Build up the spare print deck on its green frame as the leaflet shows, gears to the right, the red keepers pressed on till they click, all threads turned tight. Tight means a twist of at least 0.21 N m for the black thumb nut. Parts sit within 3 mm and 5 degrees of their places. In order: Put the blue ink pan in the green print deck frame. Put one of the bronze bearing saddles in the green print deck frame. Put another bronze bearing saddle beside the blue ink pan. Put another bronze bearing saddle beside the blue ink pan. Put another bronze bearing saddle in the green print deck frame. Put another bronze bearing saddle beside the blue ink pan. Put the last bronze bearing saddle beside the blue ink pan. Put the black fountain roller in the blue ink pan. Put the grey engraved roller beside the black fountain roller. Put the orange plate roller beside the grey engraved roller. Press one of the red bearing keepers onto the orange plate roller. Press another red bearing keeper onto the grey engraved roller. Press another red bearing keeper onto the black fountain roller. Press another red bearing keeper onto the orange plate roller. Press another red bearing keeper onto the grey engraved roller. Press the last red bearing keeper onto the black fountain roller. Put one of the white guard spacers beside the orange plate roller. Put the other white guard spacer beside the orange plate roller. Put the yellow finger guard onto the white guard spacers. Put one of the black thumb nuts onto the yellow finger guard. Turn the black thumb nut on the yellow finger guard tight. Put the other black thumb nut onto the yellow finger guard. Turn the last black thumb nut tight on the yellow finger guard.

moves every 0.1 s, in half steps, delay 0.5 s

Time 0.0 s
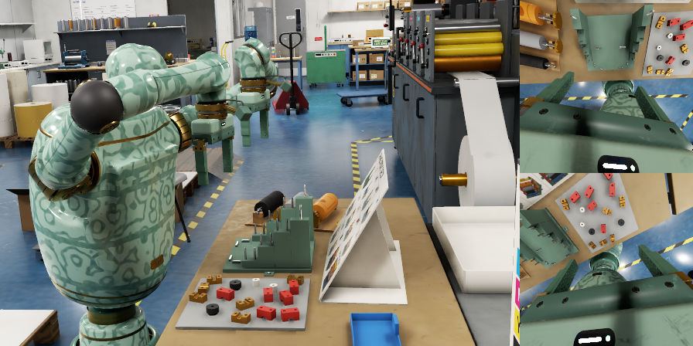C513 R473585587500600499462499408110e427536533 L495580666499600500461500408110e500549735

hold
R498500501 B500500504
B501498515
B502496528
L498498501 B503495541
B504494553
B504493562
B504492568
B505491571
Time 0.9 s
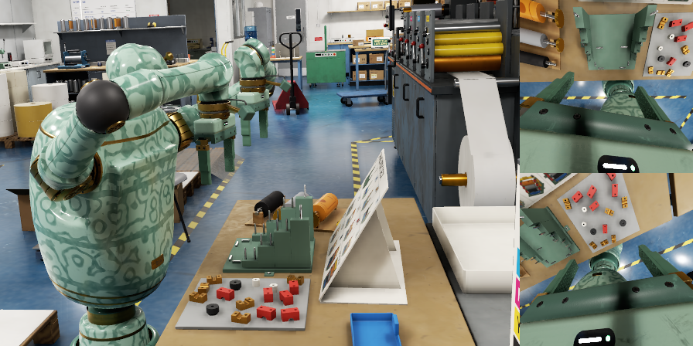C513 R475585589500600499465499407110e429536533 L494580669499600500464500407110e499549736

B505491572
B505492569
B505493563
B504494553
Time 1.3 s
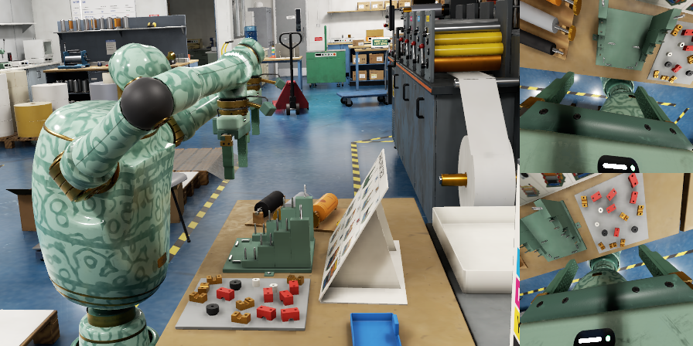C513 R485585601500600499481499402110e448536537 L490580683499600500481500402110e485549749

B503495542
B502496530
B501498516
hold
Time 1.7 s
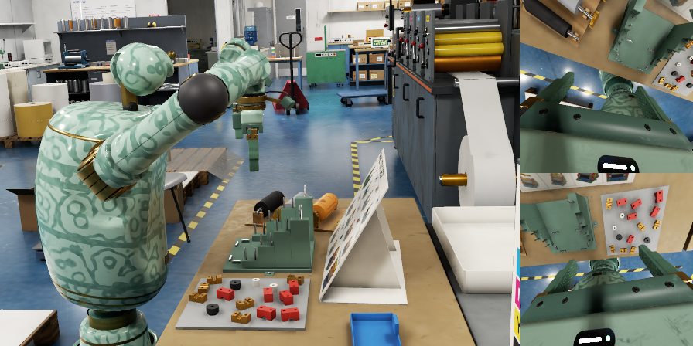C513 R495585618501600499502499400110e472536548 L482580699499600500502500400110e463549762

hold
R501500497500502500496 L499500503500498500500 B500500500
R509506484500510500500 L503506514500490500500
R520514467500518500495 L506514530500482500500
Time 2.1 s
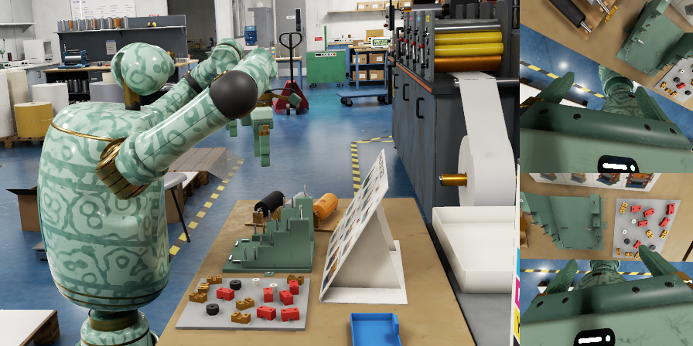C513 R499585628501600499514499401110e486536557 L477580707499600500514500401110e447549768

R532522451500526500500 L509520544500472500500
R539526442500532500494 L510522552500466500500
R540526437500536500500 L508524554500464500500
R540526437499536498494 L511526555502464499500
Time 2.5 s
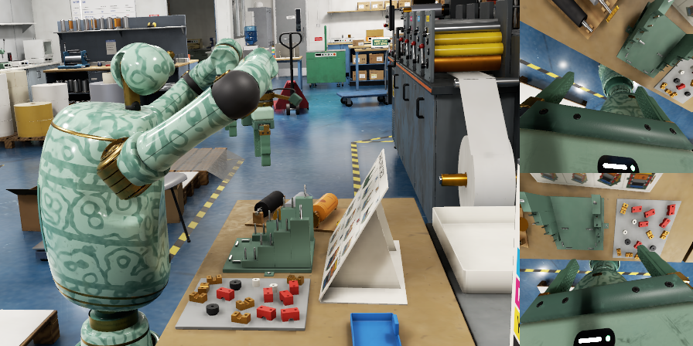C513 R499585627501600499513499401106e487536557 L477580707499600500516500401110e447549768

R540526439499536498500 L511526555502464499500
R540526439500534500494 L511524555502464499500
R540526437500534500500 L511524555502466499500
R540526437500536500494 L511524555499466498500
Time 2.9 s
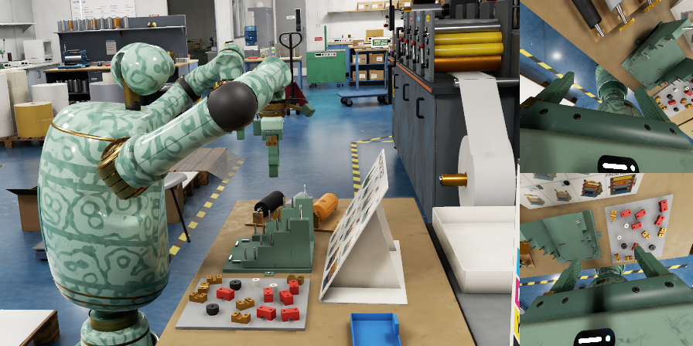C513 R506590616500600500491500400095e485540549 L479585717499600499537500407110e441553773

R540526439500536500500 L511524555499464498500
R540526439499534498494 L511524555502464499500
R540528439499534498500 L511524555502464499500
R540528437500536500494 L510524554500466500500
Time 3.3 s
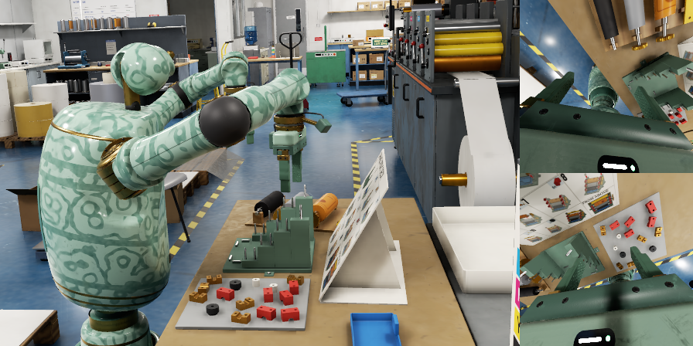C513 R515596602500600500465500406083e482546540 L481591730499600500561500421110e434558778

R540526439498536501500 L507520544500472500500
R540526439497534499495 L505514532502480499500
R541526437499534498500 L504506518502490499500
R540526437500534500494
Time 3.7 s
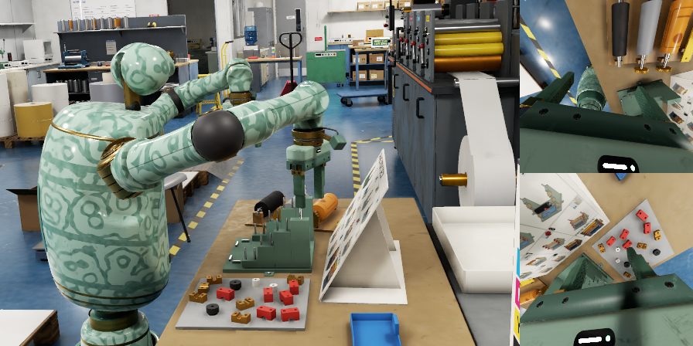C513 R524603588500600500441500419071e478551533 L484597742500600500580500440110e427563780

R540526439500536500500
R540528439499536498494
R540526439499534498500
R540526439500534500494
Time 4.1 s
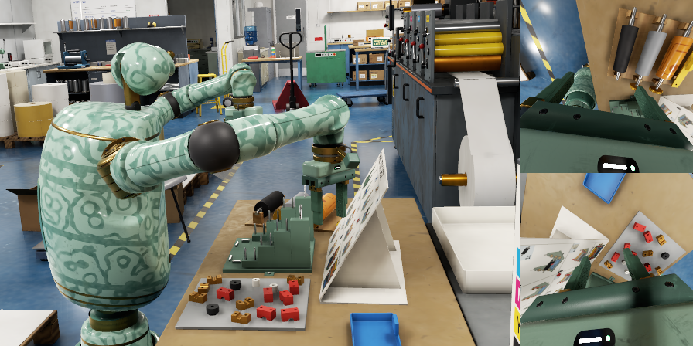C513 R533609575500600500421500438060e477556530 L486601751500600500590500457110e423566782

R542528439500536500500
R540528439499536498494
R541534441499534498500
R541544441499534498497
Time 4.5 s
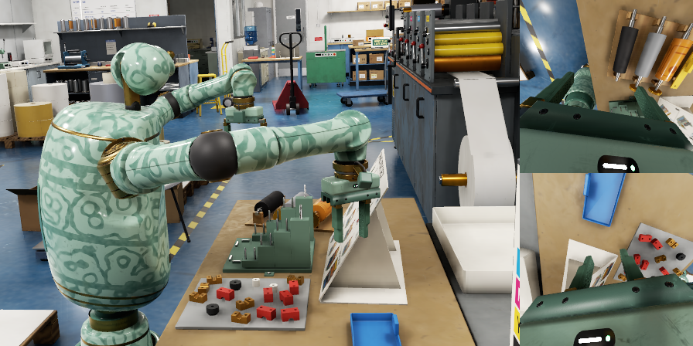C513 R542615561500600500408500462048e477560529 L486601751500600500590500457110e423566782

R535556450499528498500
R527566463500522500500
R517562477499514498500
R509552490499506498500
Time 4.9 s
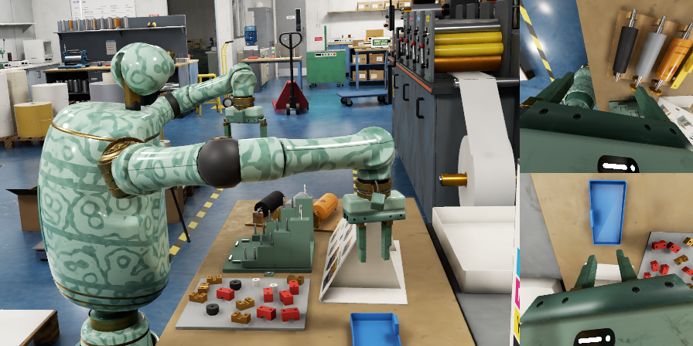C513 R551622547499600500401499488036e480563531 L486600751500600500590500457110e423566782

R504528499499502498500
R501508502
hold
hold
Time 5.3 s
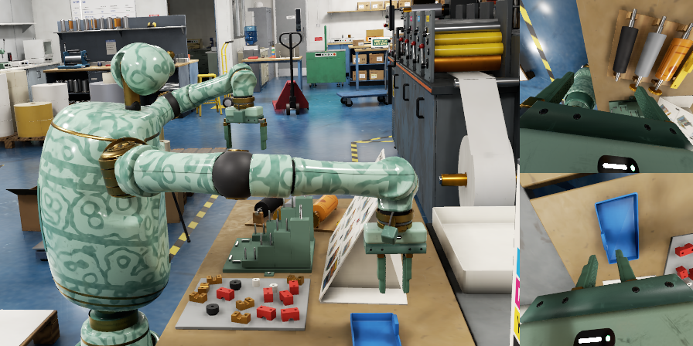C513 R558635537499600500400499508033e486570536 L486600751500600500590500457110e423566782

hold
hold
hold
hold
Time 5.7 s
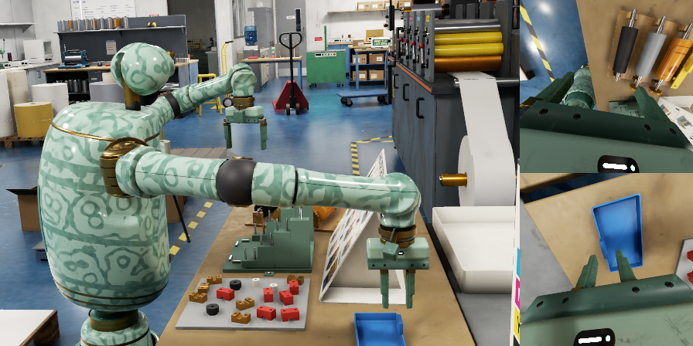C513 R558640536500600500401500510033e487574537 L486600751500600500590500457110e423566782

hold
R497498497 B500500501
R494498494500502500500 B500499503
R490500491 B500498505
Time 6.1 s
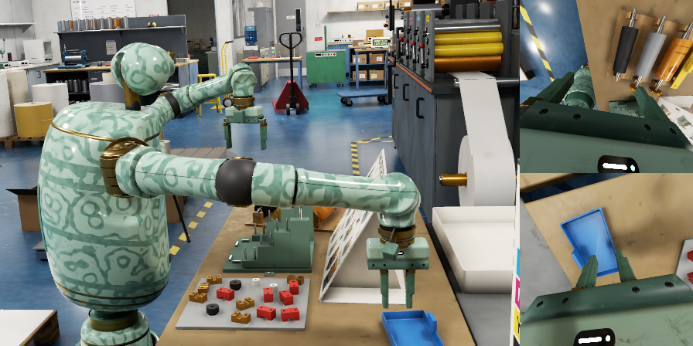C513 R558640536500600500401500510033e487574537 L486600751500600500590500457110e423566782

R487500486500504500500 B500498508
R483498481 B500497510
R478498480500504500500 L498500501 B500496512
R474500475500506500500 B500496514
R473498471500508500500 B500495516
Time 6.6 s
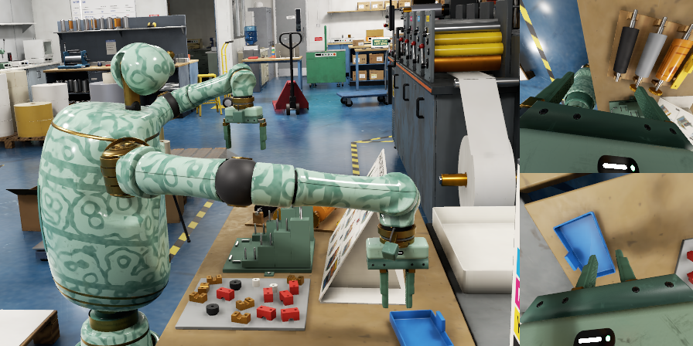C513 R558640536500600500400500510033e487574536 L485600752500600500591500458110e422566782

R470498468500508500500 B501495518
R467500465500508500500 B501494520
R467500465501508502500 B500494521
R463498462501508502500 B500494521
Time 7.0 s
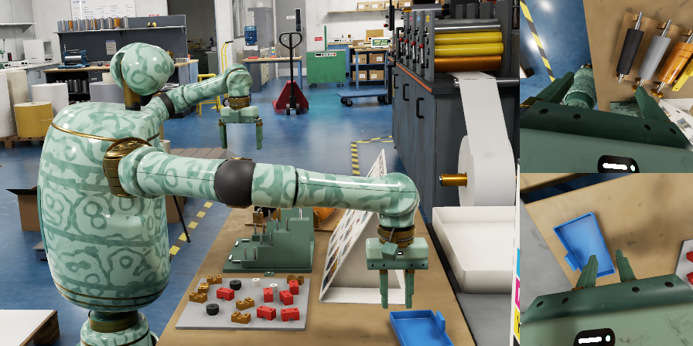C513 R558640536500600500400500510033e487574534 L482601753500600500592500460110e419566781

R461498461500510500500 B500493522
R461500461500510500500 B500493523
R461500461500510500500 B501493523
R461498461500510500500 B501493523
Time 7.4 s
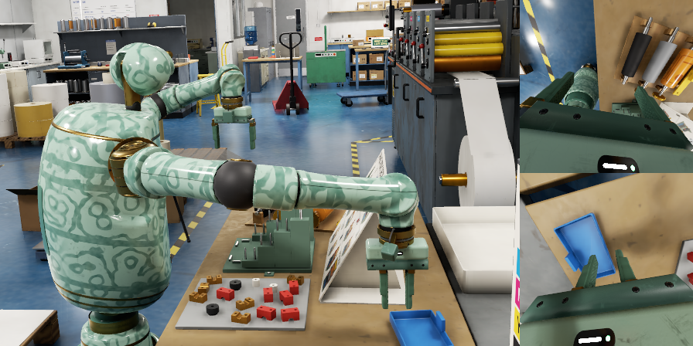C513 R558640535500600500401500510033e487573529 L476601755500600500594500466110e412566780

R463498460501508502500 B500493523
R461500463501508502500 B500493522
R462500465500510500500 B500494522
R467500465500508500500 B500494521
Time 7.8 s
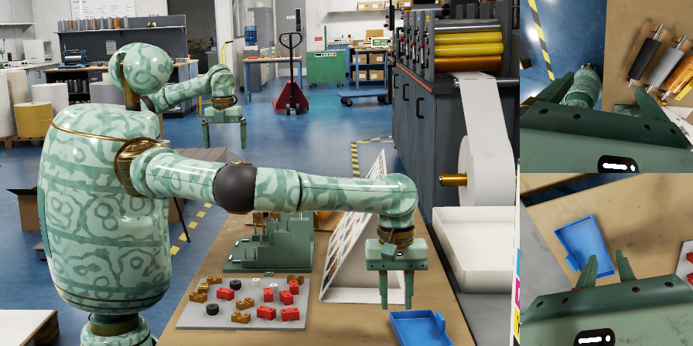C513 R558640535500600500401500511033e487574525 L468601758500600500596500472110e403566778

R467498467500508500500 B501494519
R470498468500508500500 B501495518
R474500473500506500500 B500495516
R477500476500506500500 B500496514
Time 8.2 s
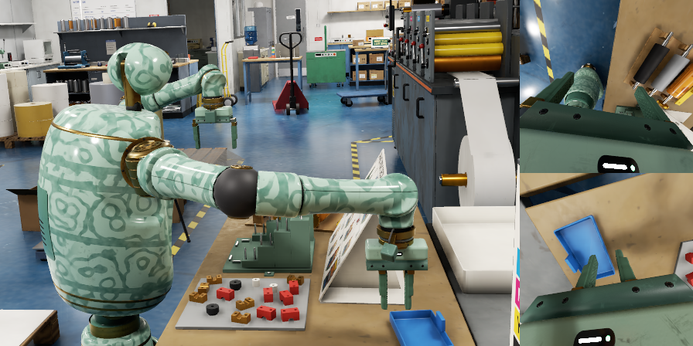C513 R558640535500600500401500511033e487575522 L461600759500600500598500479110e394566775

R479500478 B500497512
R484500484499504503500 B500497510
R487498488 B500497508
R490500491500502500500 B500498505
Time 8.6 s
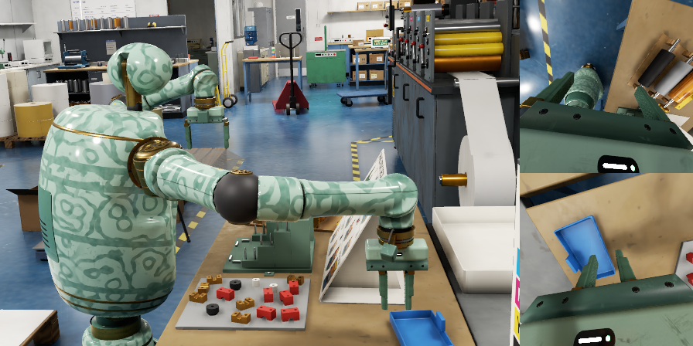C513 R558640535501600500401500511033e487576519 L454601761500600500599500485110e387566772

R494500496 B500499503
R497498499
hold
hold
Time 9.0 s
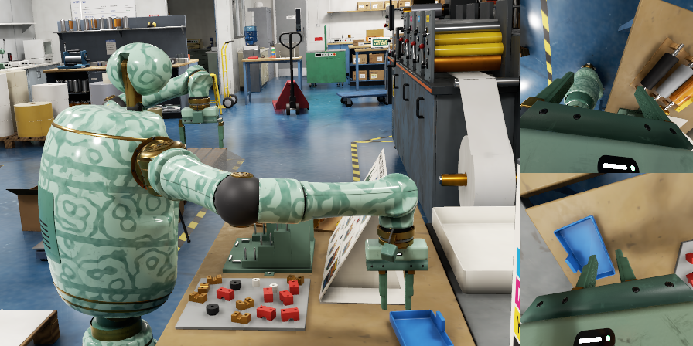C513 R558640535500600500401500511033e488577518 L450601761500600500599500488110e382566770

R522500501500496500500
R546500505500492500500
R567500508500490500500
R574500510499490498500
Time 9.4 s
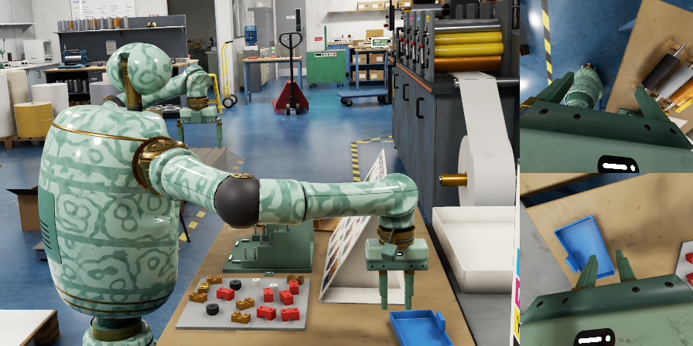C513 R558640535500600500401500511033e488578518 L449601761500600500599500489110e381566769

R564500507499490498500
R546498505499492498500
R525498504
hold
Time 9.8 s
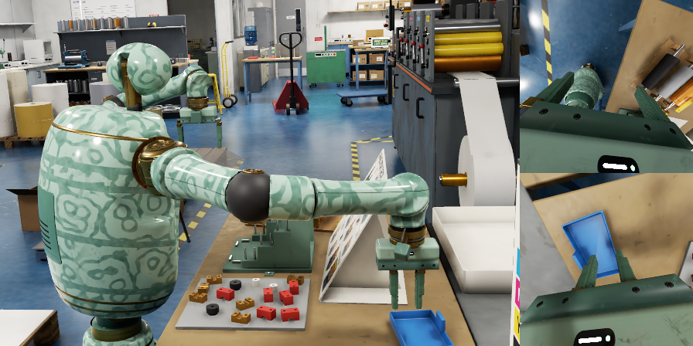C513 R567640535499600500400499506033e496576524 L450601761500600500599500489110e381566769

hold
R499498498
R501502497
R506516498500498500500
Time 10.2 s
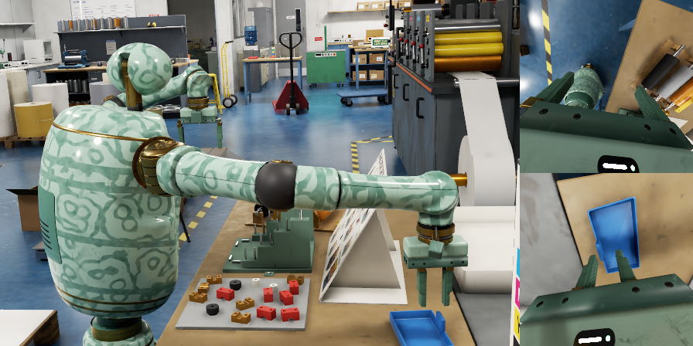C513 R577640537500600500400500500033e505575532 L450601761500600500599500489110e381566769

R513530500
R513534500
R506532500
R502530499
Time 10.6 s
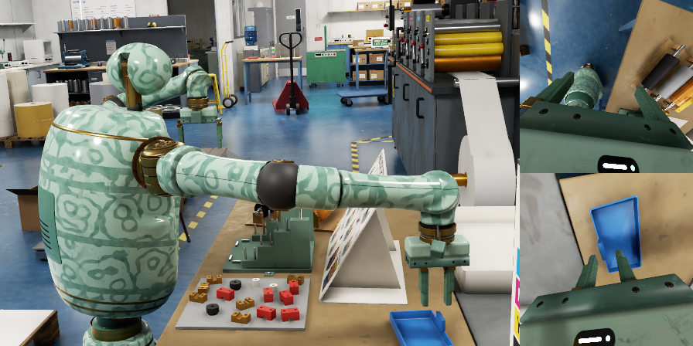C513 R577640537500600500400500500033e506575533 L450601761500600500599500489110e381566769

R499526498
R500514500
hold
hold
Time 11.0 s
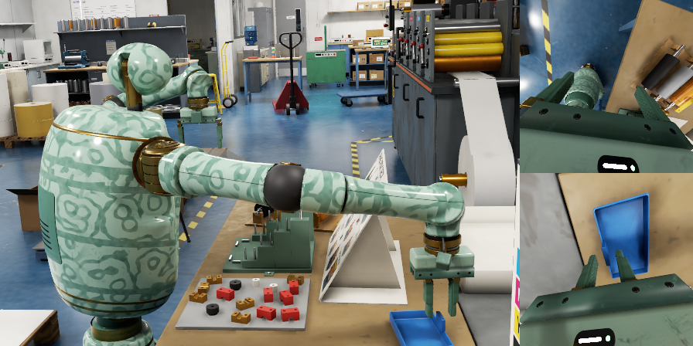C513 R580648537500600500400500499033e509578536 L450601761500600500599500489110e381566769

R498500501502500499467
hold
hold
hold
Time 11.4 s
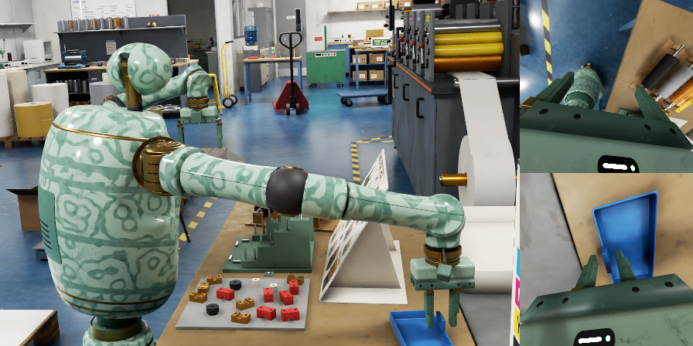C513 R580651537500600500400500499033e510580537 L450601761500600500599500489110e381566769

hold
hold
R496470499500498500500
R487440500500494500500
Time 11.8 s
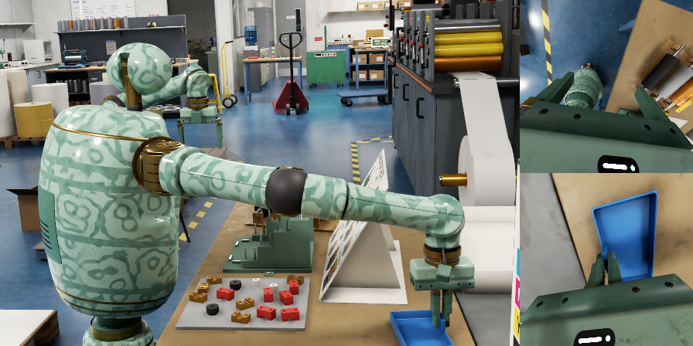C513 R580651537500600500400500499007e509580537 L450601761500600500599500489110e381566769

R462428501500482500500
R439432502500470500500
R428442506500466500500
R426452511499464503500
R428458517499462503500
R429458523501462502500
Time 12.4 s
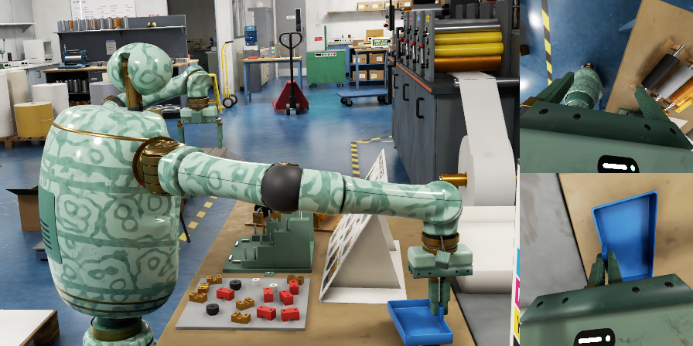C513 R578643537501600500400501495007e507577534 L450601761500600500599500489110e381566769

R431458526501462502500
R434458529501464502500
R437460537499464503500
R437462543499462503500
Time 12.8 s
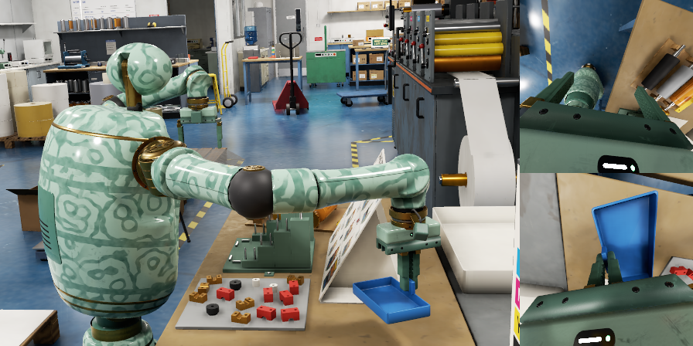C513 R563631539501600500405501469007e494575522 L450601761500600500599500489110e381566769

R439462549501462502500
R442462552501462502500e493502498
R446462557501462502500e503500503
R447464565501462502500e513494508
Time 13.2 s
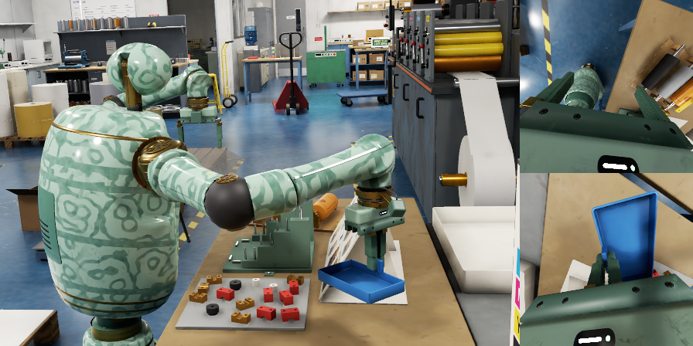C513 R548622545501600500417501444007e484578516 L450601761500600500599500489110e381566769

R449464571499464503500e523488511
R450464575499464503500
R453464582501462502500
R456466585501462502500
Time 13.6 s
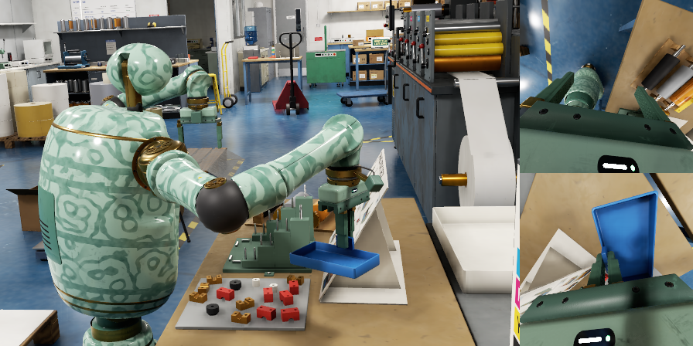C513 R536614556501600500436501423007e480578514 L449601761500600500599500489110e381567769

R458468591501462502500
R460468597501462502500e560456551
R462470596501462502500e560450555
R461474594503462501500
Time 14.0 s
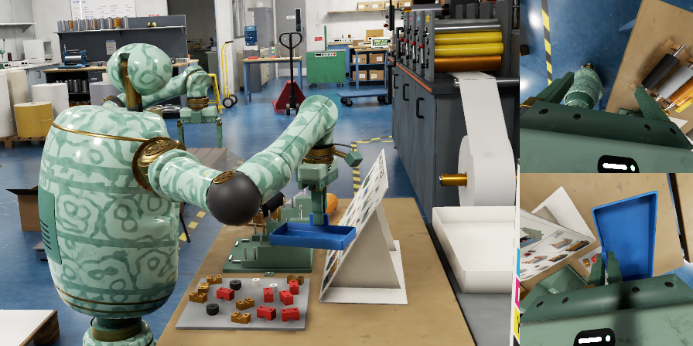C513 R525606572501600499460500408007e485576516 L450601761500600500599500489110e381567769

R461480590503464501500
R463486587501464502500
R463490583501462502500
R464494578503462501500
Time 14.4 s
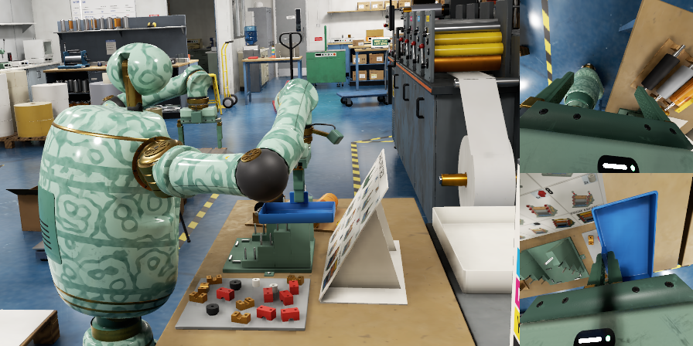C513 R515598595500600499491499400007e501565528 L450601761500600500599500489110e381566769

R464500574502462499500
R466504571500462500500
R466508567501462502500
R467510564501464502500
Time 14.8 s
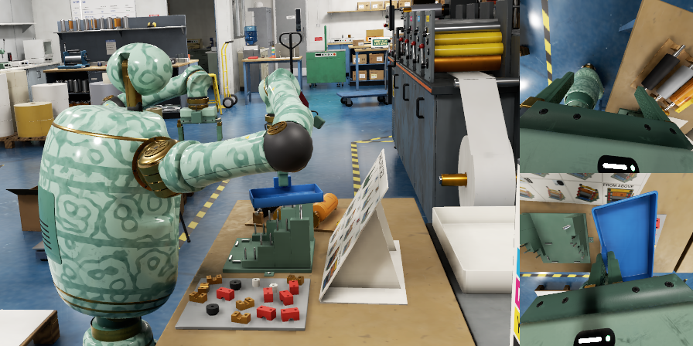C513 R509596612500600499515499401007e510559540 L450601761500600500599500489110e381566769

R466514561503464501500
R467520558503462501500
R468524554500462500500
R469526551500464500500
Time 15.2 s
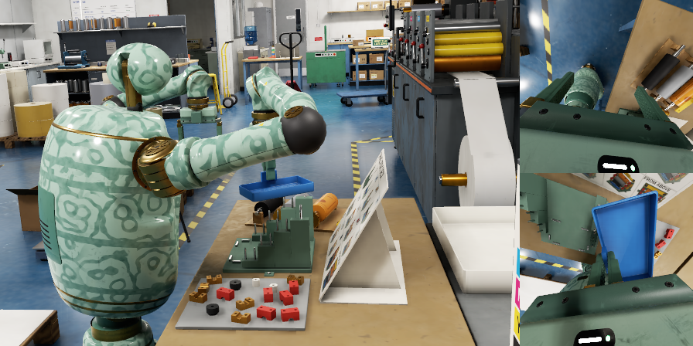C513 R501596628501600499543499410007e518555558 L450601761500600500599500489110e381566769

R468528549503462501500
R469532545501462502500
R470536540500464500500
R469540538502464499500
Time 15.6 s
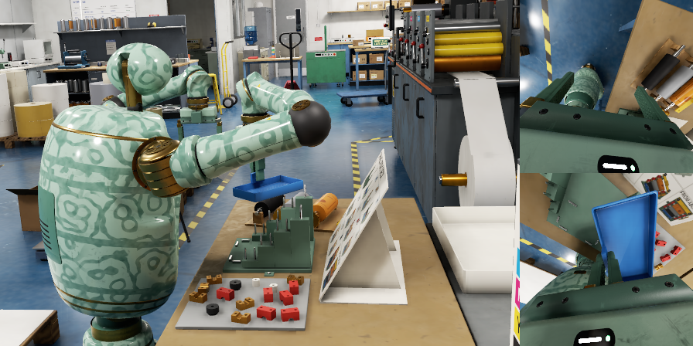C513 R494600641500600500566500425007e522554573 L450601761500600500599500489110e381566769

R470546536502464499500
R472550535500464500500
R473566533501466502500
R476580528501470502500
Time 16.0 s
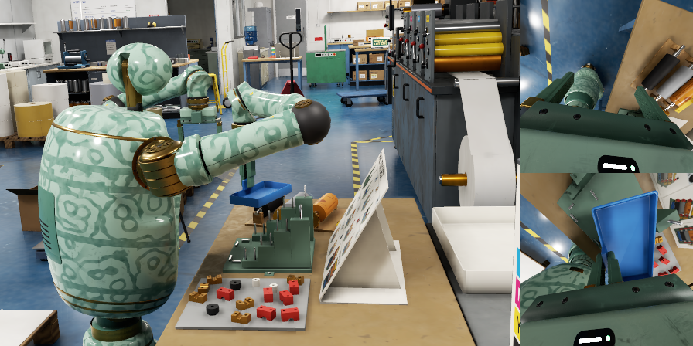C513 R488607651500600499585500447007e523556587 L450601761500600500599500489110e381566769

R483584519502478499500
R489582512502486499500e500554523
R494572506
R498558501500498500500
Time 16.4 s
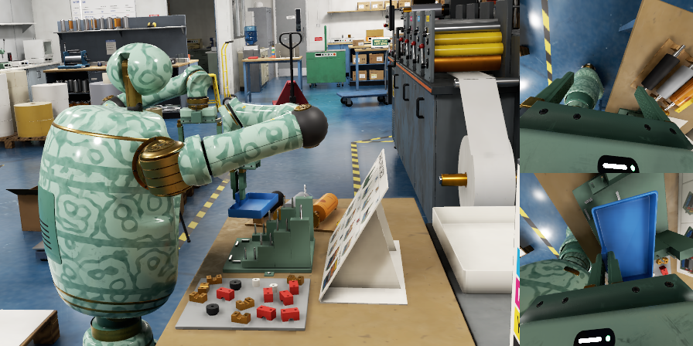C513 R481620660500600500597500475007e523562602 L449601761500600500599500489110e381566769

R499532498
hold
hold
hold
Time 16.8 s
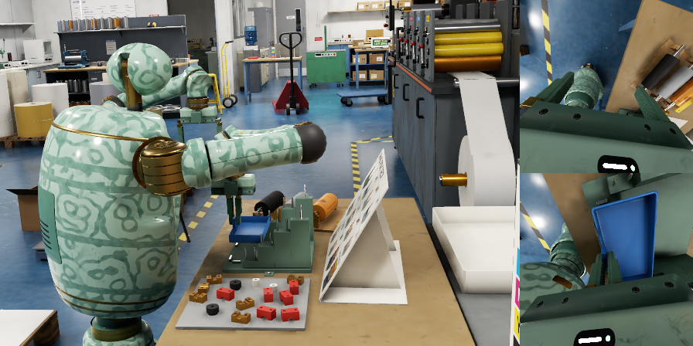C513 R478636663500600500599500487007e523570607 L450601761500600500599500489110e381566769

R500500500
hold
R498502501
R501510502499500498500
R503516501497498499500
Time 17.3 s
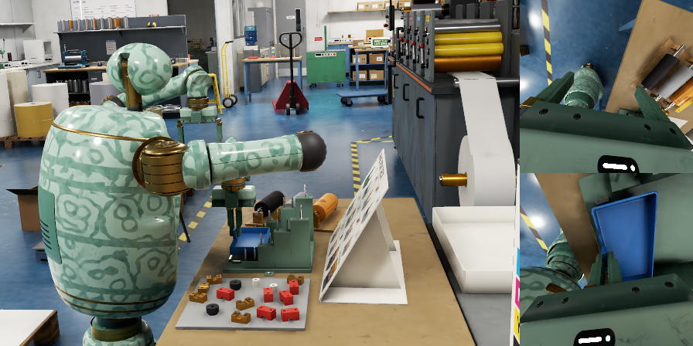C513 R478642663500600500599500488007e523575608 L450601761500600500599500489110e381566769

R501516502
R501514502
R500514500
R500510500
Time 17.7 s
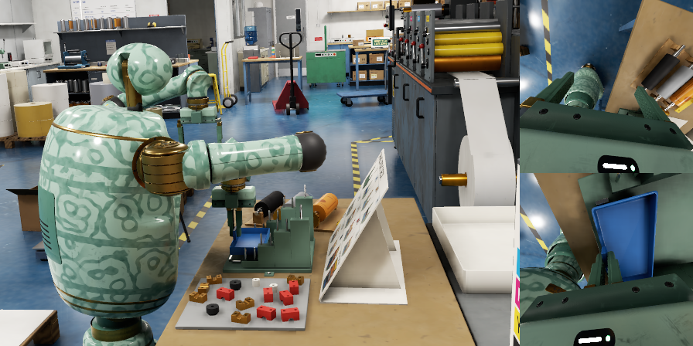C513 R478643663500600500599500488007e523575608 L450601761500600500599500489110e381566769

hold
R499500498
hold
hold
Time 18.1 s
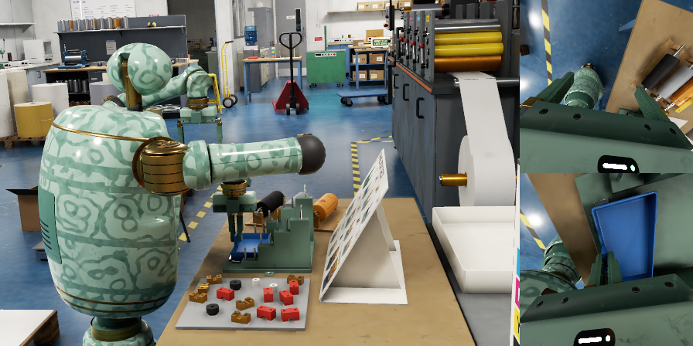C513 R479647664500600499599500488007e522577609 L450601761500600500599500489110e381566769

R498500501500500500510
R498500501500500500509
hold
R499498498
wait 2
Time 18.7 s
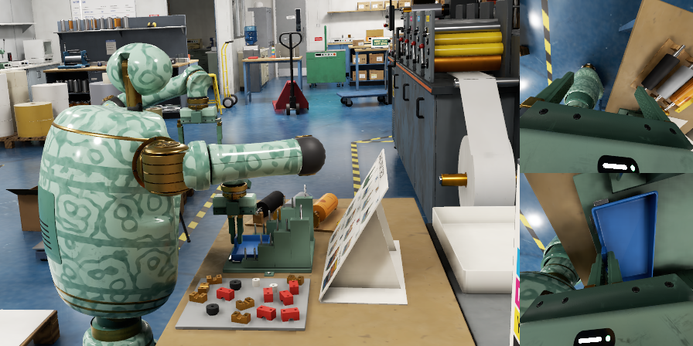C513 R479648664500600499599500489007e522578609 L450601761500600500599500489110e381566769

hold
R500496500 L499494498
R500482500e492460503 L497482499e499488498
R499466498e486424503 L497466499e497472497
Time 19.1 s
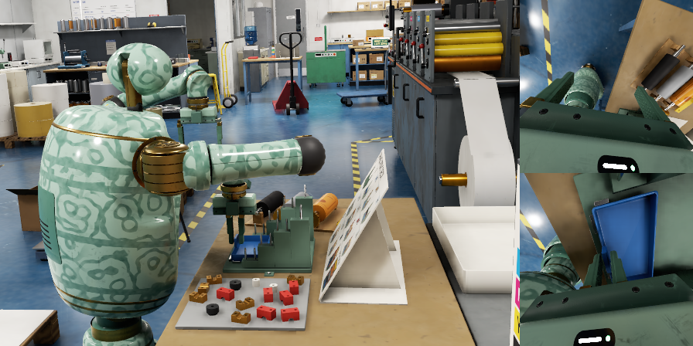C513 R479648664500600499599500489016e522578609 L450601761500600500599500489110e381566769

R497452499e484414502 L495452498501500497500e499462496
R497454499e485428499 L497452499e501464496
R500456500e484436497 L500456500e501462496
R500458500e484438497 L500458500e501458496
R500458500e484440497 L499458498e501456496
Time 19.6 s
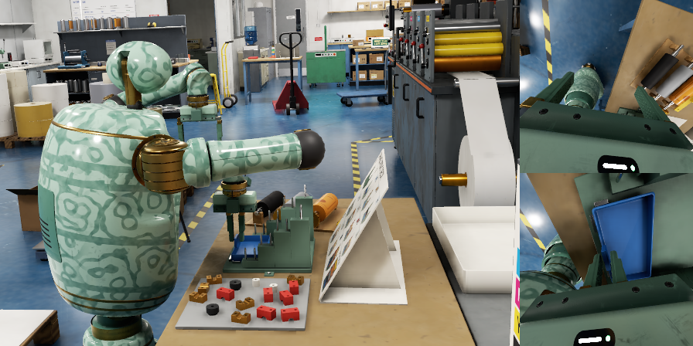C513 R479645664500600499599500489016e522574609 L450598761500600500599500489110e381566769

R500458500e485442499 L499458498e501456496
R500462500e487446498 L500462500500500500500e501460496
R499466498e487452500 L500468500e501464497
R500472500e487456500 L502474499e501466496
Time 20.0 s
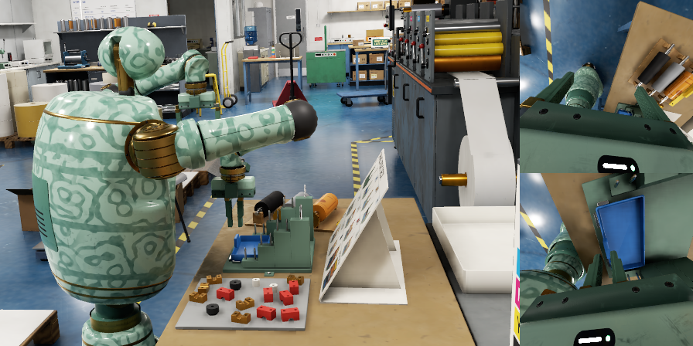C513 R479635664500600498599500488016e518558609 L449587761501600500599499489110e380557768

R500486500e489466504 L502486499e499474498
Re493482505 L500496500500500500500
hold
hold
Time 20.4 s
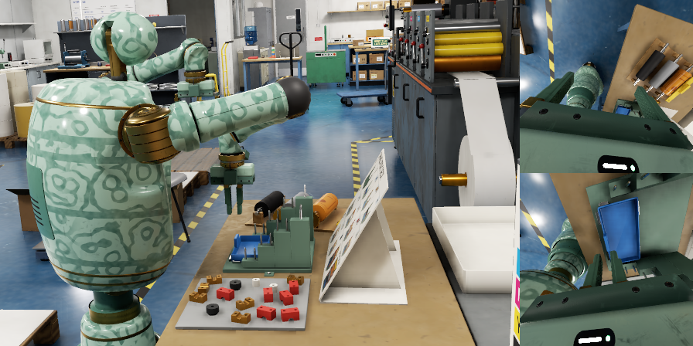C513 R478626664500600499599500489016e515545609 L449579761501600500599499489110e380548767

L500496500500500500500
hold
B500503496
B502509486
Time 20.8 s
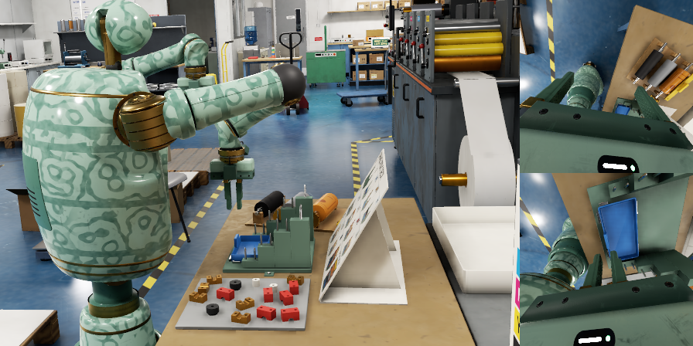C513 R478624664500600498599500489016e513537609 L449577761500600500599500489110e380542767

B503517474
B505525462
B507531451
B508537442
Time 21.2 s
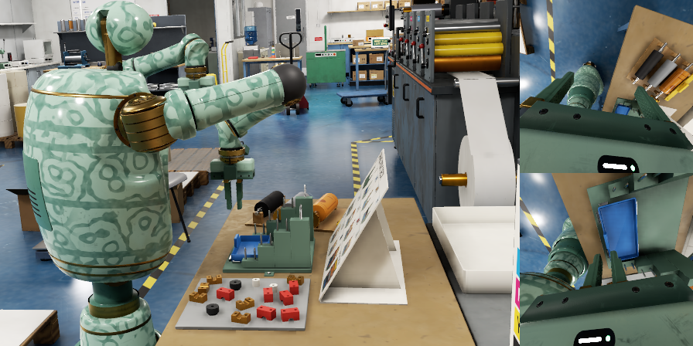C513 R479624664500600499599500489016e513537609 L450576761500600500599500489110e380543767

B509542435
B510546429
B511548426
B512549425
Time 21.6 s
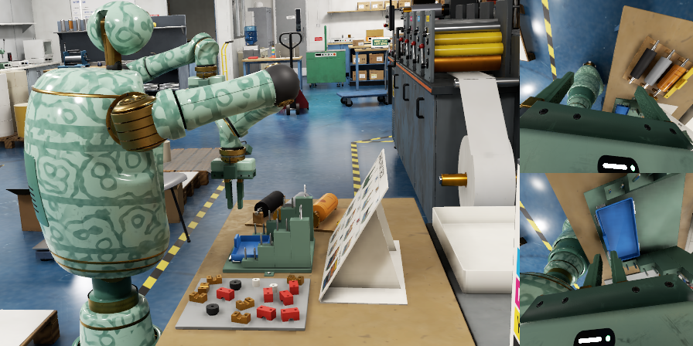C513 R479624665500600499598500479016e509537608 L459576765500600500598500480110e389543775

B512548426
B510545430
B509542435
B508537442
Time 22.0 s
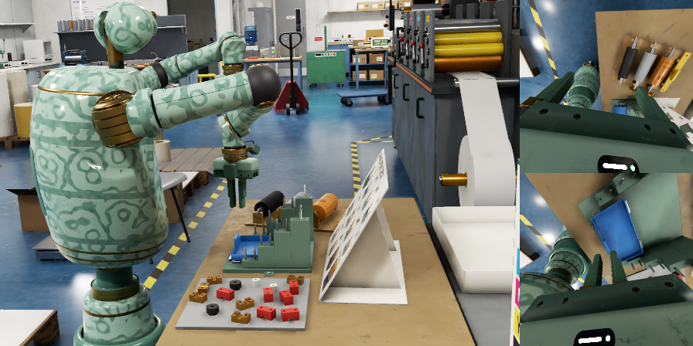C513 R481624667500600499592500460016e499537605 L482576769500600500592500460110e414543792

B507531452
B505525463
B503517474
B502509486
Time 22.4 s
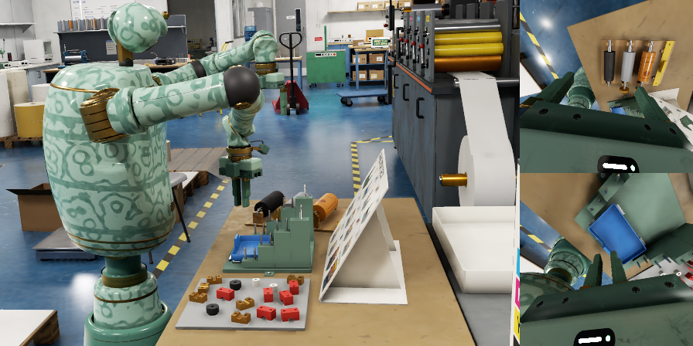C513 R483624669499600499580500441016e487537605 L507577768500600500581500441110e446543806

hold
hold
hold
hold
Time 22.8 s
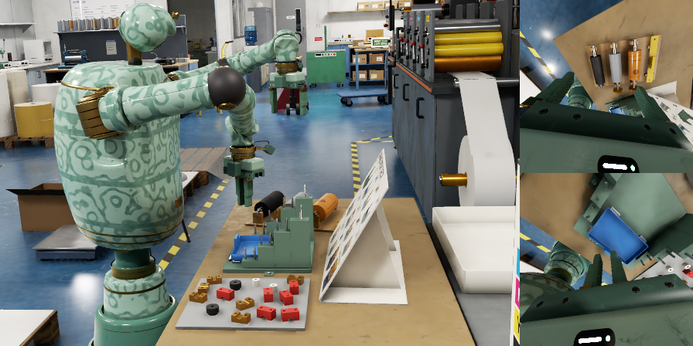C513 R485624670499600499572500430016e479537606 L522577765500600500572500430110e469543812

R492506477500508500503
R483514453500516500505
R478522431499522498500
R473524418499526498504
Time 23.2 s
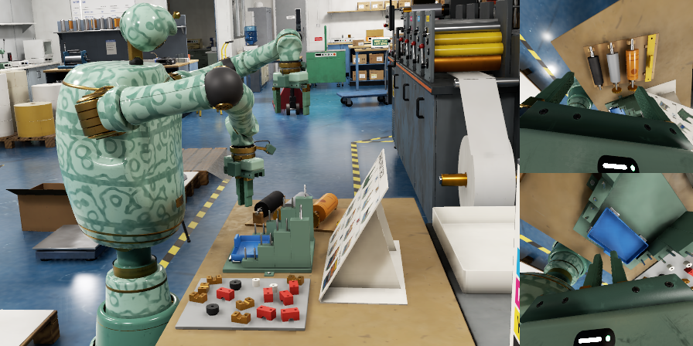C513 R485624670499600499571500429016e478537607 L523576764500600500571500429110e473543812

R470526413500528500500
R470528413500530500503
R471528411500530500500
R471526411500528500504
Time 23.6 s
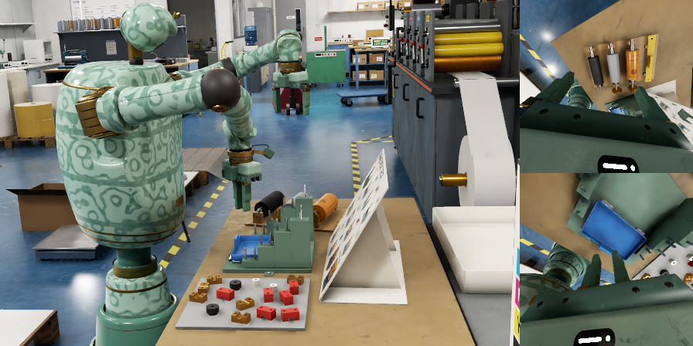C513 R483626664499600499565500424021e476538602 L523577765500600500571500429110e473543812

R470526413500528500500
R470528415499528498503e424530429
R472528419497528499500e414546429
R473530423498526501500e416540442
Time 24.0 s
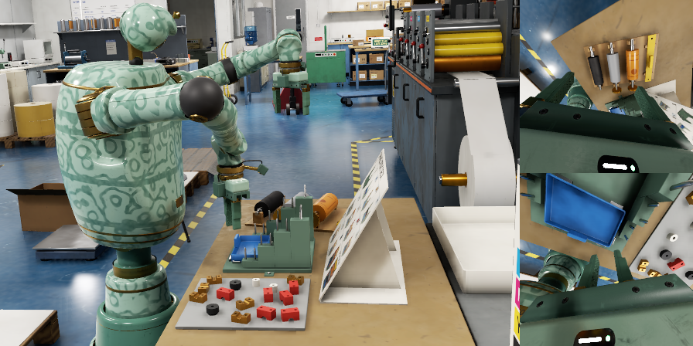C513 R476632644500600500546500411028e468541585 L523577765500600500571500429110e473543812

R480530441500520500500e436528463
R487526464500512500500e456528477
R494516483e480518490
Re495506498
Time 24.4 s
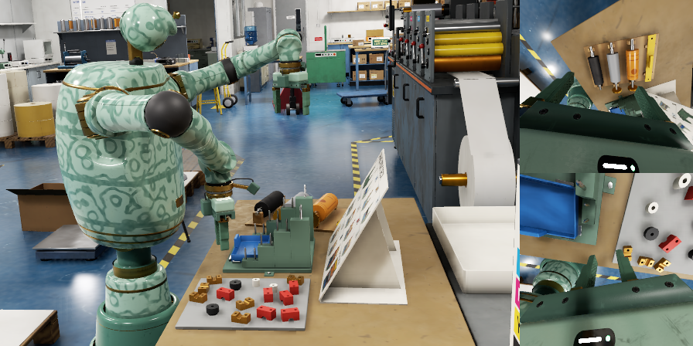C513 R470638626500600500526500403035e452545568 L523577765500600500571500429110e473543812

hold
R500498500
R500502500
R498520501
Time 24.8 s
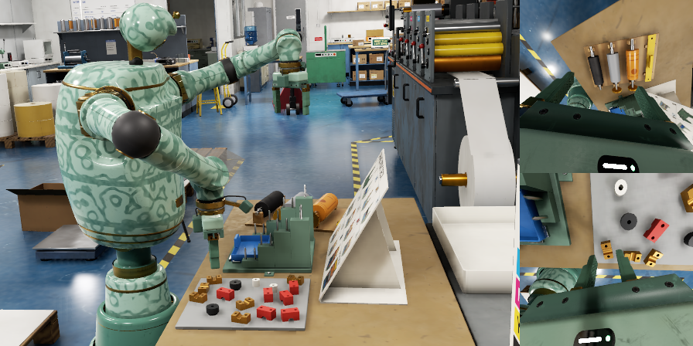C513 R466644614500600501513501401035e437553559 L523576765500600500571500429110e473543812

R496538501
R496542501500502500500
R499536503
R498520501
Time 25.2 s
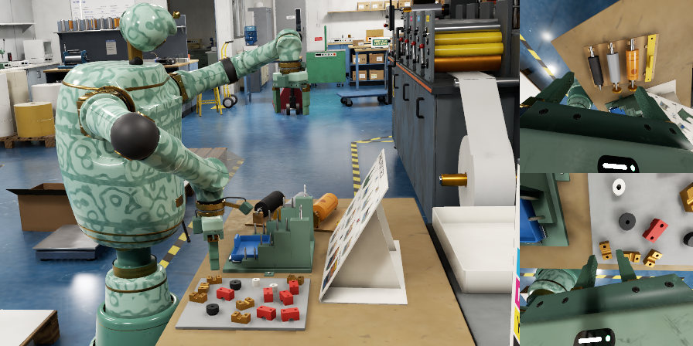C513 R466645614500600500514500401035e437554558 L523576765500600500571500429110e473542812

hold
hold
R500498500499500498465
hold
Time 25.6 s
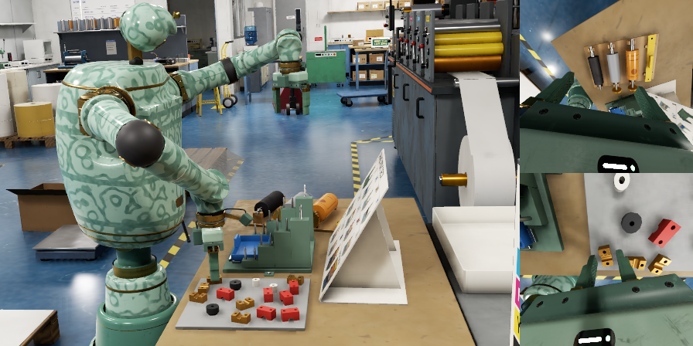C513 R465653615500600500513500401035e439559560 L523576765500600500571500429110e473542812

hold
hold
hold
hold
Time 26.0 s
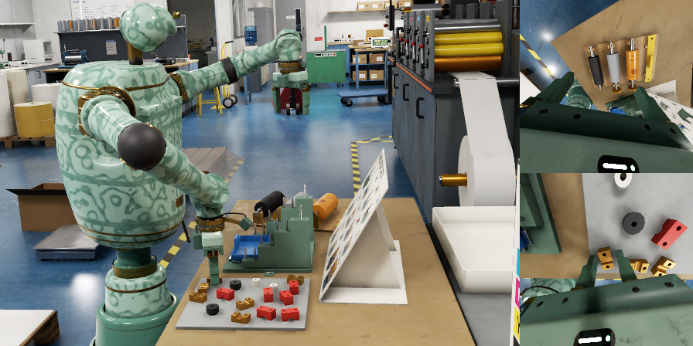C513 R465654614500600500513500401035e439559560 L523576765500600500571500429110e473542812

R501474504
R505448509
R517432526500502500500
R529428545499504503500
R541438562499506503500
R550454571500508500500
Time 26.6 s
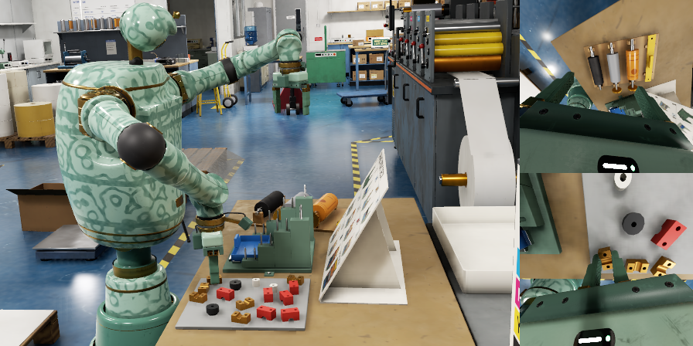C513 R465653615500600500513500401020e439559560 L523577765500600500571500429110e473542812

R552464577502508499500
R553468579502506499500
R555472578502506499500
R555472578502508499500
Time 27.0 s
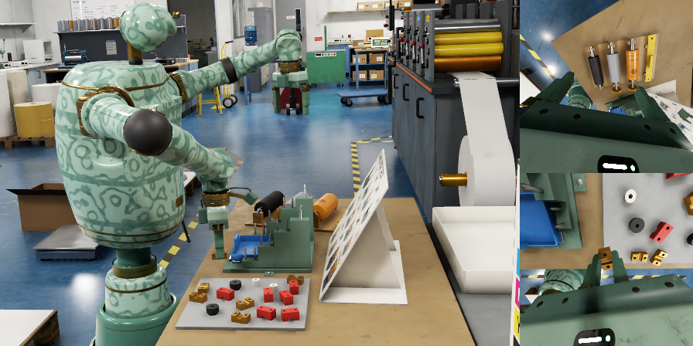C513 R472638624500600499510499400020e447552564 L523576765500600500571500429110e473542812

R554472581502508499500
R553470579500508500500
R555470578499508498500
R555472578501508497500
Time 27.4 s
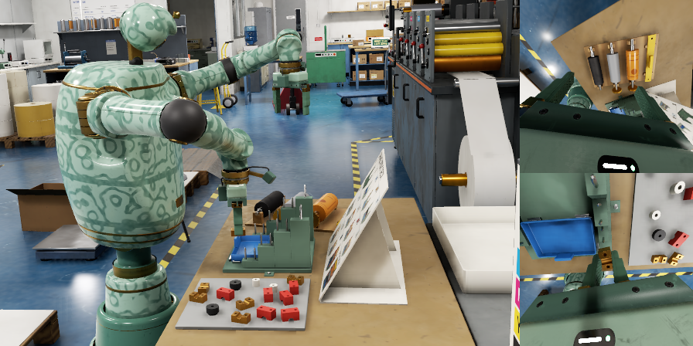C513 R482631638500600499505499400020e459550573 L523576765500600500571500429110e473542812

R553472579502508499500
R553472579502508499500
R552474577502506499500
R550480571501506497500
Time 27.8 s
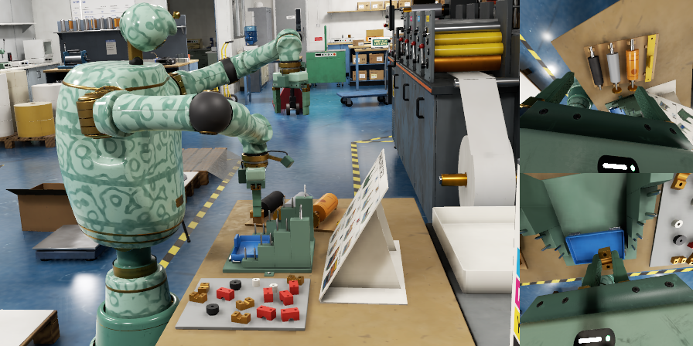C513 R495625656499600499498499400020e471548589 L523576765500600500571500429110e473542812

R541492556501506497500
R528504537
R513506519499502498500
hold
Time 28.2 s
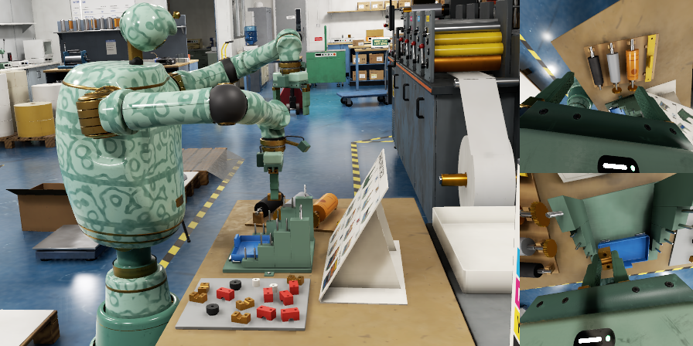C513 R507619673499600500492500400020e479547607 L523576765500600500571500429110e473542812

hold
hold
hold
hold
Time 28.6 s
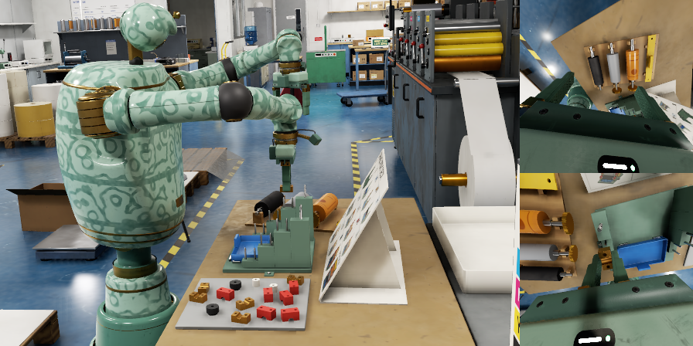C513 R515618685500600500489500401020e482547622 L523577765500600500571500429110e473542812

R502508495
R503518490
R502520493499500498500
R499520496
R497522499
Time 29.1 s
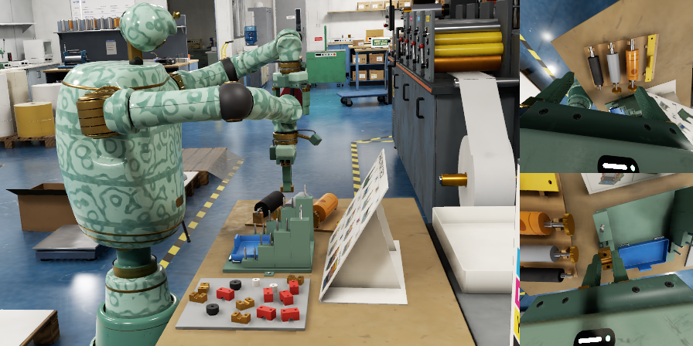C513 R515619685500600500488500401020e482547623 L523576765500600500571500429110e473542812

R500526500
R502528499
R502526499
R502516499
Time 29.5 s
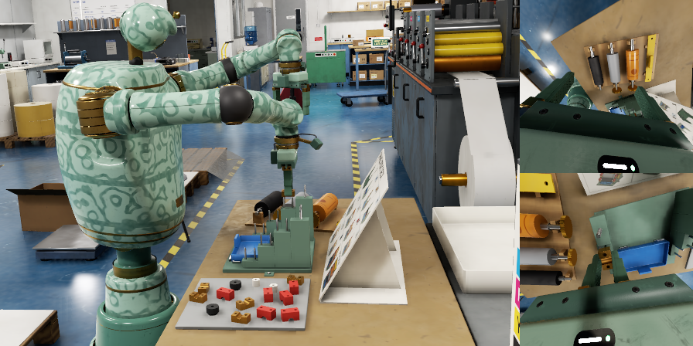C513 R516622683501600499488499401020e482549622 L523577765500600500571500429110e473542812

hold
hold
hold
R502500499500500500510
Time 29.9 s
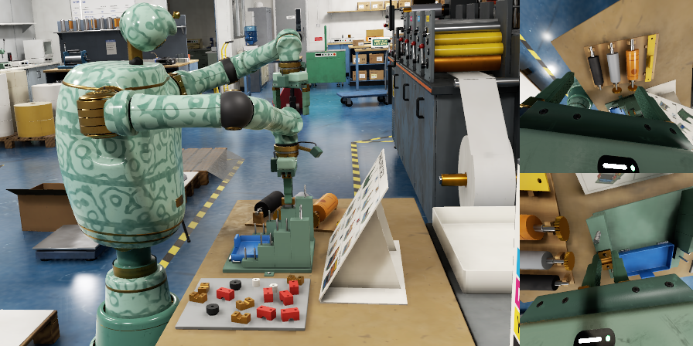C513 R515628683501600499488499401020e482553623 L523576765500600500571500429110e473542812

R502500499500500500508
hold
hold
hold
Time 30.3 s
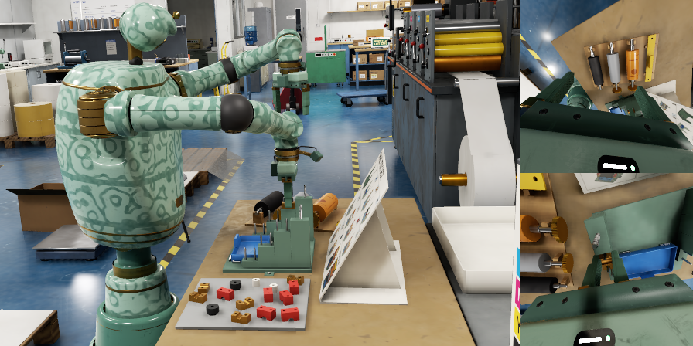C513 R515630683501600499488499401020e482554623 L523576765500600500571500429110e473542812

R497498499
hold
hold
hold
R497474492500502500500
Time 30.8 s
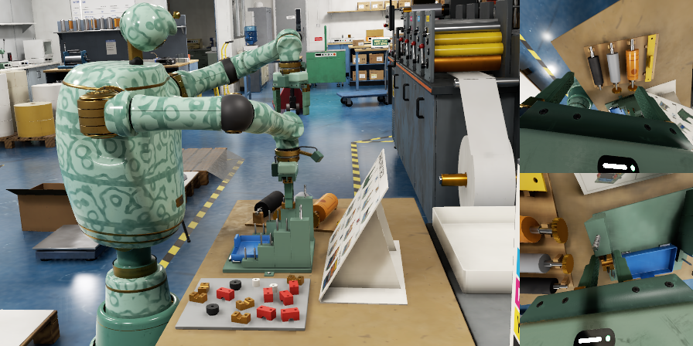C513 R516630683501600499488499401028e482554623 L523576765500600500571500429110e473542812

R493450479
R484448448500506500500e489468438
R479458421500510500500e484478417
R475470403500512500500e473476404
R475478399500512500503e467482406
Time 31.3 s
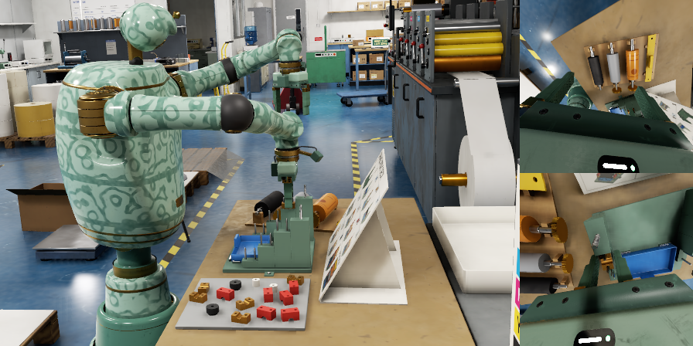C513 R515630683501600499488499401028e482554623 L523576765500600500571500429110e473542812

R477482398501512502500e459482408
R479486397499512503500e455488414
R485490395499512503500e451488422
R488494394499512503500e446492424
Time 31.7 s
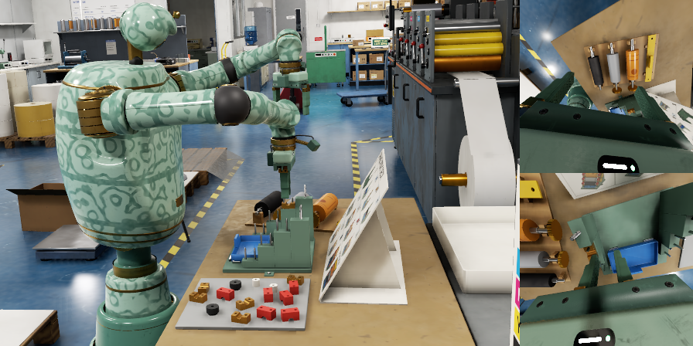C513 R513620673501600499484500401028e480548611 L523577765500600500571500429110e473543812

R497500393500512500500
R506510396500512500500
R519526404498512501500
R527540414498510501500
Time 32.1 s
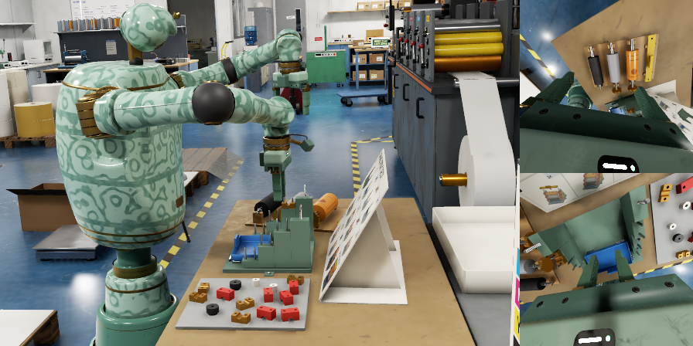C513 R507616651501600500475500403031e471544590 L523576765500600500571500429110e473543812

R527556431500508500500
R524570447500508500500
R517578462
R511578477
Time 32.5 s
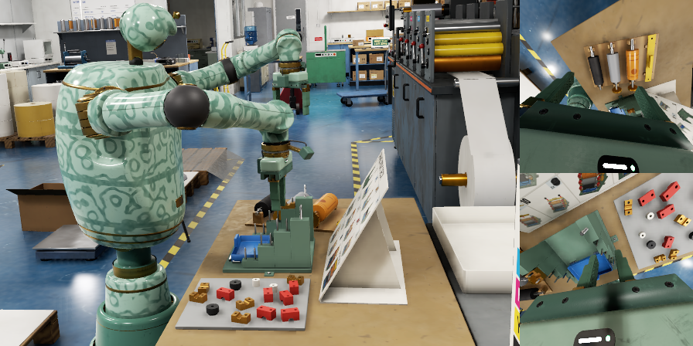C513 R507616628501600501466501406031e460544575 L523576765500600500571500429110e473543812

R505570490499502498500
R503556497
R500530500
hold
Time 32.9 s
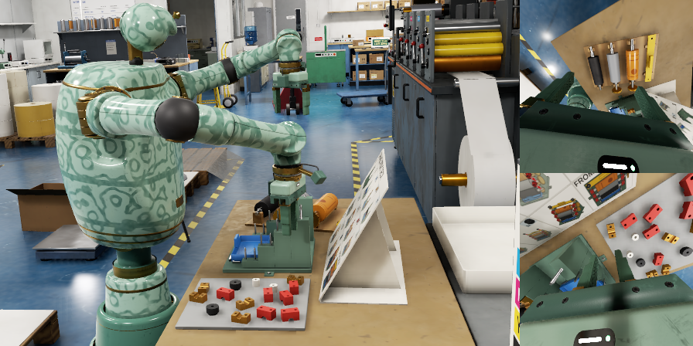C513 R513630611499600501459500409031e457552572 L523576765500600500571500429110e473543812

R499500503
hold
R500500500
hold
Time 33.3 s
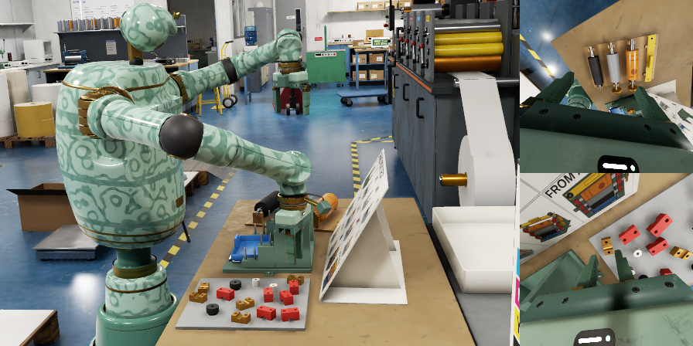C513 R514643608500600500458500409031e458558573 L523576765500600500571500429110e473543812

R499512498
R499532496
R499544496500498500500
R501544496
R499530496
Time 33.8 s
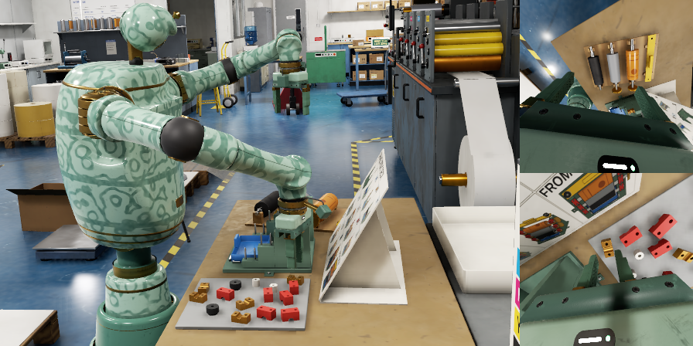C513 R514644608500600500458500409031e458559573 L523576765500600500571500429110e473543812

R498512501
R500502500
hold
R498500501500500500469
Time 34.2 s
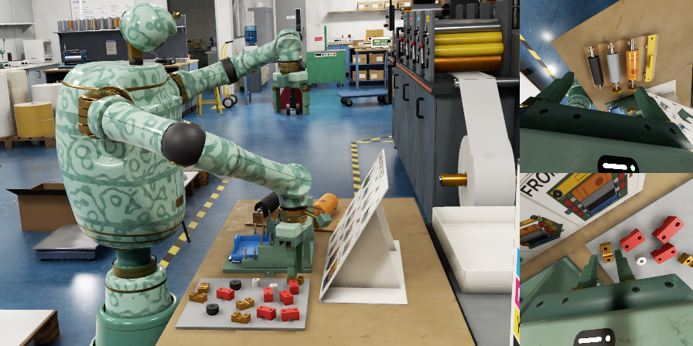C513 R514651608500600500459500409031e459563574 L523576765500600500571500429110e473543812

hold
hold
R500498500
hold
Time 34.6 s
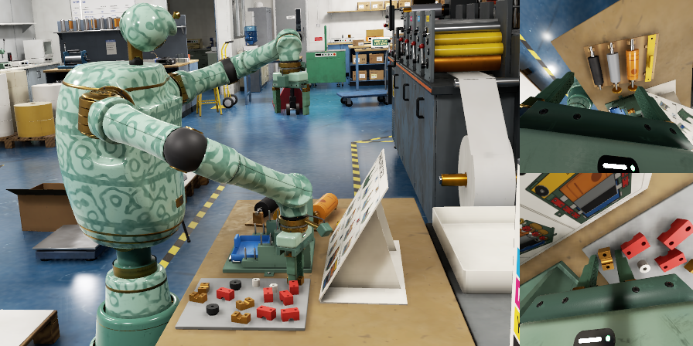C513 R514655607500600500459500409031e459565575 L523576765500600500571500429110e473543812

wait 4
R498496501
hold
hold
hold
R500470500
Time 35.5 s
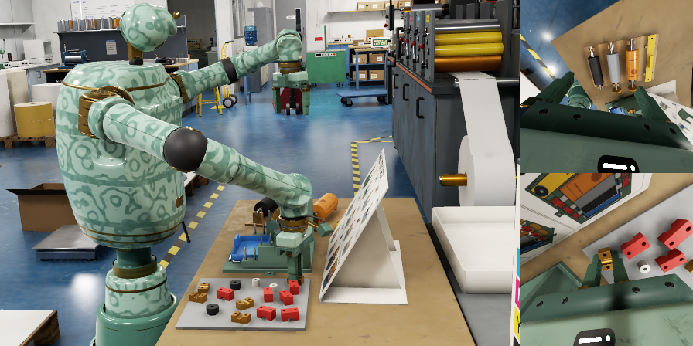C513 R514655607500600500459500409020e459565575 L523576765500600500571500429110e473543812

R498438501
R494414506
R489400512500498500500
R486396520
R480400533499496503500
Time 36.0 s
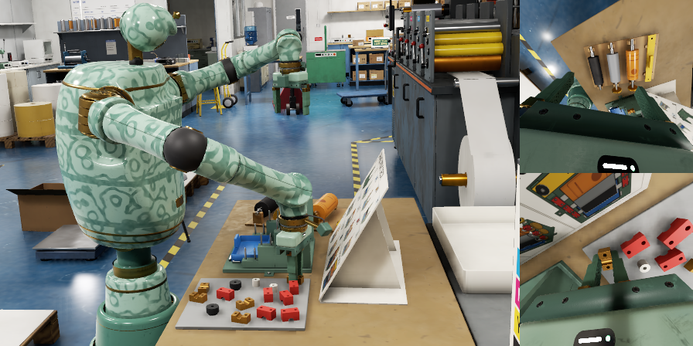C513 R514654608500600500459500409020e459565575 L523576765500600500571500429110e473543812

R468412549499494503500
R461426564501492502500
R459444578501490502500
R464460591501488502500
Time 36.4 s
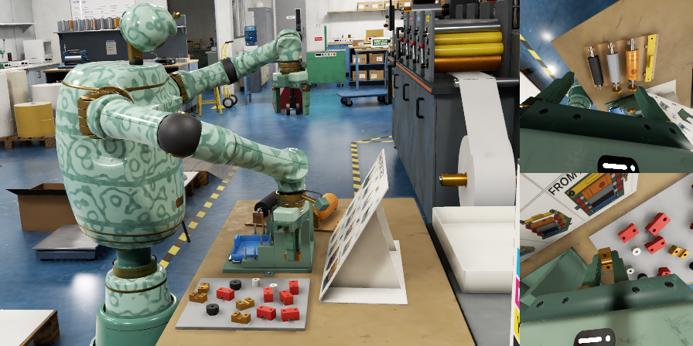C513 R512634609501600500460501408020e456552571 L523576765500600500571500429110e473543812

R474474600501488502500
R484484605501488502500
R493492606500488500500
R497498607502488499500
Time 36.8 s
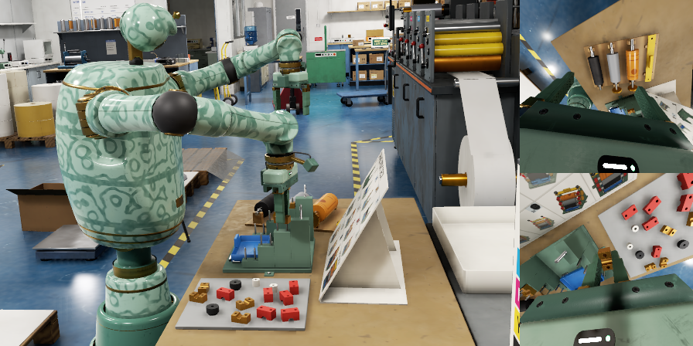C513 R507618619501600500463500407020e456544571 L523577765500600500571500429110e473543812

R502502608502488499500
R508506607502488499500
R511512604502490499500
R510520600502490499500
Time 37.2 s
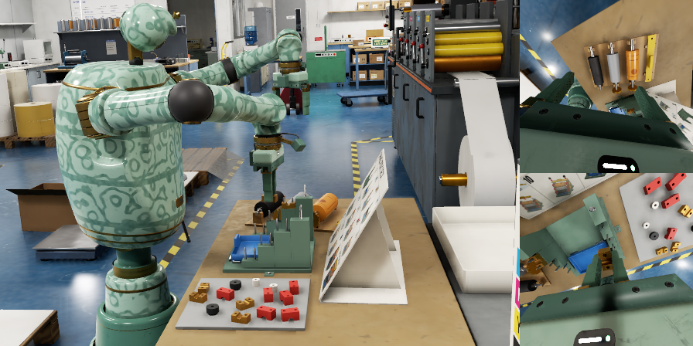C513 R501612640500600500472499404020e464541581 L523576765500600500571500429110e473543812

R508538584502490499500
R508556565502492499500
R505560539
R503552516501498497500
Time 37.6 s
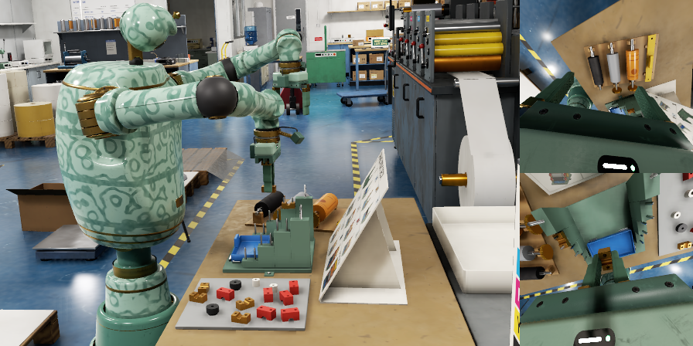C513 R502612664500600500480500402020e476542599 L523576765500600500571500429110e473543812

R501530502
R500510500
hold
hold
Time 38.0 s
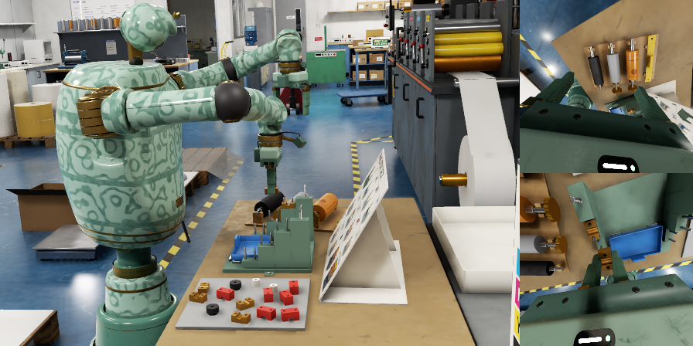C513 R504621682499600500487500401020e481548616 L523577765500600500571500429110e473543812

hold
hold
R498508501
R499518503
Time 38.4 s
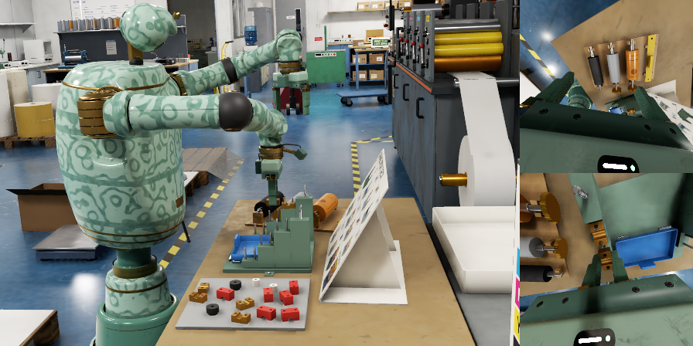C513 R505628684500600500488500401020e482552619 L523576765500600500571500429110e473543812

R499522503497500499500
R500520500
R500522500
R500526500
R500528500
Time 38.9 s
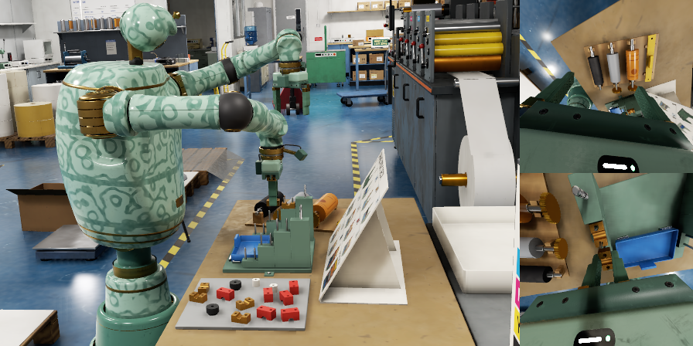C513 R505629684500600500488500401020e482553619 L523576765500600500571500429110e473543812

R498526501e498526501
R498514501e497518499
R500504500
hold
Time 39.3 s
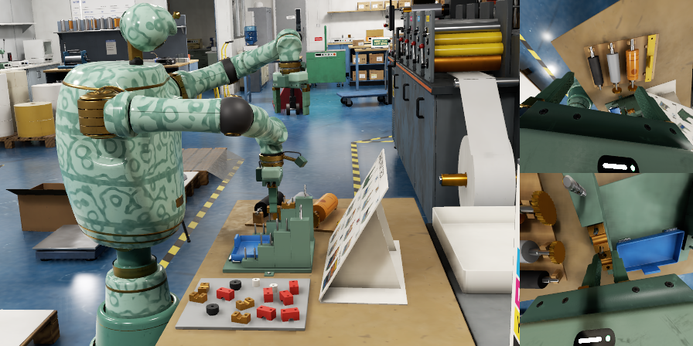C513 R505635685500600499488499401020e482557621 L523576765500600500571500429110e473543812

hold
R499498498500500500510
R497498499500500500508
R498498501
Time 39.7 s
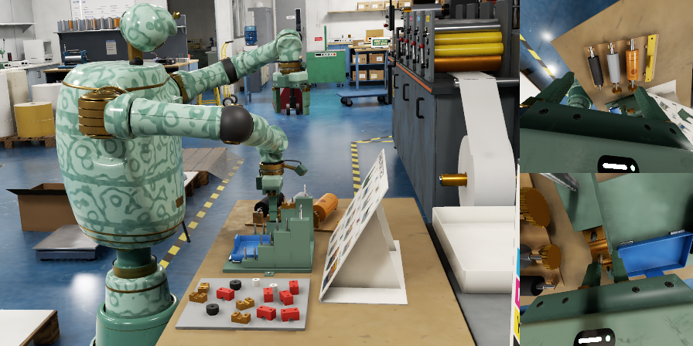C513 R505639685500600499488499401020e482560621 L523576765500600500571500429110e473542812

hold
hold
hold
R498472494
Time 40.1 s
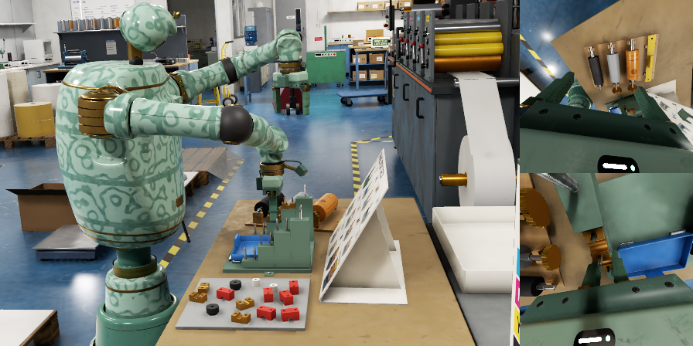C513 R505639685500600499488499401022e482560621 L523577765500600500571500429110e473542812

R493446486500502500500
R479444459500506500500
R465456432500508500503
R459478413501510502500
R454500406501512502500
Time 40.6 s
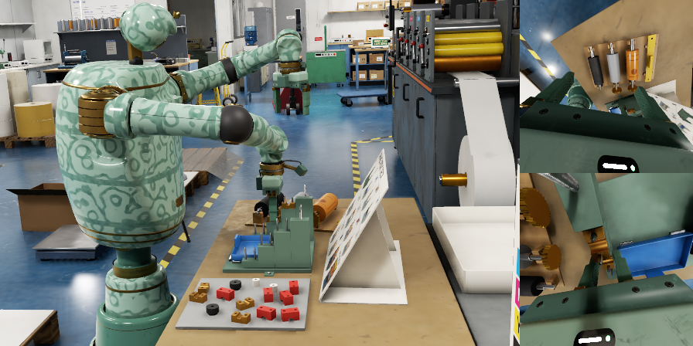C513 R505639685500600499488499401028e482560621 L523576765500600500571500429110e473542812

R454512404500512500500
R454516404498510501500
R454518404499510503500
R454516404499512503500
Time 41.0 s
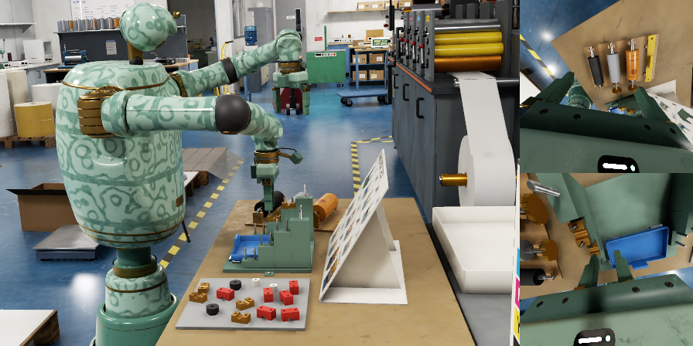C513 R501628676501600499485500401031e480552611 L523577765500600500571500429110e472542812

R454516404498512501500
R454518404498512501503e425508420
R452518405498512501500
R452516405498510501500
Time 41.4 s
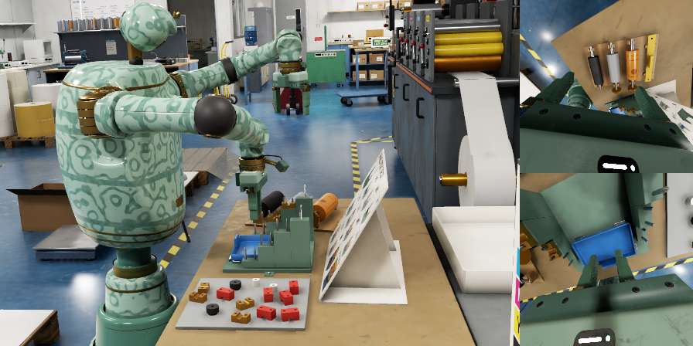C513 R491630656501600500477500403031e472551590 L523577765500600500571500429110e472542812

R454516404501510502500
R454518404501512502500
R452516406498512501500
R454516406498510501503
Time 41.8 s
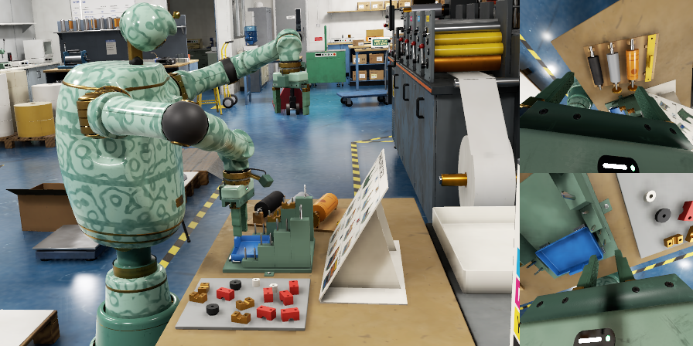C513 R481633635501600500468500405034e457552572 L523576765500600500571500429110e473543812

R455518408498510501500
R457520413498510501500
R466524433498508501500
R478526455498506501500
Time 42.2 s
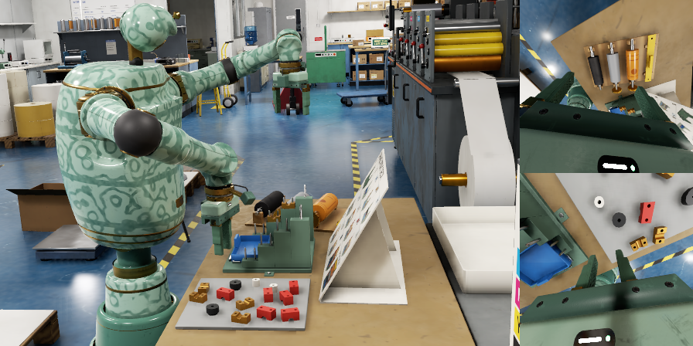C513 R470637614500600501460501408034e435553558 L523576765500600500571500429110e473543812

R490516476
hold
hold
hold
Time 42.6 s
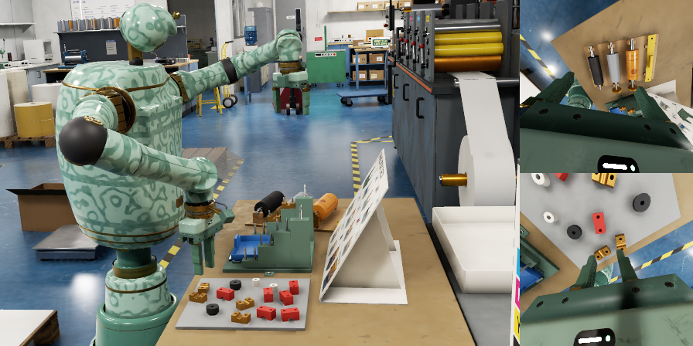C513 R460641594500600501453501412037e411554552 L523576765500600500571500429110e473543812

R501520504500498500494
R501542508500496500492
R500546506500496500500e524516502
R499536503
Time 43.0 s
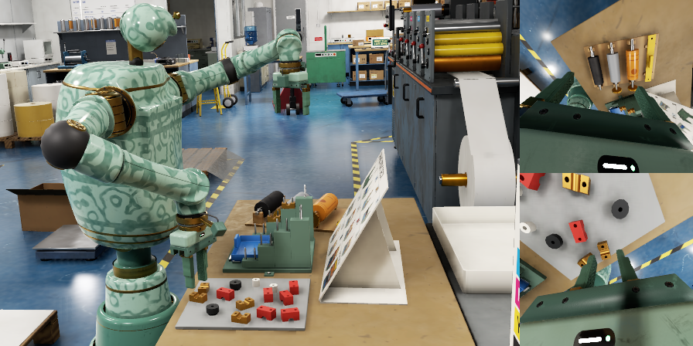C513 R457644588500600500451500413037e405555551 L523576765500600500571500429110e473543812

R500520500
R500506500
hold
R498498501500498500471
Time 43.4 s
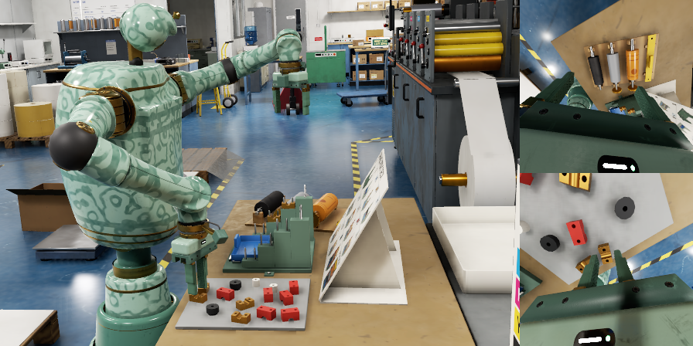C513 R457650589500600500453500412029e409556552 L523576765500600500571500429110e473543812

hold
hold
R500500500
hold
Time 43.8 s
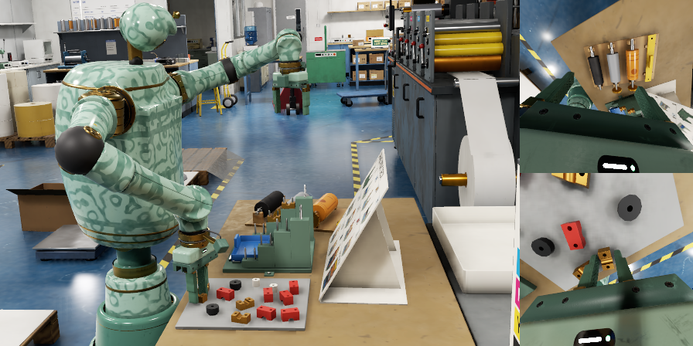C513 R458654589500600500453500412029e411558552 L523576765500600500571500429110e473542812

hold
R501472504
R504444511
R511434537500496500500
R522438562500492500500
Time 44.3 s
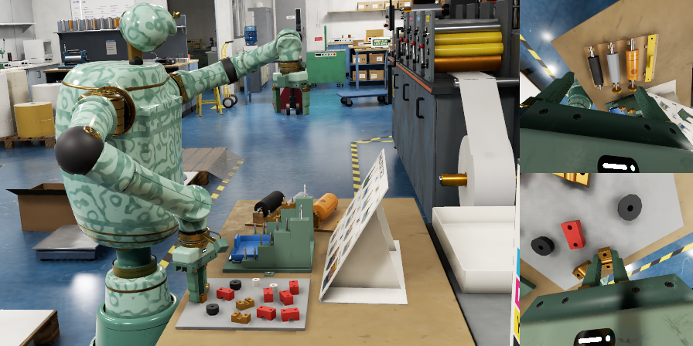C513 R457654590500600500454500411020e411558552 L523576765500600500571500429110e473542812

R531454582501492502500
R535472594501490502500
R534484598500490500500
R534488598502490499500
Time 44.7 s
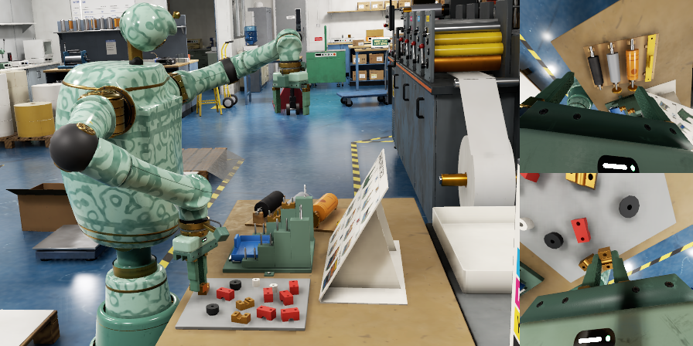C513 R458646592500600500454500411020e409557552 L523576765500600500571500429110e473542812

R536488598502488499500e609500551
R536488598502488499500
R536488598502490499500
R534488598502490499500
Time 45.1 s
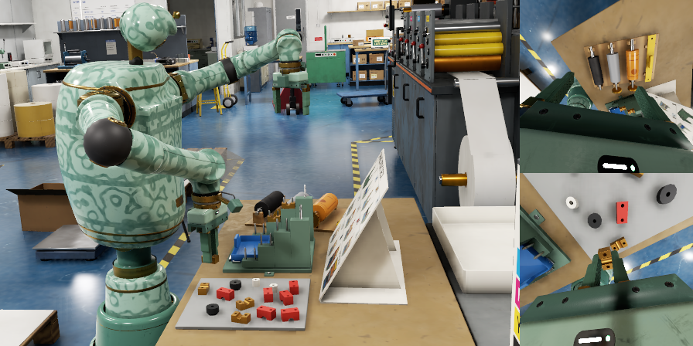C513 R465638610500600499461499408020e425556554 L523577765500600500571500429110e473542812

R536490598502490499500
R536490598502490499500
R536488598502490499500
R536488598502490499500
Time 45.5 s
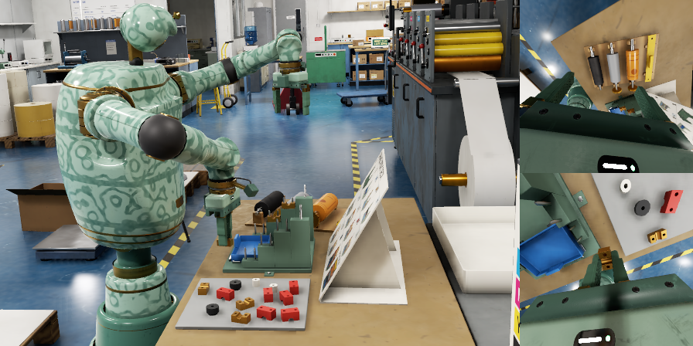C513 R473635631500600500468500405020e449556565 L523577765500600500571500429110e473543812

R536490598500488500500
R536492598502488499500
R535498594502490499500
R532508584502492499500
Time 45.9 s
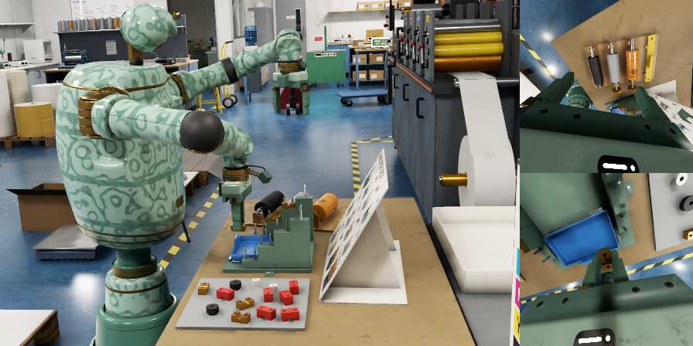C513 R481633653500600500476500403020e467557583 L523576765500600500571500429110e473543812

R523524560501494497500
R514534533501496497500e503530533
R508524512
R504508501
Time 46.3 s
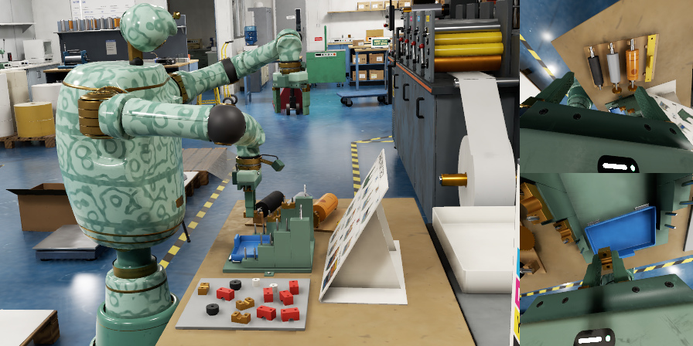C513 R489632674499600500484499401020e478557603 L523576765500600500571500429110e473543812

hold
hold
hold
hold
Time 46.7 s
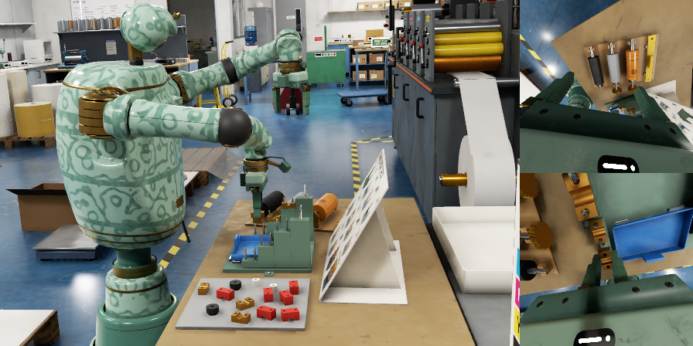C513 R494637686499600500488500401020e481561618 L523577765500600500571500429110e473543812

hold
R501500497
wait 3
R498508501
R499518503499500498500
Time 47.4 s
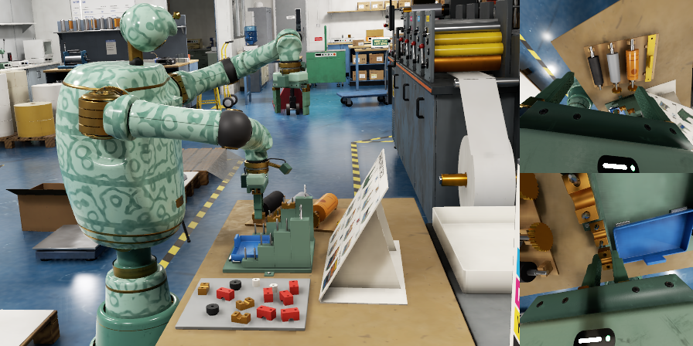C513 R494638686500600500488500401020e481562618 L523576765500600500571500429110e473543812

R499520503
R501520502
R500522500
R500526500
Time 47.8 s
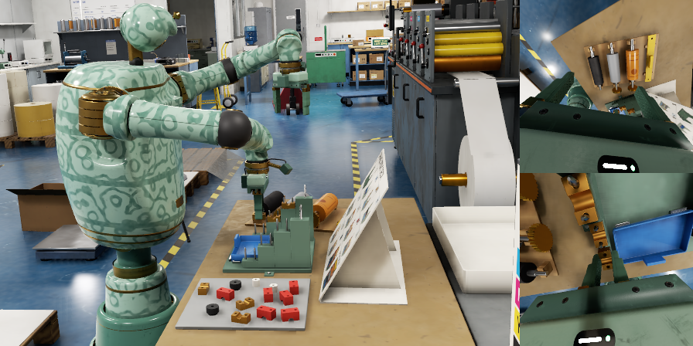C513 R494638686500600500488500401020e481562618 L523576765500600500571500429110e473543812

R500528500
R500526500
R499514498
hold
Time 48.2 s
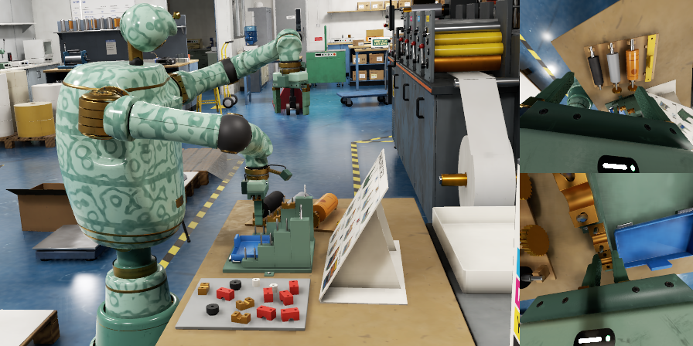C513 R494643686500600500488500401020e481565619 L523576765500600500571500429110e473543812

hold
R500500500500500500510
R500500500500500500508
hold
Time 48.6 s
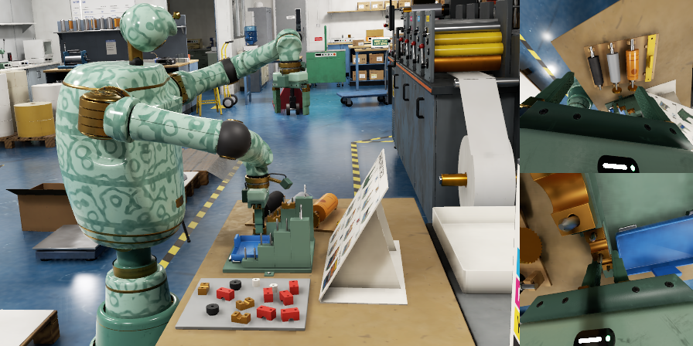C513 R494649686500600499488500401020e480569620 L523577765500600500571500429110e473543812

hold
hold
hold
hold
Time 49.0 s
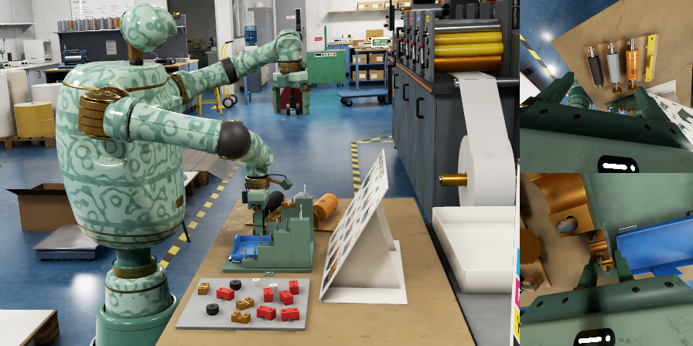C513 R494649686501600500488500401030e480569620 L523576765500600500571500429110e473543812

R495472491
R490446476
R479444446500504500500
R469458418500506500503e482472413
R468470401500506500500e470480402
R467480395498508501500
R471484394499508503500
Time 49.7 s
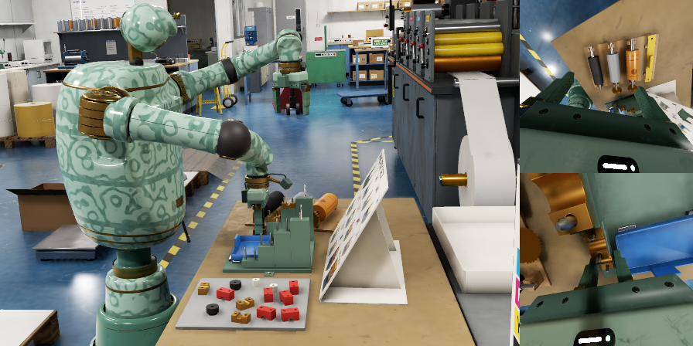C513 R494645685501600500488500401028e481565617 L523577765500600500571500429110e473543812

R475488392499508503500
R478492389498508501500
R483496390500508500500
R486500388501508502503
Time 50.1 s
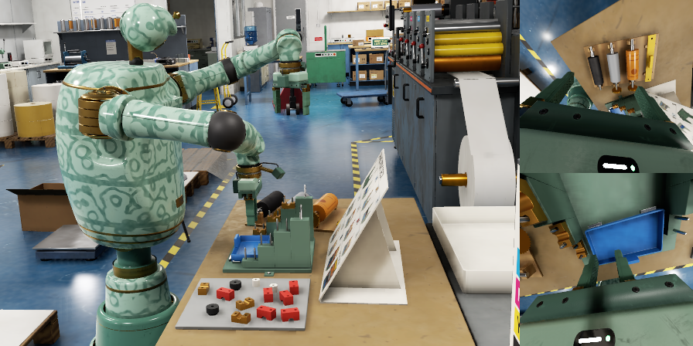C513 R488637670501600500485500401031e477561601 L523576765500600500571500429110e473543812

R488502388499508503500
R491504389498508501500
R495506389498508501500
R500508390498508501500
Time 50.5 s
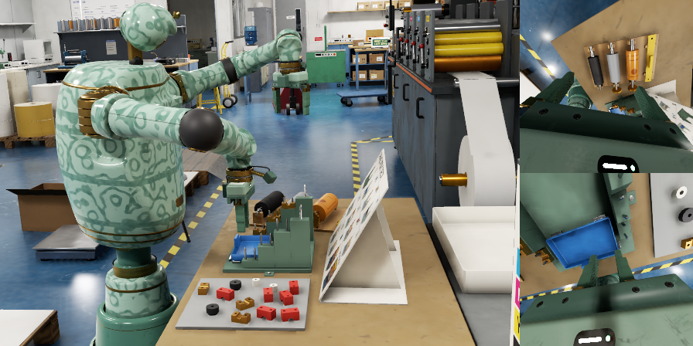C513 R483634646501600500479500402031e465556580 L523577765500600500571500429110e472542812

R502510389498508501500
R503512389500508500500
R506514390500508500500
R506516390498508501500
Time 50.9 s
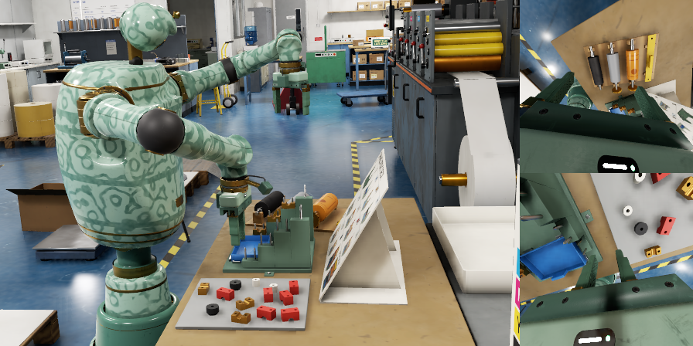C513 R480634622501600501473501404034e446553563 L523576765500600500571500429110e472542812

R507516392498506501503
R505516394499506498500
R505518401499508498500
R505522422
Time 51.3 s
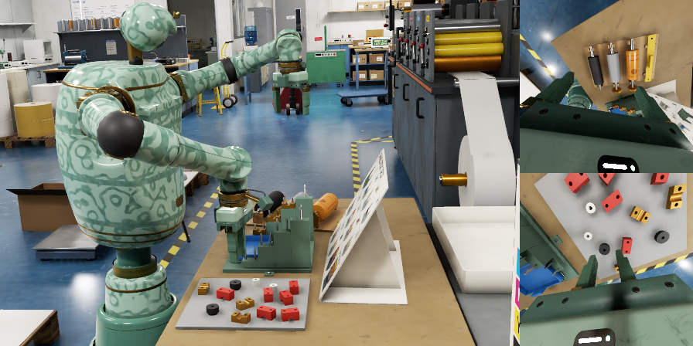C513 R481636597500600501467501406034e429553555 L523576765500600500571500429110e472542812

R505524447498504501500
R503516473
hold
hold
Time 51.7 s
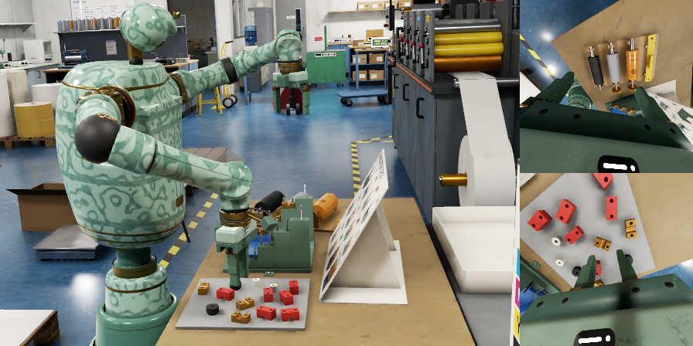C513 R482640574500600501462501407037e420554553 L523576765500600500571500429110e472542812

hold
hold
hold
hold
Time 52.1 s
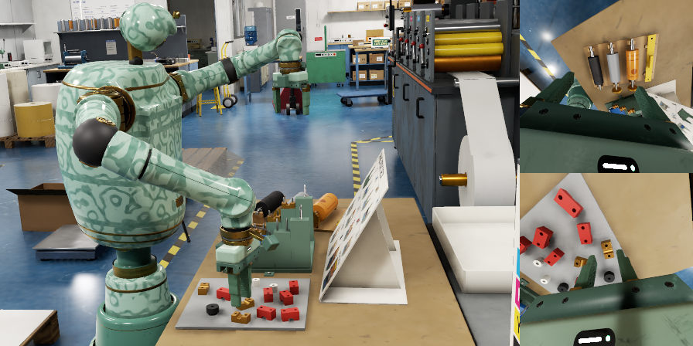C513 R483645561500600501459500409037e420555553 L523576765500600500571500429110e473542812

R499498503
hold
R498500501
hold
hold
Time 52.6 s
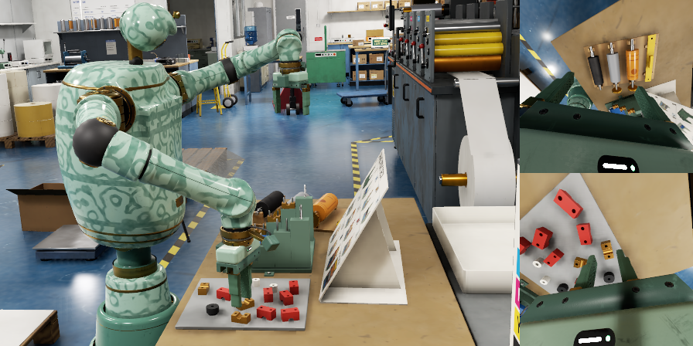C513 R483645561500600500459500409037e420555553 L523576765500600500571500429110e473542812

R497522499
R497542497
R497546497
R497538499499498498500
R498520501
hold
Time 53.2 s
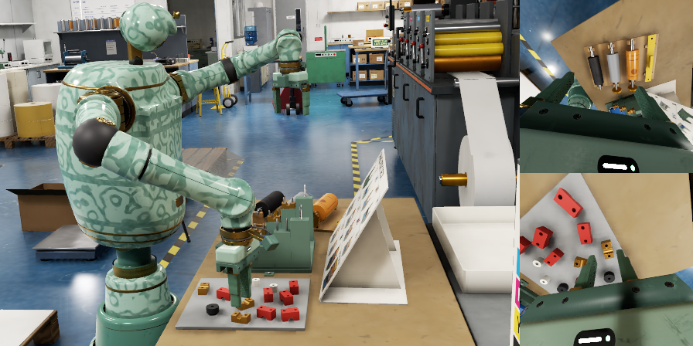C513 R482645561500600500459500409037e420555553 L523576765500600500571500429110e473542812

hold
R500498500500500500463
hold
R500500500
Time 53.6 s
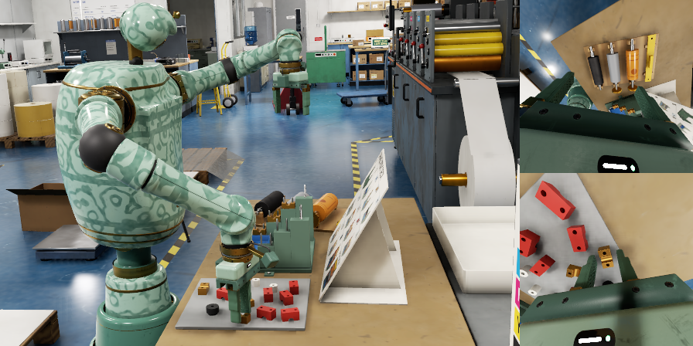C513 R482655561500600500460500408037e423559554 L523576765500600500571500429110e473542812

hold
hold
hold
R501472502
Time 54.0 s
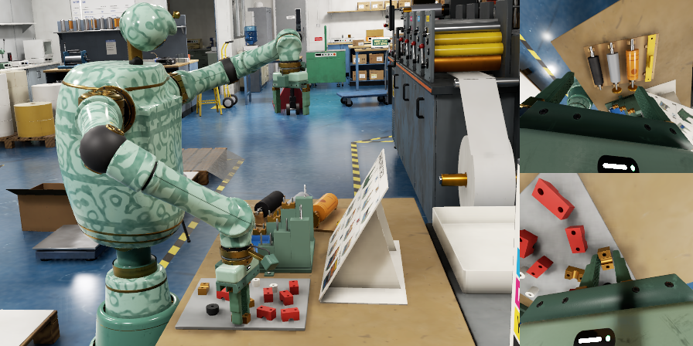C513 R482655561500600500460500408020e423559554 L523576765500600500571500429110e473542812

R503444509
R509428531500496500500
R517426555501494502500
R526436574501492502500e527474505
R532450586500490500500
R534460592500488500500
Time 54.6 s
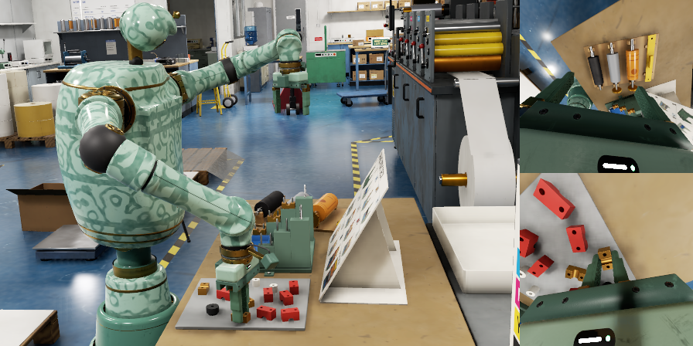C513 R482651561500600500460500408020e421557553 L523577764500600500571500429110e473542812

R532466593501488502500
R533468594501490502500
R533468594502490499500
R533468594502488499500
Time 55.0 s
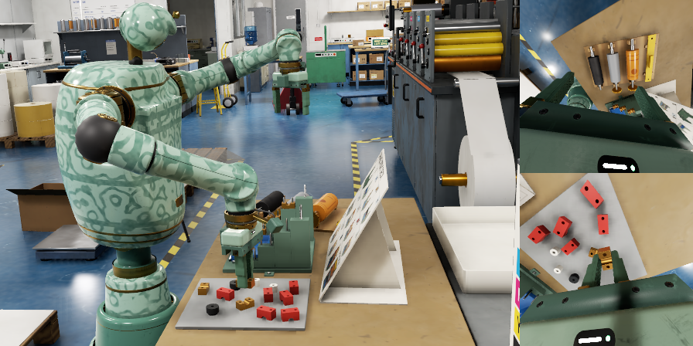C513 R486638572500600500464500407020e423553554 L523576765500600500571500429110e473542812

R530468593500488500500
R532468593500490500500
R533468594502490499500
R532470593502488499500
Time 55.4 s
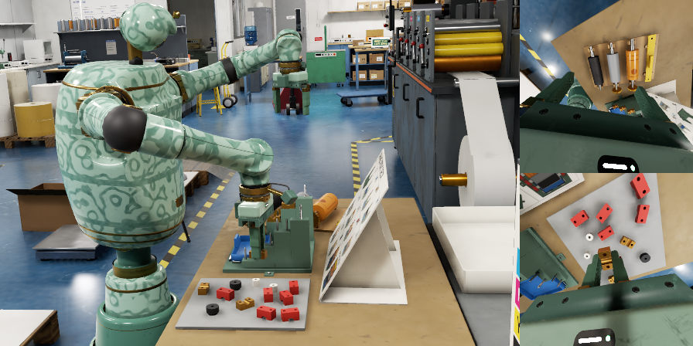C513 R494630592500600499471499404020e435550558 L523576765500600500571500429110e473542812

R530474587500490500500
R524488570500492500500
R517500547502494499500
R508504523
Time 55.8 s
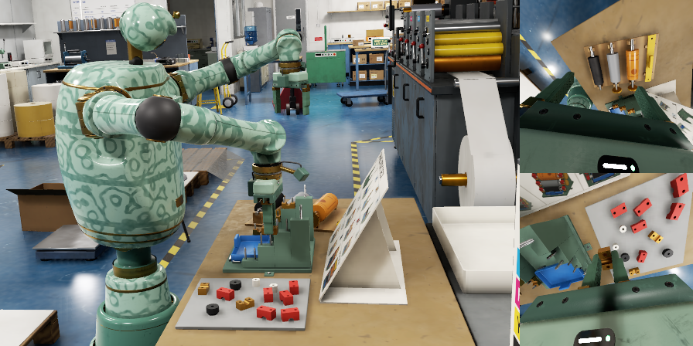C513 R501623612500600499479499402020e450547566 L523576765500600500571500429110e473542812

hold
hold
hold
hold
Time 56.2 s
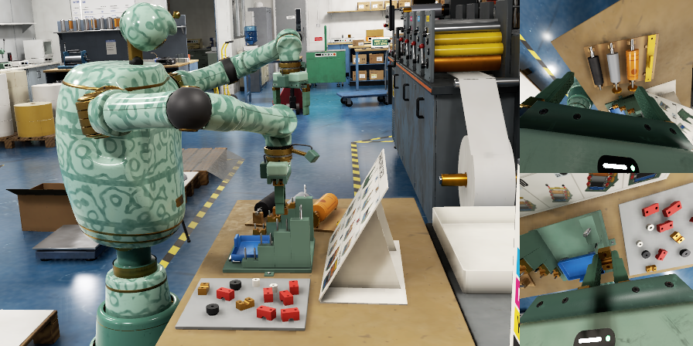C513 R508618631499600499487499401020e463545578 L523577765500600500571500429110e473542812

hold
hold
R499498498
hold
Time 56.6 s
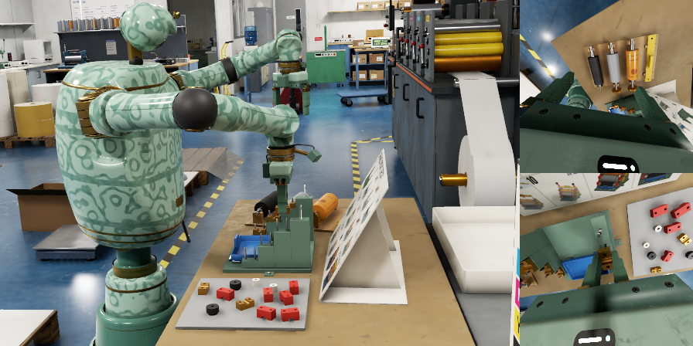C513 R509619634500600500488500401020e465545580 L523576765500600500571500429110e473542812

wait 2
R496508499
R492518501498500501500
R494522502
R498520501
R500524500
R499528498
R499528498
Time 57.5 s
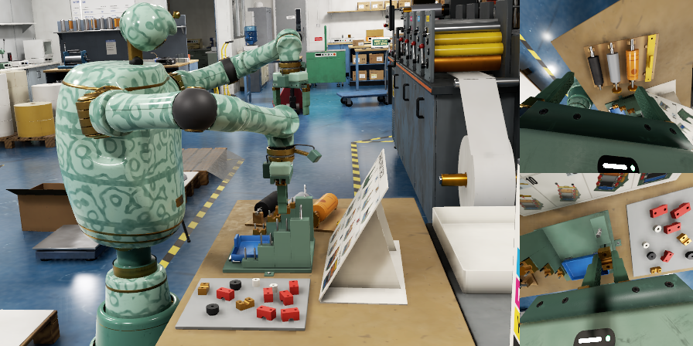C513 R509619634500600500488500401020e464546580 L523576765500600500571500429110e473542812

R499526498
R499516498
hold
hold
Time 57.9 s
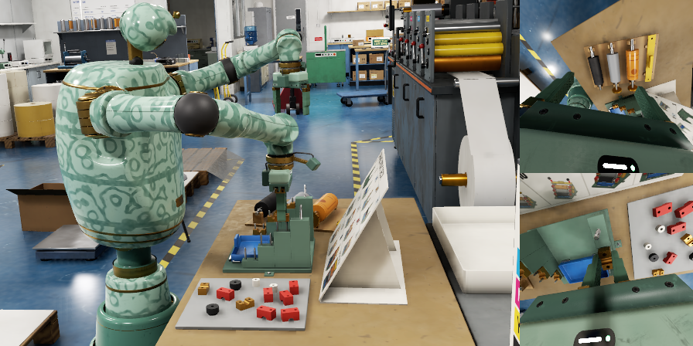C513 R508625634499600500488500401020e465548580 L523576765500600500571500429110e473542812

R499500498500500500510
R499500498500500500508
hold
hold
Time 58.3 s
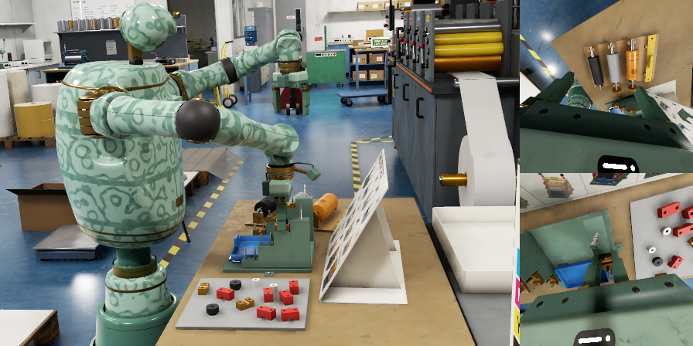C513 R508630634499600500488500401020e466552581 L523577765500600500571500429110e472542812

hold
hold
hold
R497470499500502500500
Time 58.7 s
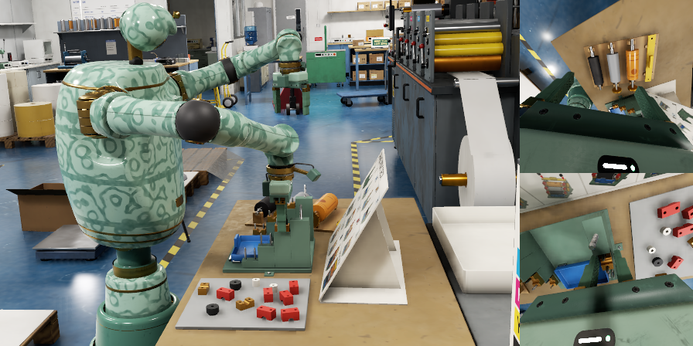C513 R508630633499600500488500401028e465552581 L523576765500600500571500429110e473542812

R492442496500506500500
R476440487500520500500
R462454475498534501503
R453478468498542501500
R450502465500546500500
R450514465500548500500
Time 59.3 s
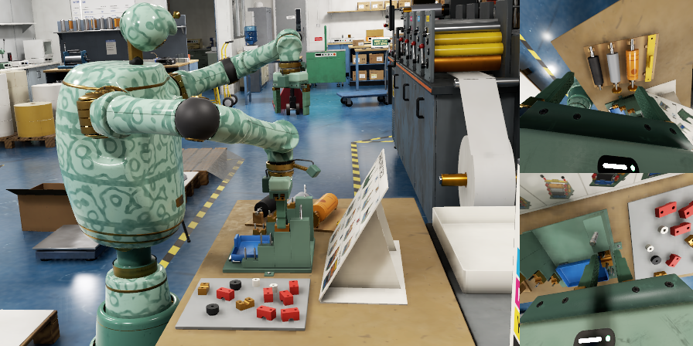C513 R508626633500600500487500401028e465550580 L523577765500600500571500429110e473542812

R450516467500548500500
R448516467501548502500
R448516465501546502500
R450516465498546501503
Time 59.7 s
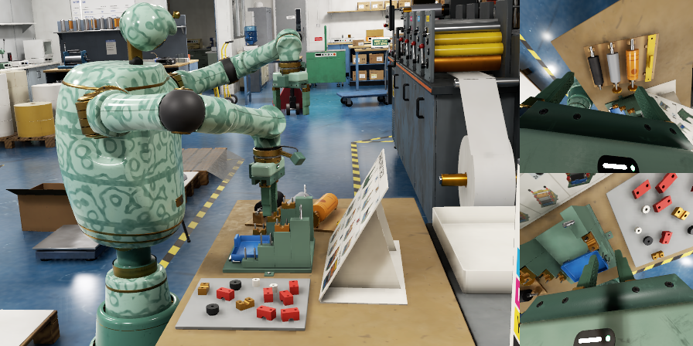C513 R500618628500600500461500408031e459545574 L523576765500600500571500429110e473542812

R450514465498546501500
R448514467500548500500
R448516467500548500500
R448516465501546502500
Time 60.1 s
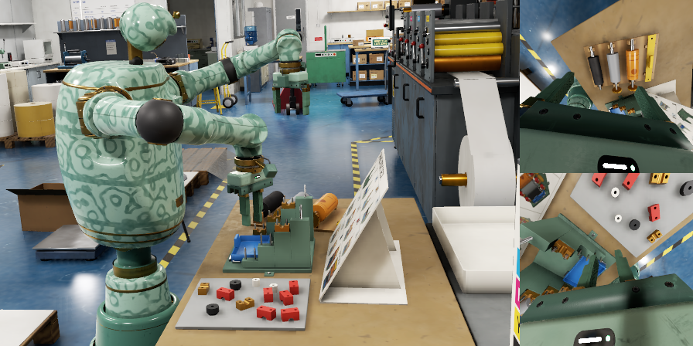C513 R487622620500600500428500431031e445549563 L523576765500600500571500429110e473542812

R448516465501546502500
R450520467498546501500
R453526468498544501503
R458544472500538500500
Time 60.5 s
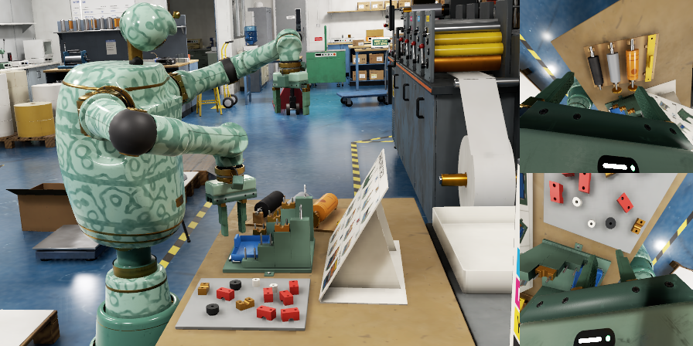C513 R477625613501600500409501458034e436552558 L523576765500600500571500429110e473542812

R466562476500532500500
R480562486500520500500
R492552494500508500500
R496530499
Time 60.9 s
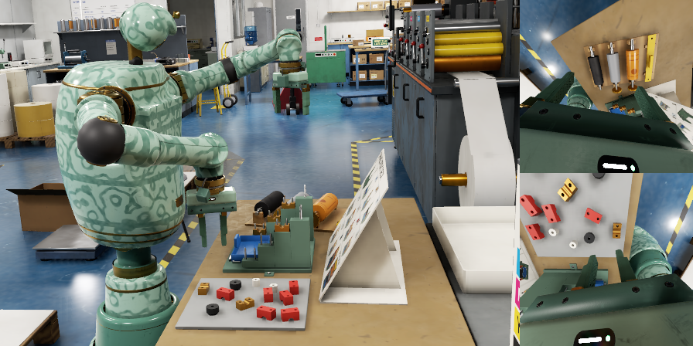C513 R466630606500600500400500492036e422555553 L523576765500600500571500429110e473542812

hold
hold
hold
hold
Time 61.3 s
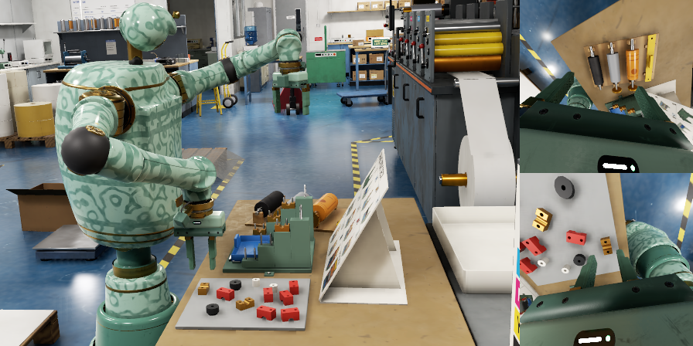C513 R460642601500600500401500512037e414559552 L523576765500600500571500429110e472542812

hold
hold
R503498501
hold
R500500500
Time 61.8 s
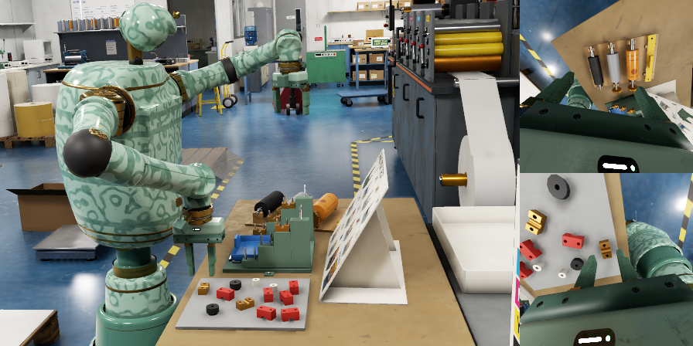C513 R459644601500600500401500512037e415560553 L523576765500600500571500429110e473542812

hold
hold
R500520500
R499542498e518510504
R497546499
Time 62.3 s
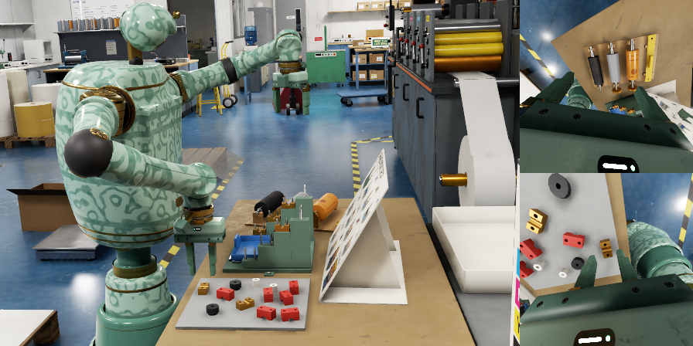C513 R460644601500600500401500512037e415560553 L523576765500600500571500429110e473542812

R500536500500502500500
R498520501
hold
hold
R500500500500500500463
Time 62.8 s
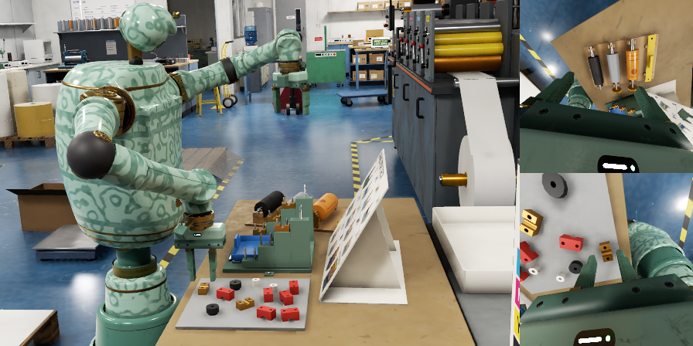C513 R460650601500600500401500512037e418562553 L523577765500600500571500429110e473543812

hold
hold
hold
hold
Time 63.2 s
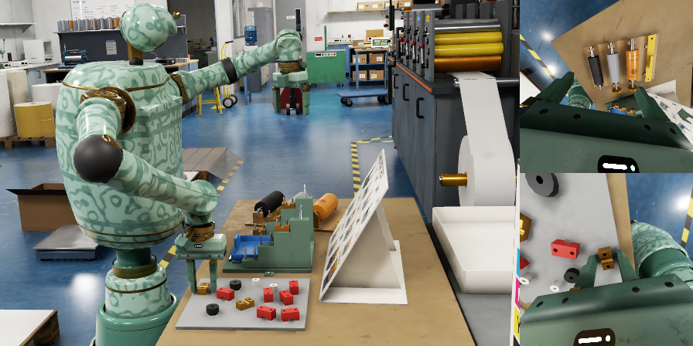C513 R460654601500600500401500513037e419563554 L523576765500600500571500429110e473543812

hold
R503472501500496500500
R506446506500490500500
R519444519500476500500
R532454531500462500500
R540464537500454500500
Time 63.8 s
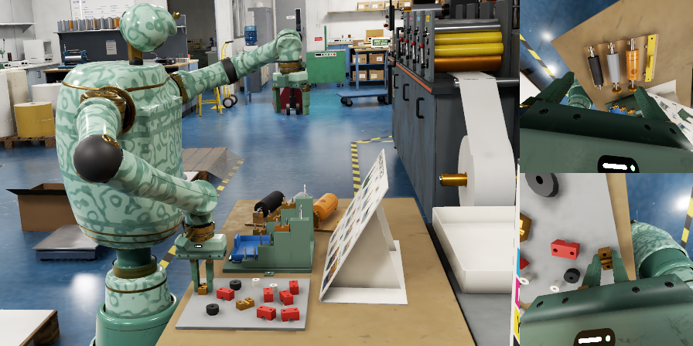C513 R460654601500600500401500513020e419563554 L523576765500600500571500429110e473543812

R540470537500450500500
R540472537500448500500
R541470539500450500500
R543470538500450500500
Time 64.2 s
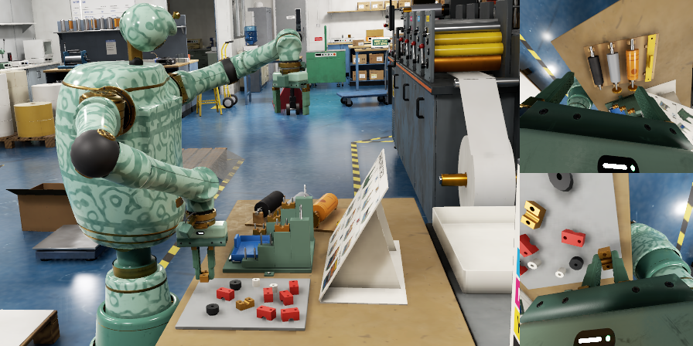C513 R463644604500600500400500499020e422560554 L523576765500600500571500429110e473543812

R543472538502450499500
R541472539502450499500e552474526
R541470539499450498500
R541470539499450498500
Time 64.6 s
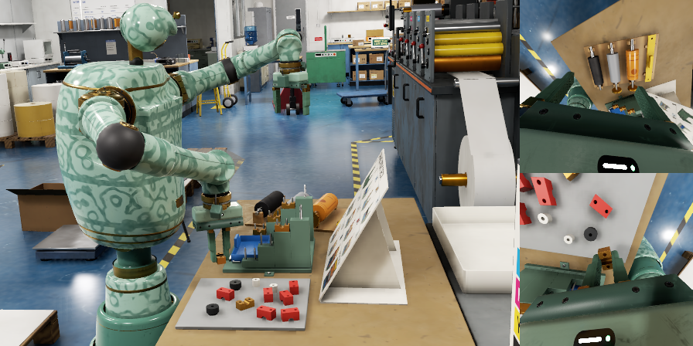C513 R471639611500600500406500466020e432558556 L523576765500600500571500429110e473543812

R541472539502450499500
R541472539502450499500
R540472537500450500500
R537480534500454500500
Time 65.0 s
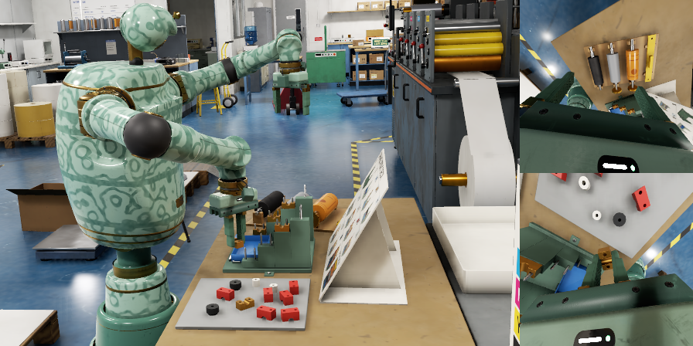C513 R480633619500600500426500433020e444553562 L523576765500600500571500429110e473543812

R534494530500460500500
R524514521501472497500
R512530511501484497500
R503524503
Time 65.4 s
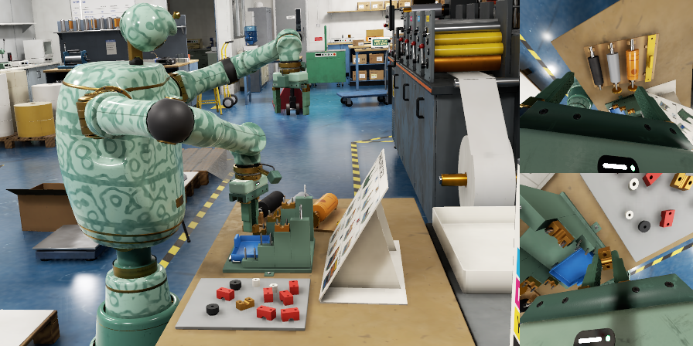C513 R491626629500600500461500408020e457547572 L523576765500600500571500429110e473543812

R501508502500498500500
hold
hold
hold
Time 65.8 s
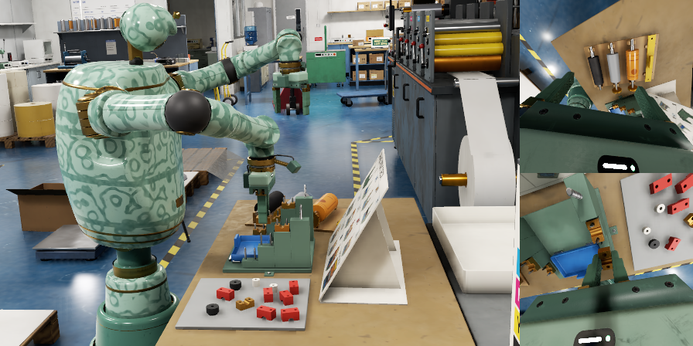C513 R498627635500600500486500401020e462548577 L523577765500600500571500429110e473543812

hold
R497498499
hold
hold
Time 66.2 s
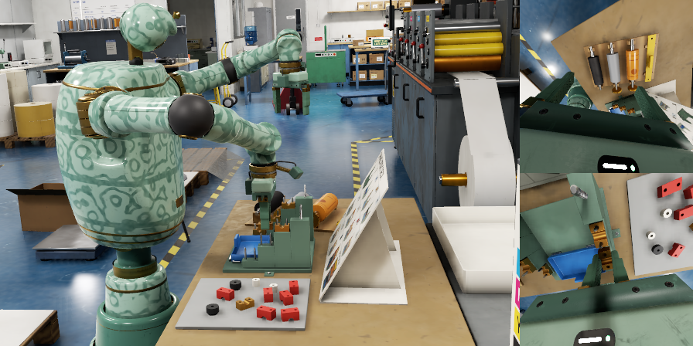C513 R498629635500600500488500401020e463548577 L523576765500600500571500429110e473543812

hold
R499508503498500501500
R499516504
R499520503
R498520501
R500522500
R500524500
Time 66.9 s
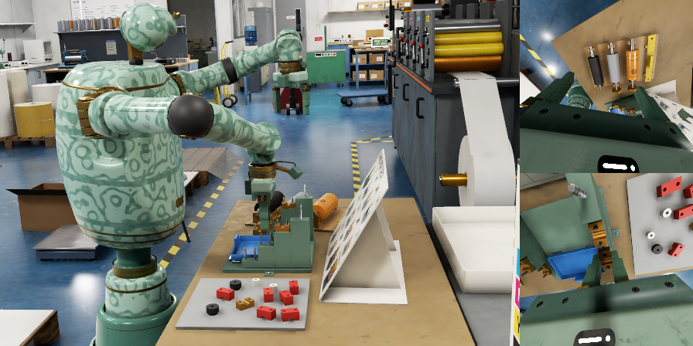C513 R498629635500600500488500401020e462548577 L523576765500600500571500429110e473543812

R500526500
R500524500
R498514501
hold
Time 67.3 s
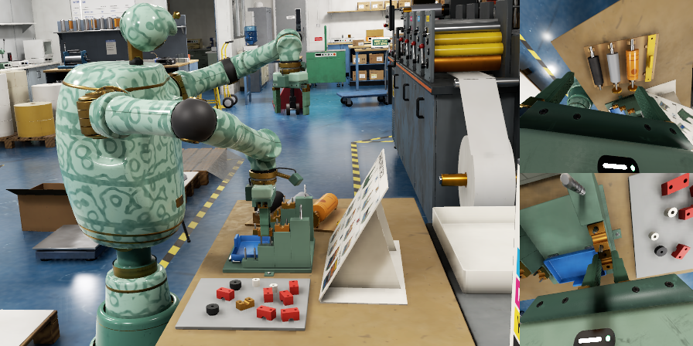C513 R498634635500600499488499401020e464551578 L523576765500600500571500429110e473543812

hold
R499498498
hold
hold
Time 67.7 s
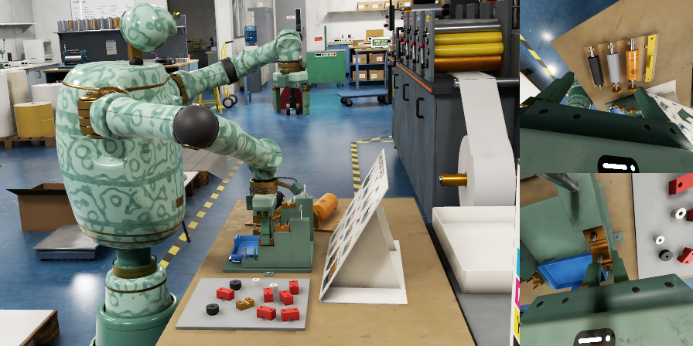C513 R498639635499600499488499401020e464554579 L523576765500600500571500429110e473543812

R500500500501500502510
R500500500501500502508
hold
hold
hold
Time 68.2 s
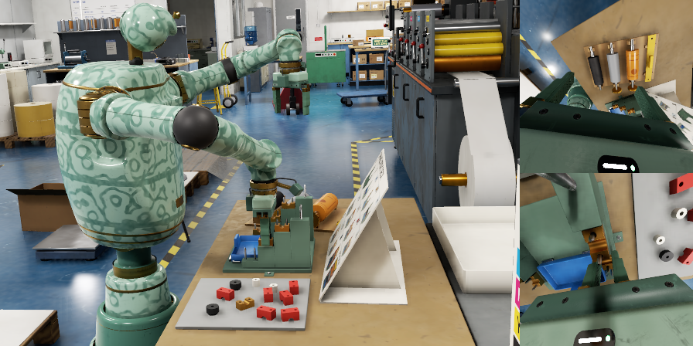C513 R498639635500600499488499401020e464554579 L523576765500600500571500429110e473543812

hold
R497470499
R497440497500504500500
R496424489500516500500
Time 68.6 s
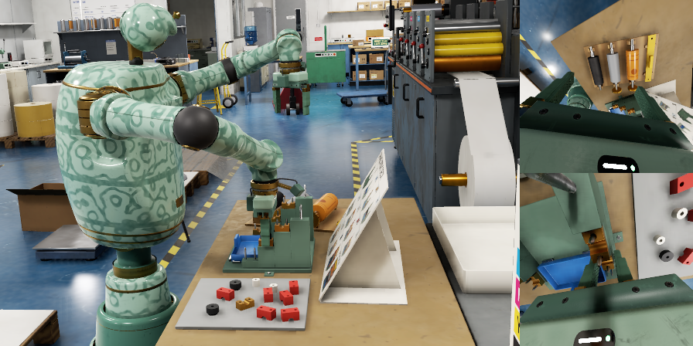C513 R498640635499600500488500401028e464555579 L523576765500600500571500429110e473543812

R495422479500528500500
R490446465500542500500
R488476453498554501503
R488502447498562501500
R487518443500568500500
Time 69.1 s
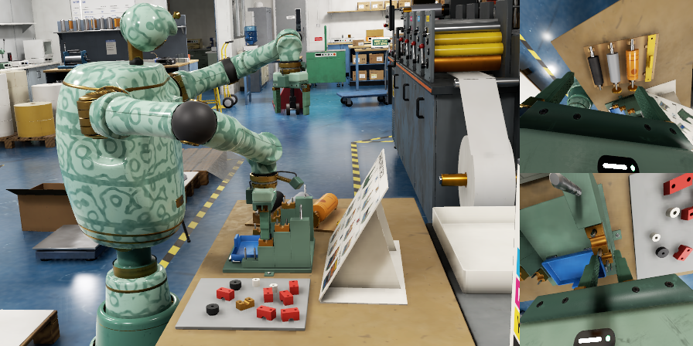C513 R498633635499600500487500401028e463551578 L523576765500600500571500429110e473543812

R484524442500570500500
R484524442498568501504
R487524443498568501500
R487524443500568500500
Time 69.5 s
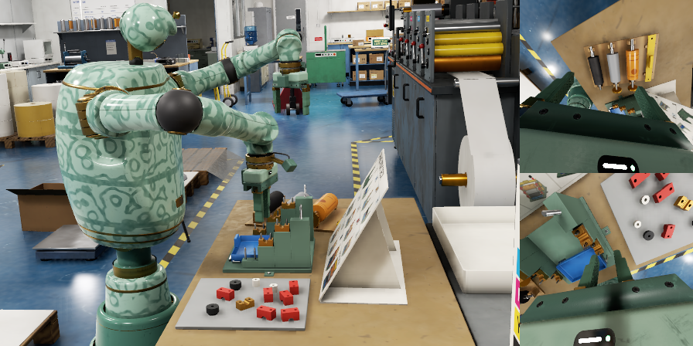C513 R496621628499600500457500409028e456545572 L523576765500600500571500429110e473543812

R487522443500568500500
R486524441500570500500
R487524443498570501500
R487522443498568501503
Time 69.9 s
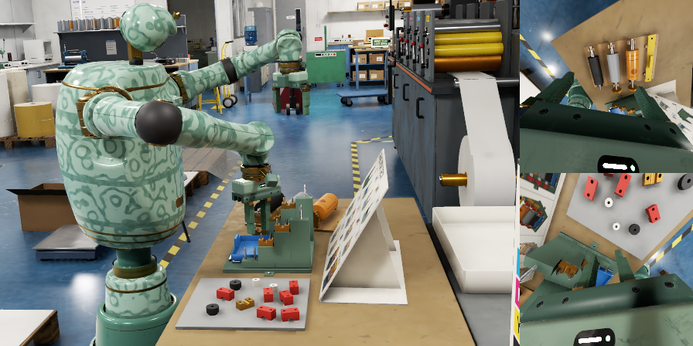C513 R493626615499600500418499443032e447550564 L523576765500600500571500429110e473543812

R487522443499568498500
R487524443499568498500
R485522444500566500500
R486522448500564500500
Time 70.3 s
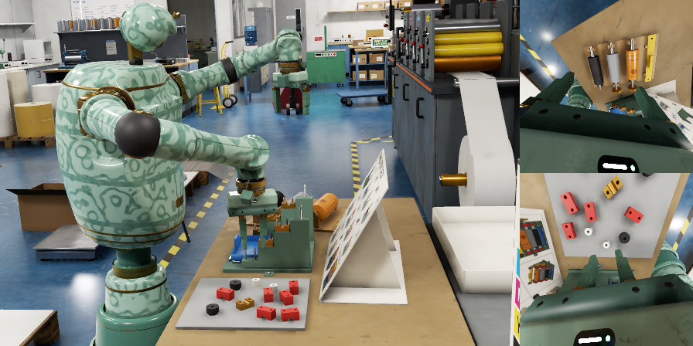C513 R490632602499600500400499493032e437554559 L523576765500600500571500429110e473543812

R489520455500556500500
R491520463500544500500
R495522474500530500500
R497524484500520500500
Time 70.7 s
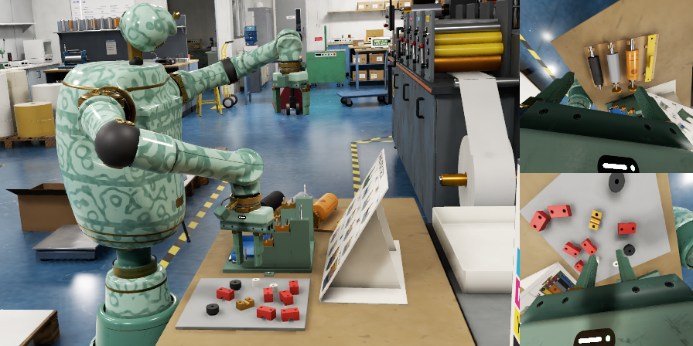C513 R487637590500600500410500544035e428557555 L523576765500600500571500429110e473543812

R497514492
hold
hold
hold
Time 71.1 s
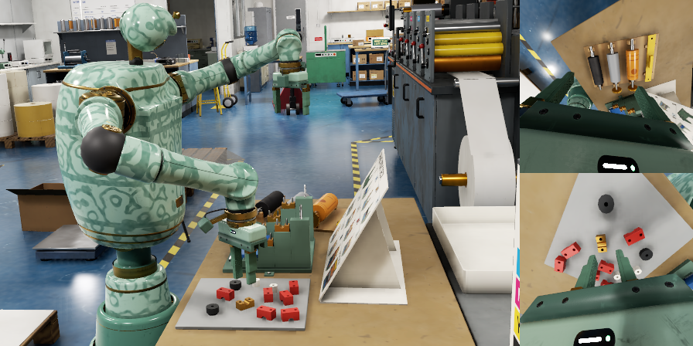C513 R484642580500600500437500578035e423559554 L523576765500600500571500429110e473543812

hold
R500520500
R500540500
R498544501
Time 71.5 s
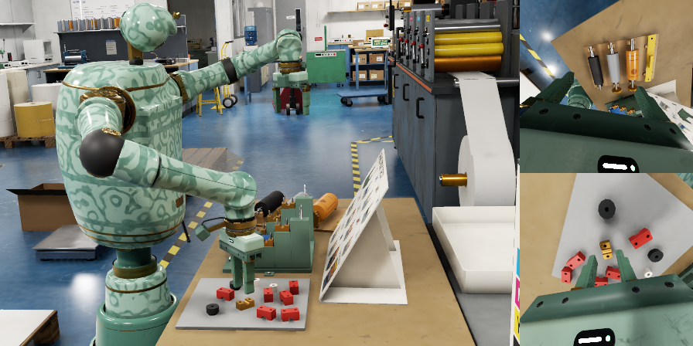C513 R484645577500600500444499583035e422561554 L523576765500600500571500429110e473543812

R500536500
R500520500
hold
hold
R500498500497500499465
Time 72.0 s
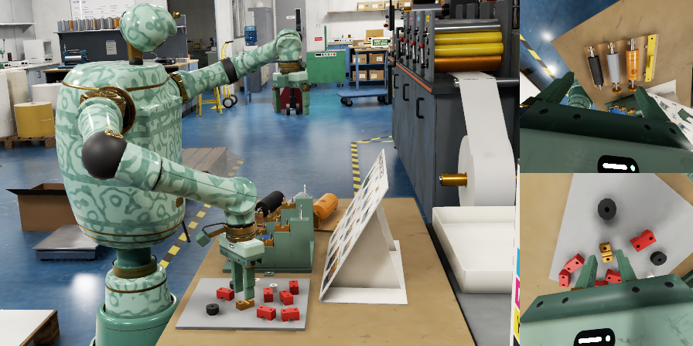C513 R484649577500600501444499583035e423562554 L523576765500600500571500429110e473543812

hold
R498500501500500500500
hold
hold
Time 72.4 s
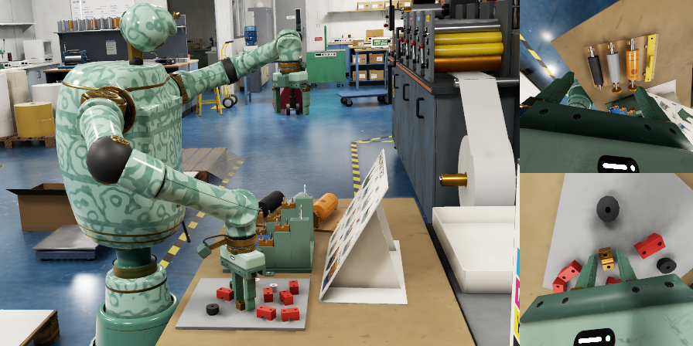C513 R484654577500600500444499583035e425564555 L523576765500600500571500429110e473543812

hold
R499472504500496500500
R499448509500490500500e492476494
R501450521500476500500e499474496
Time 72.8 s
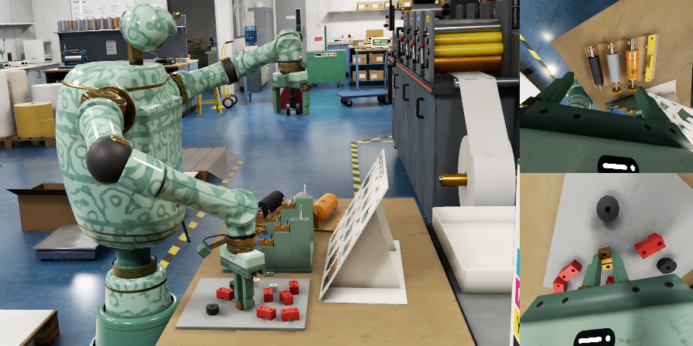C513 R484654577500600500444500583020e425564555 L523576765500600500571500429110e473543812

R502462535500460500500
R503472545500446500500
R501476552501438502500
R501478557501434502500
R503478558500432500500
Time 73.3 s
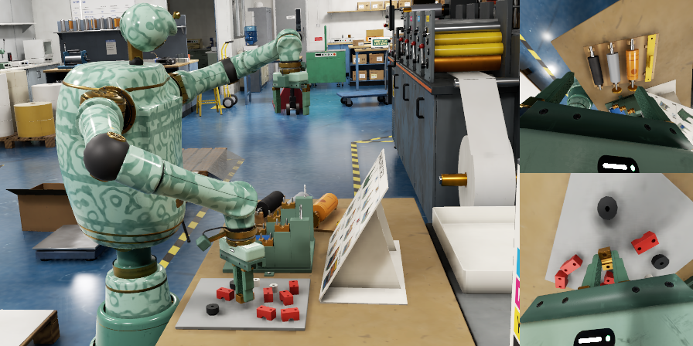C513 R484649578500600500441501581020e423562554 L523576765500600500571500429110e473543812

R503478558500432500500
R502478559500432500500
R502478559500432500500
R503478556500432500500e539480516
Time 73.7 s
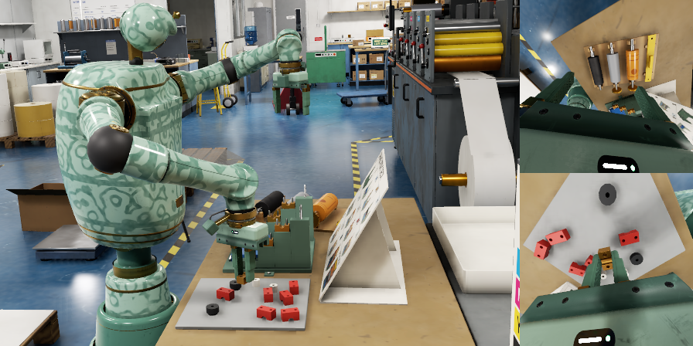C513 R484642588500600500415500552020e427559555 L523576765500600500571500429110e473543812

R503478556502432499500
R503478558503432501500
R503476558500432500500
R501478557500434500500
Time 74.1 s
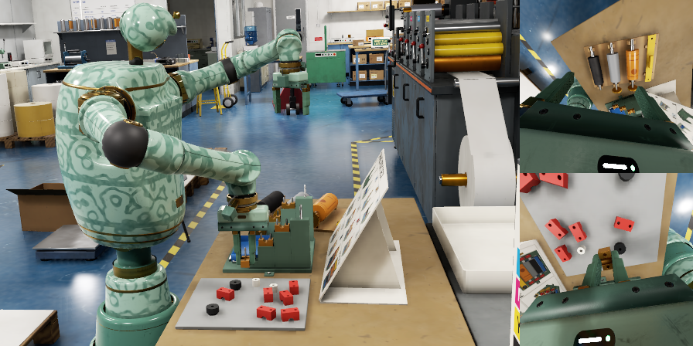C513 R485638601500600499400500502020e434557557 L523576765500600500571500429110e473543812

R501478557500432500500
R503478558500432500500
R503480556500436500500
R503490550502442499500
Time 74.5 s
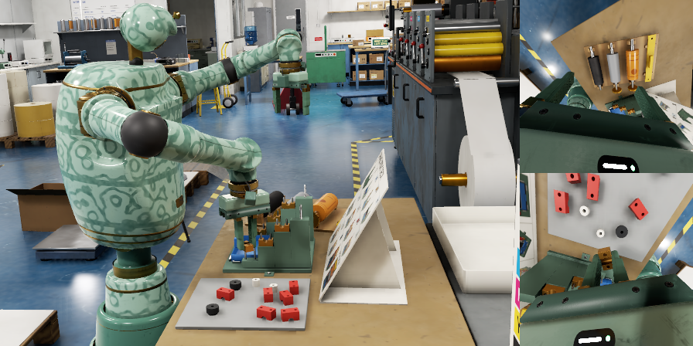C513 R486633613500600500413500451020e443553561 L523576765500600500571500429110e473543812

R502516542502452499500
R500540532500464500500
R500550517500478500500
R500546506500490500500
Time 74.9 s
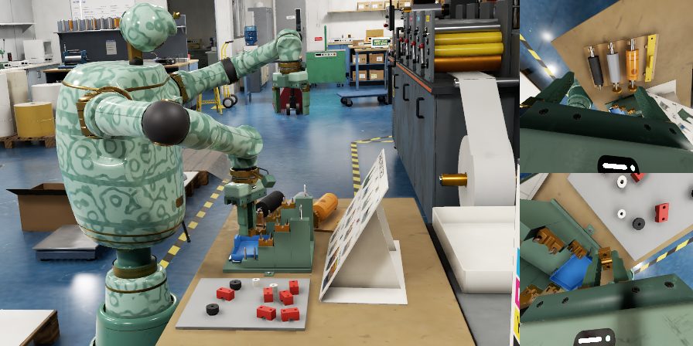C513 R487628626500600499449499414020e452549568 L523576765500600500571500429110e473543812

R498528501
R498508501
hold
R500498500
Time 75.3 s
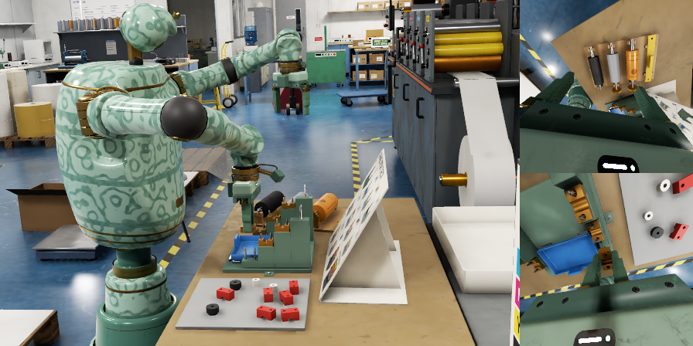C513 R487631635500600500484500401020e460549575 L523576765500600500571500429110e473543812

R500500500
R499508503
R499516503501502502500
R499518503
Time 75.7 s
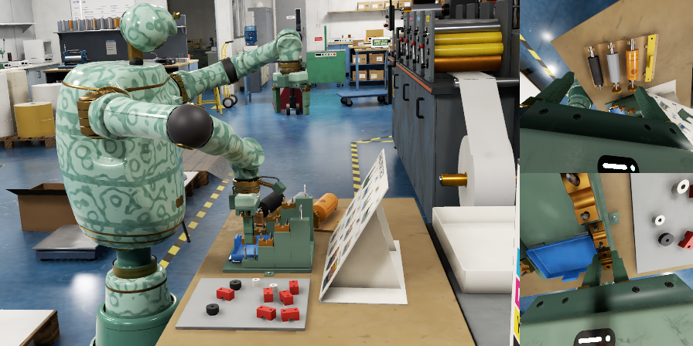C513 R487638636500600500488500401020e462553576 L523576765500600500571500429110e473543812

R500518500
R500522500
R500526500
R500526500
R497524499
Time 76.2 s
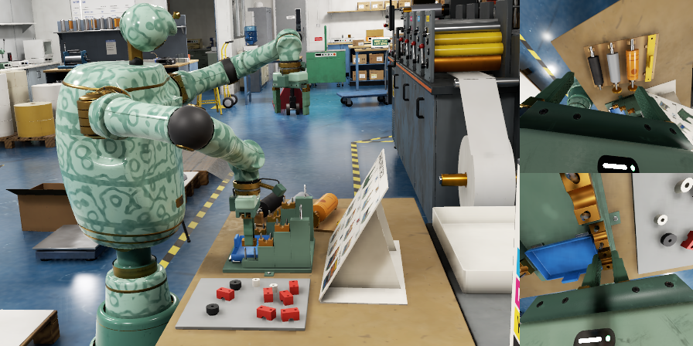C513 R487640637499600500488500401020e462554577 L523576765500600500571500429110e473543812

R498514501
R500504500
hold
hold
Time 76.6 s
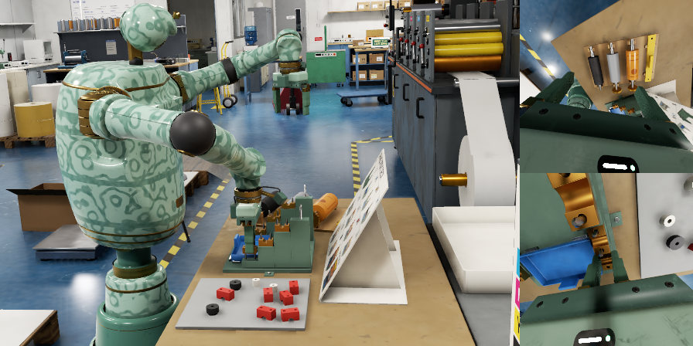C513 R487645637499600500488500401020e463558578 L523576765500600500571500429110e473543812

R500498500500500500510
R500498500500500500508
hold
hold
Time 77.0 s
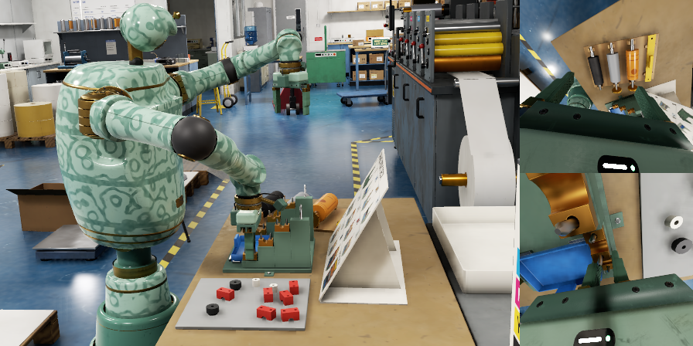C513 R487649637499600500488500401020e463560578 L523576765500600500571500429110e473543812

hold
hold
R499470496 L490526495500494500496
R498440488500504500504 L480558490500488500489
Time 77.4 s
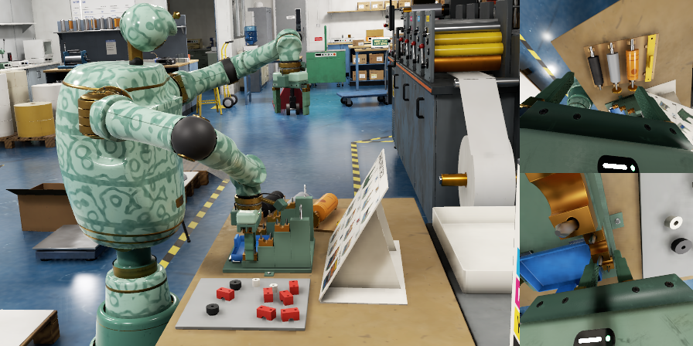C513 R487649637499600500488500401028e463560578 L523576765500600500571500429110e473543812

R498424465500510500500 L470580487500484500500
R497424437500516500504 L465592485500482500494
R496434417500522500500 L464598481500482500500
R499448405500526500504 L464600481500480500493
R498456399500528500500 L464600481499480498500
R498460397498530501504 L464600483497480499494
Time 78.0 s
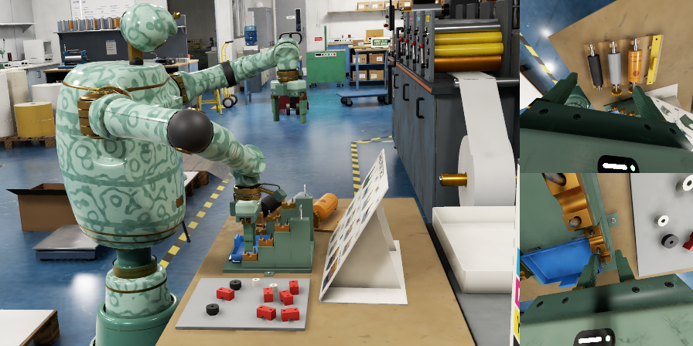C513 R487640635499600500485500401032e462556576 L520585763500600500575500434099e471545813

R495462396498530501500 L464598483498480501500
R495462396498528501505 L465596485500482500496
R498464397500528500500 L470578487500486500500
R499468401500528500500 L480556490500488500500
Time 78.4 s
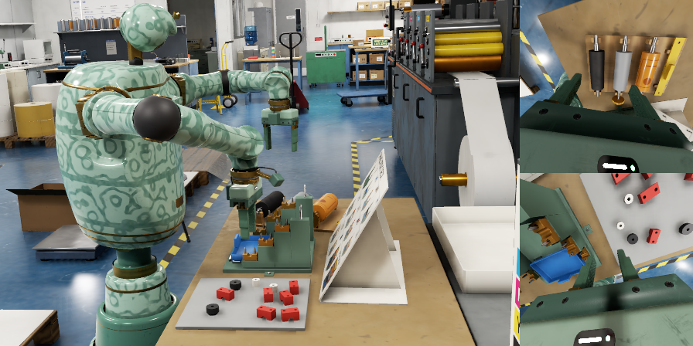C513 R487627616500600501469501405040e447547564 L512607759500600501584501446086e468553816

R498484420498522501500 L489530493
R497498442498516501500
R500502468 L498500501
hold
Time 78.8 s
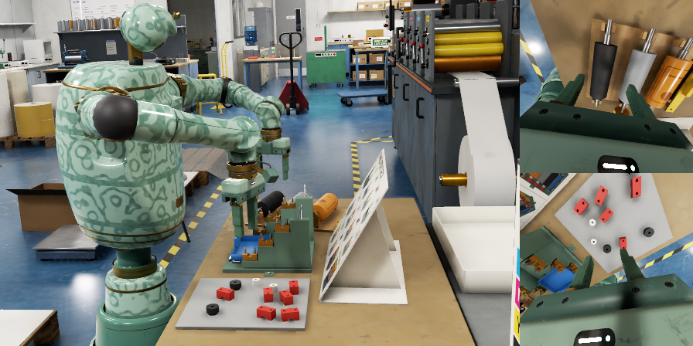C513 R486618594500600500449500414049e430544556 L504629755500600500591501458076e467559816

hold
hold
L497520499
L495542498499500498500
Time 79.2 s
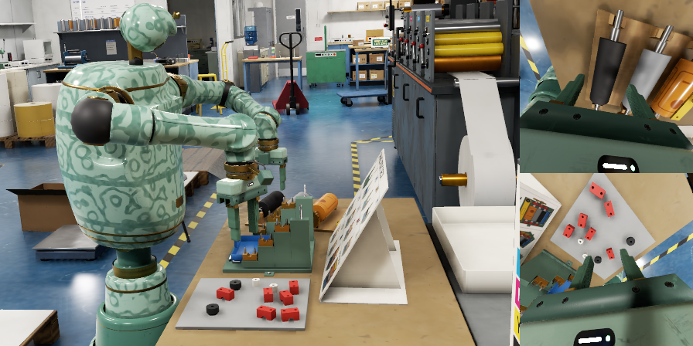C513 R486615578501600500437501423049e420545553 L502635754500600500592500462076e468562815

L497546497
L499540498
L500536500
L500530500
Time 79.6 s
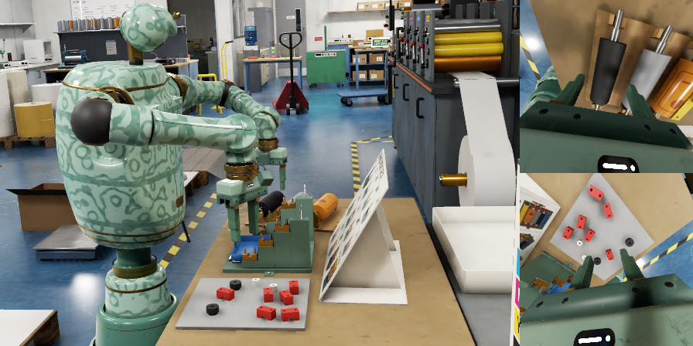C513 R486616578500600500437500423049e420545553 L502635754500600500592500462076e468562815

L498518501
hold
hold
L500498500500500500460
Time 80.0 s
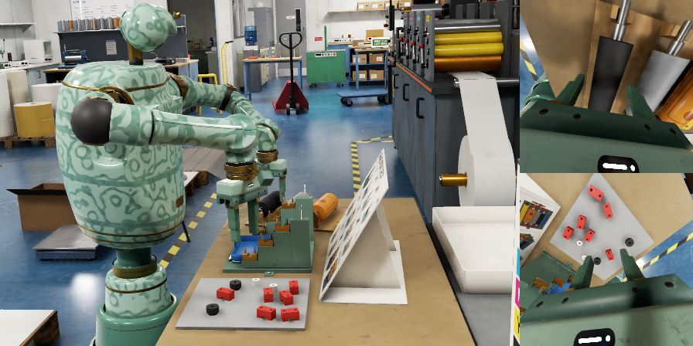C513 R486616578500600500437500423049e420545553 L502645754500600500592500462076e469565814

L500500500500500500460
L499500498500500500460
L499500498500500500490
L499500498500500500490e504494499
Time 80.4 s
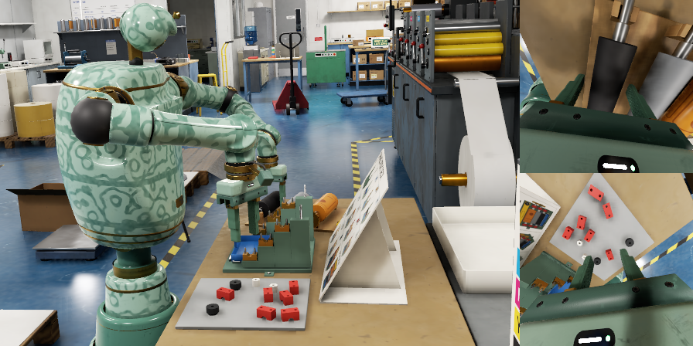C513 R486616578500600500437500423049e420545553 L502648754500600500592500462076e469567813

L500500500500500500490
hold
hold
hold
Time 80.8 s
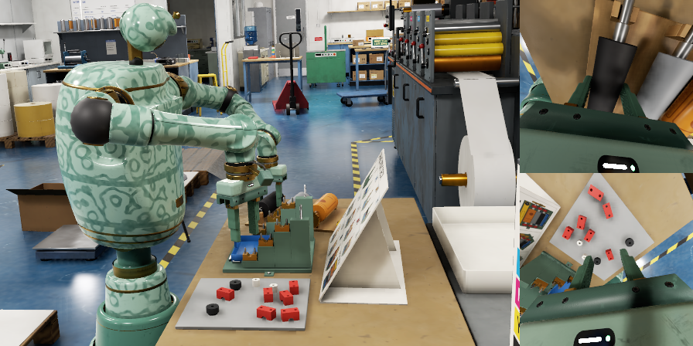C513 R486616578500600500437500423049e420545553 L502648754500600500592500462051e469567813

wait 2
L497472492
L494446483
L483438453500496500500
L473442423500492500500
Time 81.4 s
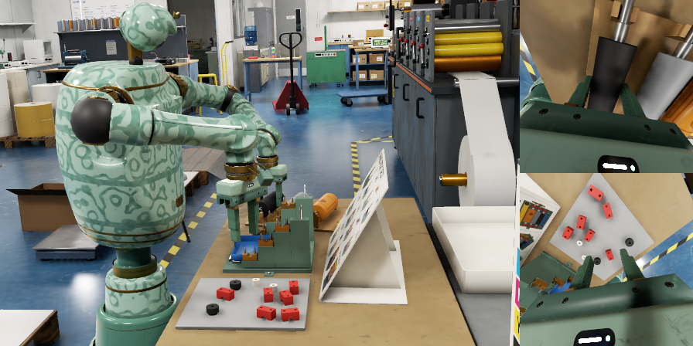C513 R486616578500600500437500423049e420545553 L502648754500600500592500462051e470566813

L470454407500492500500
L469466401500492500500
L469472399498492501500
L471472398497492499500
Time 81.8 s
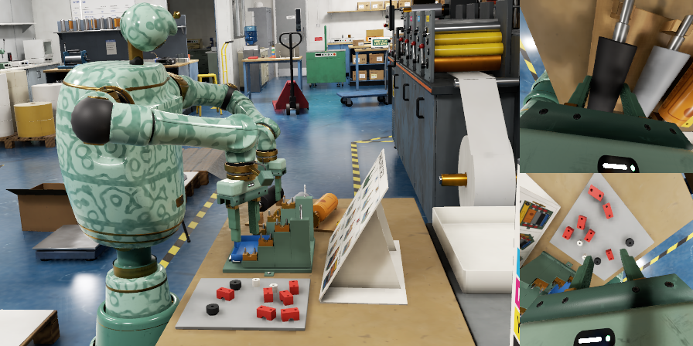C513 R486615578500600500437500423049e420545553 L500640749500600500593500463051e471565812

L473476397497492499500
L476478396500492500500
L480480395500492500500
L482484394498492501500
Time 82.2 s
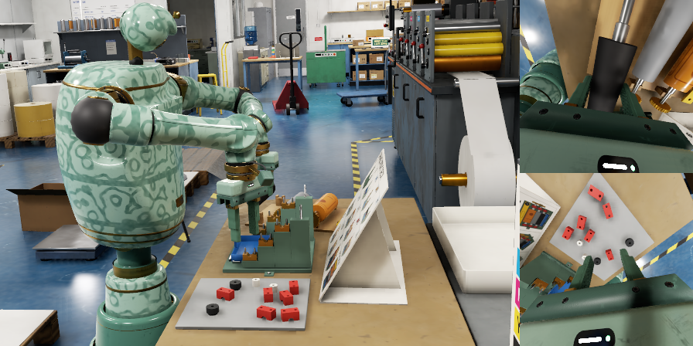C513 R486616578500600500437500423049e420545553 L494633731500600501595500469051e482567803

L486488395498492501500
L493494394497492499500
L503500393497492499500
L510508397498492501500
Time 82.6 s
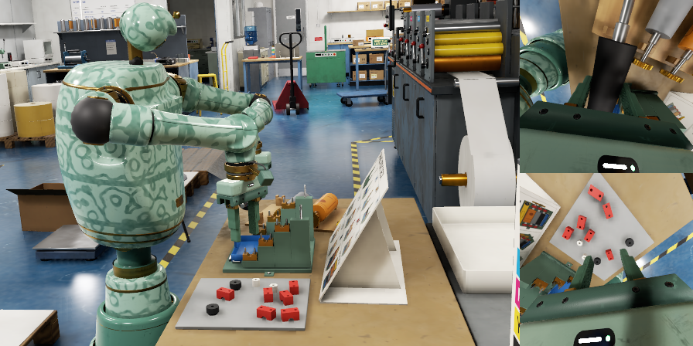C513 R486616578500600500437500423049e420545553 L489628708500600501597500475051e496572782

L517520403498492501500
L519534415499494498500e492506422
L514542444499496498500e490512448
L510542473497498499500e488522479
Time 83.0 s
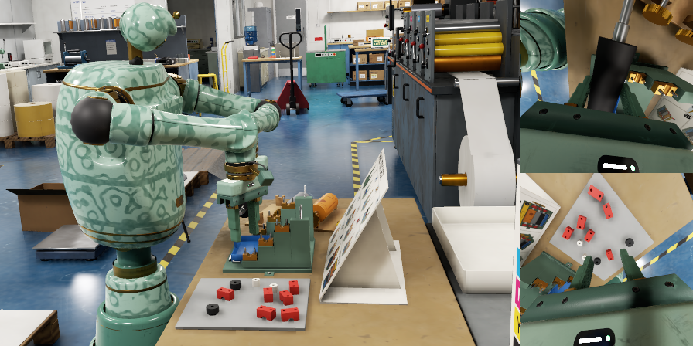C513 R486616578500600500437500423049e420545553 L487627684500600500598500481051e503574757

L506526492e492516496
Le498504501
hold
hold
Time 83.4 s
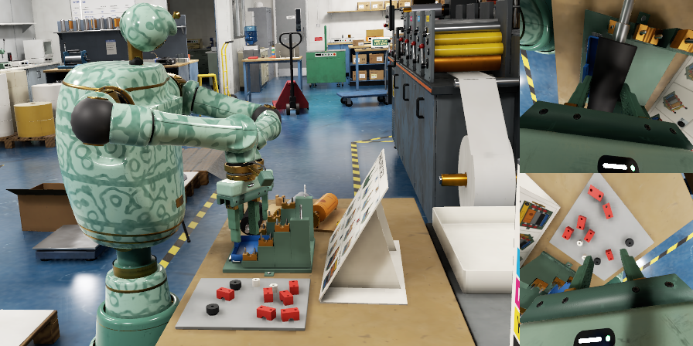C513 R486616578500600500437500423049e420545553 L490634664500600501599500487051e502576737

L498506505
L494512506
L496514506
L497512503
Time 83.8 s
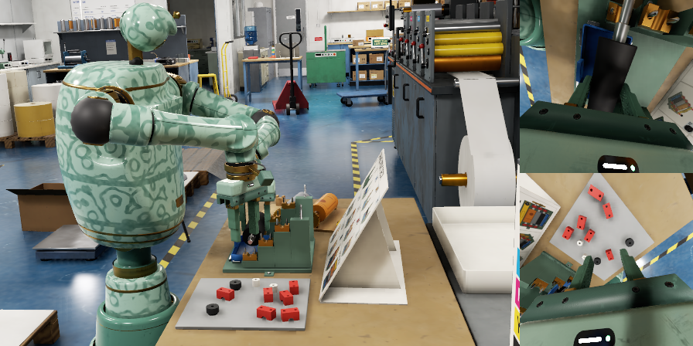C513 R486616578500600500437500423049e420545553 L491639662500600500599500487051e500579733

L498514501
L498516501e499500496
L500518500e501496496
L500516500e501498496
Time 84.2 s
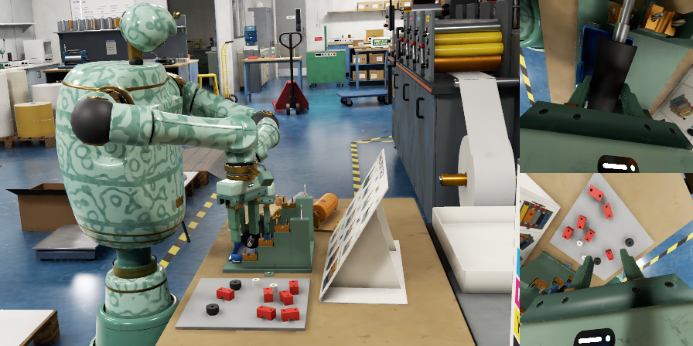C513 R486616578500600500437500423049e420545553 L490641662500600500599500487051e500580734

L498508501e501500497
L498500501500500500500
hold
hold
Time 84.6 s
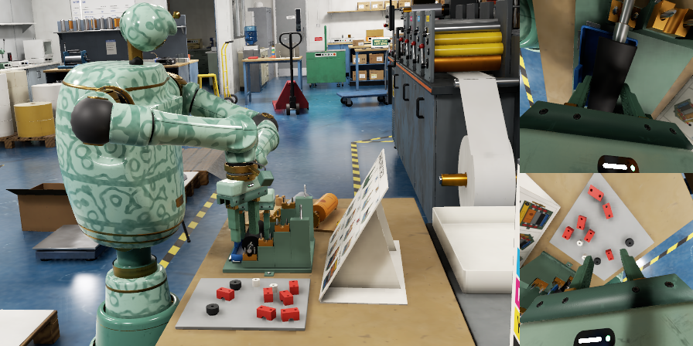C513 R486616578500600500437500423049e420545553 L490645663500600500599500487051e500581734

L501502502500500500510
L501502502500500500509
L498500501
hold
hold
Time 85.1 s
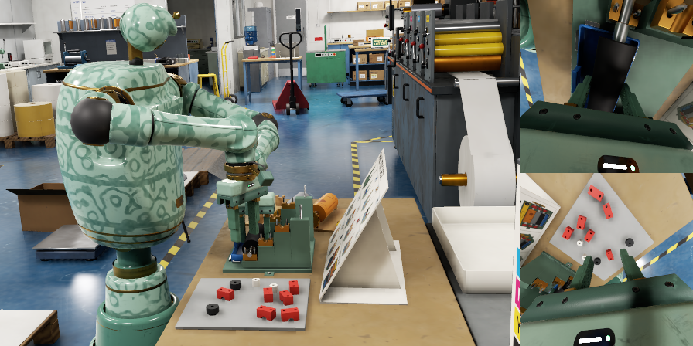C513 R486616578500600500437500423049e420545553 L490647663500600500599500487051e500581733

hold
L500472500
L499442504
L499428528500502500500
L500428553500504500504
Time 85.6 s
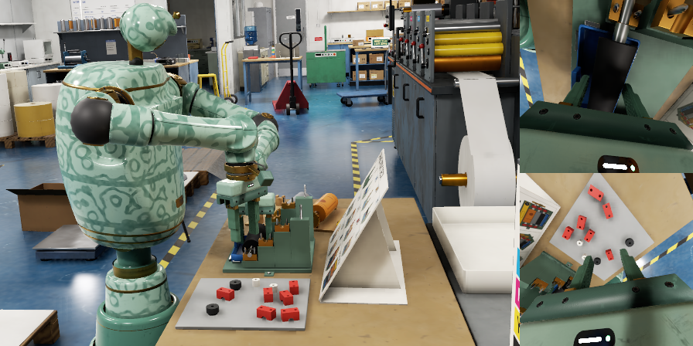C513 R486616578500600500437500423049e420545553 L490648663500600500599500487060e500581733

L504442577500506500500
L505462594501508502503
L514474601503508501500
L523482602502508499500e493482602
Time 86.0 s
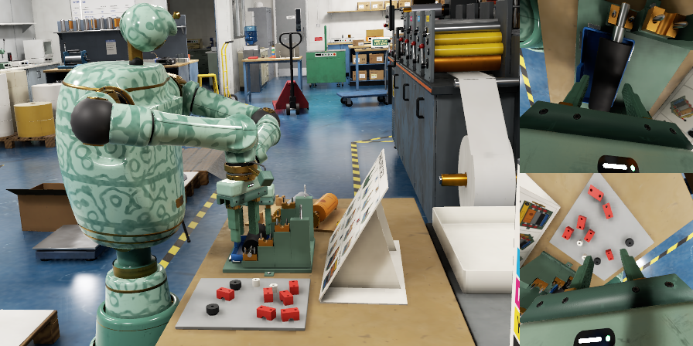C513 R486616578500600500437500423049e420545553 L490640664500600500599500487060e501578734

L529490602502508499500
L535494600503510501504
L541498598501510502500
L544502595500508500500
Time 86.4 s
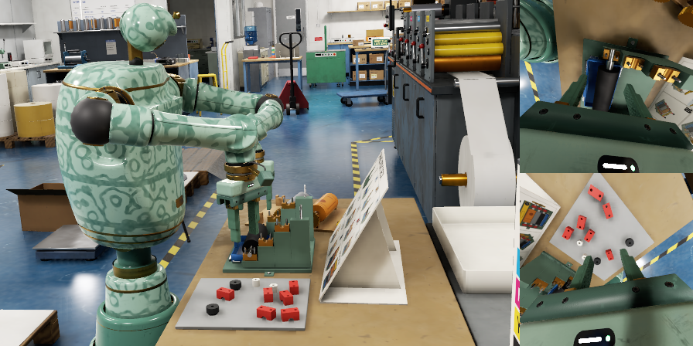C513 R486616578500600500437500423049e420545553 L491628681500600499598500482067e505569750

L548506594502508499500
L551508590502508499504
L553510590503508501500
L554512587502508499500
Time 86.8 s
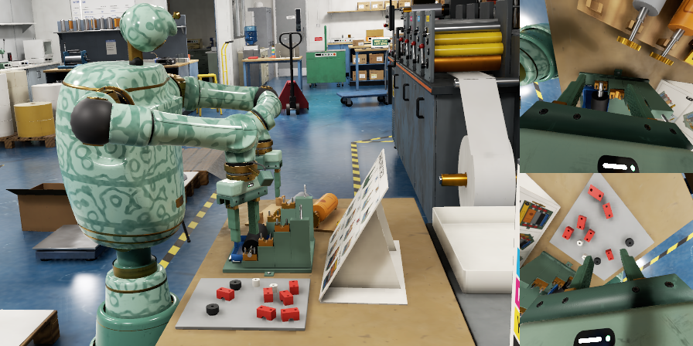C513 R486616578500600500437500423049e420545553 L498626703500600500597500475071e502565772

L554516583500508500500
L553518579500508500500
L540522560502506499500
L527524539502504499503
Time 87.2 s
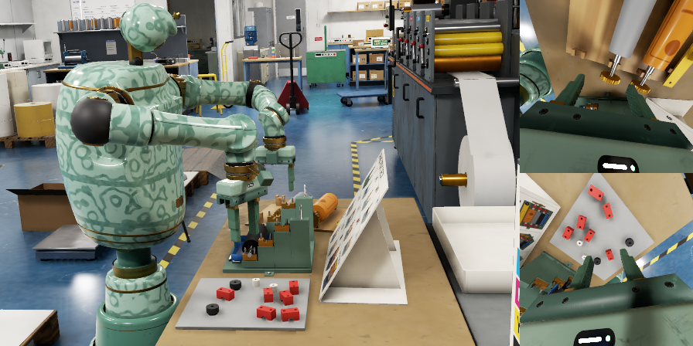C513 R486616578500600500437500423049e420545553 L509628723500600500595500469075e493561791

L513516519
hold
hold
hold
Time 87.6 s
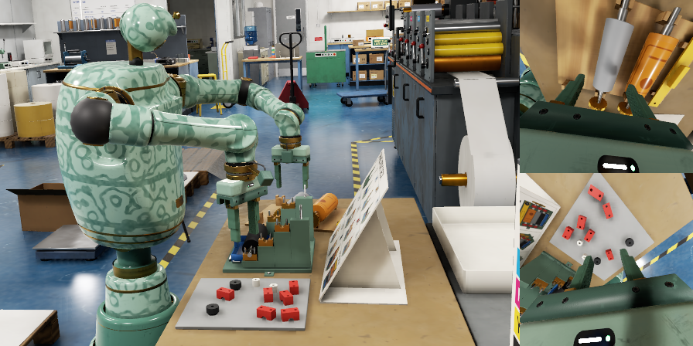C513 R486616578500600500437500423049e420545553 L521632741500600500593500463075e486560801

hold
hold
L497520503
L494542506
L495546504
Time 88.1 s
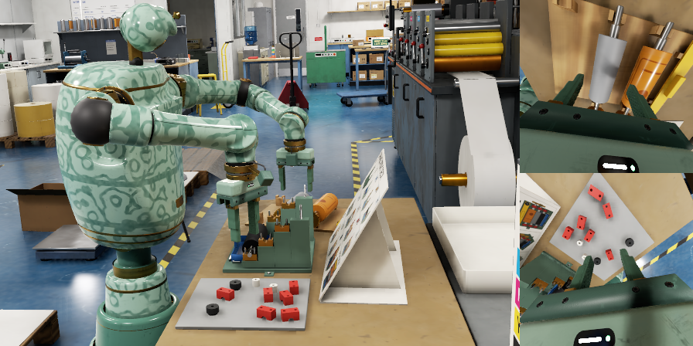C513 R486616578500600500437500423049e420545553 L523635744500600500593500462078e484561802

L498540501499502498500
L500538500
L500532500
L498518501
hold
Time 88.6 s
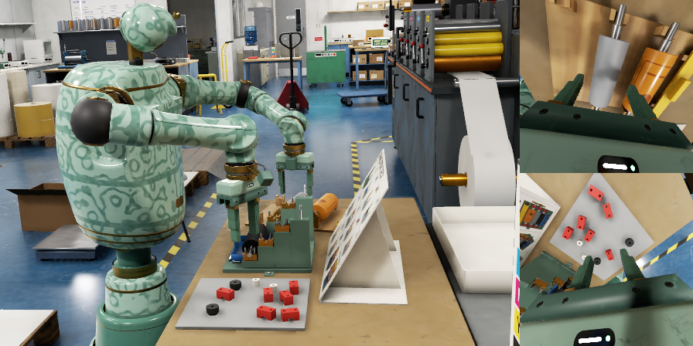C513 R486616578500600500437500423049e420545553 L523639745500600500593500462078e484562802

hold
L500500500500500500460
L500500500500500500460
L500500500500500500460
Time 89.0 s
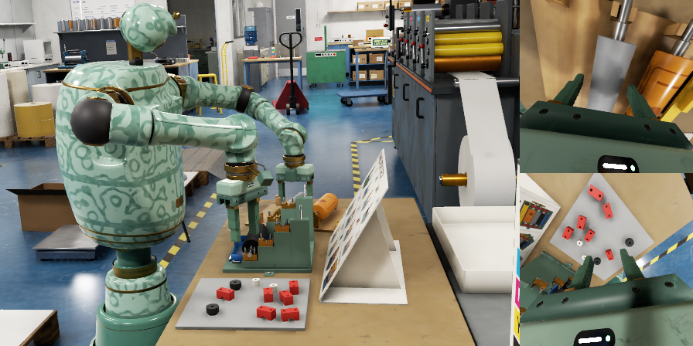C513 R486616578500600500437500423049e420545553 L523648745500600500592500461078e485566801

L500498500500500500460
L500498500500500500490
L500498500500500500490
L500498500500500500490
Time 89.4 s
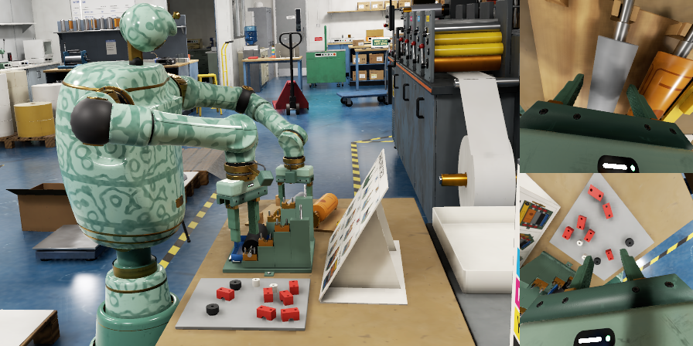C513 R486616578500600500437500423049e420545553 L522649745500600500592500461076e484567801

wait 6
L500496500
hold
hold
L500468500
L497440497
L490416482498498501500
L482402466498496501500
L473410446500494500500
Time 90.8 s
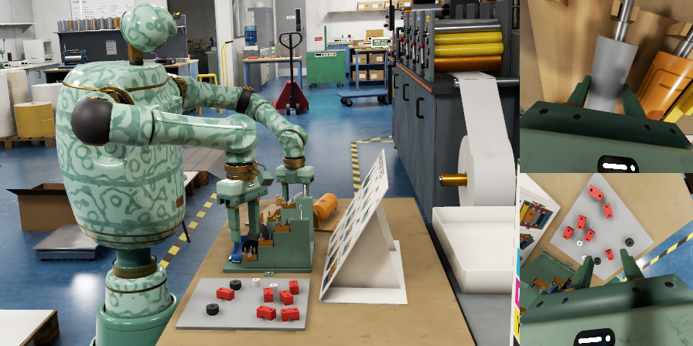C513 R486616578500600500437500423049e420545553 L523649745500600500592500461053e485567801

L463432430500494500500
L456454418500494500500
L454468410500492500500
L454478406498492501500
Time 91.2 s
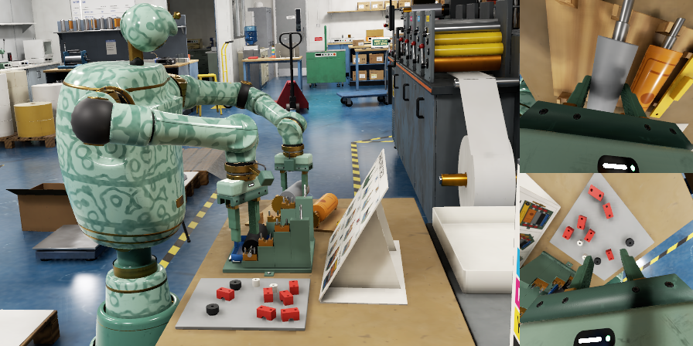C513 R486615578500600500437500423049e420545553 L521636743500600500593500462053e484562802

L454482406498492501500
L456484405498492501500
L462482403497492499500
L468482401500492500500
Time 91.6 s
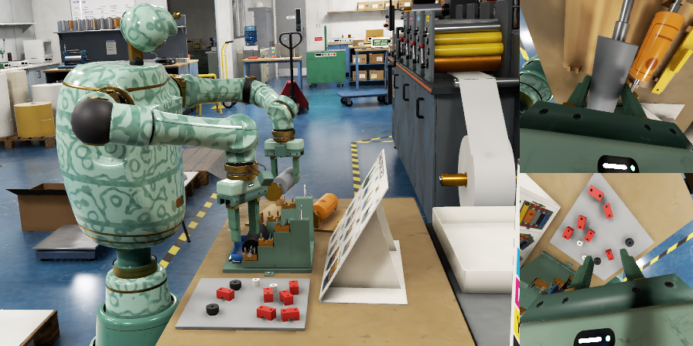C513 R486616578500600500437500423049e420545553 L512623725500600501595500468053e492558793

L472482402500492500500
L478482400497492499500
L486482399497492499500
L498486399498492501500
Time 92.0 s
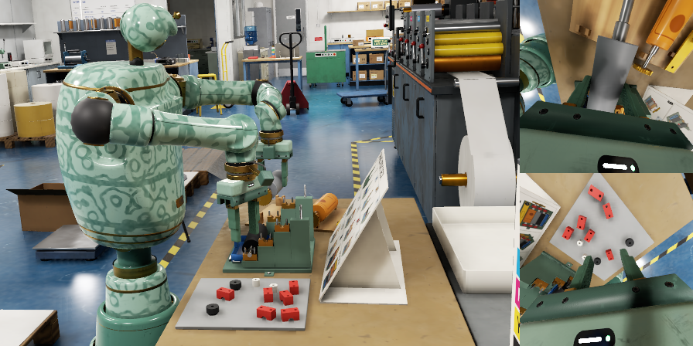C513 R486616578500600500437500423049e420545553 L504621706500600500597500474053e499560781

L505492401498492501500
L509516416497494499500
L507540436497496499500
L504548463e488542466
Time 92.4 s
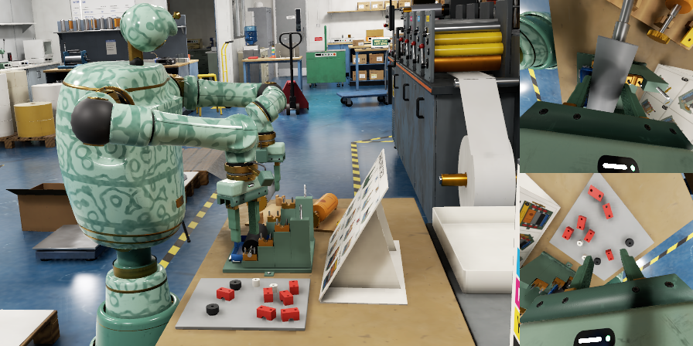C513 R486616578500600500437500423049e420545553 L499618684500600501598500481053e506560759

L504544486e490540489
L501524497e496520499
L501504502e499504503
Le501498502
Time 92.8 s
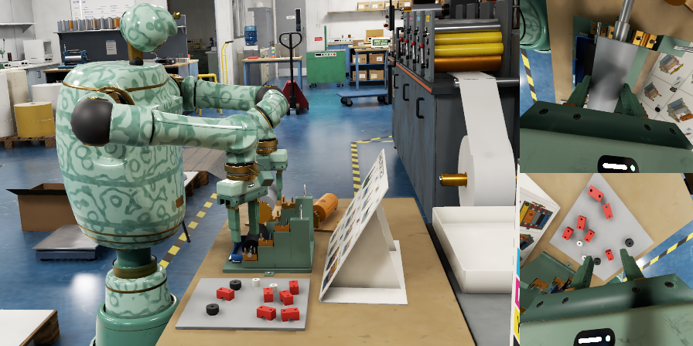C513 R486616578500600500437500423049e420545553 L500621664500600501599500486053e506561738

hold
hold
L498494501
hold
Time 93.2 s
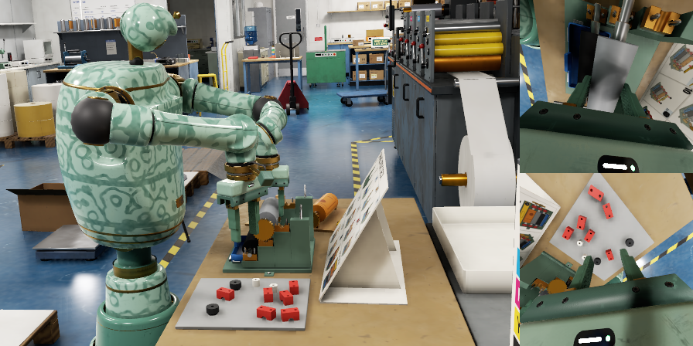C513 R486616578500600500437500423049e420545553 L500629661500600500599500487053e503568733

R498498501500502500500 L496496501
hold
L498494501
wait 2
L500502500
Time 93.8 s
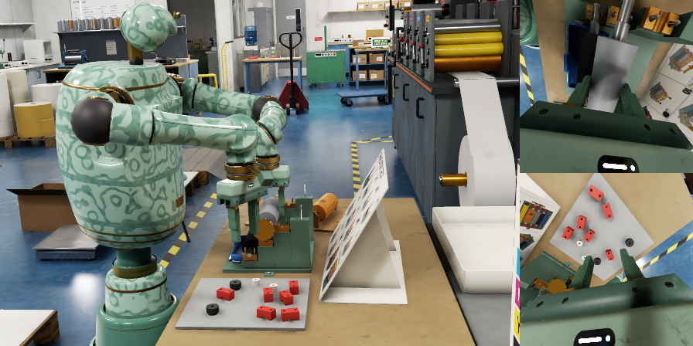C513 R486616578500600500437500423049e420545553 L500629661500600500599500487053e503568733

L500510500
L500512500
L500512500
L498512501
L498514501
L498516501
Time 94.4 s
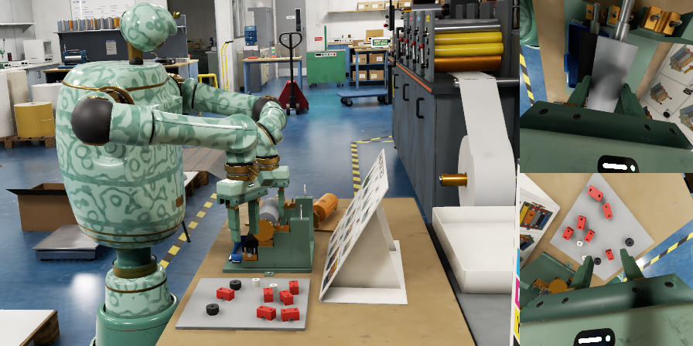C513 R486616578500600500436500423049e420545553 L500630661500600500599500486053e503569733

L498516501
L499506503
hold
hold
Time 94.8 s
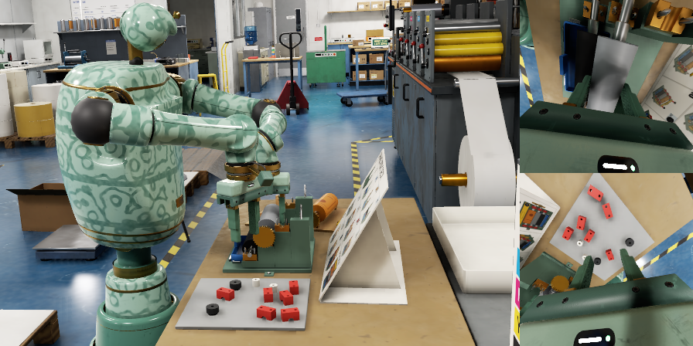C513 R486616578500600500436500423049e420545553 L500634661500600500599500486053e503571733

hold
L498494501
hold
hold
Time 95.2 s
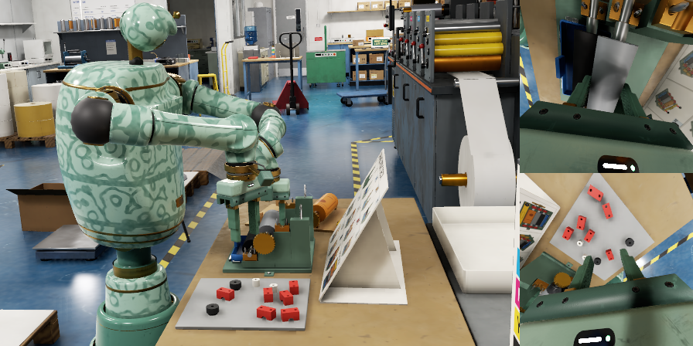C513 R486616578500600500436500423049e420545553 L500638661500600500599500486053e502573733

hold
L500498500500500500510
L500498500500500500509
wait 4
L498472501
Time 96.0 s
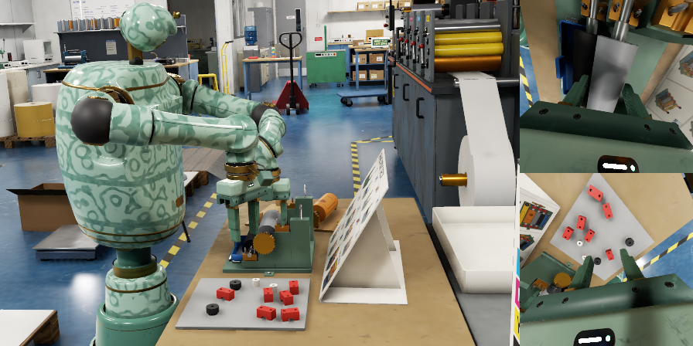C513 R486615578500600500436500423049e420545553 L500638661500600500599500486063e502573733

L499444504
L505424520
L510418541500502500503
L519434567500506500500
L528460587501508502500
L532482599501510502500e502486597
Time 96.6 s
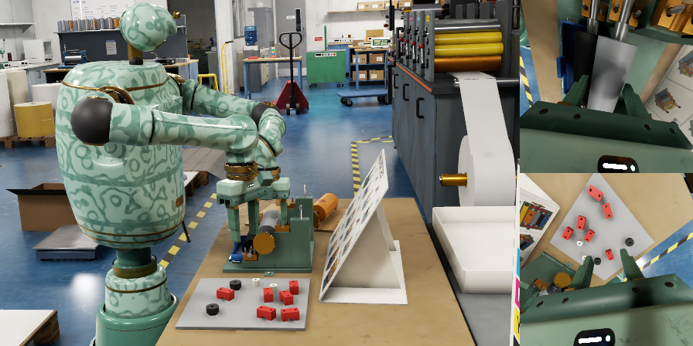C513 R486616578500600500436500423049e420545553 L500636661500600500599500486062e503572733

L534492603502510499503e495492599
L536498604502508499500
L539502601501508502500
L545506599501510502500
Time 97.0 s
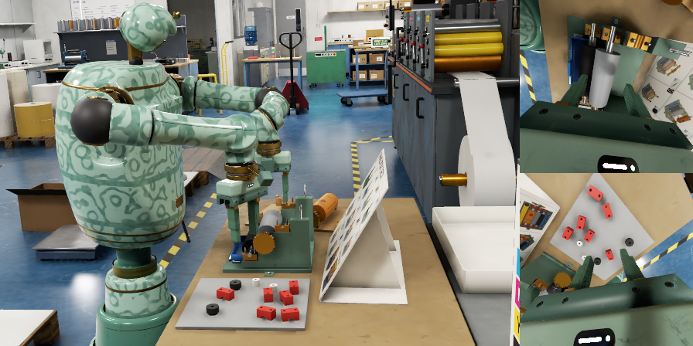C513 R486616578500600500436500423049e420545553 L503620670501600500599499484065e506561742

L546510596502510499505
L551514592502508499500
L556518588500508500503
L561524583500510500500
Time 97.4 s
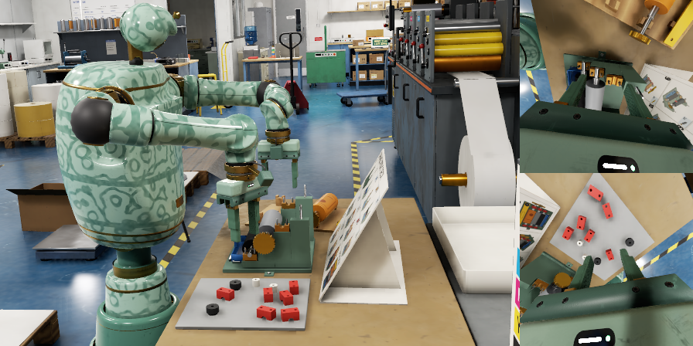C513 R486616578500600500436500423049e420545553 L511617692501600500597499478068e505559764

L566530579502508499500
L571536569502508499500
L569542557500508500503
L551542542
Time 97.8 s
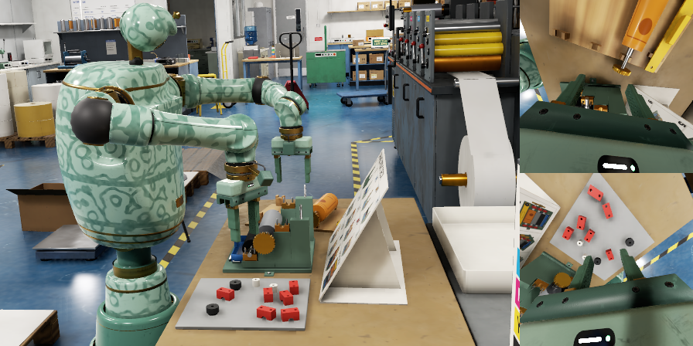C513 R486616578500600500436500423049e420545553 L523620715500600500595500470076e498557784

L533538527501502497500
L515522512501502497500
L504506501
hold
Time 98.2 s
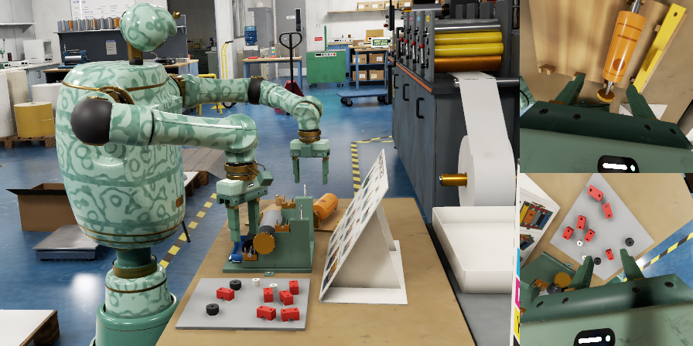C513 R486616578500600500436500423049e420545553 L538628731500600500593500463079e495559788

hold
hold
hold
L497520503
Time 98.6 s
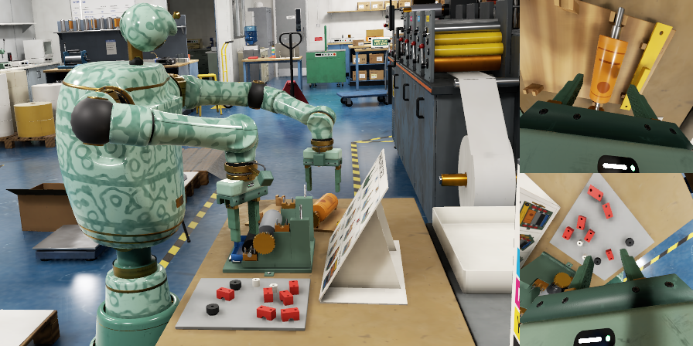C513 R486616578500600500436500423049e420545553 L544634737500600500592500462079e495561787

L495542504
L497548503
L499542503
L498538501
L498534501
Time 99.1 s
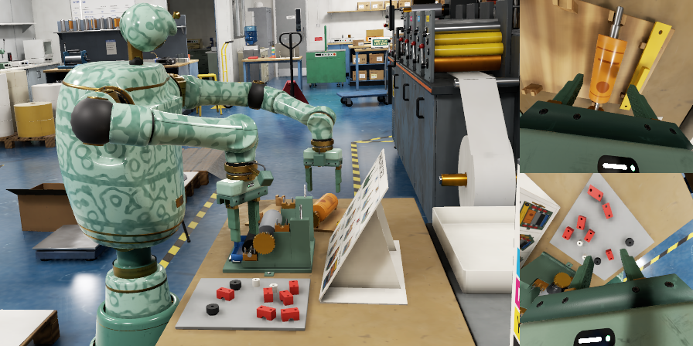C513 R486616578500600500436500423049e420545553 L544634736500600500592500462079e496562787

L500520500
hold
hold
L498498501500500500460
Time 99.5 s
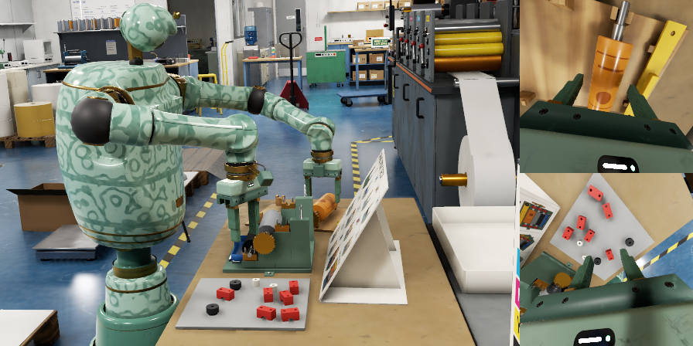C513 R486616578500600500436500423049e420545553 L543644737500600500592500462079e495566786

L498498501500500500460
L500498500500500500460
L500498500500500500490
L500498500500500500490
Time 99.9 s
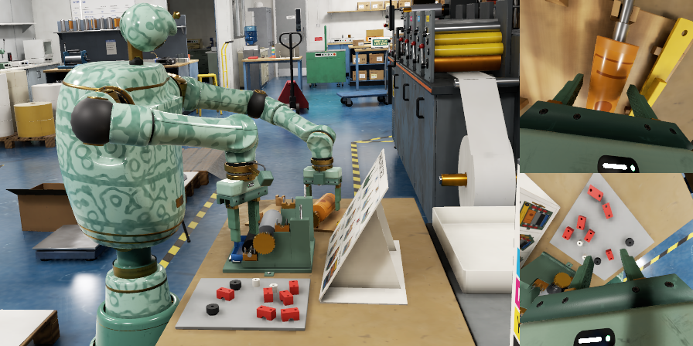C513 R486616578500600500436500423049e420545553 L543649737500600500592500462079e495569785

L500498500500500500490
hold
hold
hold
hold
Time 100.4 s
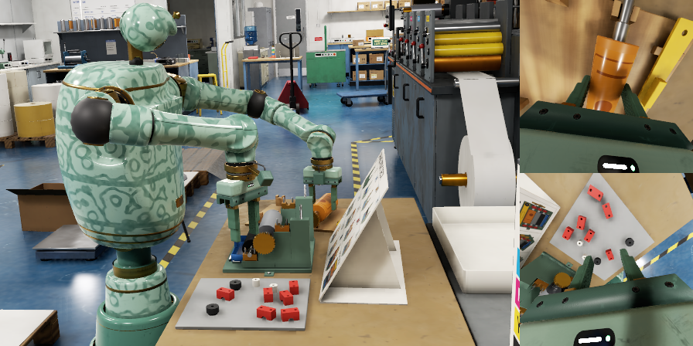C513 R486616578500600500436500423049e420545553 L543649737500600500592500462055e495569785

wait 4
L499468498
L499438496
L493410492
L482392485
L472390476498496501500
L463398466
L453410457500494500500
L447420444500494500500
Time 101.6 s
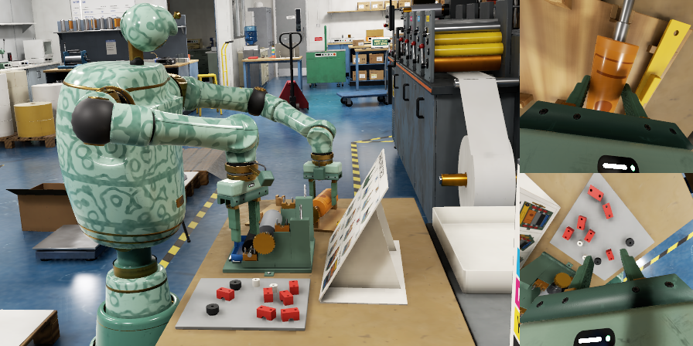C513 R486616578500600500436500423049e420545553 L544643737500600500592500462055e495566786

L445434433500494500500
L447446421500492500500
L449462410498490501500
L456474403498490501500
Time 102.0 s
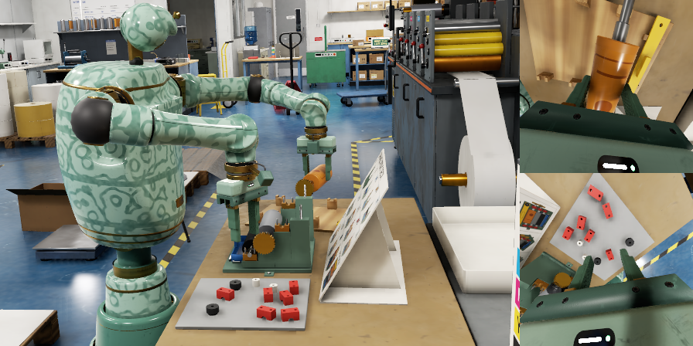C513 R486616578500600500436500423049e420545553 L538621732500600500593500463055e495555789

L461486401500492500500e530510422
L467496399500492500500e526514417
L469504399498492501500
L473508397498490501500
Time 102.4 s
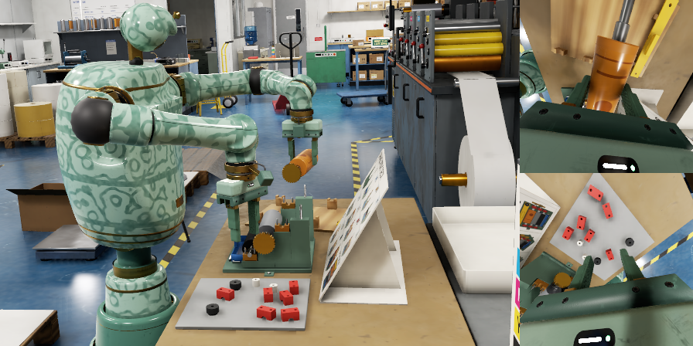C513 R486616578500600500436500423049e420545553 L527607718501600501595500469055e498549784

L474512397498490501500
L477516398497492499500
L482526405497492499500
L485536416497494499500
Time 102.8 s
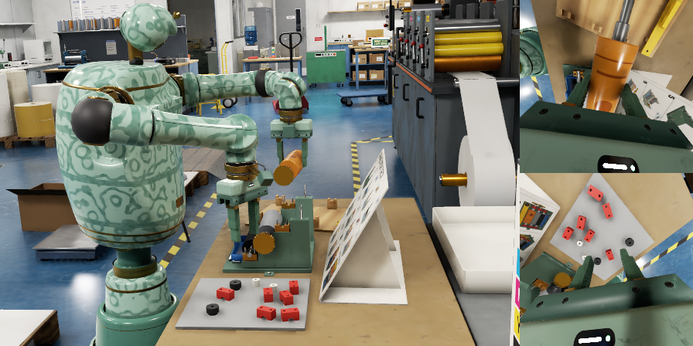C513 R486616578500600500436500423049e420545553 L519605696500600501597500476055e505550767

L489542445499496498500
L494540470
L497522491
L500504500498500501500
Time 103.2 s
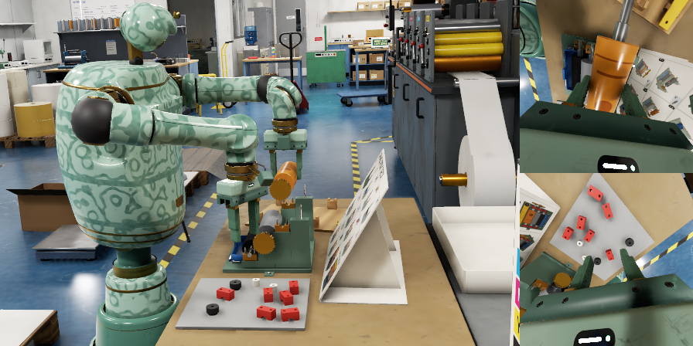C513 R486616578500600500436500423049e420545553 L513610671500600500599500484055e506555740

hold
hold
L500502500
L500510500
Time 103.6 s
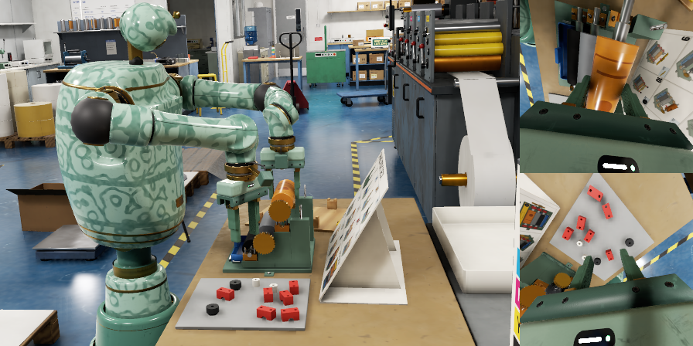C513 R486616578500600500436500423049e420545553 L511619660500600501599500487055e505559732

L498512501
L498510501
L500512500498498501500
L500514500
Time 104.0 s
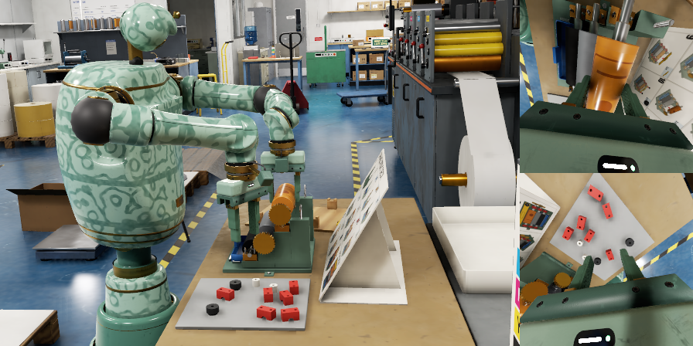C513 R486616578500600500436500423049e420545553 L511620660500600500599500487055e505560732

L499516503
L498516501
hold
L498498501
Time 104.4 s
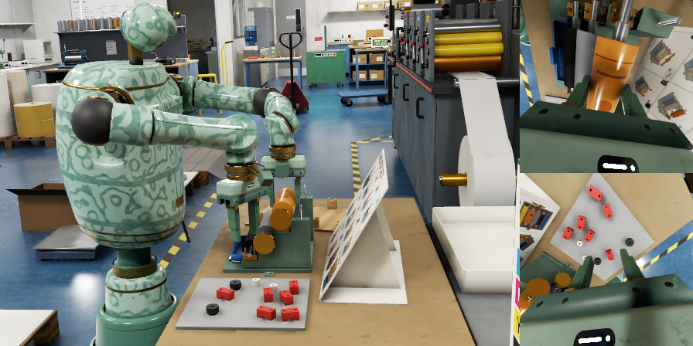C513 R486616578500600500436500423049e420545553 L511623660500600500599500487055e504562732

hold
hold
L500498500500500500510
L498498501500500500509e498508501
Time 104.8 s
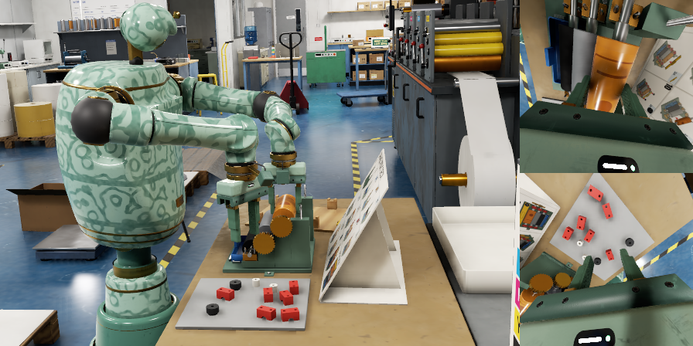C513 R486616578500600500436500423049e420545553 L511628660500600500599500488055e504565732

L498498501
hold
hold
hold
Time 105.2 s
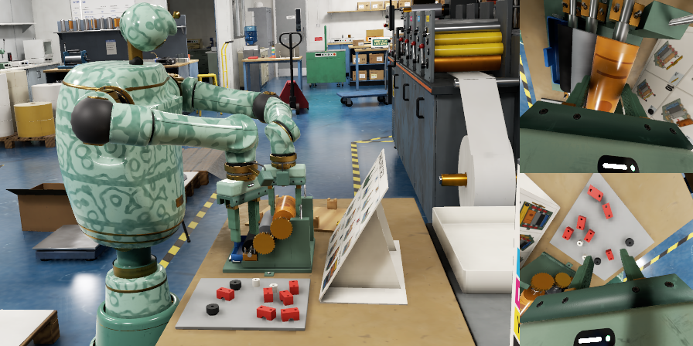C513 R486616578500600500436500423049e420545553 L511629660500600500599500488055e504565732

hold
hold
hold
L498500501
hold
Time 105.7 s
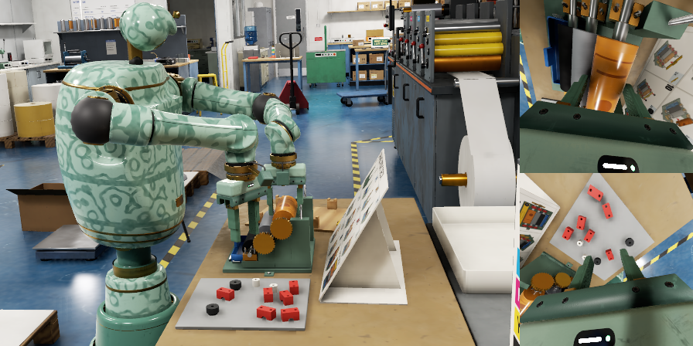C513 R486616578500600500436500423049e420545553 L511628660500600500599500488064e504566732

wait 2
R489520510500496500500 L498472501
R478544521500494500494 L499442504
R468564528500492500500 L507422521
R461576535500490500490 L516420541
R458580538500490500500 L528442569
R460576537500490500500 L535470589
R468562530500492500500 L538490597
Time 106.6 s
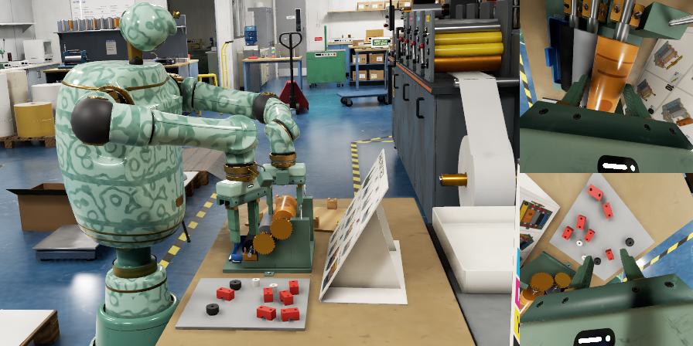C513 R485617579500600500437500423049e420545553 L511626660500600500599500488064e504565732

R476544521500494500500 L539502599
R487522511 L541506600e492504586
R495506504500500500497 L539506599e487504583
L539506599e482500581
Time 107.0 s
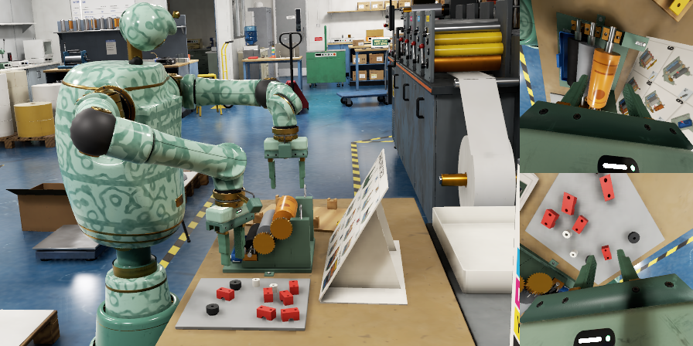C513 R477633586500600500442500418039e420551553 L515611669500600500599500488064e506555741

L541504598
L539506599
R500498500 L538506597
L540504596
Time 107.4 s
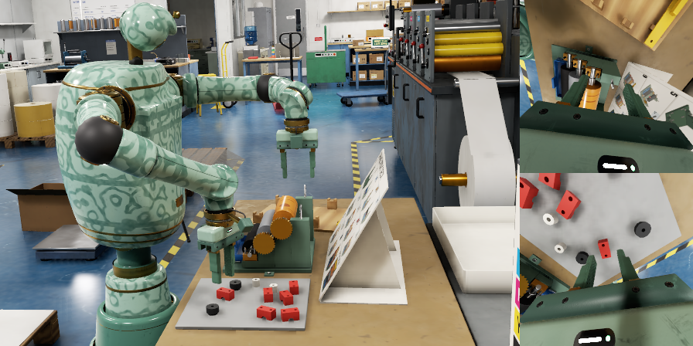C513 R472644591500600500446500416039e421555553 L525611693500600499599500488064e505554765

L541504598
L541504598
L538506597
L538506597
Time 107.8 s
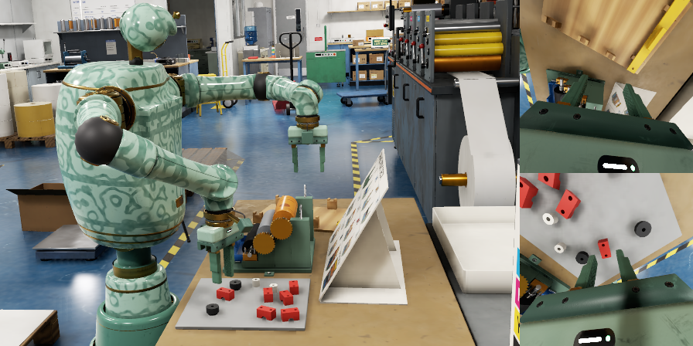C513 R472644591500600500446500416036e421555553 L532612712499600499599500488064e501553777

L541506598
L540504596
L537504593501500497500
L529504577
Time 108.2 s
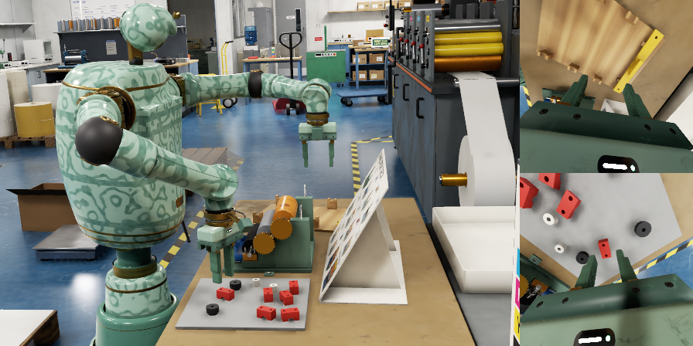C513 R472644591500600500446500416036e421555553 L541613733499600499599500488064e495553789

L522504556
L512502530
hold
hold
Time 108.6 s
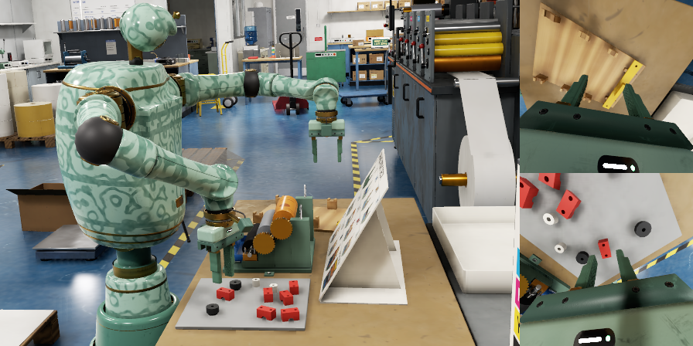C513 R472644591500600500446500416036e421555553 L550615755499600500599501488064e491552796

hold
hold
L500498500
R500510500
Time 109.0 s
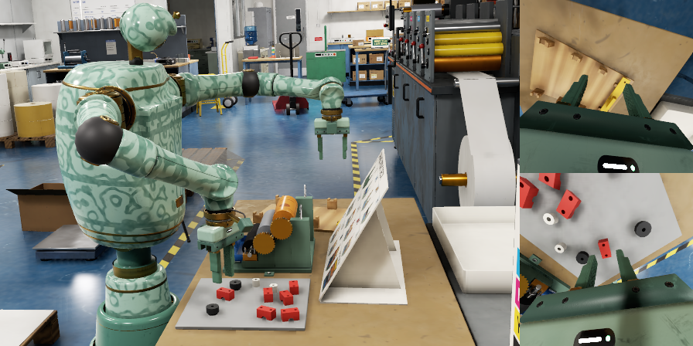C513 R472644591500600500446500416036e421555553 L555616768500600500599500488064e489553797

R503530501
R503542503
R503540501
R500528500e512508504
R498512501e507500502
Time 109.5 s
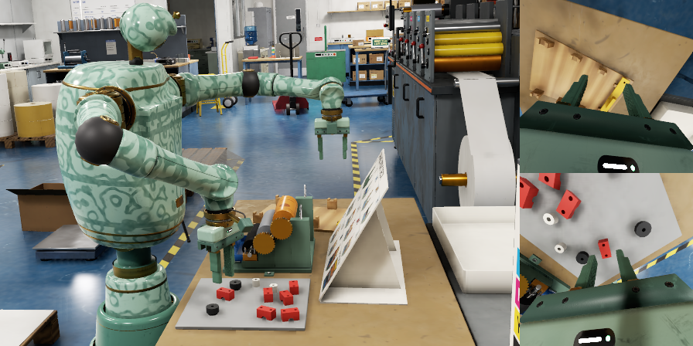C513 R472644591500600500446500416036e421555553 L555616768500600500599500488064e489553797

Re500500500
hold
R500498500499500498465
hold
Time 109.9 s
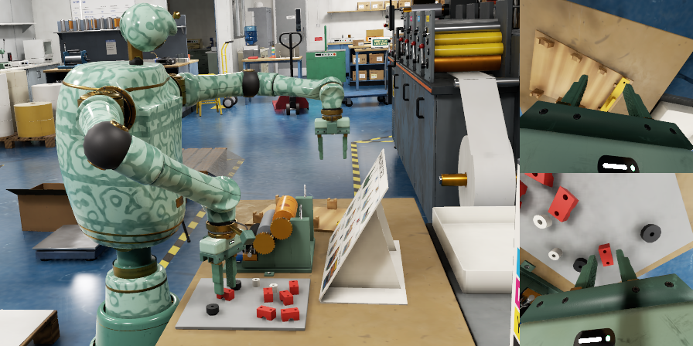C513 R473652591499600500446499416036e426558554 L556616768500600500599500488064e489552797

hold
hold
hold
hold
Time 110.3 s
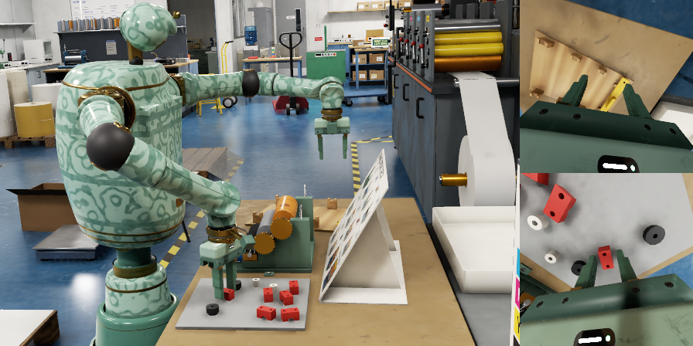C513 R473653591499600500446500416036e426558555 L555615768500600500599500488064e489552797

R499470504
R503440509
R512424530501496502500
R521420554501492502500
R532428574501490502500e557466516
R537440582501488502500
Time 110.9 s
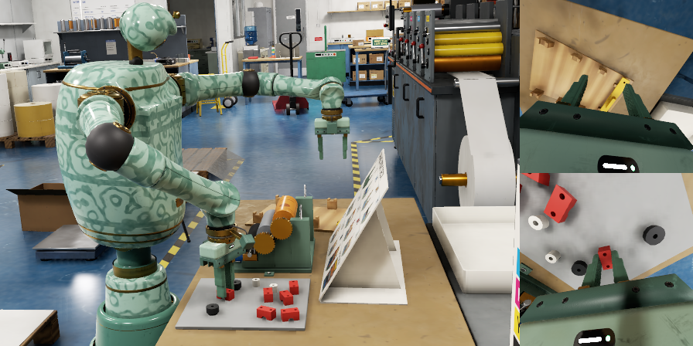C513 R473653591500600500446500416019e425558554 L555615768500600500599500488064e489552797

R539448588500486500500
R539454592500486500500
R539456594502488499500
R541458594502488499500
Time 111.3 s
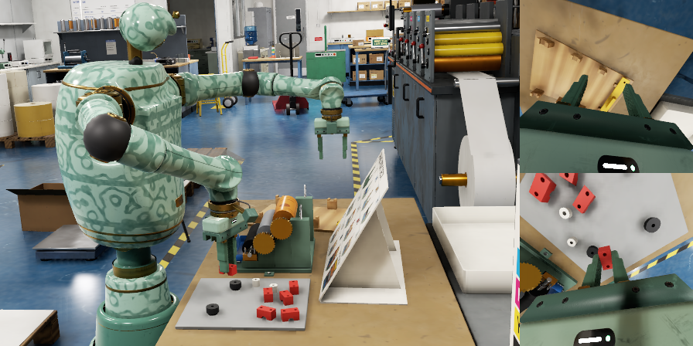C513 R476638597500600500448500414019e426553554 L555615768500600500599500488064e489552797

R541460594502486499500
R541462594502486499500
R541466594500486500500
R541468594500486500500
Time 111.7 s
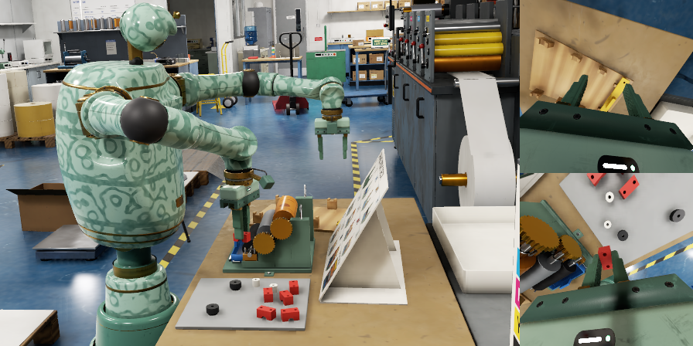C513 R485626616500600499457499410019e444546562 L555615768500600500599500488064e489552797

R542472596502486499500
R543476597502486499500
R544482597502488499500
R544488597501488497500
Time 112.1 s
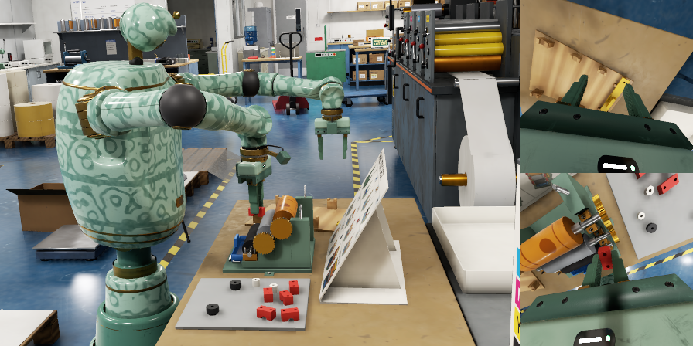C513 R494617637500600500466500406019e461542576 L555615768500600500599500488064e489552797

R542502596501486497500
R539518586501486497500
R529534558
R517542530501496497500
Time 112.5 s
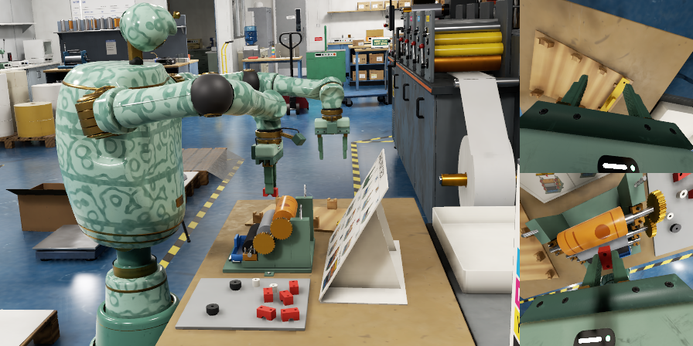C513 R504611658499600499476499403019e474539595 L555615768500600500599500488064e489552797

R505528509
R500510500
hold
hold
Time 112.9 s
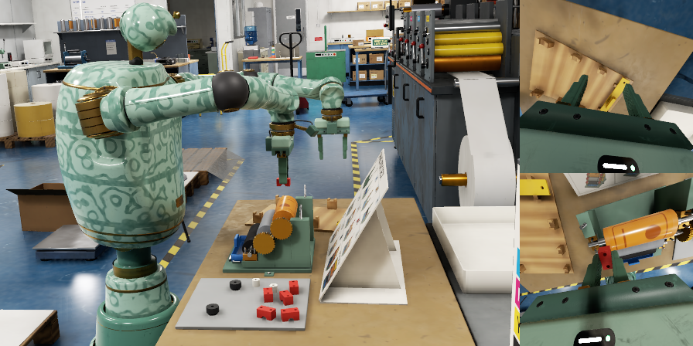C513 R513612679499600499486499401019e481541617 L555616768500600500599500488064e489552797

R500508500
R500516500
R500518500
R500518500
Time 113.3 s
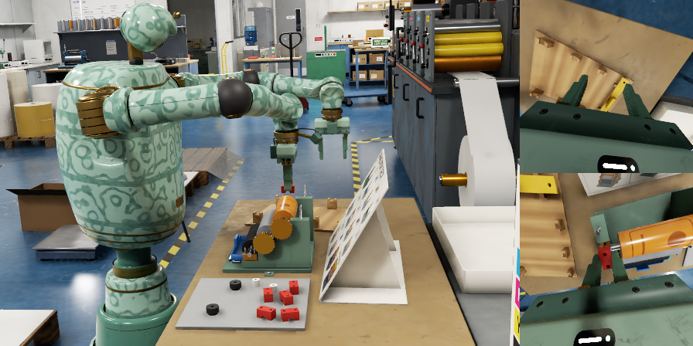C513 R515617683500600500488500401019e482545622 L555615768500600500599500488064e489552797

R498518501
R500518500
R500518500
R499514498
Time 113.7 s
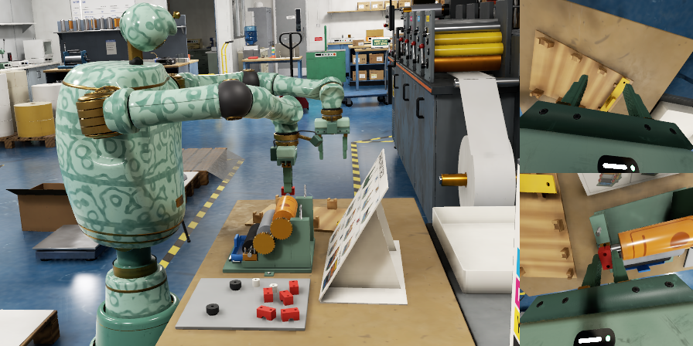C513 R515619683500600500488500401019e482546622 L555616768500600500599500488064e489552797

R499514498
R501518497
R501520497
hold
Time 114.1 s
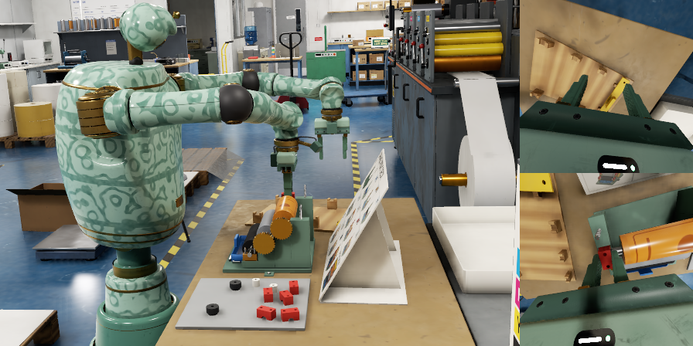C513 R515624683500600500488500401019e482549622 L555615768500600500599500488064e489552797

hold
R501506497
R501496497
R501494497
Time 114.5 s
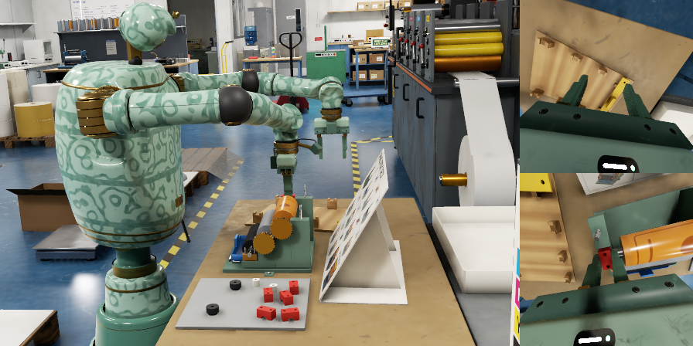C513 R515625683500600500488500401019e482549622 L555615768501600500599499488064e489552797

hold
hold
hold
R501496497
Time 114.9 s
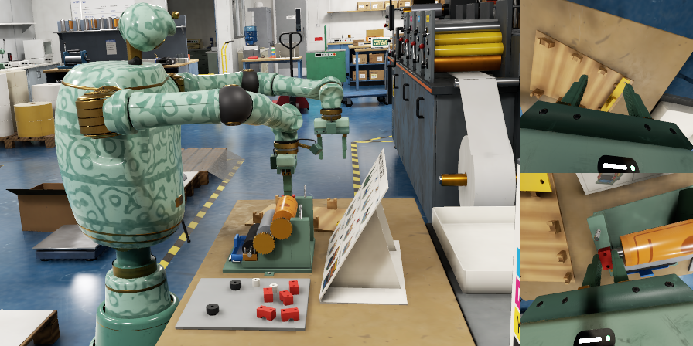C513 R515625683501600499488500401019e482549623 L555616768500600500599500488064e489553797

R501498497500500500510
R501498497500500500509
hold
hold
hold
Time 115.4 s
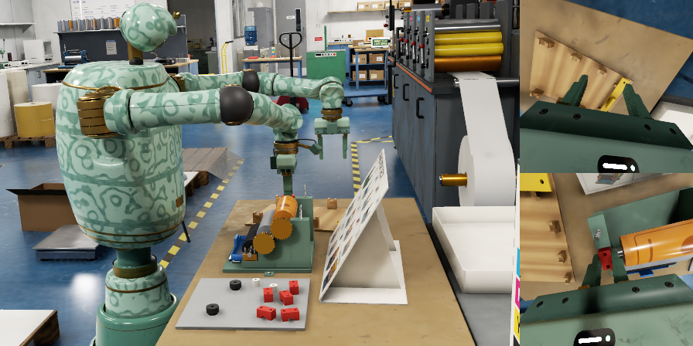C513 R515625683501600500488500401019e482549622 L555615768500600500599500488064e489552797

R498500501
hold
hold
hold
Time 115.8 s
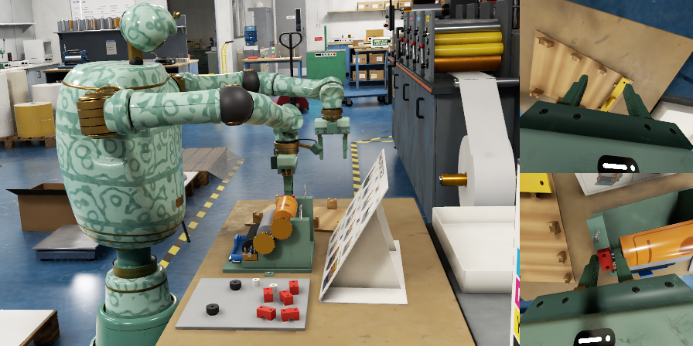C513 R515625683501600499488500401028e482549622 L555615768500600500599500488064e489552797

R497470492
R494444477500502500500
R489442445500506500500
R485452414500508500503
R483464398501510502503
R481476392501512502500
R481488390498512501500
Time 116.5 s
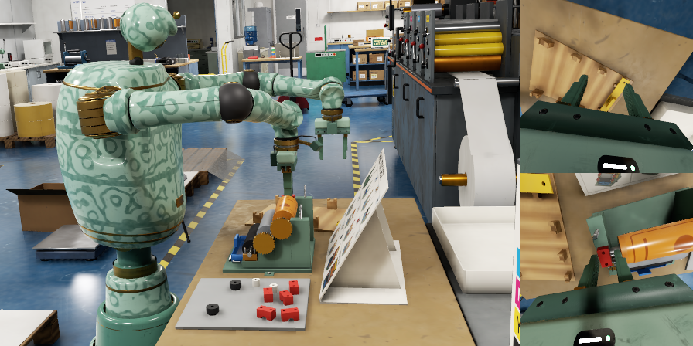C513 R515620682501600500488500401028e482548621 L556616768500600500599500488064e489552797

R481496390498512501500
R483504390499512503500e449506416
R482510388499512503500
R481518390498512501500
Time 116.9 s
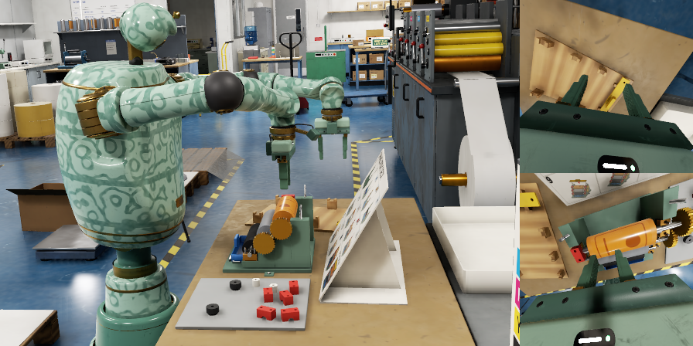C513 R512611663501600500481501402031e478539605 L555615768500600500599500488064e489552797

R481524392500512500503
R482530394500512500500
R482536394498510501500
R483538396498510501500
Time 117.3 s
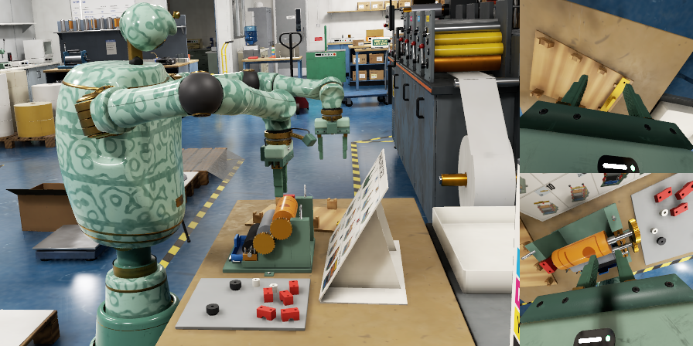C513 R508611639500600500472500404031e467538585 L555615768500600500599500488064e489552797

R484540400500512500500
R482544400500512500500
R485546402498510501500
R485548402498510501500
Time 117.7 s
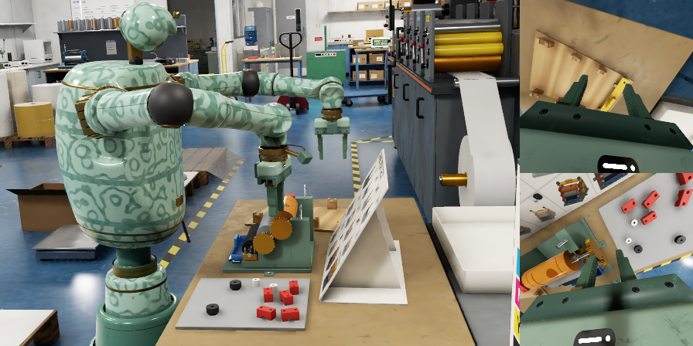C513 R504616616501600501464501407034e454541570 L555615768500600500599500488064e489552797

R483546404500510500500
R484546406499510498500
R484548412497510499500
R489544432498508501500
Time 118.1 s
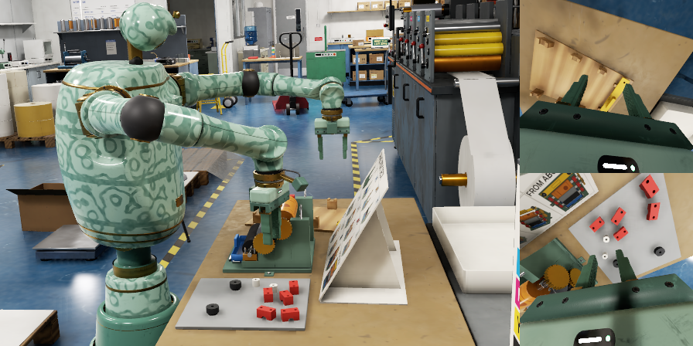C513 R500626593500600501456501410034e442546561 L555615768500600500599500488064e489552797

R493538456500506500500
R497522478
hold
hold
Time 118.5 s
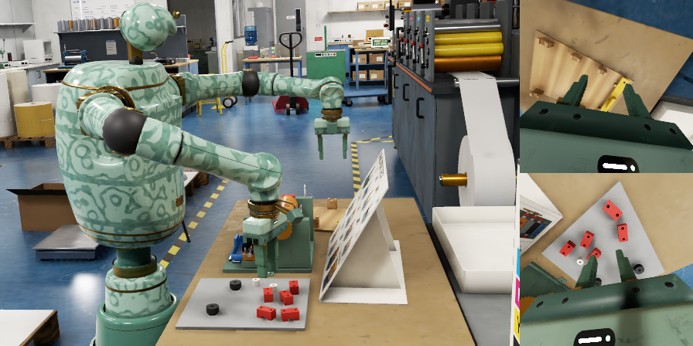C513 R497637572500600501449500414034e433551557 L555615768500600500599500488064e489552797

hold
hold
hold
R501498502
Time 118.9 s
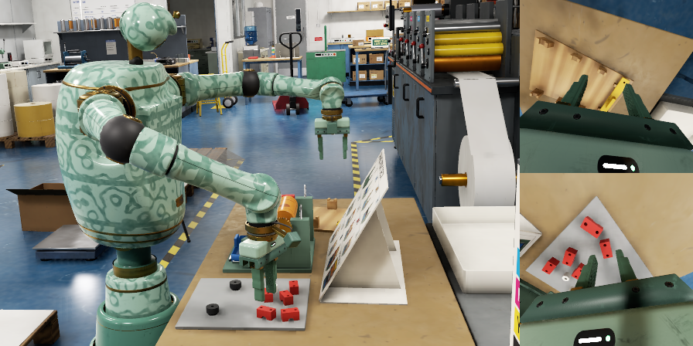C513 R495644563500600501447500415034e432555556 L555615768500600500599500488064e489552797

hold
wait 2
R498522501
R498542501
R500546500
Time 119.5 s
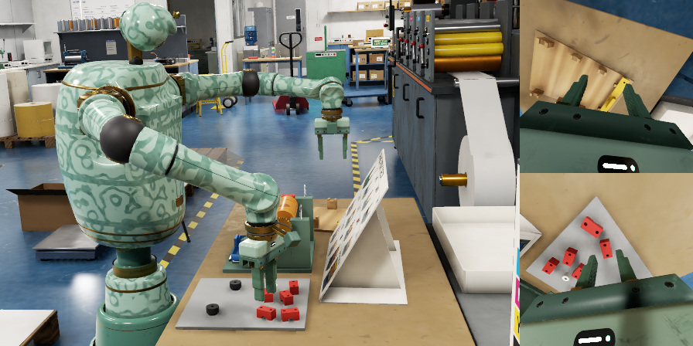C513 R495643564500600500447500415034e432555556 L555615768500600500599500488064e489552797

R500536500499502498500
R498520501
hold
hold
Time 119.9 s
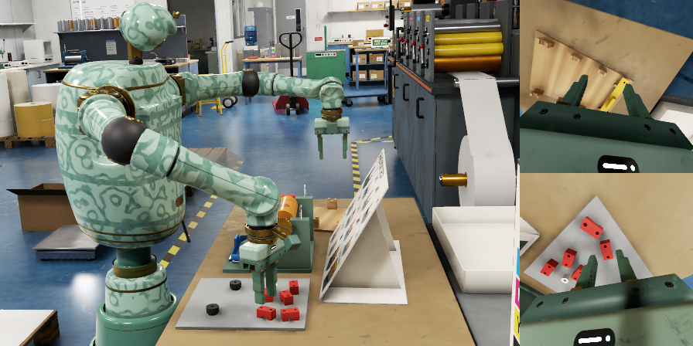C513 R495647564500600500447500415034e433556557 L555615768500600500599500488064e489552797

R500498500500500500466
hold
hold
hold
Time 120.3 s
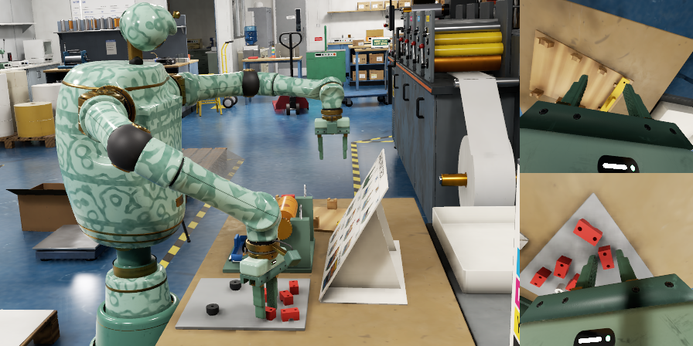C513 R495653564500600500446500416034e435559558 L555615768500600500599500488064e489552797

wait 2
R498472507500498500500
R496446518
R493438547500496500500
R492440573501492502500
R492446587501490502500e507470502
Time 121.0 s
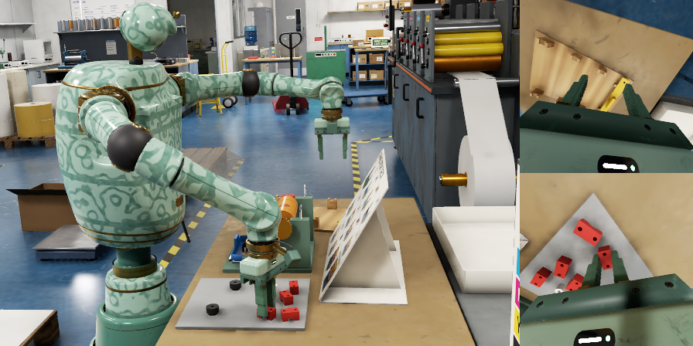C513 R495653564500600500446500416020e435559558 L555615768500600500599500488064e489552797

R493454594501490502500
R489456597501490502500
R490456599500490500500
R492456598500490500500
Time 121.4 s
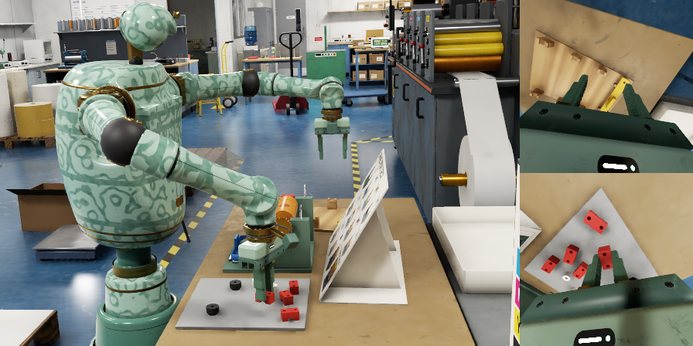C513 R495642571501600500448500414020e432554556 L555615768500600500599500488064e489552797

R491456596501490502500
R492458598501488502500
R495458599501488502500
R496460599501490502500
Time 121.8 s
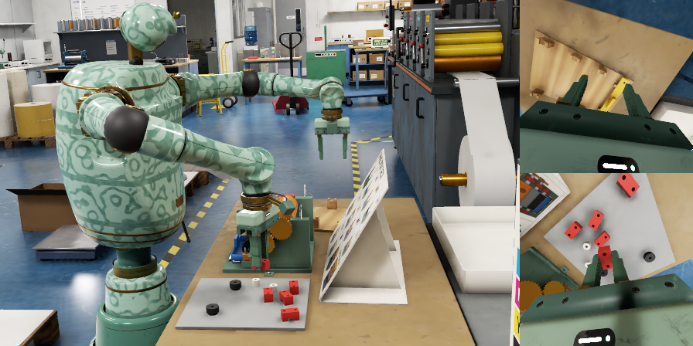C513 R493633589500600500454500411020e435550557 L555616768500600500599500488064e489552797

R498462598502490499500
R501464599502490499500
R503466601501488502500
R508468601501488502500
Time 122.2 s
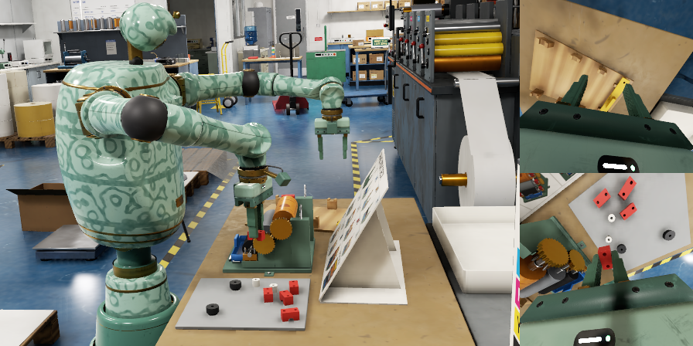C513 R492624610500600499461500408020e443546562 L555615768500600500599500488064e489552797

R510470600502490499500
R516474600502490499500
R520480601502488499500
R526488599502488499500
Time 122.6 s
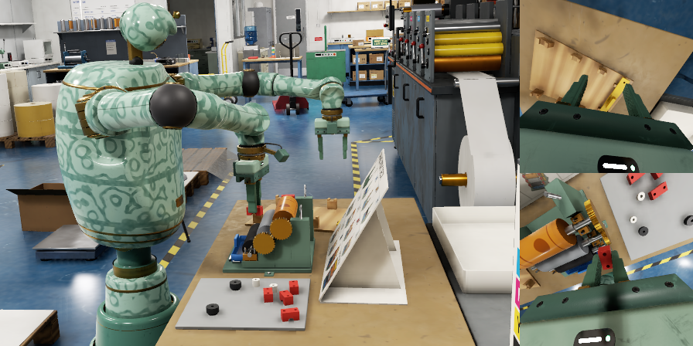C513 R492614635500600499470499405020e460540576 L555615768500600500599500488064e489552797

R532498597502490499500
R531518589502492499500
R528538575501492497500
R521560554501494497500
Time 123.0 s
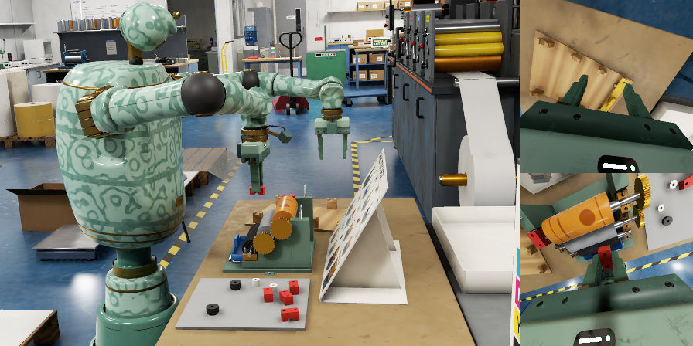C513 R495609655500600499476499403020e470538589 L555615768500600500599500488064e489552797

R514572535501496497500
R510568518
R504556505
R502532499
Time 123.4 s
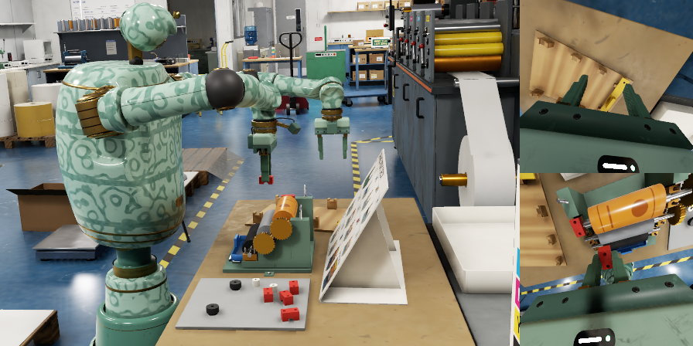C513 R502610678499600500485499401020e480541613 L555616768500600500599500488064e489552797

R499510498
R499500498500498500500
R499500498
hold
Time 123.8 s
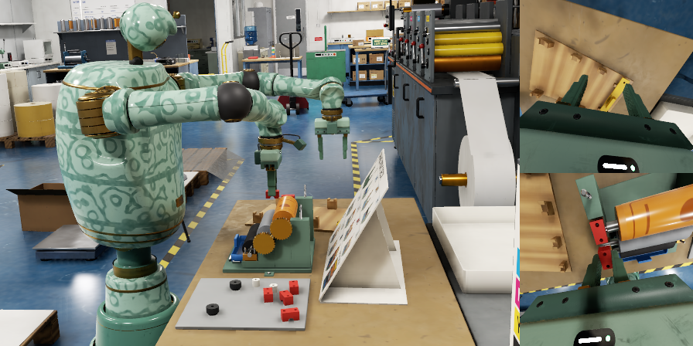C513 R505623685500600500488500401020e482548620 L556616768500600500599500488064e489552797

hold
hold
hold
R499498498
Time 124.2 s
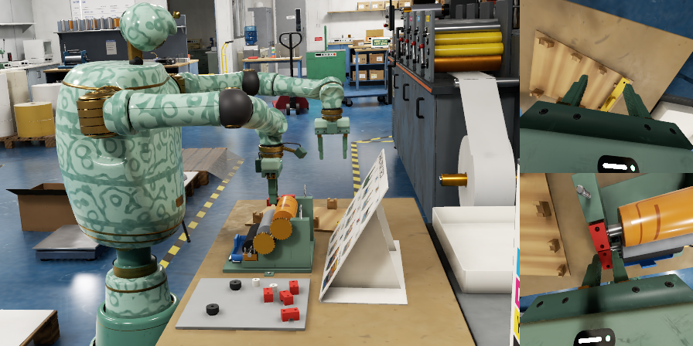C513 R505627685500600500488500401020e482550620 L555615768500600500599500488064e489552797

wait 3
R498508501
R498518501502502499500
R498520501
R498518501
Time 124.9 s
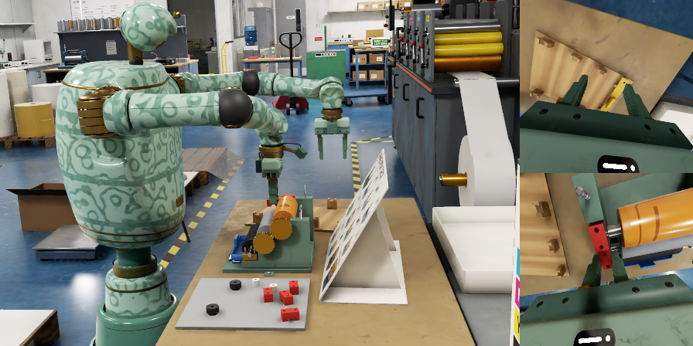C513 R505627685500600500488500401020e482550620 L555616768500600500599500488064e489552797

R498518501
R500518500
R500516500
R499514498
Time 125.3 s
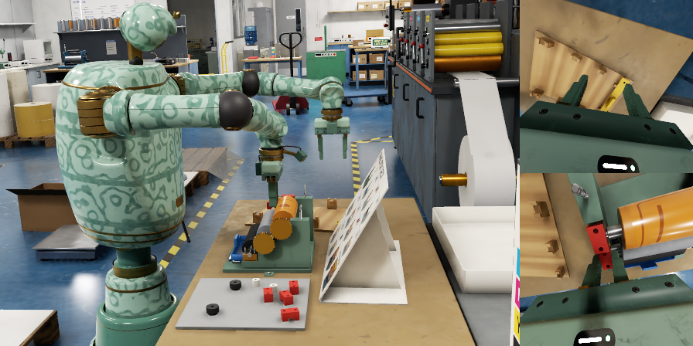C513 R505630685500600500487501401020e482552620 L555616768500600500599500488064e489552797

R500514500
R499520498
hold
hold
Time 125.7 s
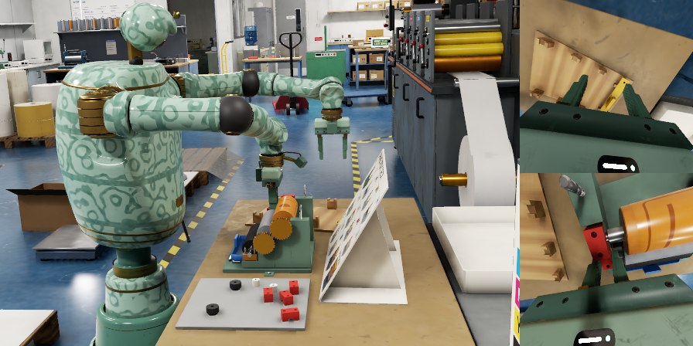C513 R505634685500600501488501401020e482555620 L555615768500600500599500488064e489552797

R500508500500500500500
R500498500
R500496500
hold
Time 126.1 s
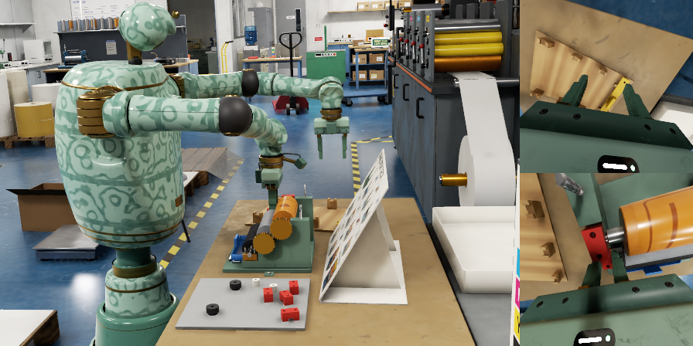C513 R504634685501600501488501401020e482555620 L555615768501600500599500488064e489552797

hold
R500494500
hold
R500496500
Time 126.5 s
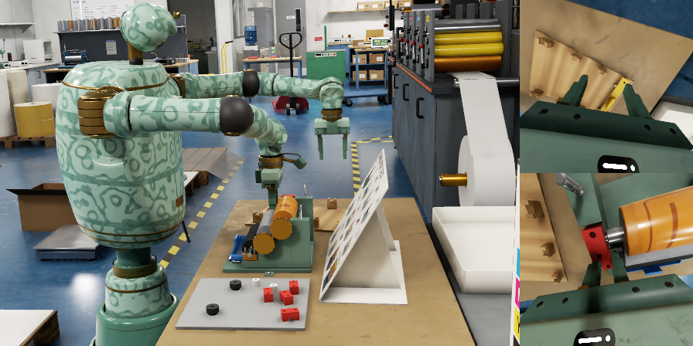C513 R504634685501600501487501401020e482555620 L556616768500600500599500488064e489552797

R500498500500500500510
R500500500500500500509
hold
hold
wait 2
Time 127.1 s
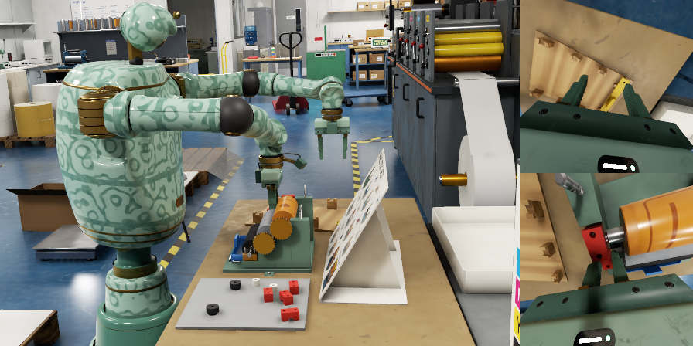C513 R504634685501600501488501401020e482555620 L555615768500600500599500488064e489552797

hold
R499470496
R498440488500502500500
R498426465500512500500
R500426441500520500500
R503442416499526503500
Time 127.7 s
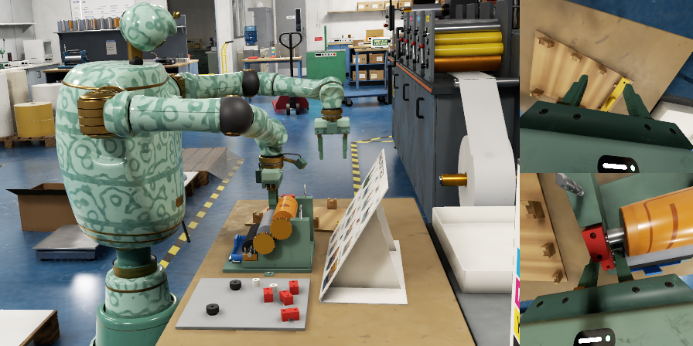C513 R505634685501600501487501401029e482555620 L555615768500600500599500488064e489552797

R502462402499532503500
R502478396501534502500
R502486391500536500500e459498413
R502494391498536501500
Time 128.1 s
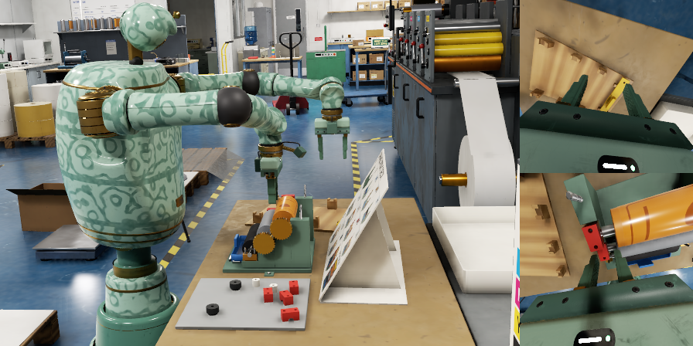C513 R505624681501600501484501401029e481548616 L555616768500600500599500488064e489552797

R502500391499536503500
R504504391499536503500
R504506391498534501503
R503510393498534501500
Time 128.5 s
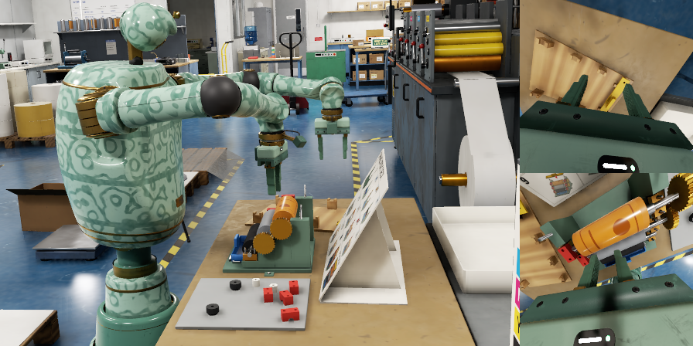C513 R505614661501600501462501408029e475541597 L555616768500600500599500488064e489552797

R501514394500536500500
R503518395500536500500
R503520395498534501500
R503526399498532501500
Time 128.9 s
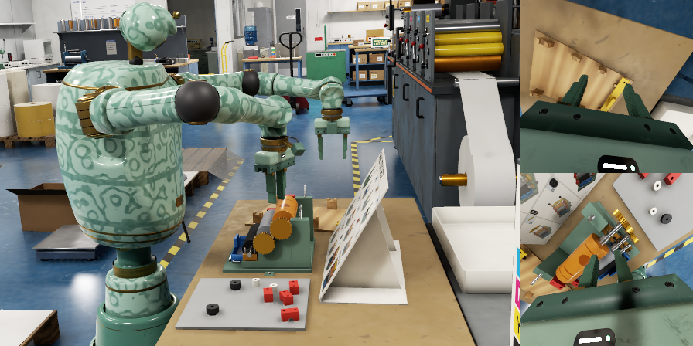C513 R506614637500600501438501421029e464542580 L555616768500600500599500488064e489552797

R501536406498530501500
R503546416498528501500
R502556427499524498500
R502566444499518498500
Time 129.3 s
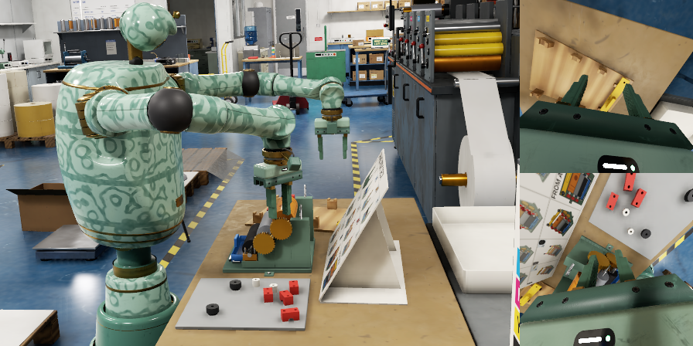C513 R507617614500600501419501441032e453544568 L555615768500600500599500488064e489552797

R501572461500514500500
R501568478
R501556491499502498500
R500530500
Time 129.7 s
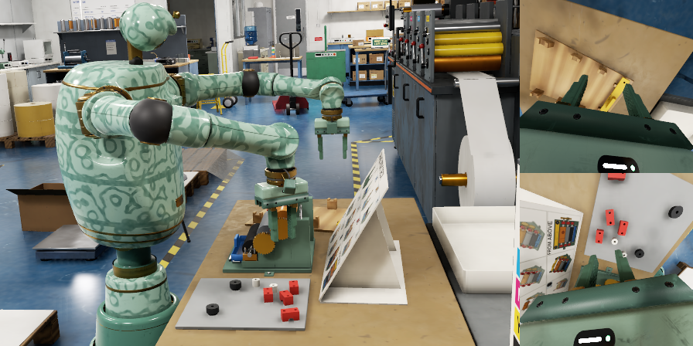C513 R507625593499600500408500461032e445549563 L555615768500600500599500488064e489552797

hold
hold
R500498500
R499502498500500500497
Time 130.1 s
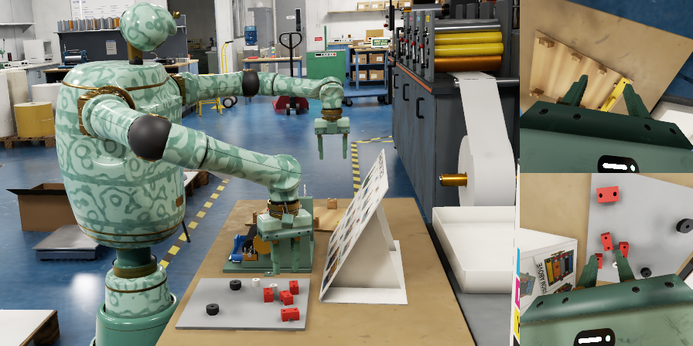C513 R507640583499600501404499471032e444556563 L555615768500600500599500488064e489552797

R498518494500500500497
R497536492500498500500
R497540492
R496534495
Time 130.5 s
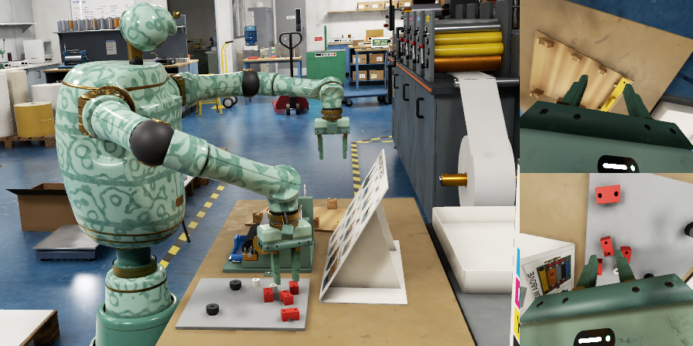C513 R507644583500600500404500471032e445558563 L555615768500600500599500488064e489552797

R497520499
hold
hold
R500498500500500500471
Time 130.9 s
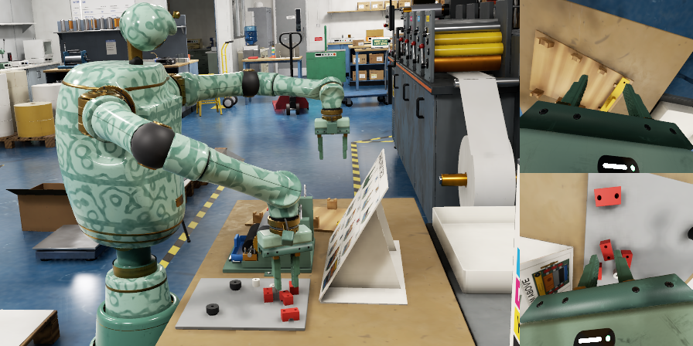C513 R507648582500600500404500471029e445561564 L555615768500600500599500488064e489552797

hold
hold
hold
hold
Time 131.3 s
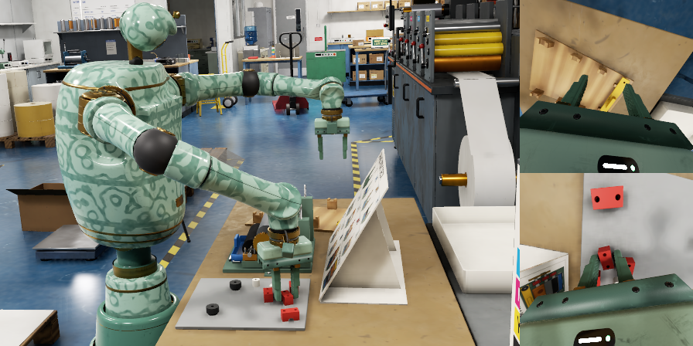C513 R507653581500600500404500470029e446563564 L555615768500600500599500488064e489552797

hold
R496474506500498500500
R490448514500494500500
R477436538498486501500
R467438562498480501500
R461444575500476500500
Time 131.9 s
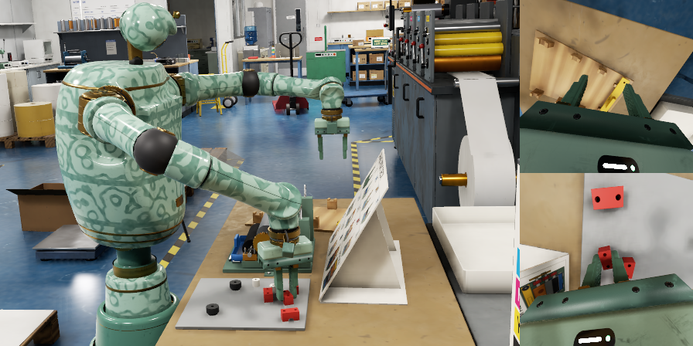C513 R507653581500600500404500470019e446563564 L555615768500600500599500488064e489552797

R456450581501472502500
R454452582501472502500
R457454583501472502500
R458456585501472502500
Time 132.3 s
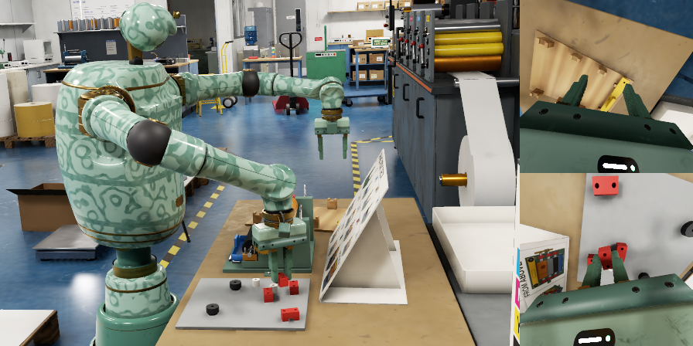C513 R504642587500600499407500463019e444558562 L555615768500600500599500488064e489552797

R458456587501472502500
R463458589501472502500
R467462592501470502500
R470466595501470502500
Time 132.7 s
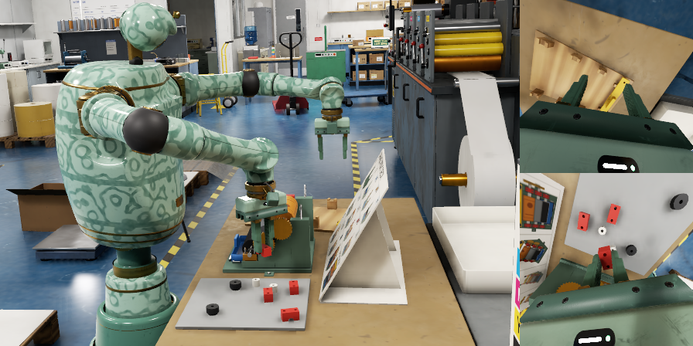C513 R495631605501600500416500446019e442552561 L555616768500600500599500488064e489552797

R475470598500468500500
R484474599502468499500
R491482601503468501500
R500490604501468502500
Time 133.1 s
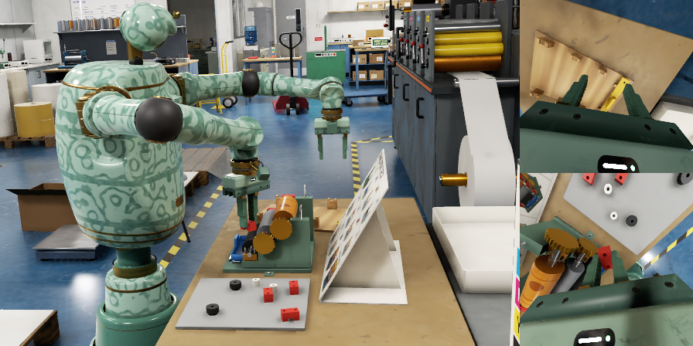C513 R487622624500600500430500429019e448548565 L555615768500600500599500488064e489552797

R508498603500470500500
R520510601502470499500
R529520596502472499500
R535530589502474499500
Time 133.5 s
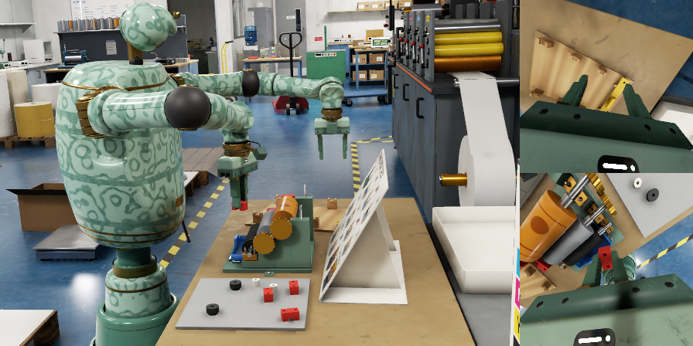C513 R482616646500600500449500414019e461544576 L555615768500600500599500488064e489552797

R537542580504476499500
R533556563504482499500
R524566545502488499500
R516564526501492497500
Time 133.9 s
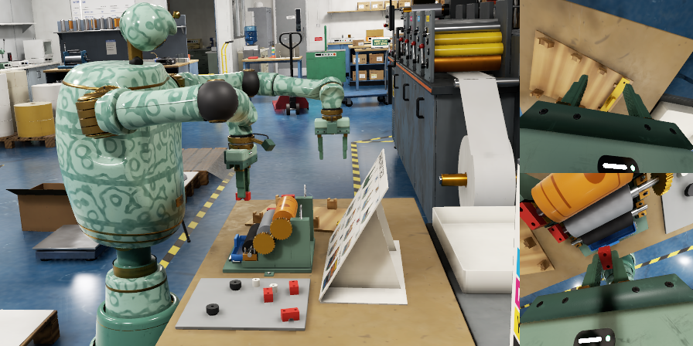C513 R485617668500600499470499405019e475543597 L555615768500600500599500488064e489552797

R508552510
R503530501
hold
hold
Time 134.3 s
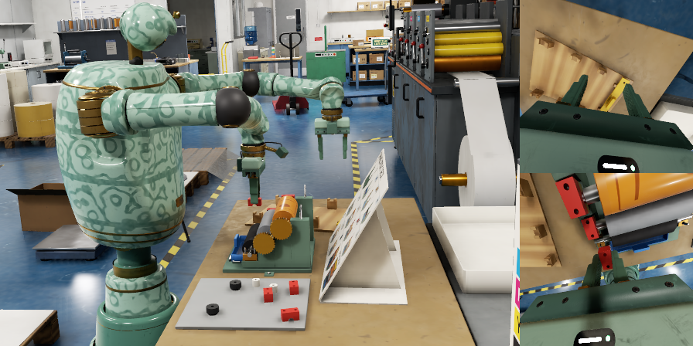C513 R493627684499600500486500401019e481549615 L555616768500600500599500488064e489552797

R500500500
R500502500
R500508500
R500516500501500502500
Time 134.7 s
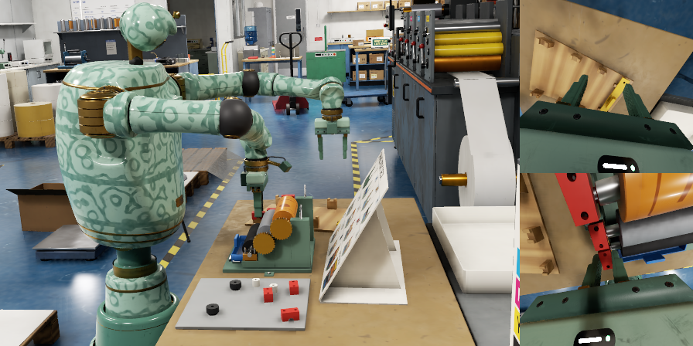C513 R494636686500600500488500401019e482556620 L555615768500600500599500488064e489552797

R500518500
R500518500
R500518500
R500518500
R500516500
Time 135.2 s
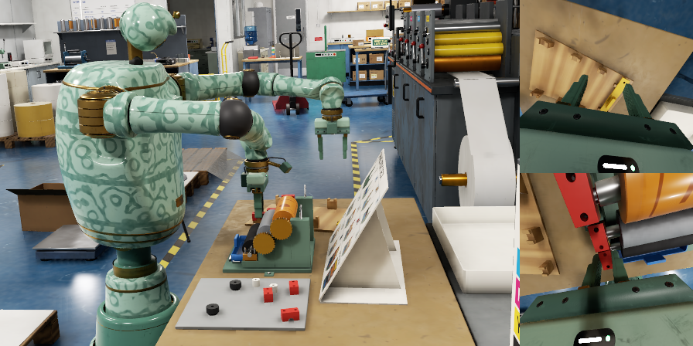C513 R494638686500600500488500401019e482558620 L555615768500600500599500488064e489552797

R500514500
R500514500
R500520500
hold
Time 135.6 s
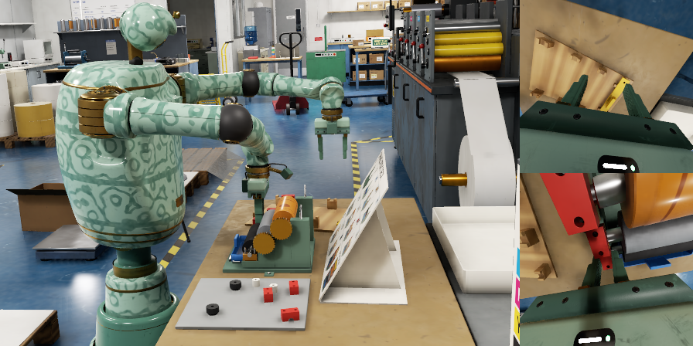C513 R494642686499600500488500401019e482561621 L555615768500600500599500488064e489552797

hold
R502508499
R500498500
R500496500
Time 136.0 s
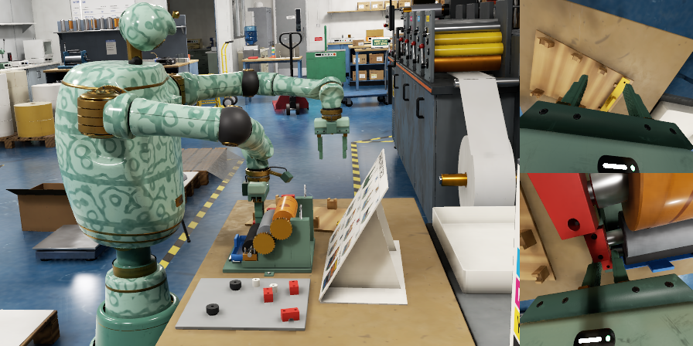C513 R494643686499600500488500401019e482561621 L555615768501600500599500488064e489552797

hold
hold
hold
hold
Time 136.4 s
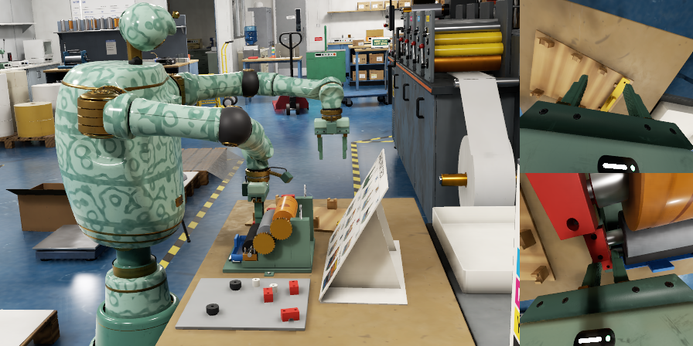C513 R494644686499600500488500401019e482561621 L555616768500600500599500488064e489552797

R500500500500500500510
R500500500500500500509
hold
hold
hold
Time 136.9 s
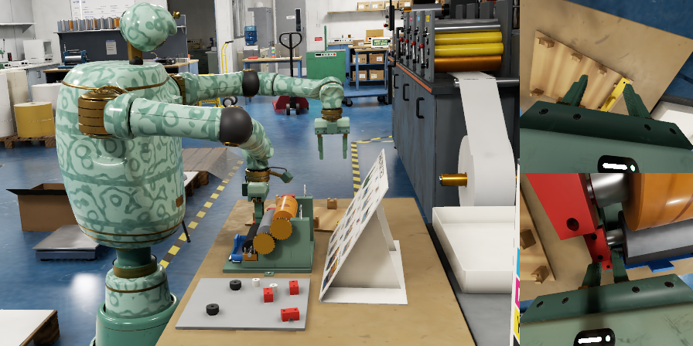C513 R494644686499600500488500401019e482561621 L555615768500600500599500488064e489552797

hold
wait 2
R499472498
R500442494500504500500
R503422478500510500500
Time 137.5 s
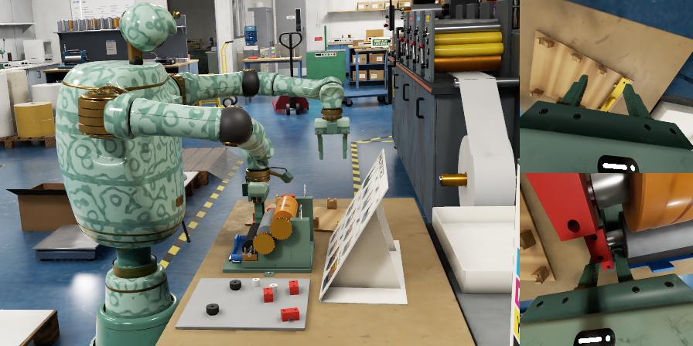C513 R494644686499600500488500401028e482561621 L555615768500600500599500488064e489552797

R507416459500518500500
R509424442500526500500
R513440428498532501500
R513458423498534501500
R513472421499536503500e474490431
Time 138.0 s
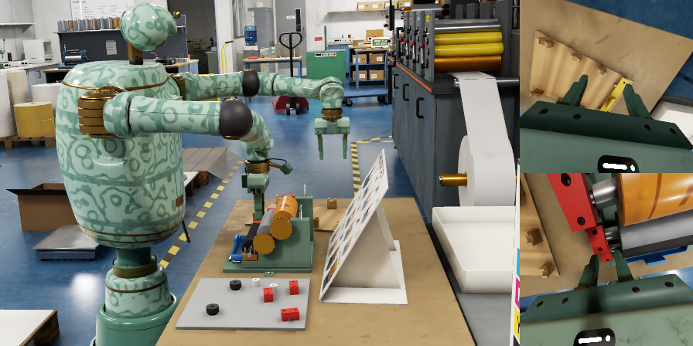C513 R495635685499600500486500401028e482557619 L555616768500600500599500488064e489552797

R515480421501536502500
R515486421500534500503
R515488423498534501500
R513490423498536501500
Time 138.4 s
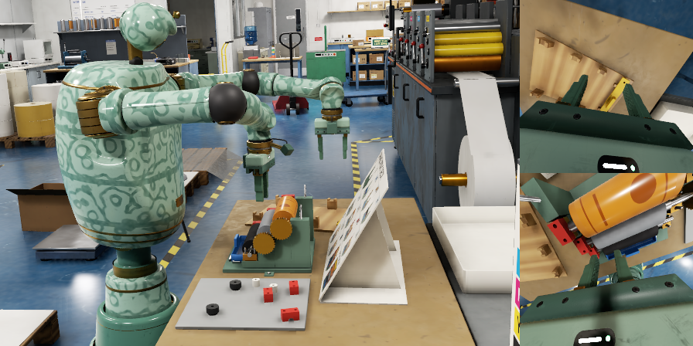C513 R497619670500600500463500407028e478545603 L555615768500600500599500488064e489552797

R513490423498536501500
R515492423498534501500
R515494423500534500500
R513498423500536500500
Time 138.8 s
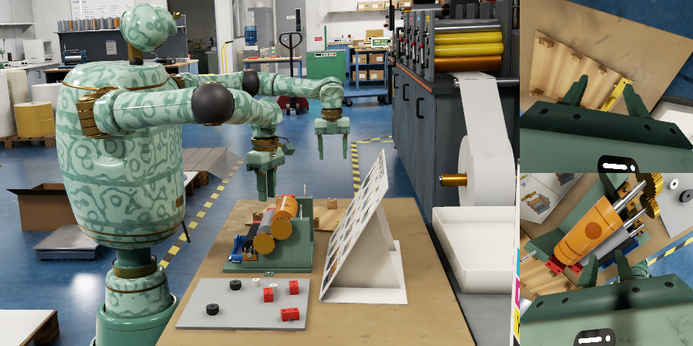C513 R501616652500600501439500421031e471544589 L555615768500600500599500488064e489552797

R513500421497536499500
R515504423497534499503
R515508423500534500500
R515514423500534500500
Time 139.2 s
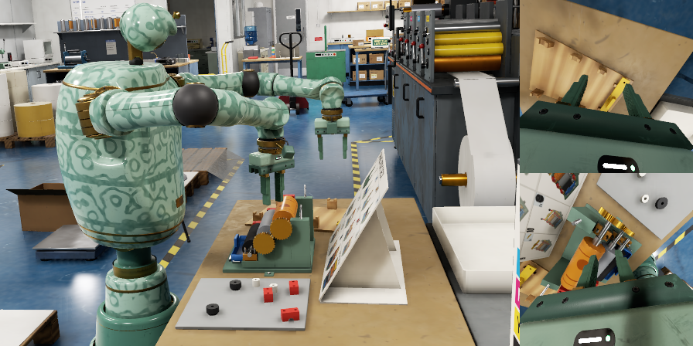C513 R504614637499600500422500437031e465543581 L555615768500600500599500488064e489552797

R513524423500536500500
R514534425500534500500
R513550434497530499500
R511566445497524499500
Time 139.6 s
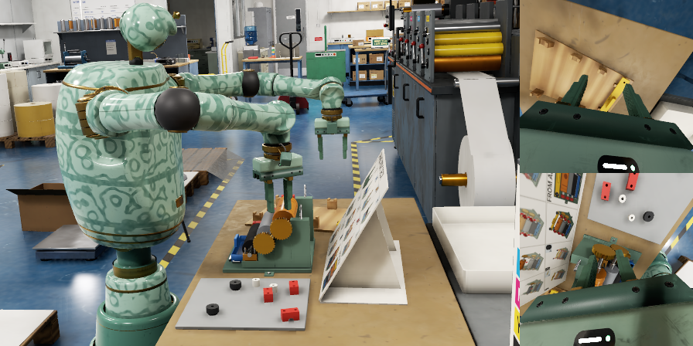C513 R507615620500600500408500460034e457544572 L555615768500600500599500488064e489553797

R508576461500518500500
R504578475500512500500
R500568489499506498500
R501554496
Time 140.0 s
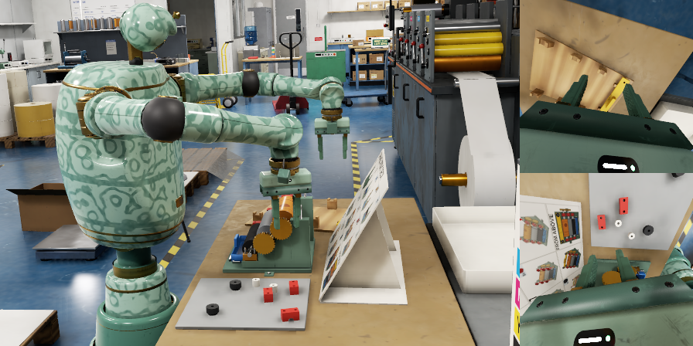C513 R510622603500600501401500486034e451548567 L555615768500600500599500488064e489553797

R500530500
hold
hold
hold
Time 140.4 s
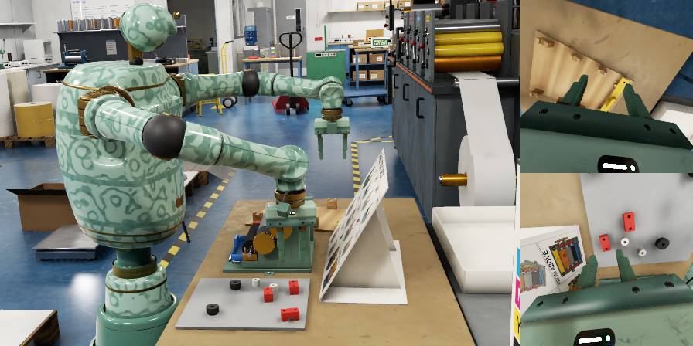C513 R511638595499600500400499498034e451556567 L555615768500600500599500488064e489553797

R500520500
R502540499
R502544499
R500536500
R498520501
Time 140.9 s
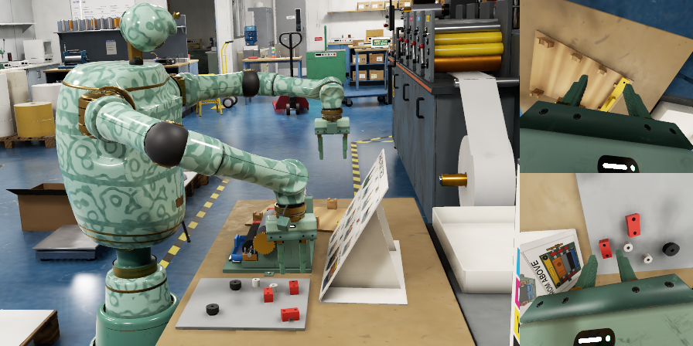C513 R511644595500600500400500498034e451560567 L555615768500600500599500488064e489552797

hold
hold
R500498500500500500466
hold
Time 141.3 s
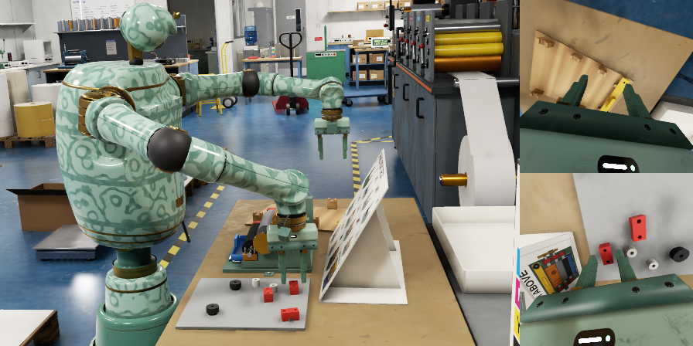C513 R512651595500600500400500498034e452564569 L556616768500600500599500488064e489553797

hold
hold
hold
hold
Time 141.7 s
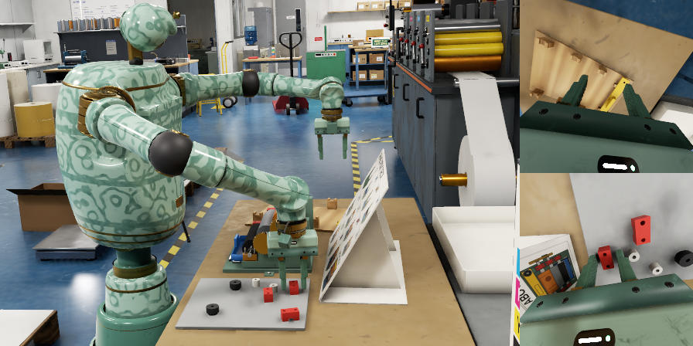C513 R512653595500600500400500498034e453565570 L555615768500600500599500488064e489552797

R498470501
R498438501500498500500
R498412505500494500500
R498400511500488500500
R497396520500480500500
R495400529499470503500
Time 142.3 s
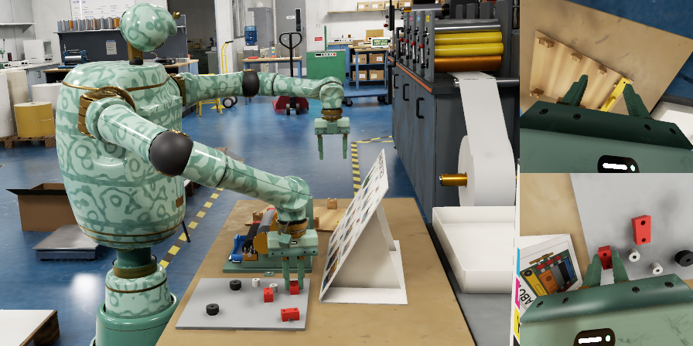C513 R512653595500600500400500498019e453565570 L555616768500600500599500488064e489552797

R494412538499458503500
R493430547501450502500
R493450551500446500500
R495468553500446500500
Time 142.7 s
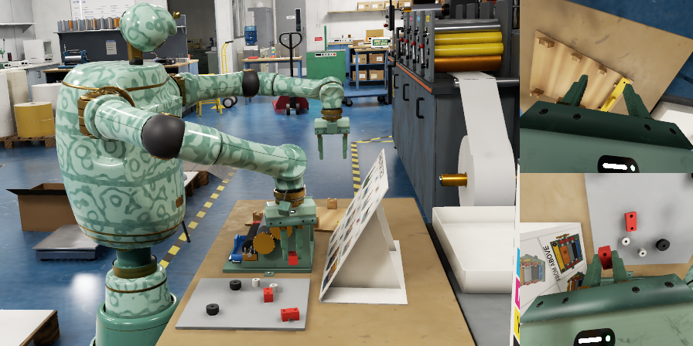C513 R512633597501600500400501491019e450556566 L555615768500600500599500488064e489552797

R494482551500446500500
R494490551500446500500
R494494551500446500500
R494494551500446500500
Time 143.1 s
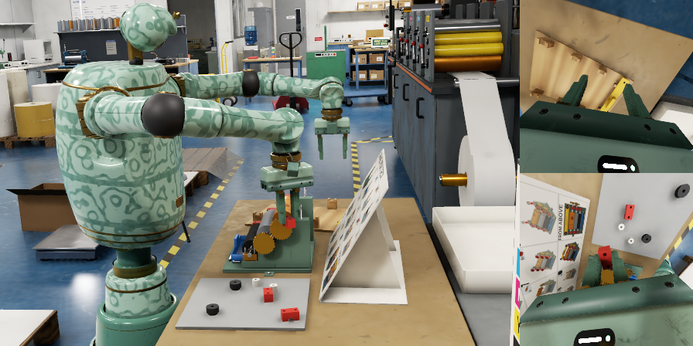C513 R511615606500600500409500459019e451546567 L555616768500600500599500488064e489552797

R494494551502446499500
R494496551502448499500
R493504547500450500500
R496514542500456500500
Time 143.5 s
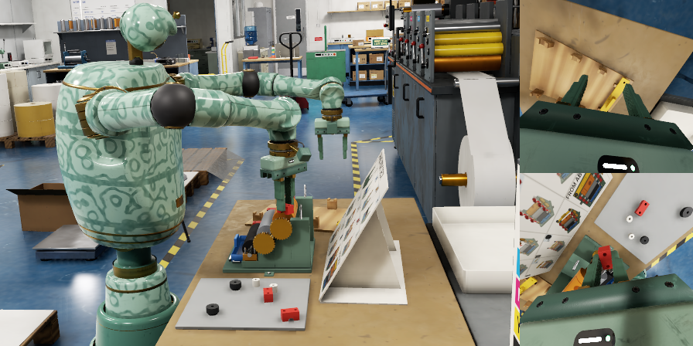C513 R510612617500600499433500426019e455542571 L555616768500600500599500488064e489553797

R497528529500470500500
R499538515500484500500
R498526505
R498508501
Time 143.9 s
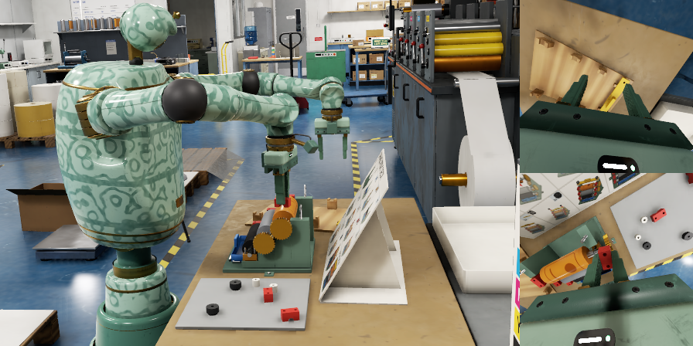C513 R509611628500600500469500405019e460540576 L555615768500600500599500488064e489552797

hold
hold
R500510500501500502500
R500520500
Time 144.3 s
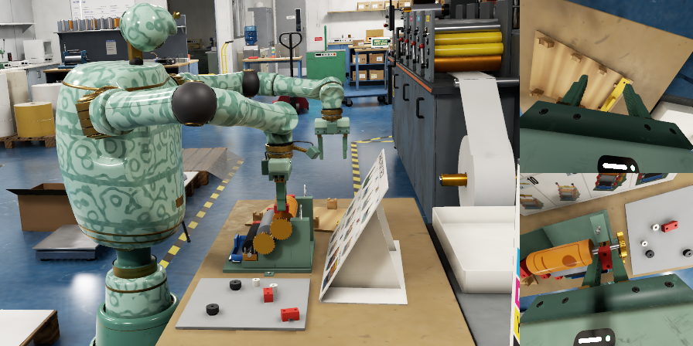C513 R508618634500600500488500401019e464542580 L555616768500600500599500488064e489552797

R498522501
R498522501
R500520500
R500518500
R500516500
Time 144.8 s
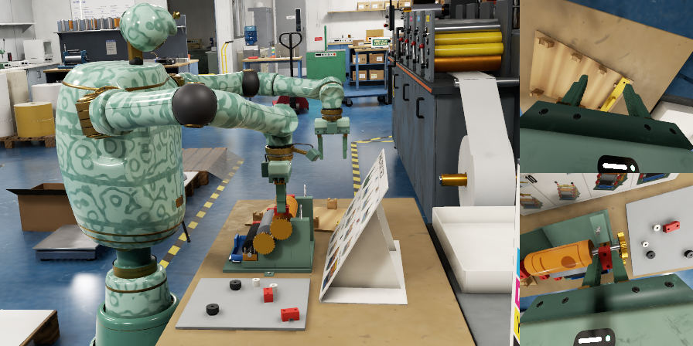C513 R508619634499600500488500401019e465543580 L555615768500600500599500488064e489552797

R500518500
hold
R500518500
hold
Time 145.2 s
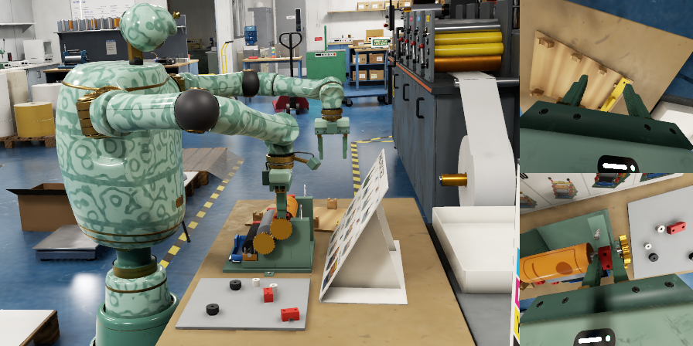C513 R508624634499600500488500401019e465546581 L555615768500600500599500488064e489552797

hold
R500506500
R500496500
R500494500
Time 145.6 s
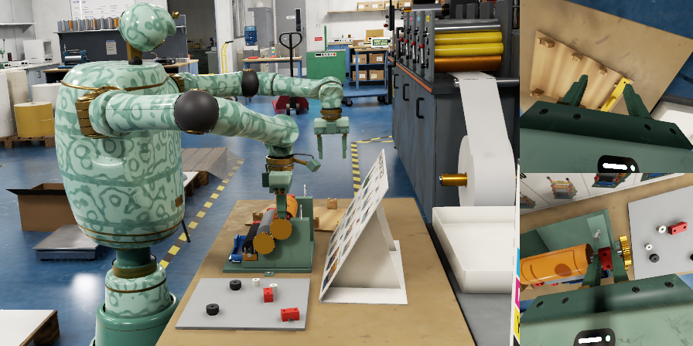C513 R508625634499600500488499401019e466547581 L555615768500600500599500488064e489553797

hold
hold
hold
R500496500
R500498500500500500510
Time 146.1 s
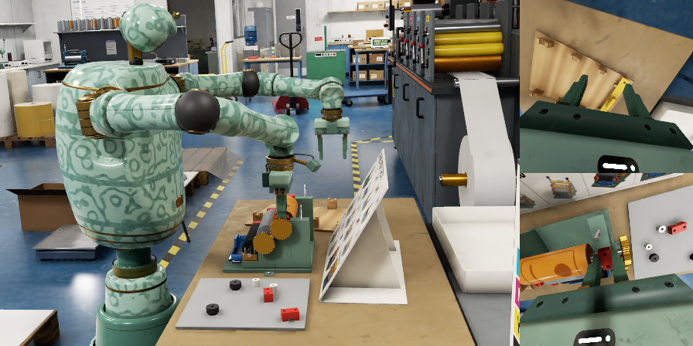C513 R508625634499600499488499401019e466547581 L556616768500600500599500488064e489553797

R500498500501500502509
hold
hold
hold
hold
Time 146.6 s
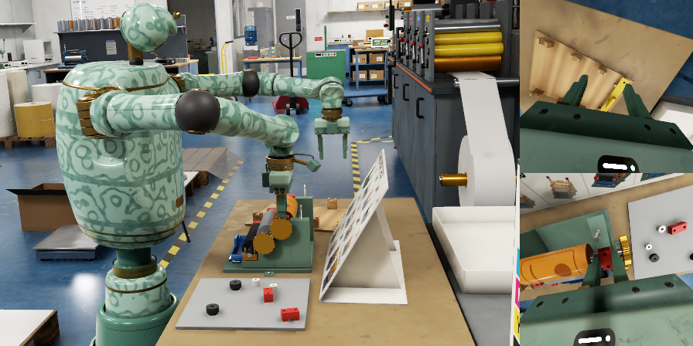C513 R508625634499600500488499401019e466547581 L555615768500600500599500488064e489552797

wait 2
R498500501
hold
R498500501
hold
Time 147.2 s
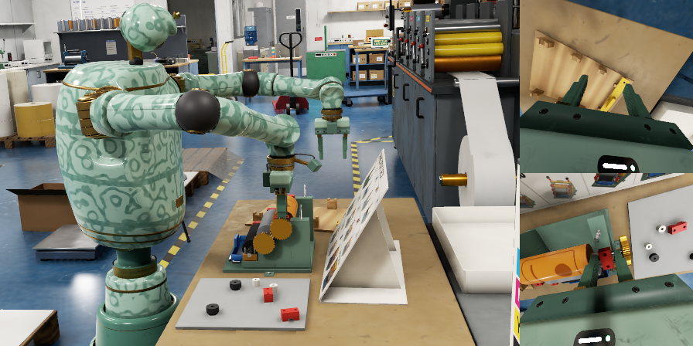C513 R508625634498600500488500401028e466547581 L555615768500600500599500488064e489552797

hold
R499472496499504498500
R496446489499510498500
R490448472500524500500
R486466454500538500503
R487480445500544500500
R487492445500546500500
R487500445498548501500
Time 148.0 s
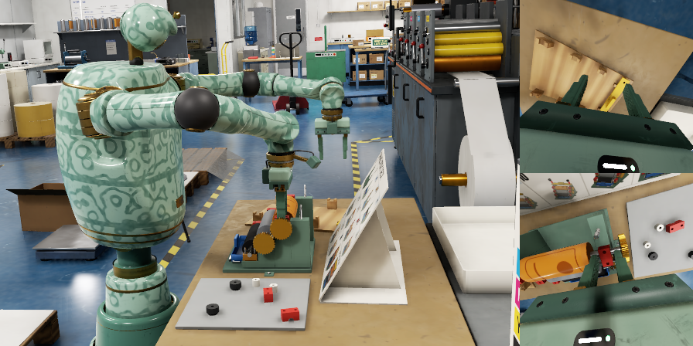C513 R508621633499600500486500401028e465545581 L556616768500600500599500488064e489553797

R485506446498548501500
R485512446500546500500
R485518444500546500500
R487522443500548500503
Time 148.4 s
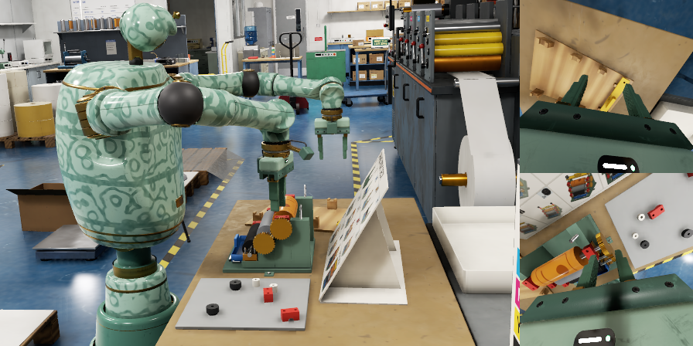C513 R506614623499600500458500409031e458541574 L555615768500600500599500488064e489553797

R487524445500548500500
R487528445498546501500
R485532446498546501500
R485538446500546500500
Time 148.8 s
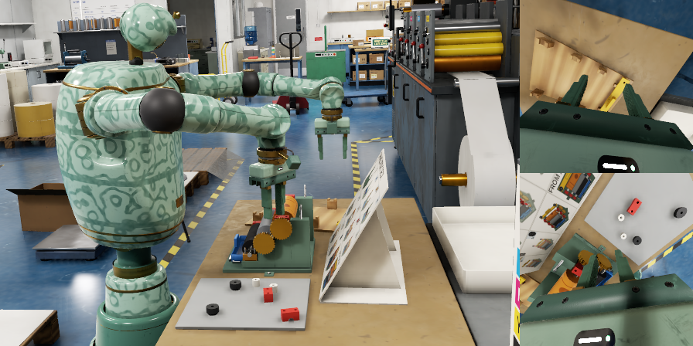C513 R503616611500600500429500430031e450543567 L555615768500600500599500488064e489553797

R486546448500544500500
R489560455499538498500
R493570467499530498500
R495568480500518500500
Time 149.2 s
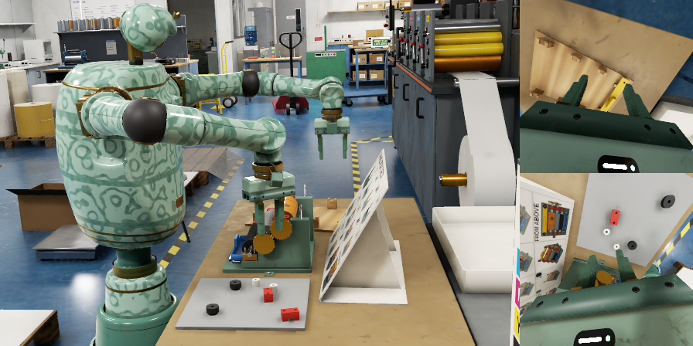C513 R500622599499600500408499460034e443547561 L555615768500600500599500488064e489552797

R497554492
R499530498499502498500
hold
hold
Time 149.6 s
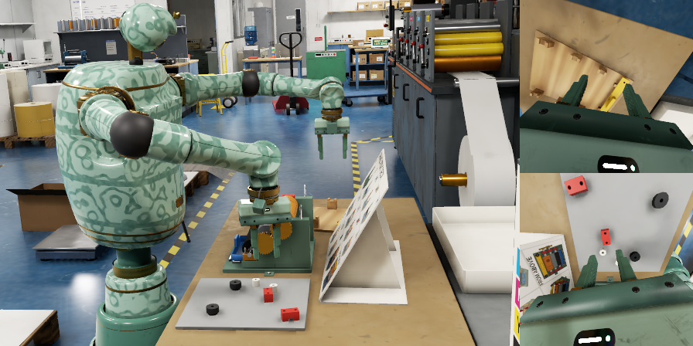C513 R497636588500600500400500493034e436555558 L555615768500600500599500488064e489553797

hold
hold
hold
hold
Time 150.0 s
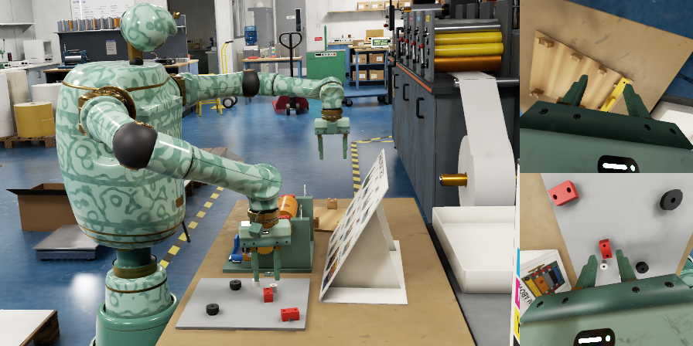C513 R496644587500600500400500497034e437559559 L555615768500600500599500488064e489552797

R500498500
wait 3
R500520500
R501542502
R501546502
R500536500500498500500
R497518499
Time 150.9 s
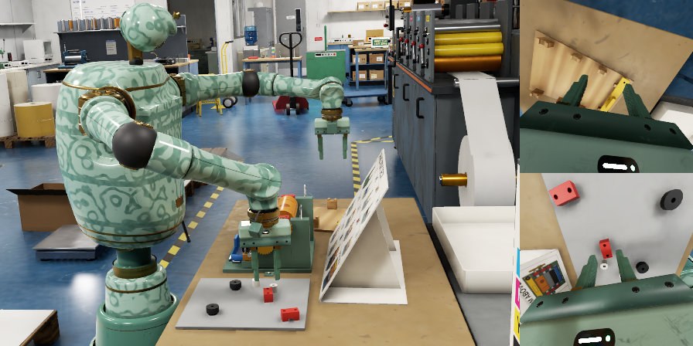C513 R497643587500600500400500497034e437559559 L555615768500600500599500488064e489552797

R498504501
hold
R500500500500500500466
hold
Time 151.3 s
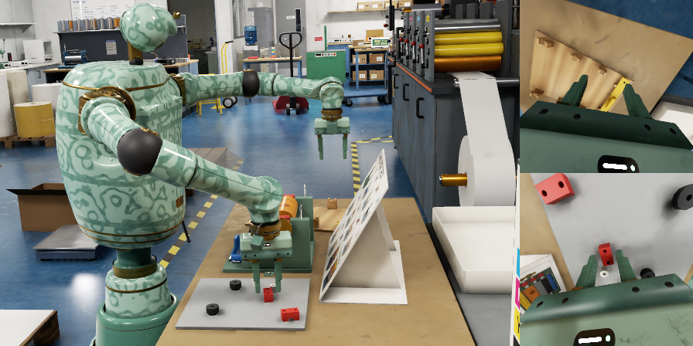C513 R497652587500600500400500496034e439562560 L556616768500600500599500488064e489553797

hold
hold
hold
hold
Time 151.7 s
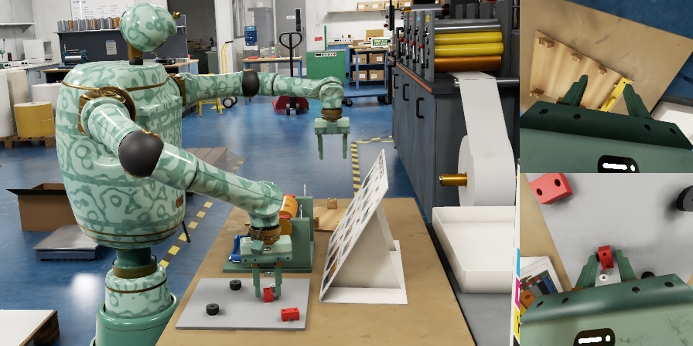C513 R497653587500600500400500496034e439563560 L555615768500600500599500488064e489552797

R499470503
R496438508500494500500
R489422523500482500500
R483422538500468500500
R479438548498458501500
R477458557499454503500e510470503
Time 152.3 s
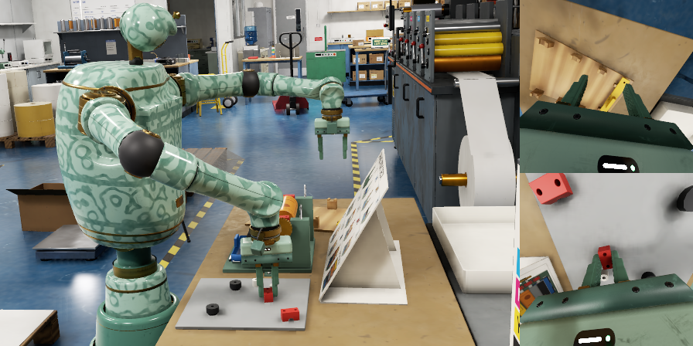C513 R497653587500600500400500496020e439563560 L555615768500600500599500488064e489552797

R478468559501452502500
R481470560501450502500
R483470559500452500500
R488470557500452500500
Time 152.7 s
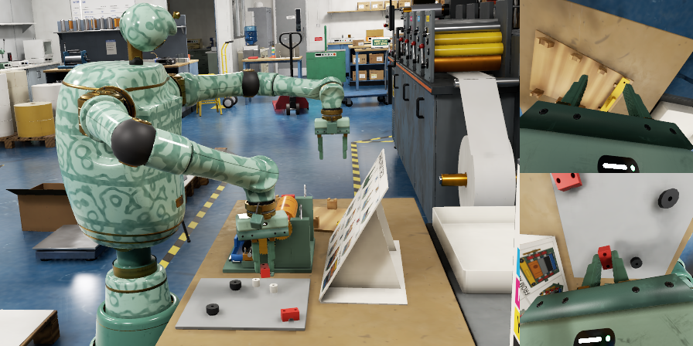C513 R495636593501600500402501479020e436555558 L555615768500600500599500488064e489552797

R493470558501452502500
R497470558501452502500
R503470558500452500500
R510470558502452499500
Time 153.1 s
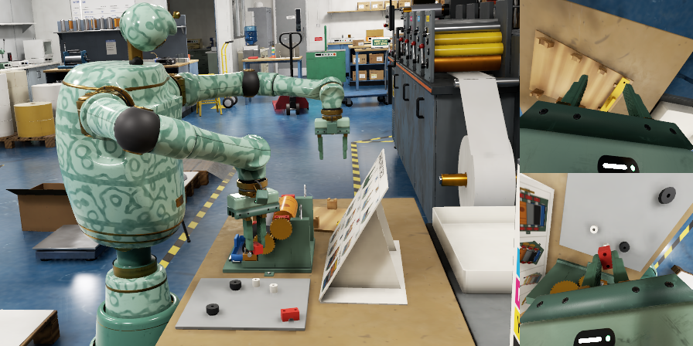C513 R491630604500600500414500449020e439551560 L555615768500600500599500488064e489552797

R518470557502452499500
R526474557500454500500
R530502551500460500500
R529530541502466499500
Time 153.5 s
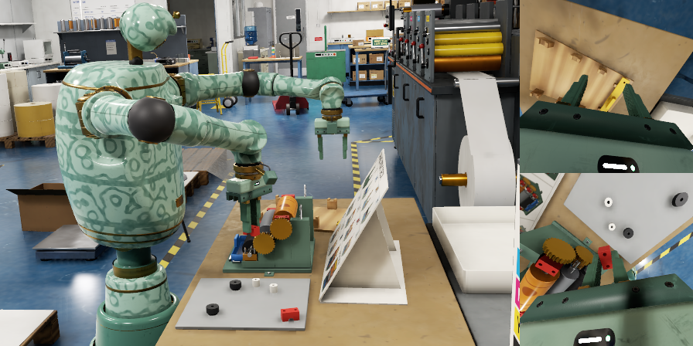C513 R489623617500600500439499421020e446547564 L555615768500600500599500488064e489552797

R519548523502480499500
R507550508499492498500
R501532502
hold
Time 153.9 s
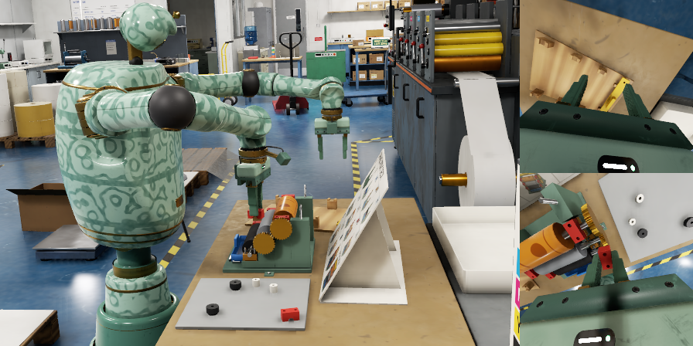C513 R493617629500600500471500404020e456542571 L555615768500600500599500488064e489552797

R500500500502500499500
hold
hold
R499508498
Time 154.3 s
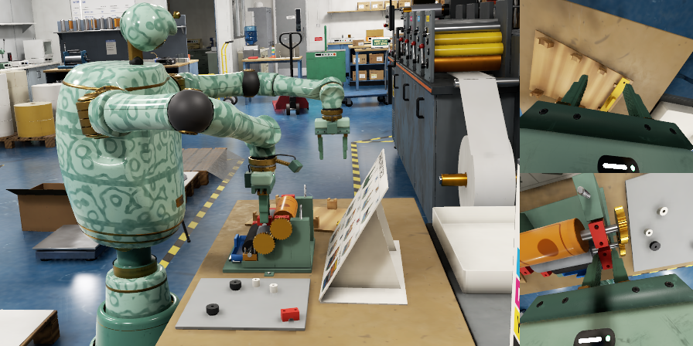C513 R498626635500600500488500401020e463547578 L556616768500600500599500488064e489552797

R500516500499500503500
R498518501
R498516501
R500516500
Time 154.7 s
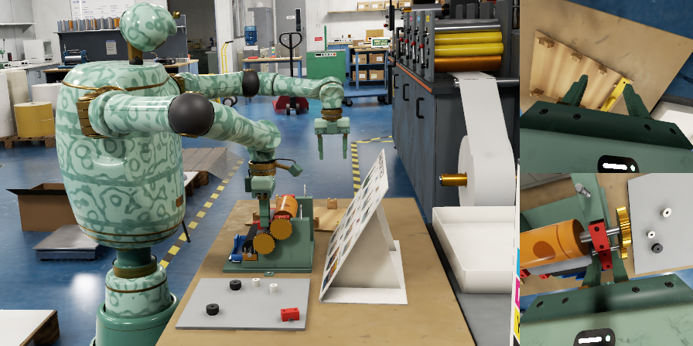C513 R498627635500600500488500401020e463548577 L555615768500600500599500488064e489552797

R500518500
R500516500
R500514500
R500516500
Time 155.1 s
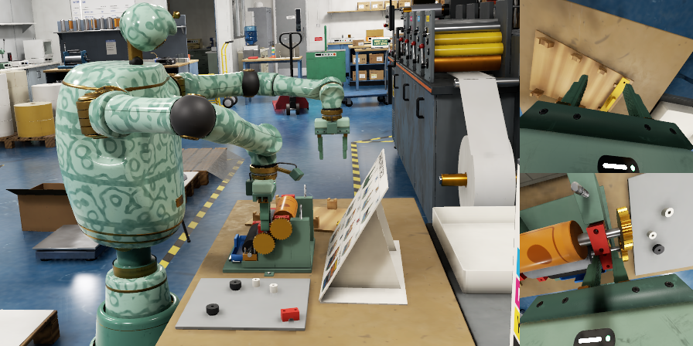C513 R498630635499600500489500401020e463549578 L555616768500600500599500488064e489552797

R500520500
hold
R500520500
hold
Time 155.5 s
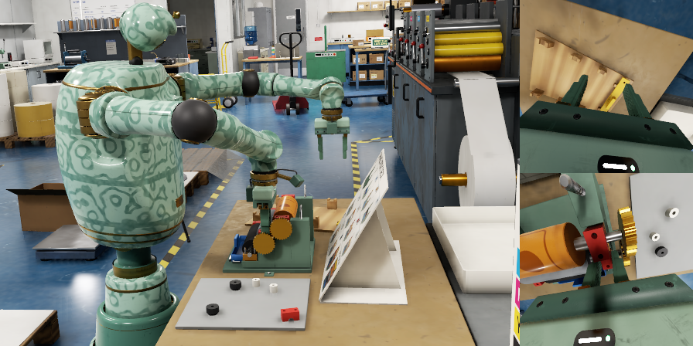C513 R498634635499600500488500401020e464551579 L555615768500600500599500488064e489552797

hold
R500508500
R500498500
R500494500
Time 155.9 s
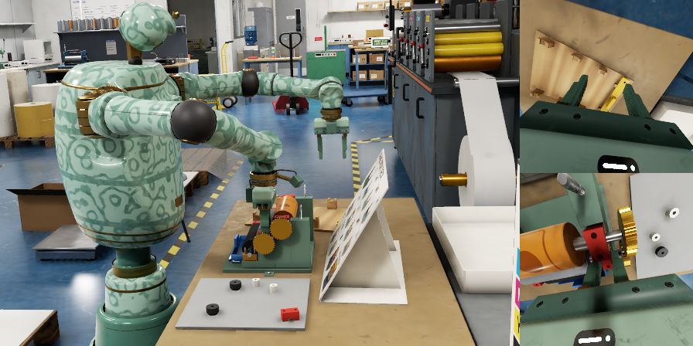C513 R498634635499600500488499401020e464551579 L555615768500600500599500488064e489552797

hold
hold
hold
R500496500
R500498500500500500510
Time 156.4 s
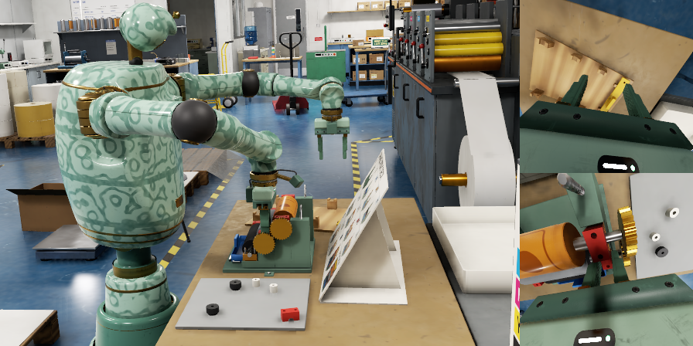C513 R498634635499600500488500401020e464551579 L555616768500600500599500488064e489553797

R500498500500500500509
hold
hold
hold
hold
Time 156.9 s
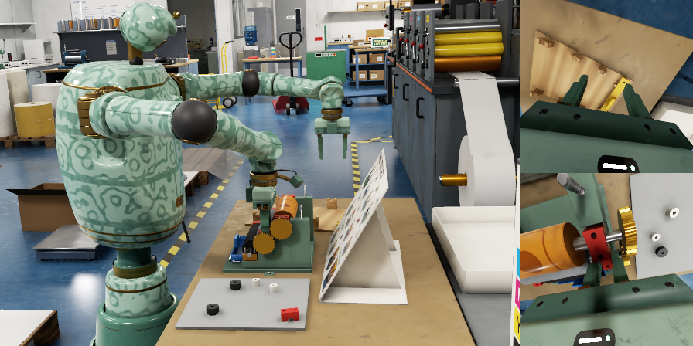C513 R498634635499600500488500401020e464551579 L555615768500600500599500488064e489552797

hold
hold
R498502501
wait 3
R497468497500502500500
R495440493500506500500
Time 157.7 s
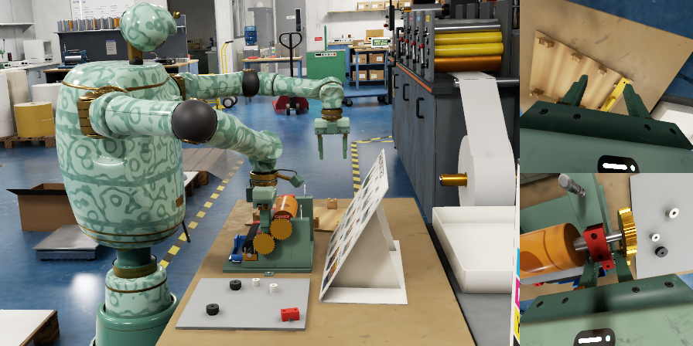C513 R498634635499600500488500401029e464551579 L555615768500600500599500488064e489552797

R491432480500520500500
R487438462500538500500
R483458446500554500500
R480480437500564500503
R481490433499570503500
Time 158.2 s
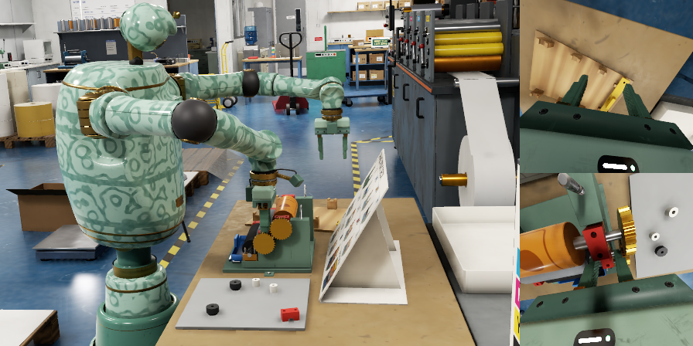C513 R498632635499600500488500401029e463550578 L556616768500600500599500488064e489552797

R483494432499572503500
R487500433498572501500
R493506432498570501500
R500510432500570500500
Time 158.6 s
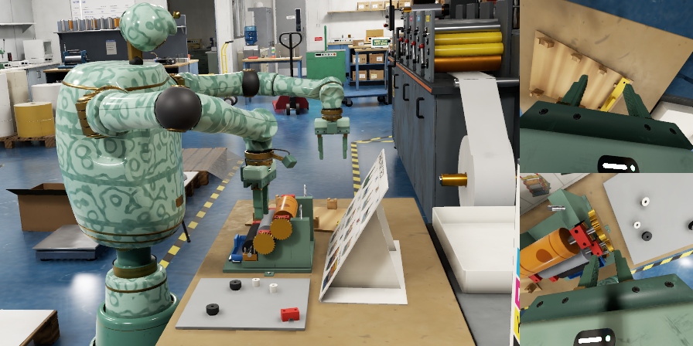C513 R495619628500600500462500408029e455544571 L555615768500600500599500488064e489552797

R505512435500572500500
R511518435498572501500
R515524435498570501503
R520528436497570499500
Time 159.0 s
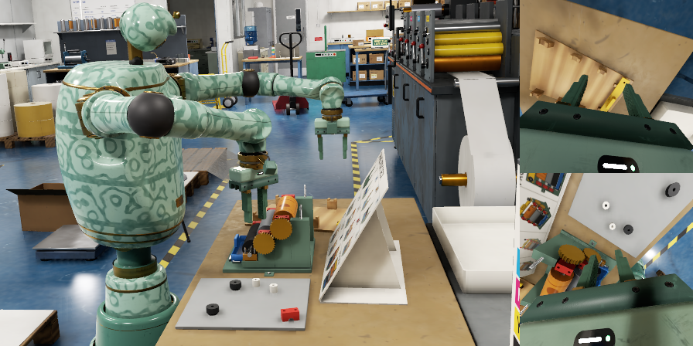C513 R492618613499600500419500441032e443545562 L555615768500600500599500488064e489552797

R522530437499572498500
R524530436500572500500
R524532436500572500500
R525532438499570498500
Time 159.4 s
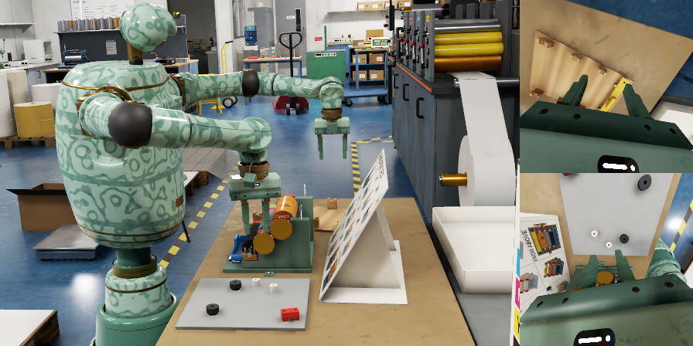C513 R493621598499600500400499492032e436549558 L555615768500600500599500488064e489552797

R524530436497570499500
R523530439498570501500e515512507
R524530443500566500500
R520526448499558498500
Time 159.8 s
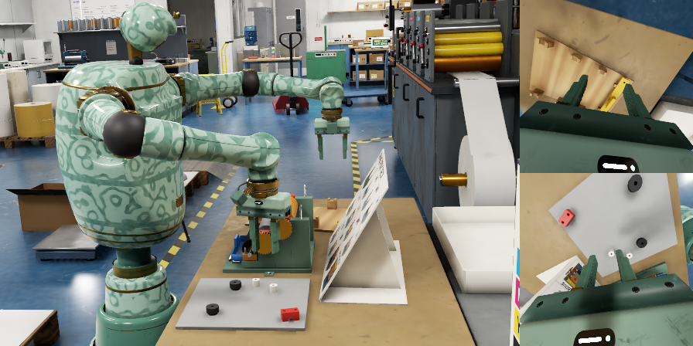C513 R497628583499600500411499546035e434553557 L555615768500600500599500488064e489552797

R517524458499548498500
R511526471499534498500
R509526482499520498500
R506516492
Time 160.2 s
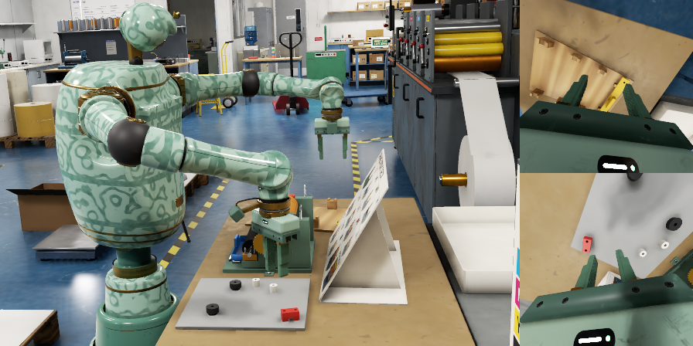C513 R502635569499600500448499586035e436557558 L555615768500600500599500488064e489552797

R499504498498502501500
hold
hold
R501500502
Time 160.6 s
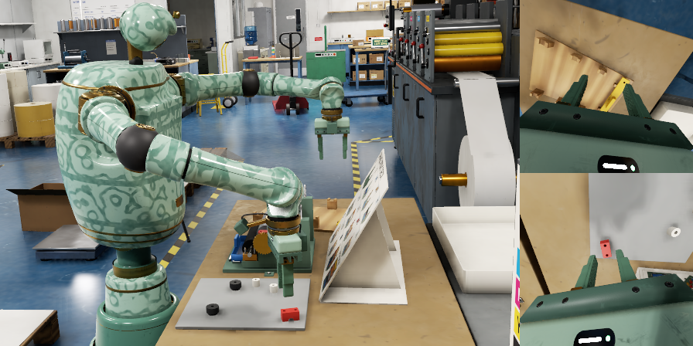C513 R506641560499600501483499599035e439561560 L555615768500600500599500488064e489552797

hold
R501512502
R502532506501498497500
R503544508
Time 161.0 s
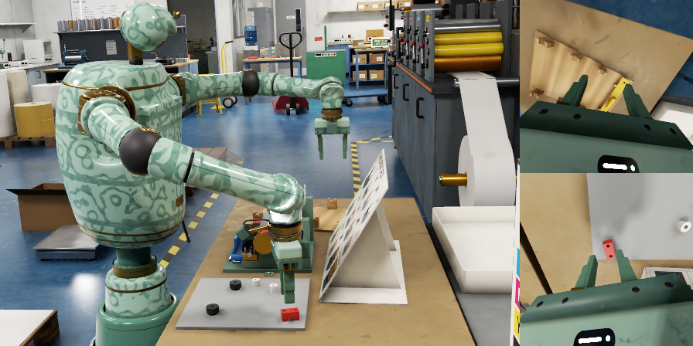C513 R507643559499600500487500599035e440562561 L555615768500600500599500488064e489552797

R501542504
R501530502
R499514503
hold
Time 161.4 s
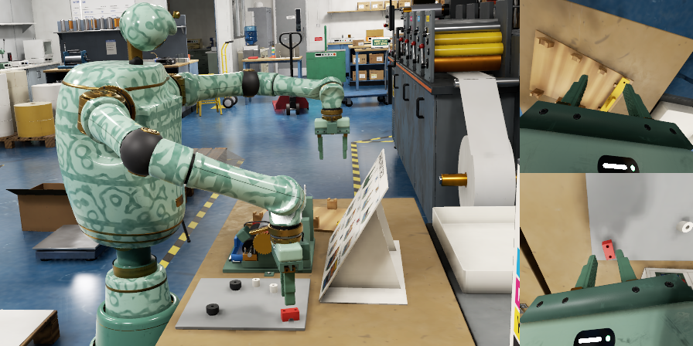C513 R507645559500600500487500599035e440562561 L555615768500600500599500488064e489552797

hold
R500498500500500500466
hold
hold
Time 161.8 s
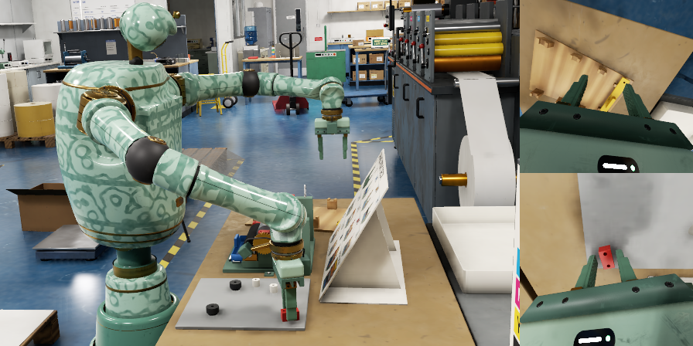C513 R507653560500600500486500599035e442567563 L555616768500600500599500488064e489552797

hold
hold
hold
R498468501500498500500
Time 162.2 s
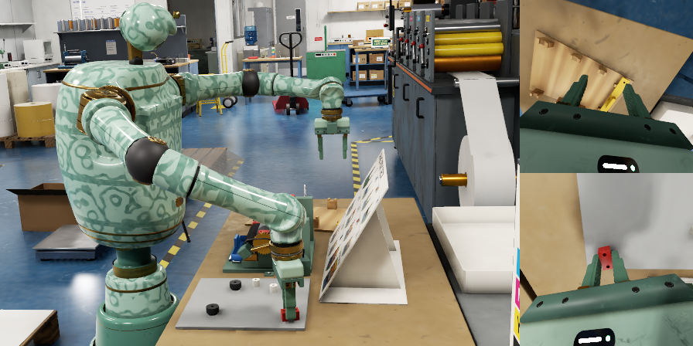C513 R507653560500600500486500599020e442567563 L555615768500600500599500488064e489552797

R497436503500496500500
R494414513500486500500
R492408524499474503500
R489422540499458503500
R484446552501444502500
R481468560500434500500
R481480566500430500500
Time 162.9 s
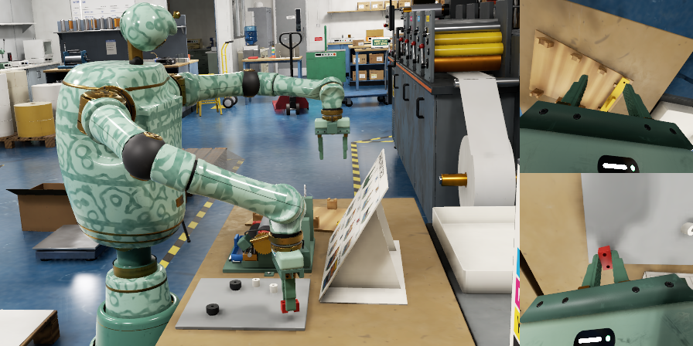C513 R507647560501600500485500599020e440564561 L556615768500600500599500488064e489552797

R481486568501428502500
R481486568501426502500
R480486569500428500500
R479486567500428500500e513482506
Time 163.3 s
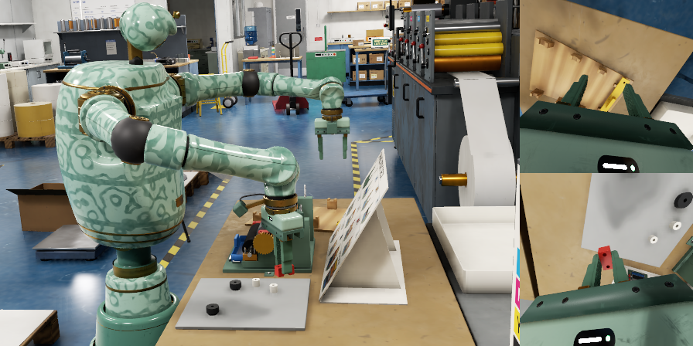C513 R505630568500600499456501590019e436555558 L555616768500600500599500488064e489552797

R481486566501428502500
R481486568501428502500
R481486566500428500500
R481486566502428499500
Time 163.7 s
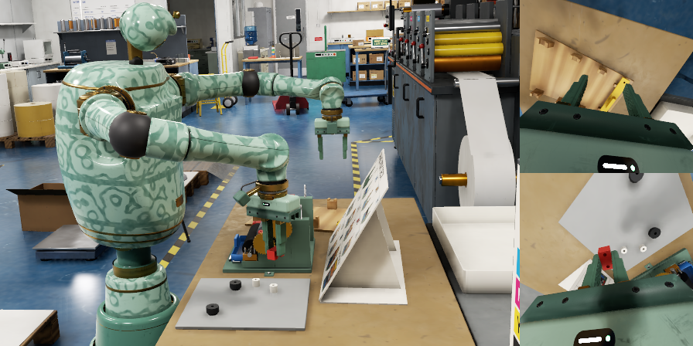C513 R501627583500600499415501553019e436553558 L555616768500600500599500488064e489552797

R481484566503430501500
R481486566500430500500
R481486566500428500500
R481486568500428500500
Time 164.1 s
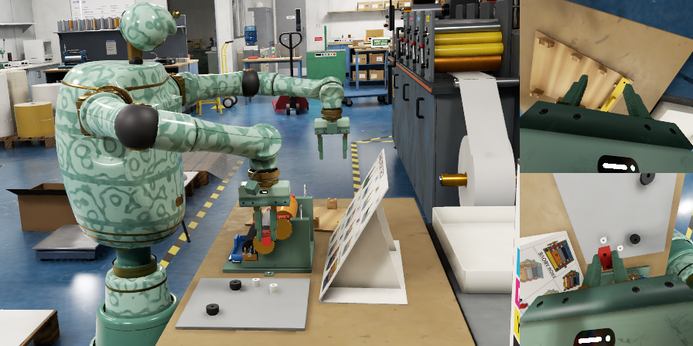C513 R497623600500600499400500493019e440549560 L555616768500600500599500488064e489552797

R481488566500430500500
R482492564500430500500
R484506558501436502500
R486528551501446502500
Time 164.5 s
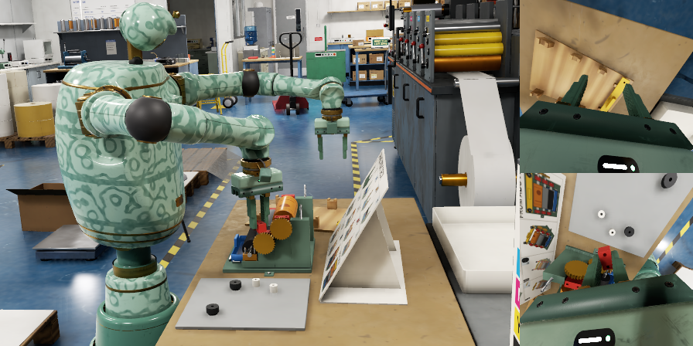C513 R493621613500600500415500448019e445547563 L555615768500600500599500488064e489552797

R490554537502460499500
R492572524502474499500
R496570512502486499500
R498556505
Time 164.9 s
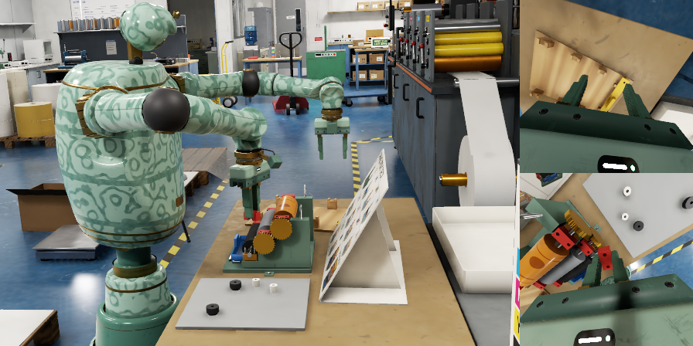C513 R490618627501600499455500411019e453543569 L555615768500600500599500488064e489552797

R499530503
R500510500499500498500
hold
hold
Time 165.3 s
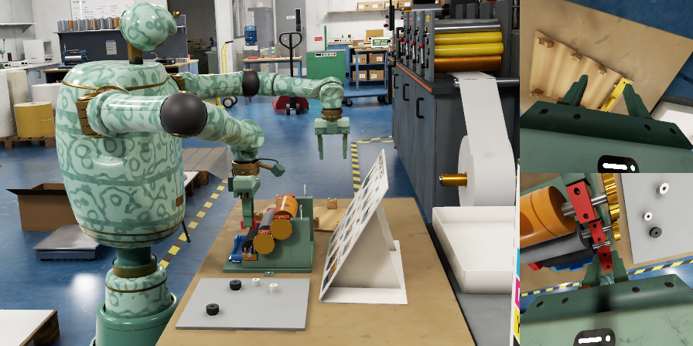C513 R487629636499600500486500401019e460548575 L555616768500600500599500488064e489552797

R498506501498500501500
R500516500497500503500
R500518500
R500516500498500501500
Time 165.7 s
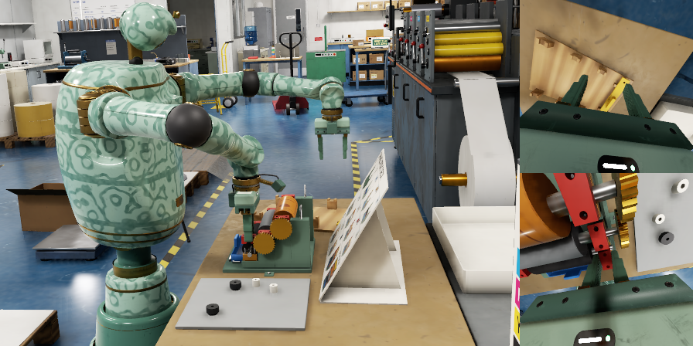C513 R487637637500600500489500401019e461553576 L555615768500600500599500488064e489552797

R499518498
R500518500
R500516500
R500512500
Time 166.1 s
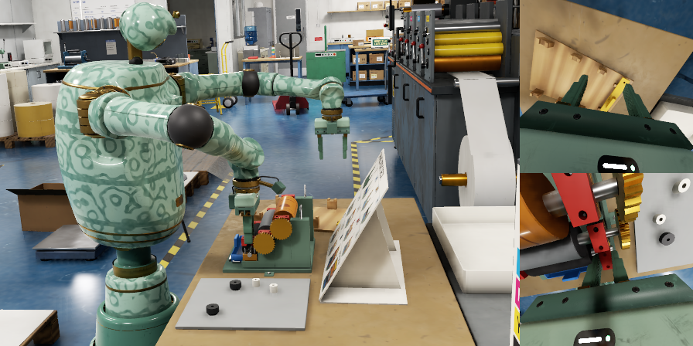C513 R487639637499600499489499401019e462554577 L555615768500600500599500488064e489552797

R500514500
R500518500
R500520500
hold
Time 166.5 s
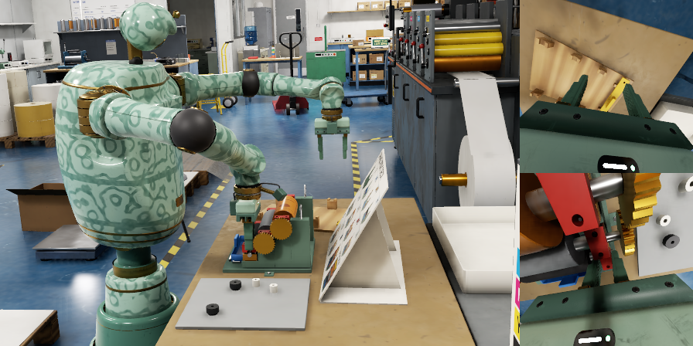C513 R487643637499600498489498401019e463556578 L555615768500600500599500488064e489552797

hold
hold
R497520499
hold
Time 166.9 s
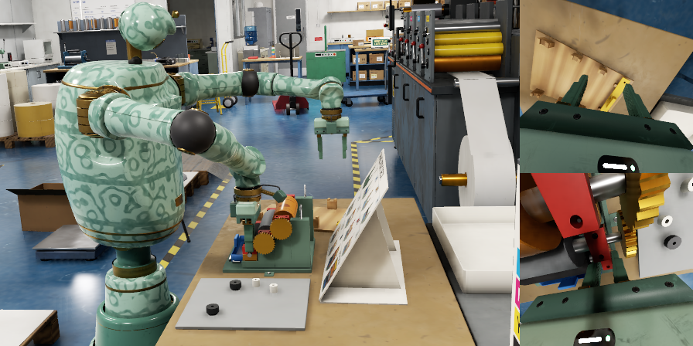C513 R487644637499600499489499401020e463557578 L555615768501600500599500487064e489552797

hold
R500522500
hold
hold
hold
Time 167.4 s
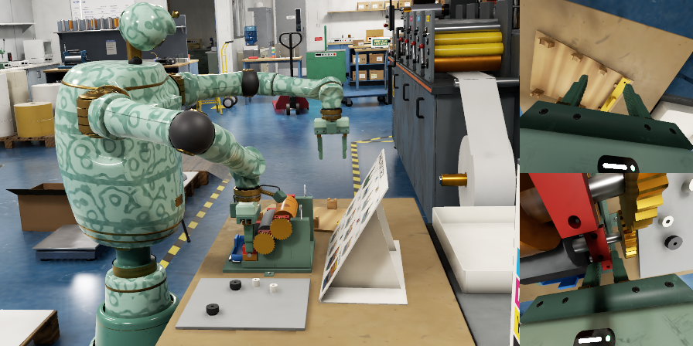C513 R487644637499600499489499401019e463557578 L555615768500600500599500488064e489552797

R498516501
R498510501
R498504501
R498500501498500501510
R498498501500500500507
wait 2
R499500498500500500474
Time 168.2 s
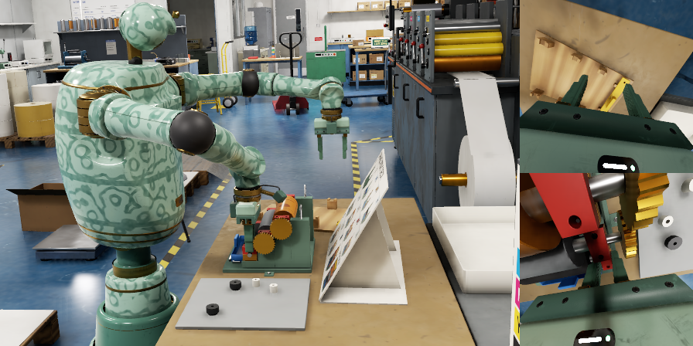C513 R487644637499600498489498401019e463557578 L555615768500600500599500488064e489552797

hold
hold
hold
hold
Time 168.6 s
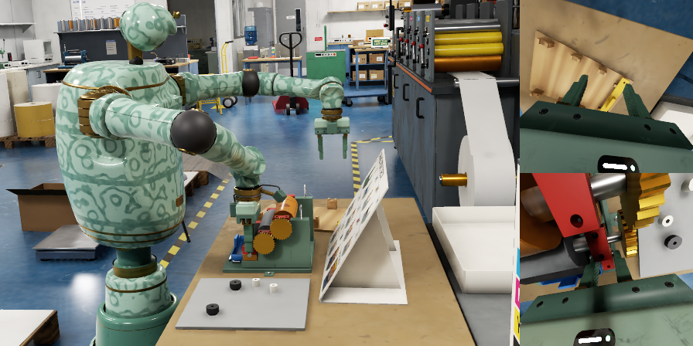C513 R487644637499600498489498401026e463557578 L555615768500600500599500488064e489552797

hold
R500496500
hold
R500496500
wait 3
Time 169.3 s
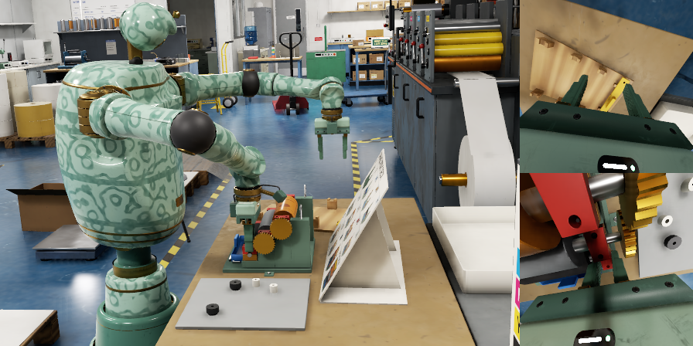C513 R487644637499600498489498401020e463556578 L555615768500600500599500488064e489552797

R498496501
R498492501
R500498500
R499506498500500500510
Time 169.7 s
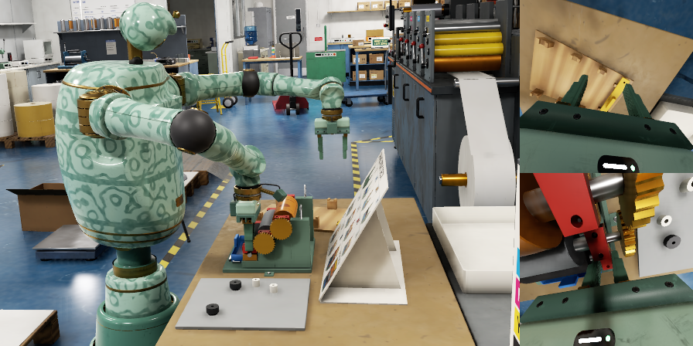C513 R487643637499600498489498401020e463556578 L555615768500600500599500488064e489552797

R499506498500500500506
hold
R498500501
R498500501500500500474
hold
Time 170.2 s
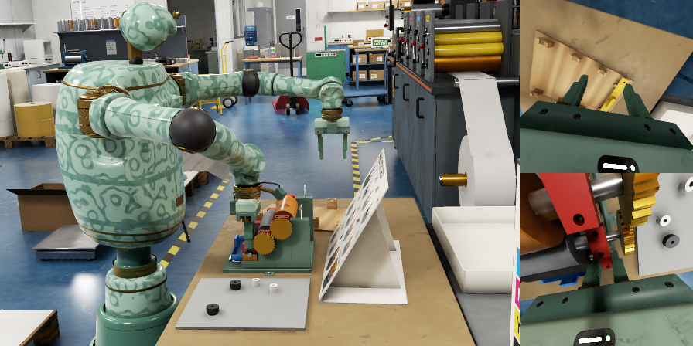C513 R487642637499600498489498401022e463556578 L555615768500600500599500488064e489552797

hold
hold
R500506500
R500512500
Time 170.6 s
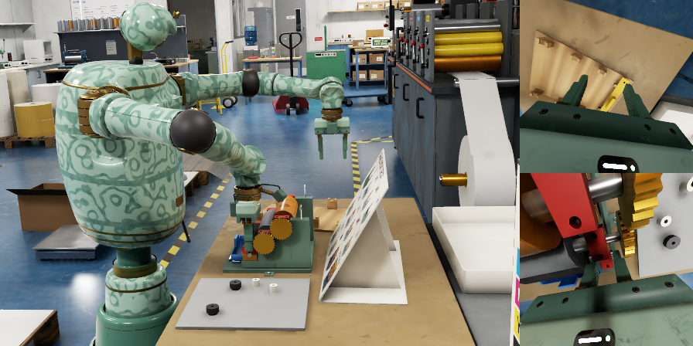C513 R487643637499600498489498401026e463556578 L555615768500600500599500488064e489552797

R500516500
R500522500
R500522500500500500500
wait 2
R500508500
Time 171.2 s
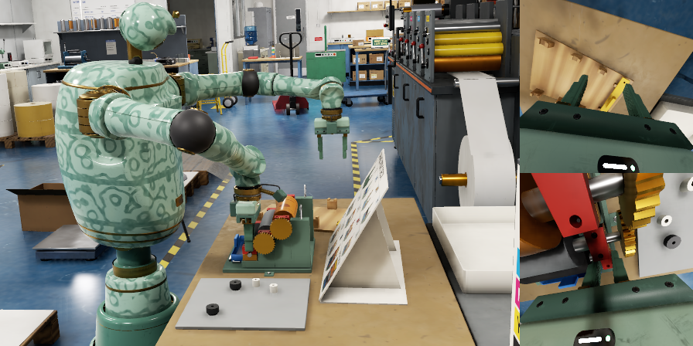C513 R487643637499600498488498401020e463556578 L555615768500600500599500488064e489552797

R500498500
R500494500
hold
hold
hold
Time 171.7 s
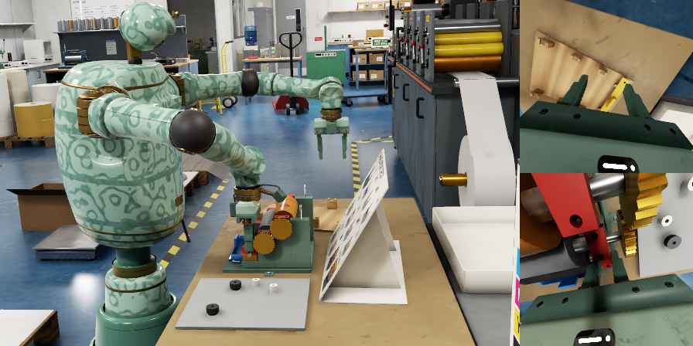C513 R487643637499600498488498401020e463556578 L555615768500600500599500488064e489552797

R500496500
R500498500500500500510
R500500500500500500509
hold
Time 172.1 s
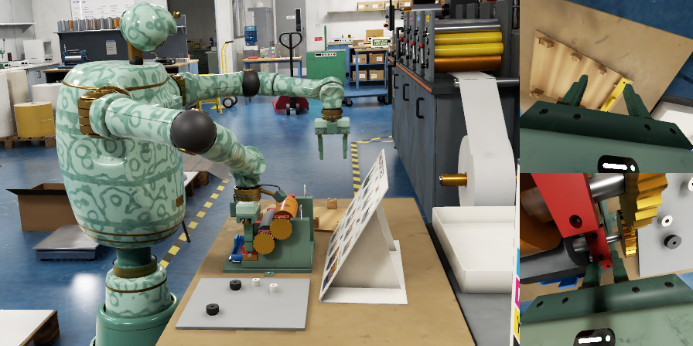C513 R487643637499600498488498401020e463556578 L555615768500600500599500488064e489552797

hold
hold
hold
R494476494
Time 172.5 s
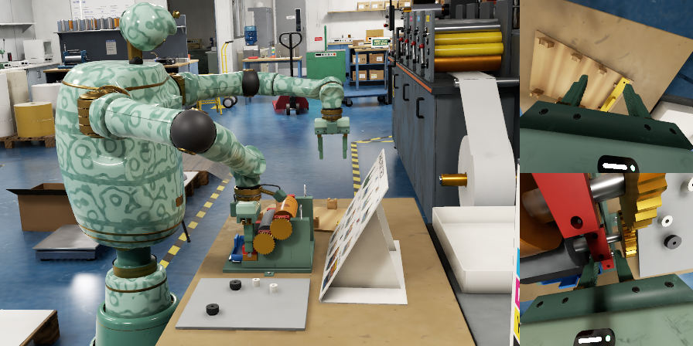C513 R487643637499600499488498401029e463556578 L555615768500600500599500488064e489552797

R490458482
R478468455
R467490429500500500503
R470508413502502499500
R485516410
R517516420499500498500
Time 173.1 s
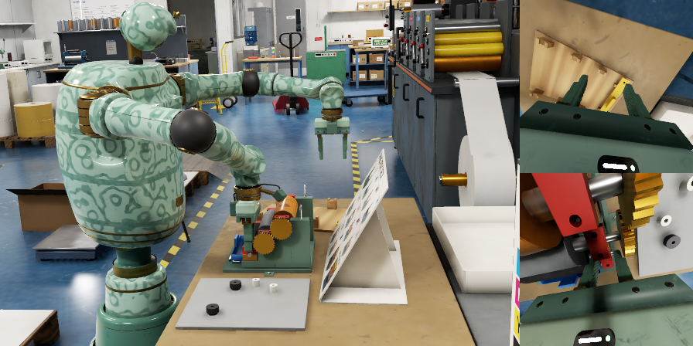C513 R487640636499600498488498401029e461553576 L556616768500600500599500488064e489552797

R543516434499500498500
R545520454
R533524474500500500503
R515516488
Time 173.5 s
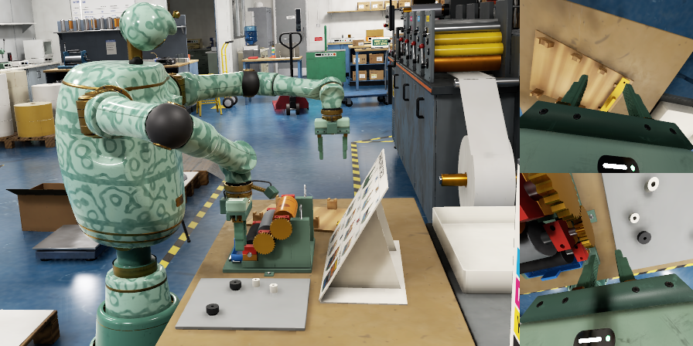C513 R481638622499600499488499401032e450551566 L555615768500600500599500488064e489552797

hold
hold
hold
hold
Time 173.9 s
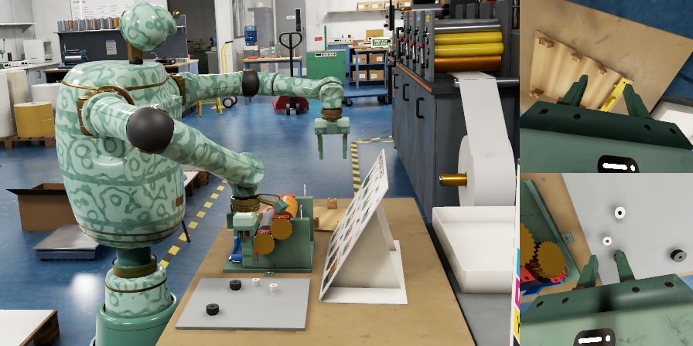C513 R488642608500600500488500401032e444552562 L555616768500600500599500488064e489552797

R501522502
R503544503
R503548501
R503538501
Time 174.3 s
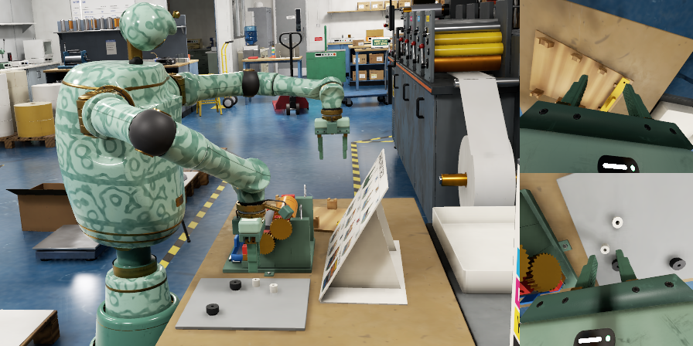C513 R490645606500600500488500401035e445553563 L555615768500600500599500488064e489552797

R500520500
R498506501
hold
R498498501502500499465
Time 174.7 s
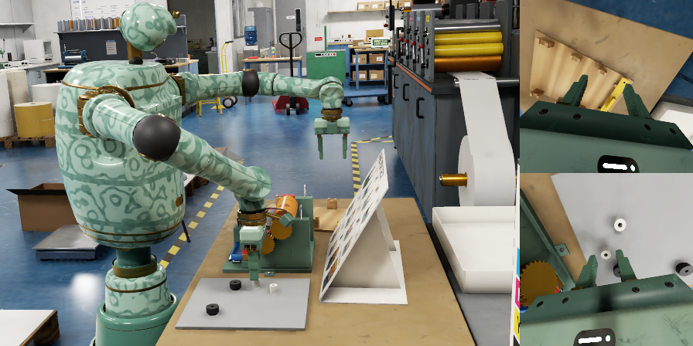C513 R490651607500600500488500401035e447556564 L555615768500600500599500488064e489552797

R500498500
hold
hold
hold
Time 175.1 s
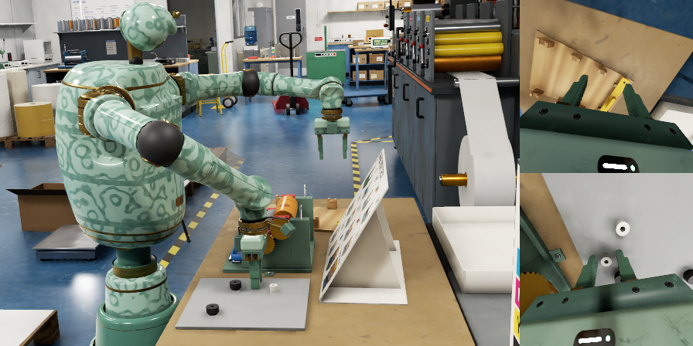C513 R490655607500600500488500401035e448559565 L555615768500600500599500488064e489552797

hold
R498470501
R499436504
R499412515
R499402528
R499404547
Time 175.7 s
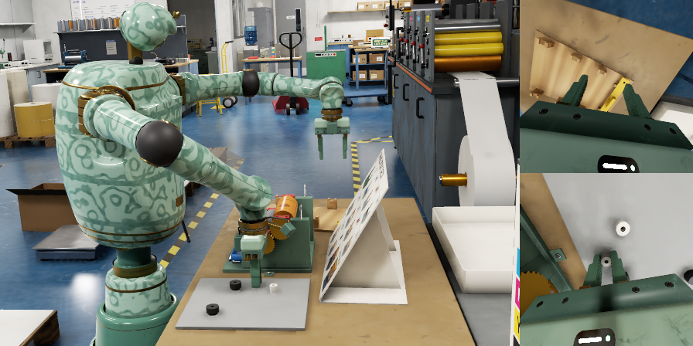C513 R490655607500600500488500401017e447559565 L555615768500600500599500488064e489552797

R501412563e529448522
R506428578e547456539
R512440589e554470547
R521450596
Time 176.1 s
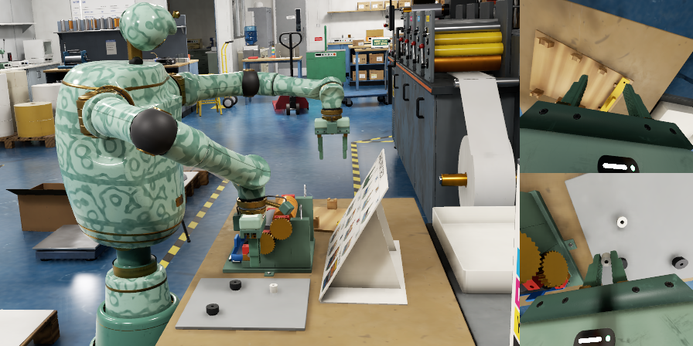C513 R490637610501600501488501401017e445550563 L555615768500600500599500488064e489552797

R532460597
R542468596500500500500
R550472595
R555476591
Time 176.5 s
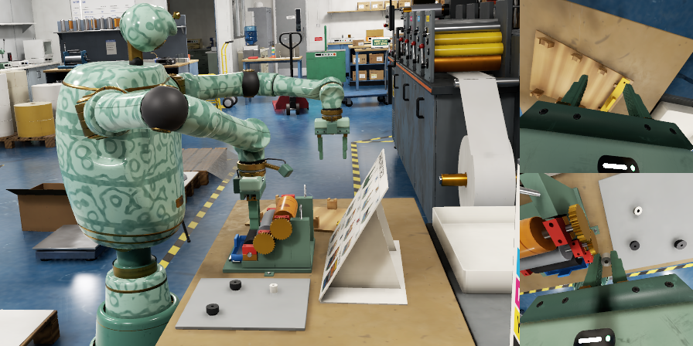C513 R492622624500600500488500401017e451543567 L555615768500600500599500488064e489553797

R557480590502500499500
R561482589
R565486588
R565490583
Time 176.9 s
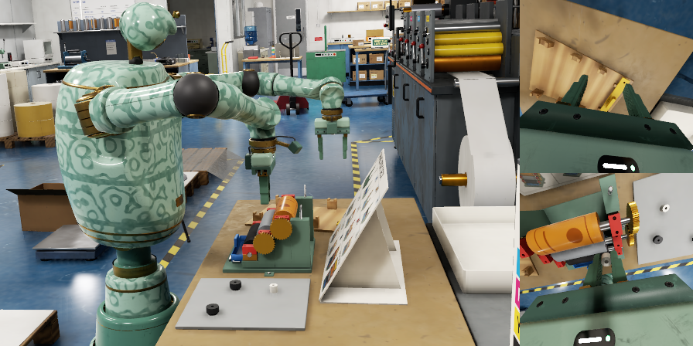C513 R500614645500600499487499401017e465538582 L555616768500600500599500488064e489552797

R564494579
R552504562
R535514541
R519510519
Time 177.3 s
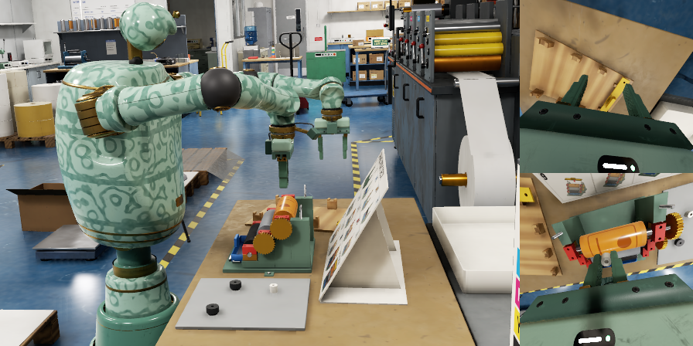C513 R513610665499600500487499401017e476538602 L555615768500600500599500488064e489552797

hold
hold
hold
hold
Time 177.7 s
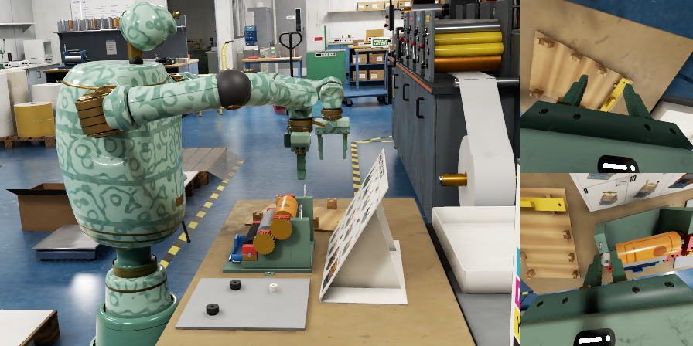C513 R525610680499600500487499401017e482540624 L556616768500600500599500488064e489552797

hold
R501500497
hold
hold
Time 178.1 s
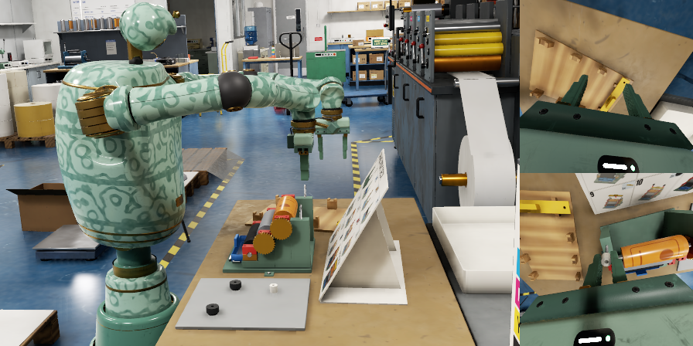C513 R527611682500600500487500401017e482541627 L555616768500600500599500488064e489552797

hold
R498510501
R496520499499500498500
R497522499
R500522500499500498500
R500526500
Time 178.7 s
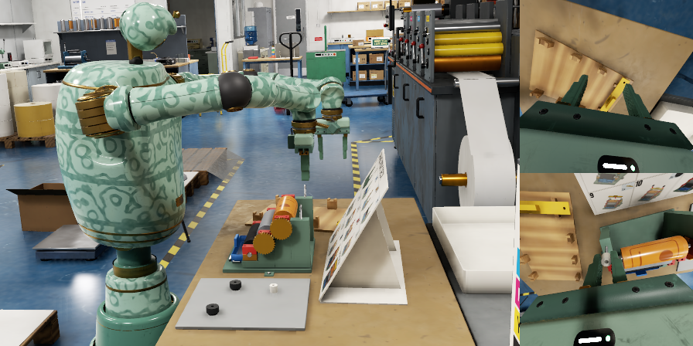C513 R527611682500600500487500401017e482542627 L555616768500600500599500488064e489552797

R500530500
R499530498
R499528498
R499516498
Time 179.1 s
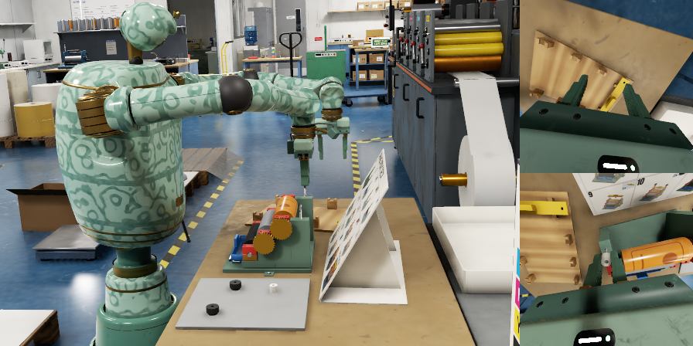C513 R527615682501600499487499401017e482543627 L555615768500600500599500488064e489552797

hold
hold
R500500500500500500510
R500500500500500500509
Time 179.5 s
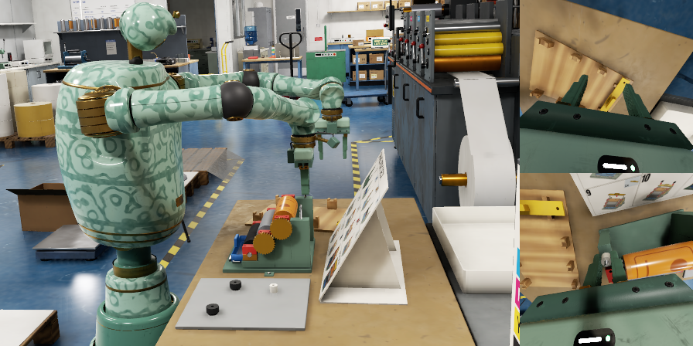C513 R527622682501600499488499401017e482547628 L555615768500600500599500488064e489552797

hold
R498498501
hold
hold
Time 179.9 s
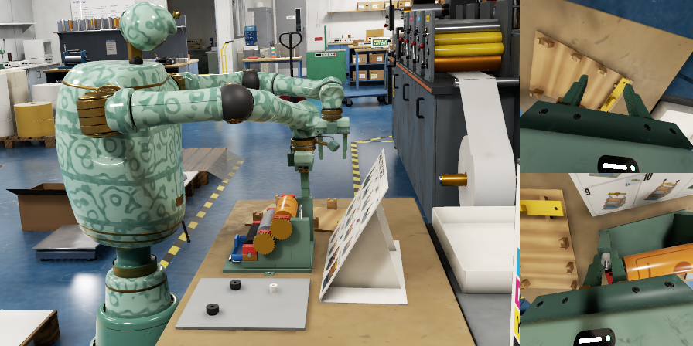C513 R527623681501600499488499401027e483549628 L555615768500600500599500488064e489552797

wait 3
R498498501
hold
R498498501
hold
hold
R497470497
R493440487
R486430460
R478438431
R473460410
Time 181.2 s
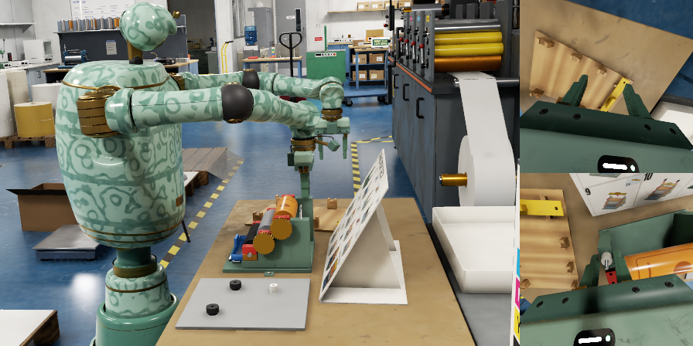C513 R527623682501600499488499401026e483549628 L555616768500600500599500488064e489552797

R469484399499500503503
R465496394
R465500394e459498402
R467504393
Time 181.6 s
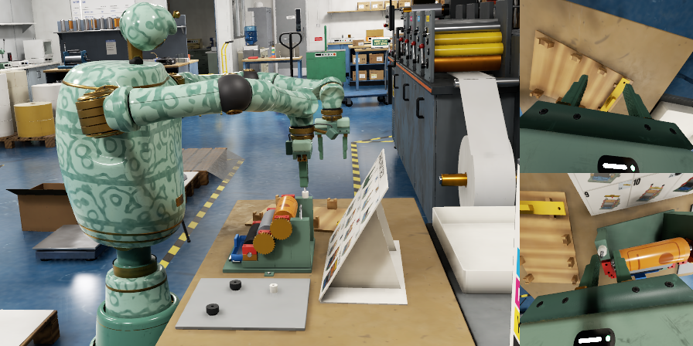C513 R526613678502600499488499401026e482541622 L555616768500600500599500488064e489552797

R467508393
R465512394
R466516396500500500503
R467522395
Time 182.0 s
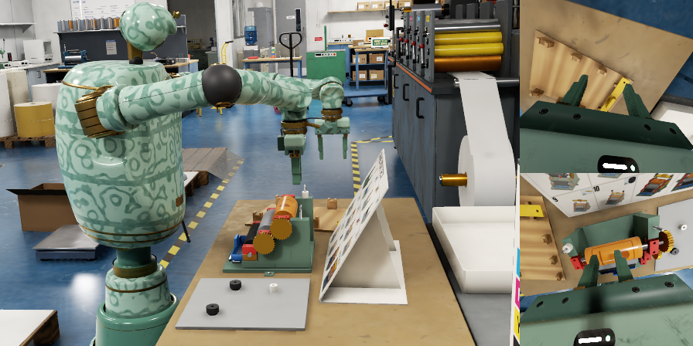C513 R519607657501600499488499401029e476535602 L556616768500600500599500488064e489552797

R468528397
R471540404499500503500
R472554414
R477566428
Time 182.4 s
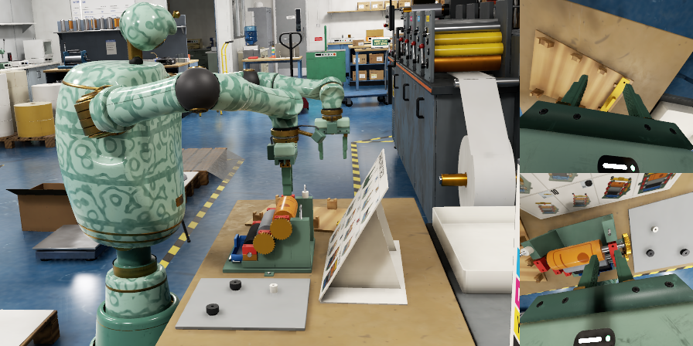C513 R512609634501600499488500401029e464536582 L555616768500600500599500488064e489552797

R482576443500502500503
R488582460
R491582475
R495572487
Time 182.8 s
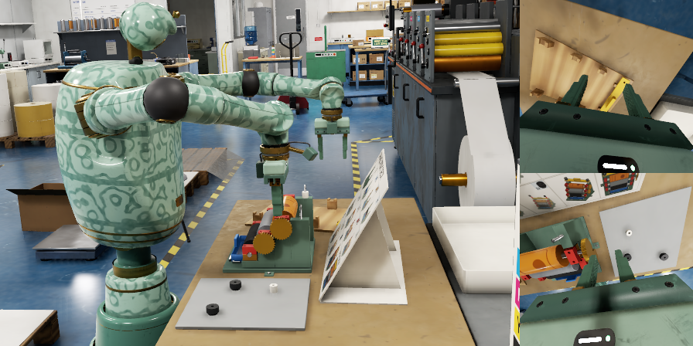C513 R505615612501600500488500401032e451539568 L555615768500600500599500488064e489552797

R498556494
R499530498
R500510500
R499500503
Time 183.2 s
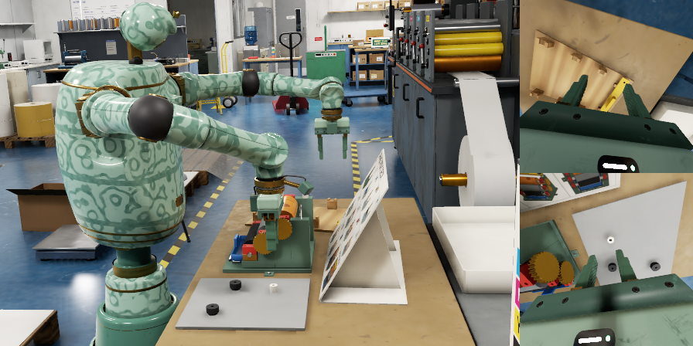C513 R501632599500600500487500401035e445547563 L555615768500600500599500488064e489552797

hold
hold
hold
R500522500
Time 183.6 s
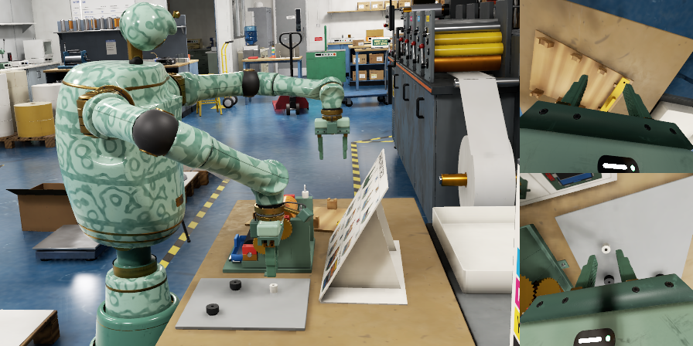C513 R500644597500600500487500401035e447554564 L555615768500600500599500488064e489552797

R500544500
R502548499
R502538499
R500522500
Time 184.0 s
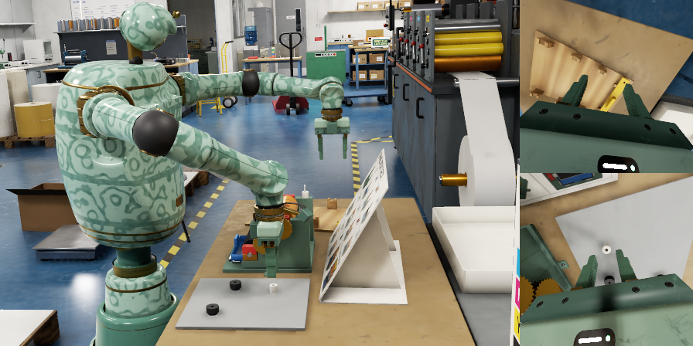C513 R500644597500600500487500401035e447554564 L555615768500600500599500488064e489552797

hold
hold
R498498501500500500465
hold
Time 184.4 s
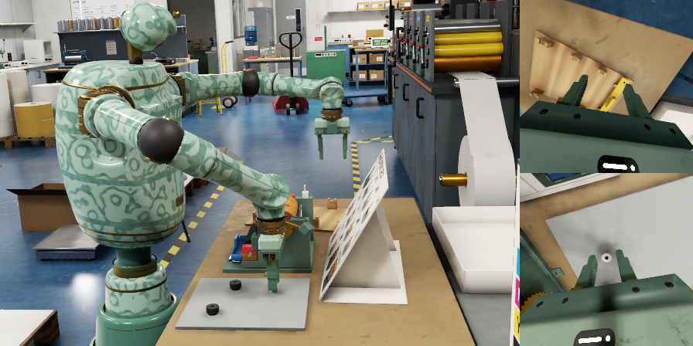C513 R500653597500600500487500401035e448558565 L556616768500600500599500488064e489552797

hold
hold
hold
hold
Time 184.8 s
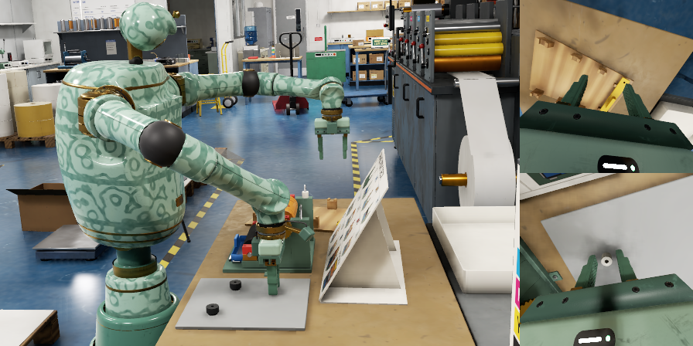C513 R500655597500600500487500401035e449560566 L555615768500600500599500488064e489552797

R500472500
R501444502
R503422509
R507408519
R514406529
R521412541
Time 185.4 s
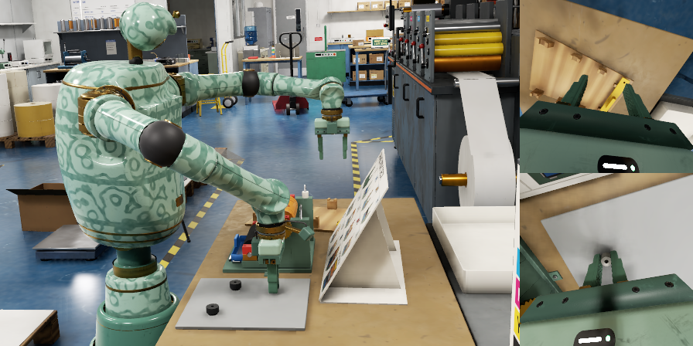C513 R500654597500600500487500401017e449560566 L555616768500600500599500488064e489552797

R527420554
R533428563
R536436568
R538446573
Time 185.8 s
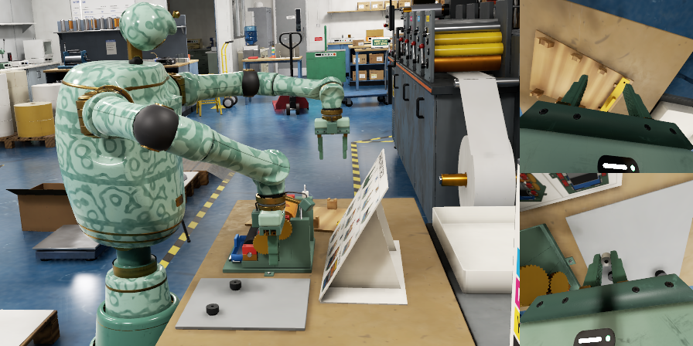C513 R502636600501600500487500401017e447551564 L555615768500600500599500488064e489552797

R542454578
R542466577
R533482563
R522498543
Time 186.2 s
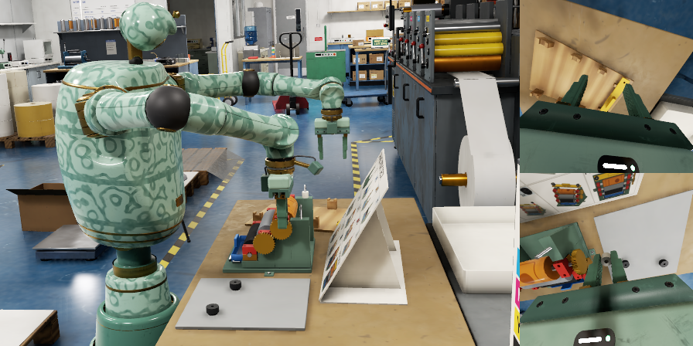C513 R509619612500600500487500401017e453543569 L555615768500600500599500488064e489552797

R512504521502498499500
hold
hold
hold
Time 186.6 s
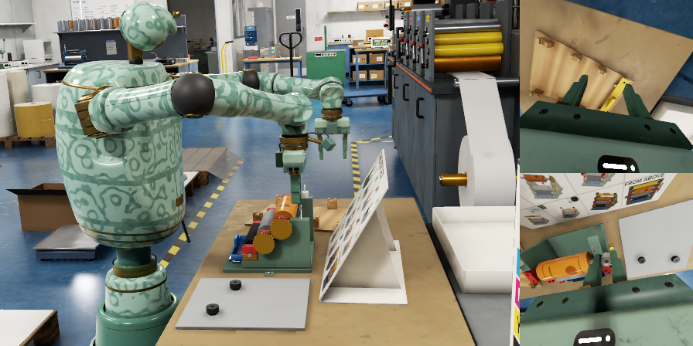C513 R518611628500600499487499401017e464538581 L556616768500600500599500488064e489552797

R497508499497500499500
R497518499
R498524501
R500522500
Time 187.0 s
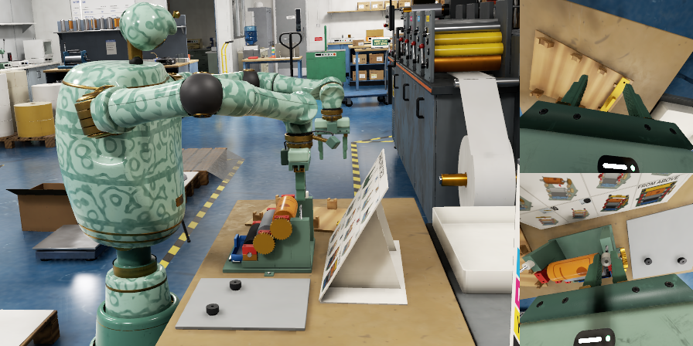C513 R520611632500600500488500401017e468539586 L555615768500600500599500488064e489552797

R500524500
R500528500
R500530500
R499528498
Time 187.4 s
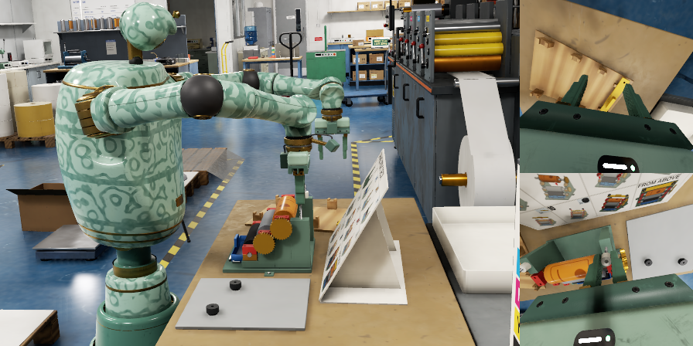C513 R520614632500600499488499401017e468539586 L555615768500600500599500488064e489552797

R497516499
R498504501499500498500
hold
hold
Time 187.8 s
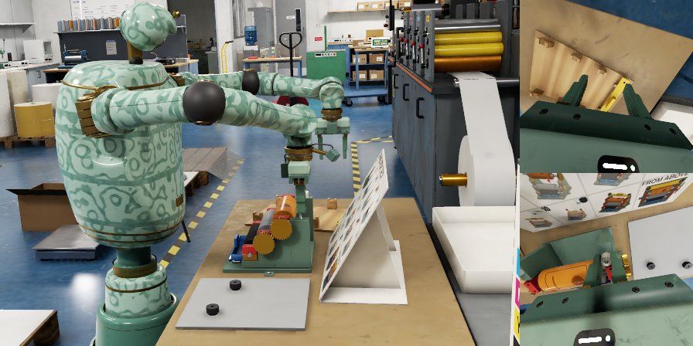C513 R520621632500600499488499401017e469544586 L555615768500600500599500488064e489552797

R500498500500500500510
R500498500500500500509
hold
hold
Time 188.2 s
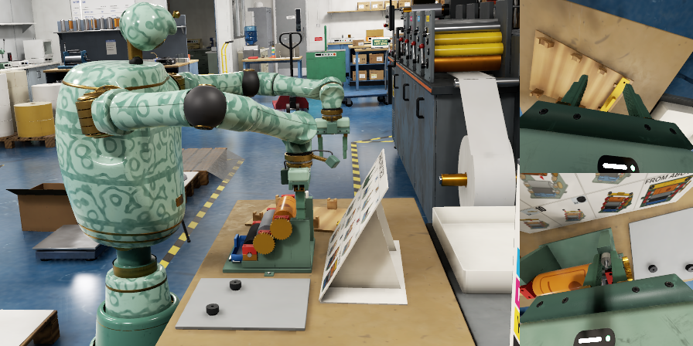C513 R520623632501600499488499401017e469545586 L555615768500600500599500488064e489552797

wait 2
R497474499500502500500 L504512475500506500495
R492450494500504500503 L511528447500510500489
R474440480500512500500 L517538426500514500500
R455444463501524502503 L518544413500516500493
R442466455501530502500 L520546406500516500500
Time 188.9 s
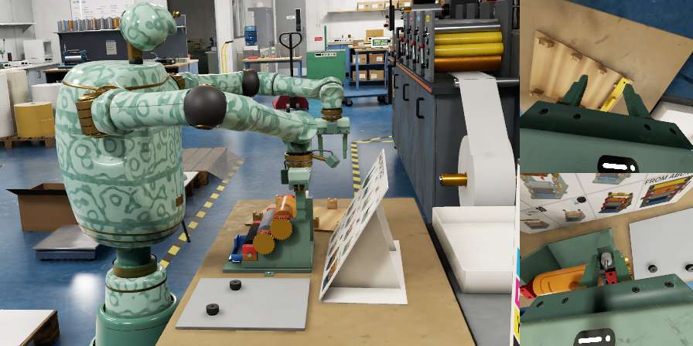C513 R520623632501600499488499401026e469545586 L555615768500600500599500488064e489552797

R436490450500532500504 L520548406499518498494
R435502448500534500500 L520550411499518498500
R435506448501534502503 L518550418499516498500
R435510448501534502500 L514546436499512498500
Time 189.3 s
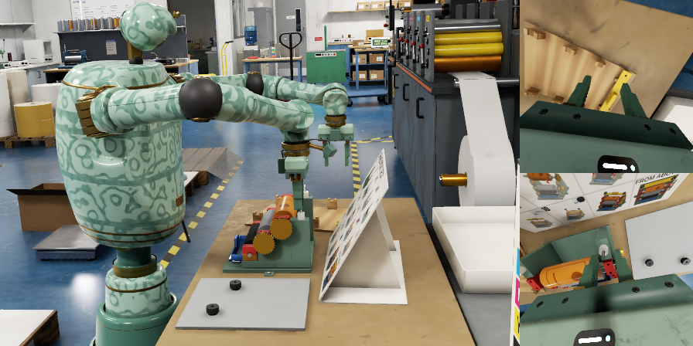C513 R518614630501600499483499401029e466540583 L558621758500600500598500481053e494555791

R435510448501534502503 L509536459499508498500
R436508450501532502500 L504520482
R436510450499532503503 L501506496500500500497
R436510450499534503500
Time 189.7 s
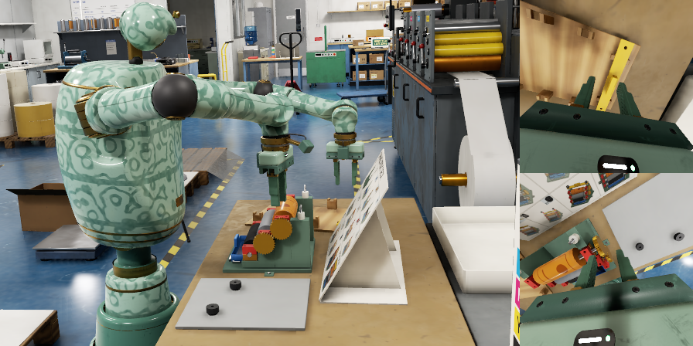C513 R505610620501600499460500408036e454538571 L562632738500600500595500468040e502561774

R436508450500534500504
R436508450500532500500
R439510453501532502500
R451508462499526503500
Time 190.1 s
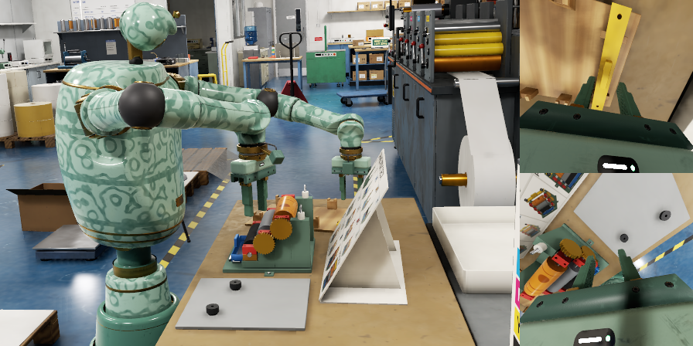C513 R491612609501600500438501421042e439540561 L565640728500600500592500462040e504566763

R465504472498518501500
R482502485
R494500496
hold
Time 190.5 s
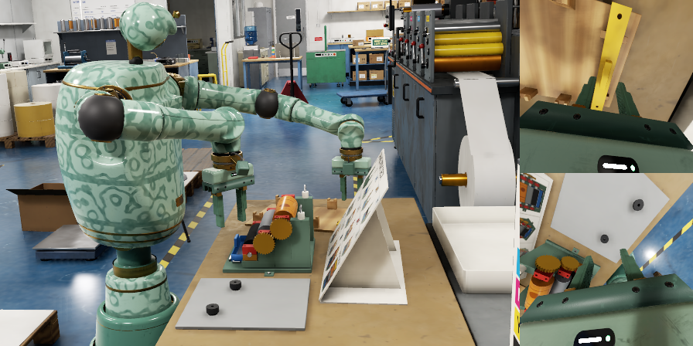C513 R475615597501600500418501442049e416546552 L565640728500600500593500462037e504566762

hold
R500500500500502500500 L499522503
L496544506499502498500
L497546503
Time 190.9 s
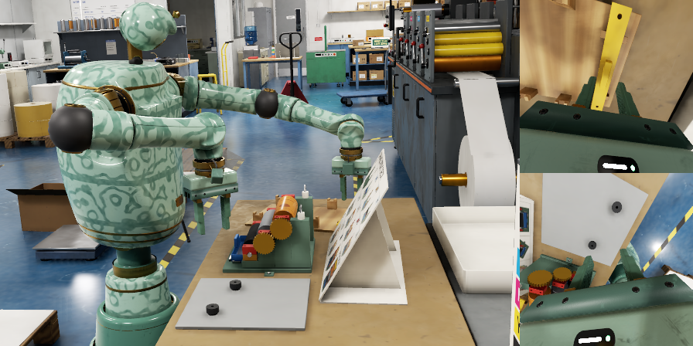C513 R469616591501600500412501452049e410548552 L564640728500600500593500462037e504566762

L499538503500500500500
R498498501 L498520501
L499506498
L500498500
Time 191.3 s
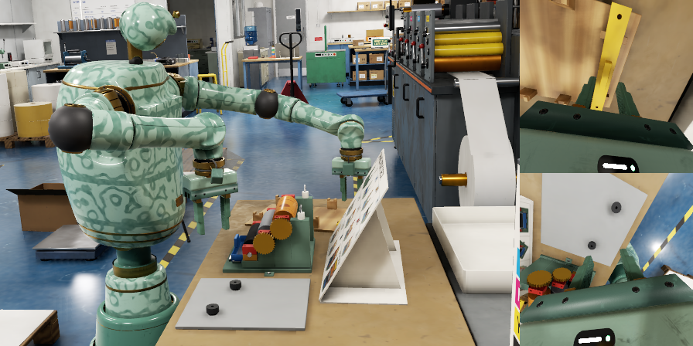C513 R469616591500600500412500452049e410548552 L564642728500600500593500462037e504567762

L500498500500500500463
hold
hold
hold
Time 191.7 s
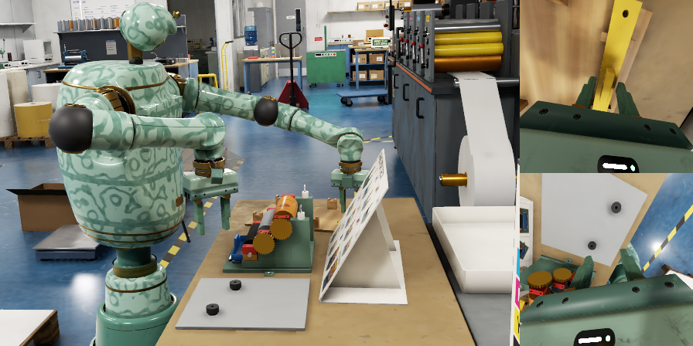C513 R469616592500600500412500452049e410548552 L564650728500600500592500461037e503572760

hold
hold
L497472499
L494444494
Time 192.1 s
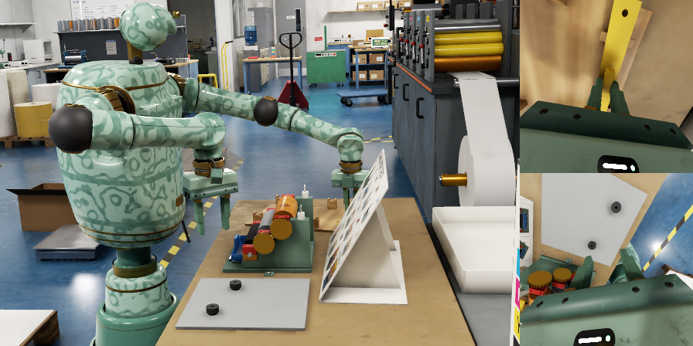C513 R469616592500600500412500452049e410548552 L564650728500600500592500461013e503572760

L486424479500498500500
L477418464500496500500e503462522
L467422448500494500500
L460432435501492502500
L456442429501492502500
L455448425500492500500
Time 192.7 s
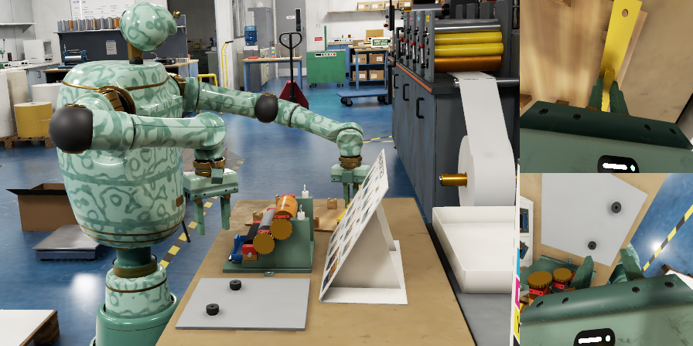C513 R469616592500600500412500452049e410548552 L564645728500600500592500462013e503568762

L454450423500492500500
L451452422500492500500
L451456420498492501500
L451458420498492501500
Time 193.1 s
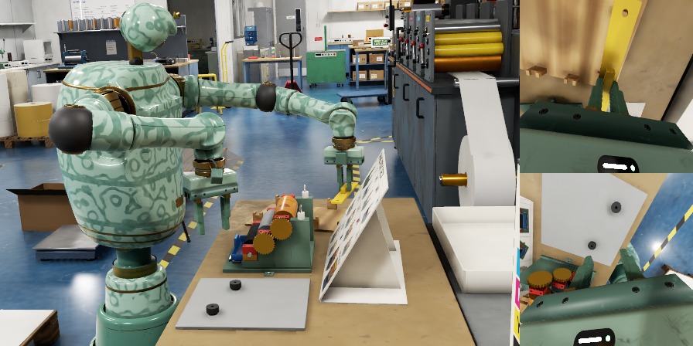C513 R469616592500600500412500452049e410548552 L557628717500600500594500466013e504560765

L451462422501492502500
L451466420500492500500
L449472416500492500500
L449476416500492500500
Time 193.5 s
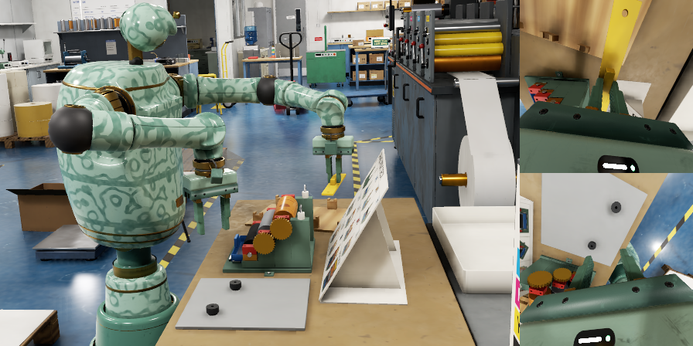C513 R469616592500600500412500452049e410548552 L547618700501600500596499472013e506555759

L449488416498490501500e493506432
L451500420498490501500e490514436
L464512439500494500500
L476518462
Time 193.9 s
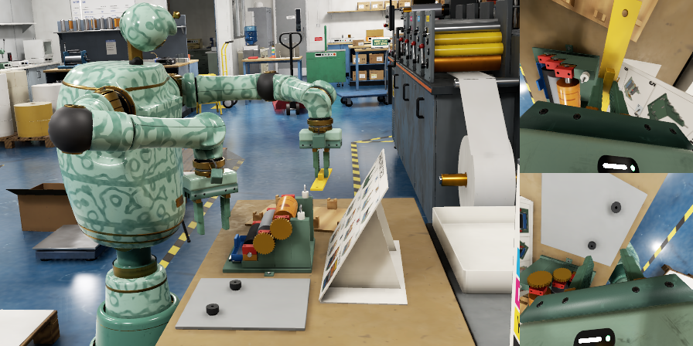C513 R469616592500600500412500452049e410548552 L537610682500600500598500478013e507551748

L488512483
L497502497497498499500
L500498500
L500498500500500500500
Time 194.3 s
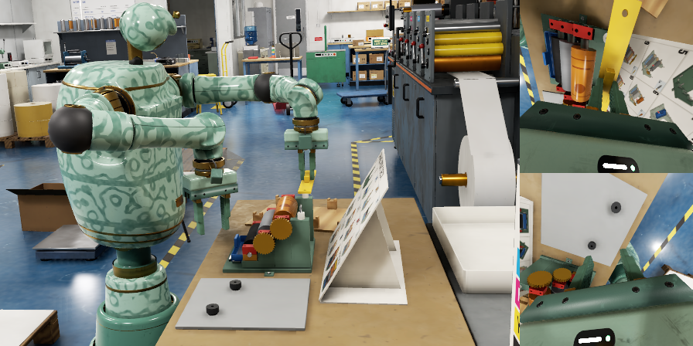C513 R469616592500600500412500452049e410548552 L526607663500600500599500485013e505551733

hold
hold
L499508503
L501518502
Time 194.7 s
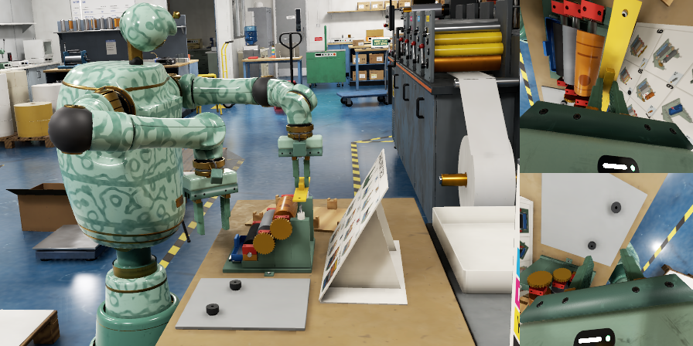C513 R469616592500600500412500452049e410548552 L523610658500600500599500487013e504553728

L501520502
L500520500
L500522500
L498524501
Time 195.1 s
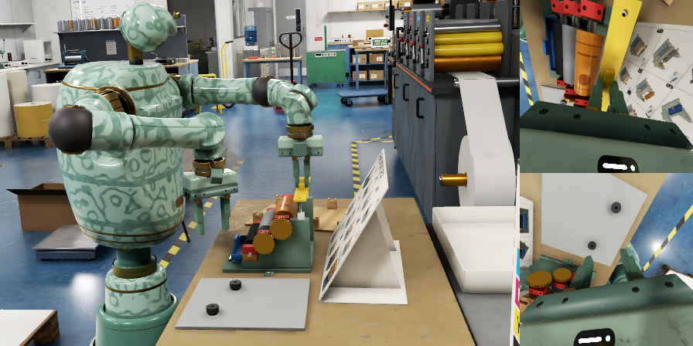C513 R469616591500600500412500452049e410548552 L523610658500600500599500487013e504553728

L498514501
hold
hold
hold
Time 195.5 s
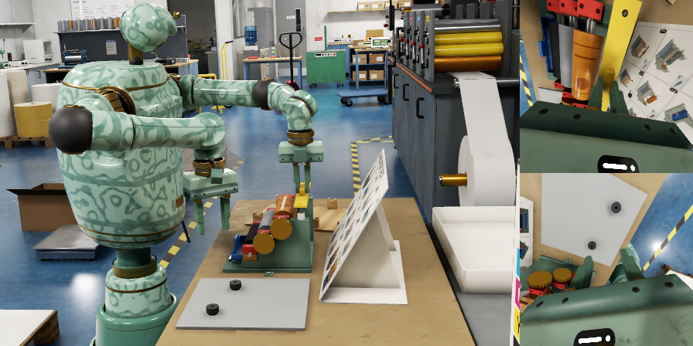C513 R469616591500600500412500452049e410548552 L523614658500600500599500487013e504556728

L500500500500500500510
L500500500500500500509
hold
hold
hold
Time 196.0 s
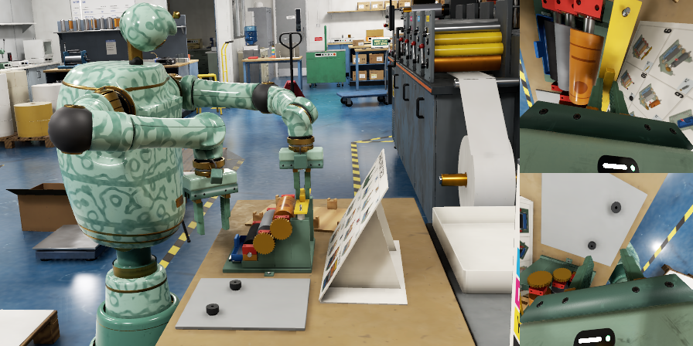C513 R469616591500600500412500452049e410548552 L523618658500600500599500487013e504558728

hold
R503508503500492500500 L498472507
R507518508500482500500 L496450518500500500503
R509528514500472500500e529492503 L494456551
R512536517500464500500 L493472583500500500506
R515540520500458500500 L493488602e511498598
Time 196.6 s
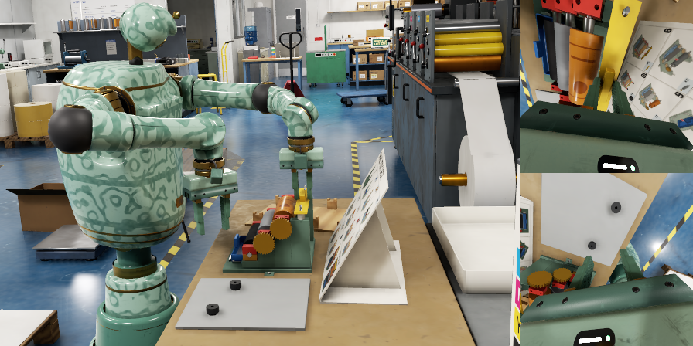C513 R469616592500600500412500452049e410548552 L523618658500600500599500487022e504558728

R514544521500456500497 L493500606501500502503e503506605
R515546518499456498500 L490504605e495506606
R515546518499456498500 L490504605503500501503
R515546520500456500500 L490506605
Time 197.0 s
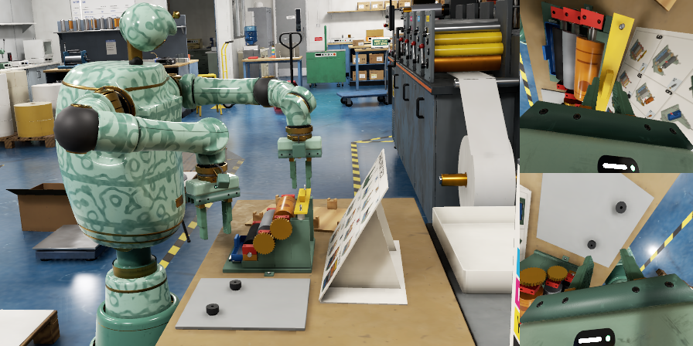C513 R470621593500600500421500439049e415547552 L522610666501600500599499487028e506552740

R515544520502456499500 L492506604501500502503
R515540518501460497500 L492504604
R512536517499464498500 L490504605503500501503
R508528512500472500500 L490504605
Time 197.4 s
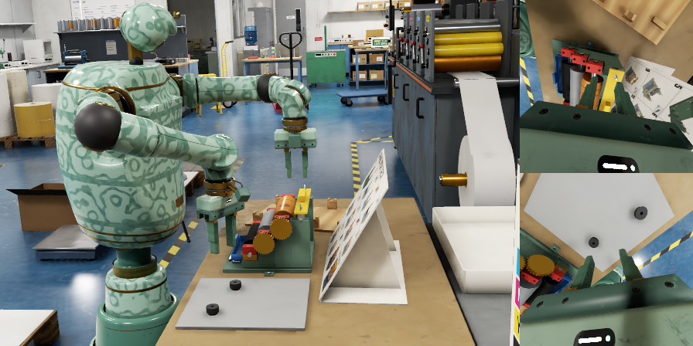C513 R473630597500600500442500418046e422548554 L521609686501600499599499487031e506553757

R505518509500482500500 L491504607500500500503
L491506607
R499500503 L490506605503500501503
L490504603
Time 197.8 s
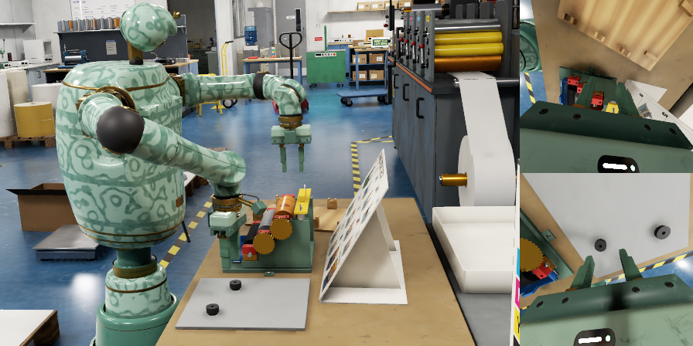C513 R477640601500600500472500404046e432551556 L519610708500600499599500487037e500553779

L491504603
R500500500500498500500 L491506603
L491510596501500502504
L492516575
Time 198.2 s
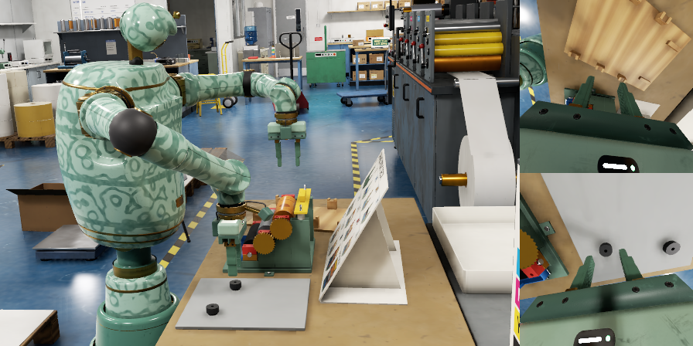C513 R478644603500600500487500401046e436552558 L517611732501600499599499487043e488552799

L496520550
L500512523
hold
L498500501
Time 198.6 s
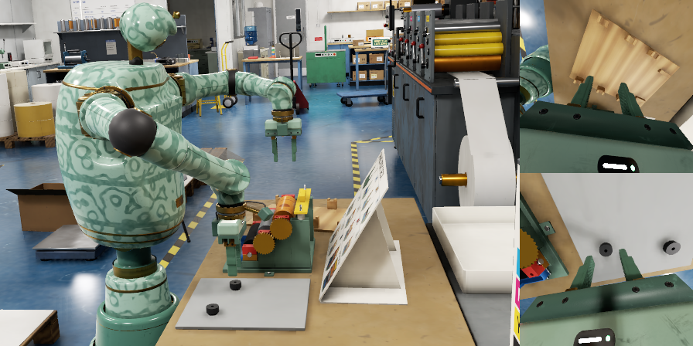C513 R478644603500600500488500401046e436552558 L515612754500600500599499487046e473552813

hold
R498502501
R498522501 L500498500
R500542500
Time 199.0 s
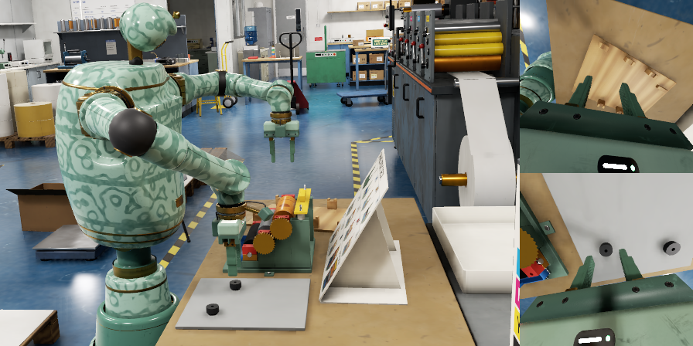C513 R478644603500600500488500401046e436552558 L514616766500600500599500486050e464553818

R500546500
R499538503 L500500500
R500520500
R500506500
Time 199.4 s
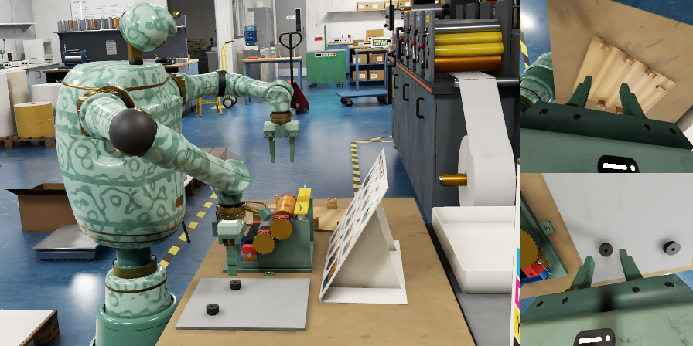C513 R478644603500600500488500401046e436552558 L514616766500600500599500486050e464553818

hold
R498498501500502500460
R500498500500502500460
R500498500500500500460
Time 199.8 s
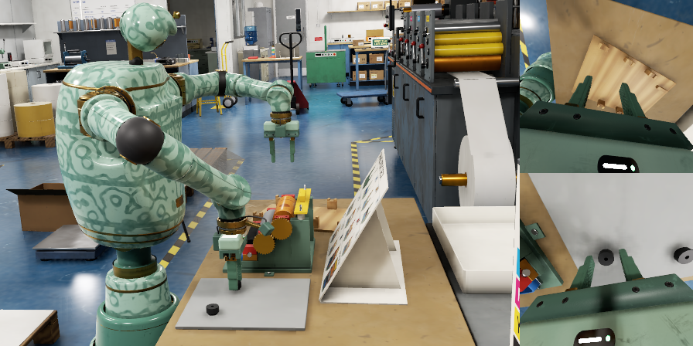C513 R478654604499600500488500401046e439557560 L514616766500600500599500486050e464553818

hold
hold
hold
R501472502
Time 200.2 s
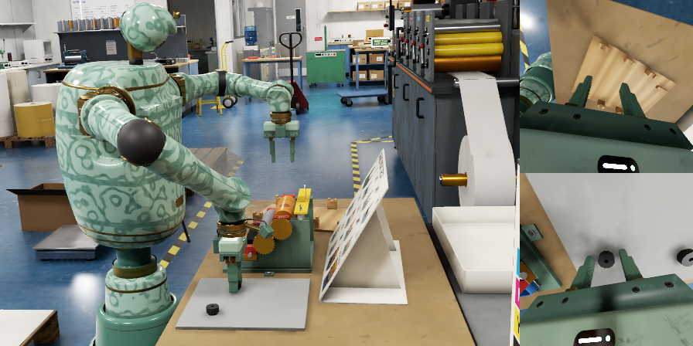C513 R478654604500600500487500401040e439557560 L514616766500600500599500486050e464553818

R500444506
R501426521
R505418539
R510422560e534458518
R516432575
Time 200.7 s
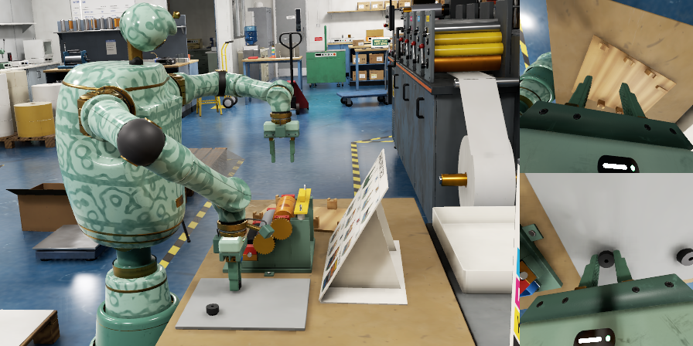C513 R478654604499600500487500401026e439557560 L514616766500600500599500486050e464553818

R520442582
R527450584
R534456586
R540458585
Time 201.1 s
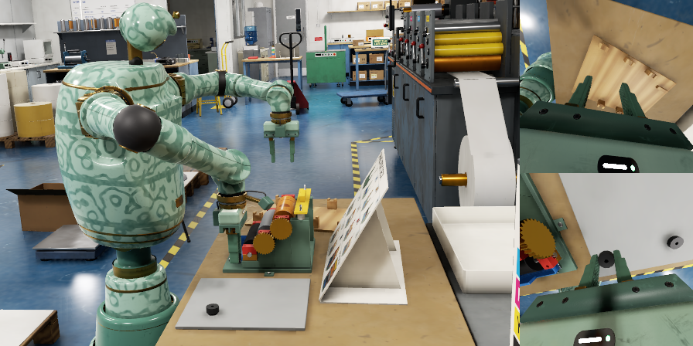C513 R479637610500600500487500401026e438550559 L514616766500600500599500486050e464553818

R546462583
R552466581
R553470579
R557472578
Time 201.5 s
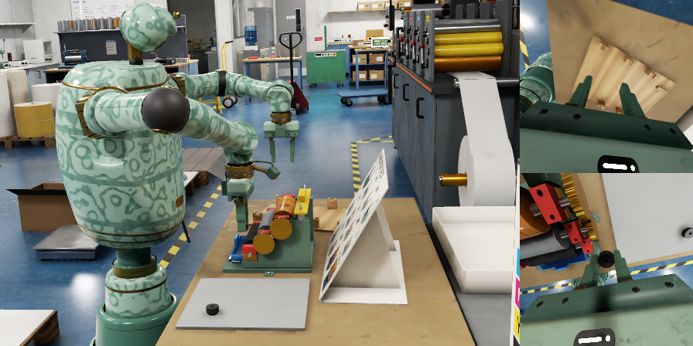C513 R485625628500600499487499401026e451543568 L514616766500600500599500486050e464553818

R561474576
R562476576
R564480575
R566482574
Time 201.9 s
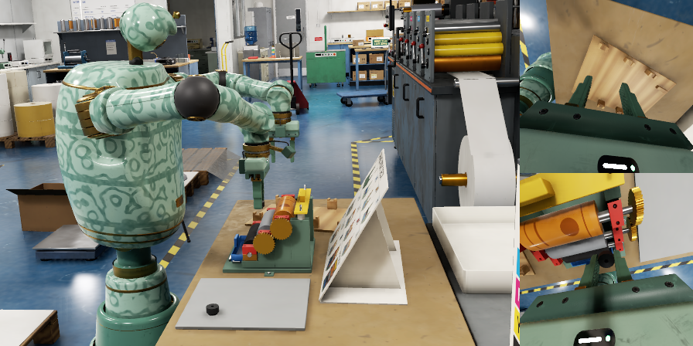C513 R496617646499600499487499401026e466540582 L514616766500600500599500486050e464553818

R567484572501498497500
R564490567
R549500550501500497500
R535510532
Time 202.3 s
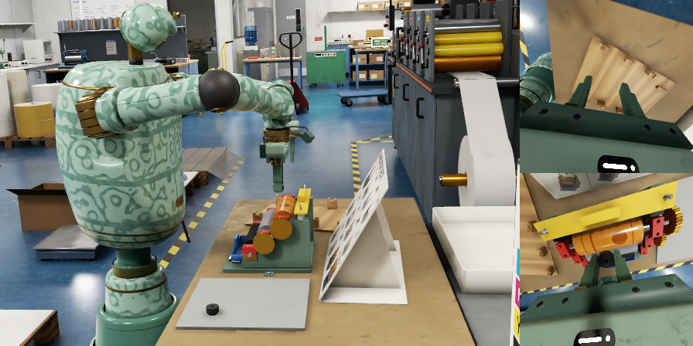C513 R510612663499600499487499401026e475538600 L514616766500600500599500486050e464553818

R520510514
hold
hold
hold
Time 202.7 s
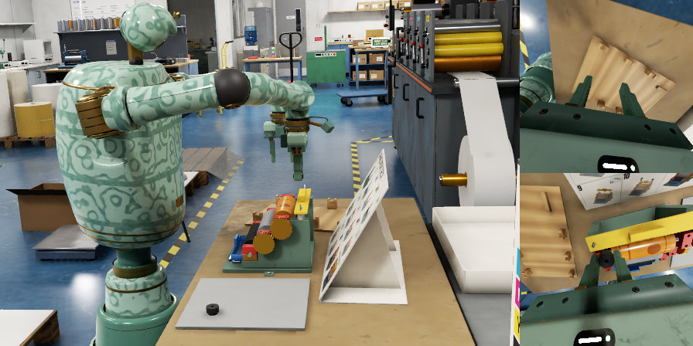C513 R524609678499600499488499401026e481539620 L514616766500600500599500486050e464553818

hold
hold
hold
R499500498
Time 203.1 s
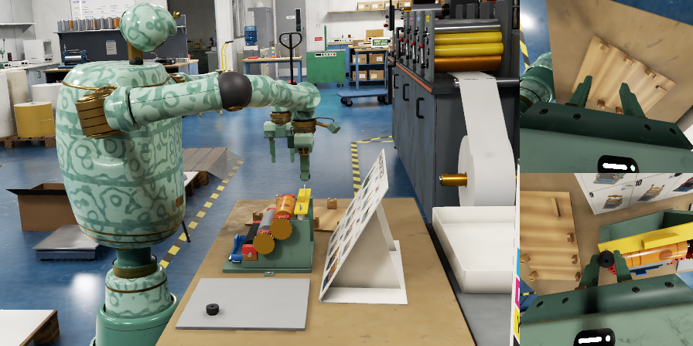C513 R527610681500600500487500401026e482541627 L514616766500600500599500486050e464553818

hold
R499498498
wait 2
R499508503
R497514503
R496516501499500498500
R498516501
R500516500
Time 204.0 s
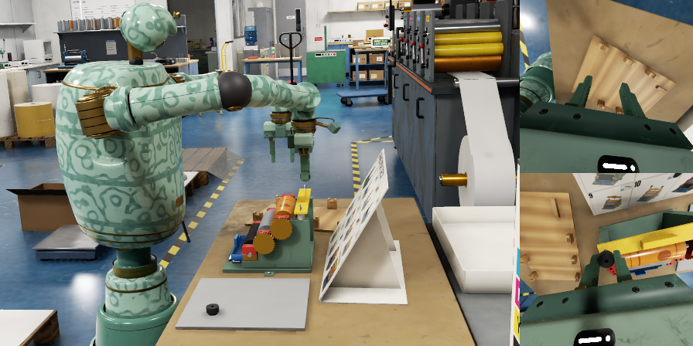C513 R527610681500600500487500401026e482541627 L514616766500600500599500486050e464553818

R500516500
R499512498
R499504498
hold
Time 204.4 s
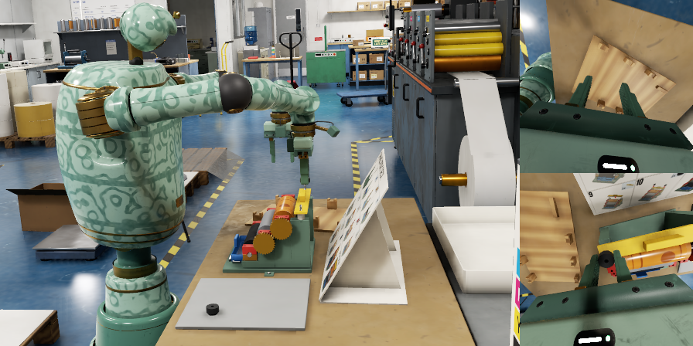C513 R527613681501600499487499401026e482543627 L514616766500600500599500486050e464553818

hold
R501502497
hold
hold
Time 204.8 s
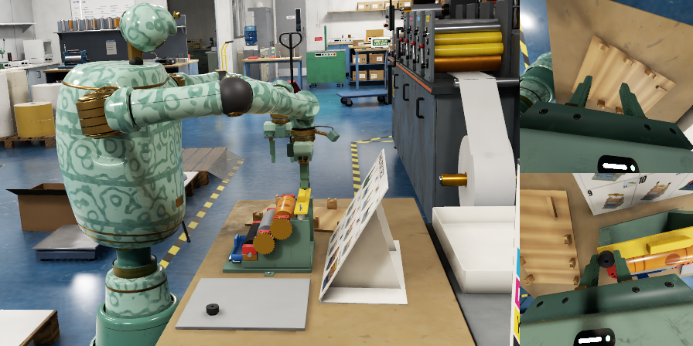C513 R527616682501600499488499401026e482545627 L514616766500600500599500487050e464553818

R501502497500544500500
R501502497500590500500
R501502497500604500500
R501502497500604500500
R501502497500606500500
R501502497500606500500e501516496
R501502497500606500500
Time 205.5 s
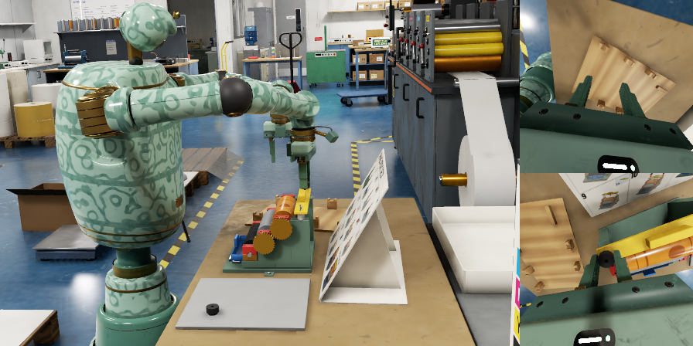C513 R527616682501600499465500406026e482545627 L514616766500600500599500486050e464553818

R501502497500606500500
R501502497500606500500
R501502497500606500500
R501502497500606500500
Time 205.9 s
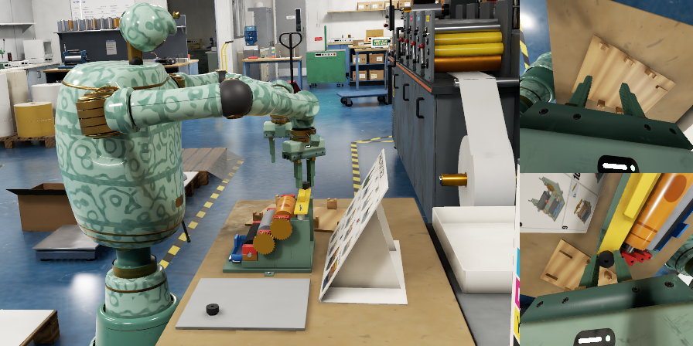C513 R527616682501600499409500459026e482546627 L514616766500600500599500486050e464553818

R501502497500606500500
R501502497500606500500
R501502497500606500500
R501502497500606500500e497522492
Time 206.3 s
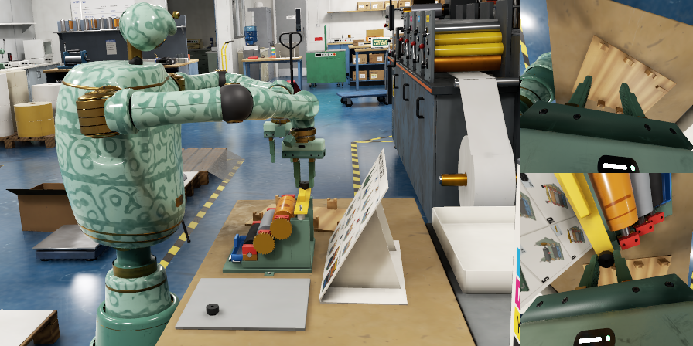C513 R527616682501600499407501537026e483549626 L514616766500600500599500487050e464553818

R501502497500606500500
R501502497500606500500
R501502496502606499500
R501502496500606500500
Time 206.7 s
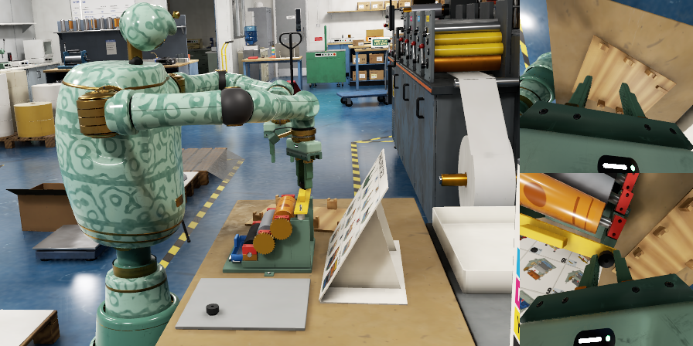C513 R527616682501600499462502592026e483550626 L514616766500600500599500486050e464553818

R501502496500606500500
R501502496500606500500
R501502496500606500500
R501502496500606500500
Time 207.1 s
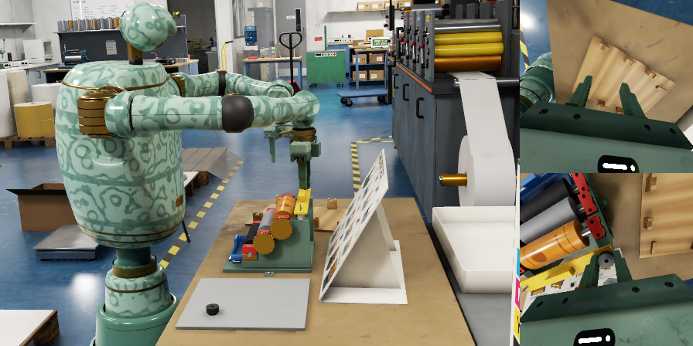C513 R527616682501600499548501588026e482555625 L514616766500600500599500486050e464553818

R501502496500606500500
R501502496500606500500e498526501
R501502496500600500510
R501500496500562500509
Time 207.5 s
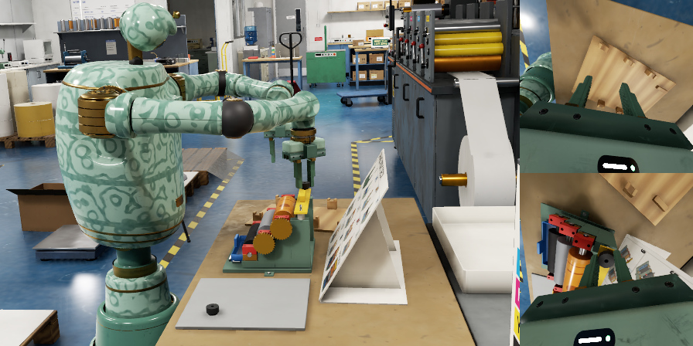C513 R527616682501600499593500536026e482557625 L514616766500600500599500487050e464553818

R501498497500514500500
R500498500500458500500
R499498503500412500500
R498498501500394500500
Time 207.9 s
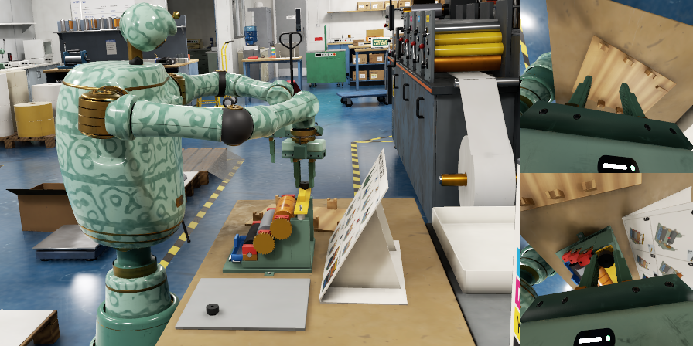C513 R527616682501600499591499459026e482561625 L514616766500600500599500487050e464553818

R497500499500392500500
R499498498500392500500
R500498500500390500500
R500498500500392500500
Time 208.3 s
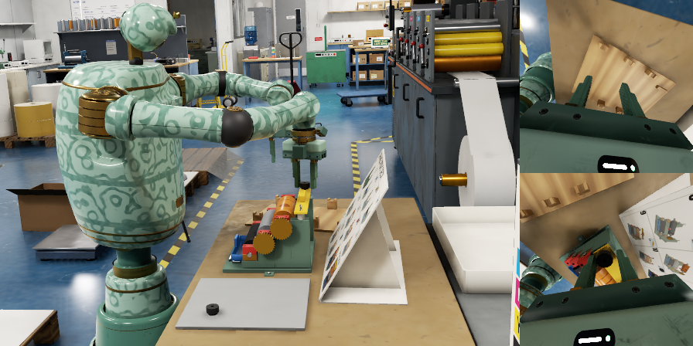C513 R527617681501600499593499464036e482562625 L514616766500600500599500486050e464553818

R498500501500392500500
R498498501502392499500
R498498501502390499500
R500498500500392500500
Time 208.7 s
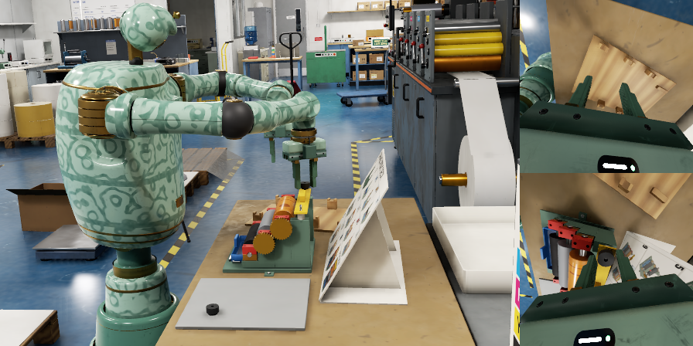C513 R527616681501600499589500545035e482558625 L514616766500600500599500486050e464553818

R500500500500392500500
R500498500500392500500
R498498501500390500500e497494499
R498498501500390500500
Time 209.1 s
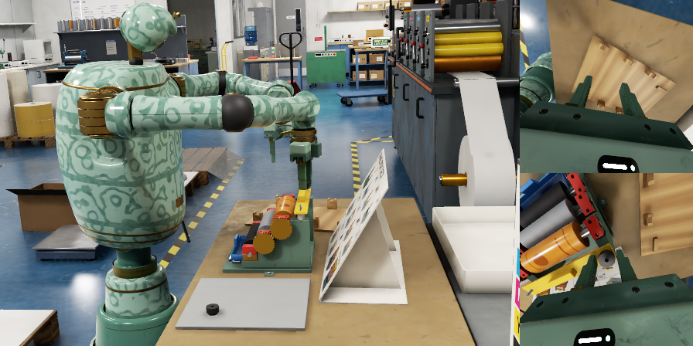C513 R527616681501600499527501596035e483554625 L514616766500600500599500486050e464553818

R500500500500392500500
R500500500500392500500
R500498500502392499500
R497498499500392500500
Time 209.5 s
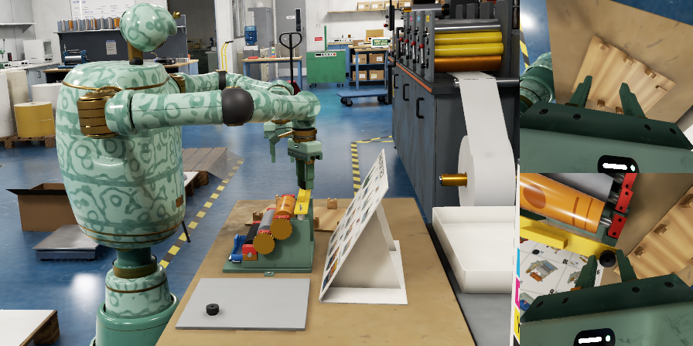C513 R527616681501600499446501584035e483550626 L514616766500600500599500486050e464553818

R499498498500392500500
R498500501500390500500
R498500501500390500500
R500498500500392500500
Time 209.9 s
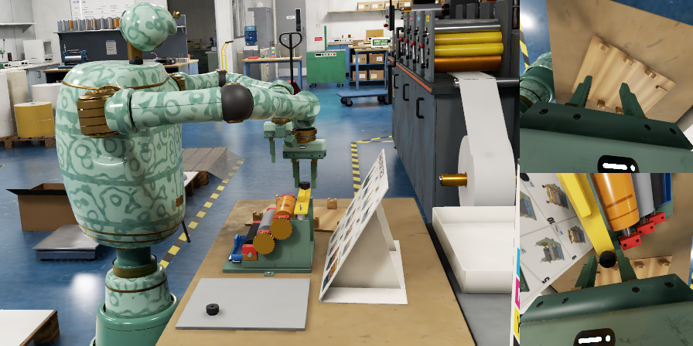C513 R527616682501600499401501517035e483548627 L514616766500600500599500487050e464553818

R499498498500392500500
R500498500500390500500
R500500500500398500500
R498500501500438500500
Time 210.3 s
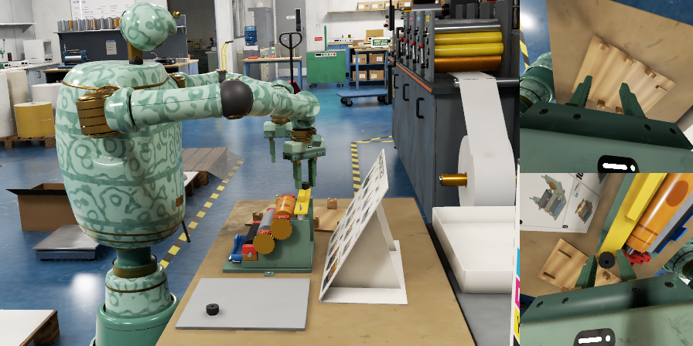C513 R527617682501600499428500430035e482546627 L514616766500600500599500486050e464553818

R498498501500480500500
hold
R500500500500500500465
hold
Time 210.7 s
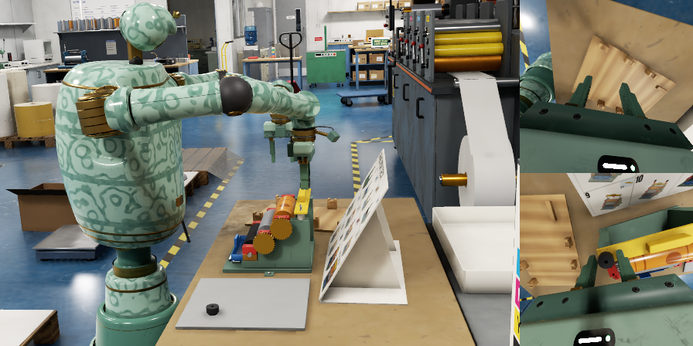C513 R527616681501600499493499400035e482544628 L514616766500600500599500486050e464553818

hold
hold
hold
hold
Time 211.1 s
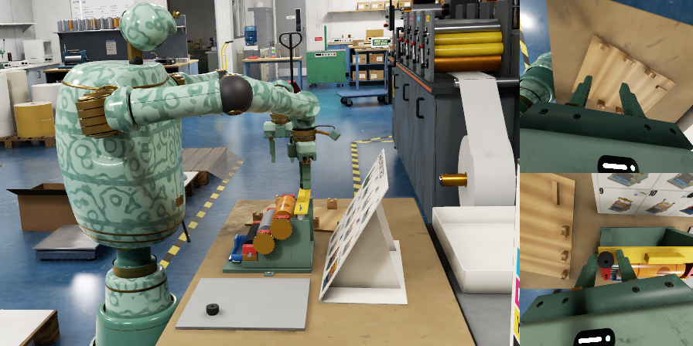C513 R527616681501600499511499401035e482544628 L514616766500600500599500486050e464553818

R499498498500548500500
R499498496500594500500
R499498498500608500500e500510494
R499498498500608500500
R499498498500608500500
R499498498500610500500
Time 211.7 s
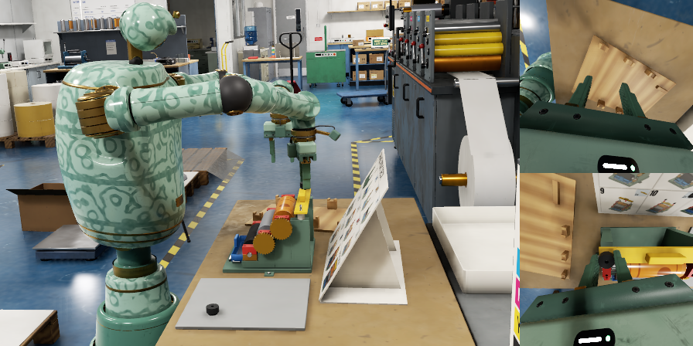C513 R527616682501600499511499401027e482544628 L514616766500600500599500487050e464553818

R500498500500610500500
R500498500500608500500
R500498500500608500500
R502498499500610500500e501516496
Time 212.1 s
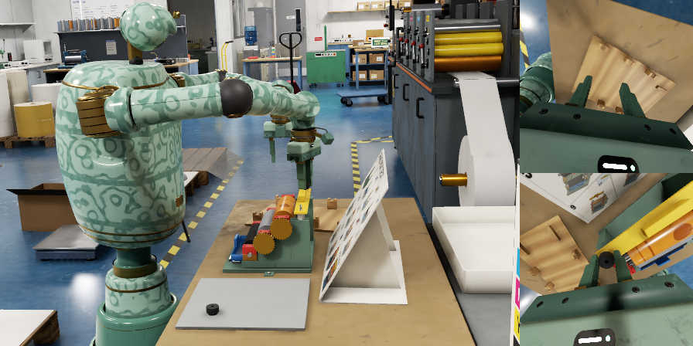C513 R527617681501600499439500421027e482546627 L514616766500600500599500486050e464553818

R502498499500610500500
R502498499500608500500
R504498499502608499500
R504498499502610499500
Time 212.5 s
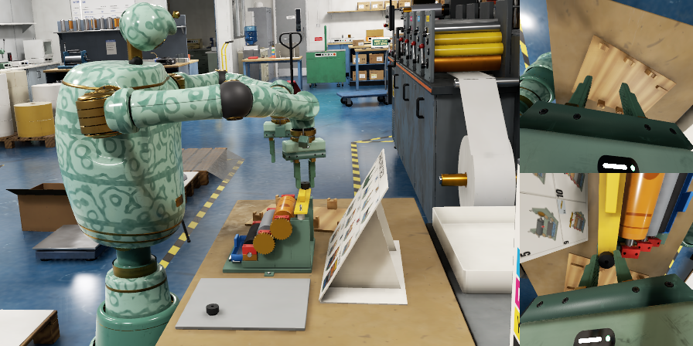C513 R527617681501600499400501492027e482547627 L514616766500600500599500486050e464553818

R504498499500610500500
R504498499500608500500
R506498498502608499500
R505498496502610499500e501520497
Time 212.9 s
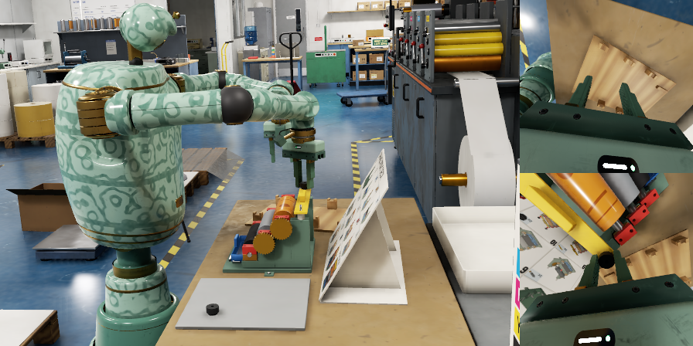C513 R527617681501600498427502569027e483550626 L514616766500600500599500486050e464553818

R505498496499610498500
R505498496499610498500
R504498494499610498500
R504498494499610498500
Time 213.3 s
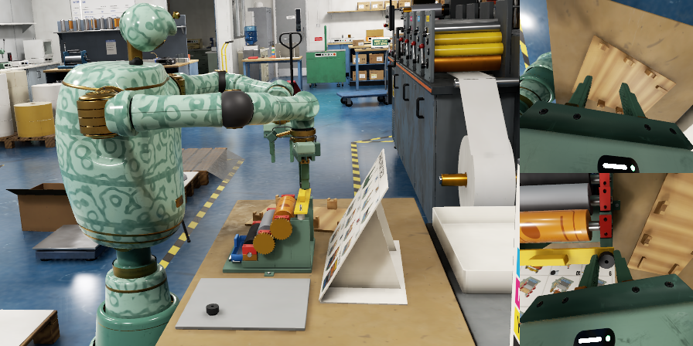C513 R526617682500600499502501600027e483552626 L514616766500600500599500487050e464553818

R504498494500608500500
R502498493500608500500
R502498493498610501500e496524499
R502498493498602501510
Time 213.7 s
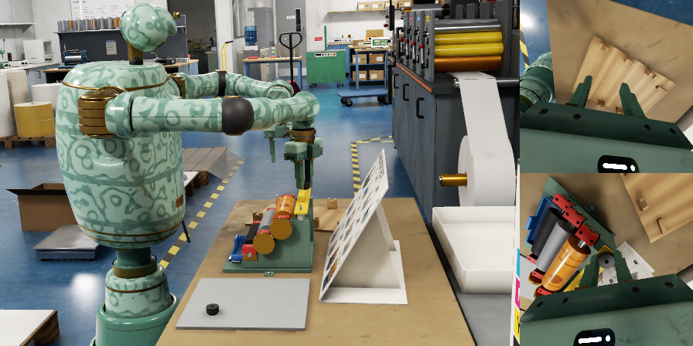C513 R527617682500600499582500557027e482557626 L514616766500600500599500487050e464553818

R500498494500562500508
R497500499500514500500
R498502501498458501500
R499500503500412500500
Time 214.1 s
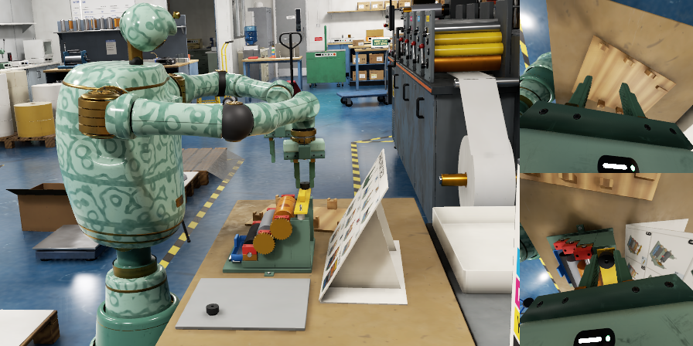C513 R527617682501600500599499488027e482560625 L514616766500600500599500487050e464553818

R498498501500392500500
R499498498500390500500
R500498500500392500500
R498498501500392500500
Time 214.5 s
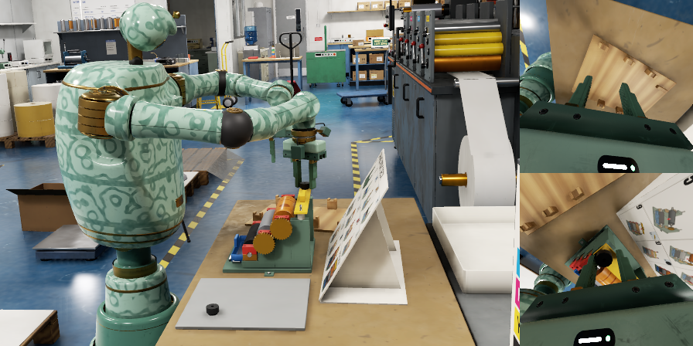C513 R527617681501600499583499444035e482563625 L514616766500600500599500486050e464553818

R498498501500392500500
R500500500500392500500
R500498500502390499500
R500498500502390499500
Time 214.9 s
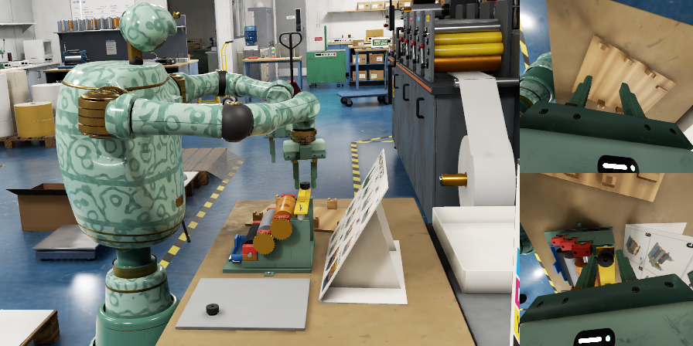C513 R527617681501600499599499515035e482559625 L514616766500600500599500486050e464553818

R499498498500392500500
R498498501500392500500
R498498501500392500500
R498500501500392500500
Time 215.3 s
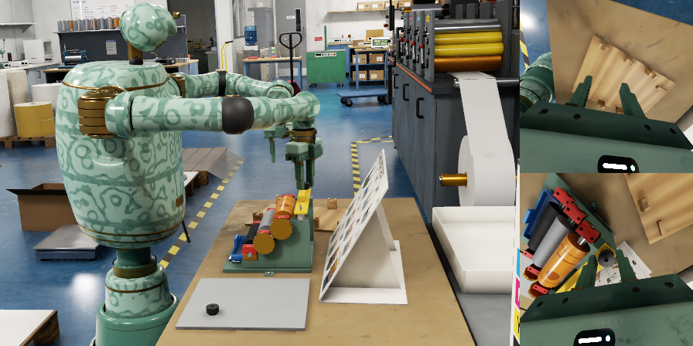C513 R527617681501600498556501583035e483555626 L514616766500600500599500486050e464553818

R500500500502390499500
R500498500500390500500
R499498498500392500500
R498498501500392500500e499498498
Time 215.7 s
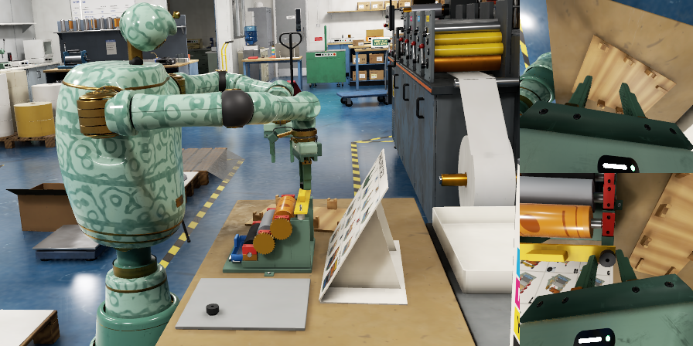C513 R527617681501600499475501597035e483551626 L514616766500600500599500486050e464553818

R500498500500392500500
R500500500500392500500
R500498500500392500500
R497500499500390500500
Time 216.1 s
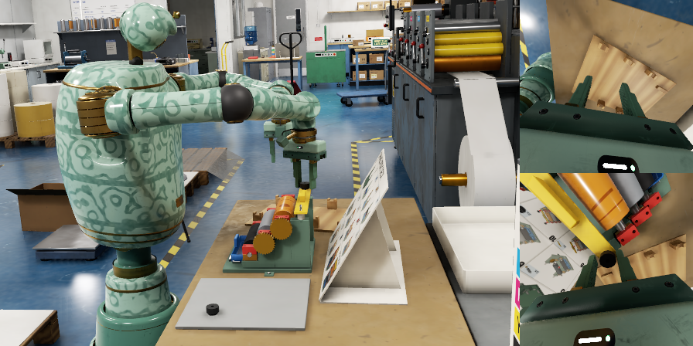C513 R527617681500600499407501537035e482548627 L514616766500600500599500486050e464553818

R498500501500390500500
R499498498500392500500
R500498500500392500500
R498500501500398500500
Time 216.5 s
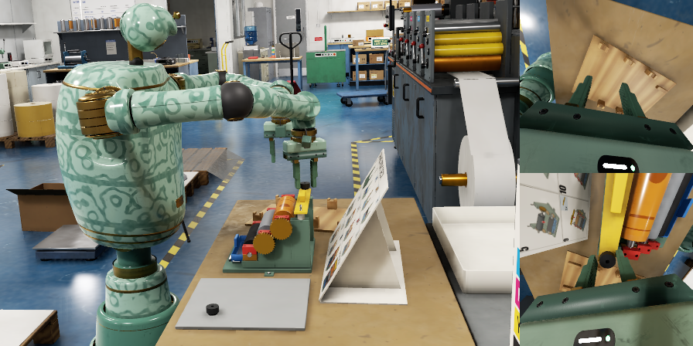C513 R527617681501600499406500466035e483547627 L514616766500600500599500486050e464553818

R498500501500438500500
R500498500500480500500
hold
R497498499500500500465
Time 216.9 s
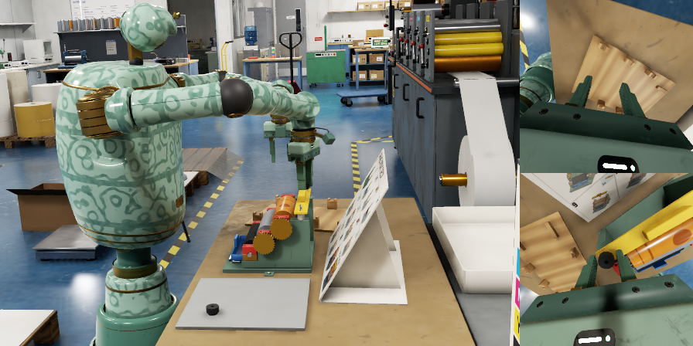C513 R527617681501600499462499407035e482545627 L514616766500600500599500486050e464553818

hold
hold
hold
hold
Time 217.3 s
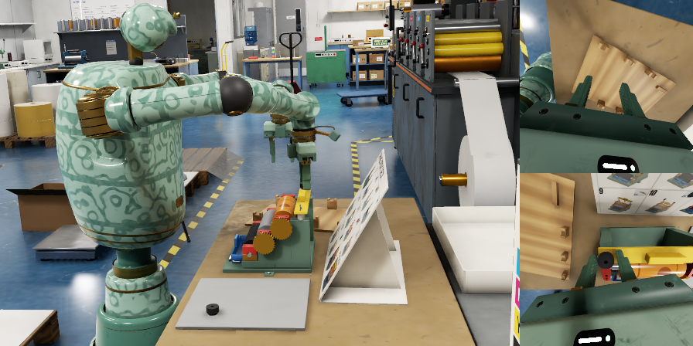C513 R527617681501600499510499401035e482544628 L514616766500600500599500486050e464553818

hold
R501498497500546500500
R501498497500594500500
R501498497500610500500
R499498498500610500500
R499498498500610500500
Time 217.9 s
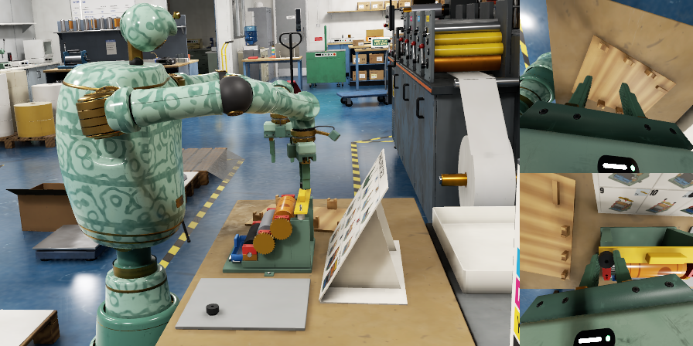C513 R527617682501600499511499401025e482544628 L514616766500600500599500487050e464553818

R501498497500610500500e501514496
R501498497500608500500
R501498497500608500500
R502498499500610500500
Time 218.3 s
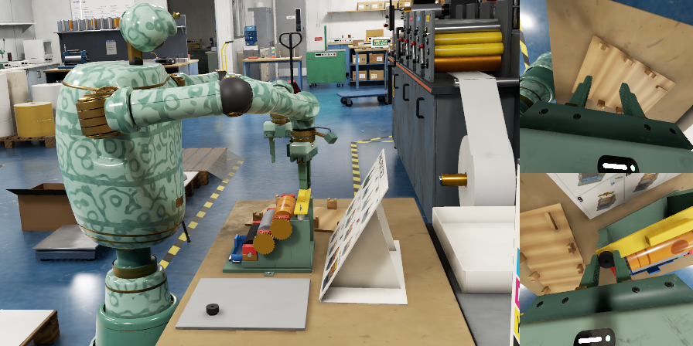C513 R527617682501600499457500410025e482545628 L514616766500600500599500486050e464553818

R502498499500610500500
R502498499500608500500
R502498499500608500500
R504498499502610499500
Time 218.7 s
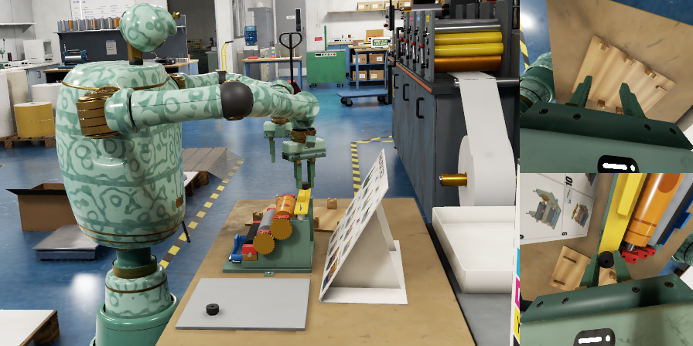C513 R527617682501600499404501472025e483547627 L514616766500600500599500486050e464553818

R503498497502610499500
R503498497500608500500e498518494
R503498497500608500500
R503498497500610500500
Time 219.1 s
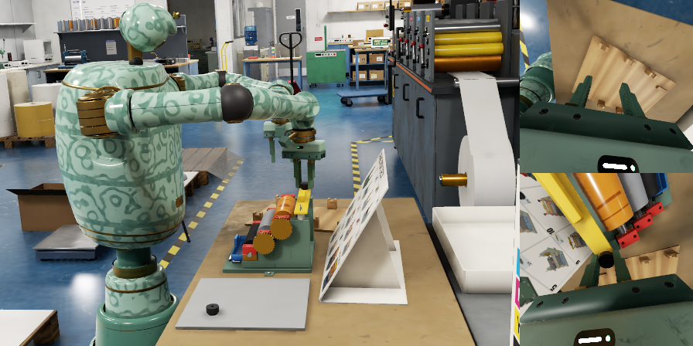C513 R527617682501600499415501552025e483549627 L514616766500600500599500486050e464553818

R503498497500610500500
R503498497500608500500
R503498497500608500500
R502498495500610500500
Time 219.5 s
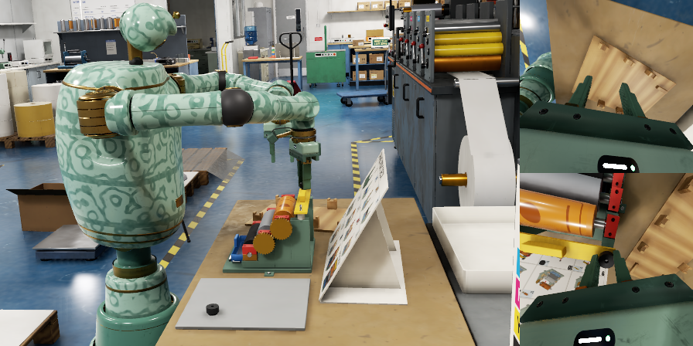C513 R527617682501600499481501598025e483552626 L514616766500600500599500487050e464553818

R502498495500610500500
R502498495500610500500e499522498
R502498495500610500500
R502498495500608500500
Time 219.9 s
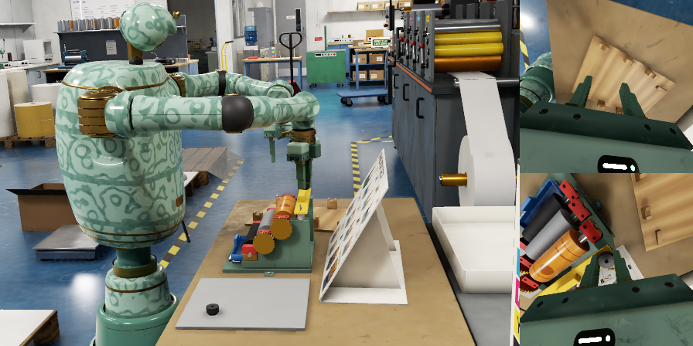C513 R527617682500600499568501574025e482556626 L514616766500600500599500487050e464553818

R502498495500600500510
R501498496500564500500
R501500496
hold
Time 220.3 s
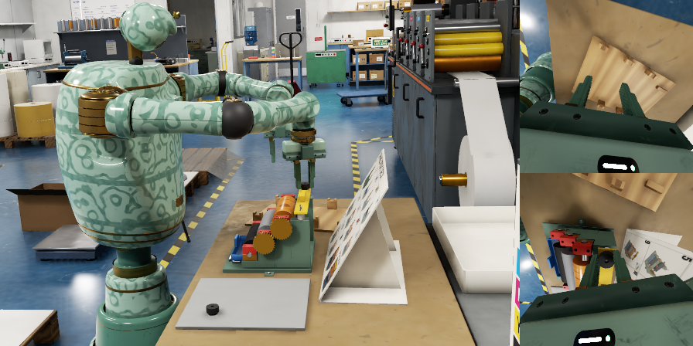C513 R527617682501600499600500509025e482559625 L514616766500600500599500487050e464553818

R498500501500492500500
R498498501500454500500
R499498498500412500500
R500498500500394500500
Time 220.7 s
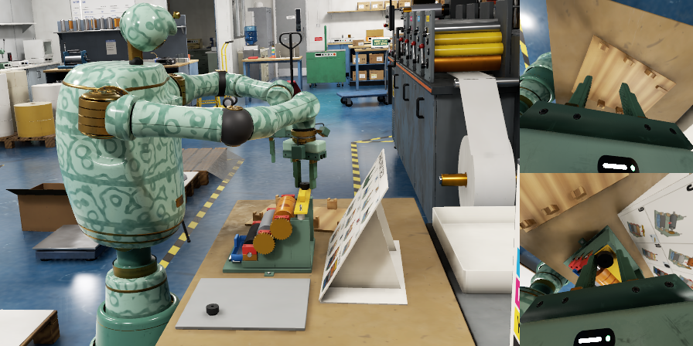C513 R527617682501600499583499444035e482562625 L514616766500600500599500486050e464553818

R500498500499392498500
R498498501499390498500
R497498499500390500500
R498500501500392500500
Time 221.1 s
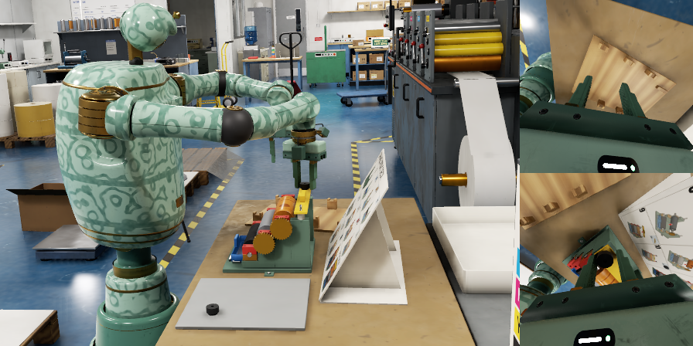C513 R527617681501600499590499456035e482561625 L514616766500600500599500486050e464553818

R500498500500392500500
R500498500500390500500
R500498500500390500500e501492502
R498500501500392500500
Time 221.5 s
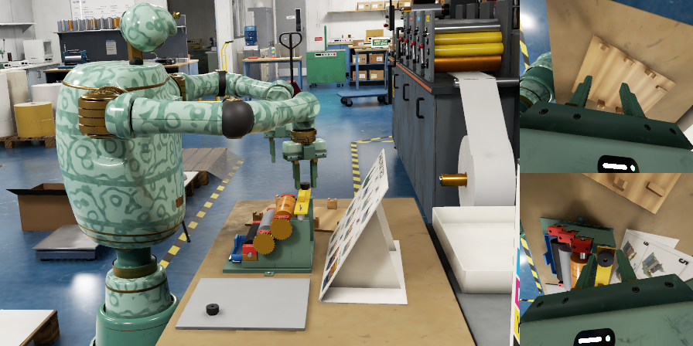C513 R527617681501600499593499536035e482557625 L514616766500600500599500486050e464553818

R498500501500392500500
R498498501500392500500
R500498500500392500500
R500498500500390500500
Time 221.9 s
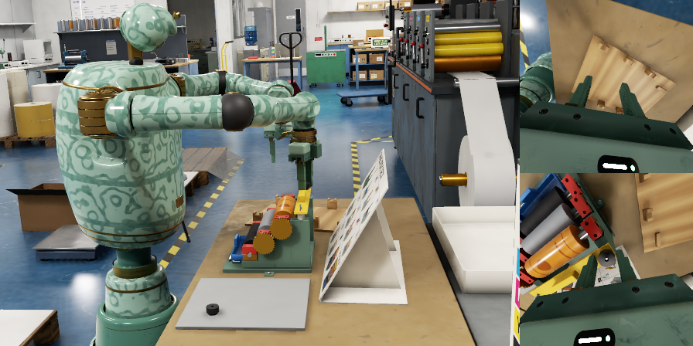C513 R527617681501600499536501593035e483553626 L514616766500600500599500486050e464553818

R499498498500392500500
R498498501500392500500
R498500501500392500500
R500498500500392500500
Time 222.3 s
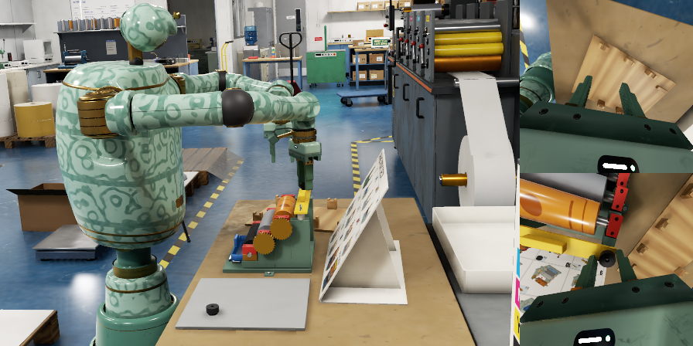C513 R527617681501600498446502584035e483550626 L514616766500600500599500486050e464553818

R499500498501390502500
R500500500501390502500
R500498500500392500500
R498498501500392500500
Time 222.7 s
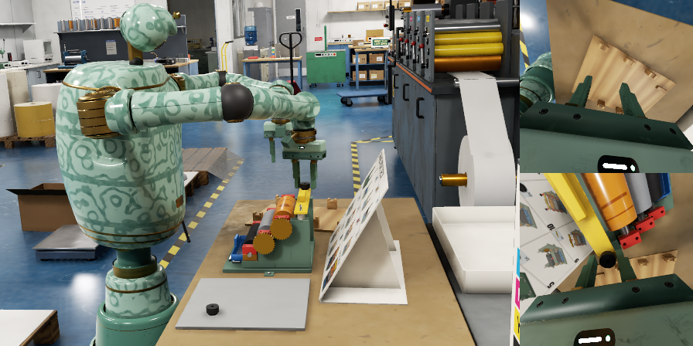C513 R527617681501600498404501527035e483548627 L514616766500600500599500486050e464553818

R498498501500392500500
R499500498500392500500
R499500498500398500500
R498498501500436500500
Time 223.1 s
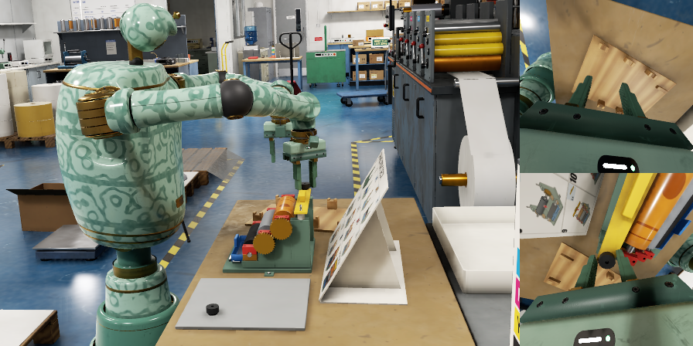C513 R527617681501600499416500446035e482546628 L514616766500600500599500486050e464553818

hold
R500498500500498500500
R500500500500500500465
hold
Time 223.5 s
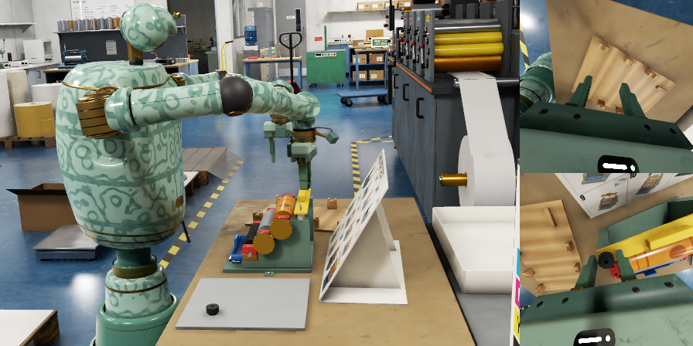C513 R527617681501600499483499401035e482544628 L514616766500600500599500486050e464553818

hold
hold
hold
hold
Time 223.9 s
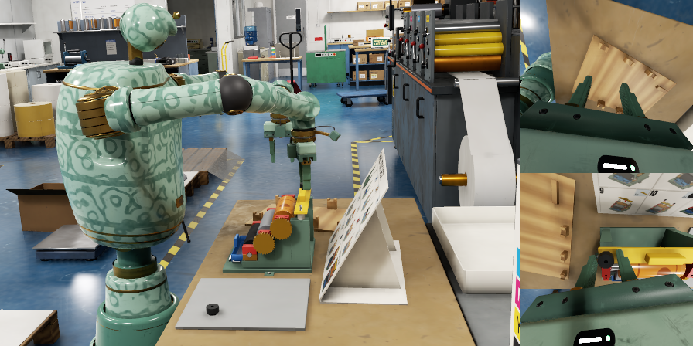C513 R527617681501600499511499401035e482544628 L514616766500600500599500486050e464553818

R499500498500548500500
R499500496500594500500
R499500498500608500500e501512496
R499498498500608500500
R499498498500608500500
R499498498500610500500
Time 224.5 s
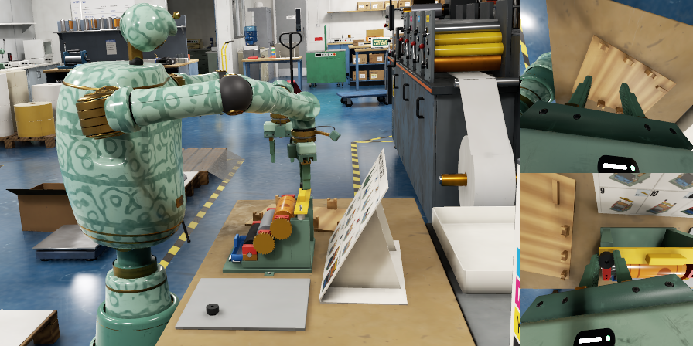C513 R527617682501600499512499401026e482544628 L514616766500600500599500486050e464553818

R500498500500610500500
R500498500500608500500
R500498500500608500500
R502498499500610500500e501516496
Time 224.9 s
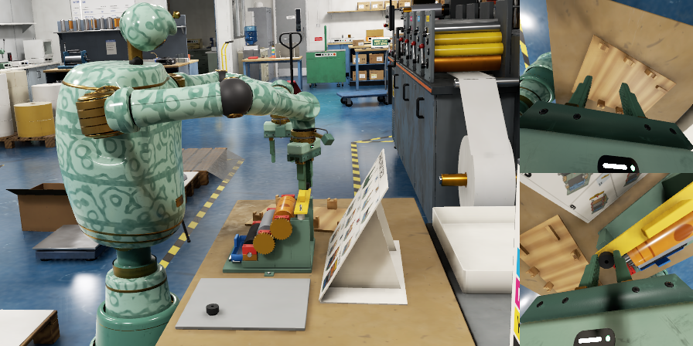C513 R527617681501600499439500421026e482545627 L514616766500600500599500486050e464553818

R502498499500610500500
R502498499500610500500
R504498499502608499500
R504498499502608499500
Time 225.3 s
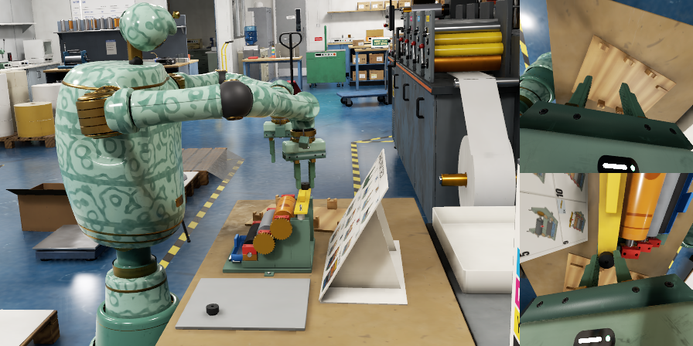C513 R527617681501600499400501492026e482547627 L514616766500600500599500486050e464553818

R504498499500610500500
R504498499500610500500
R506498498499610498500
R505498496499610498500
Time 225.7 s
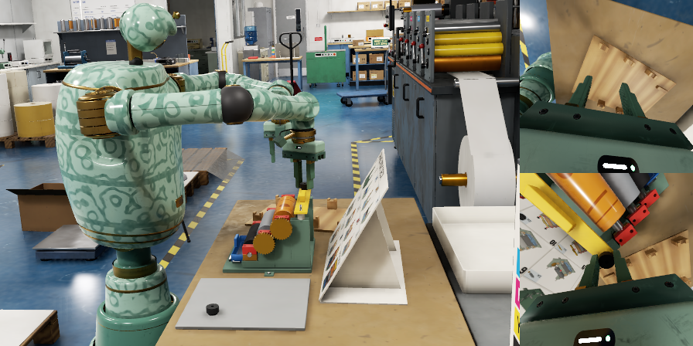C513 R527617681501600499427501569026e483550626 L514616766500600500599500486050e464553818

R505498496499608498500e499520496
R505498496499610498500
R504498494500610500500
R504498494500610500500
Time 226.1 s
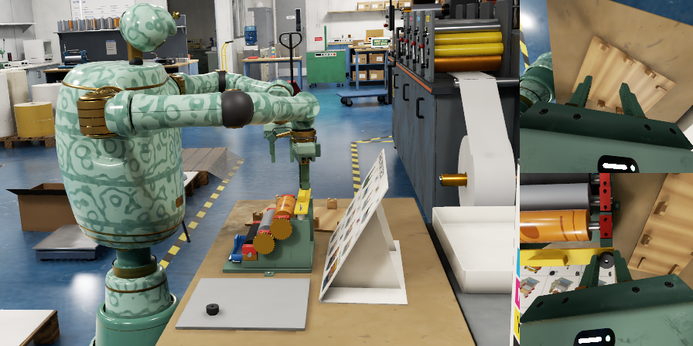C513 R526617682500600499502501600026e483552626 L514616766500600500599500487050e464553818

R504498494498610501500
R502498493498610501500
R502498493500610500500
R502498493500602500510
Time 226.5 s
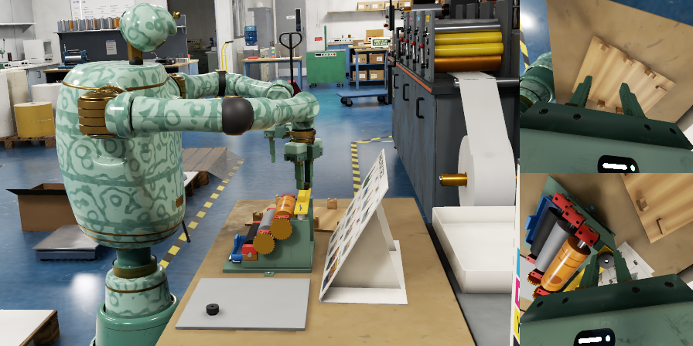C513 R527617682501600499575500566026e482556625 L514616766500600500599500487050e464553818

R500498494500562500509
R500500494500522500500
hold
R499500503500492500500
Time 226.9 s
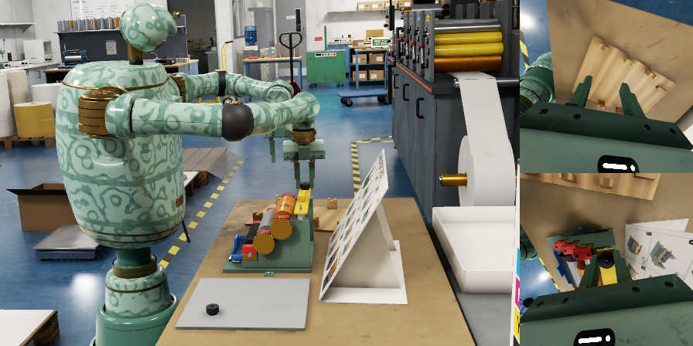C513 R527617682501600499599499488026e482559626 L514616766500600500599500487050e464553818

R499498503500454500500
R498498501500414500500
R499498498500396500500
R500498500500392500500
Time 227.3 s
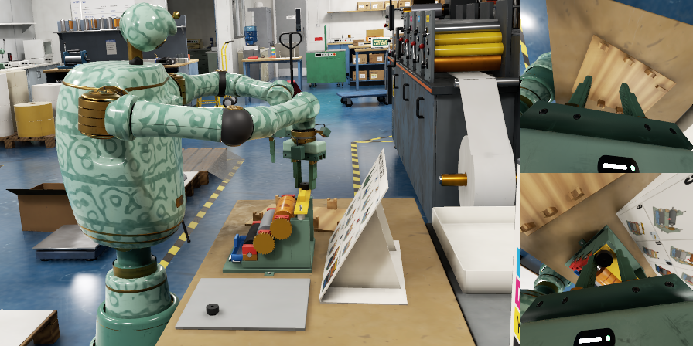C513 R527617681501600499581499442035e482562625 L514616766500600500599500486050e464553818

R498500501500394500500
R498498501500394500500
R499498498499394498500e499490498
R500498500499394498500
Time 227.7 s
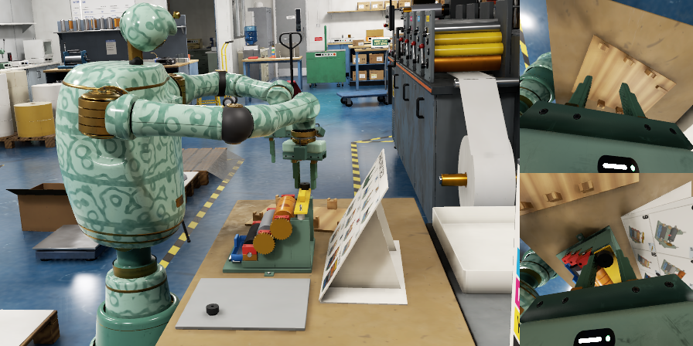C513 R527617681501600499596499473035e482560625 L514616766500600500599500486050e464553818

R500500500500394500500
R500500500500394500500
R500498500500392500500
R498498501500394500500
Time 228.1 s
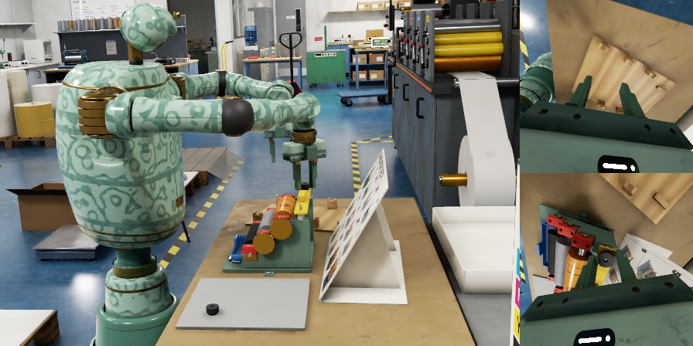C513 R527617682500600499586500552035e482556626 L514616766500600500599500486050e464553818

R498498501500394500500
R498498501500394500500
R498498501500394500500
R499498498500394500500
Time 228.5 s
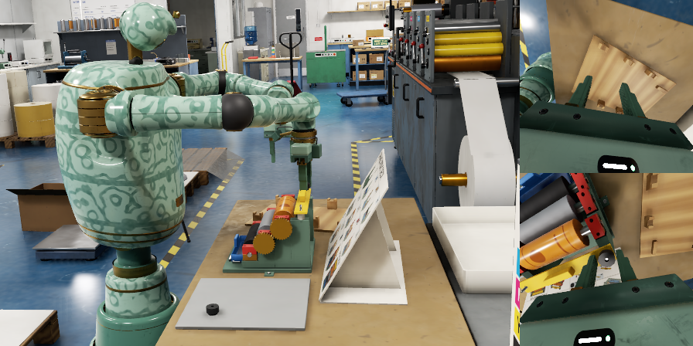C513 R527617681501600499521501598035e483553626 L514616766500600500599500487050e464553818

R499500498500394500500
R500500500500392500500
R500498500500392500500
R498498501500394500500
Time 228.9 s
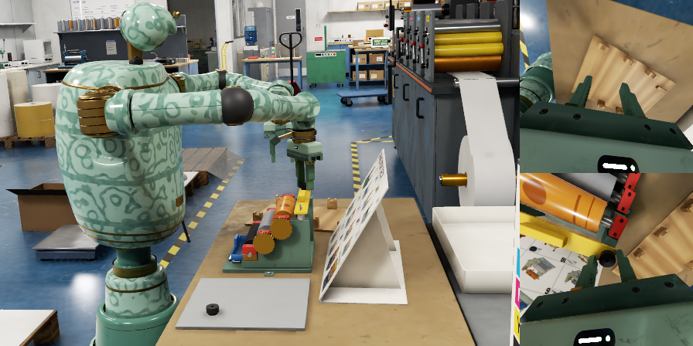C513 R527617682501600499443502582035e483550627 L514616766500600500599500486050e464553818

R498498501501394502500
R499500498500394500500
R500500500500394500500
R500498500500394500500
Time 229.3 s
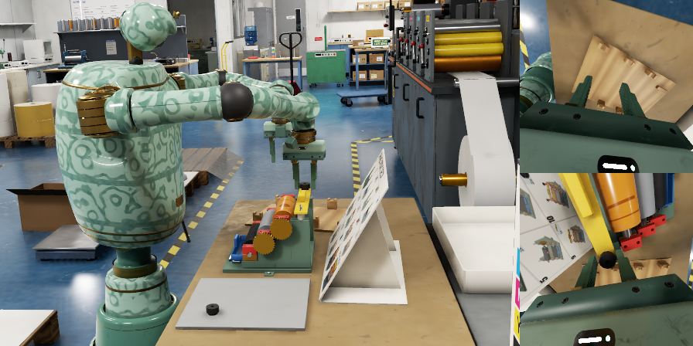C513 R527617681501600499401501514035e482547627 L514616766500600500599500486050e464553818

R498498501500394500500
R497498499500402500500
R498500501500438500500
R500500500
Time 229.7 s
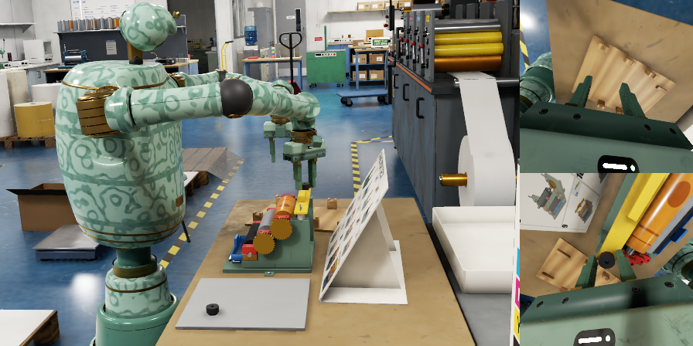C513 R527617681501600499422500437035e482545627 L514616766500600500599500486050e464553818

hold
R499498498500500500465
hold
hold
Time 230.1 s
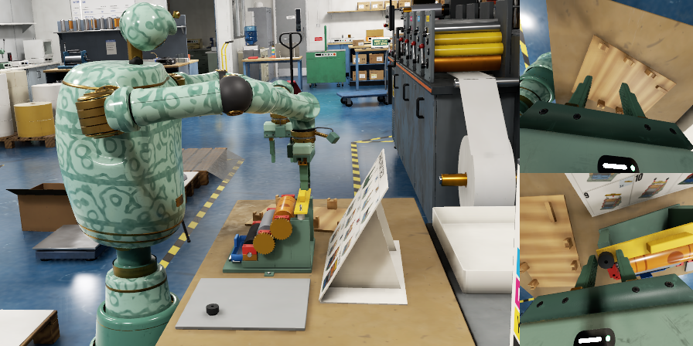C513 R527617681501600499495499400035e482544628 L514616766500600500599500486050e464553818

hold
hold
hold
R499498498498546501500e499506498
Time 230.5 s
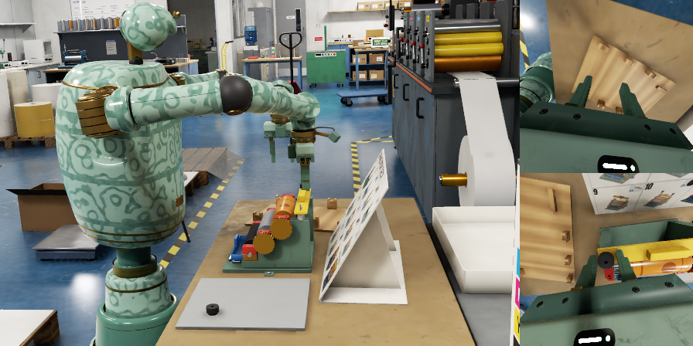C513 R527617681501600499500499400035e482544628 L514616766500600500599500486050e464553818

R499498498498592501500
R499498498500606500500
R499498498500606500500
R499498498500608500500
R499498498500608500500
R500498500500606500500
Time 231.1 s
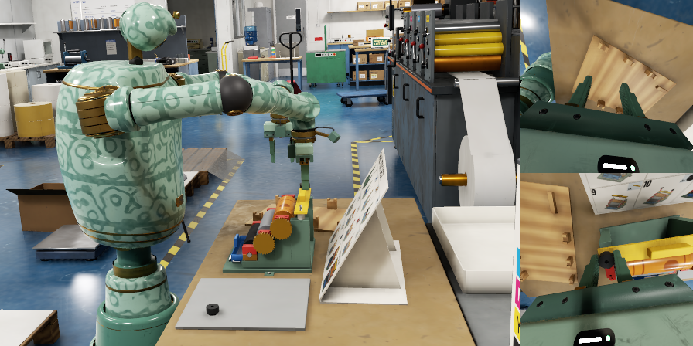C513 R527617682501600499486499401027e482544628 L514616766500600500599500486050e464553818

R500498500501606502500e502516499
R502498499501606502500
R502498499500608500500
R502498499500608500500
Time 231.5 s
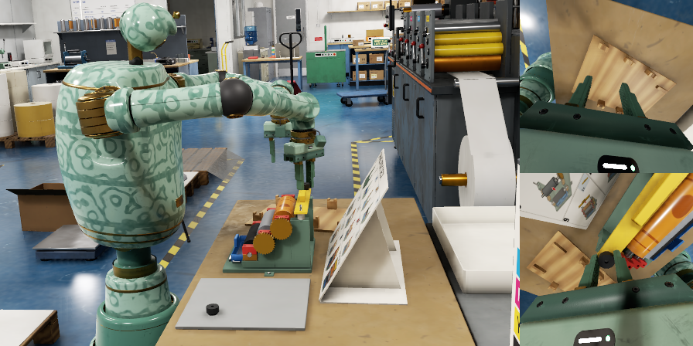C513 R527617681501600499418500443027e482546627 L514616766500600500599500486050e464553818

R502498499500606500500
R504498499500606500500
R504498499500606500500
R504498499500606500500
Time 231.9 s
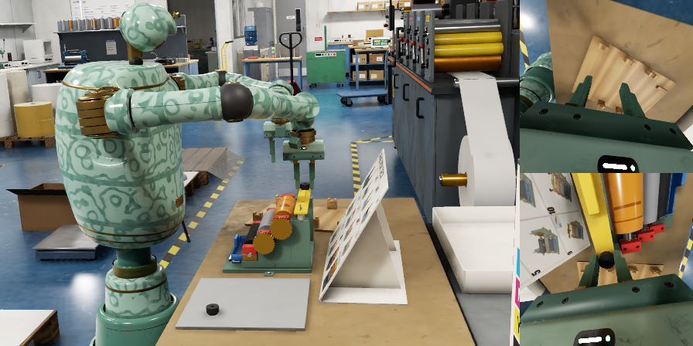C513 R527617681501600499402501520027e483548627 L514616766500600500599500486050e464553818

R504498499502602499500
R503498497502578499500
R505498496500550500500
R505498496500538500500e499512498
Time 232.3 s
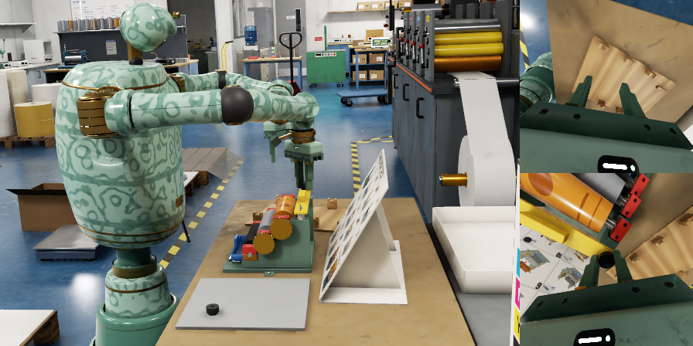C513 R527617682501600499448502585027e483550626 L514616766500600500599500487050e464553818

R505498496501536497500
R505498496499536498500
R505498496499540498500
R505498496499564498500
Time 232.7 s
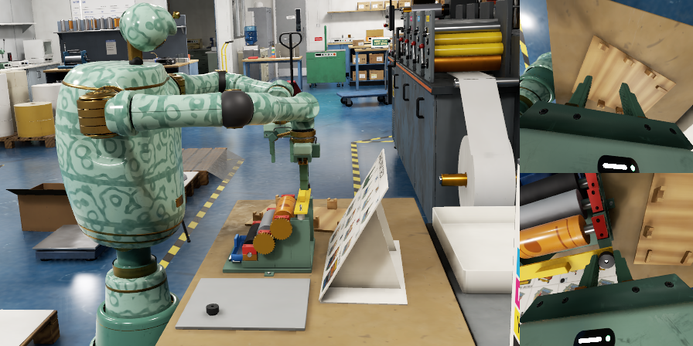C513 R527617682500600499517501599027e483552626 L514616766500600500599500487050e464553818

R504498494499592498500
R504498494499604498500
R504498494499608498500
R499500498500500500500
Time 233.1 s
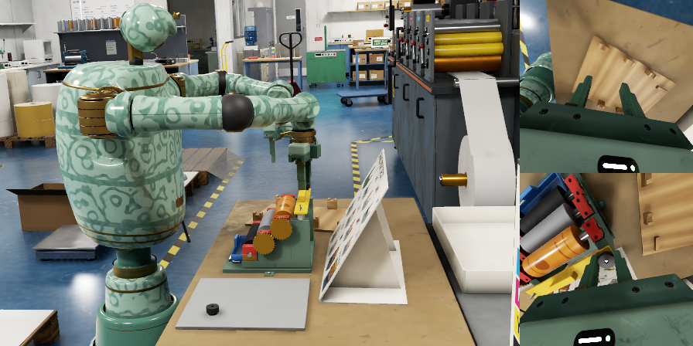C513 R527617682500600499544501590027e483554626 L514616766500600500599500486050e464553818

hold
hold
hold
hold
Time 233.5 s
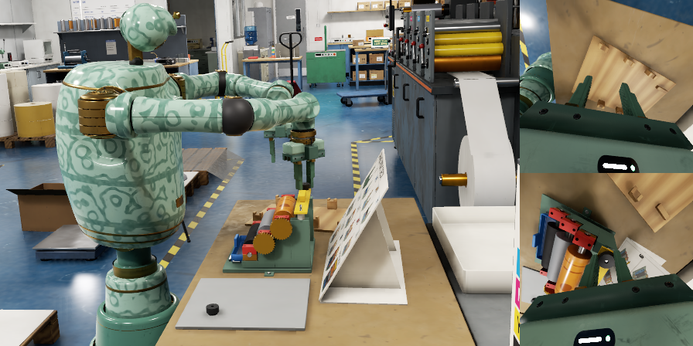C513 R527617682500600499588500547027e483556626 L514616766500600500599500487050e464553818

R499500498500500500500
R499500498500516500500
R499500498500530500500
R499500498500522500500
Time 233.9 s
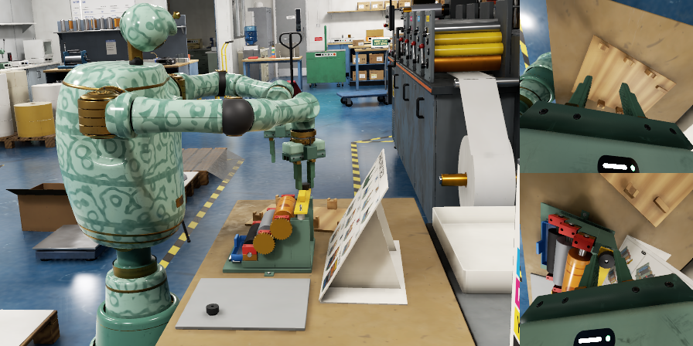C513 R527617682500600499589500546027e483556626 L514616766500600500599500486050e464553818

R499500498500508500500
hold
hold
R499500498500516500500
R499500498500526500500
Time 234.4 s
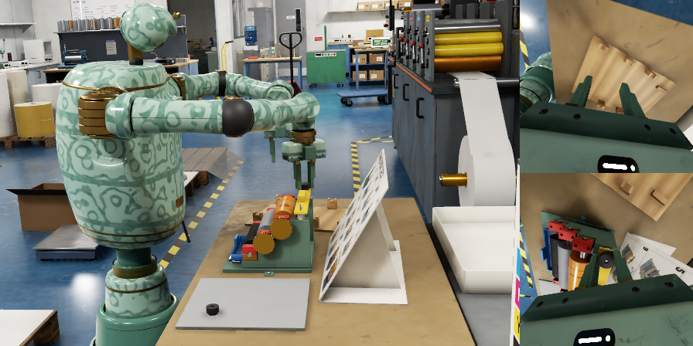C513 R527617682500600499594500534027e483557626 L514616766500600500599500486050e464553818

R499500498500518500500
hold
hold
R499500498500516500500
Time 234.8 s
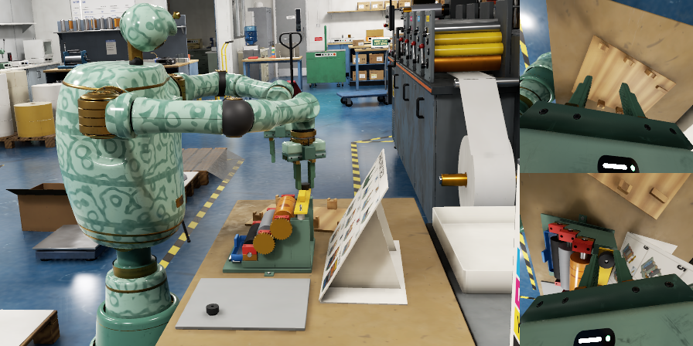C513 R527617682500600499595500531027e482557626 L514616766500600500599500486050e464553818

R499500498500526500500
R499500498498518501500
hold
R497500499500504500500
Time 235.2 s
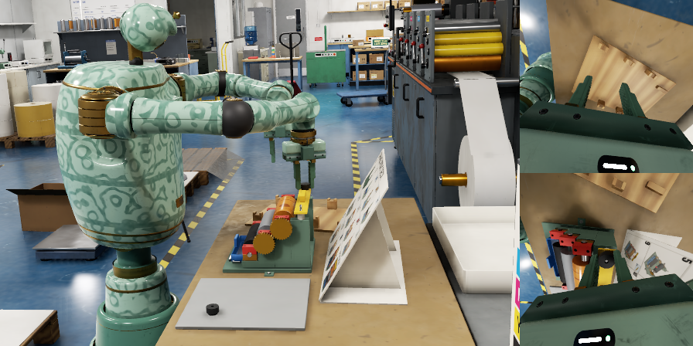C513 R527617682500600499598500521027e482557626 L514616766500600500599500486050e464553818

hold
hold
R497500499500502500510
R497500499500502500509
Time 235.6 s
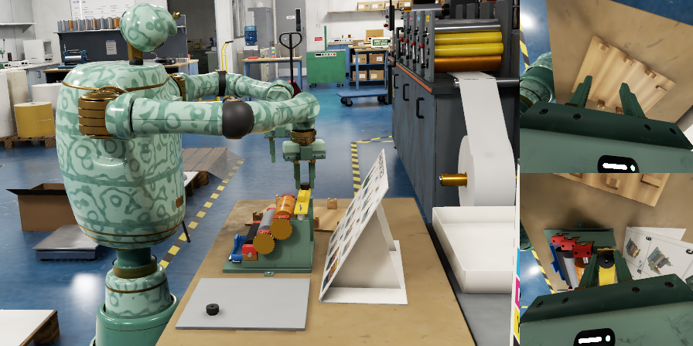C513 R527617682500600499599500510027e482558626 L514616766500600500599500486050e464553818

hold
R500498500500500500500
R500498500
hold
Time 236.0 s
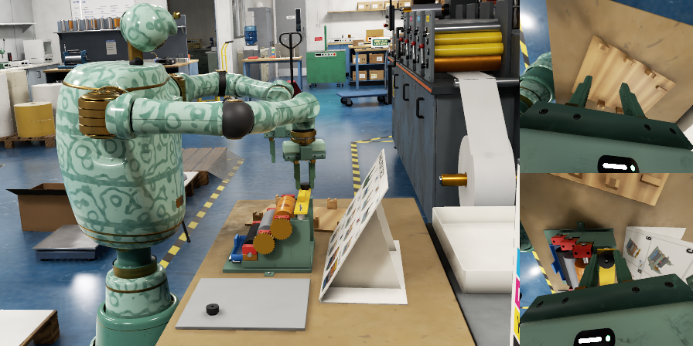C513 R527617682501600499600500509027e482558625 L514616766500600500599500486050e464553818

hold
hold
hold
R498498501
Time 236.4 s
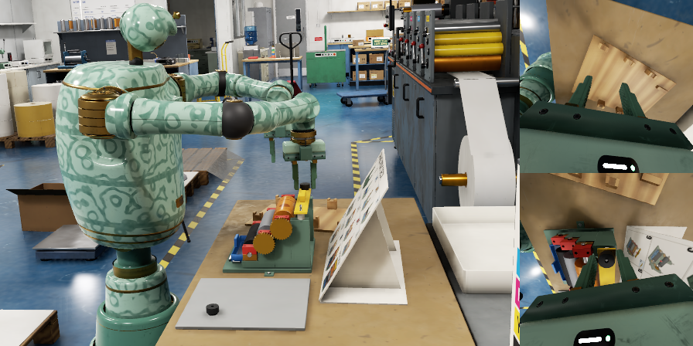C513 R527617682500600499600500509036e482558625 L514616766500600500599500486050e464553818

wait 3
R496472495500498500500
R488450483500494500500
R473454452500484500500
R458472423500474500503
R451488407500468500500
R447500404499466503500
R448506406499466503500
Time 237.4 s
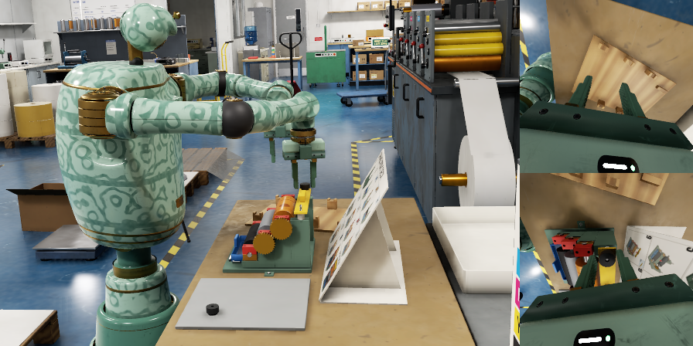C513 R526615682500600499600500509036e482556625 L514616766500600500599500486050e464553818

R449510408501468502500
R448514406501468502500
R448518406498468501503
R448520406498468501500
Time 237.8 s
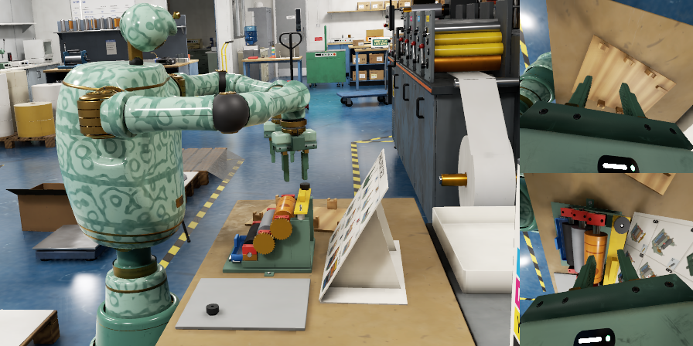C513 R518608667501600500596499526039e479551607 L514616766500600500599500486050e464553818

R449522408499468503500
R449524408501468502500
R449528408500468500500
R449530410498468501500
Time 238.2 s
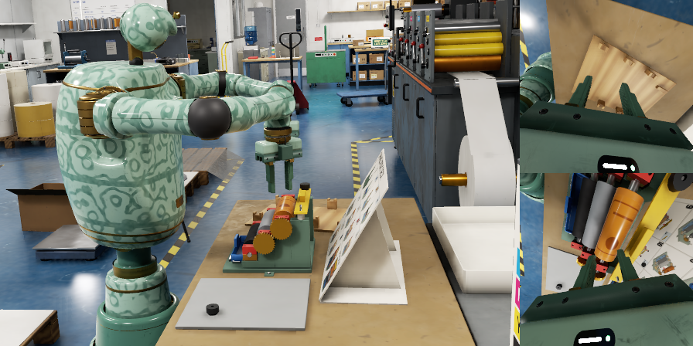C513 R507610647501600500587499549039e469551586 L514616766500600500599500487050e464553818

R452532411498468501500
R452532411500470500500
R452532411500470500500
R452534411498470501500
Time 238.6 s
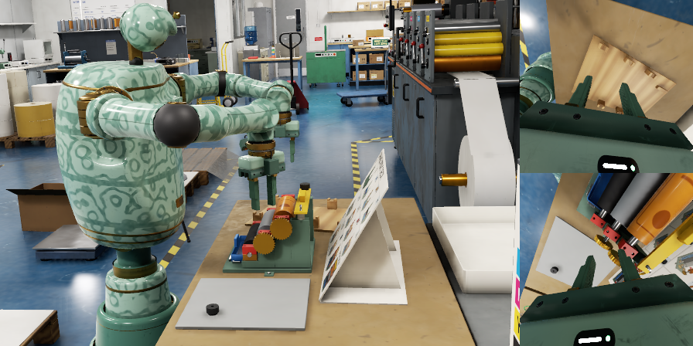C513 R496615627500600500572500569042e453551569 L514616766500600500599500486050e464553818

R452536411498470501500
R453536413500470500500
R451536415500470500500
R455542420498472501500
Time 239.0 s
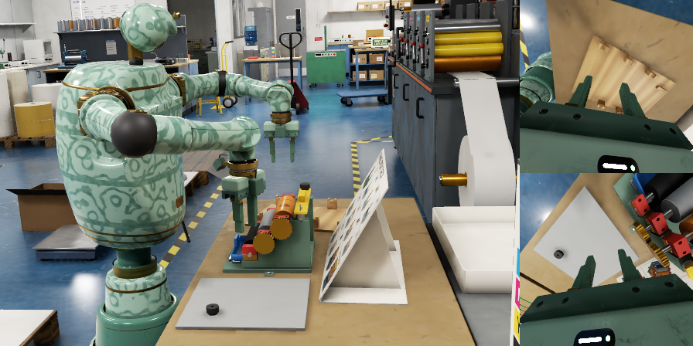C513 R485622607500600500553500585042e434553557 L514616766500600500599500486050e464553818

R463548430498476501503
R475548454500484500500
R485544476500492500500
R493528487
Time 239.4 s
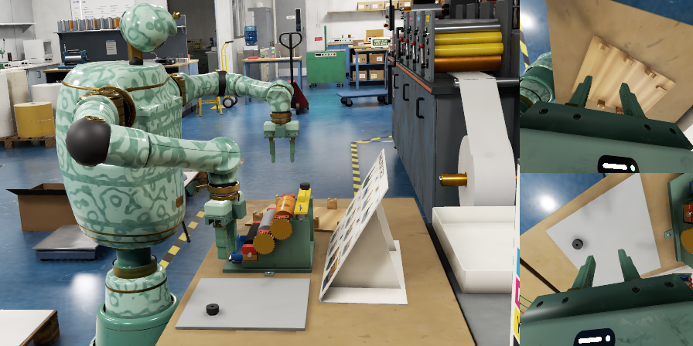C513 R474630587500600500532500595042e415555552 L514616766500600500599500486050e464553818

R499508496
hold
hold
R503514501
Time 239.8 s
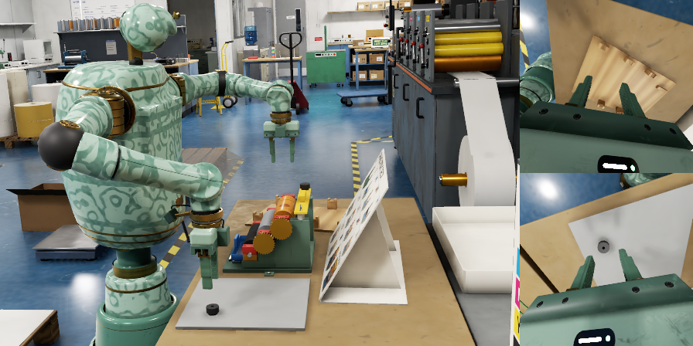C513 R466640573499600500515500599045e404556551 L514616766500600500599500487050e464553818

R505530502499500498500
R505536502
R504534501
R503530501
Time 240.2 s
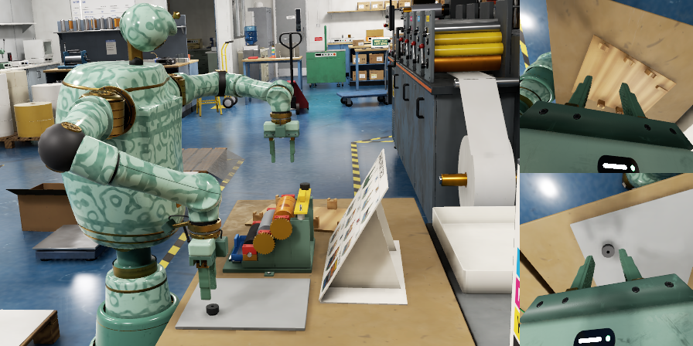C513 R465644571499600500513500599045e404557551 L514616766500600500599500486050e464553818

R500524500
R500512500
hold
hold
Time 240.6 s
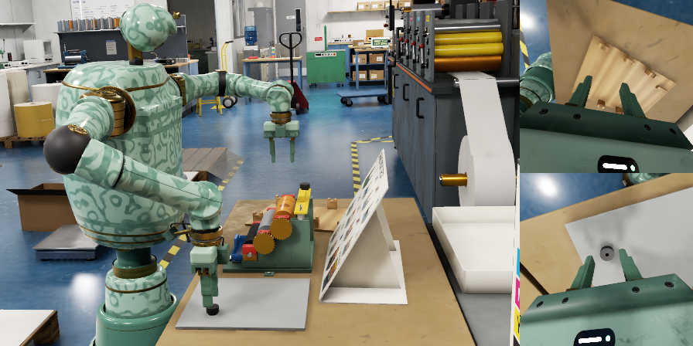C513 R466649571500600500513500599045e407558552 L514616766500600500599500486050e464553818

R498500501500500500460
R498500501500500500460
R500500500500500500470
hold
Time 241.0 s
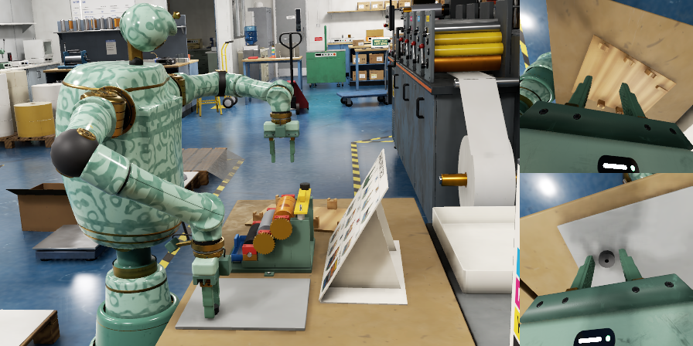C513 R466654572500600500513500599045e409560552 L514616766500600500599500486050e464553818

hold
hold
R501470504500496500500
R505444509500488500500
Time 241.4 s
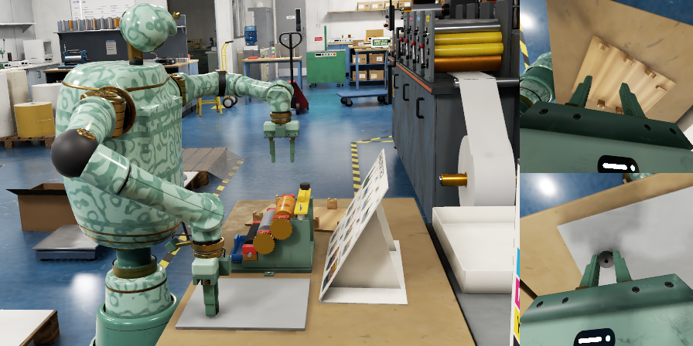C513 R466654572500600500513500599025e409560552 L514616766500600500599500486050e464553818

R513446519500474500500
R523458530500458500500e523484500
R535464539500444500500e537490502
R539466544500434500500e544490504
R539468546501430502500e549494506
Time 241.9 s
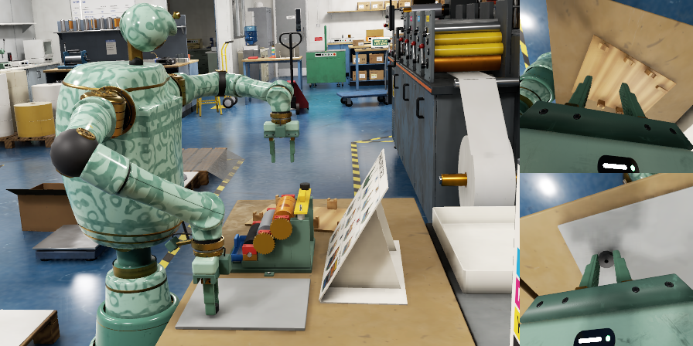C513 R467652572500600500512500599025e409559552 L514616766500600500599500486050e464553818

R542464547500430500500e554488509
R540466547500430500500
R540466547500430500500
R542466547502430499500
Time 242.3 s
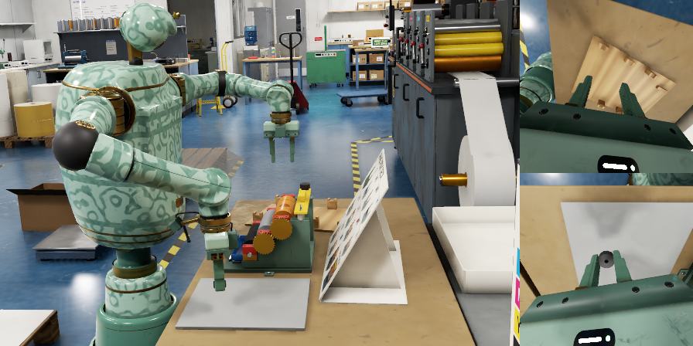C513 R472642578501600500482501598025e412556552 L514616766500600500599500487050e464553818

R540466547502430499500
R540466547500430500500
R542466547500430500500
R542466549500430500500
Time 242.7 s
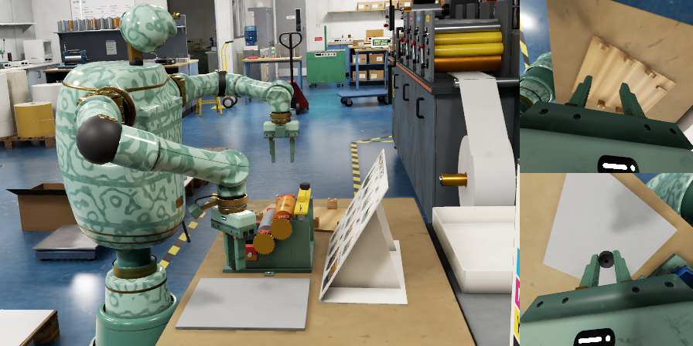C513 R481634588500600499434500575025e423554554 L514616766500600500599500486050e464553818

R541466549501430497500
R540466547501430497500
R540464547500430500500
R540466547500430500500
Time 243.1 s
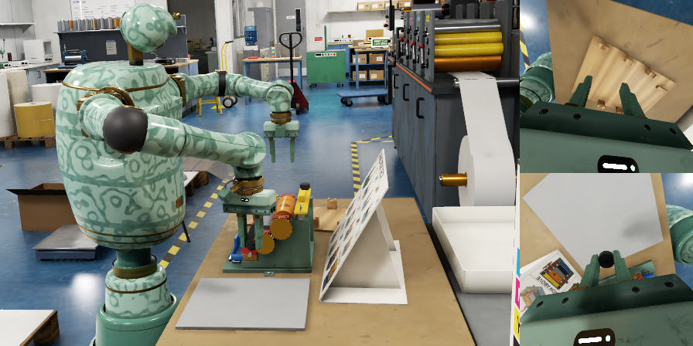C513 R490627598500600500405500530025e435550558 L514616766500600500599500486050e464553818

R542466547501428497500
R540466547501430497500
R540466547500430500500
R539468546500430500500
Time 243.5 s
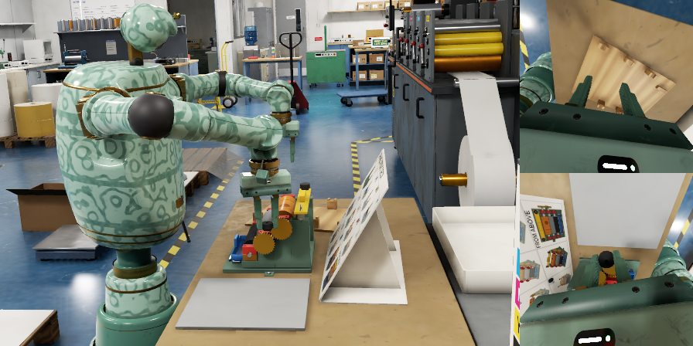C513 R500620609500600500403500477025e447545564 L514616766500600500599500486050e464553818

R539470544499434498500
R533478539501442497500
R526492531502454499500
R517516519500470500500
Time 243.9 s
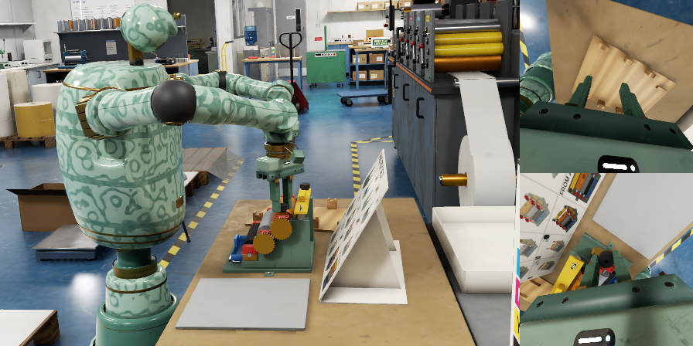C513 R509612619500600500429500430025e457539573 L514616766500600500599500486050e464553818

R510534509499482498500
R503524503
R500508500
R498500501
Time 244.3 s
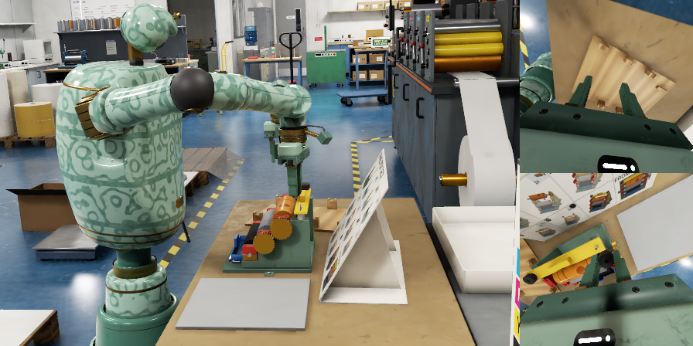C513 R518606629500600500471500404025e465535582 L514616766500600500599500486050e464553818

hold
hold
R498506501498500501500
R499514503
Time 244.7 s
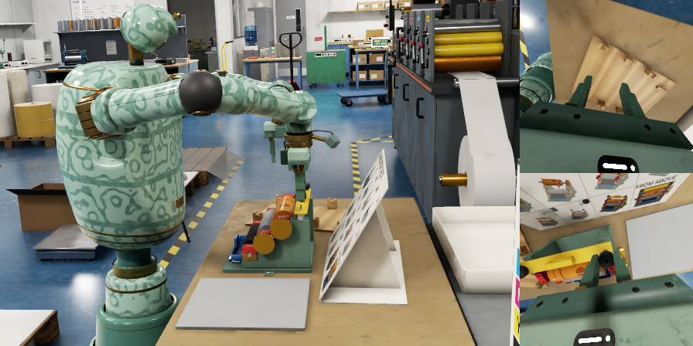C513 R520611632500600500487500401025e468538586 L514616766500600500599500486050e464553818

R499516503
R498514501
R497514499
R498516501
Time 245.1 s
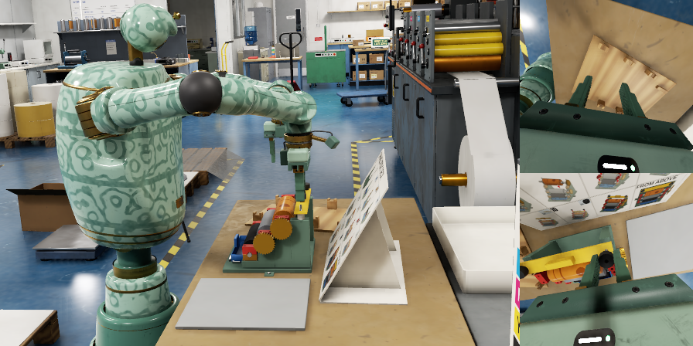C513 R520611632501600500487500401025e468538586 L514616766500600500599500486050e464553818

R500510500
hold
hold
R498502501500544500500
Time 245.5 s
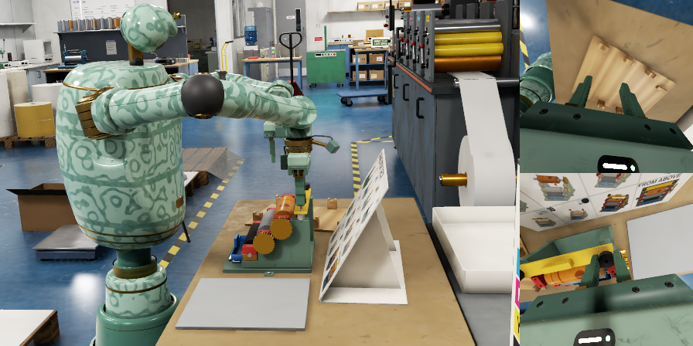C513 R520615632500600499487499401025e468540586 L514616766500600500599500486050e464553818

R498502501500590500500
R498502501500606500500
R498502501500608500500
R498502501500608500500
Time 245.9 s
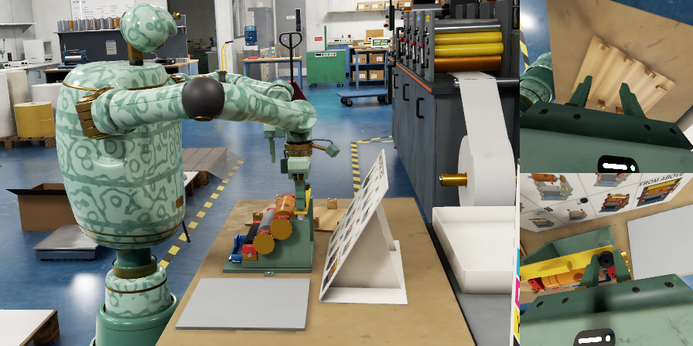C513 R520616632500600499487499401025e469541586 L514616766500600500599500487050e464553818

R498502501500608500500
R498502501500608500500
R498502501500608500500
R500502500500608500500
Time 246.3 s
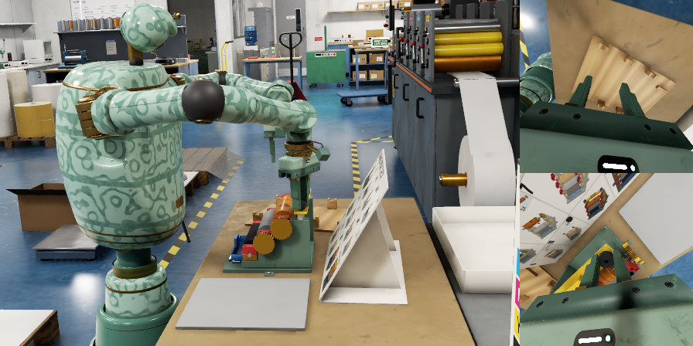C513 R520616632500600499430499428025e469542586 L514616766500600500599500486050e464553818

R500502500500608500500
R500502500500608500500
R500502500500608500500
R500502500500608500500
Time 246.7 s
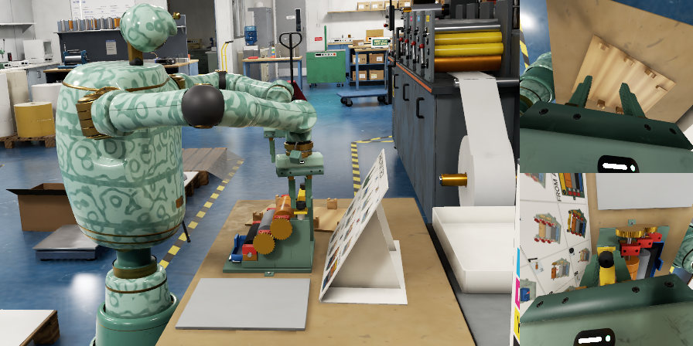C513 R520616632500600499400500502025e468544585 L514616766500600500599500486050e464553818

R500502500500608500500
R500502500500608500500
R500502500500604500500
R500502500500578500500
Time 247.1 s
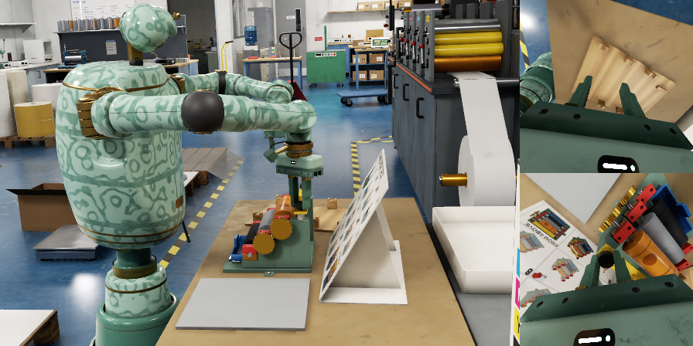C513 R520616632500600499433501574025e468547584 L514616766500600500599500486050e464553818

R500502500500552500500
R500502500500540500500
R500502500500536500500
R499502498500536500500
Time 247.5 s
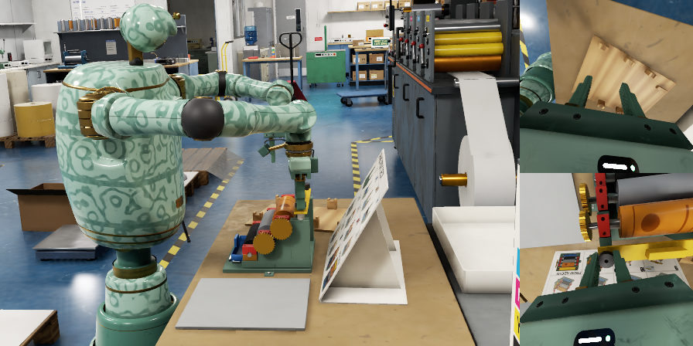C513 R520616632500600499508501600025e468551584 L514616766500600500599500486050e464553818

R499500498500540500500
R499500498500566500500
R499502498500594500500
R499500498500604500500
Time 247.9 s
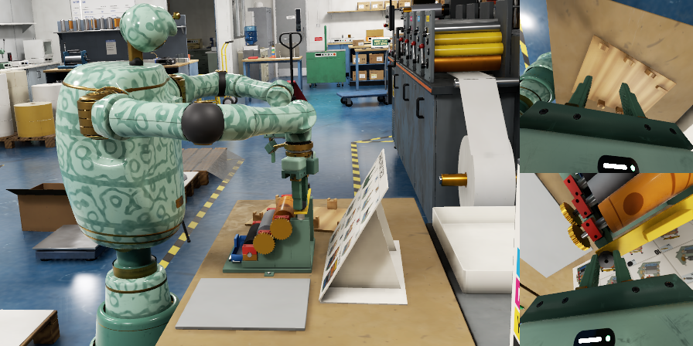C513 R520616632500600499546501589025e468553584 L514616766500600500599500486050e464553818

R499500498500606500500
R499500498500608500500
R499500498500608500500
R499500498500606500500
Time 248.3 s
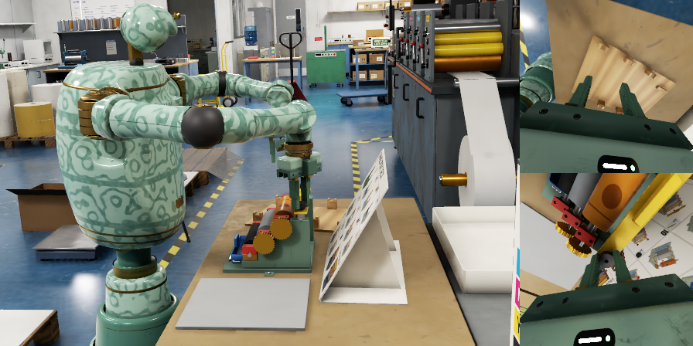C513 R520616632500600499579500561025e468555584 L514616766500600500599500487050e464553818

R499500498500600500510
R499500498500562500500
R497500499
R498498501500502500500
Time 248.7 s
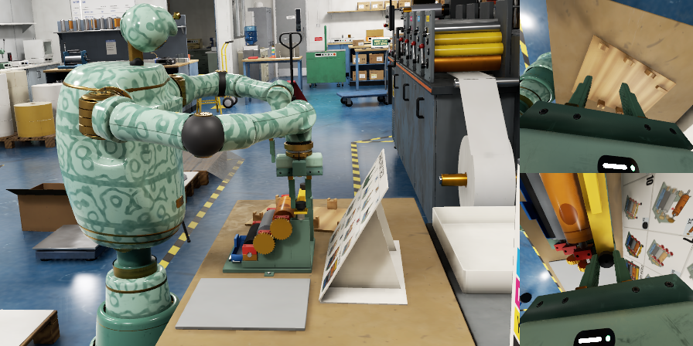C513 R520616632500600499599499484025e467559584 L514616766500600500599500487050e464553818

R498498501500492500500
R500498500500454500500
R500500500500412500500
R498500501500394500500
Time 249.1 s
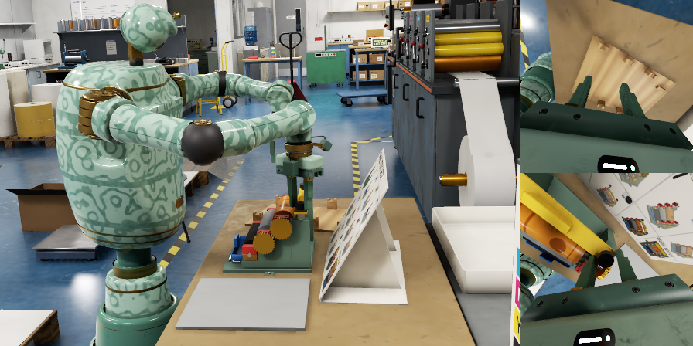C513 R520617632501600499574499433035e467563584 L514616766500600500599500486050e464553818

R498498501500392500500
R500498500500392500500
R500498500500390500500
R500498500500390500500
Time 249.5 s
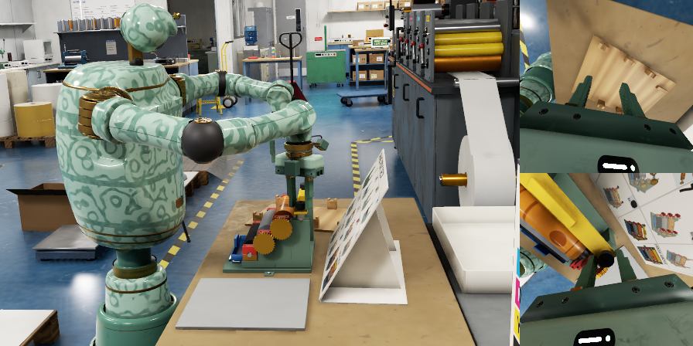C513 R520617632500600499588499453035e467562584 L514616766500600500599500486050e464553818

R498498501500392500500
R498498501500392500500
R500498500500392500500
R500500500500392500500
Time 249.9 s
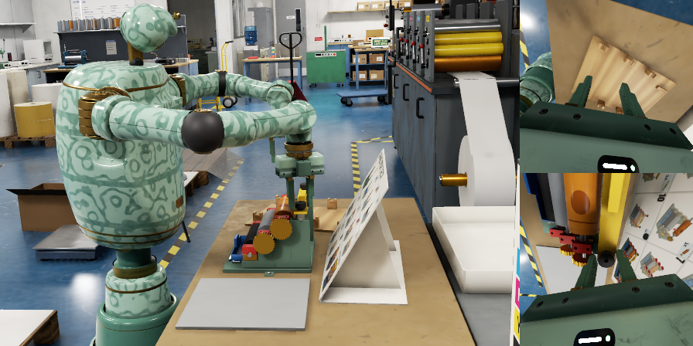C513 R520617632500600499594500533035e468557584 L514616766500600500599500486050e464553818

R497500499500390500500
R497498499502390499500
R500498500502392499500
R500498500500392500500
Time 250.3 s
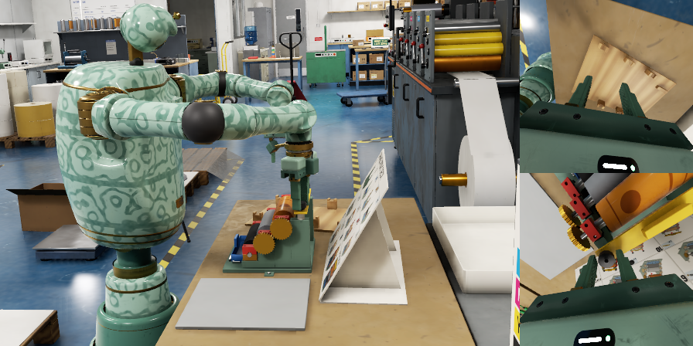C513 R520616632500600498539501592035e468553584 L514616766500600500599500486050e464553818

R500498500500392500500
R500500500500392500500
R498500501500392500500
R498498501500392500500
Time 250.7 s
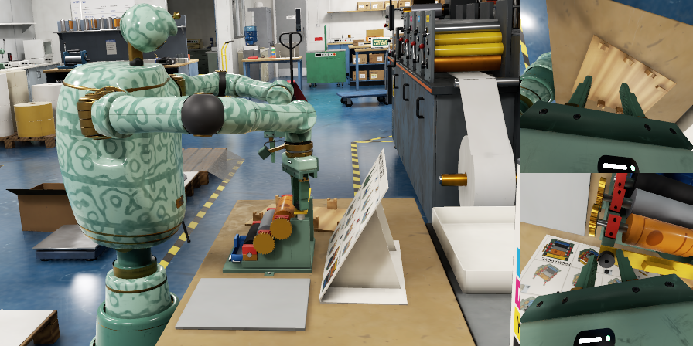C513 R520616632501600499448501585035e468548584 L514616766500600500599500486050e464553818

R500498500500390500500
R500500500500390500500
R500498500500392500500
R500498500500392500500
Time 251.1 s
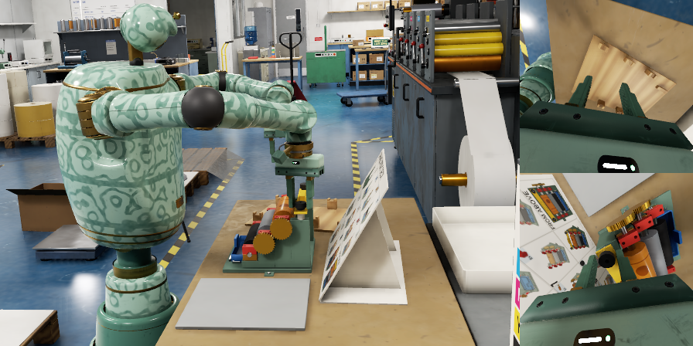C513 R520617632500600499404501529035e468545585 L514616766500600500599500486050e464553818

R498500501500392500500
R498500501500392500500
R500498500500398500500
R500498500500436500500
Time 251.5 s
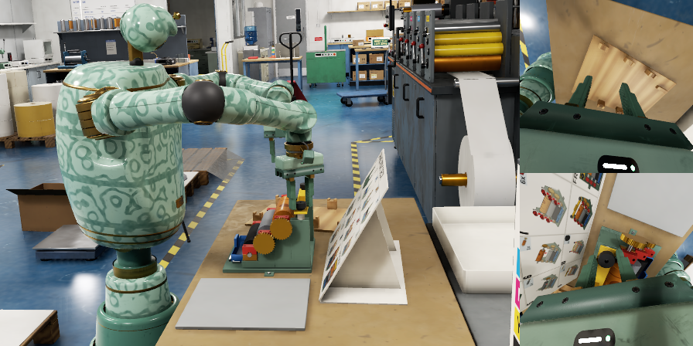C513 R520616632501600499420500440035e469542586 L514616766500600500599500486050e464553818

hold
hold
R497500499500500500465
hold
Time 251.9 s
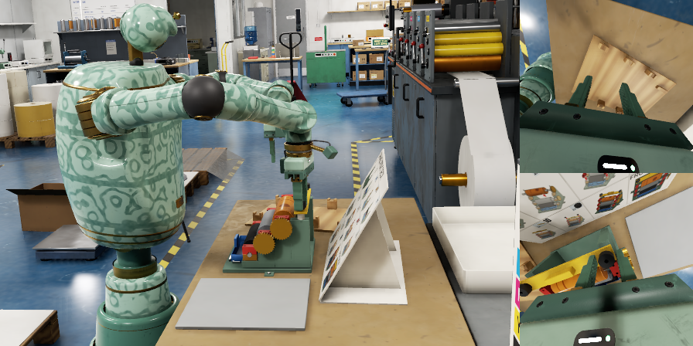C513 R520616632500600499488499401035e469540587 L514616766500600500599500486050e464553818

hold
hold
hold
hold
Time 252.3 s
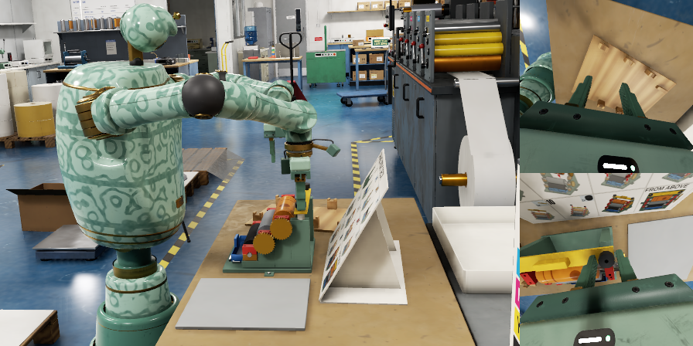C513 R520616632500600499498499400030e469539587 L514616766500600500599500486050e464553818

R498498501500548500500
R498498501500594500500
R498498501500608500500
R498498501500608500500
R498498501500608500500
R498498501500608500500
R498498501500610500500
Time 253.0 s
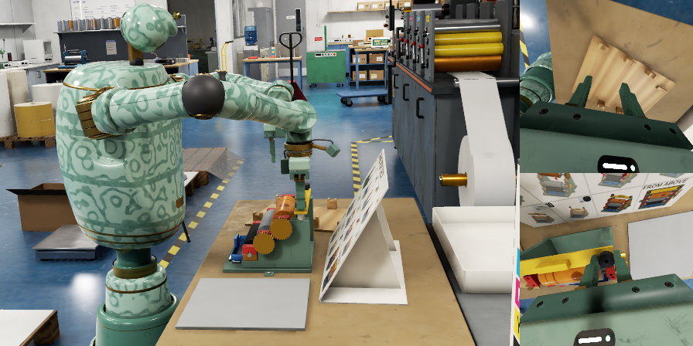C513 R520616632500600499484499401026e469540587 L514616766500600500599500486050e464553818

R498498501500610500500
R500498500500608500500
R500498500500608500500
R500498500500610500500
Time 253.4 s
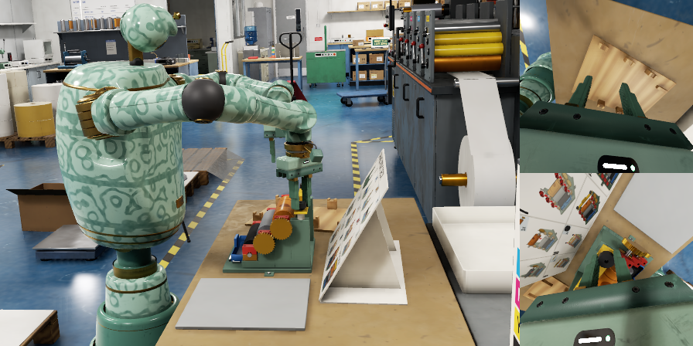C513 R520616632501600499416500445026e469542586 L514616766500600500599500486050e464553818

R500498500500610500500
R500498500500608500500
R500498500500608500500
R500498500500610500500e499524498
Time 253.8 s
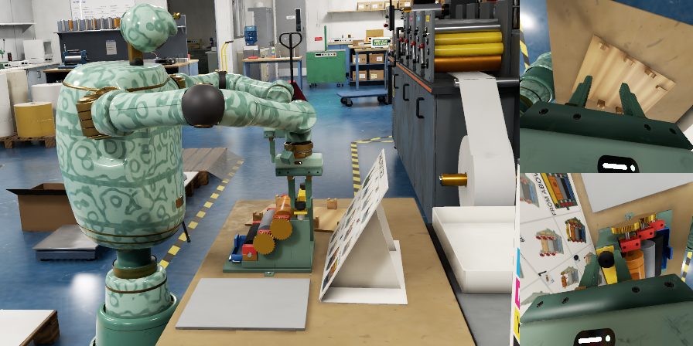C513 R520617632500600499403501525026e468544585 L514616766500600500599500486050e464553818

R500498500500610500500
R500498500502608499500
R500498500500608500500
R499498498500610500500
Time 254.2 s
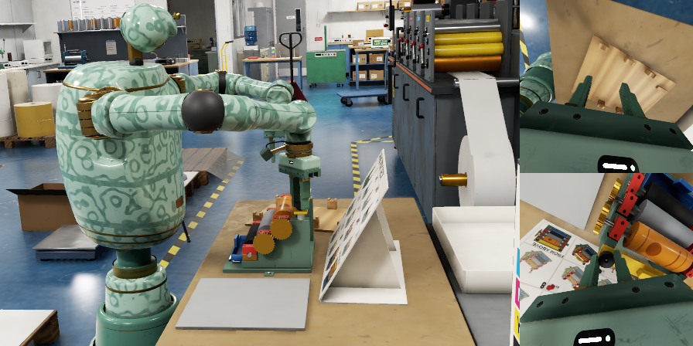C513 R520617632500600499463501593026e468548584 L514616766500600500599500486050e464553818

R499498498499608498500
R499498498500608500500
R499498498500610500500
R499498498500610500500
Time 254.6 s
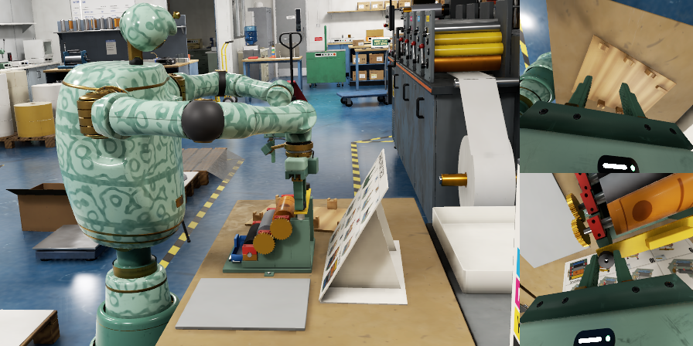C513 R520617632500600499535501594026e468552584 L514616766500600500599500487050e464553818

R499498498500608500500
R499498498500608500500
R499498498500600500510
R499498496500562500509
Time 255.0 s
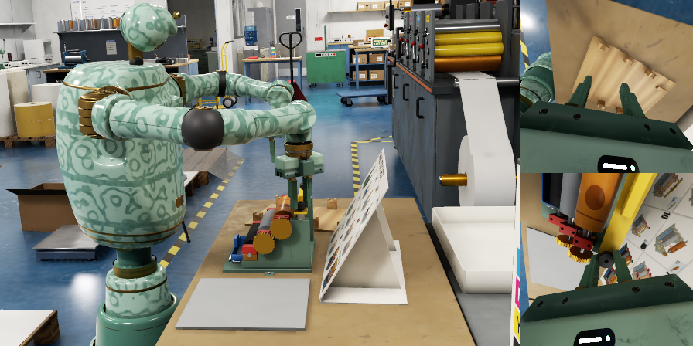C513 R520617632500600499593500537026e468556584 L514616766500600500599500487050e464553818

R497500497500522500500
hold
R497500499
hold
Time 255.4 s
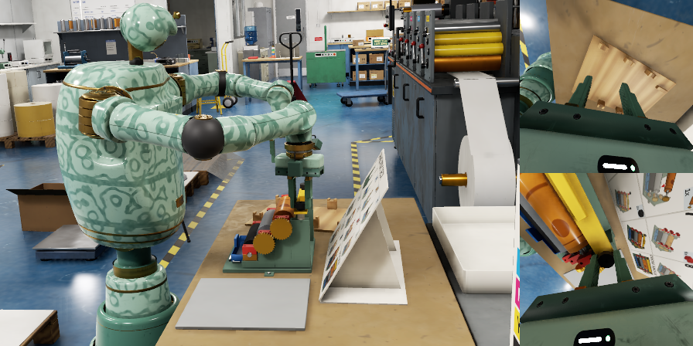C513 R520617632500600499590499456026e467561584 L514616766500600500599500487050e464553818

R501498502500492500500
R499498503500452500500
R498500501500412500500
R499500498500394500500
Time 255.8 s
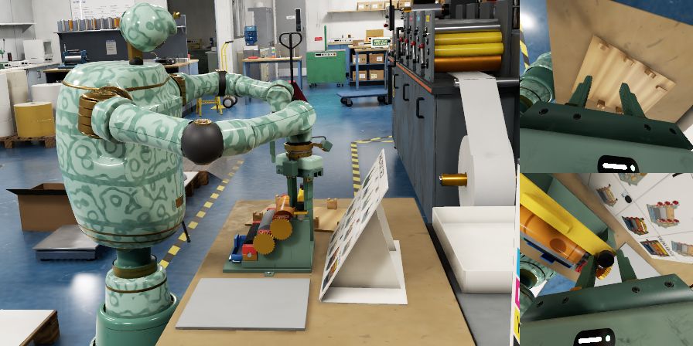C513 R520617632500600499574499432035e467563584 L514616766500600500599500486050e464553818

R500498500500392500500
R500498500499392498500
R498498501500390500500
R498498501500392500500
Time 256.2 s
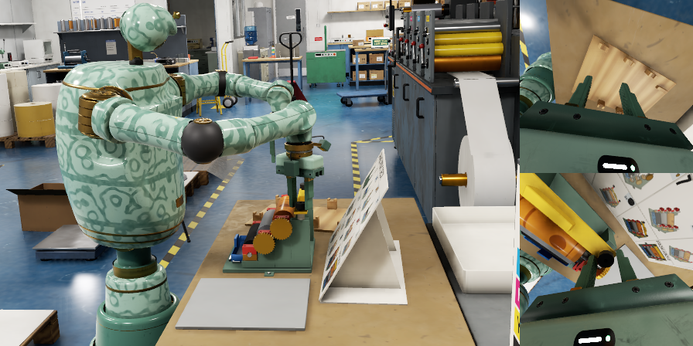C513 R520617632500600499583499445035e467562584 L514616766500600500599500486050e464553818

R500498500500392500500
R500500500500392500500
R500498500502392499500
R498498501500390500500
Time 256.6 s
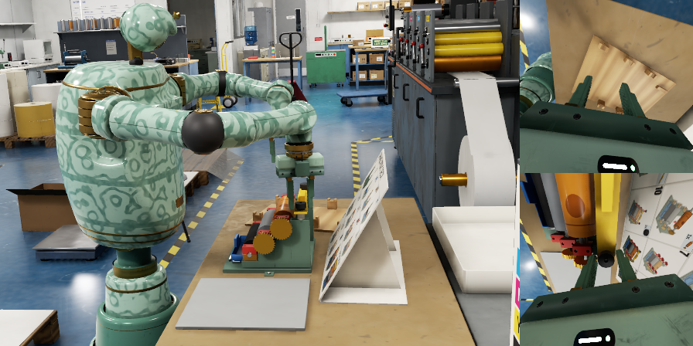C513 R520617632501600499597500523035e468557584 L514616766500600500599500486050e464553818

R497498499500390500500
R500500500500392500500
R500500500500392500500
R500498500500392500500
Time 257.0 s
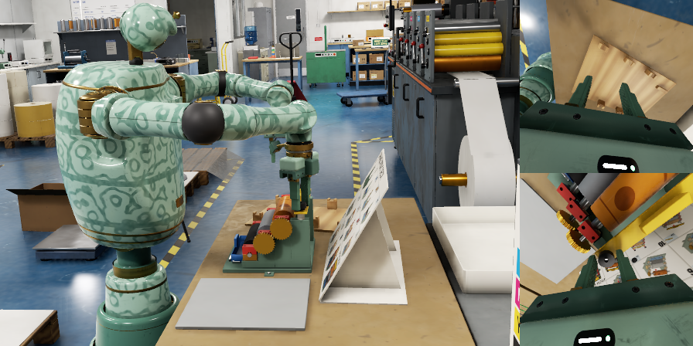C513 R520617632500600498548501588035e468552584 L514616766500600500599500486050e464553818

R498498501500392500500
R498498501500390500500
R500498500500390500500
R500500500500392500500
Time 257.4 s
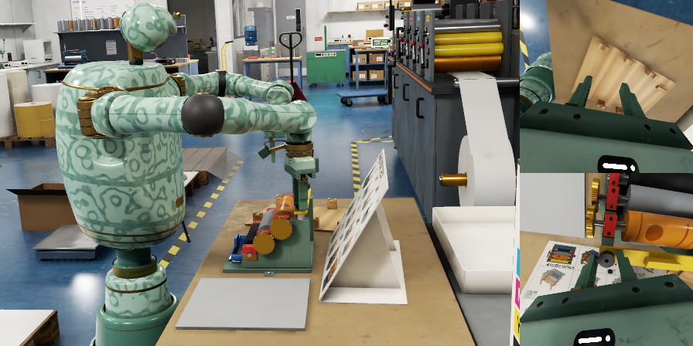C513 R520617632500600499457501591035e468548585 L514616766500600500599500486050e464553818

R500498500500392500500
R497498499500392500500
R498498501500392500500
R500500500500392500500
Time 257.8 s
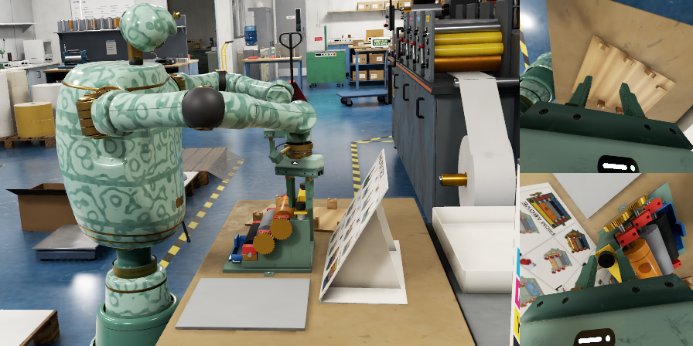C513 R520617632501600498408501539035e468545585 L514616766500600500599500486050e464553818

R500500500501390502500
R499500498498390501500
R500498500500400500500
R498498501500438500500
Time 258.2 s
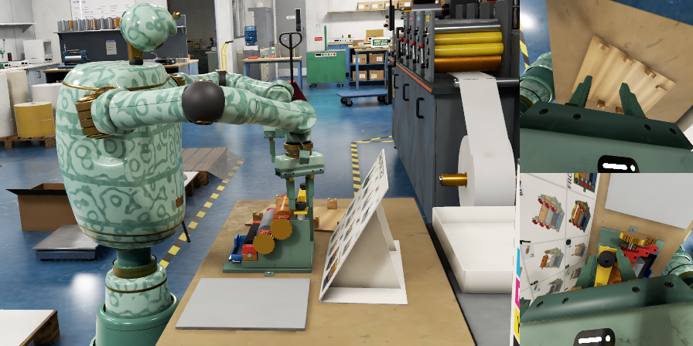C513 R520617632501600499414500449035e469541586 L514616766500600500599500486050e464553818

R498500501500478500500
hold
R500498500500502500465
hold
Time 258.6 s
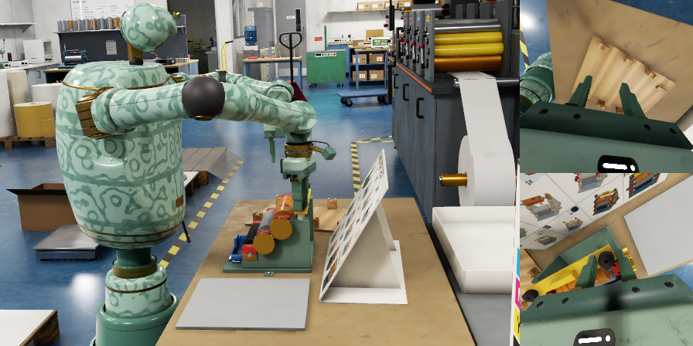C513 R520617632501600499471499404035e469540587 L514616766500600500599500486050e464553818

hold
hold
hold
hold
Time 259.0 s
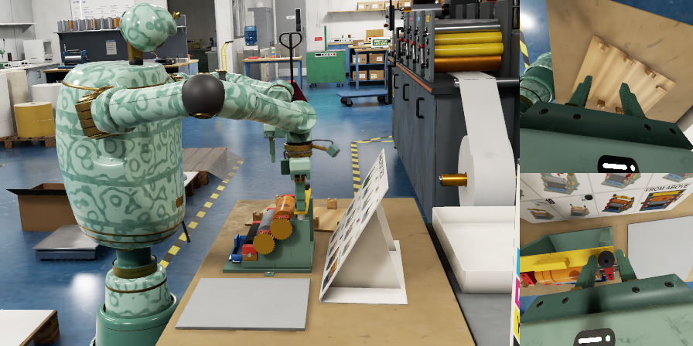C513 R520617632500600499498499400035e469539587 L514616766500600500599500486050e464553818

R498498501500546500500
R498498501500592500500
R498498501500606500500
R498498501500608500500
R498498501500608500500
R498498501500608500500
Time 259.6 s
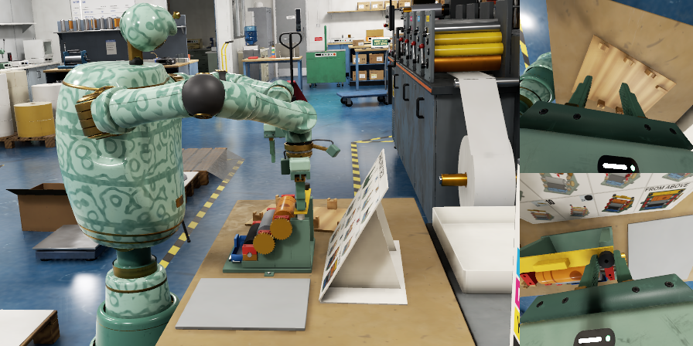C513 R520617632500600499493499400027e469539587 L514616766500600500599500486050e464553818

R500498500500610500500
R500498500500610500500
R500498500500608500500
R500498500500608500500
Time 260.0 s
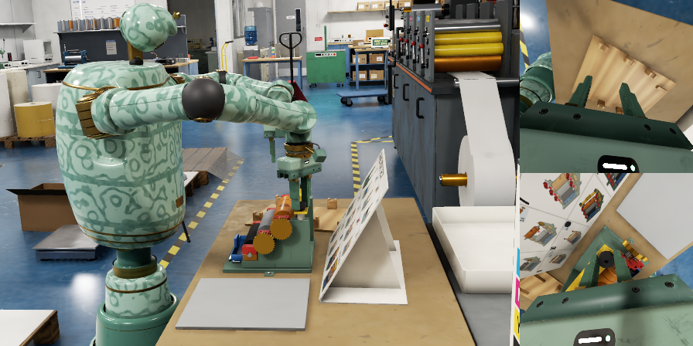C513 R520617632501600499422500437027e469541586 L514616766500600500599500486050e464553818

R500498500500608500500
R500498500500608500500
R500498500500608500500
R500498500500610500500e499522496
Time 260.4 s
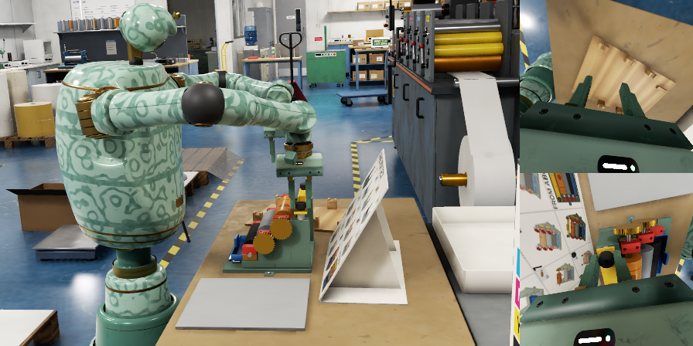C513 R520617632500600499401501515027e469544586 L514616766500600500599500486050e464553818

R500498500500610500500
R500498500500608500500
R500498500500608500500
R500498500500610500500
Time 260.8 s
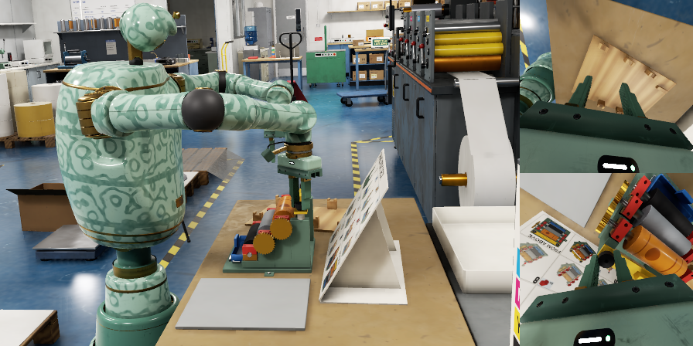C513 R520617632500600499444501583027e468546585 L514616766500600500599500486050e464553818

R499498498500610500500
R499498498500608500500
R499498498500608500500
R499498498500608500500
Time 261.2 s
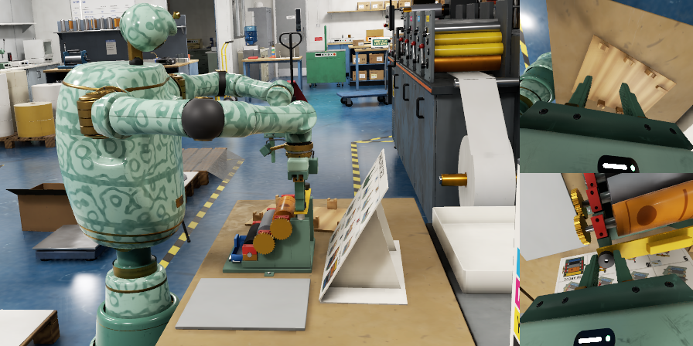C513 R520617632500600499524501597027e468551584 L514616766500600500599500486050e464553818

R499498498500608500500
R499498498500608500500
R499498498500610500500
R499498498500602500510
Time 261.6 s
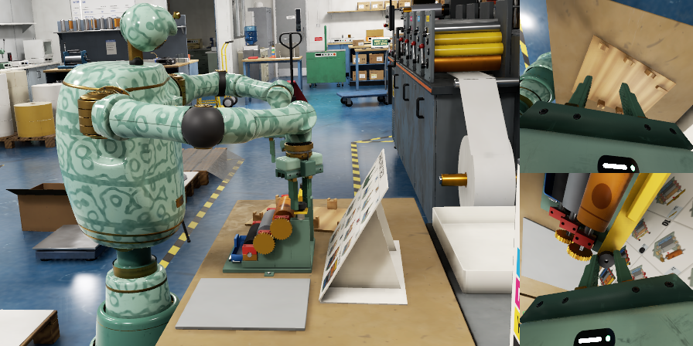C513 R520617632500600499588500547027e468555584 L514616766500600500599500487050e464553818

R499498498500562500508
R497500499500522500500
hold
R498500501500490500500
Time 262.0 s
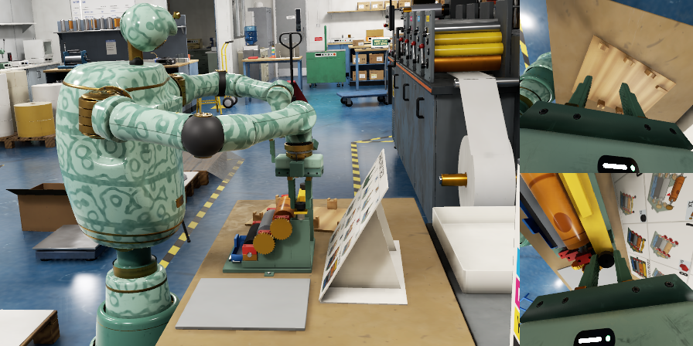C513 R520617632500600499594499467027e467559584 L514616766500600500599500487050e464553818

R498500501500452500500
R498500501500412500500
R498498501500394500500
R500498500500392500500
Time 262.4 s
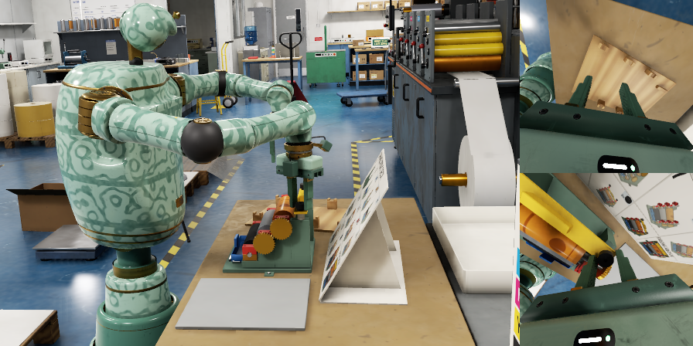C513 R520617632501600499574499433035e467562584 L514616766500600500599500486050e464553818

R500498500500392500500
R500498500500390500500
R498498501500390500500
R498498501500392500500
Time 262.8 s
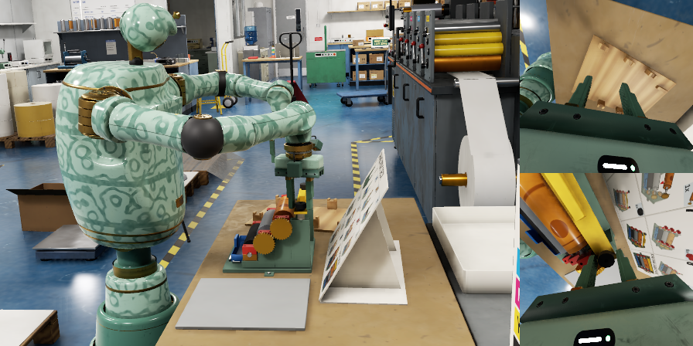C513 R520617632501600499596499473035e467560584 L514616766500600500599500486050e464553818

R498500501500392500500
R500500500500392500500
R500498500500392500500
R500498500500392500500
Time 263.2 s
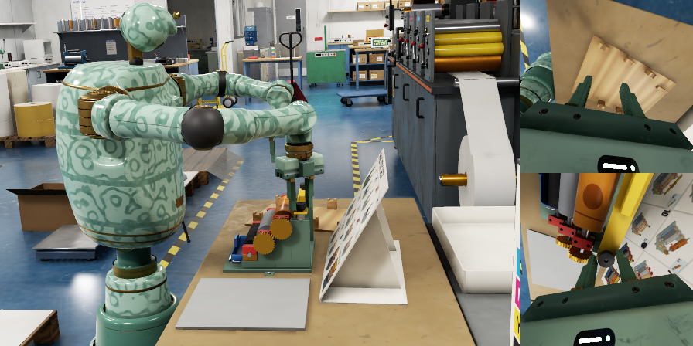C513 R520617632500600499585500553035e468555584 L514616766500600500599500486050e464553818

R500498500502390499500
R497498499500390500500
R497498499500392500500
R500500500500392500500
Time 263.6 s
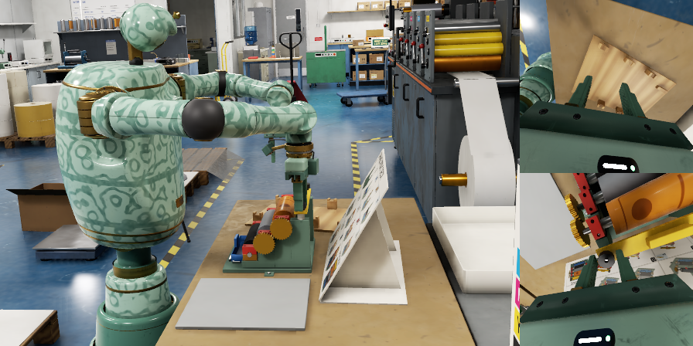C513 R520617632500600499517501598035e468551584 L514616766500600500599500486050e464553818

R500498500500392500500
R500498500500392500500
R498500501500390500500
R498498501500390500500
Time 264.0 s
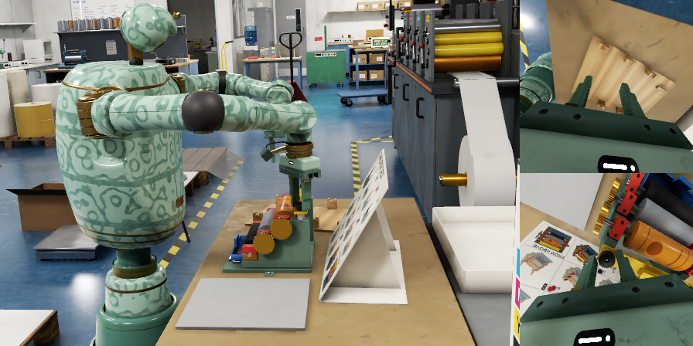C513 R520617632500600498438501579035e468547585 L514616766500600500599500486050e464553818

R500498500500392500500
R500498500500392500500
R500500500500392500500
R498500501501392502500
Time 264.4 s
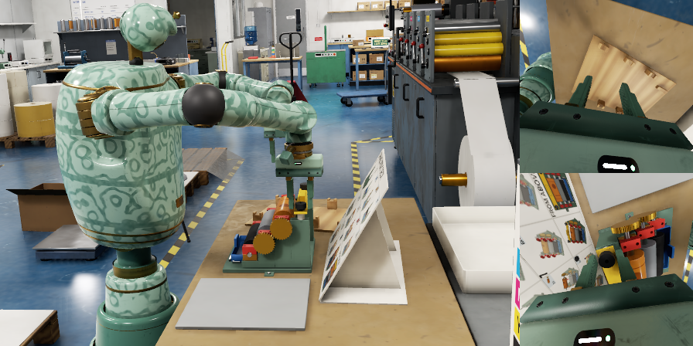C513 R520617632500600498400501508035e469544585 L514616766500600500599500486050e464553818

R500498500500392500500
R500498500500398500500
R498500501498436501500
hold
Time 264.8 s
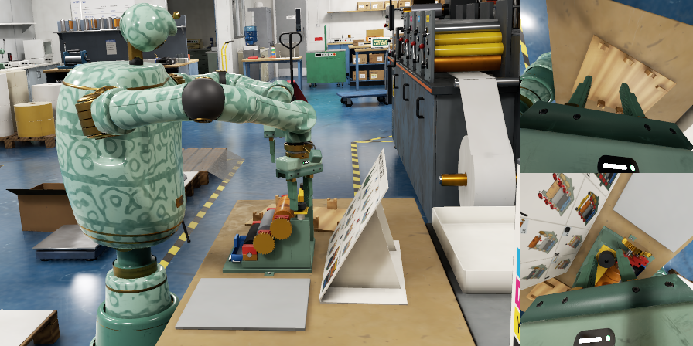C513 R520617632501600499435500424035e469541586 L514616766500600500599500486050e464553818

R500498500500498500500
R499498498500500500465
hold
hold
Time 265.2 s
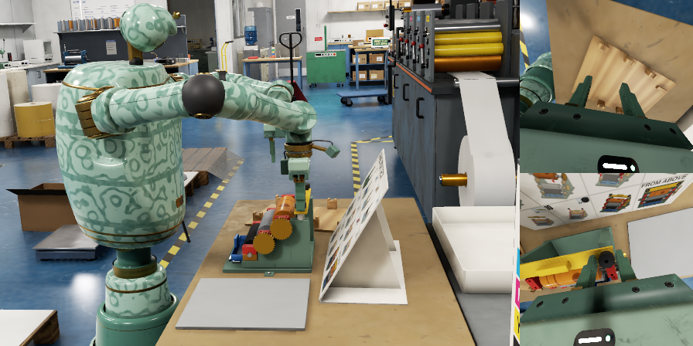C513 R520617632500600499495499400035e469539587 L514616766500600500599500486050e464553818

hold
hold
hold
R497500499500548500500
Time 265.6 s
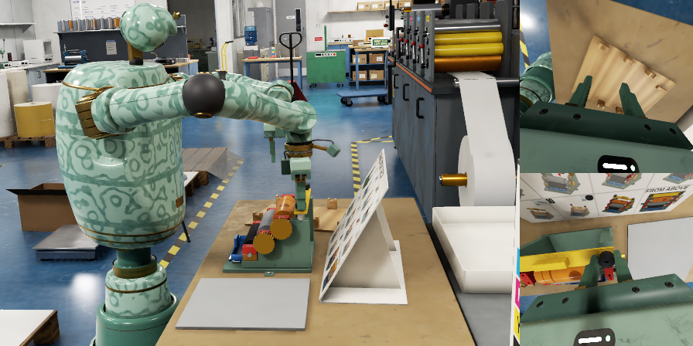C513 R520617632500600499500499400027e469539587 L514616766500600500599500486050e464553818

R497500499500594500500
R498500501500608500500
R498500501500608500500
R498500501500608500500
R498500501500608500500
R498500501500610500500
R498500501500610500500
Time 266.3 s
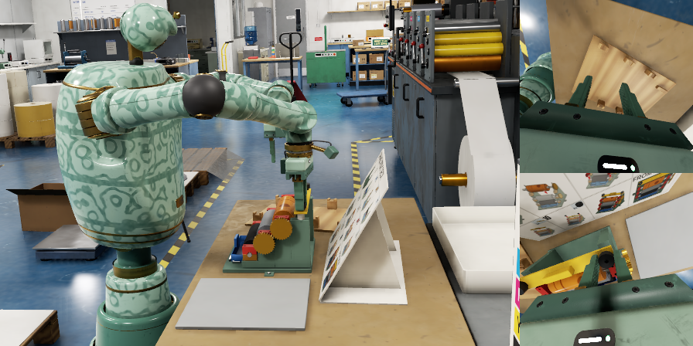C513 R520617632500600499455499410027e469540587 L514616766500600500599500486050e464553818

R498500501500608500500
R500500500499608498500
R500498500499610498500
R500498500499610498500
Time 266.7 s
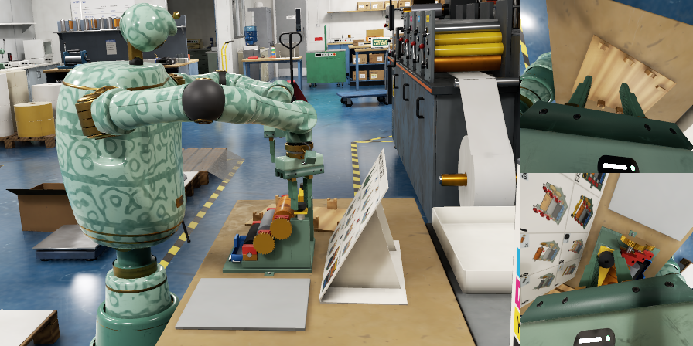C513 R520617632500600499407500463027e469542586 L514616766500600500599500486050e464553818

R500498500499608498500
R500498500499608498500
R502498499499610498500e499524496
R502498499500610500500
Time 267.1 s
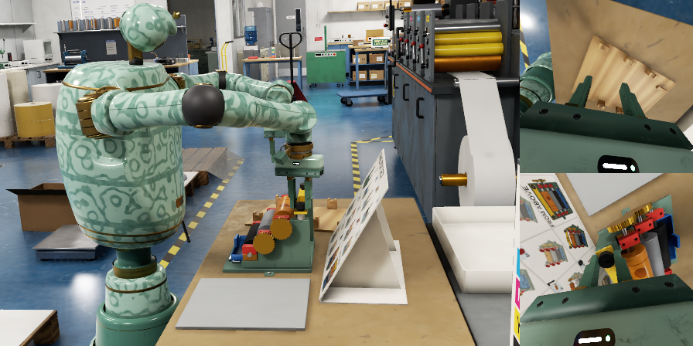C513 R520617632500600499410500544027e468545585 L514616766500600500599500486050e464553818

R502498499500610500500
R502498499500608500500
R501498497500608500500
R501498497500610500500
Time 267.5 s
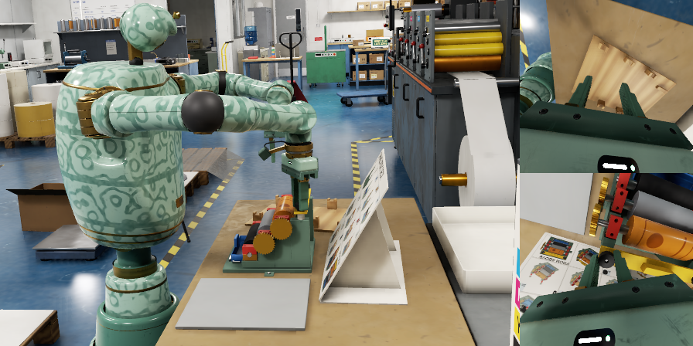C513 R520617632500600499472501596027e468548584 L514616766500600500599500486050e464553818

R501498497500610500500
R501498497500610500500
R499498498500610500500
R499498496500608500500
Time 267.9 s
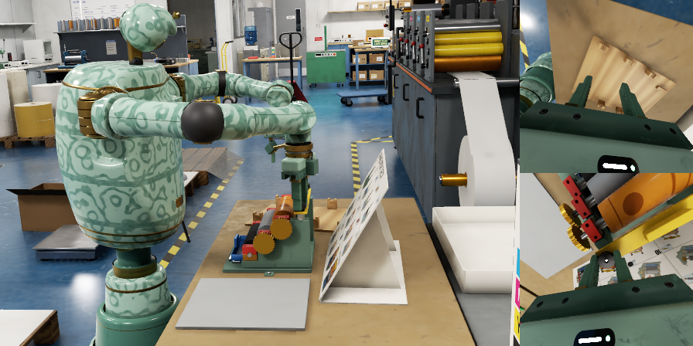C513 R520617632500600499553500585027e468553584 L514616766500600500599500486050e464553818

R499498496501608502500
R499498496501602502510
R499500496501564502508
R497502499501522502500
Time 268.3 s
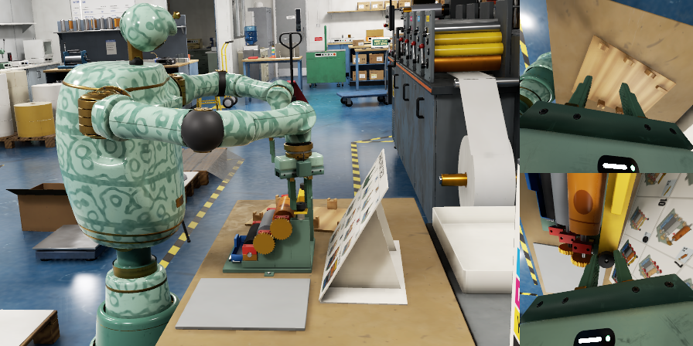C513 R520617633501600499600499507027e467558583 L514616766500600500599500487050e464553818

hold
R499500503500492500500
R498498501500454500500
R497498499500416500500
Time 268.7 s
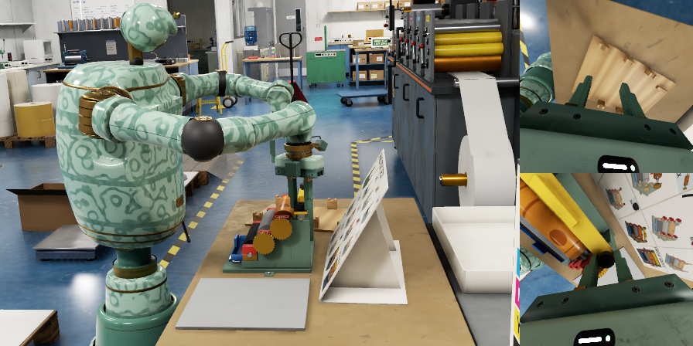C513 R520617632501600499577499436036e467562584 L514616766500600500599500486050e464553818

R500498500500398500500
R500498500500396500500
R500498500500396500500
R498500501500396500500
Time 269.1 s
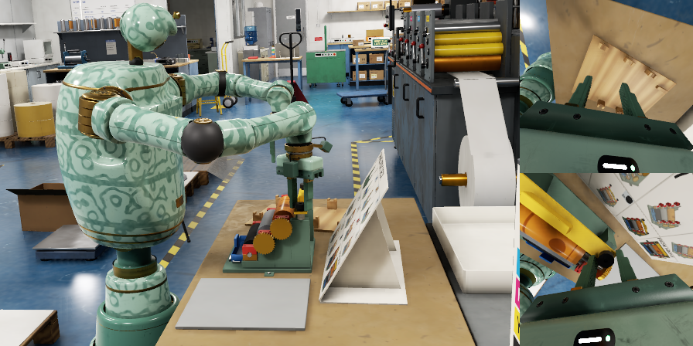C513 R520617632500600499576499434035e467562584 L514616766500600500599500486050e464553818

R498500501500396500500
R500498500500396500500
R500498500502396499500
R500498500502396499500
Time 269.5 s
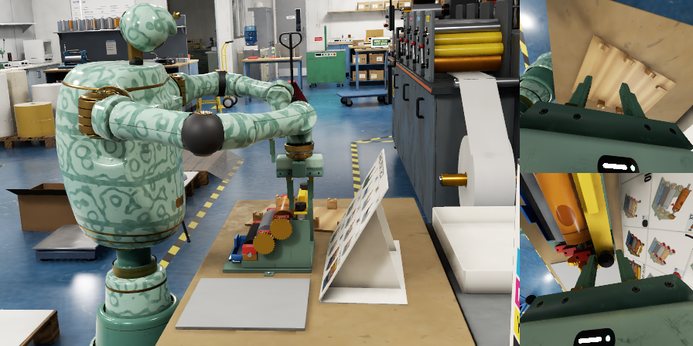C513 R520617632500600499600500500035e468558584 L514616766500600500599500486050e464553818

R497498499500396500500
R498498501499396498500
R498500501499396498500
R500498500500396500500
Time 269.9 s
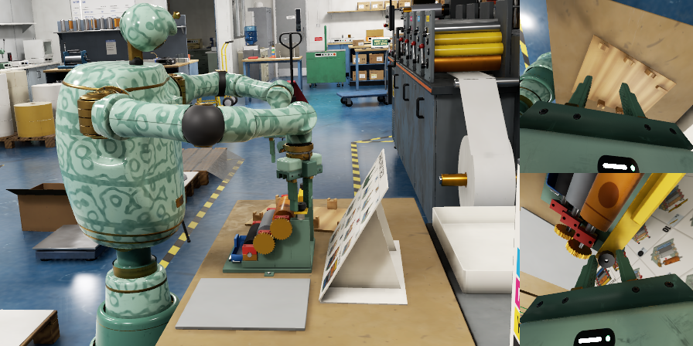C513 R520617632500600498570501572035e468553584 L514616766500600500599500486050e464553818

R500498500500396500500
R500498500500396500500
R498500501500396500500
R500500500500396500500
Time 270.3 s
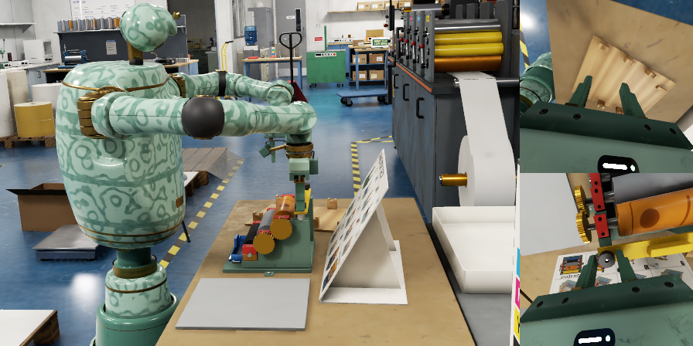C513 R520617632501600499497501600035e468550584 L514616766500600500599500486050e464553818

R498498501500396500500
R500498500500396500500
R499498498500396500500
R500500500500396500500
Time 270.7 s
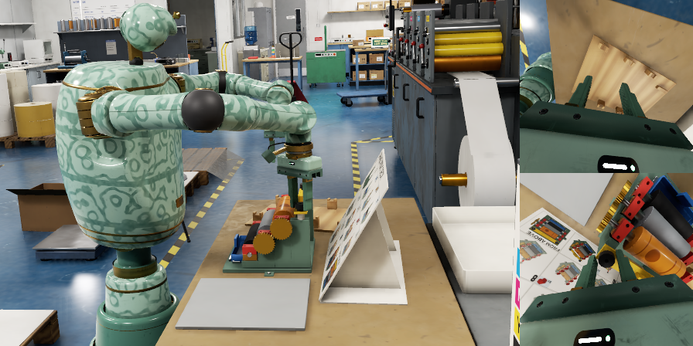C513 R520617632501600499426501567035e468546585 L514616766500600500599500486050e464553818

R498500501498396501500
R500498500498396501500
R498498501500396500500
R498498501500404500500
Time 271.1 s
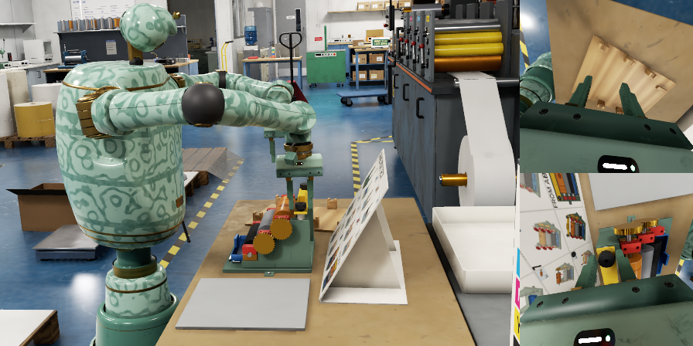C513 R520617632501600499401501484035e468543586 L514616766500600500599500486050e464553818

R499498498500440500500
hold
R500500500
R498500501500500500465
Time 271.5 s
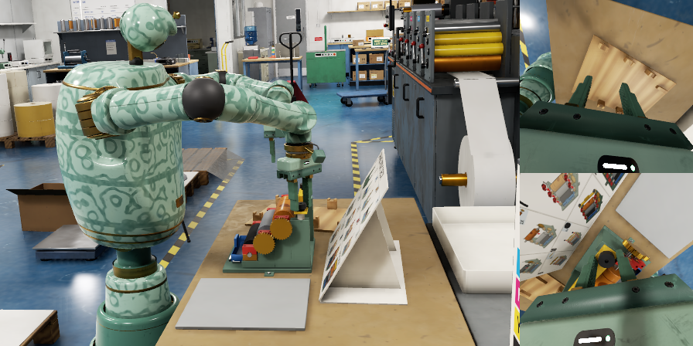C513 R520617632501600499435499424035e469541587 L514616766500600500599500486050e464553818

hold
hold
hold
hold
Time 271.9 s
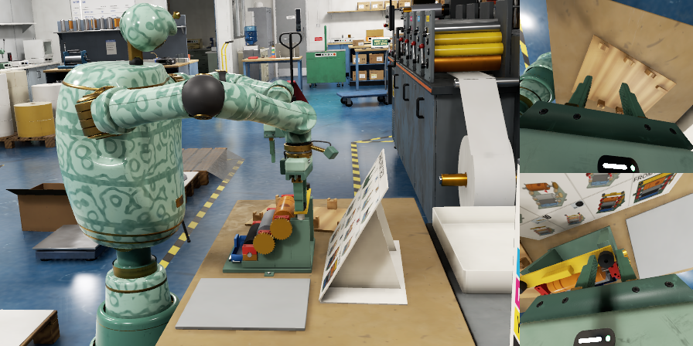C513 R520617632501600499476499403035e469540587 L514616766500600500599500486050e464553818

hold
R500498500500544500500
R500498500500590500500
R500498500500604500500
R500498500500604500500
R500498500500604500500
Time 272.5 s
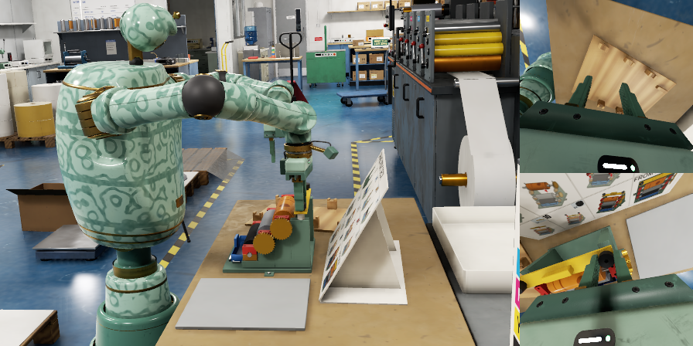C513 R520617632501600499476499403026e469540587 L514616766500600500599500486050e464553818

R500498500500604500500
R500498500500604500500
R500498500502604499500
R500498500502604499500
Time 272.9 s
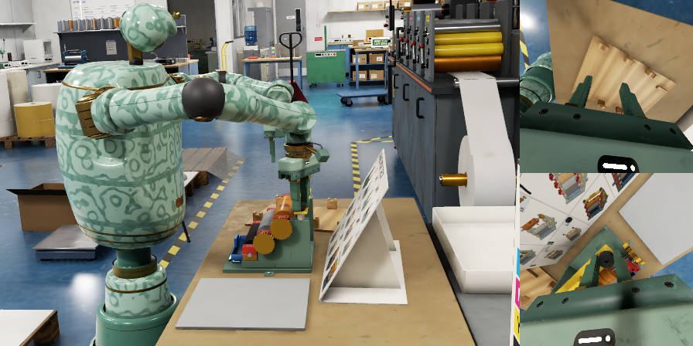C513 R520617632501600499430500429026e469541586 L514616766500600500599500486050e464553818

R500498500500604500500
R500498500500604500500
R500498500500604500500
R500498500500604500500
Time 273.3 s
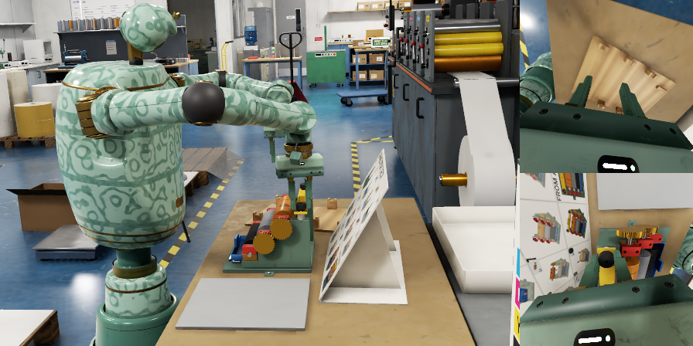C513 R520617632500600498400500501026e469543586 L514616766500600500599500486050e464553818

R500498500500604500500
R500498500500604500500
R500498500500604500500
R499498498500604500500
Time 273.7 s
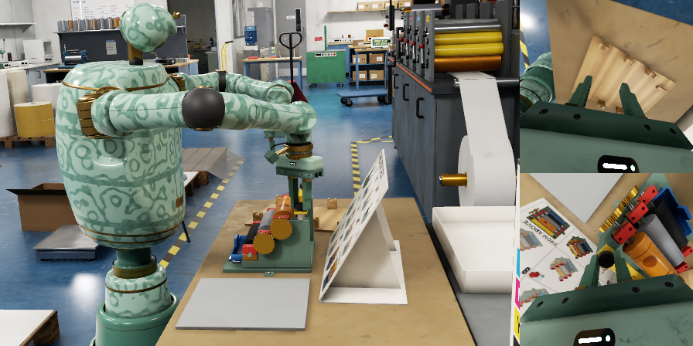C513 R520617632500600499431501572026e468546585 L514616766500600500599500486050e464553818

R499498498500604500500
R499498498500604500500
R499498498500604500500e497524497
R499498498500604500500
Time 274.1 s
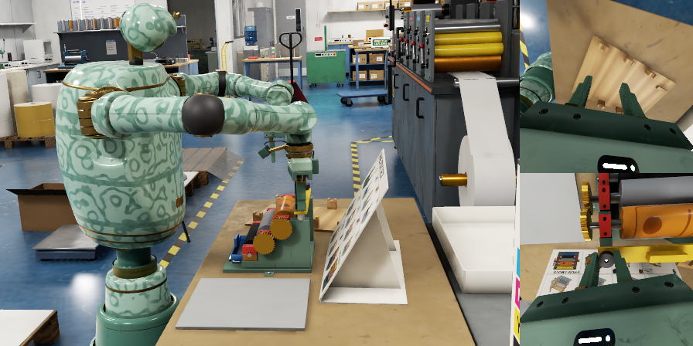C513 R520617632500600499513501599026e468550584 L514616766500600500599500486050e464553818

R499498498500600500500
R498498501500478500500
hold
R498500501
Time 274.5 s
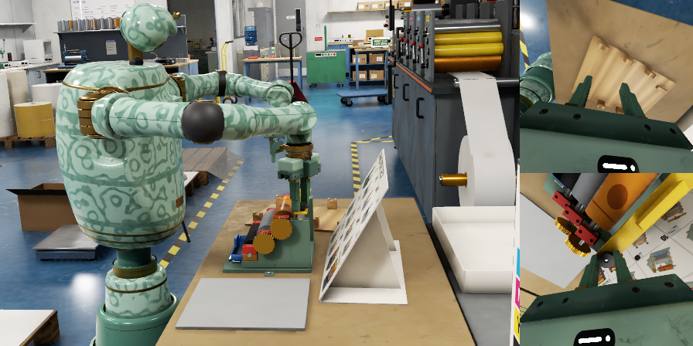C513 R520617632500600499580500560026e468555584 L514616766500600500599500487050e464553818

hold
hold
R498498501500516500500
R498498501500532500500
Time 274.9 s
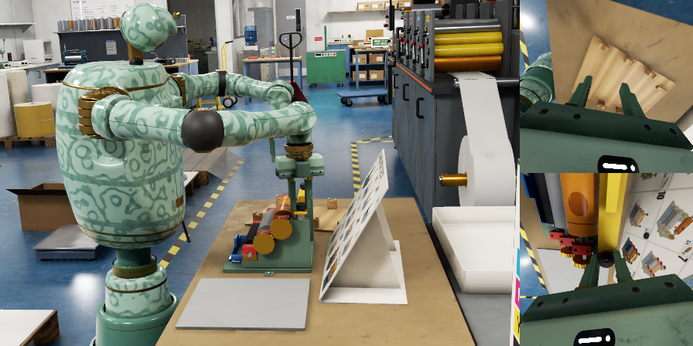C513 R520617632500600499594500533026e468556584 L514616766500600500599500486050e464553818

R498498501500526500500
hold
hold
R498498501500502500511
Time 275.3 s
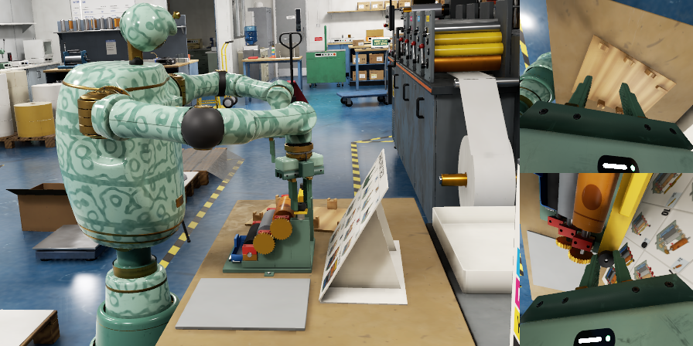C513 R520617632500600499592500539025e468556584 L514616766500600500599500486050e464553818

hold
hold
hold
hold
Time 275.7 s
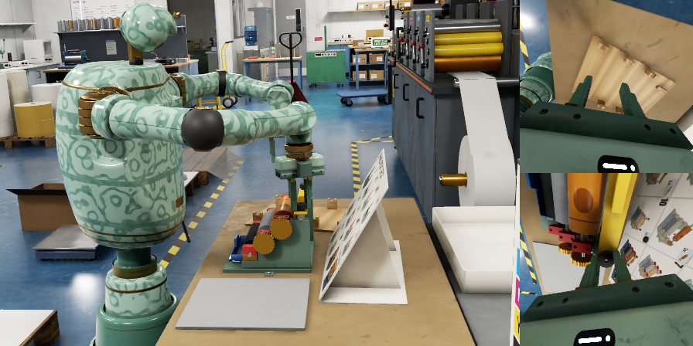C513 R520617632500600499596500529025e468556584 L514616766500600500599500486050e464553818

hold
R497476499
R497450499500500500504
R490430491
R480422479500500500511
R463430462
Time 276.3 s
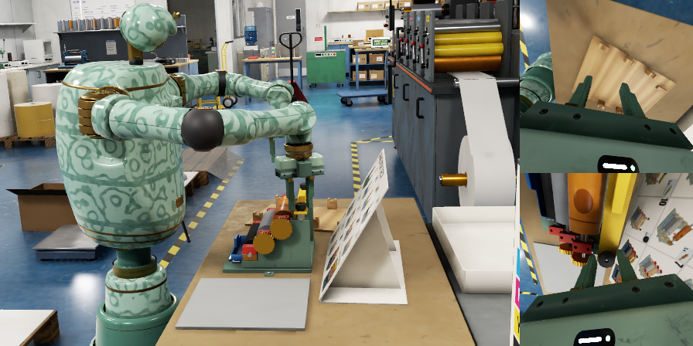C513 R520617632500600499596500528036e468556584 L514616766500600500599500486050e464553818

R449446446501500502512
R440462436
R438472433501500502511
R436476433
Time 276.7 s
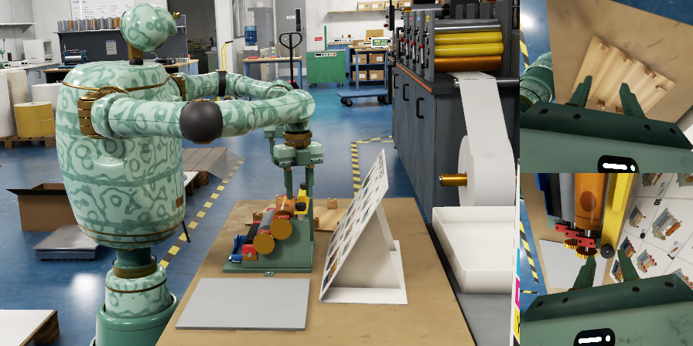C513 R519608631501600499596500528040e467551582 L514616766500600500599500486050e464553818

R440476436501500502506
R450482448
R465486461
R480494479
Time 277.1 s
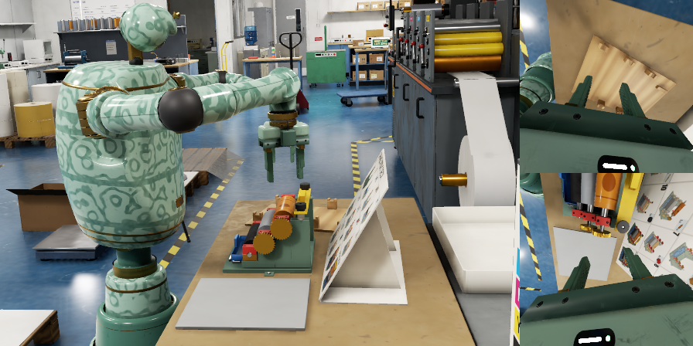C513 R509595621501600499596500528063e457544572 L514616766500600500599500486050e464553818

R494498494
hold
hold
hold
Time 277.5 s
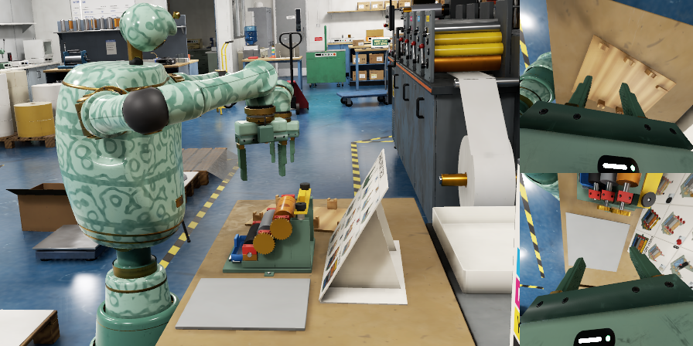C513 R497590607500600500596500528080e442542561 L514616766500600500599500487050e464553818

hold
hold
hold
hold
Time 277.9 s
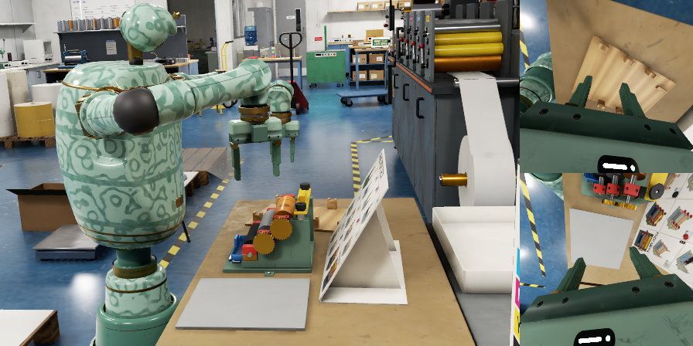C513 R494590605499600500596500528080e439542560 L514616766500600500599500487050e464553818

hold
hold
hold
hold
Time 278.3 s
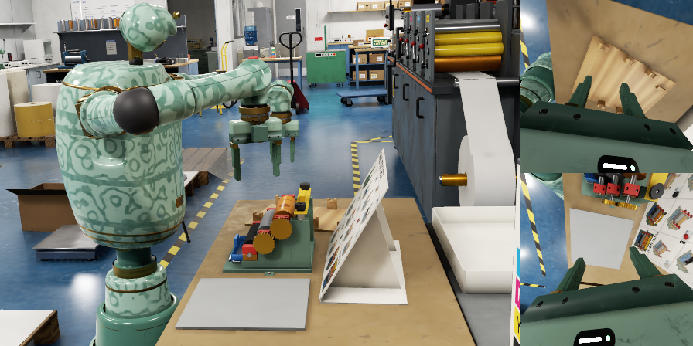C513 R494590605499600500596501528080e439542560 L514616766500600500599500486050e464553818

hold
hold
hold
hold
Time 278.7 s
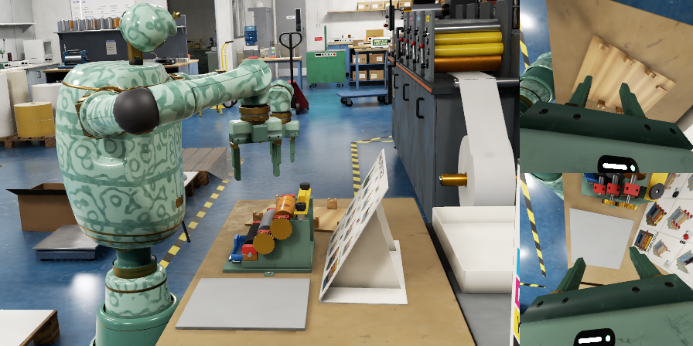C513 R494590605499600500596501528080e439542560 L514616766500600500599500486050e464553818

done
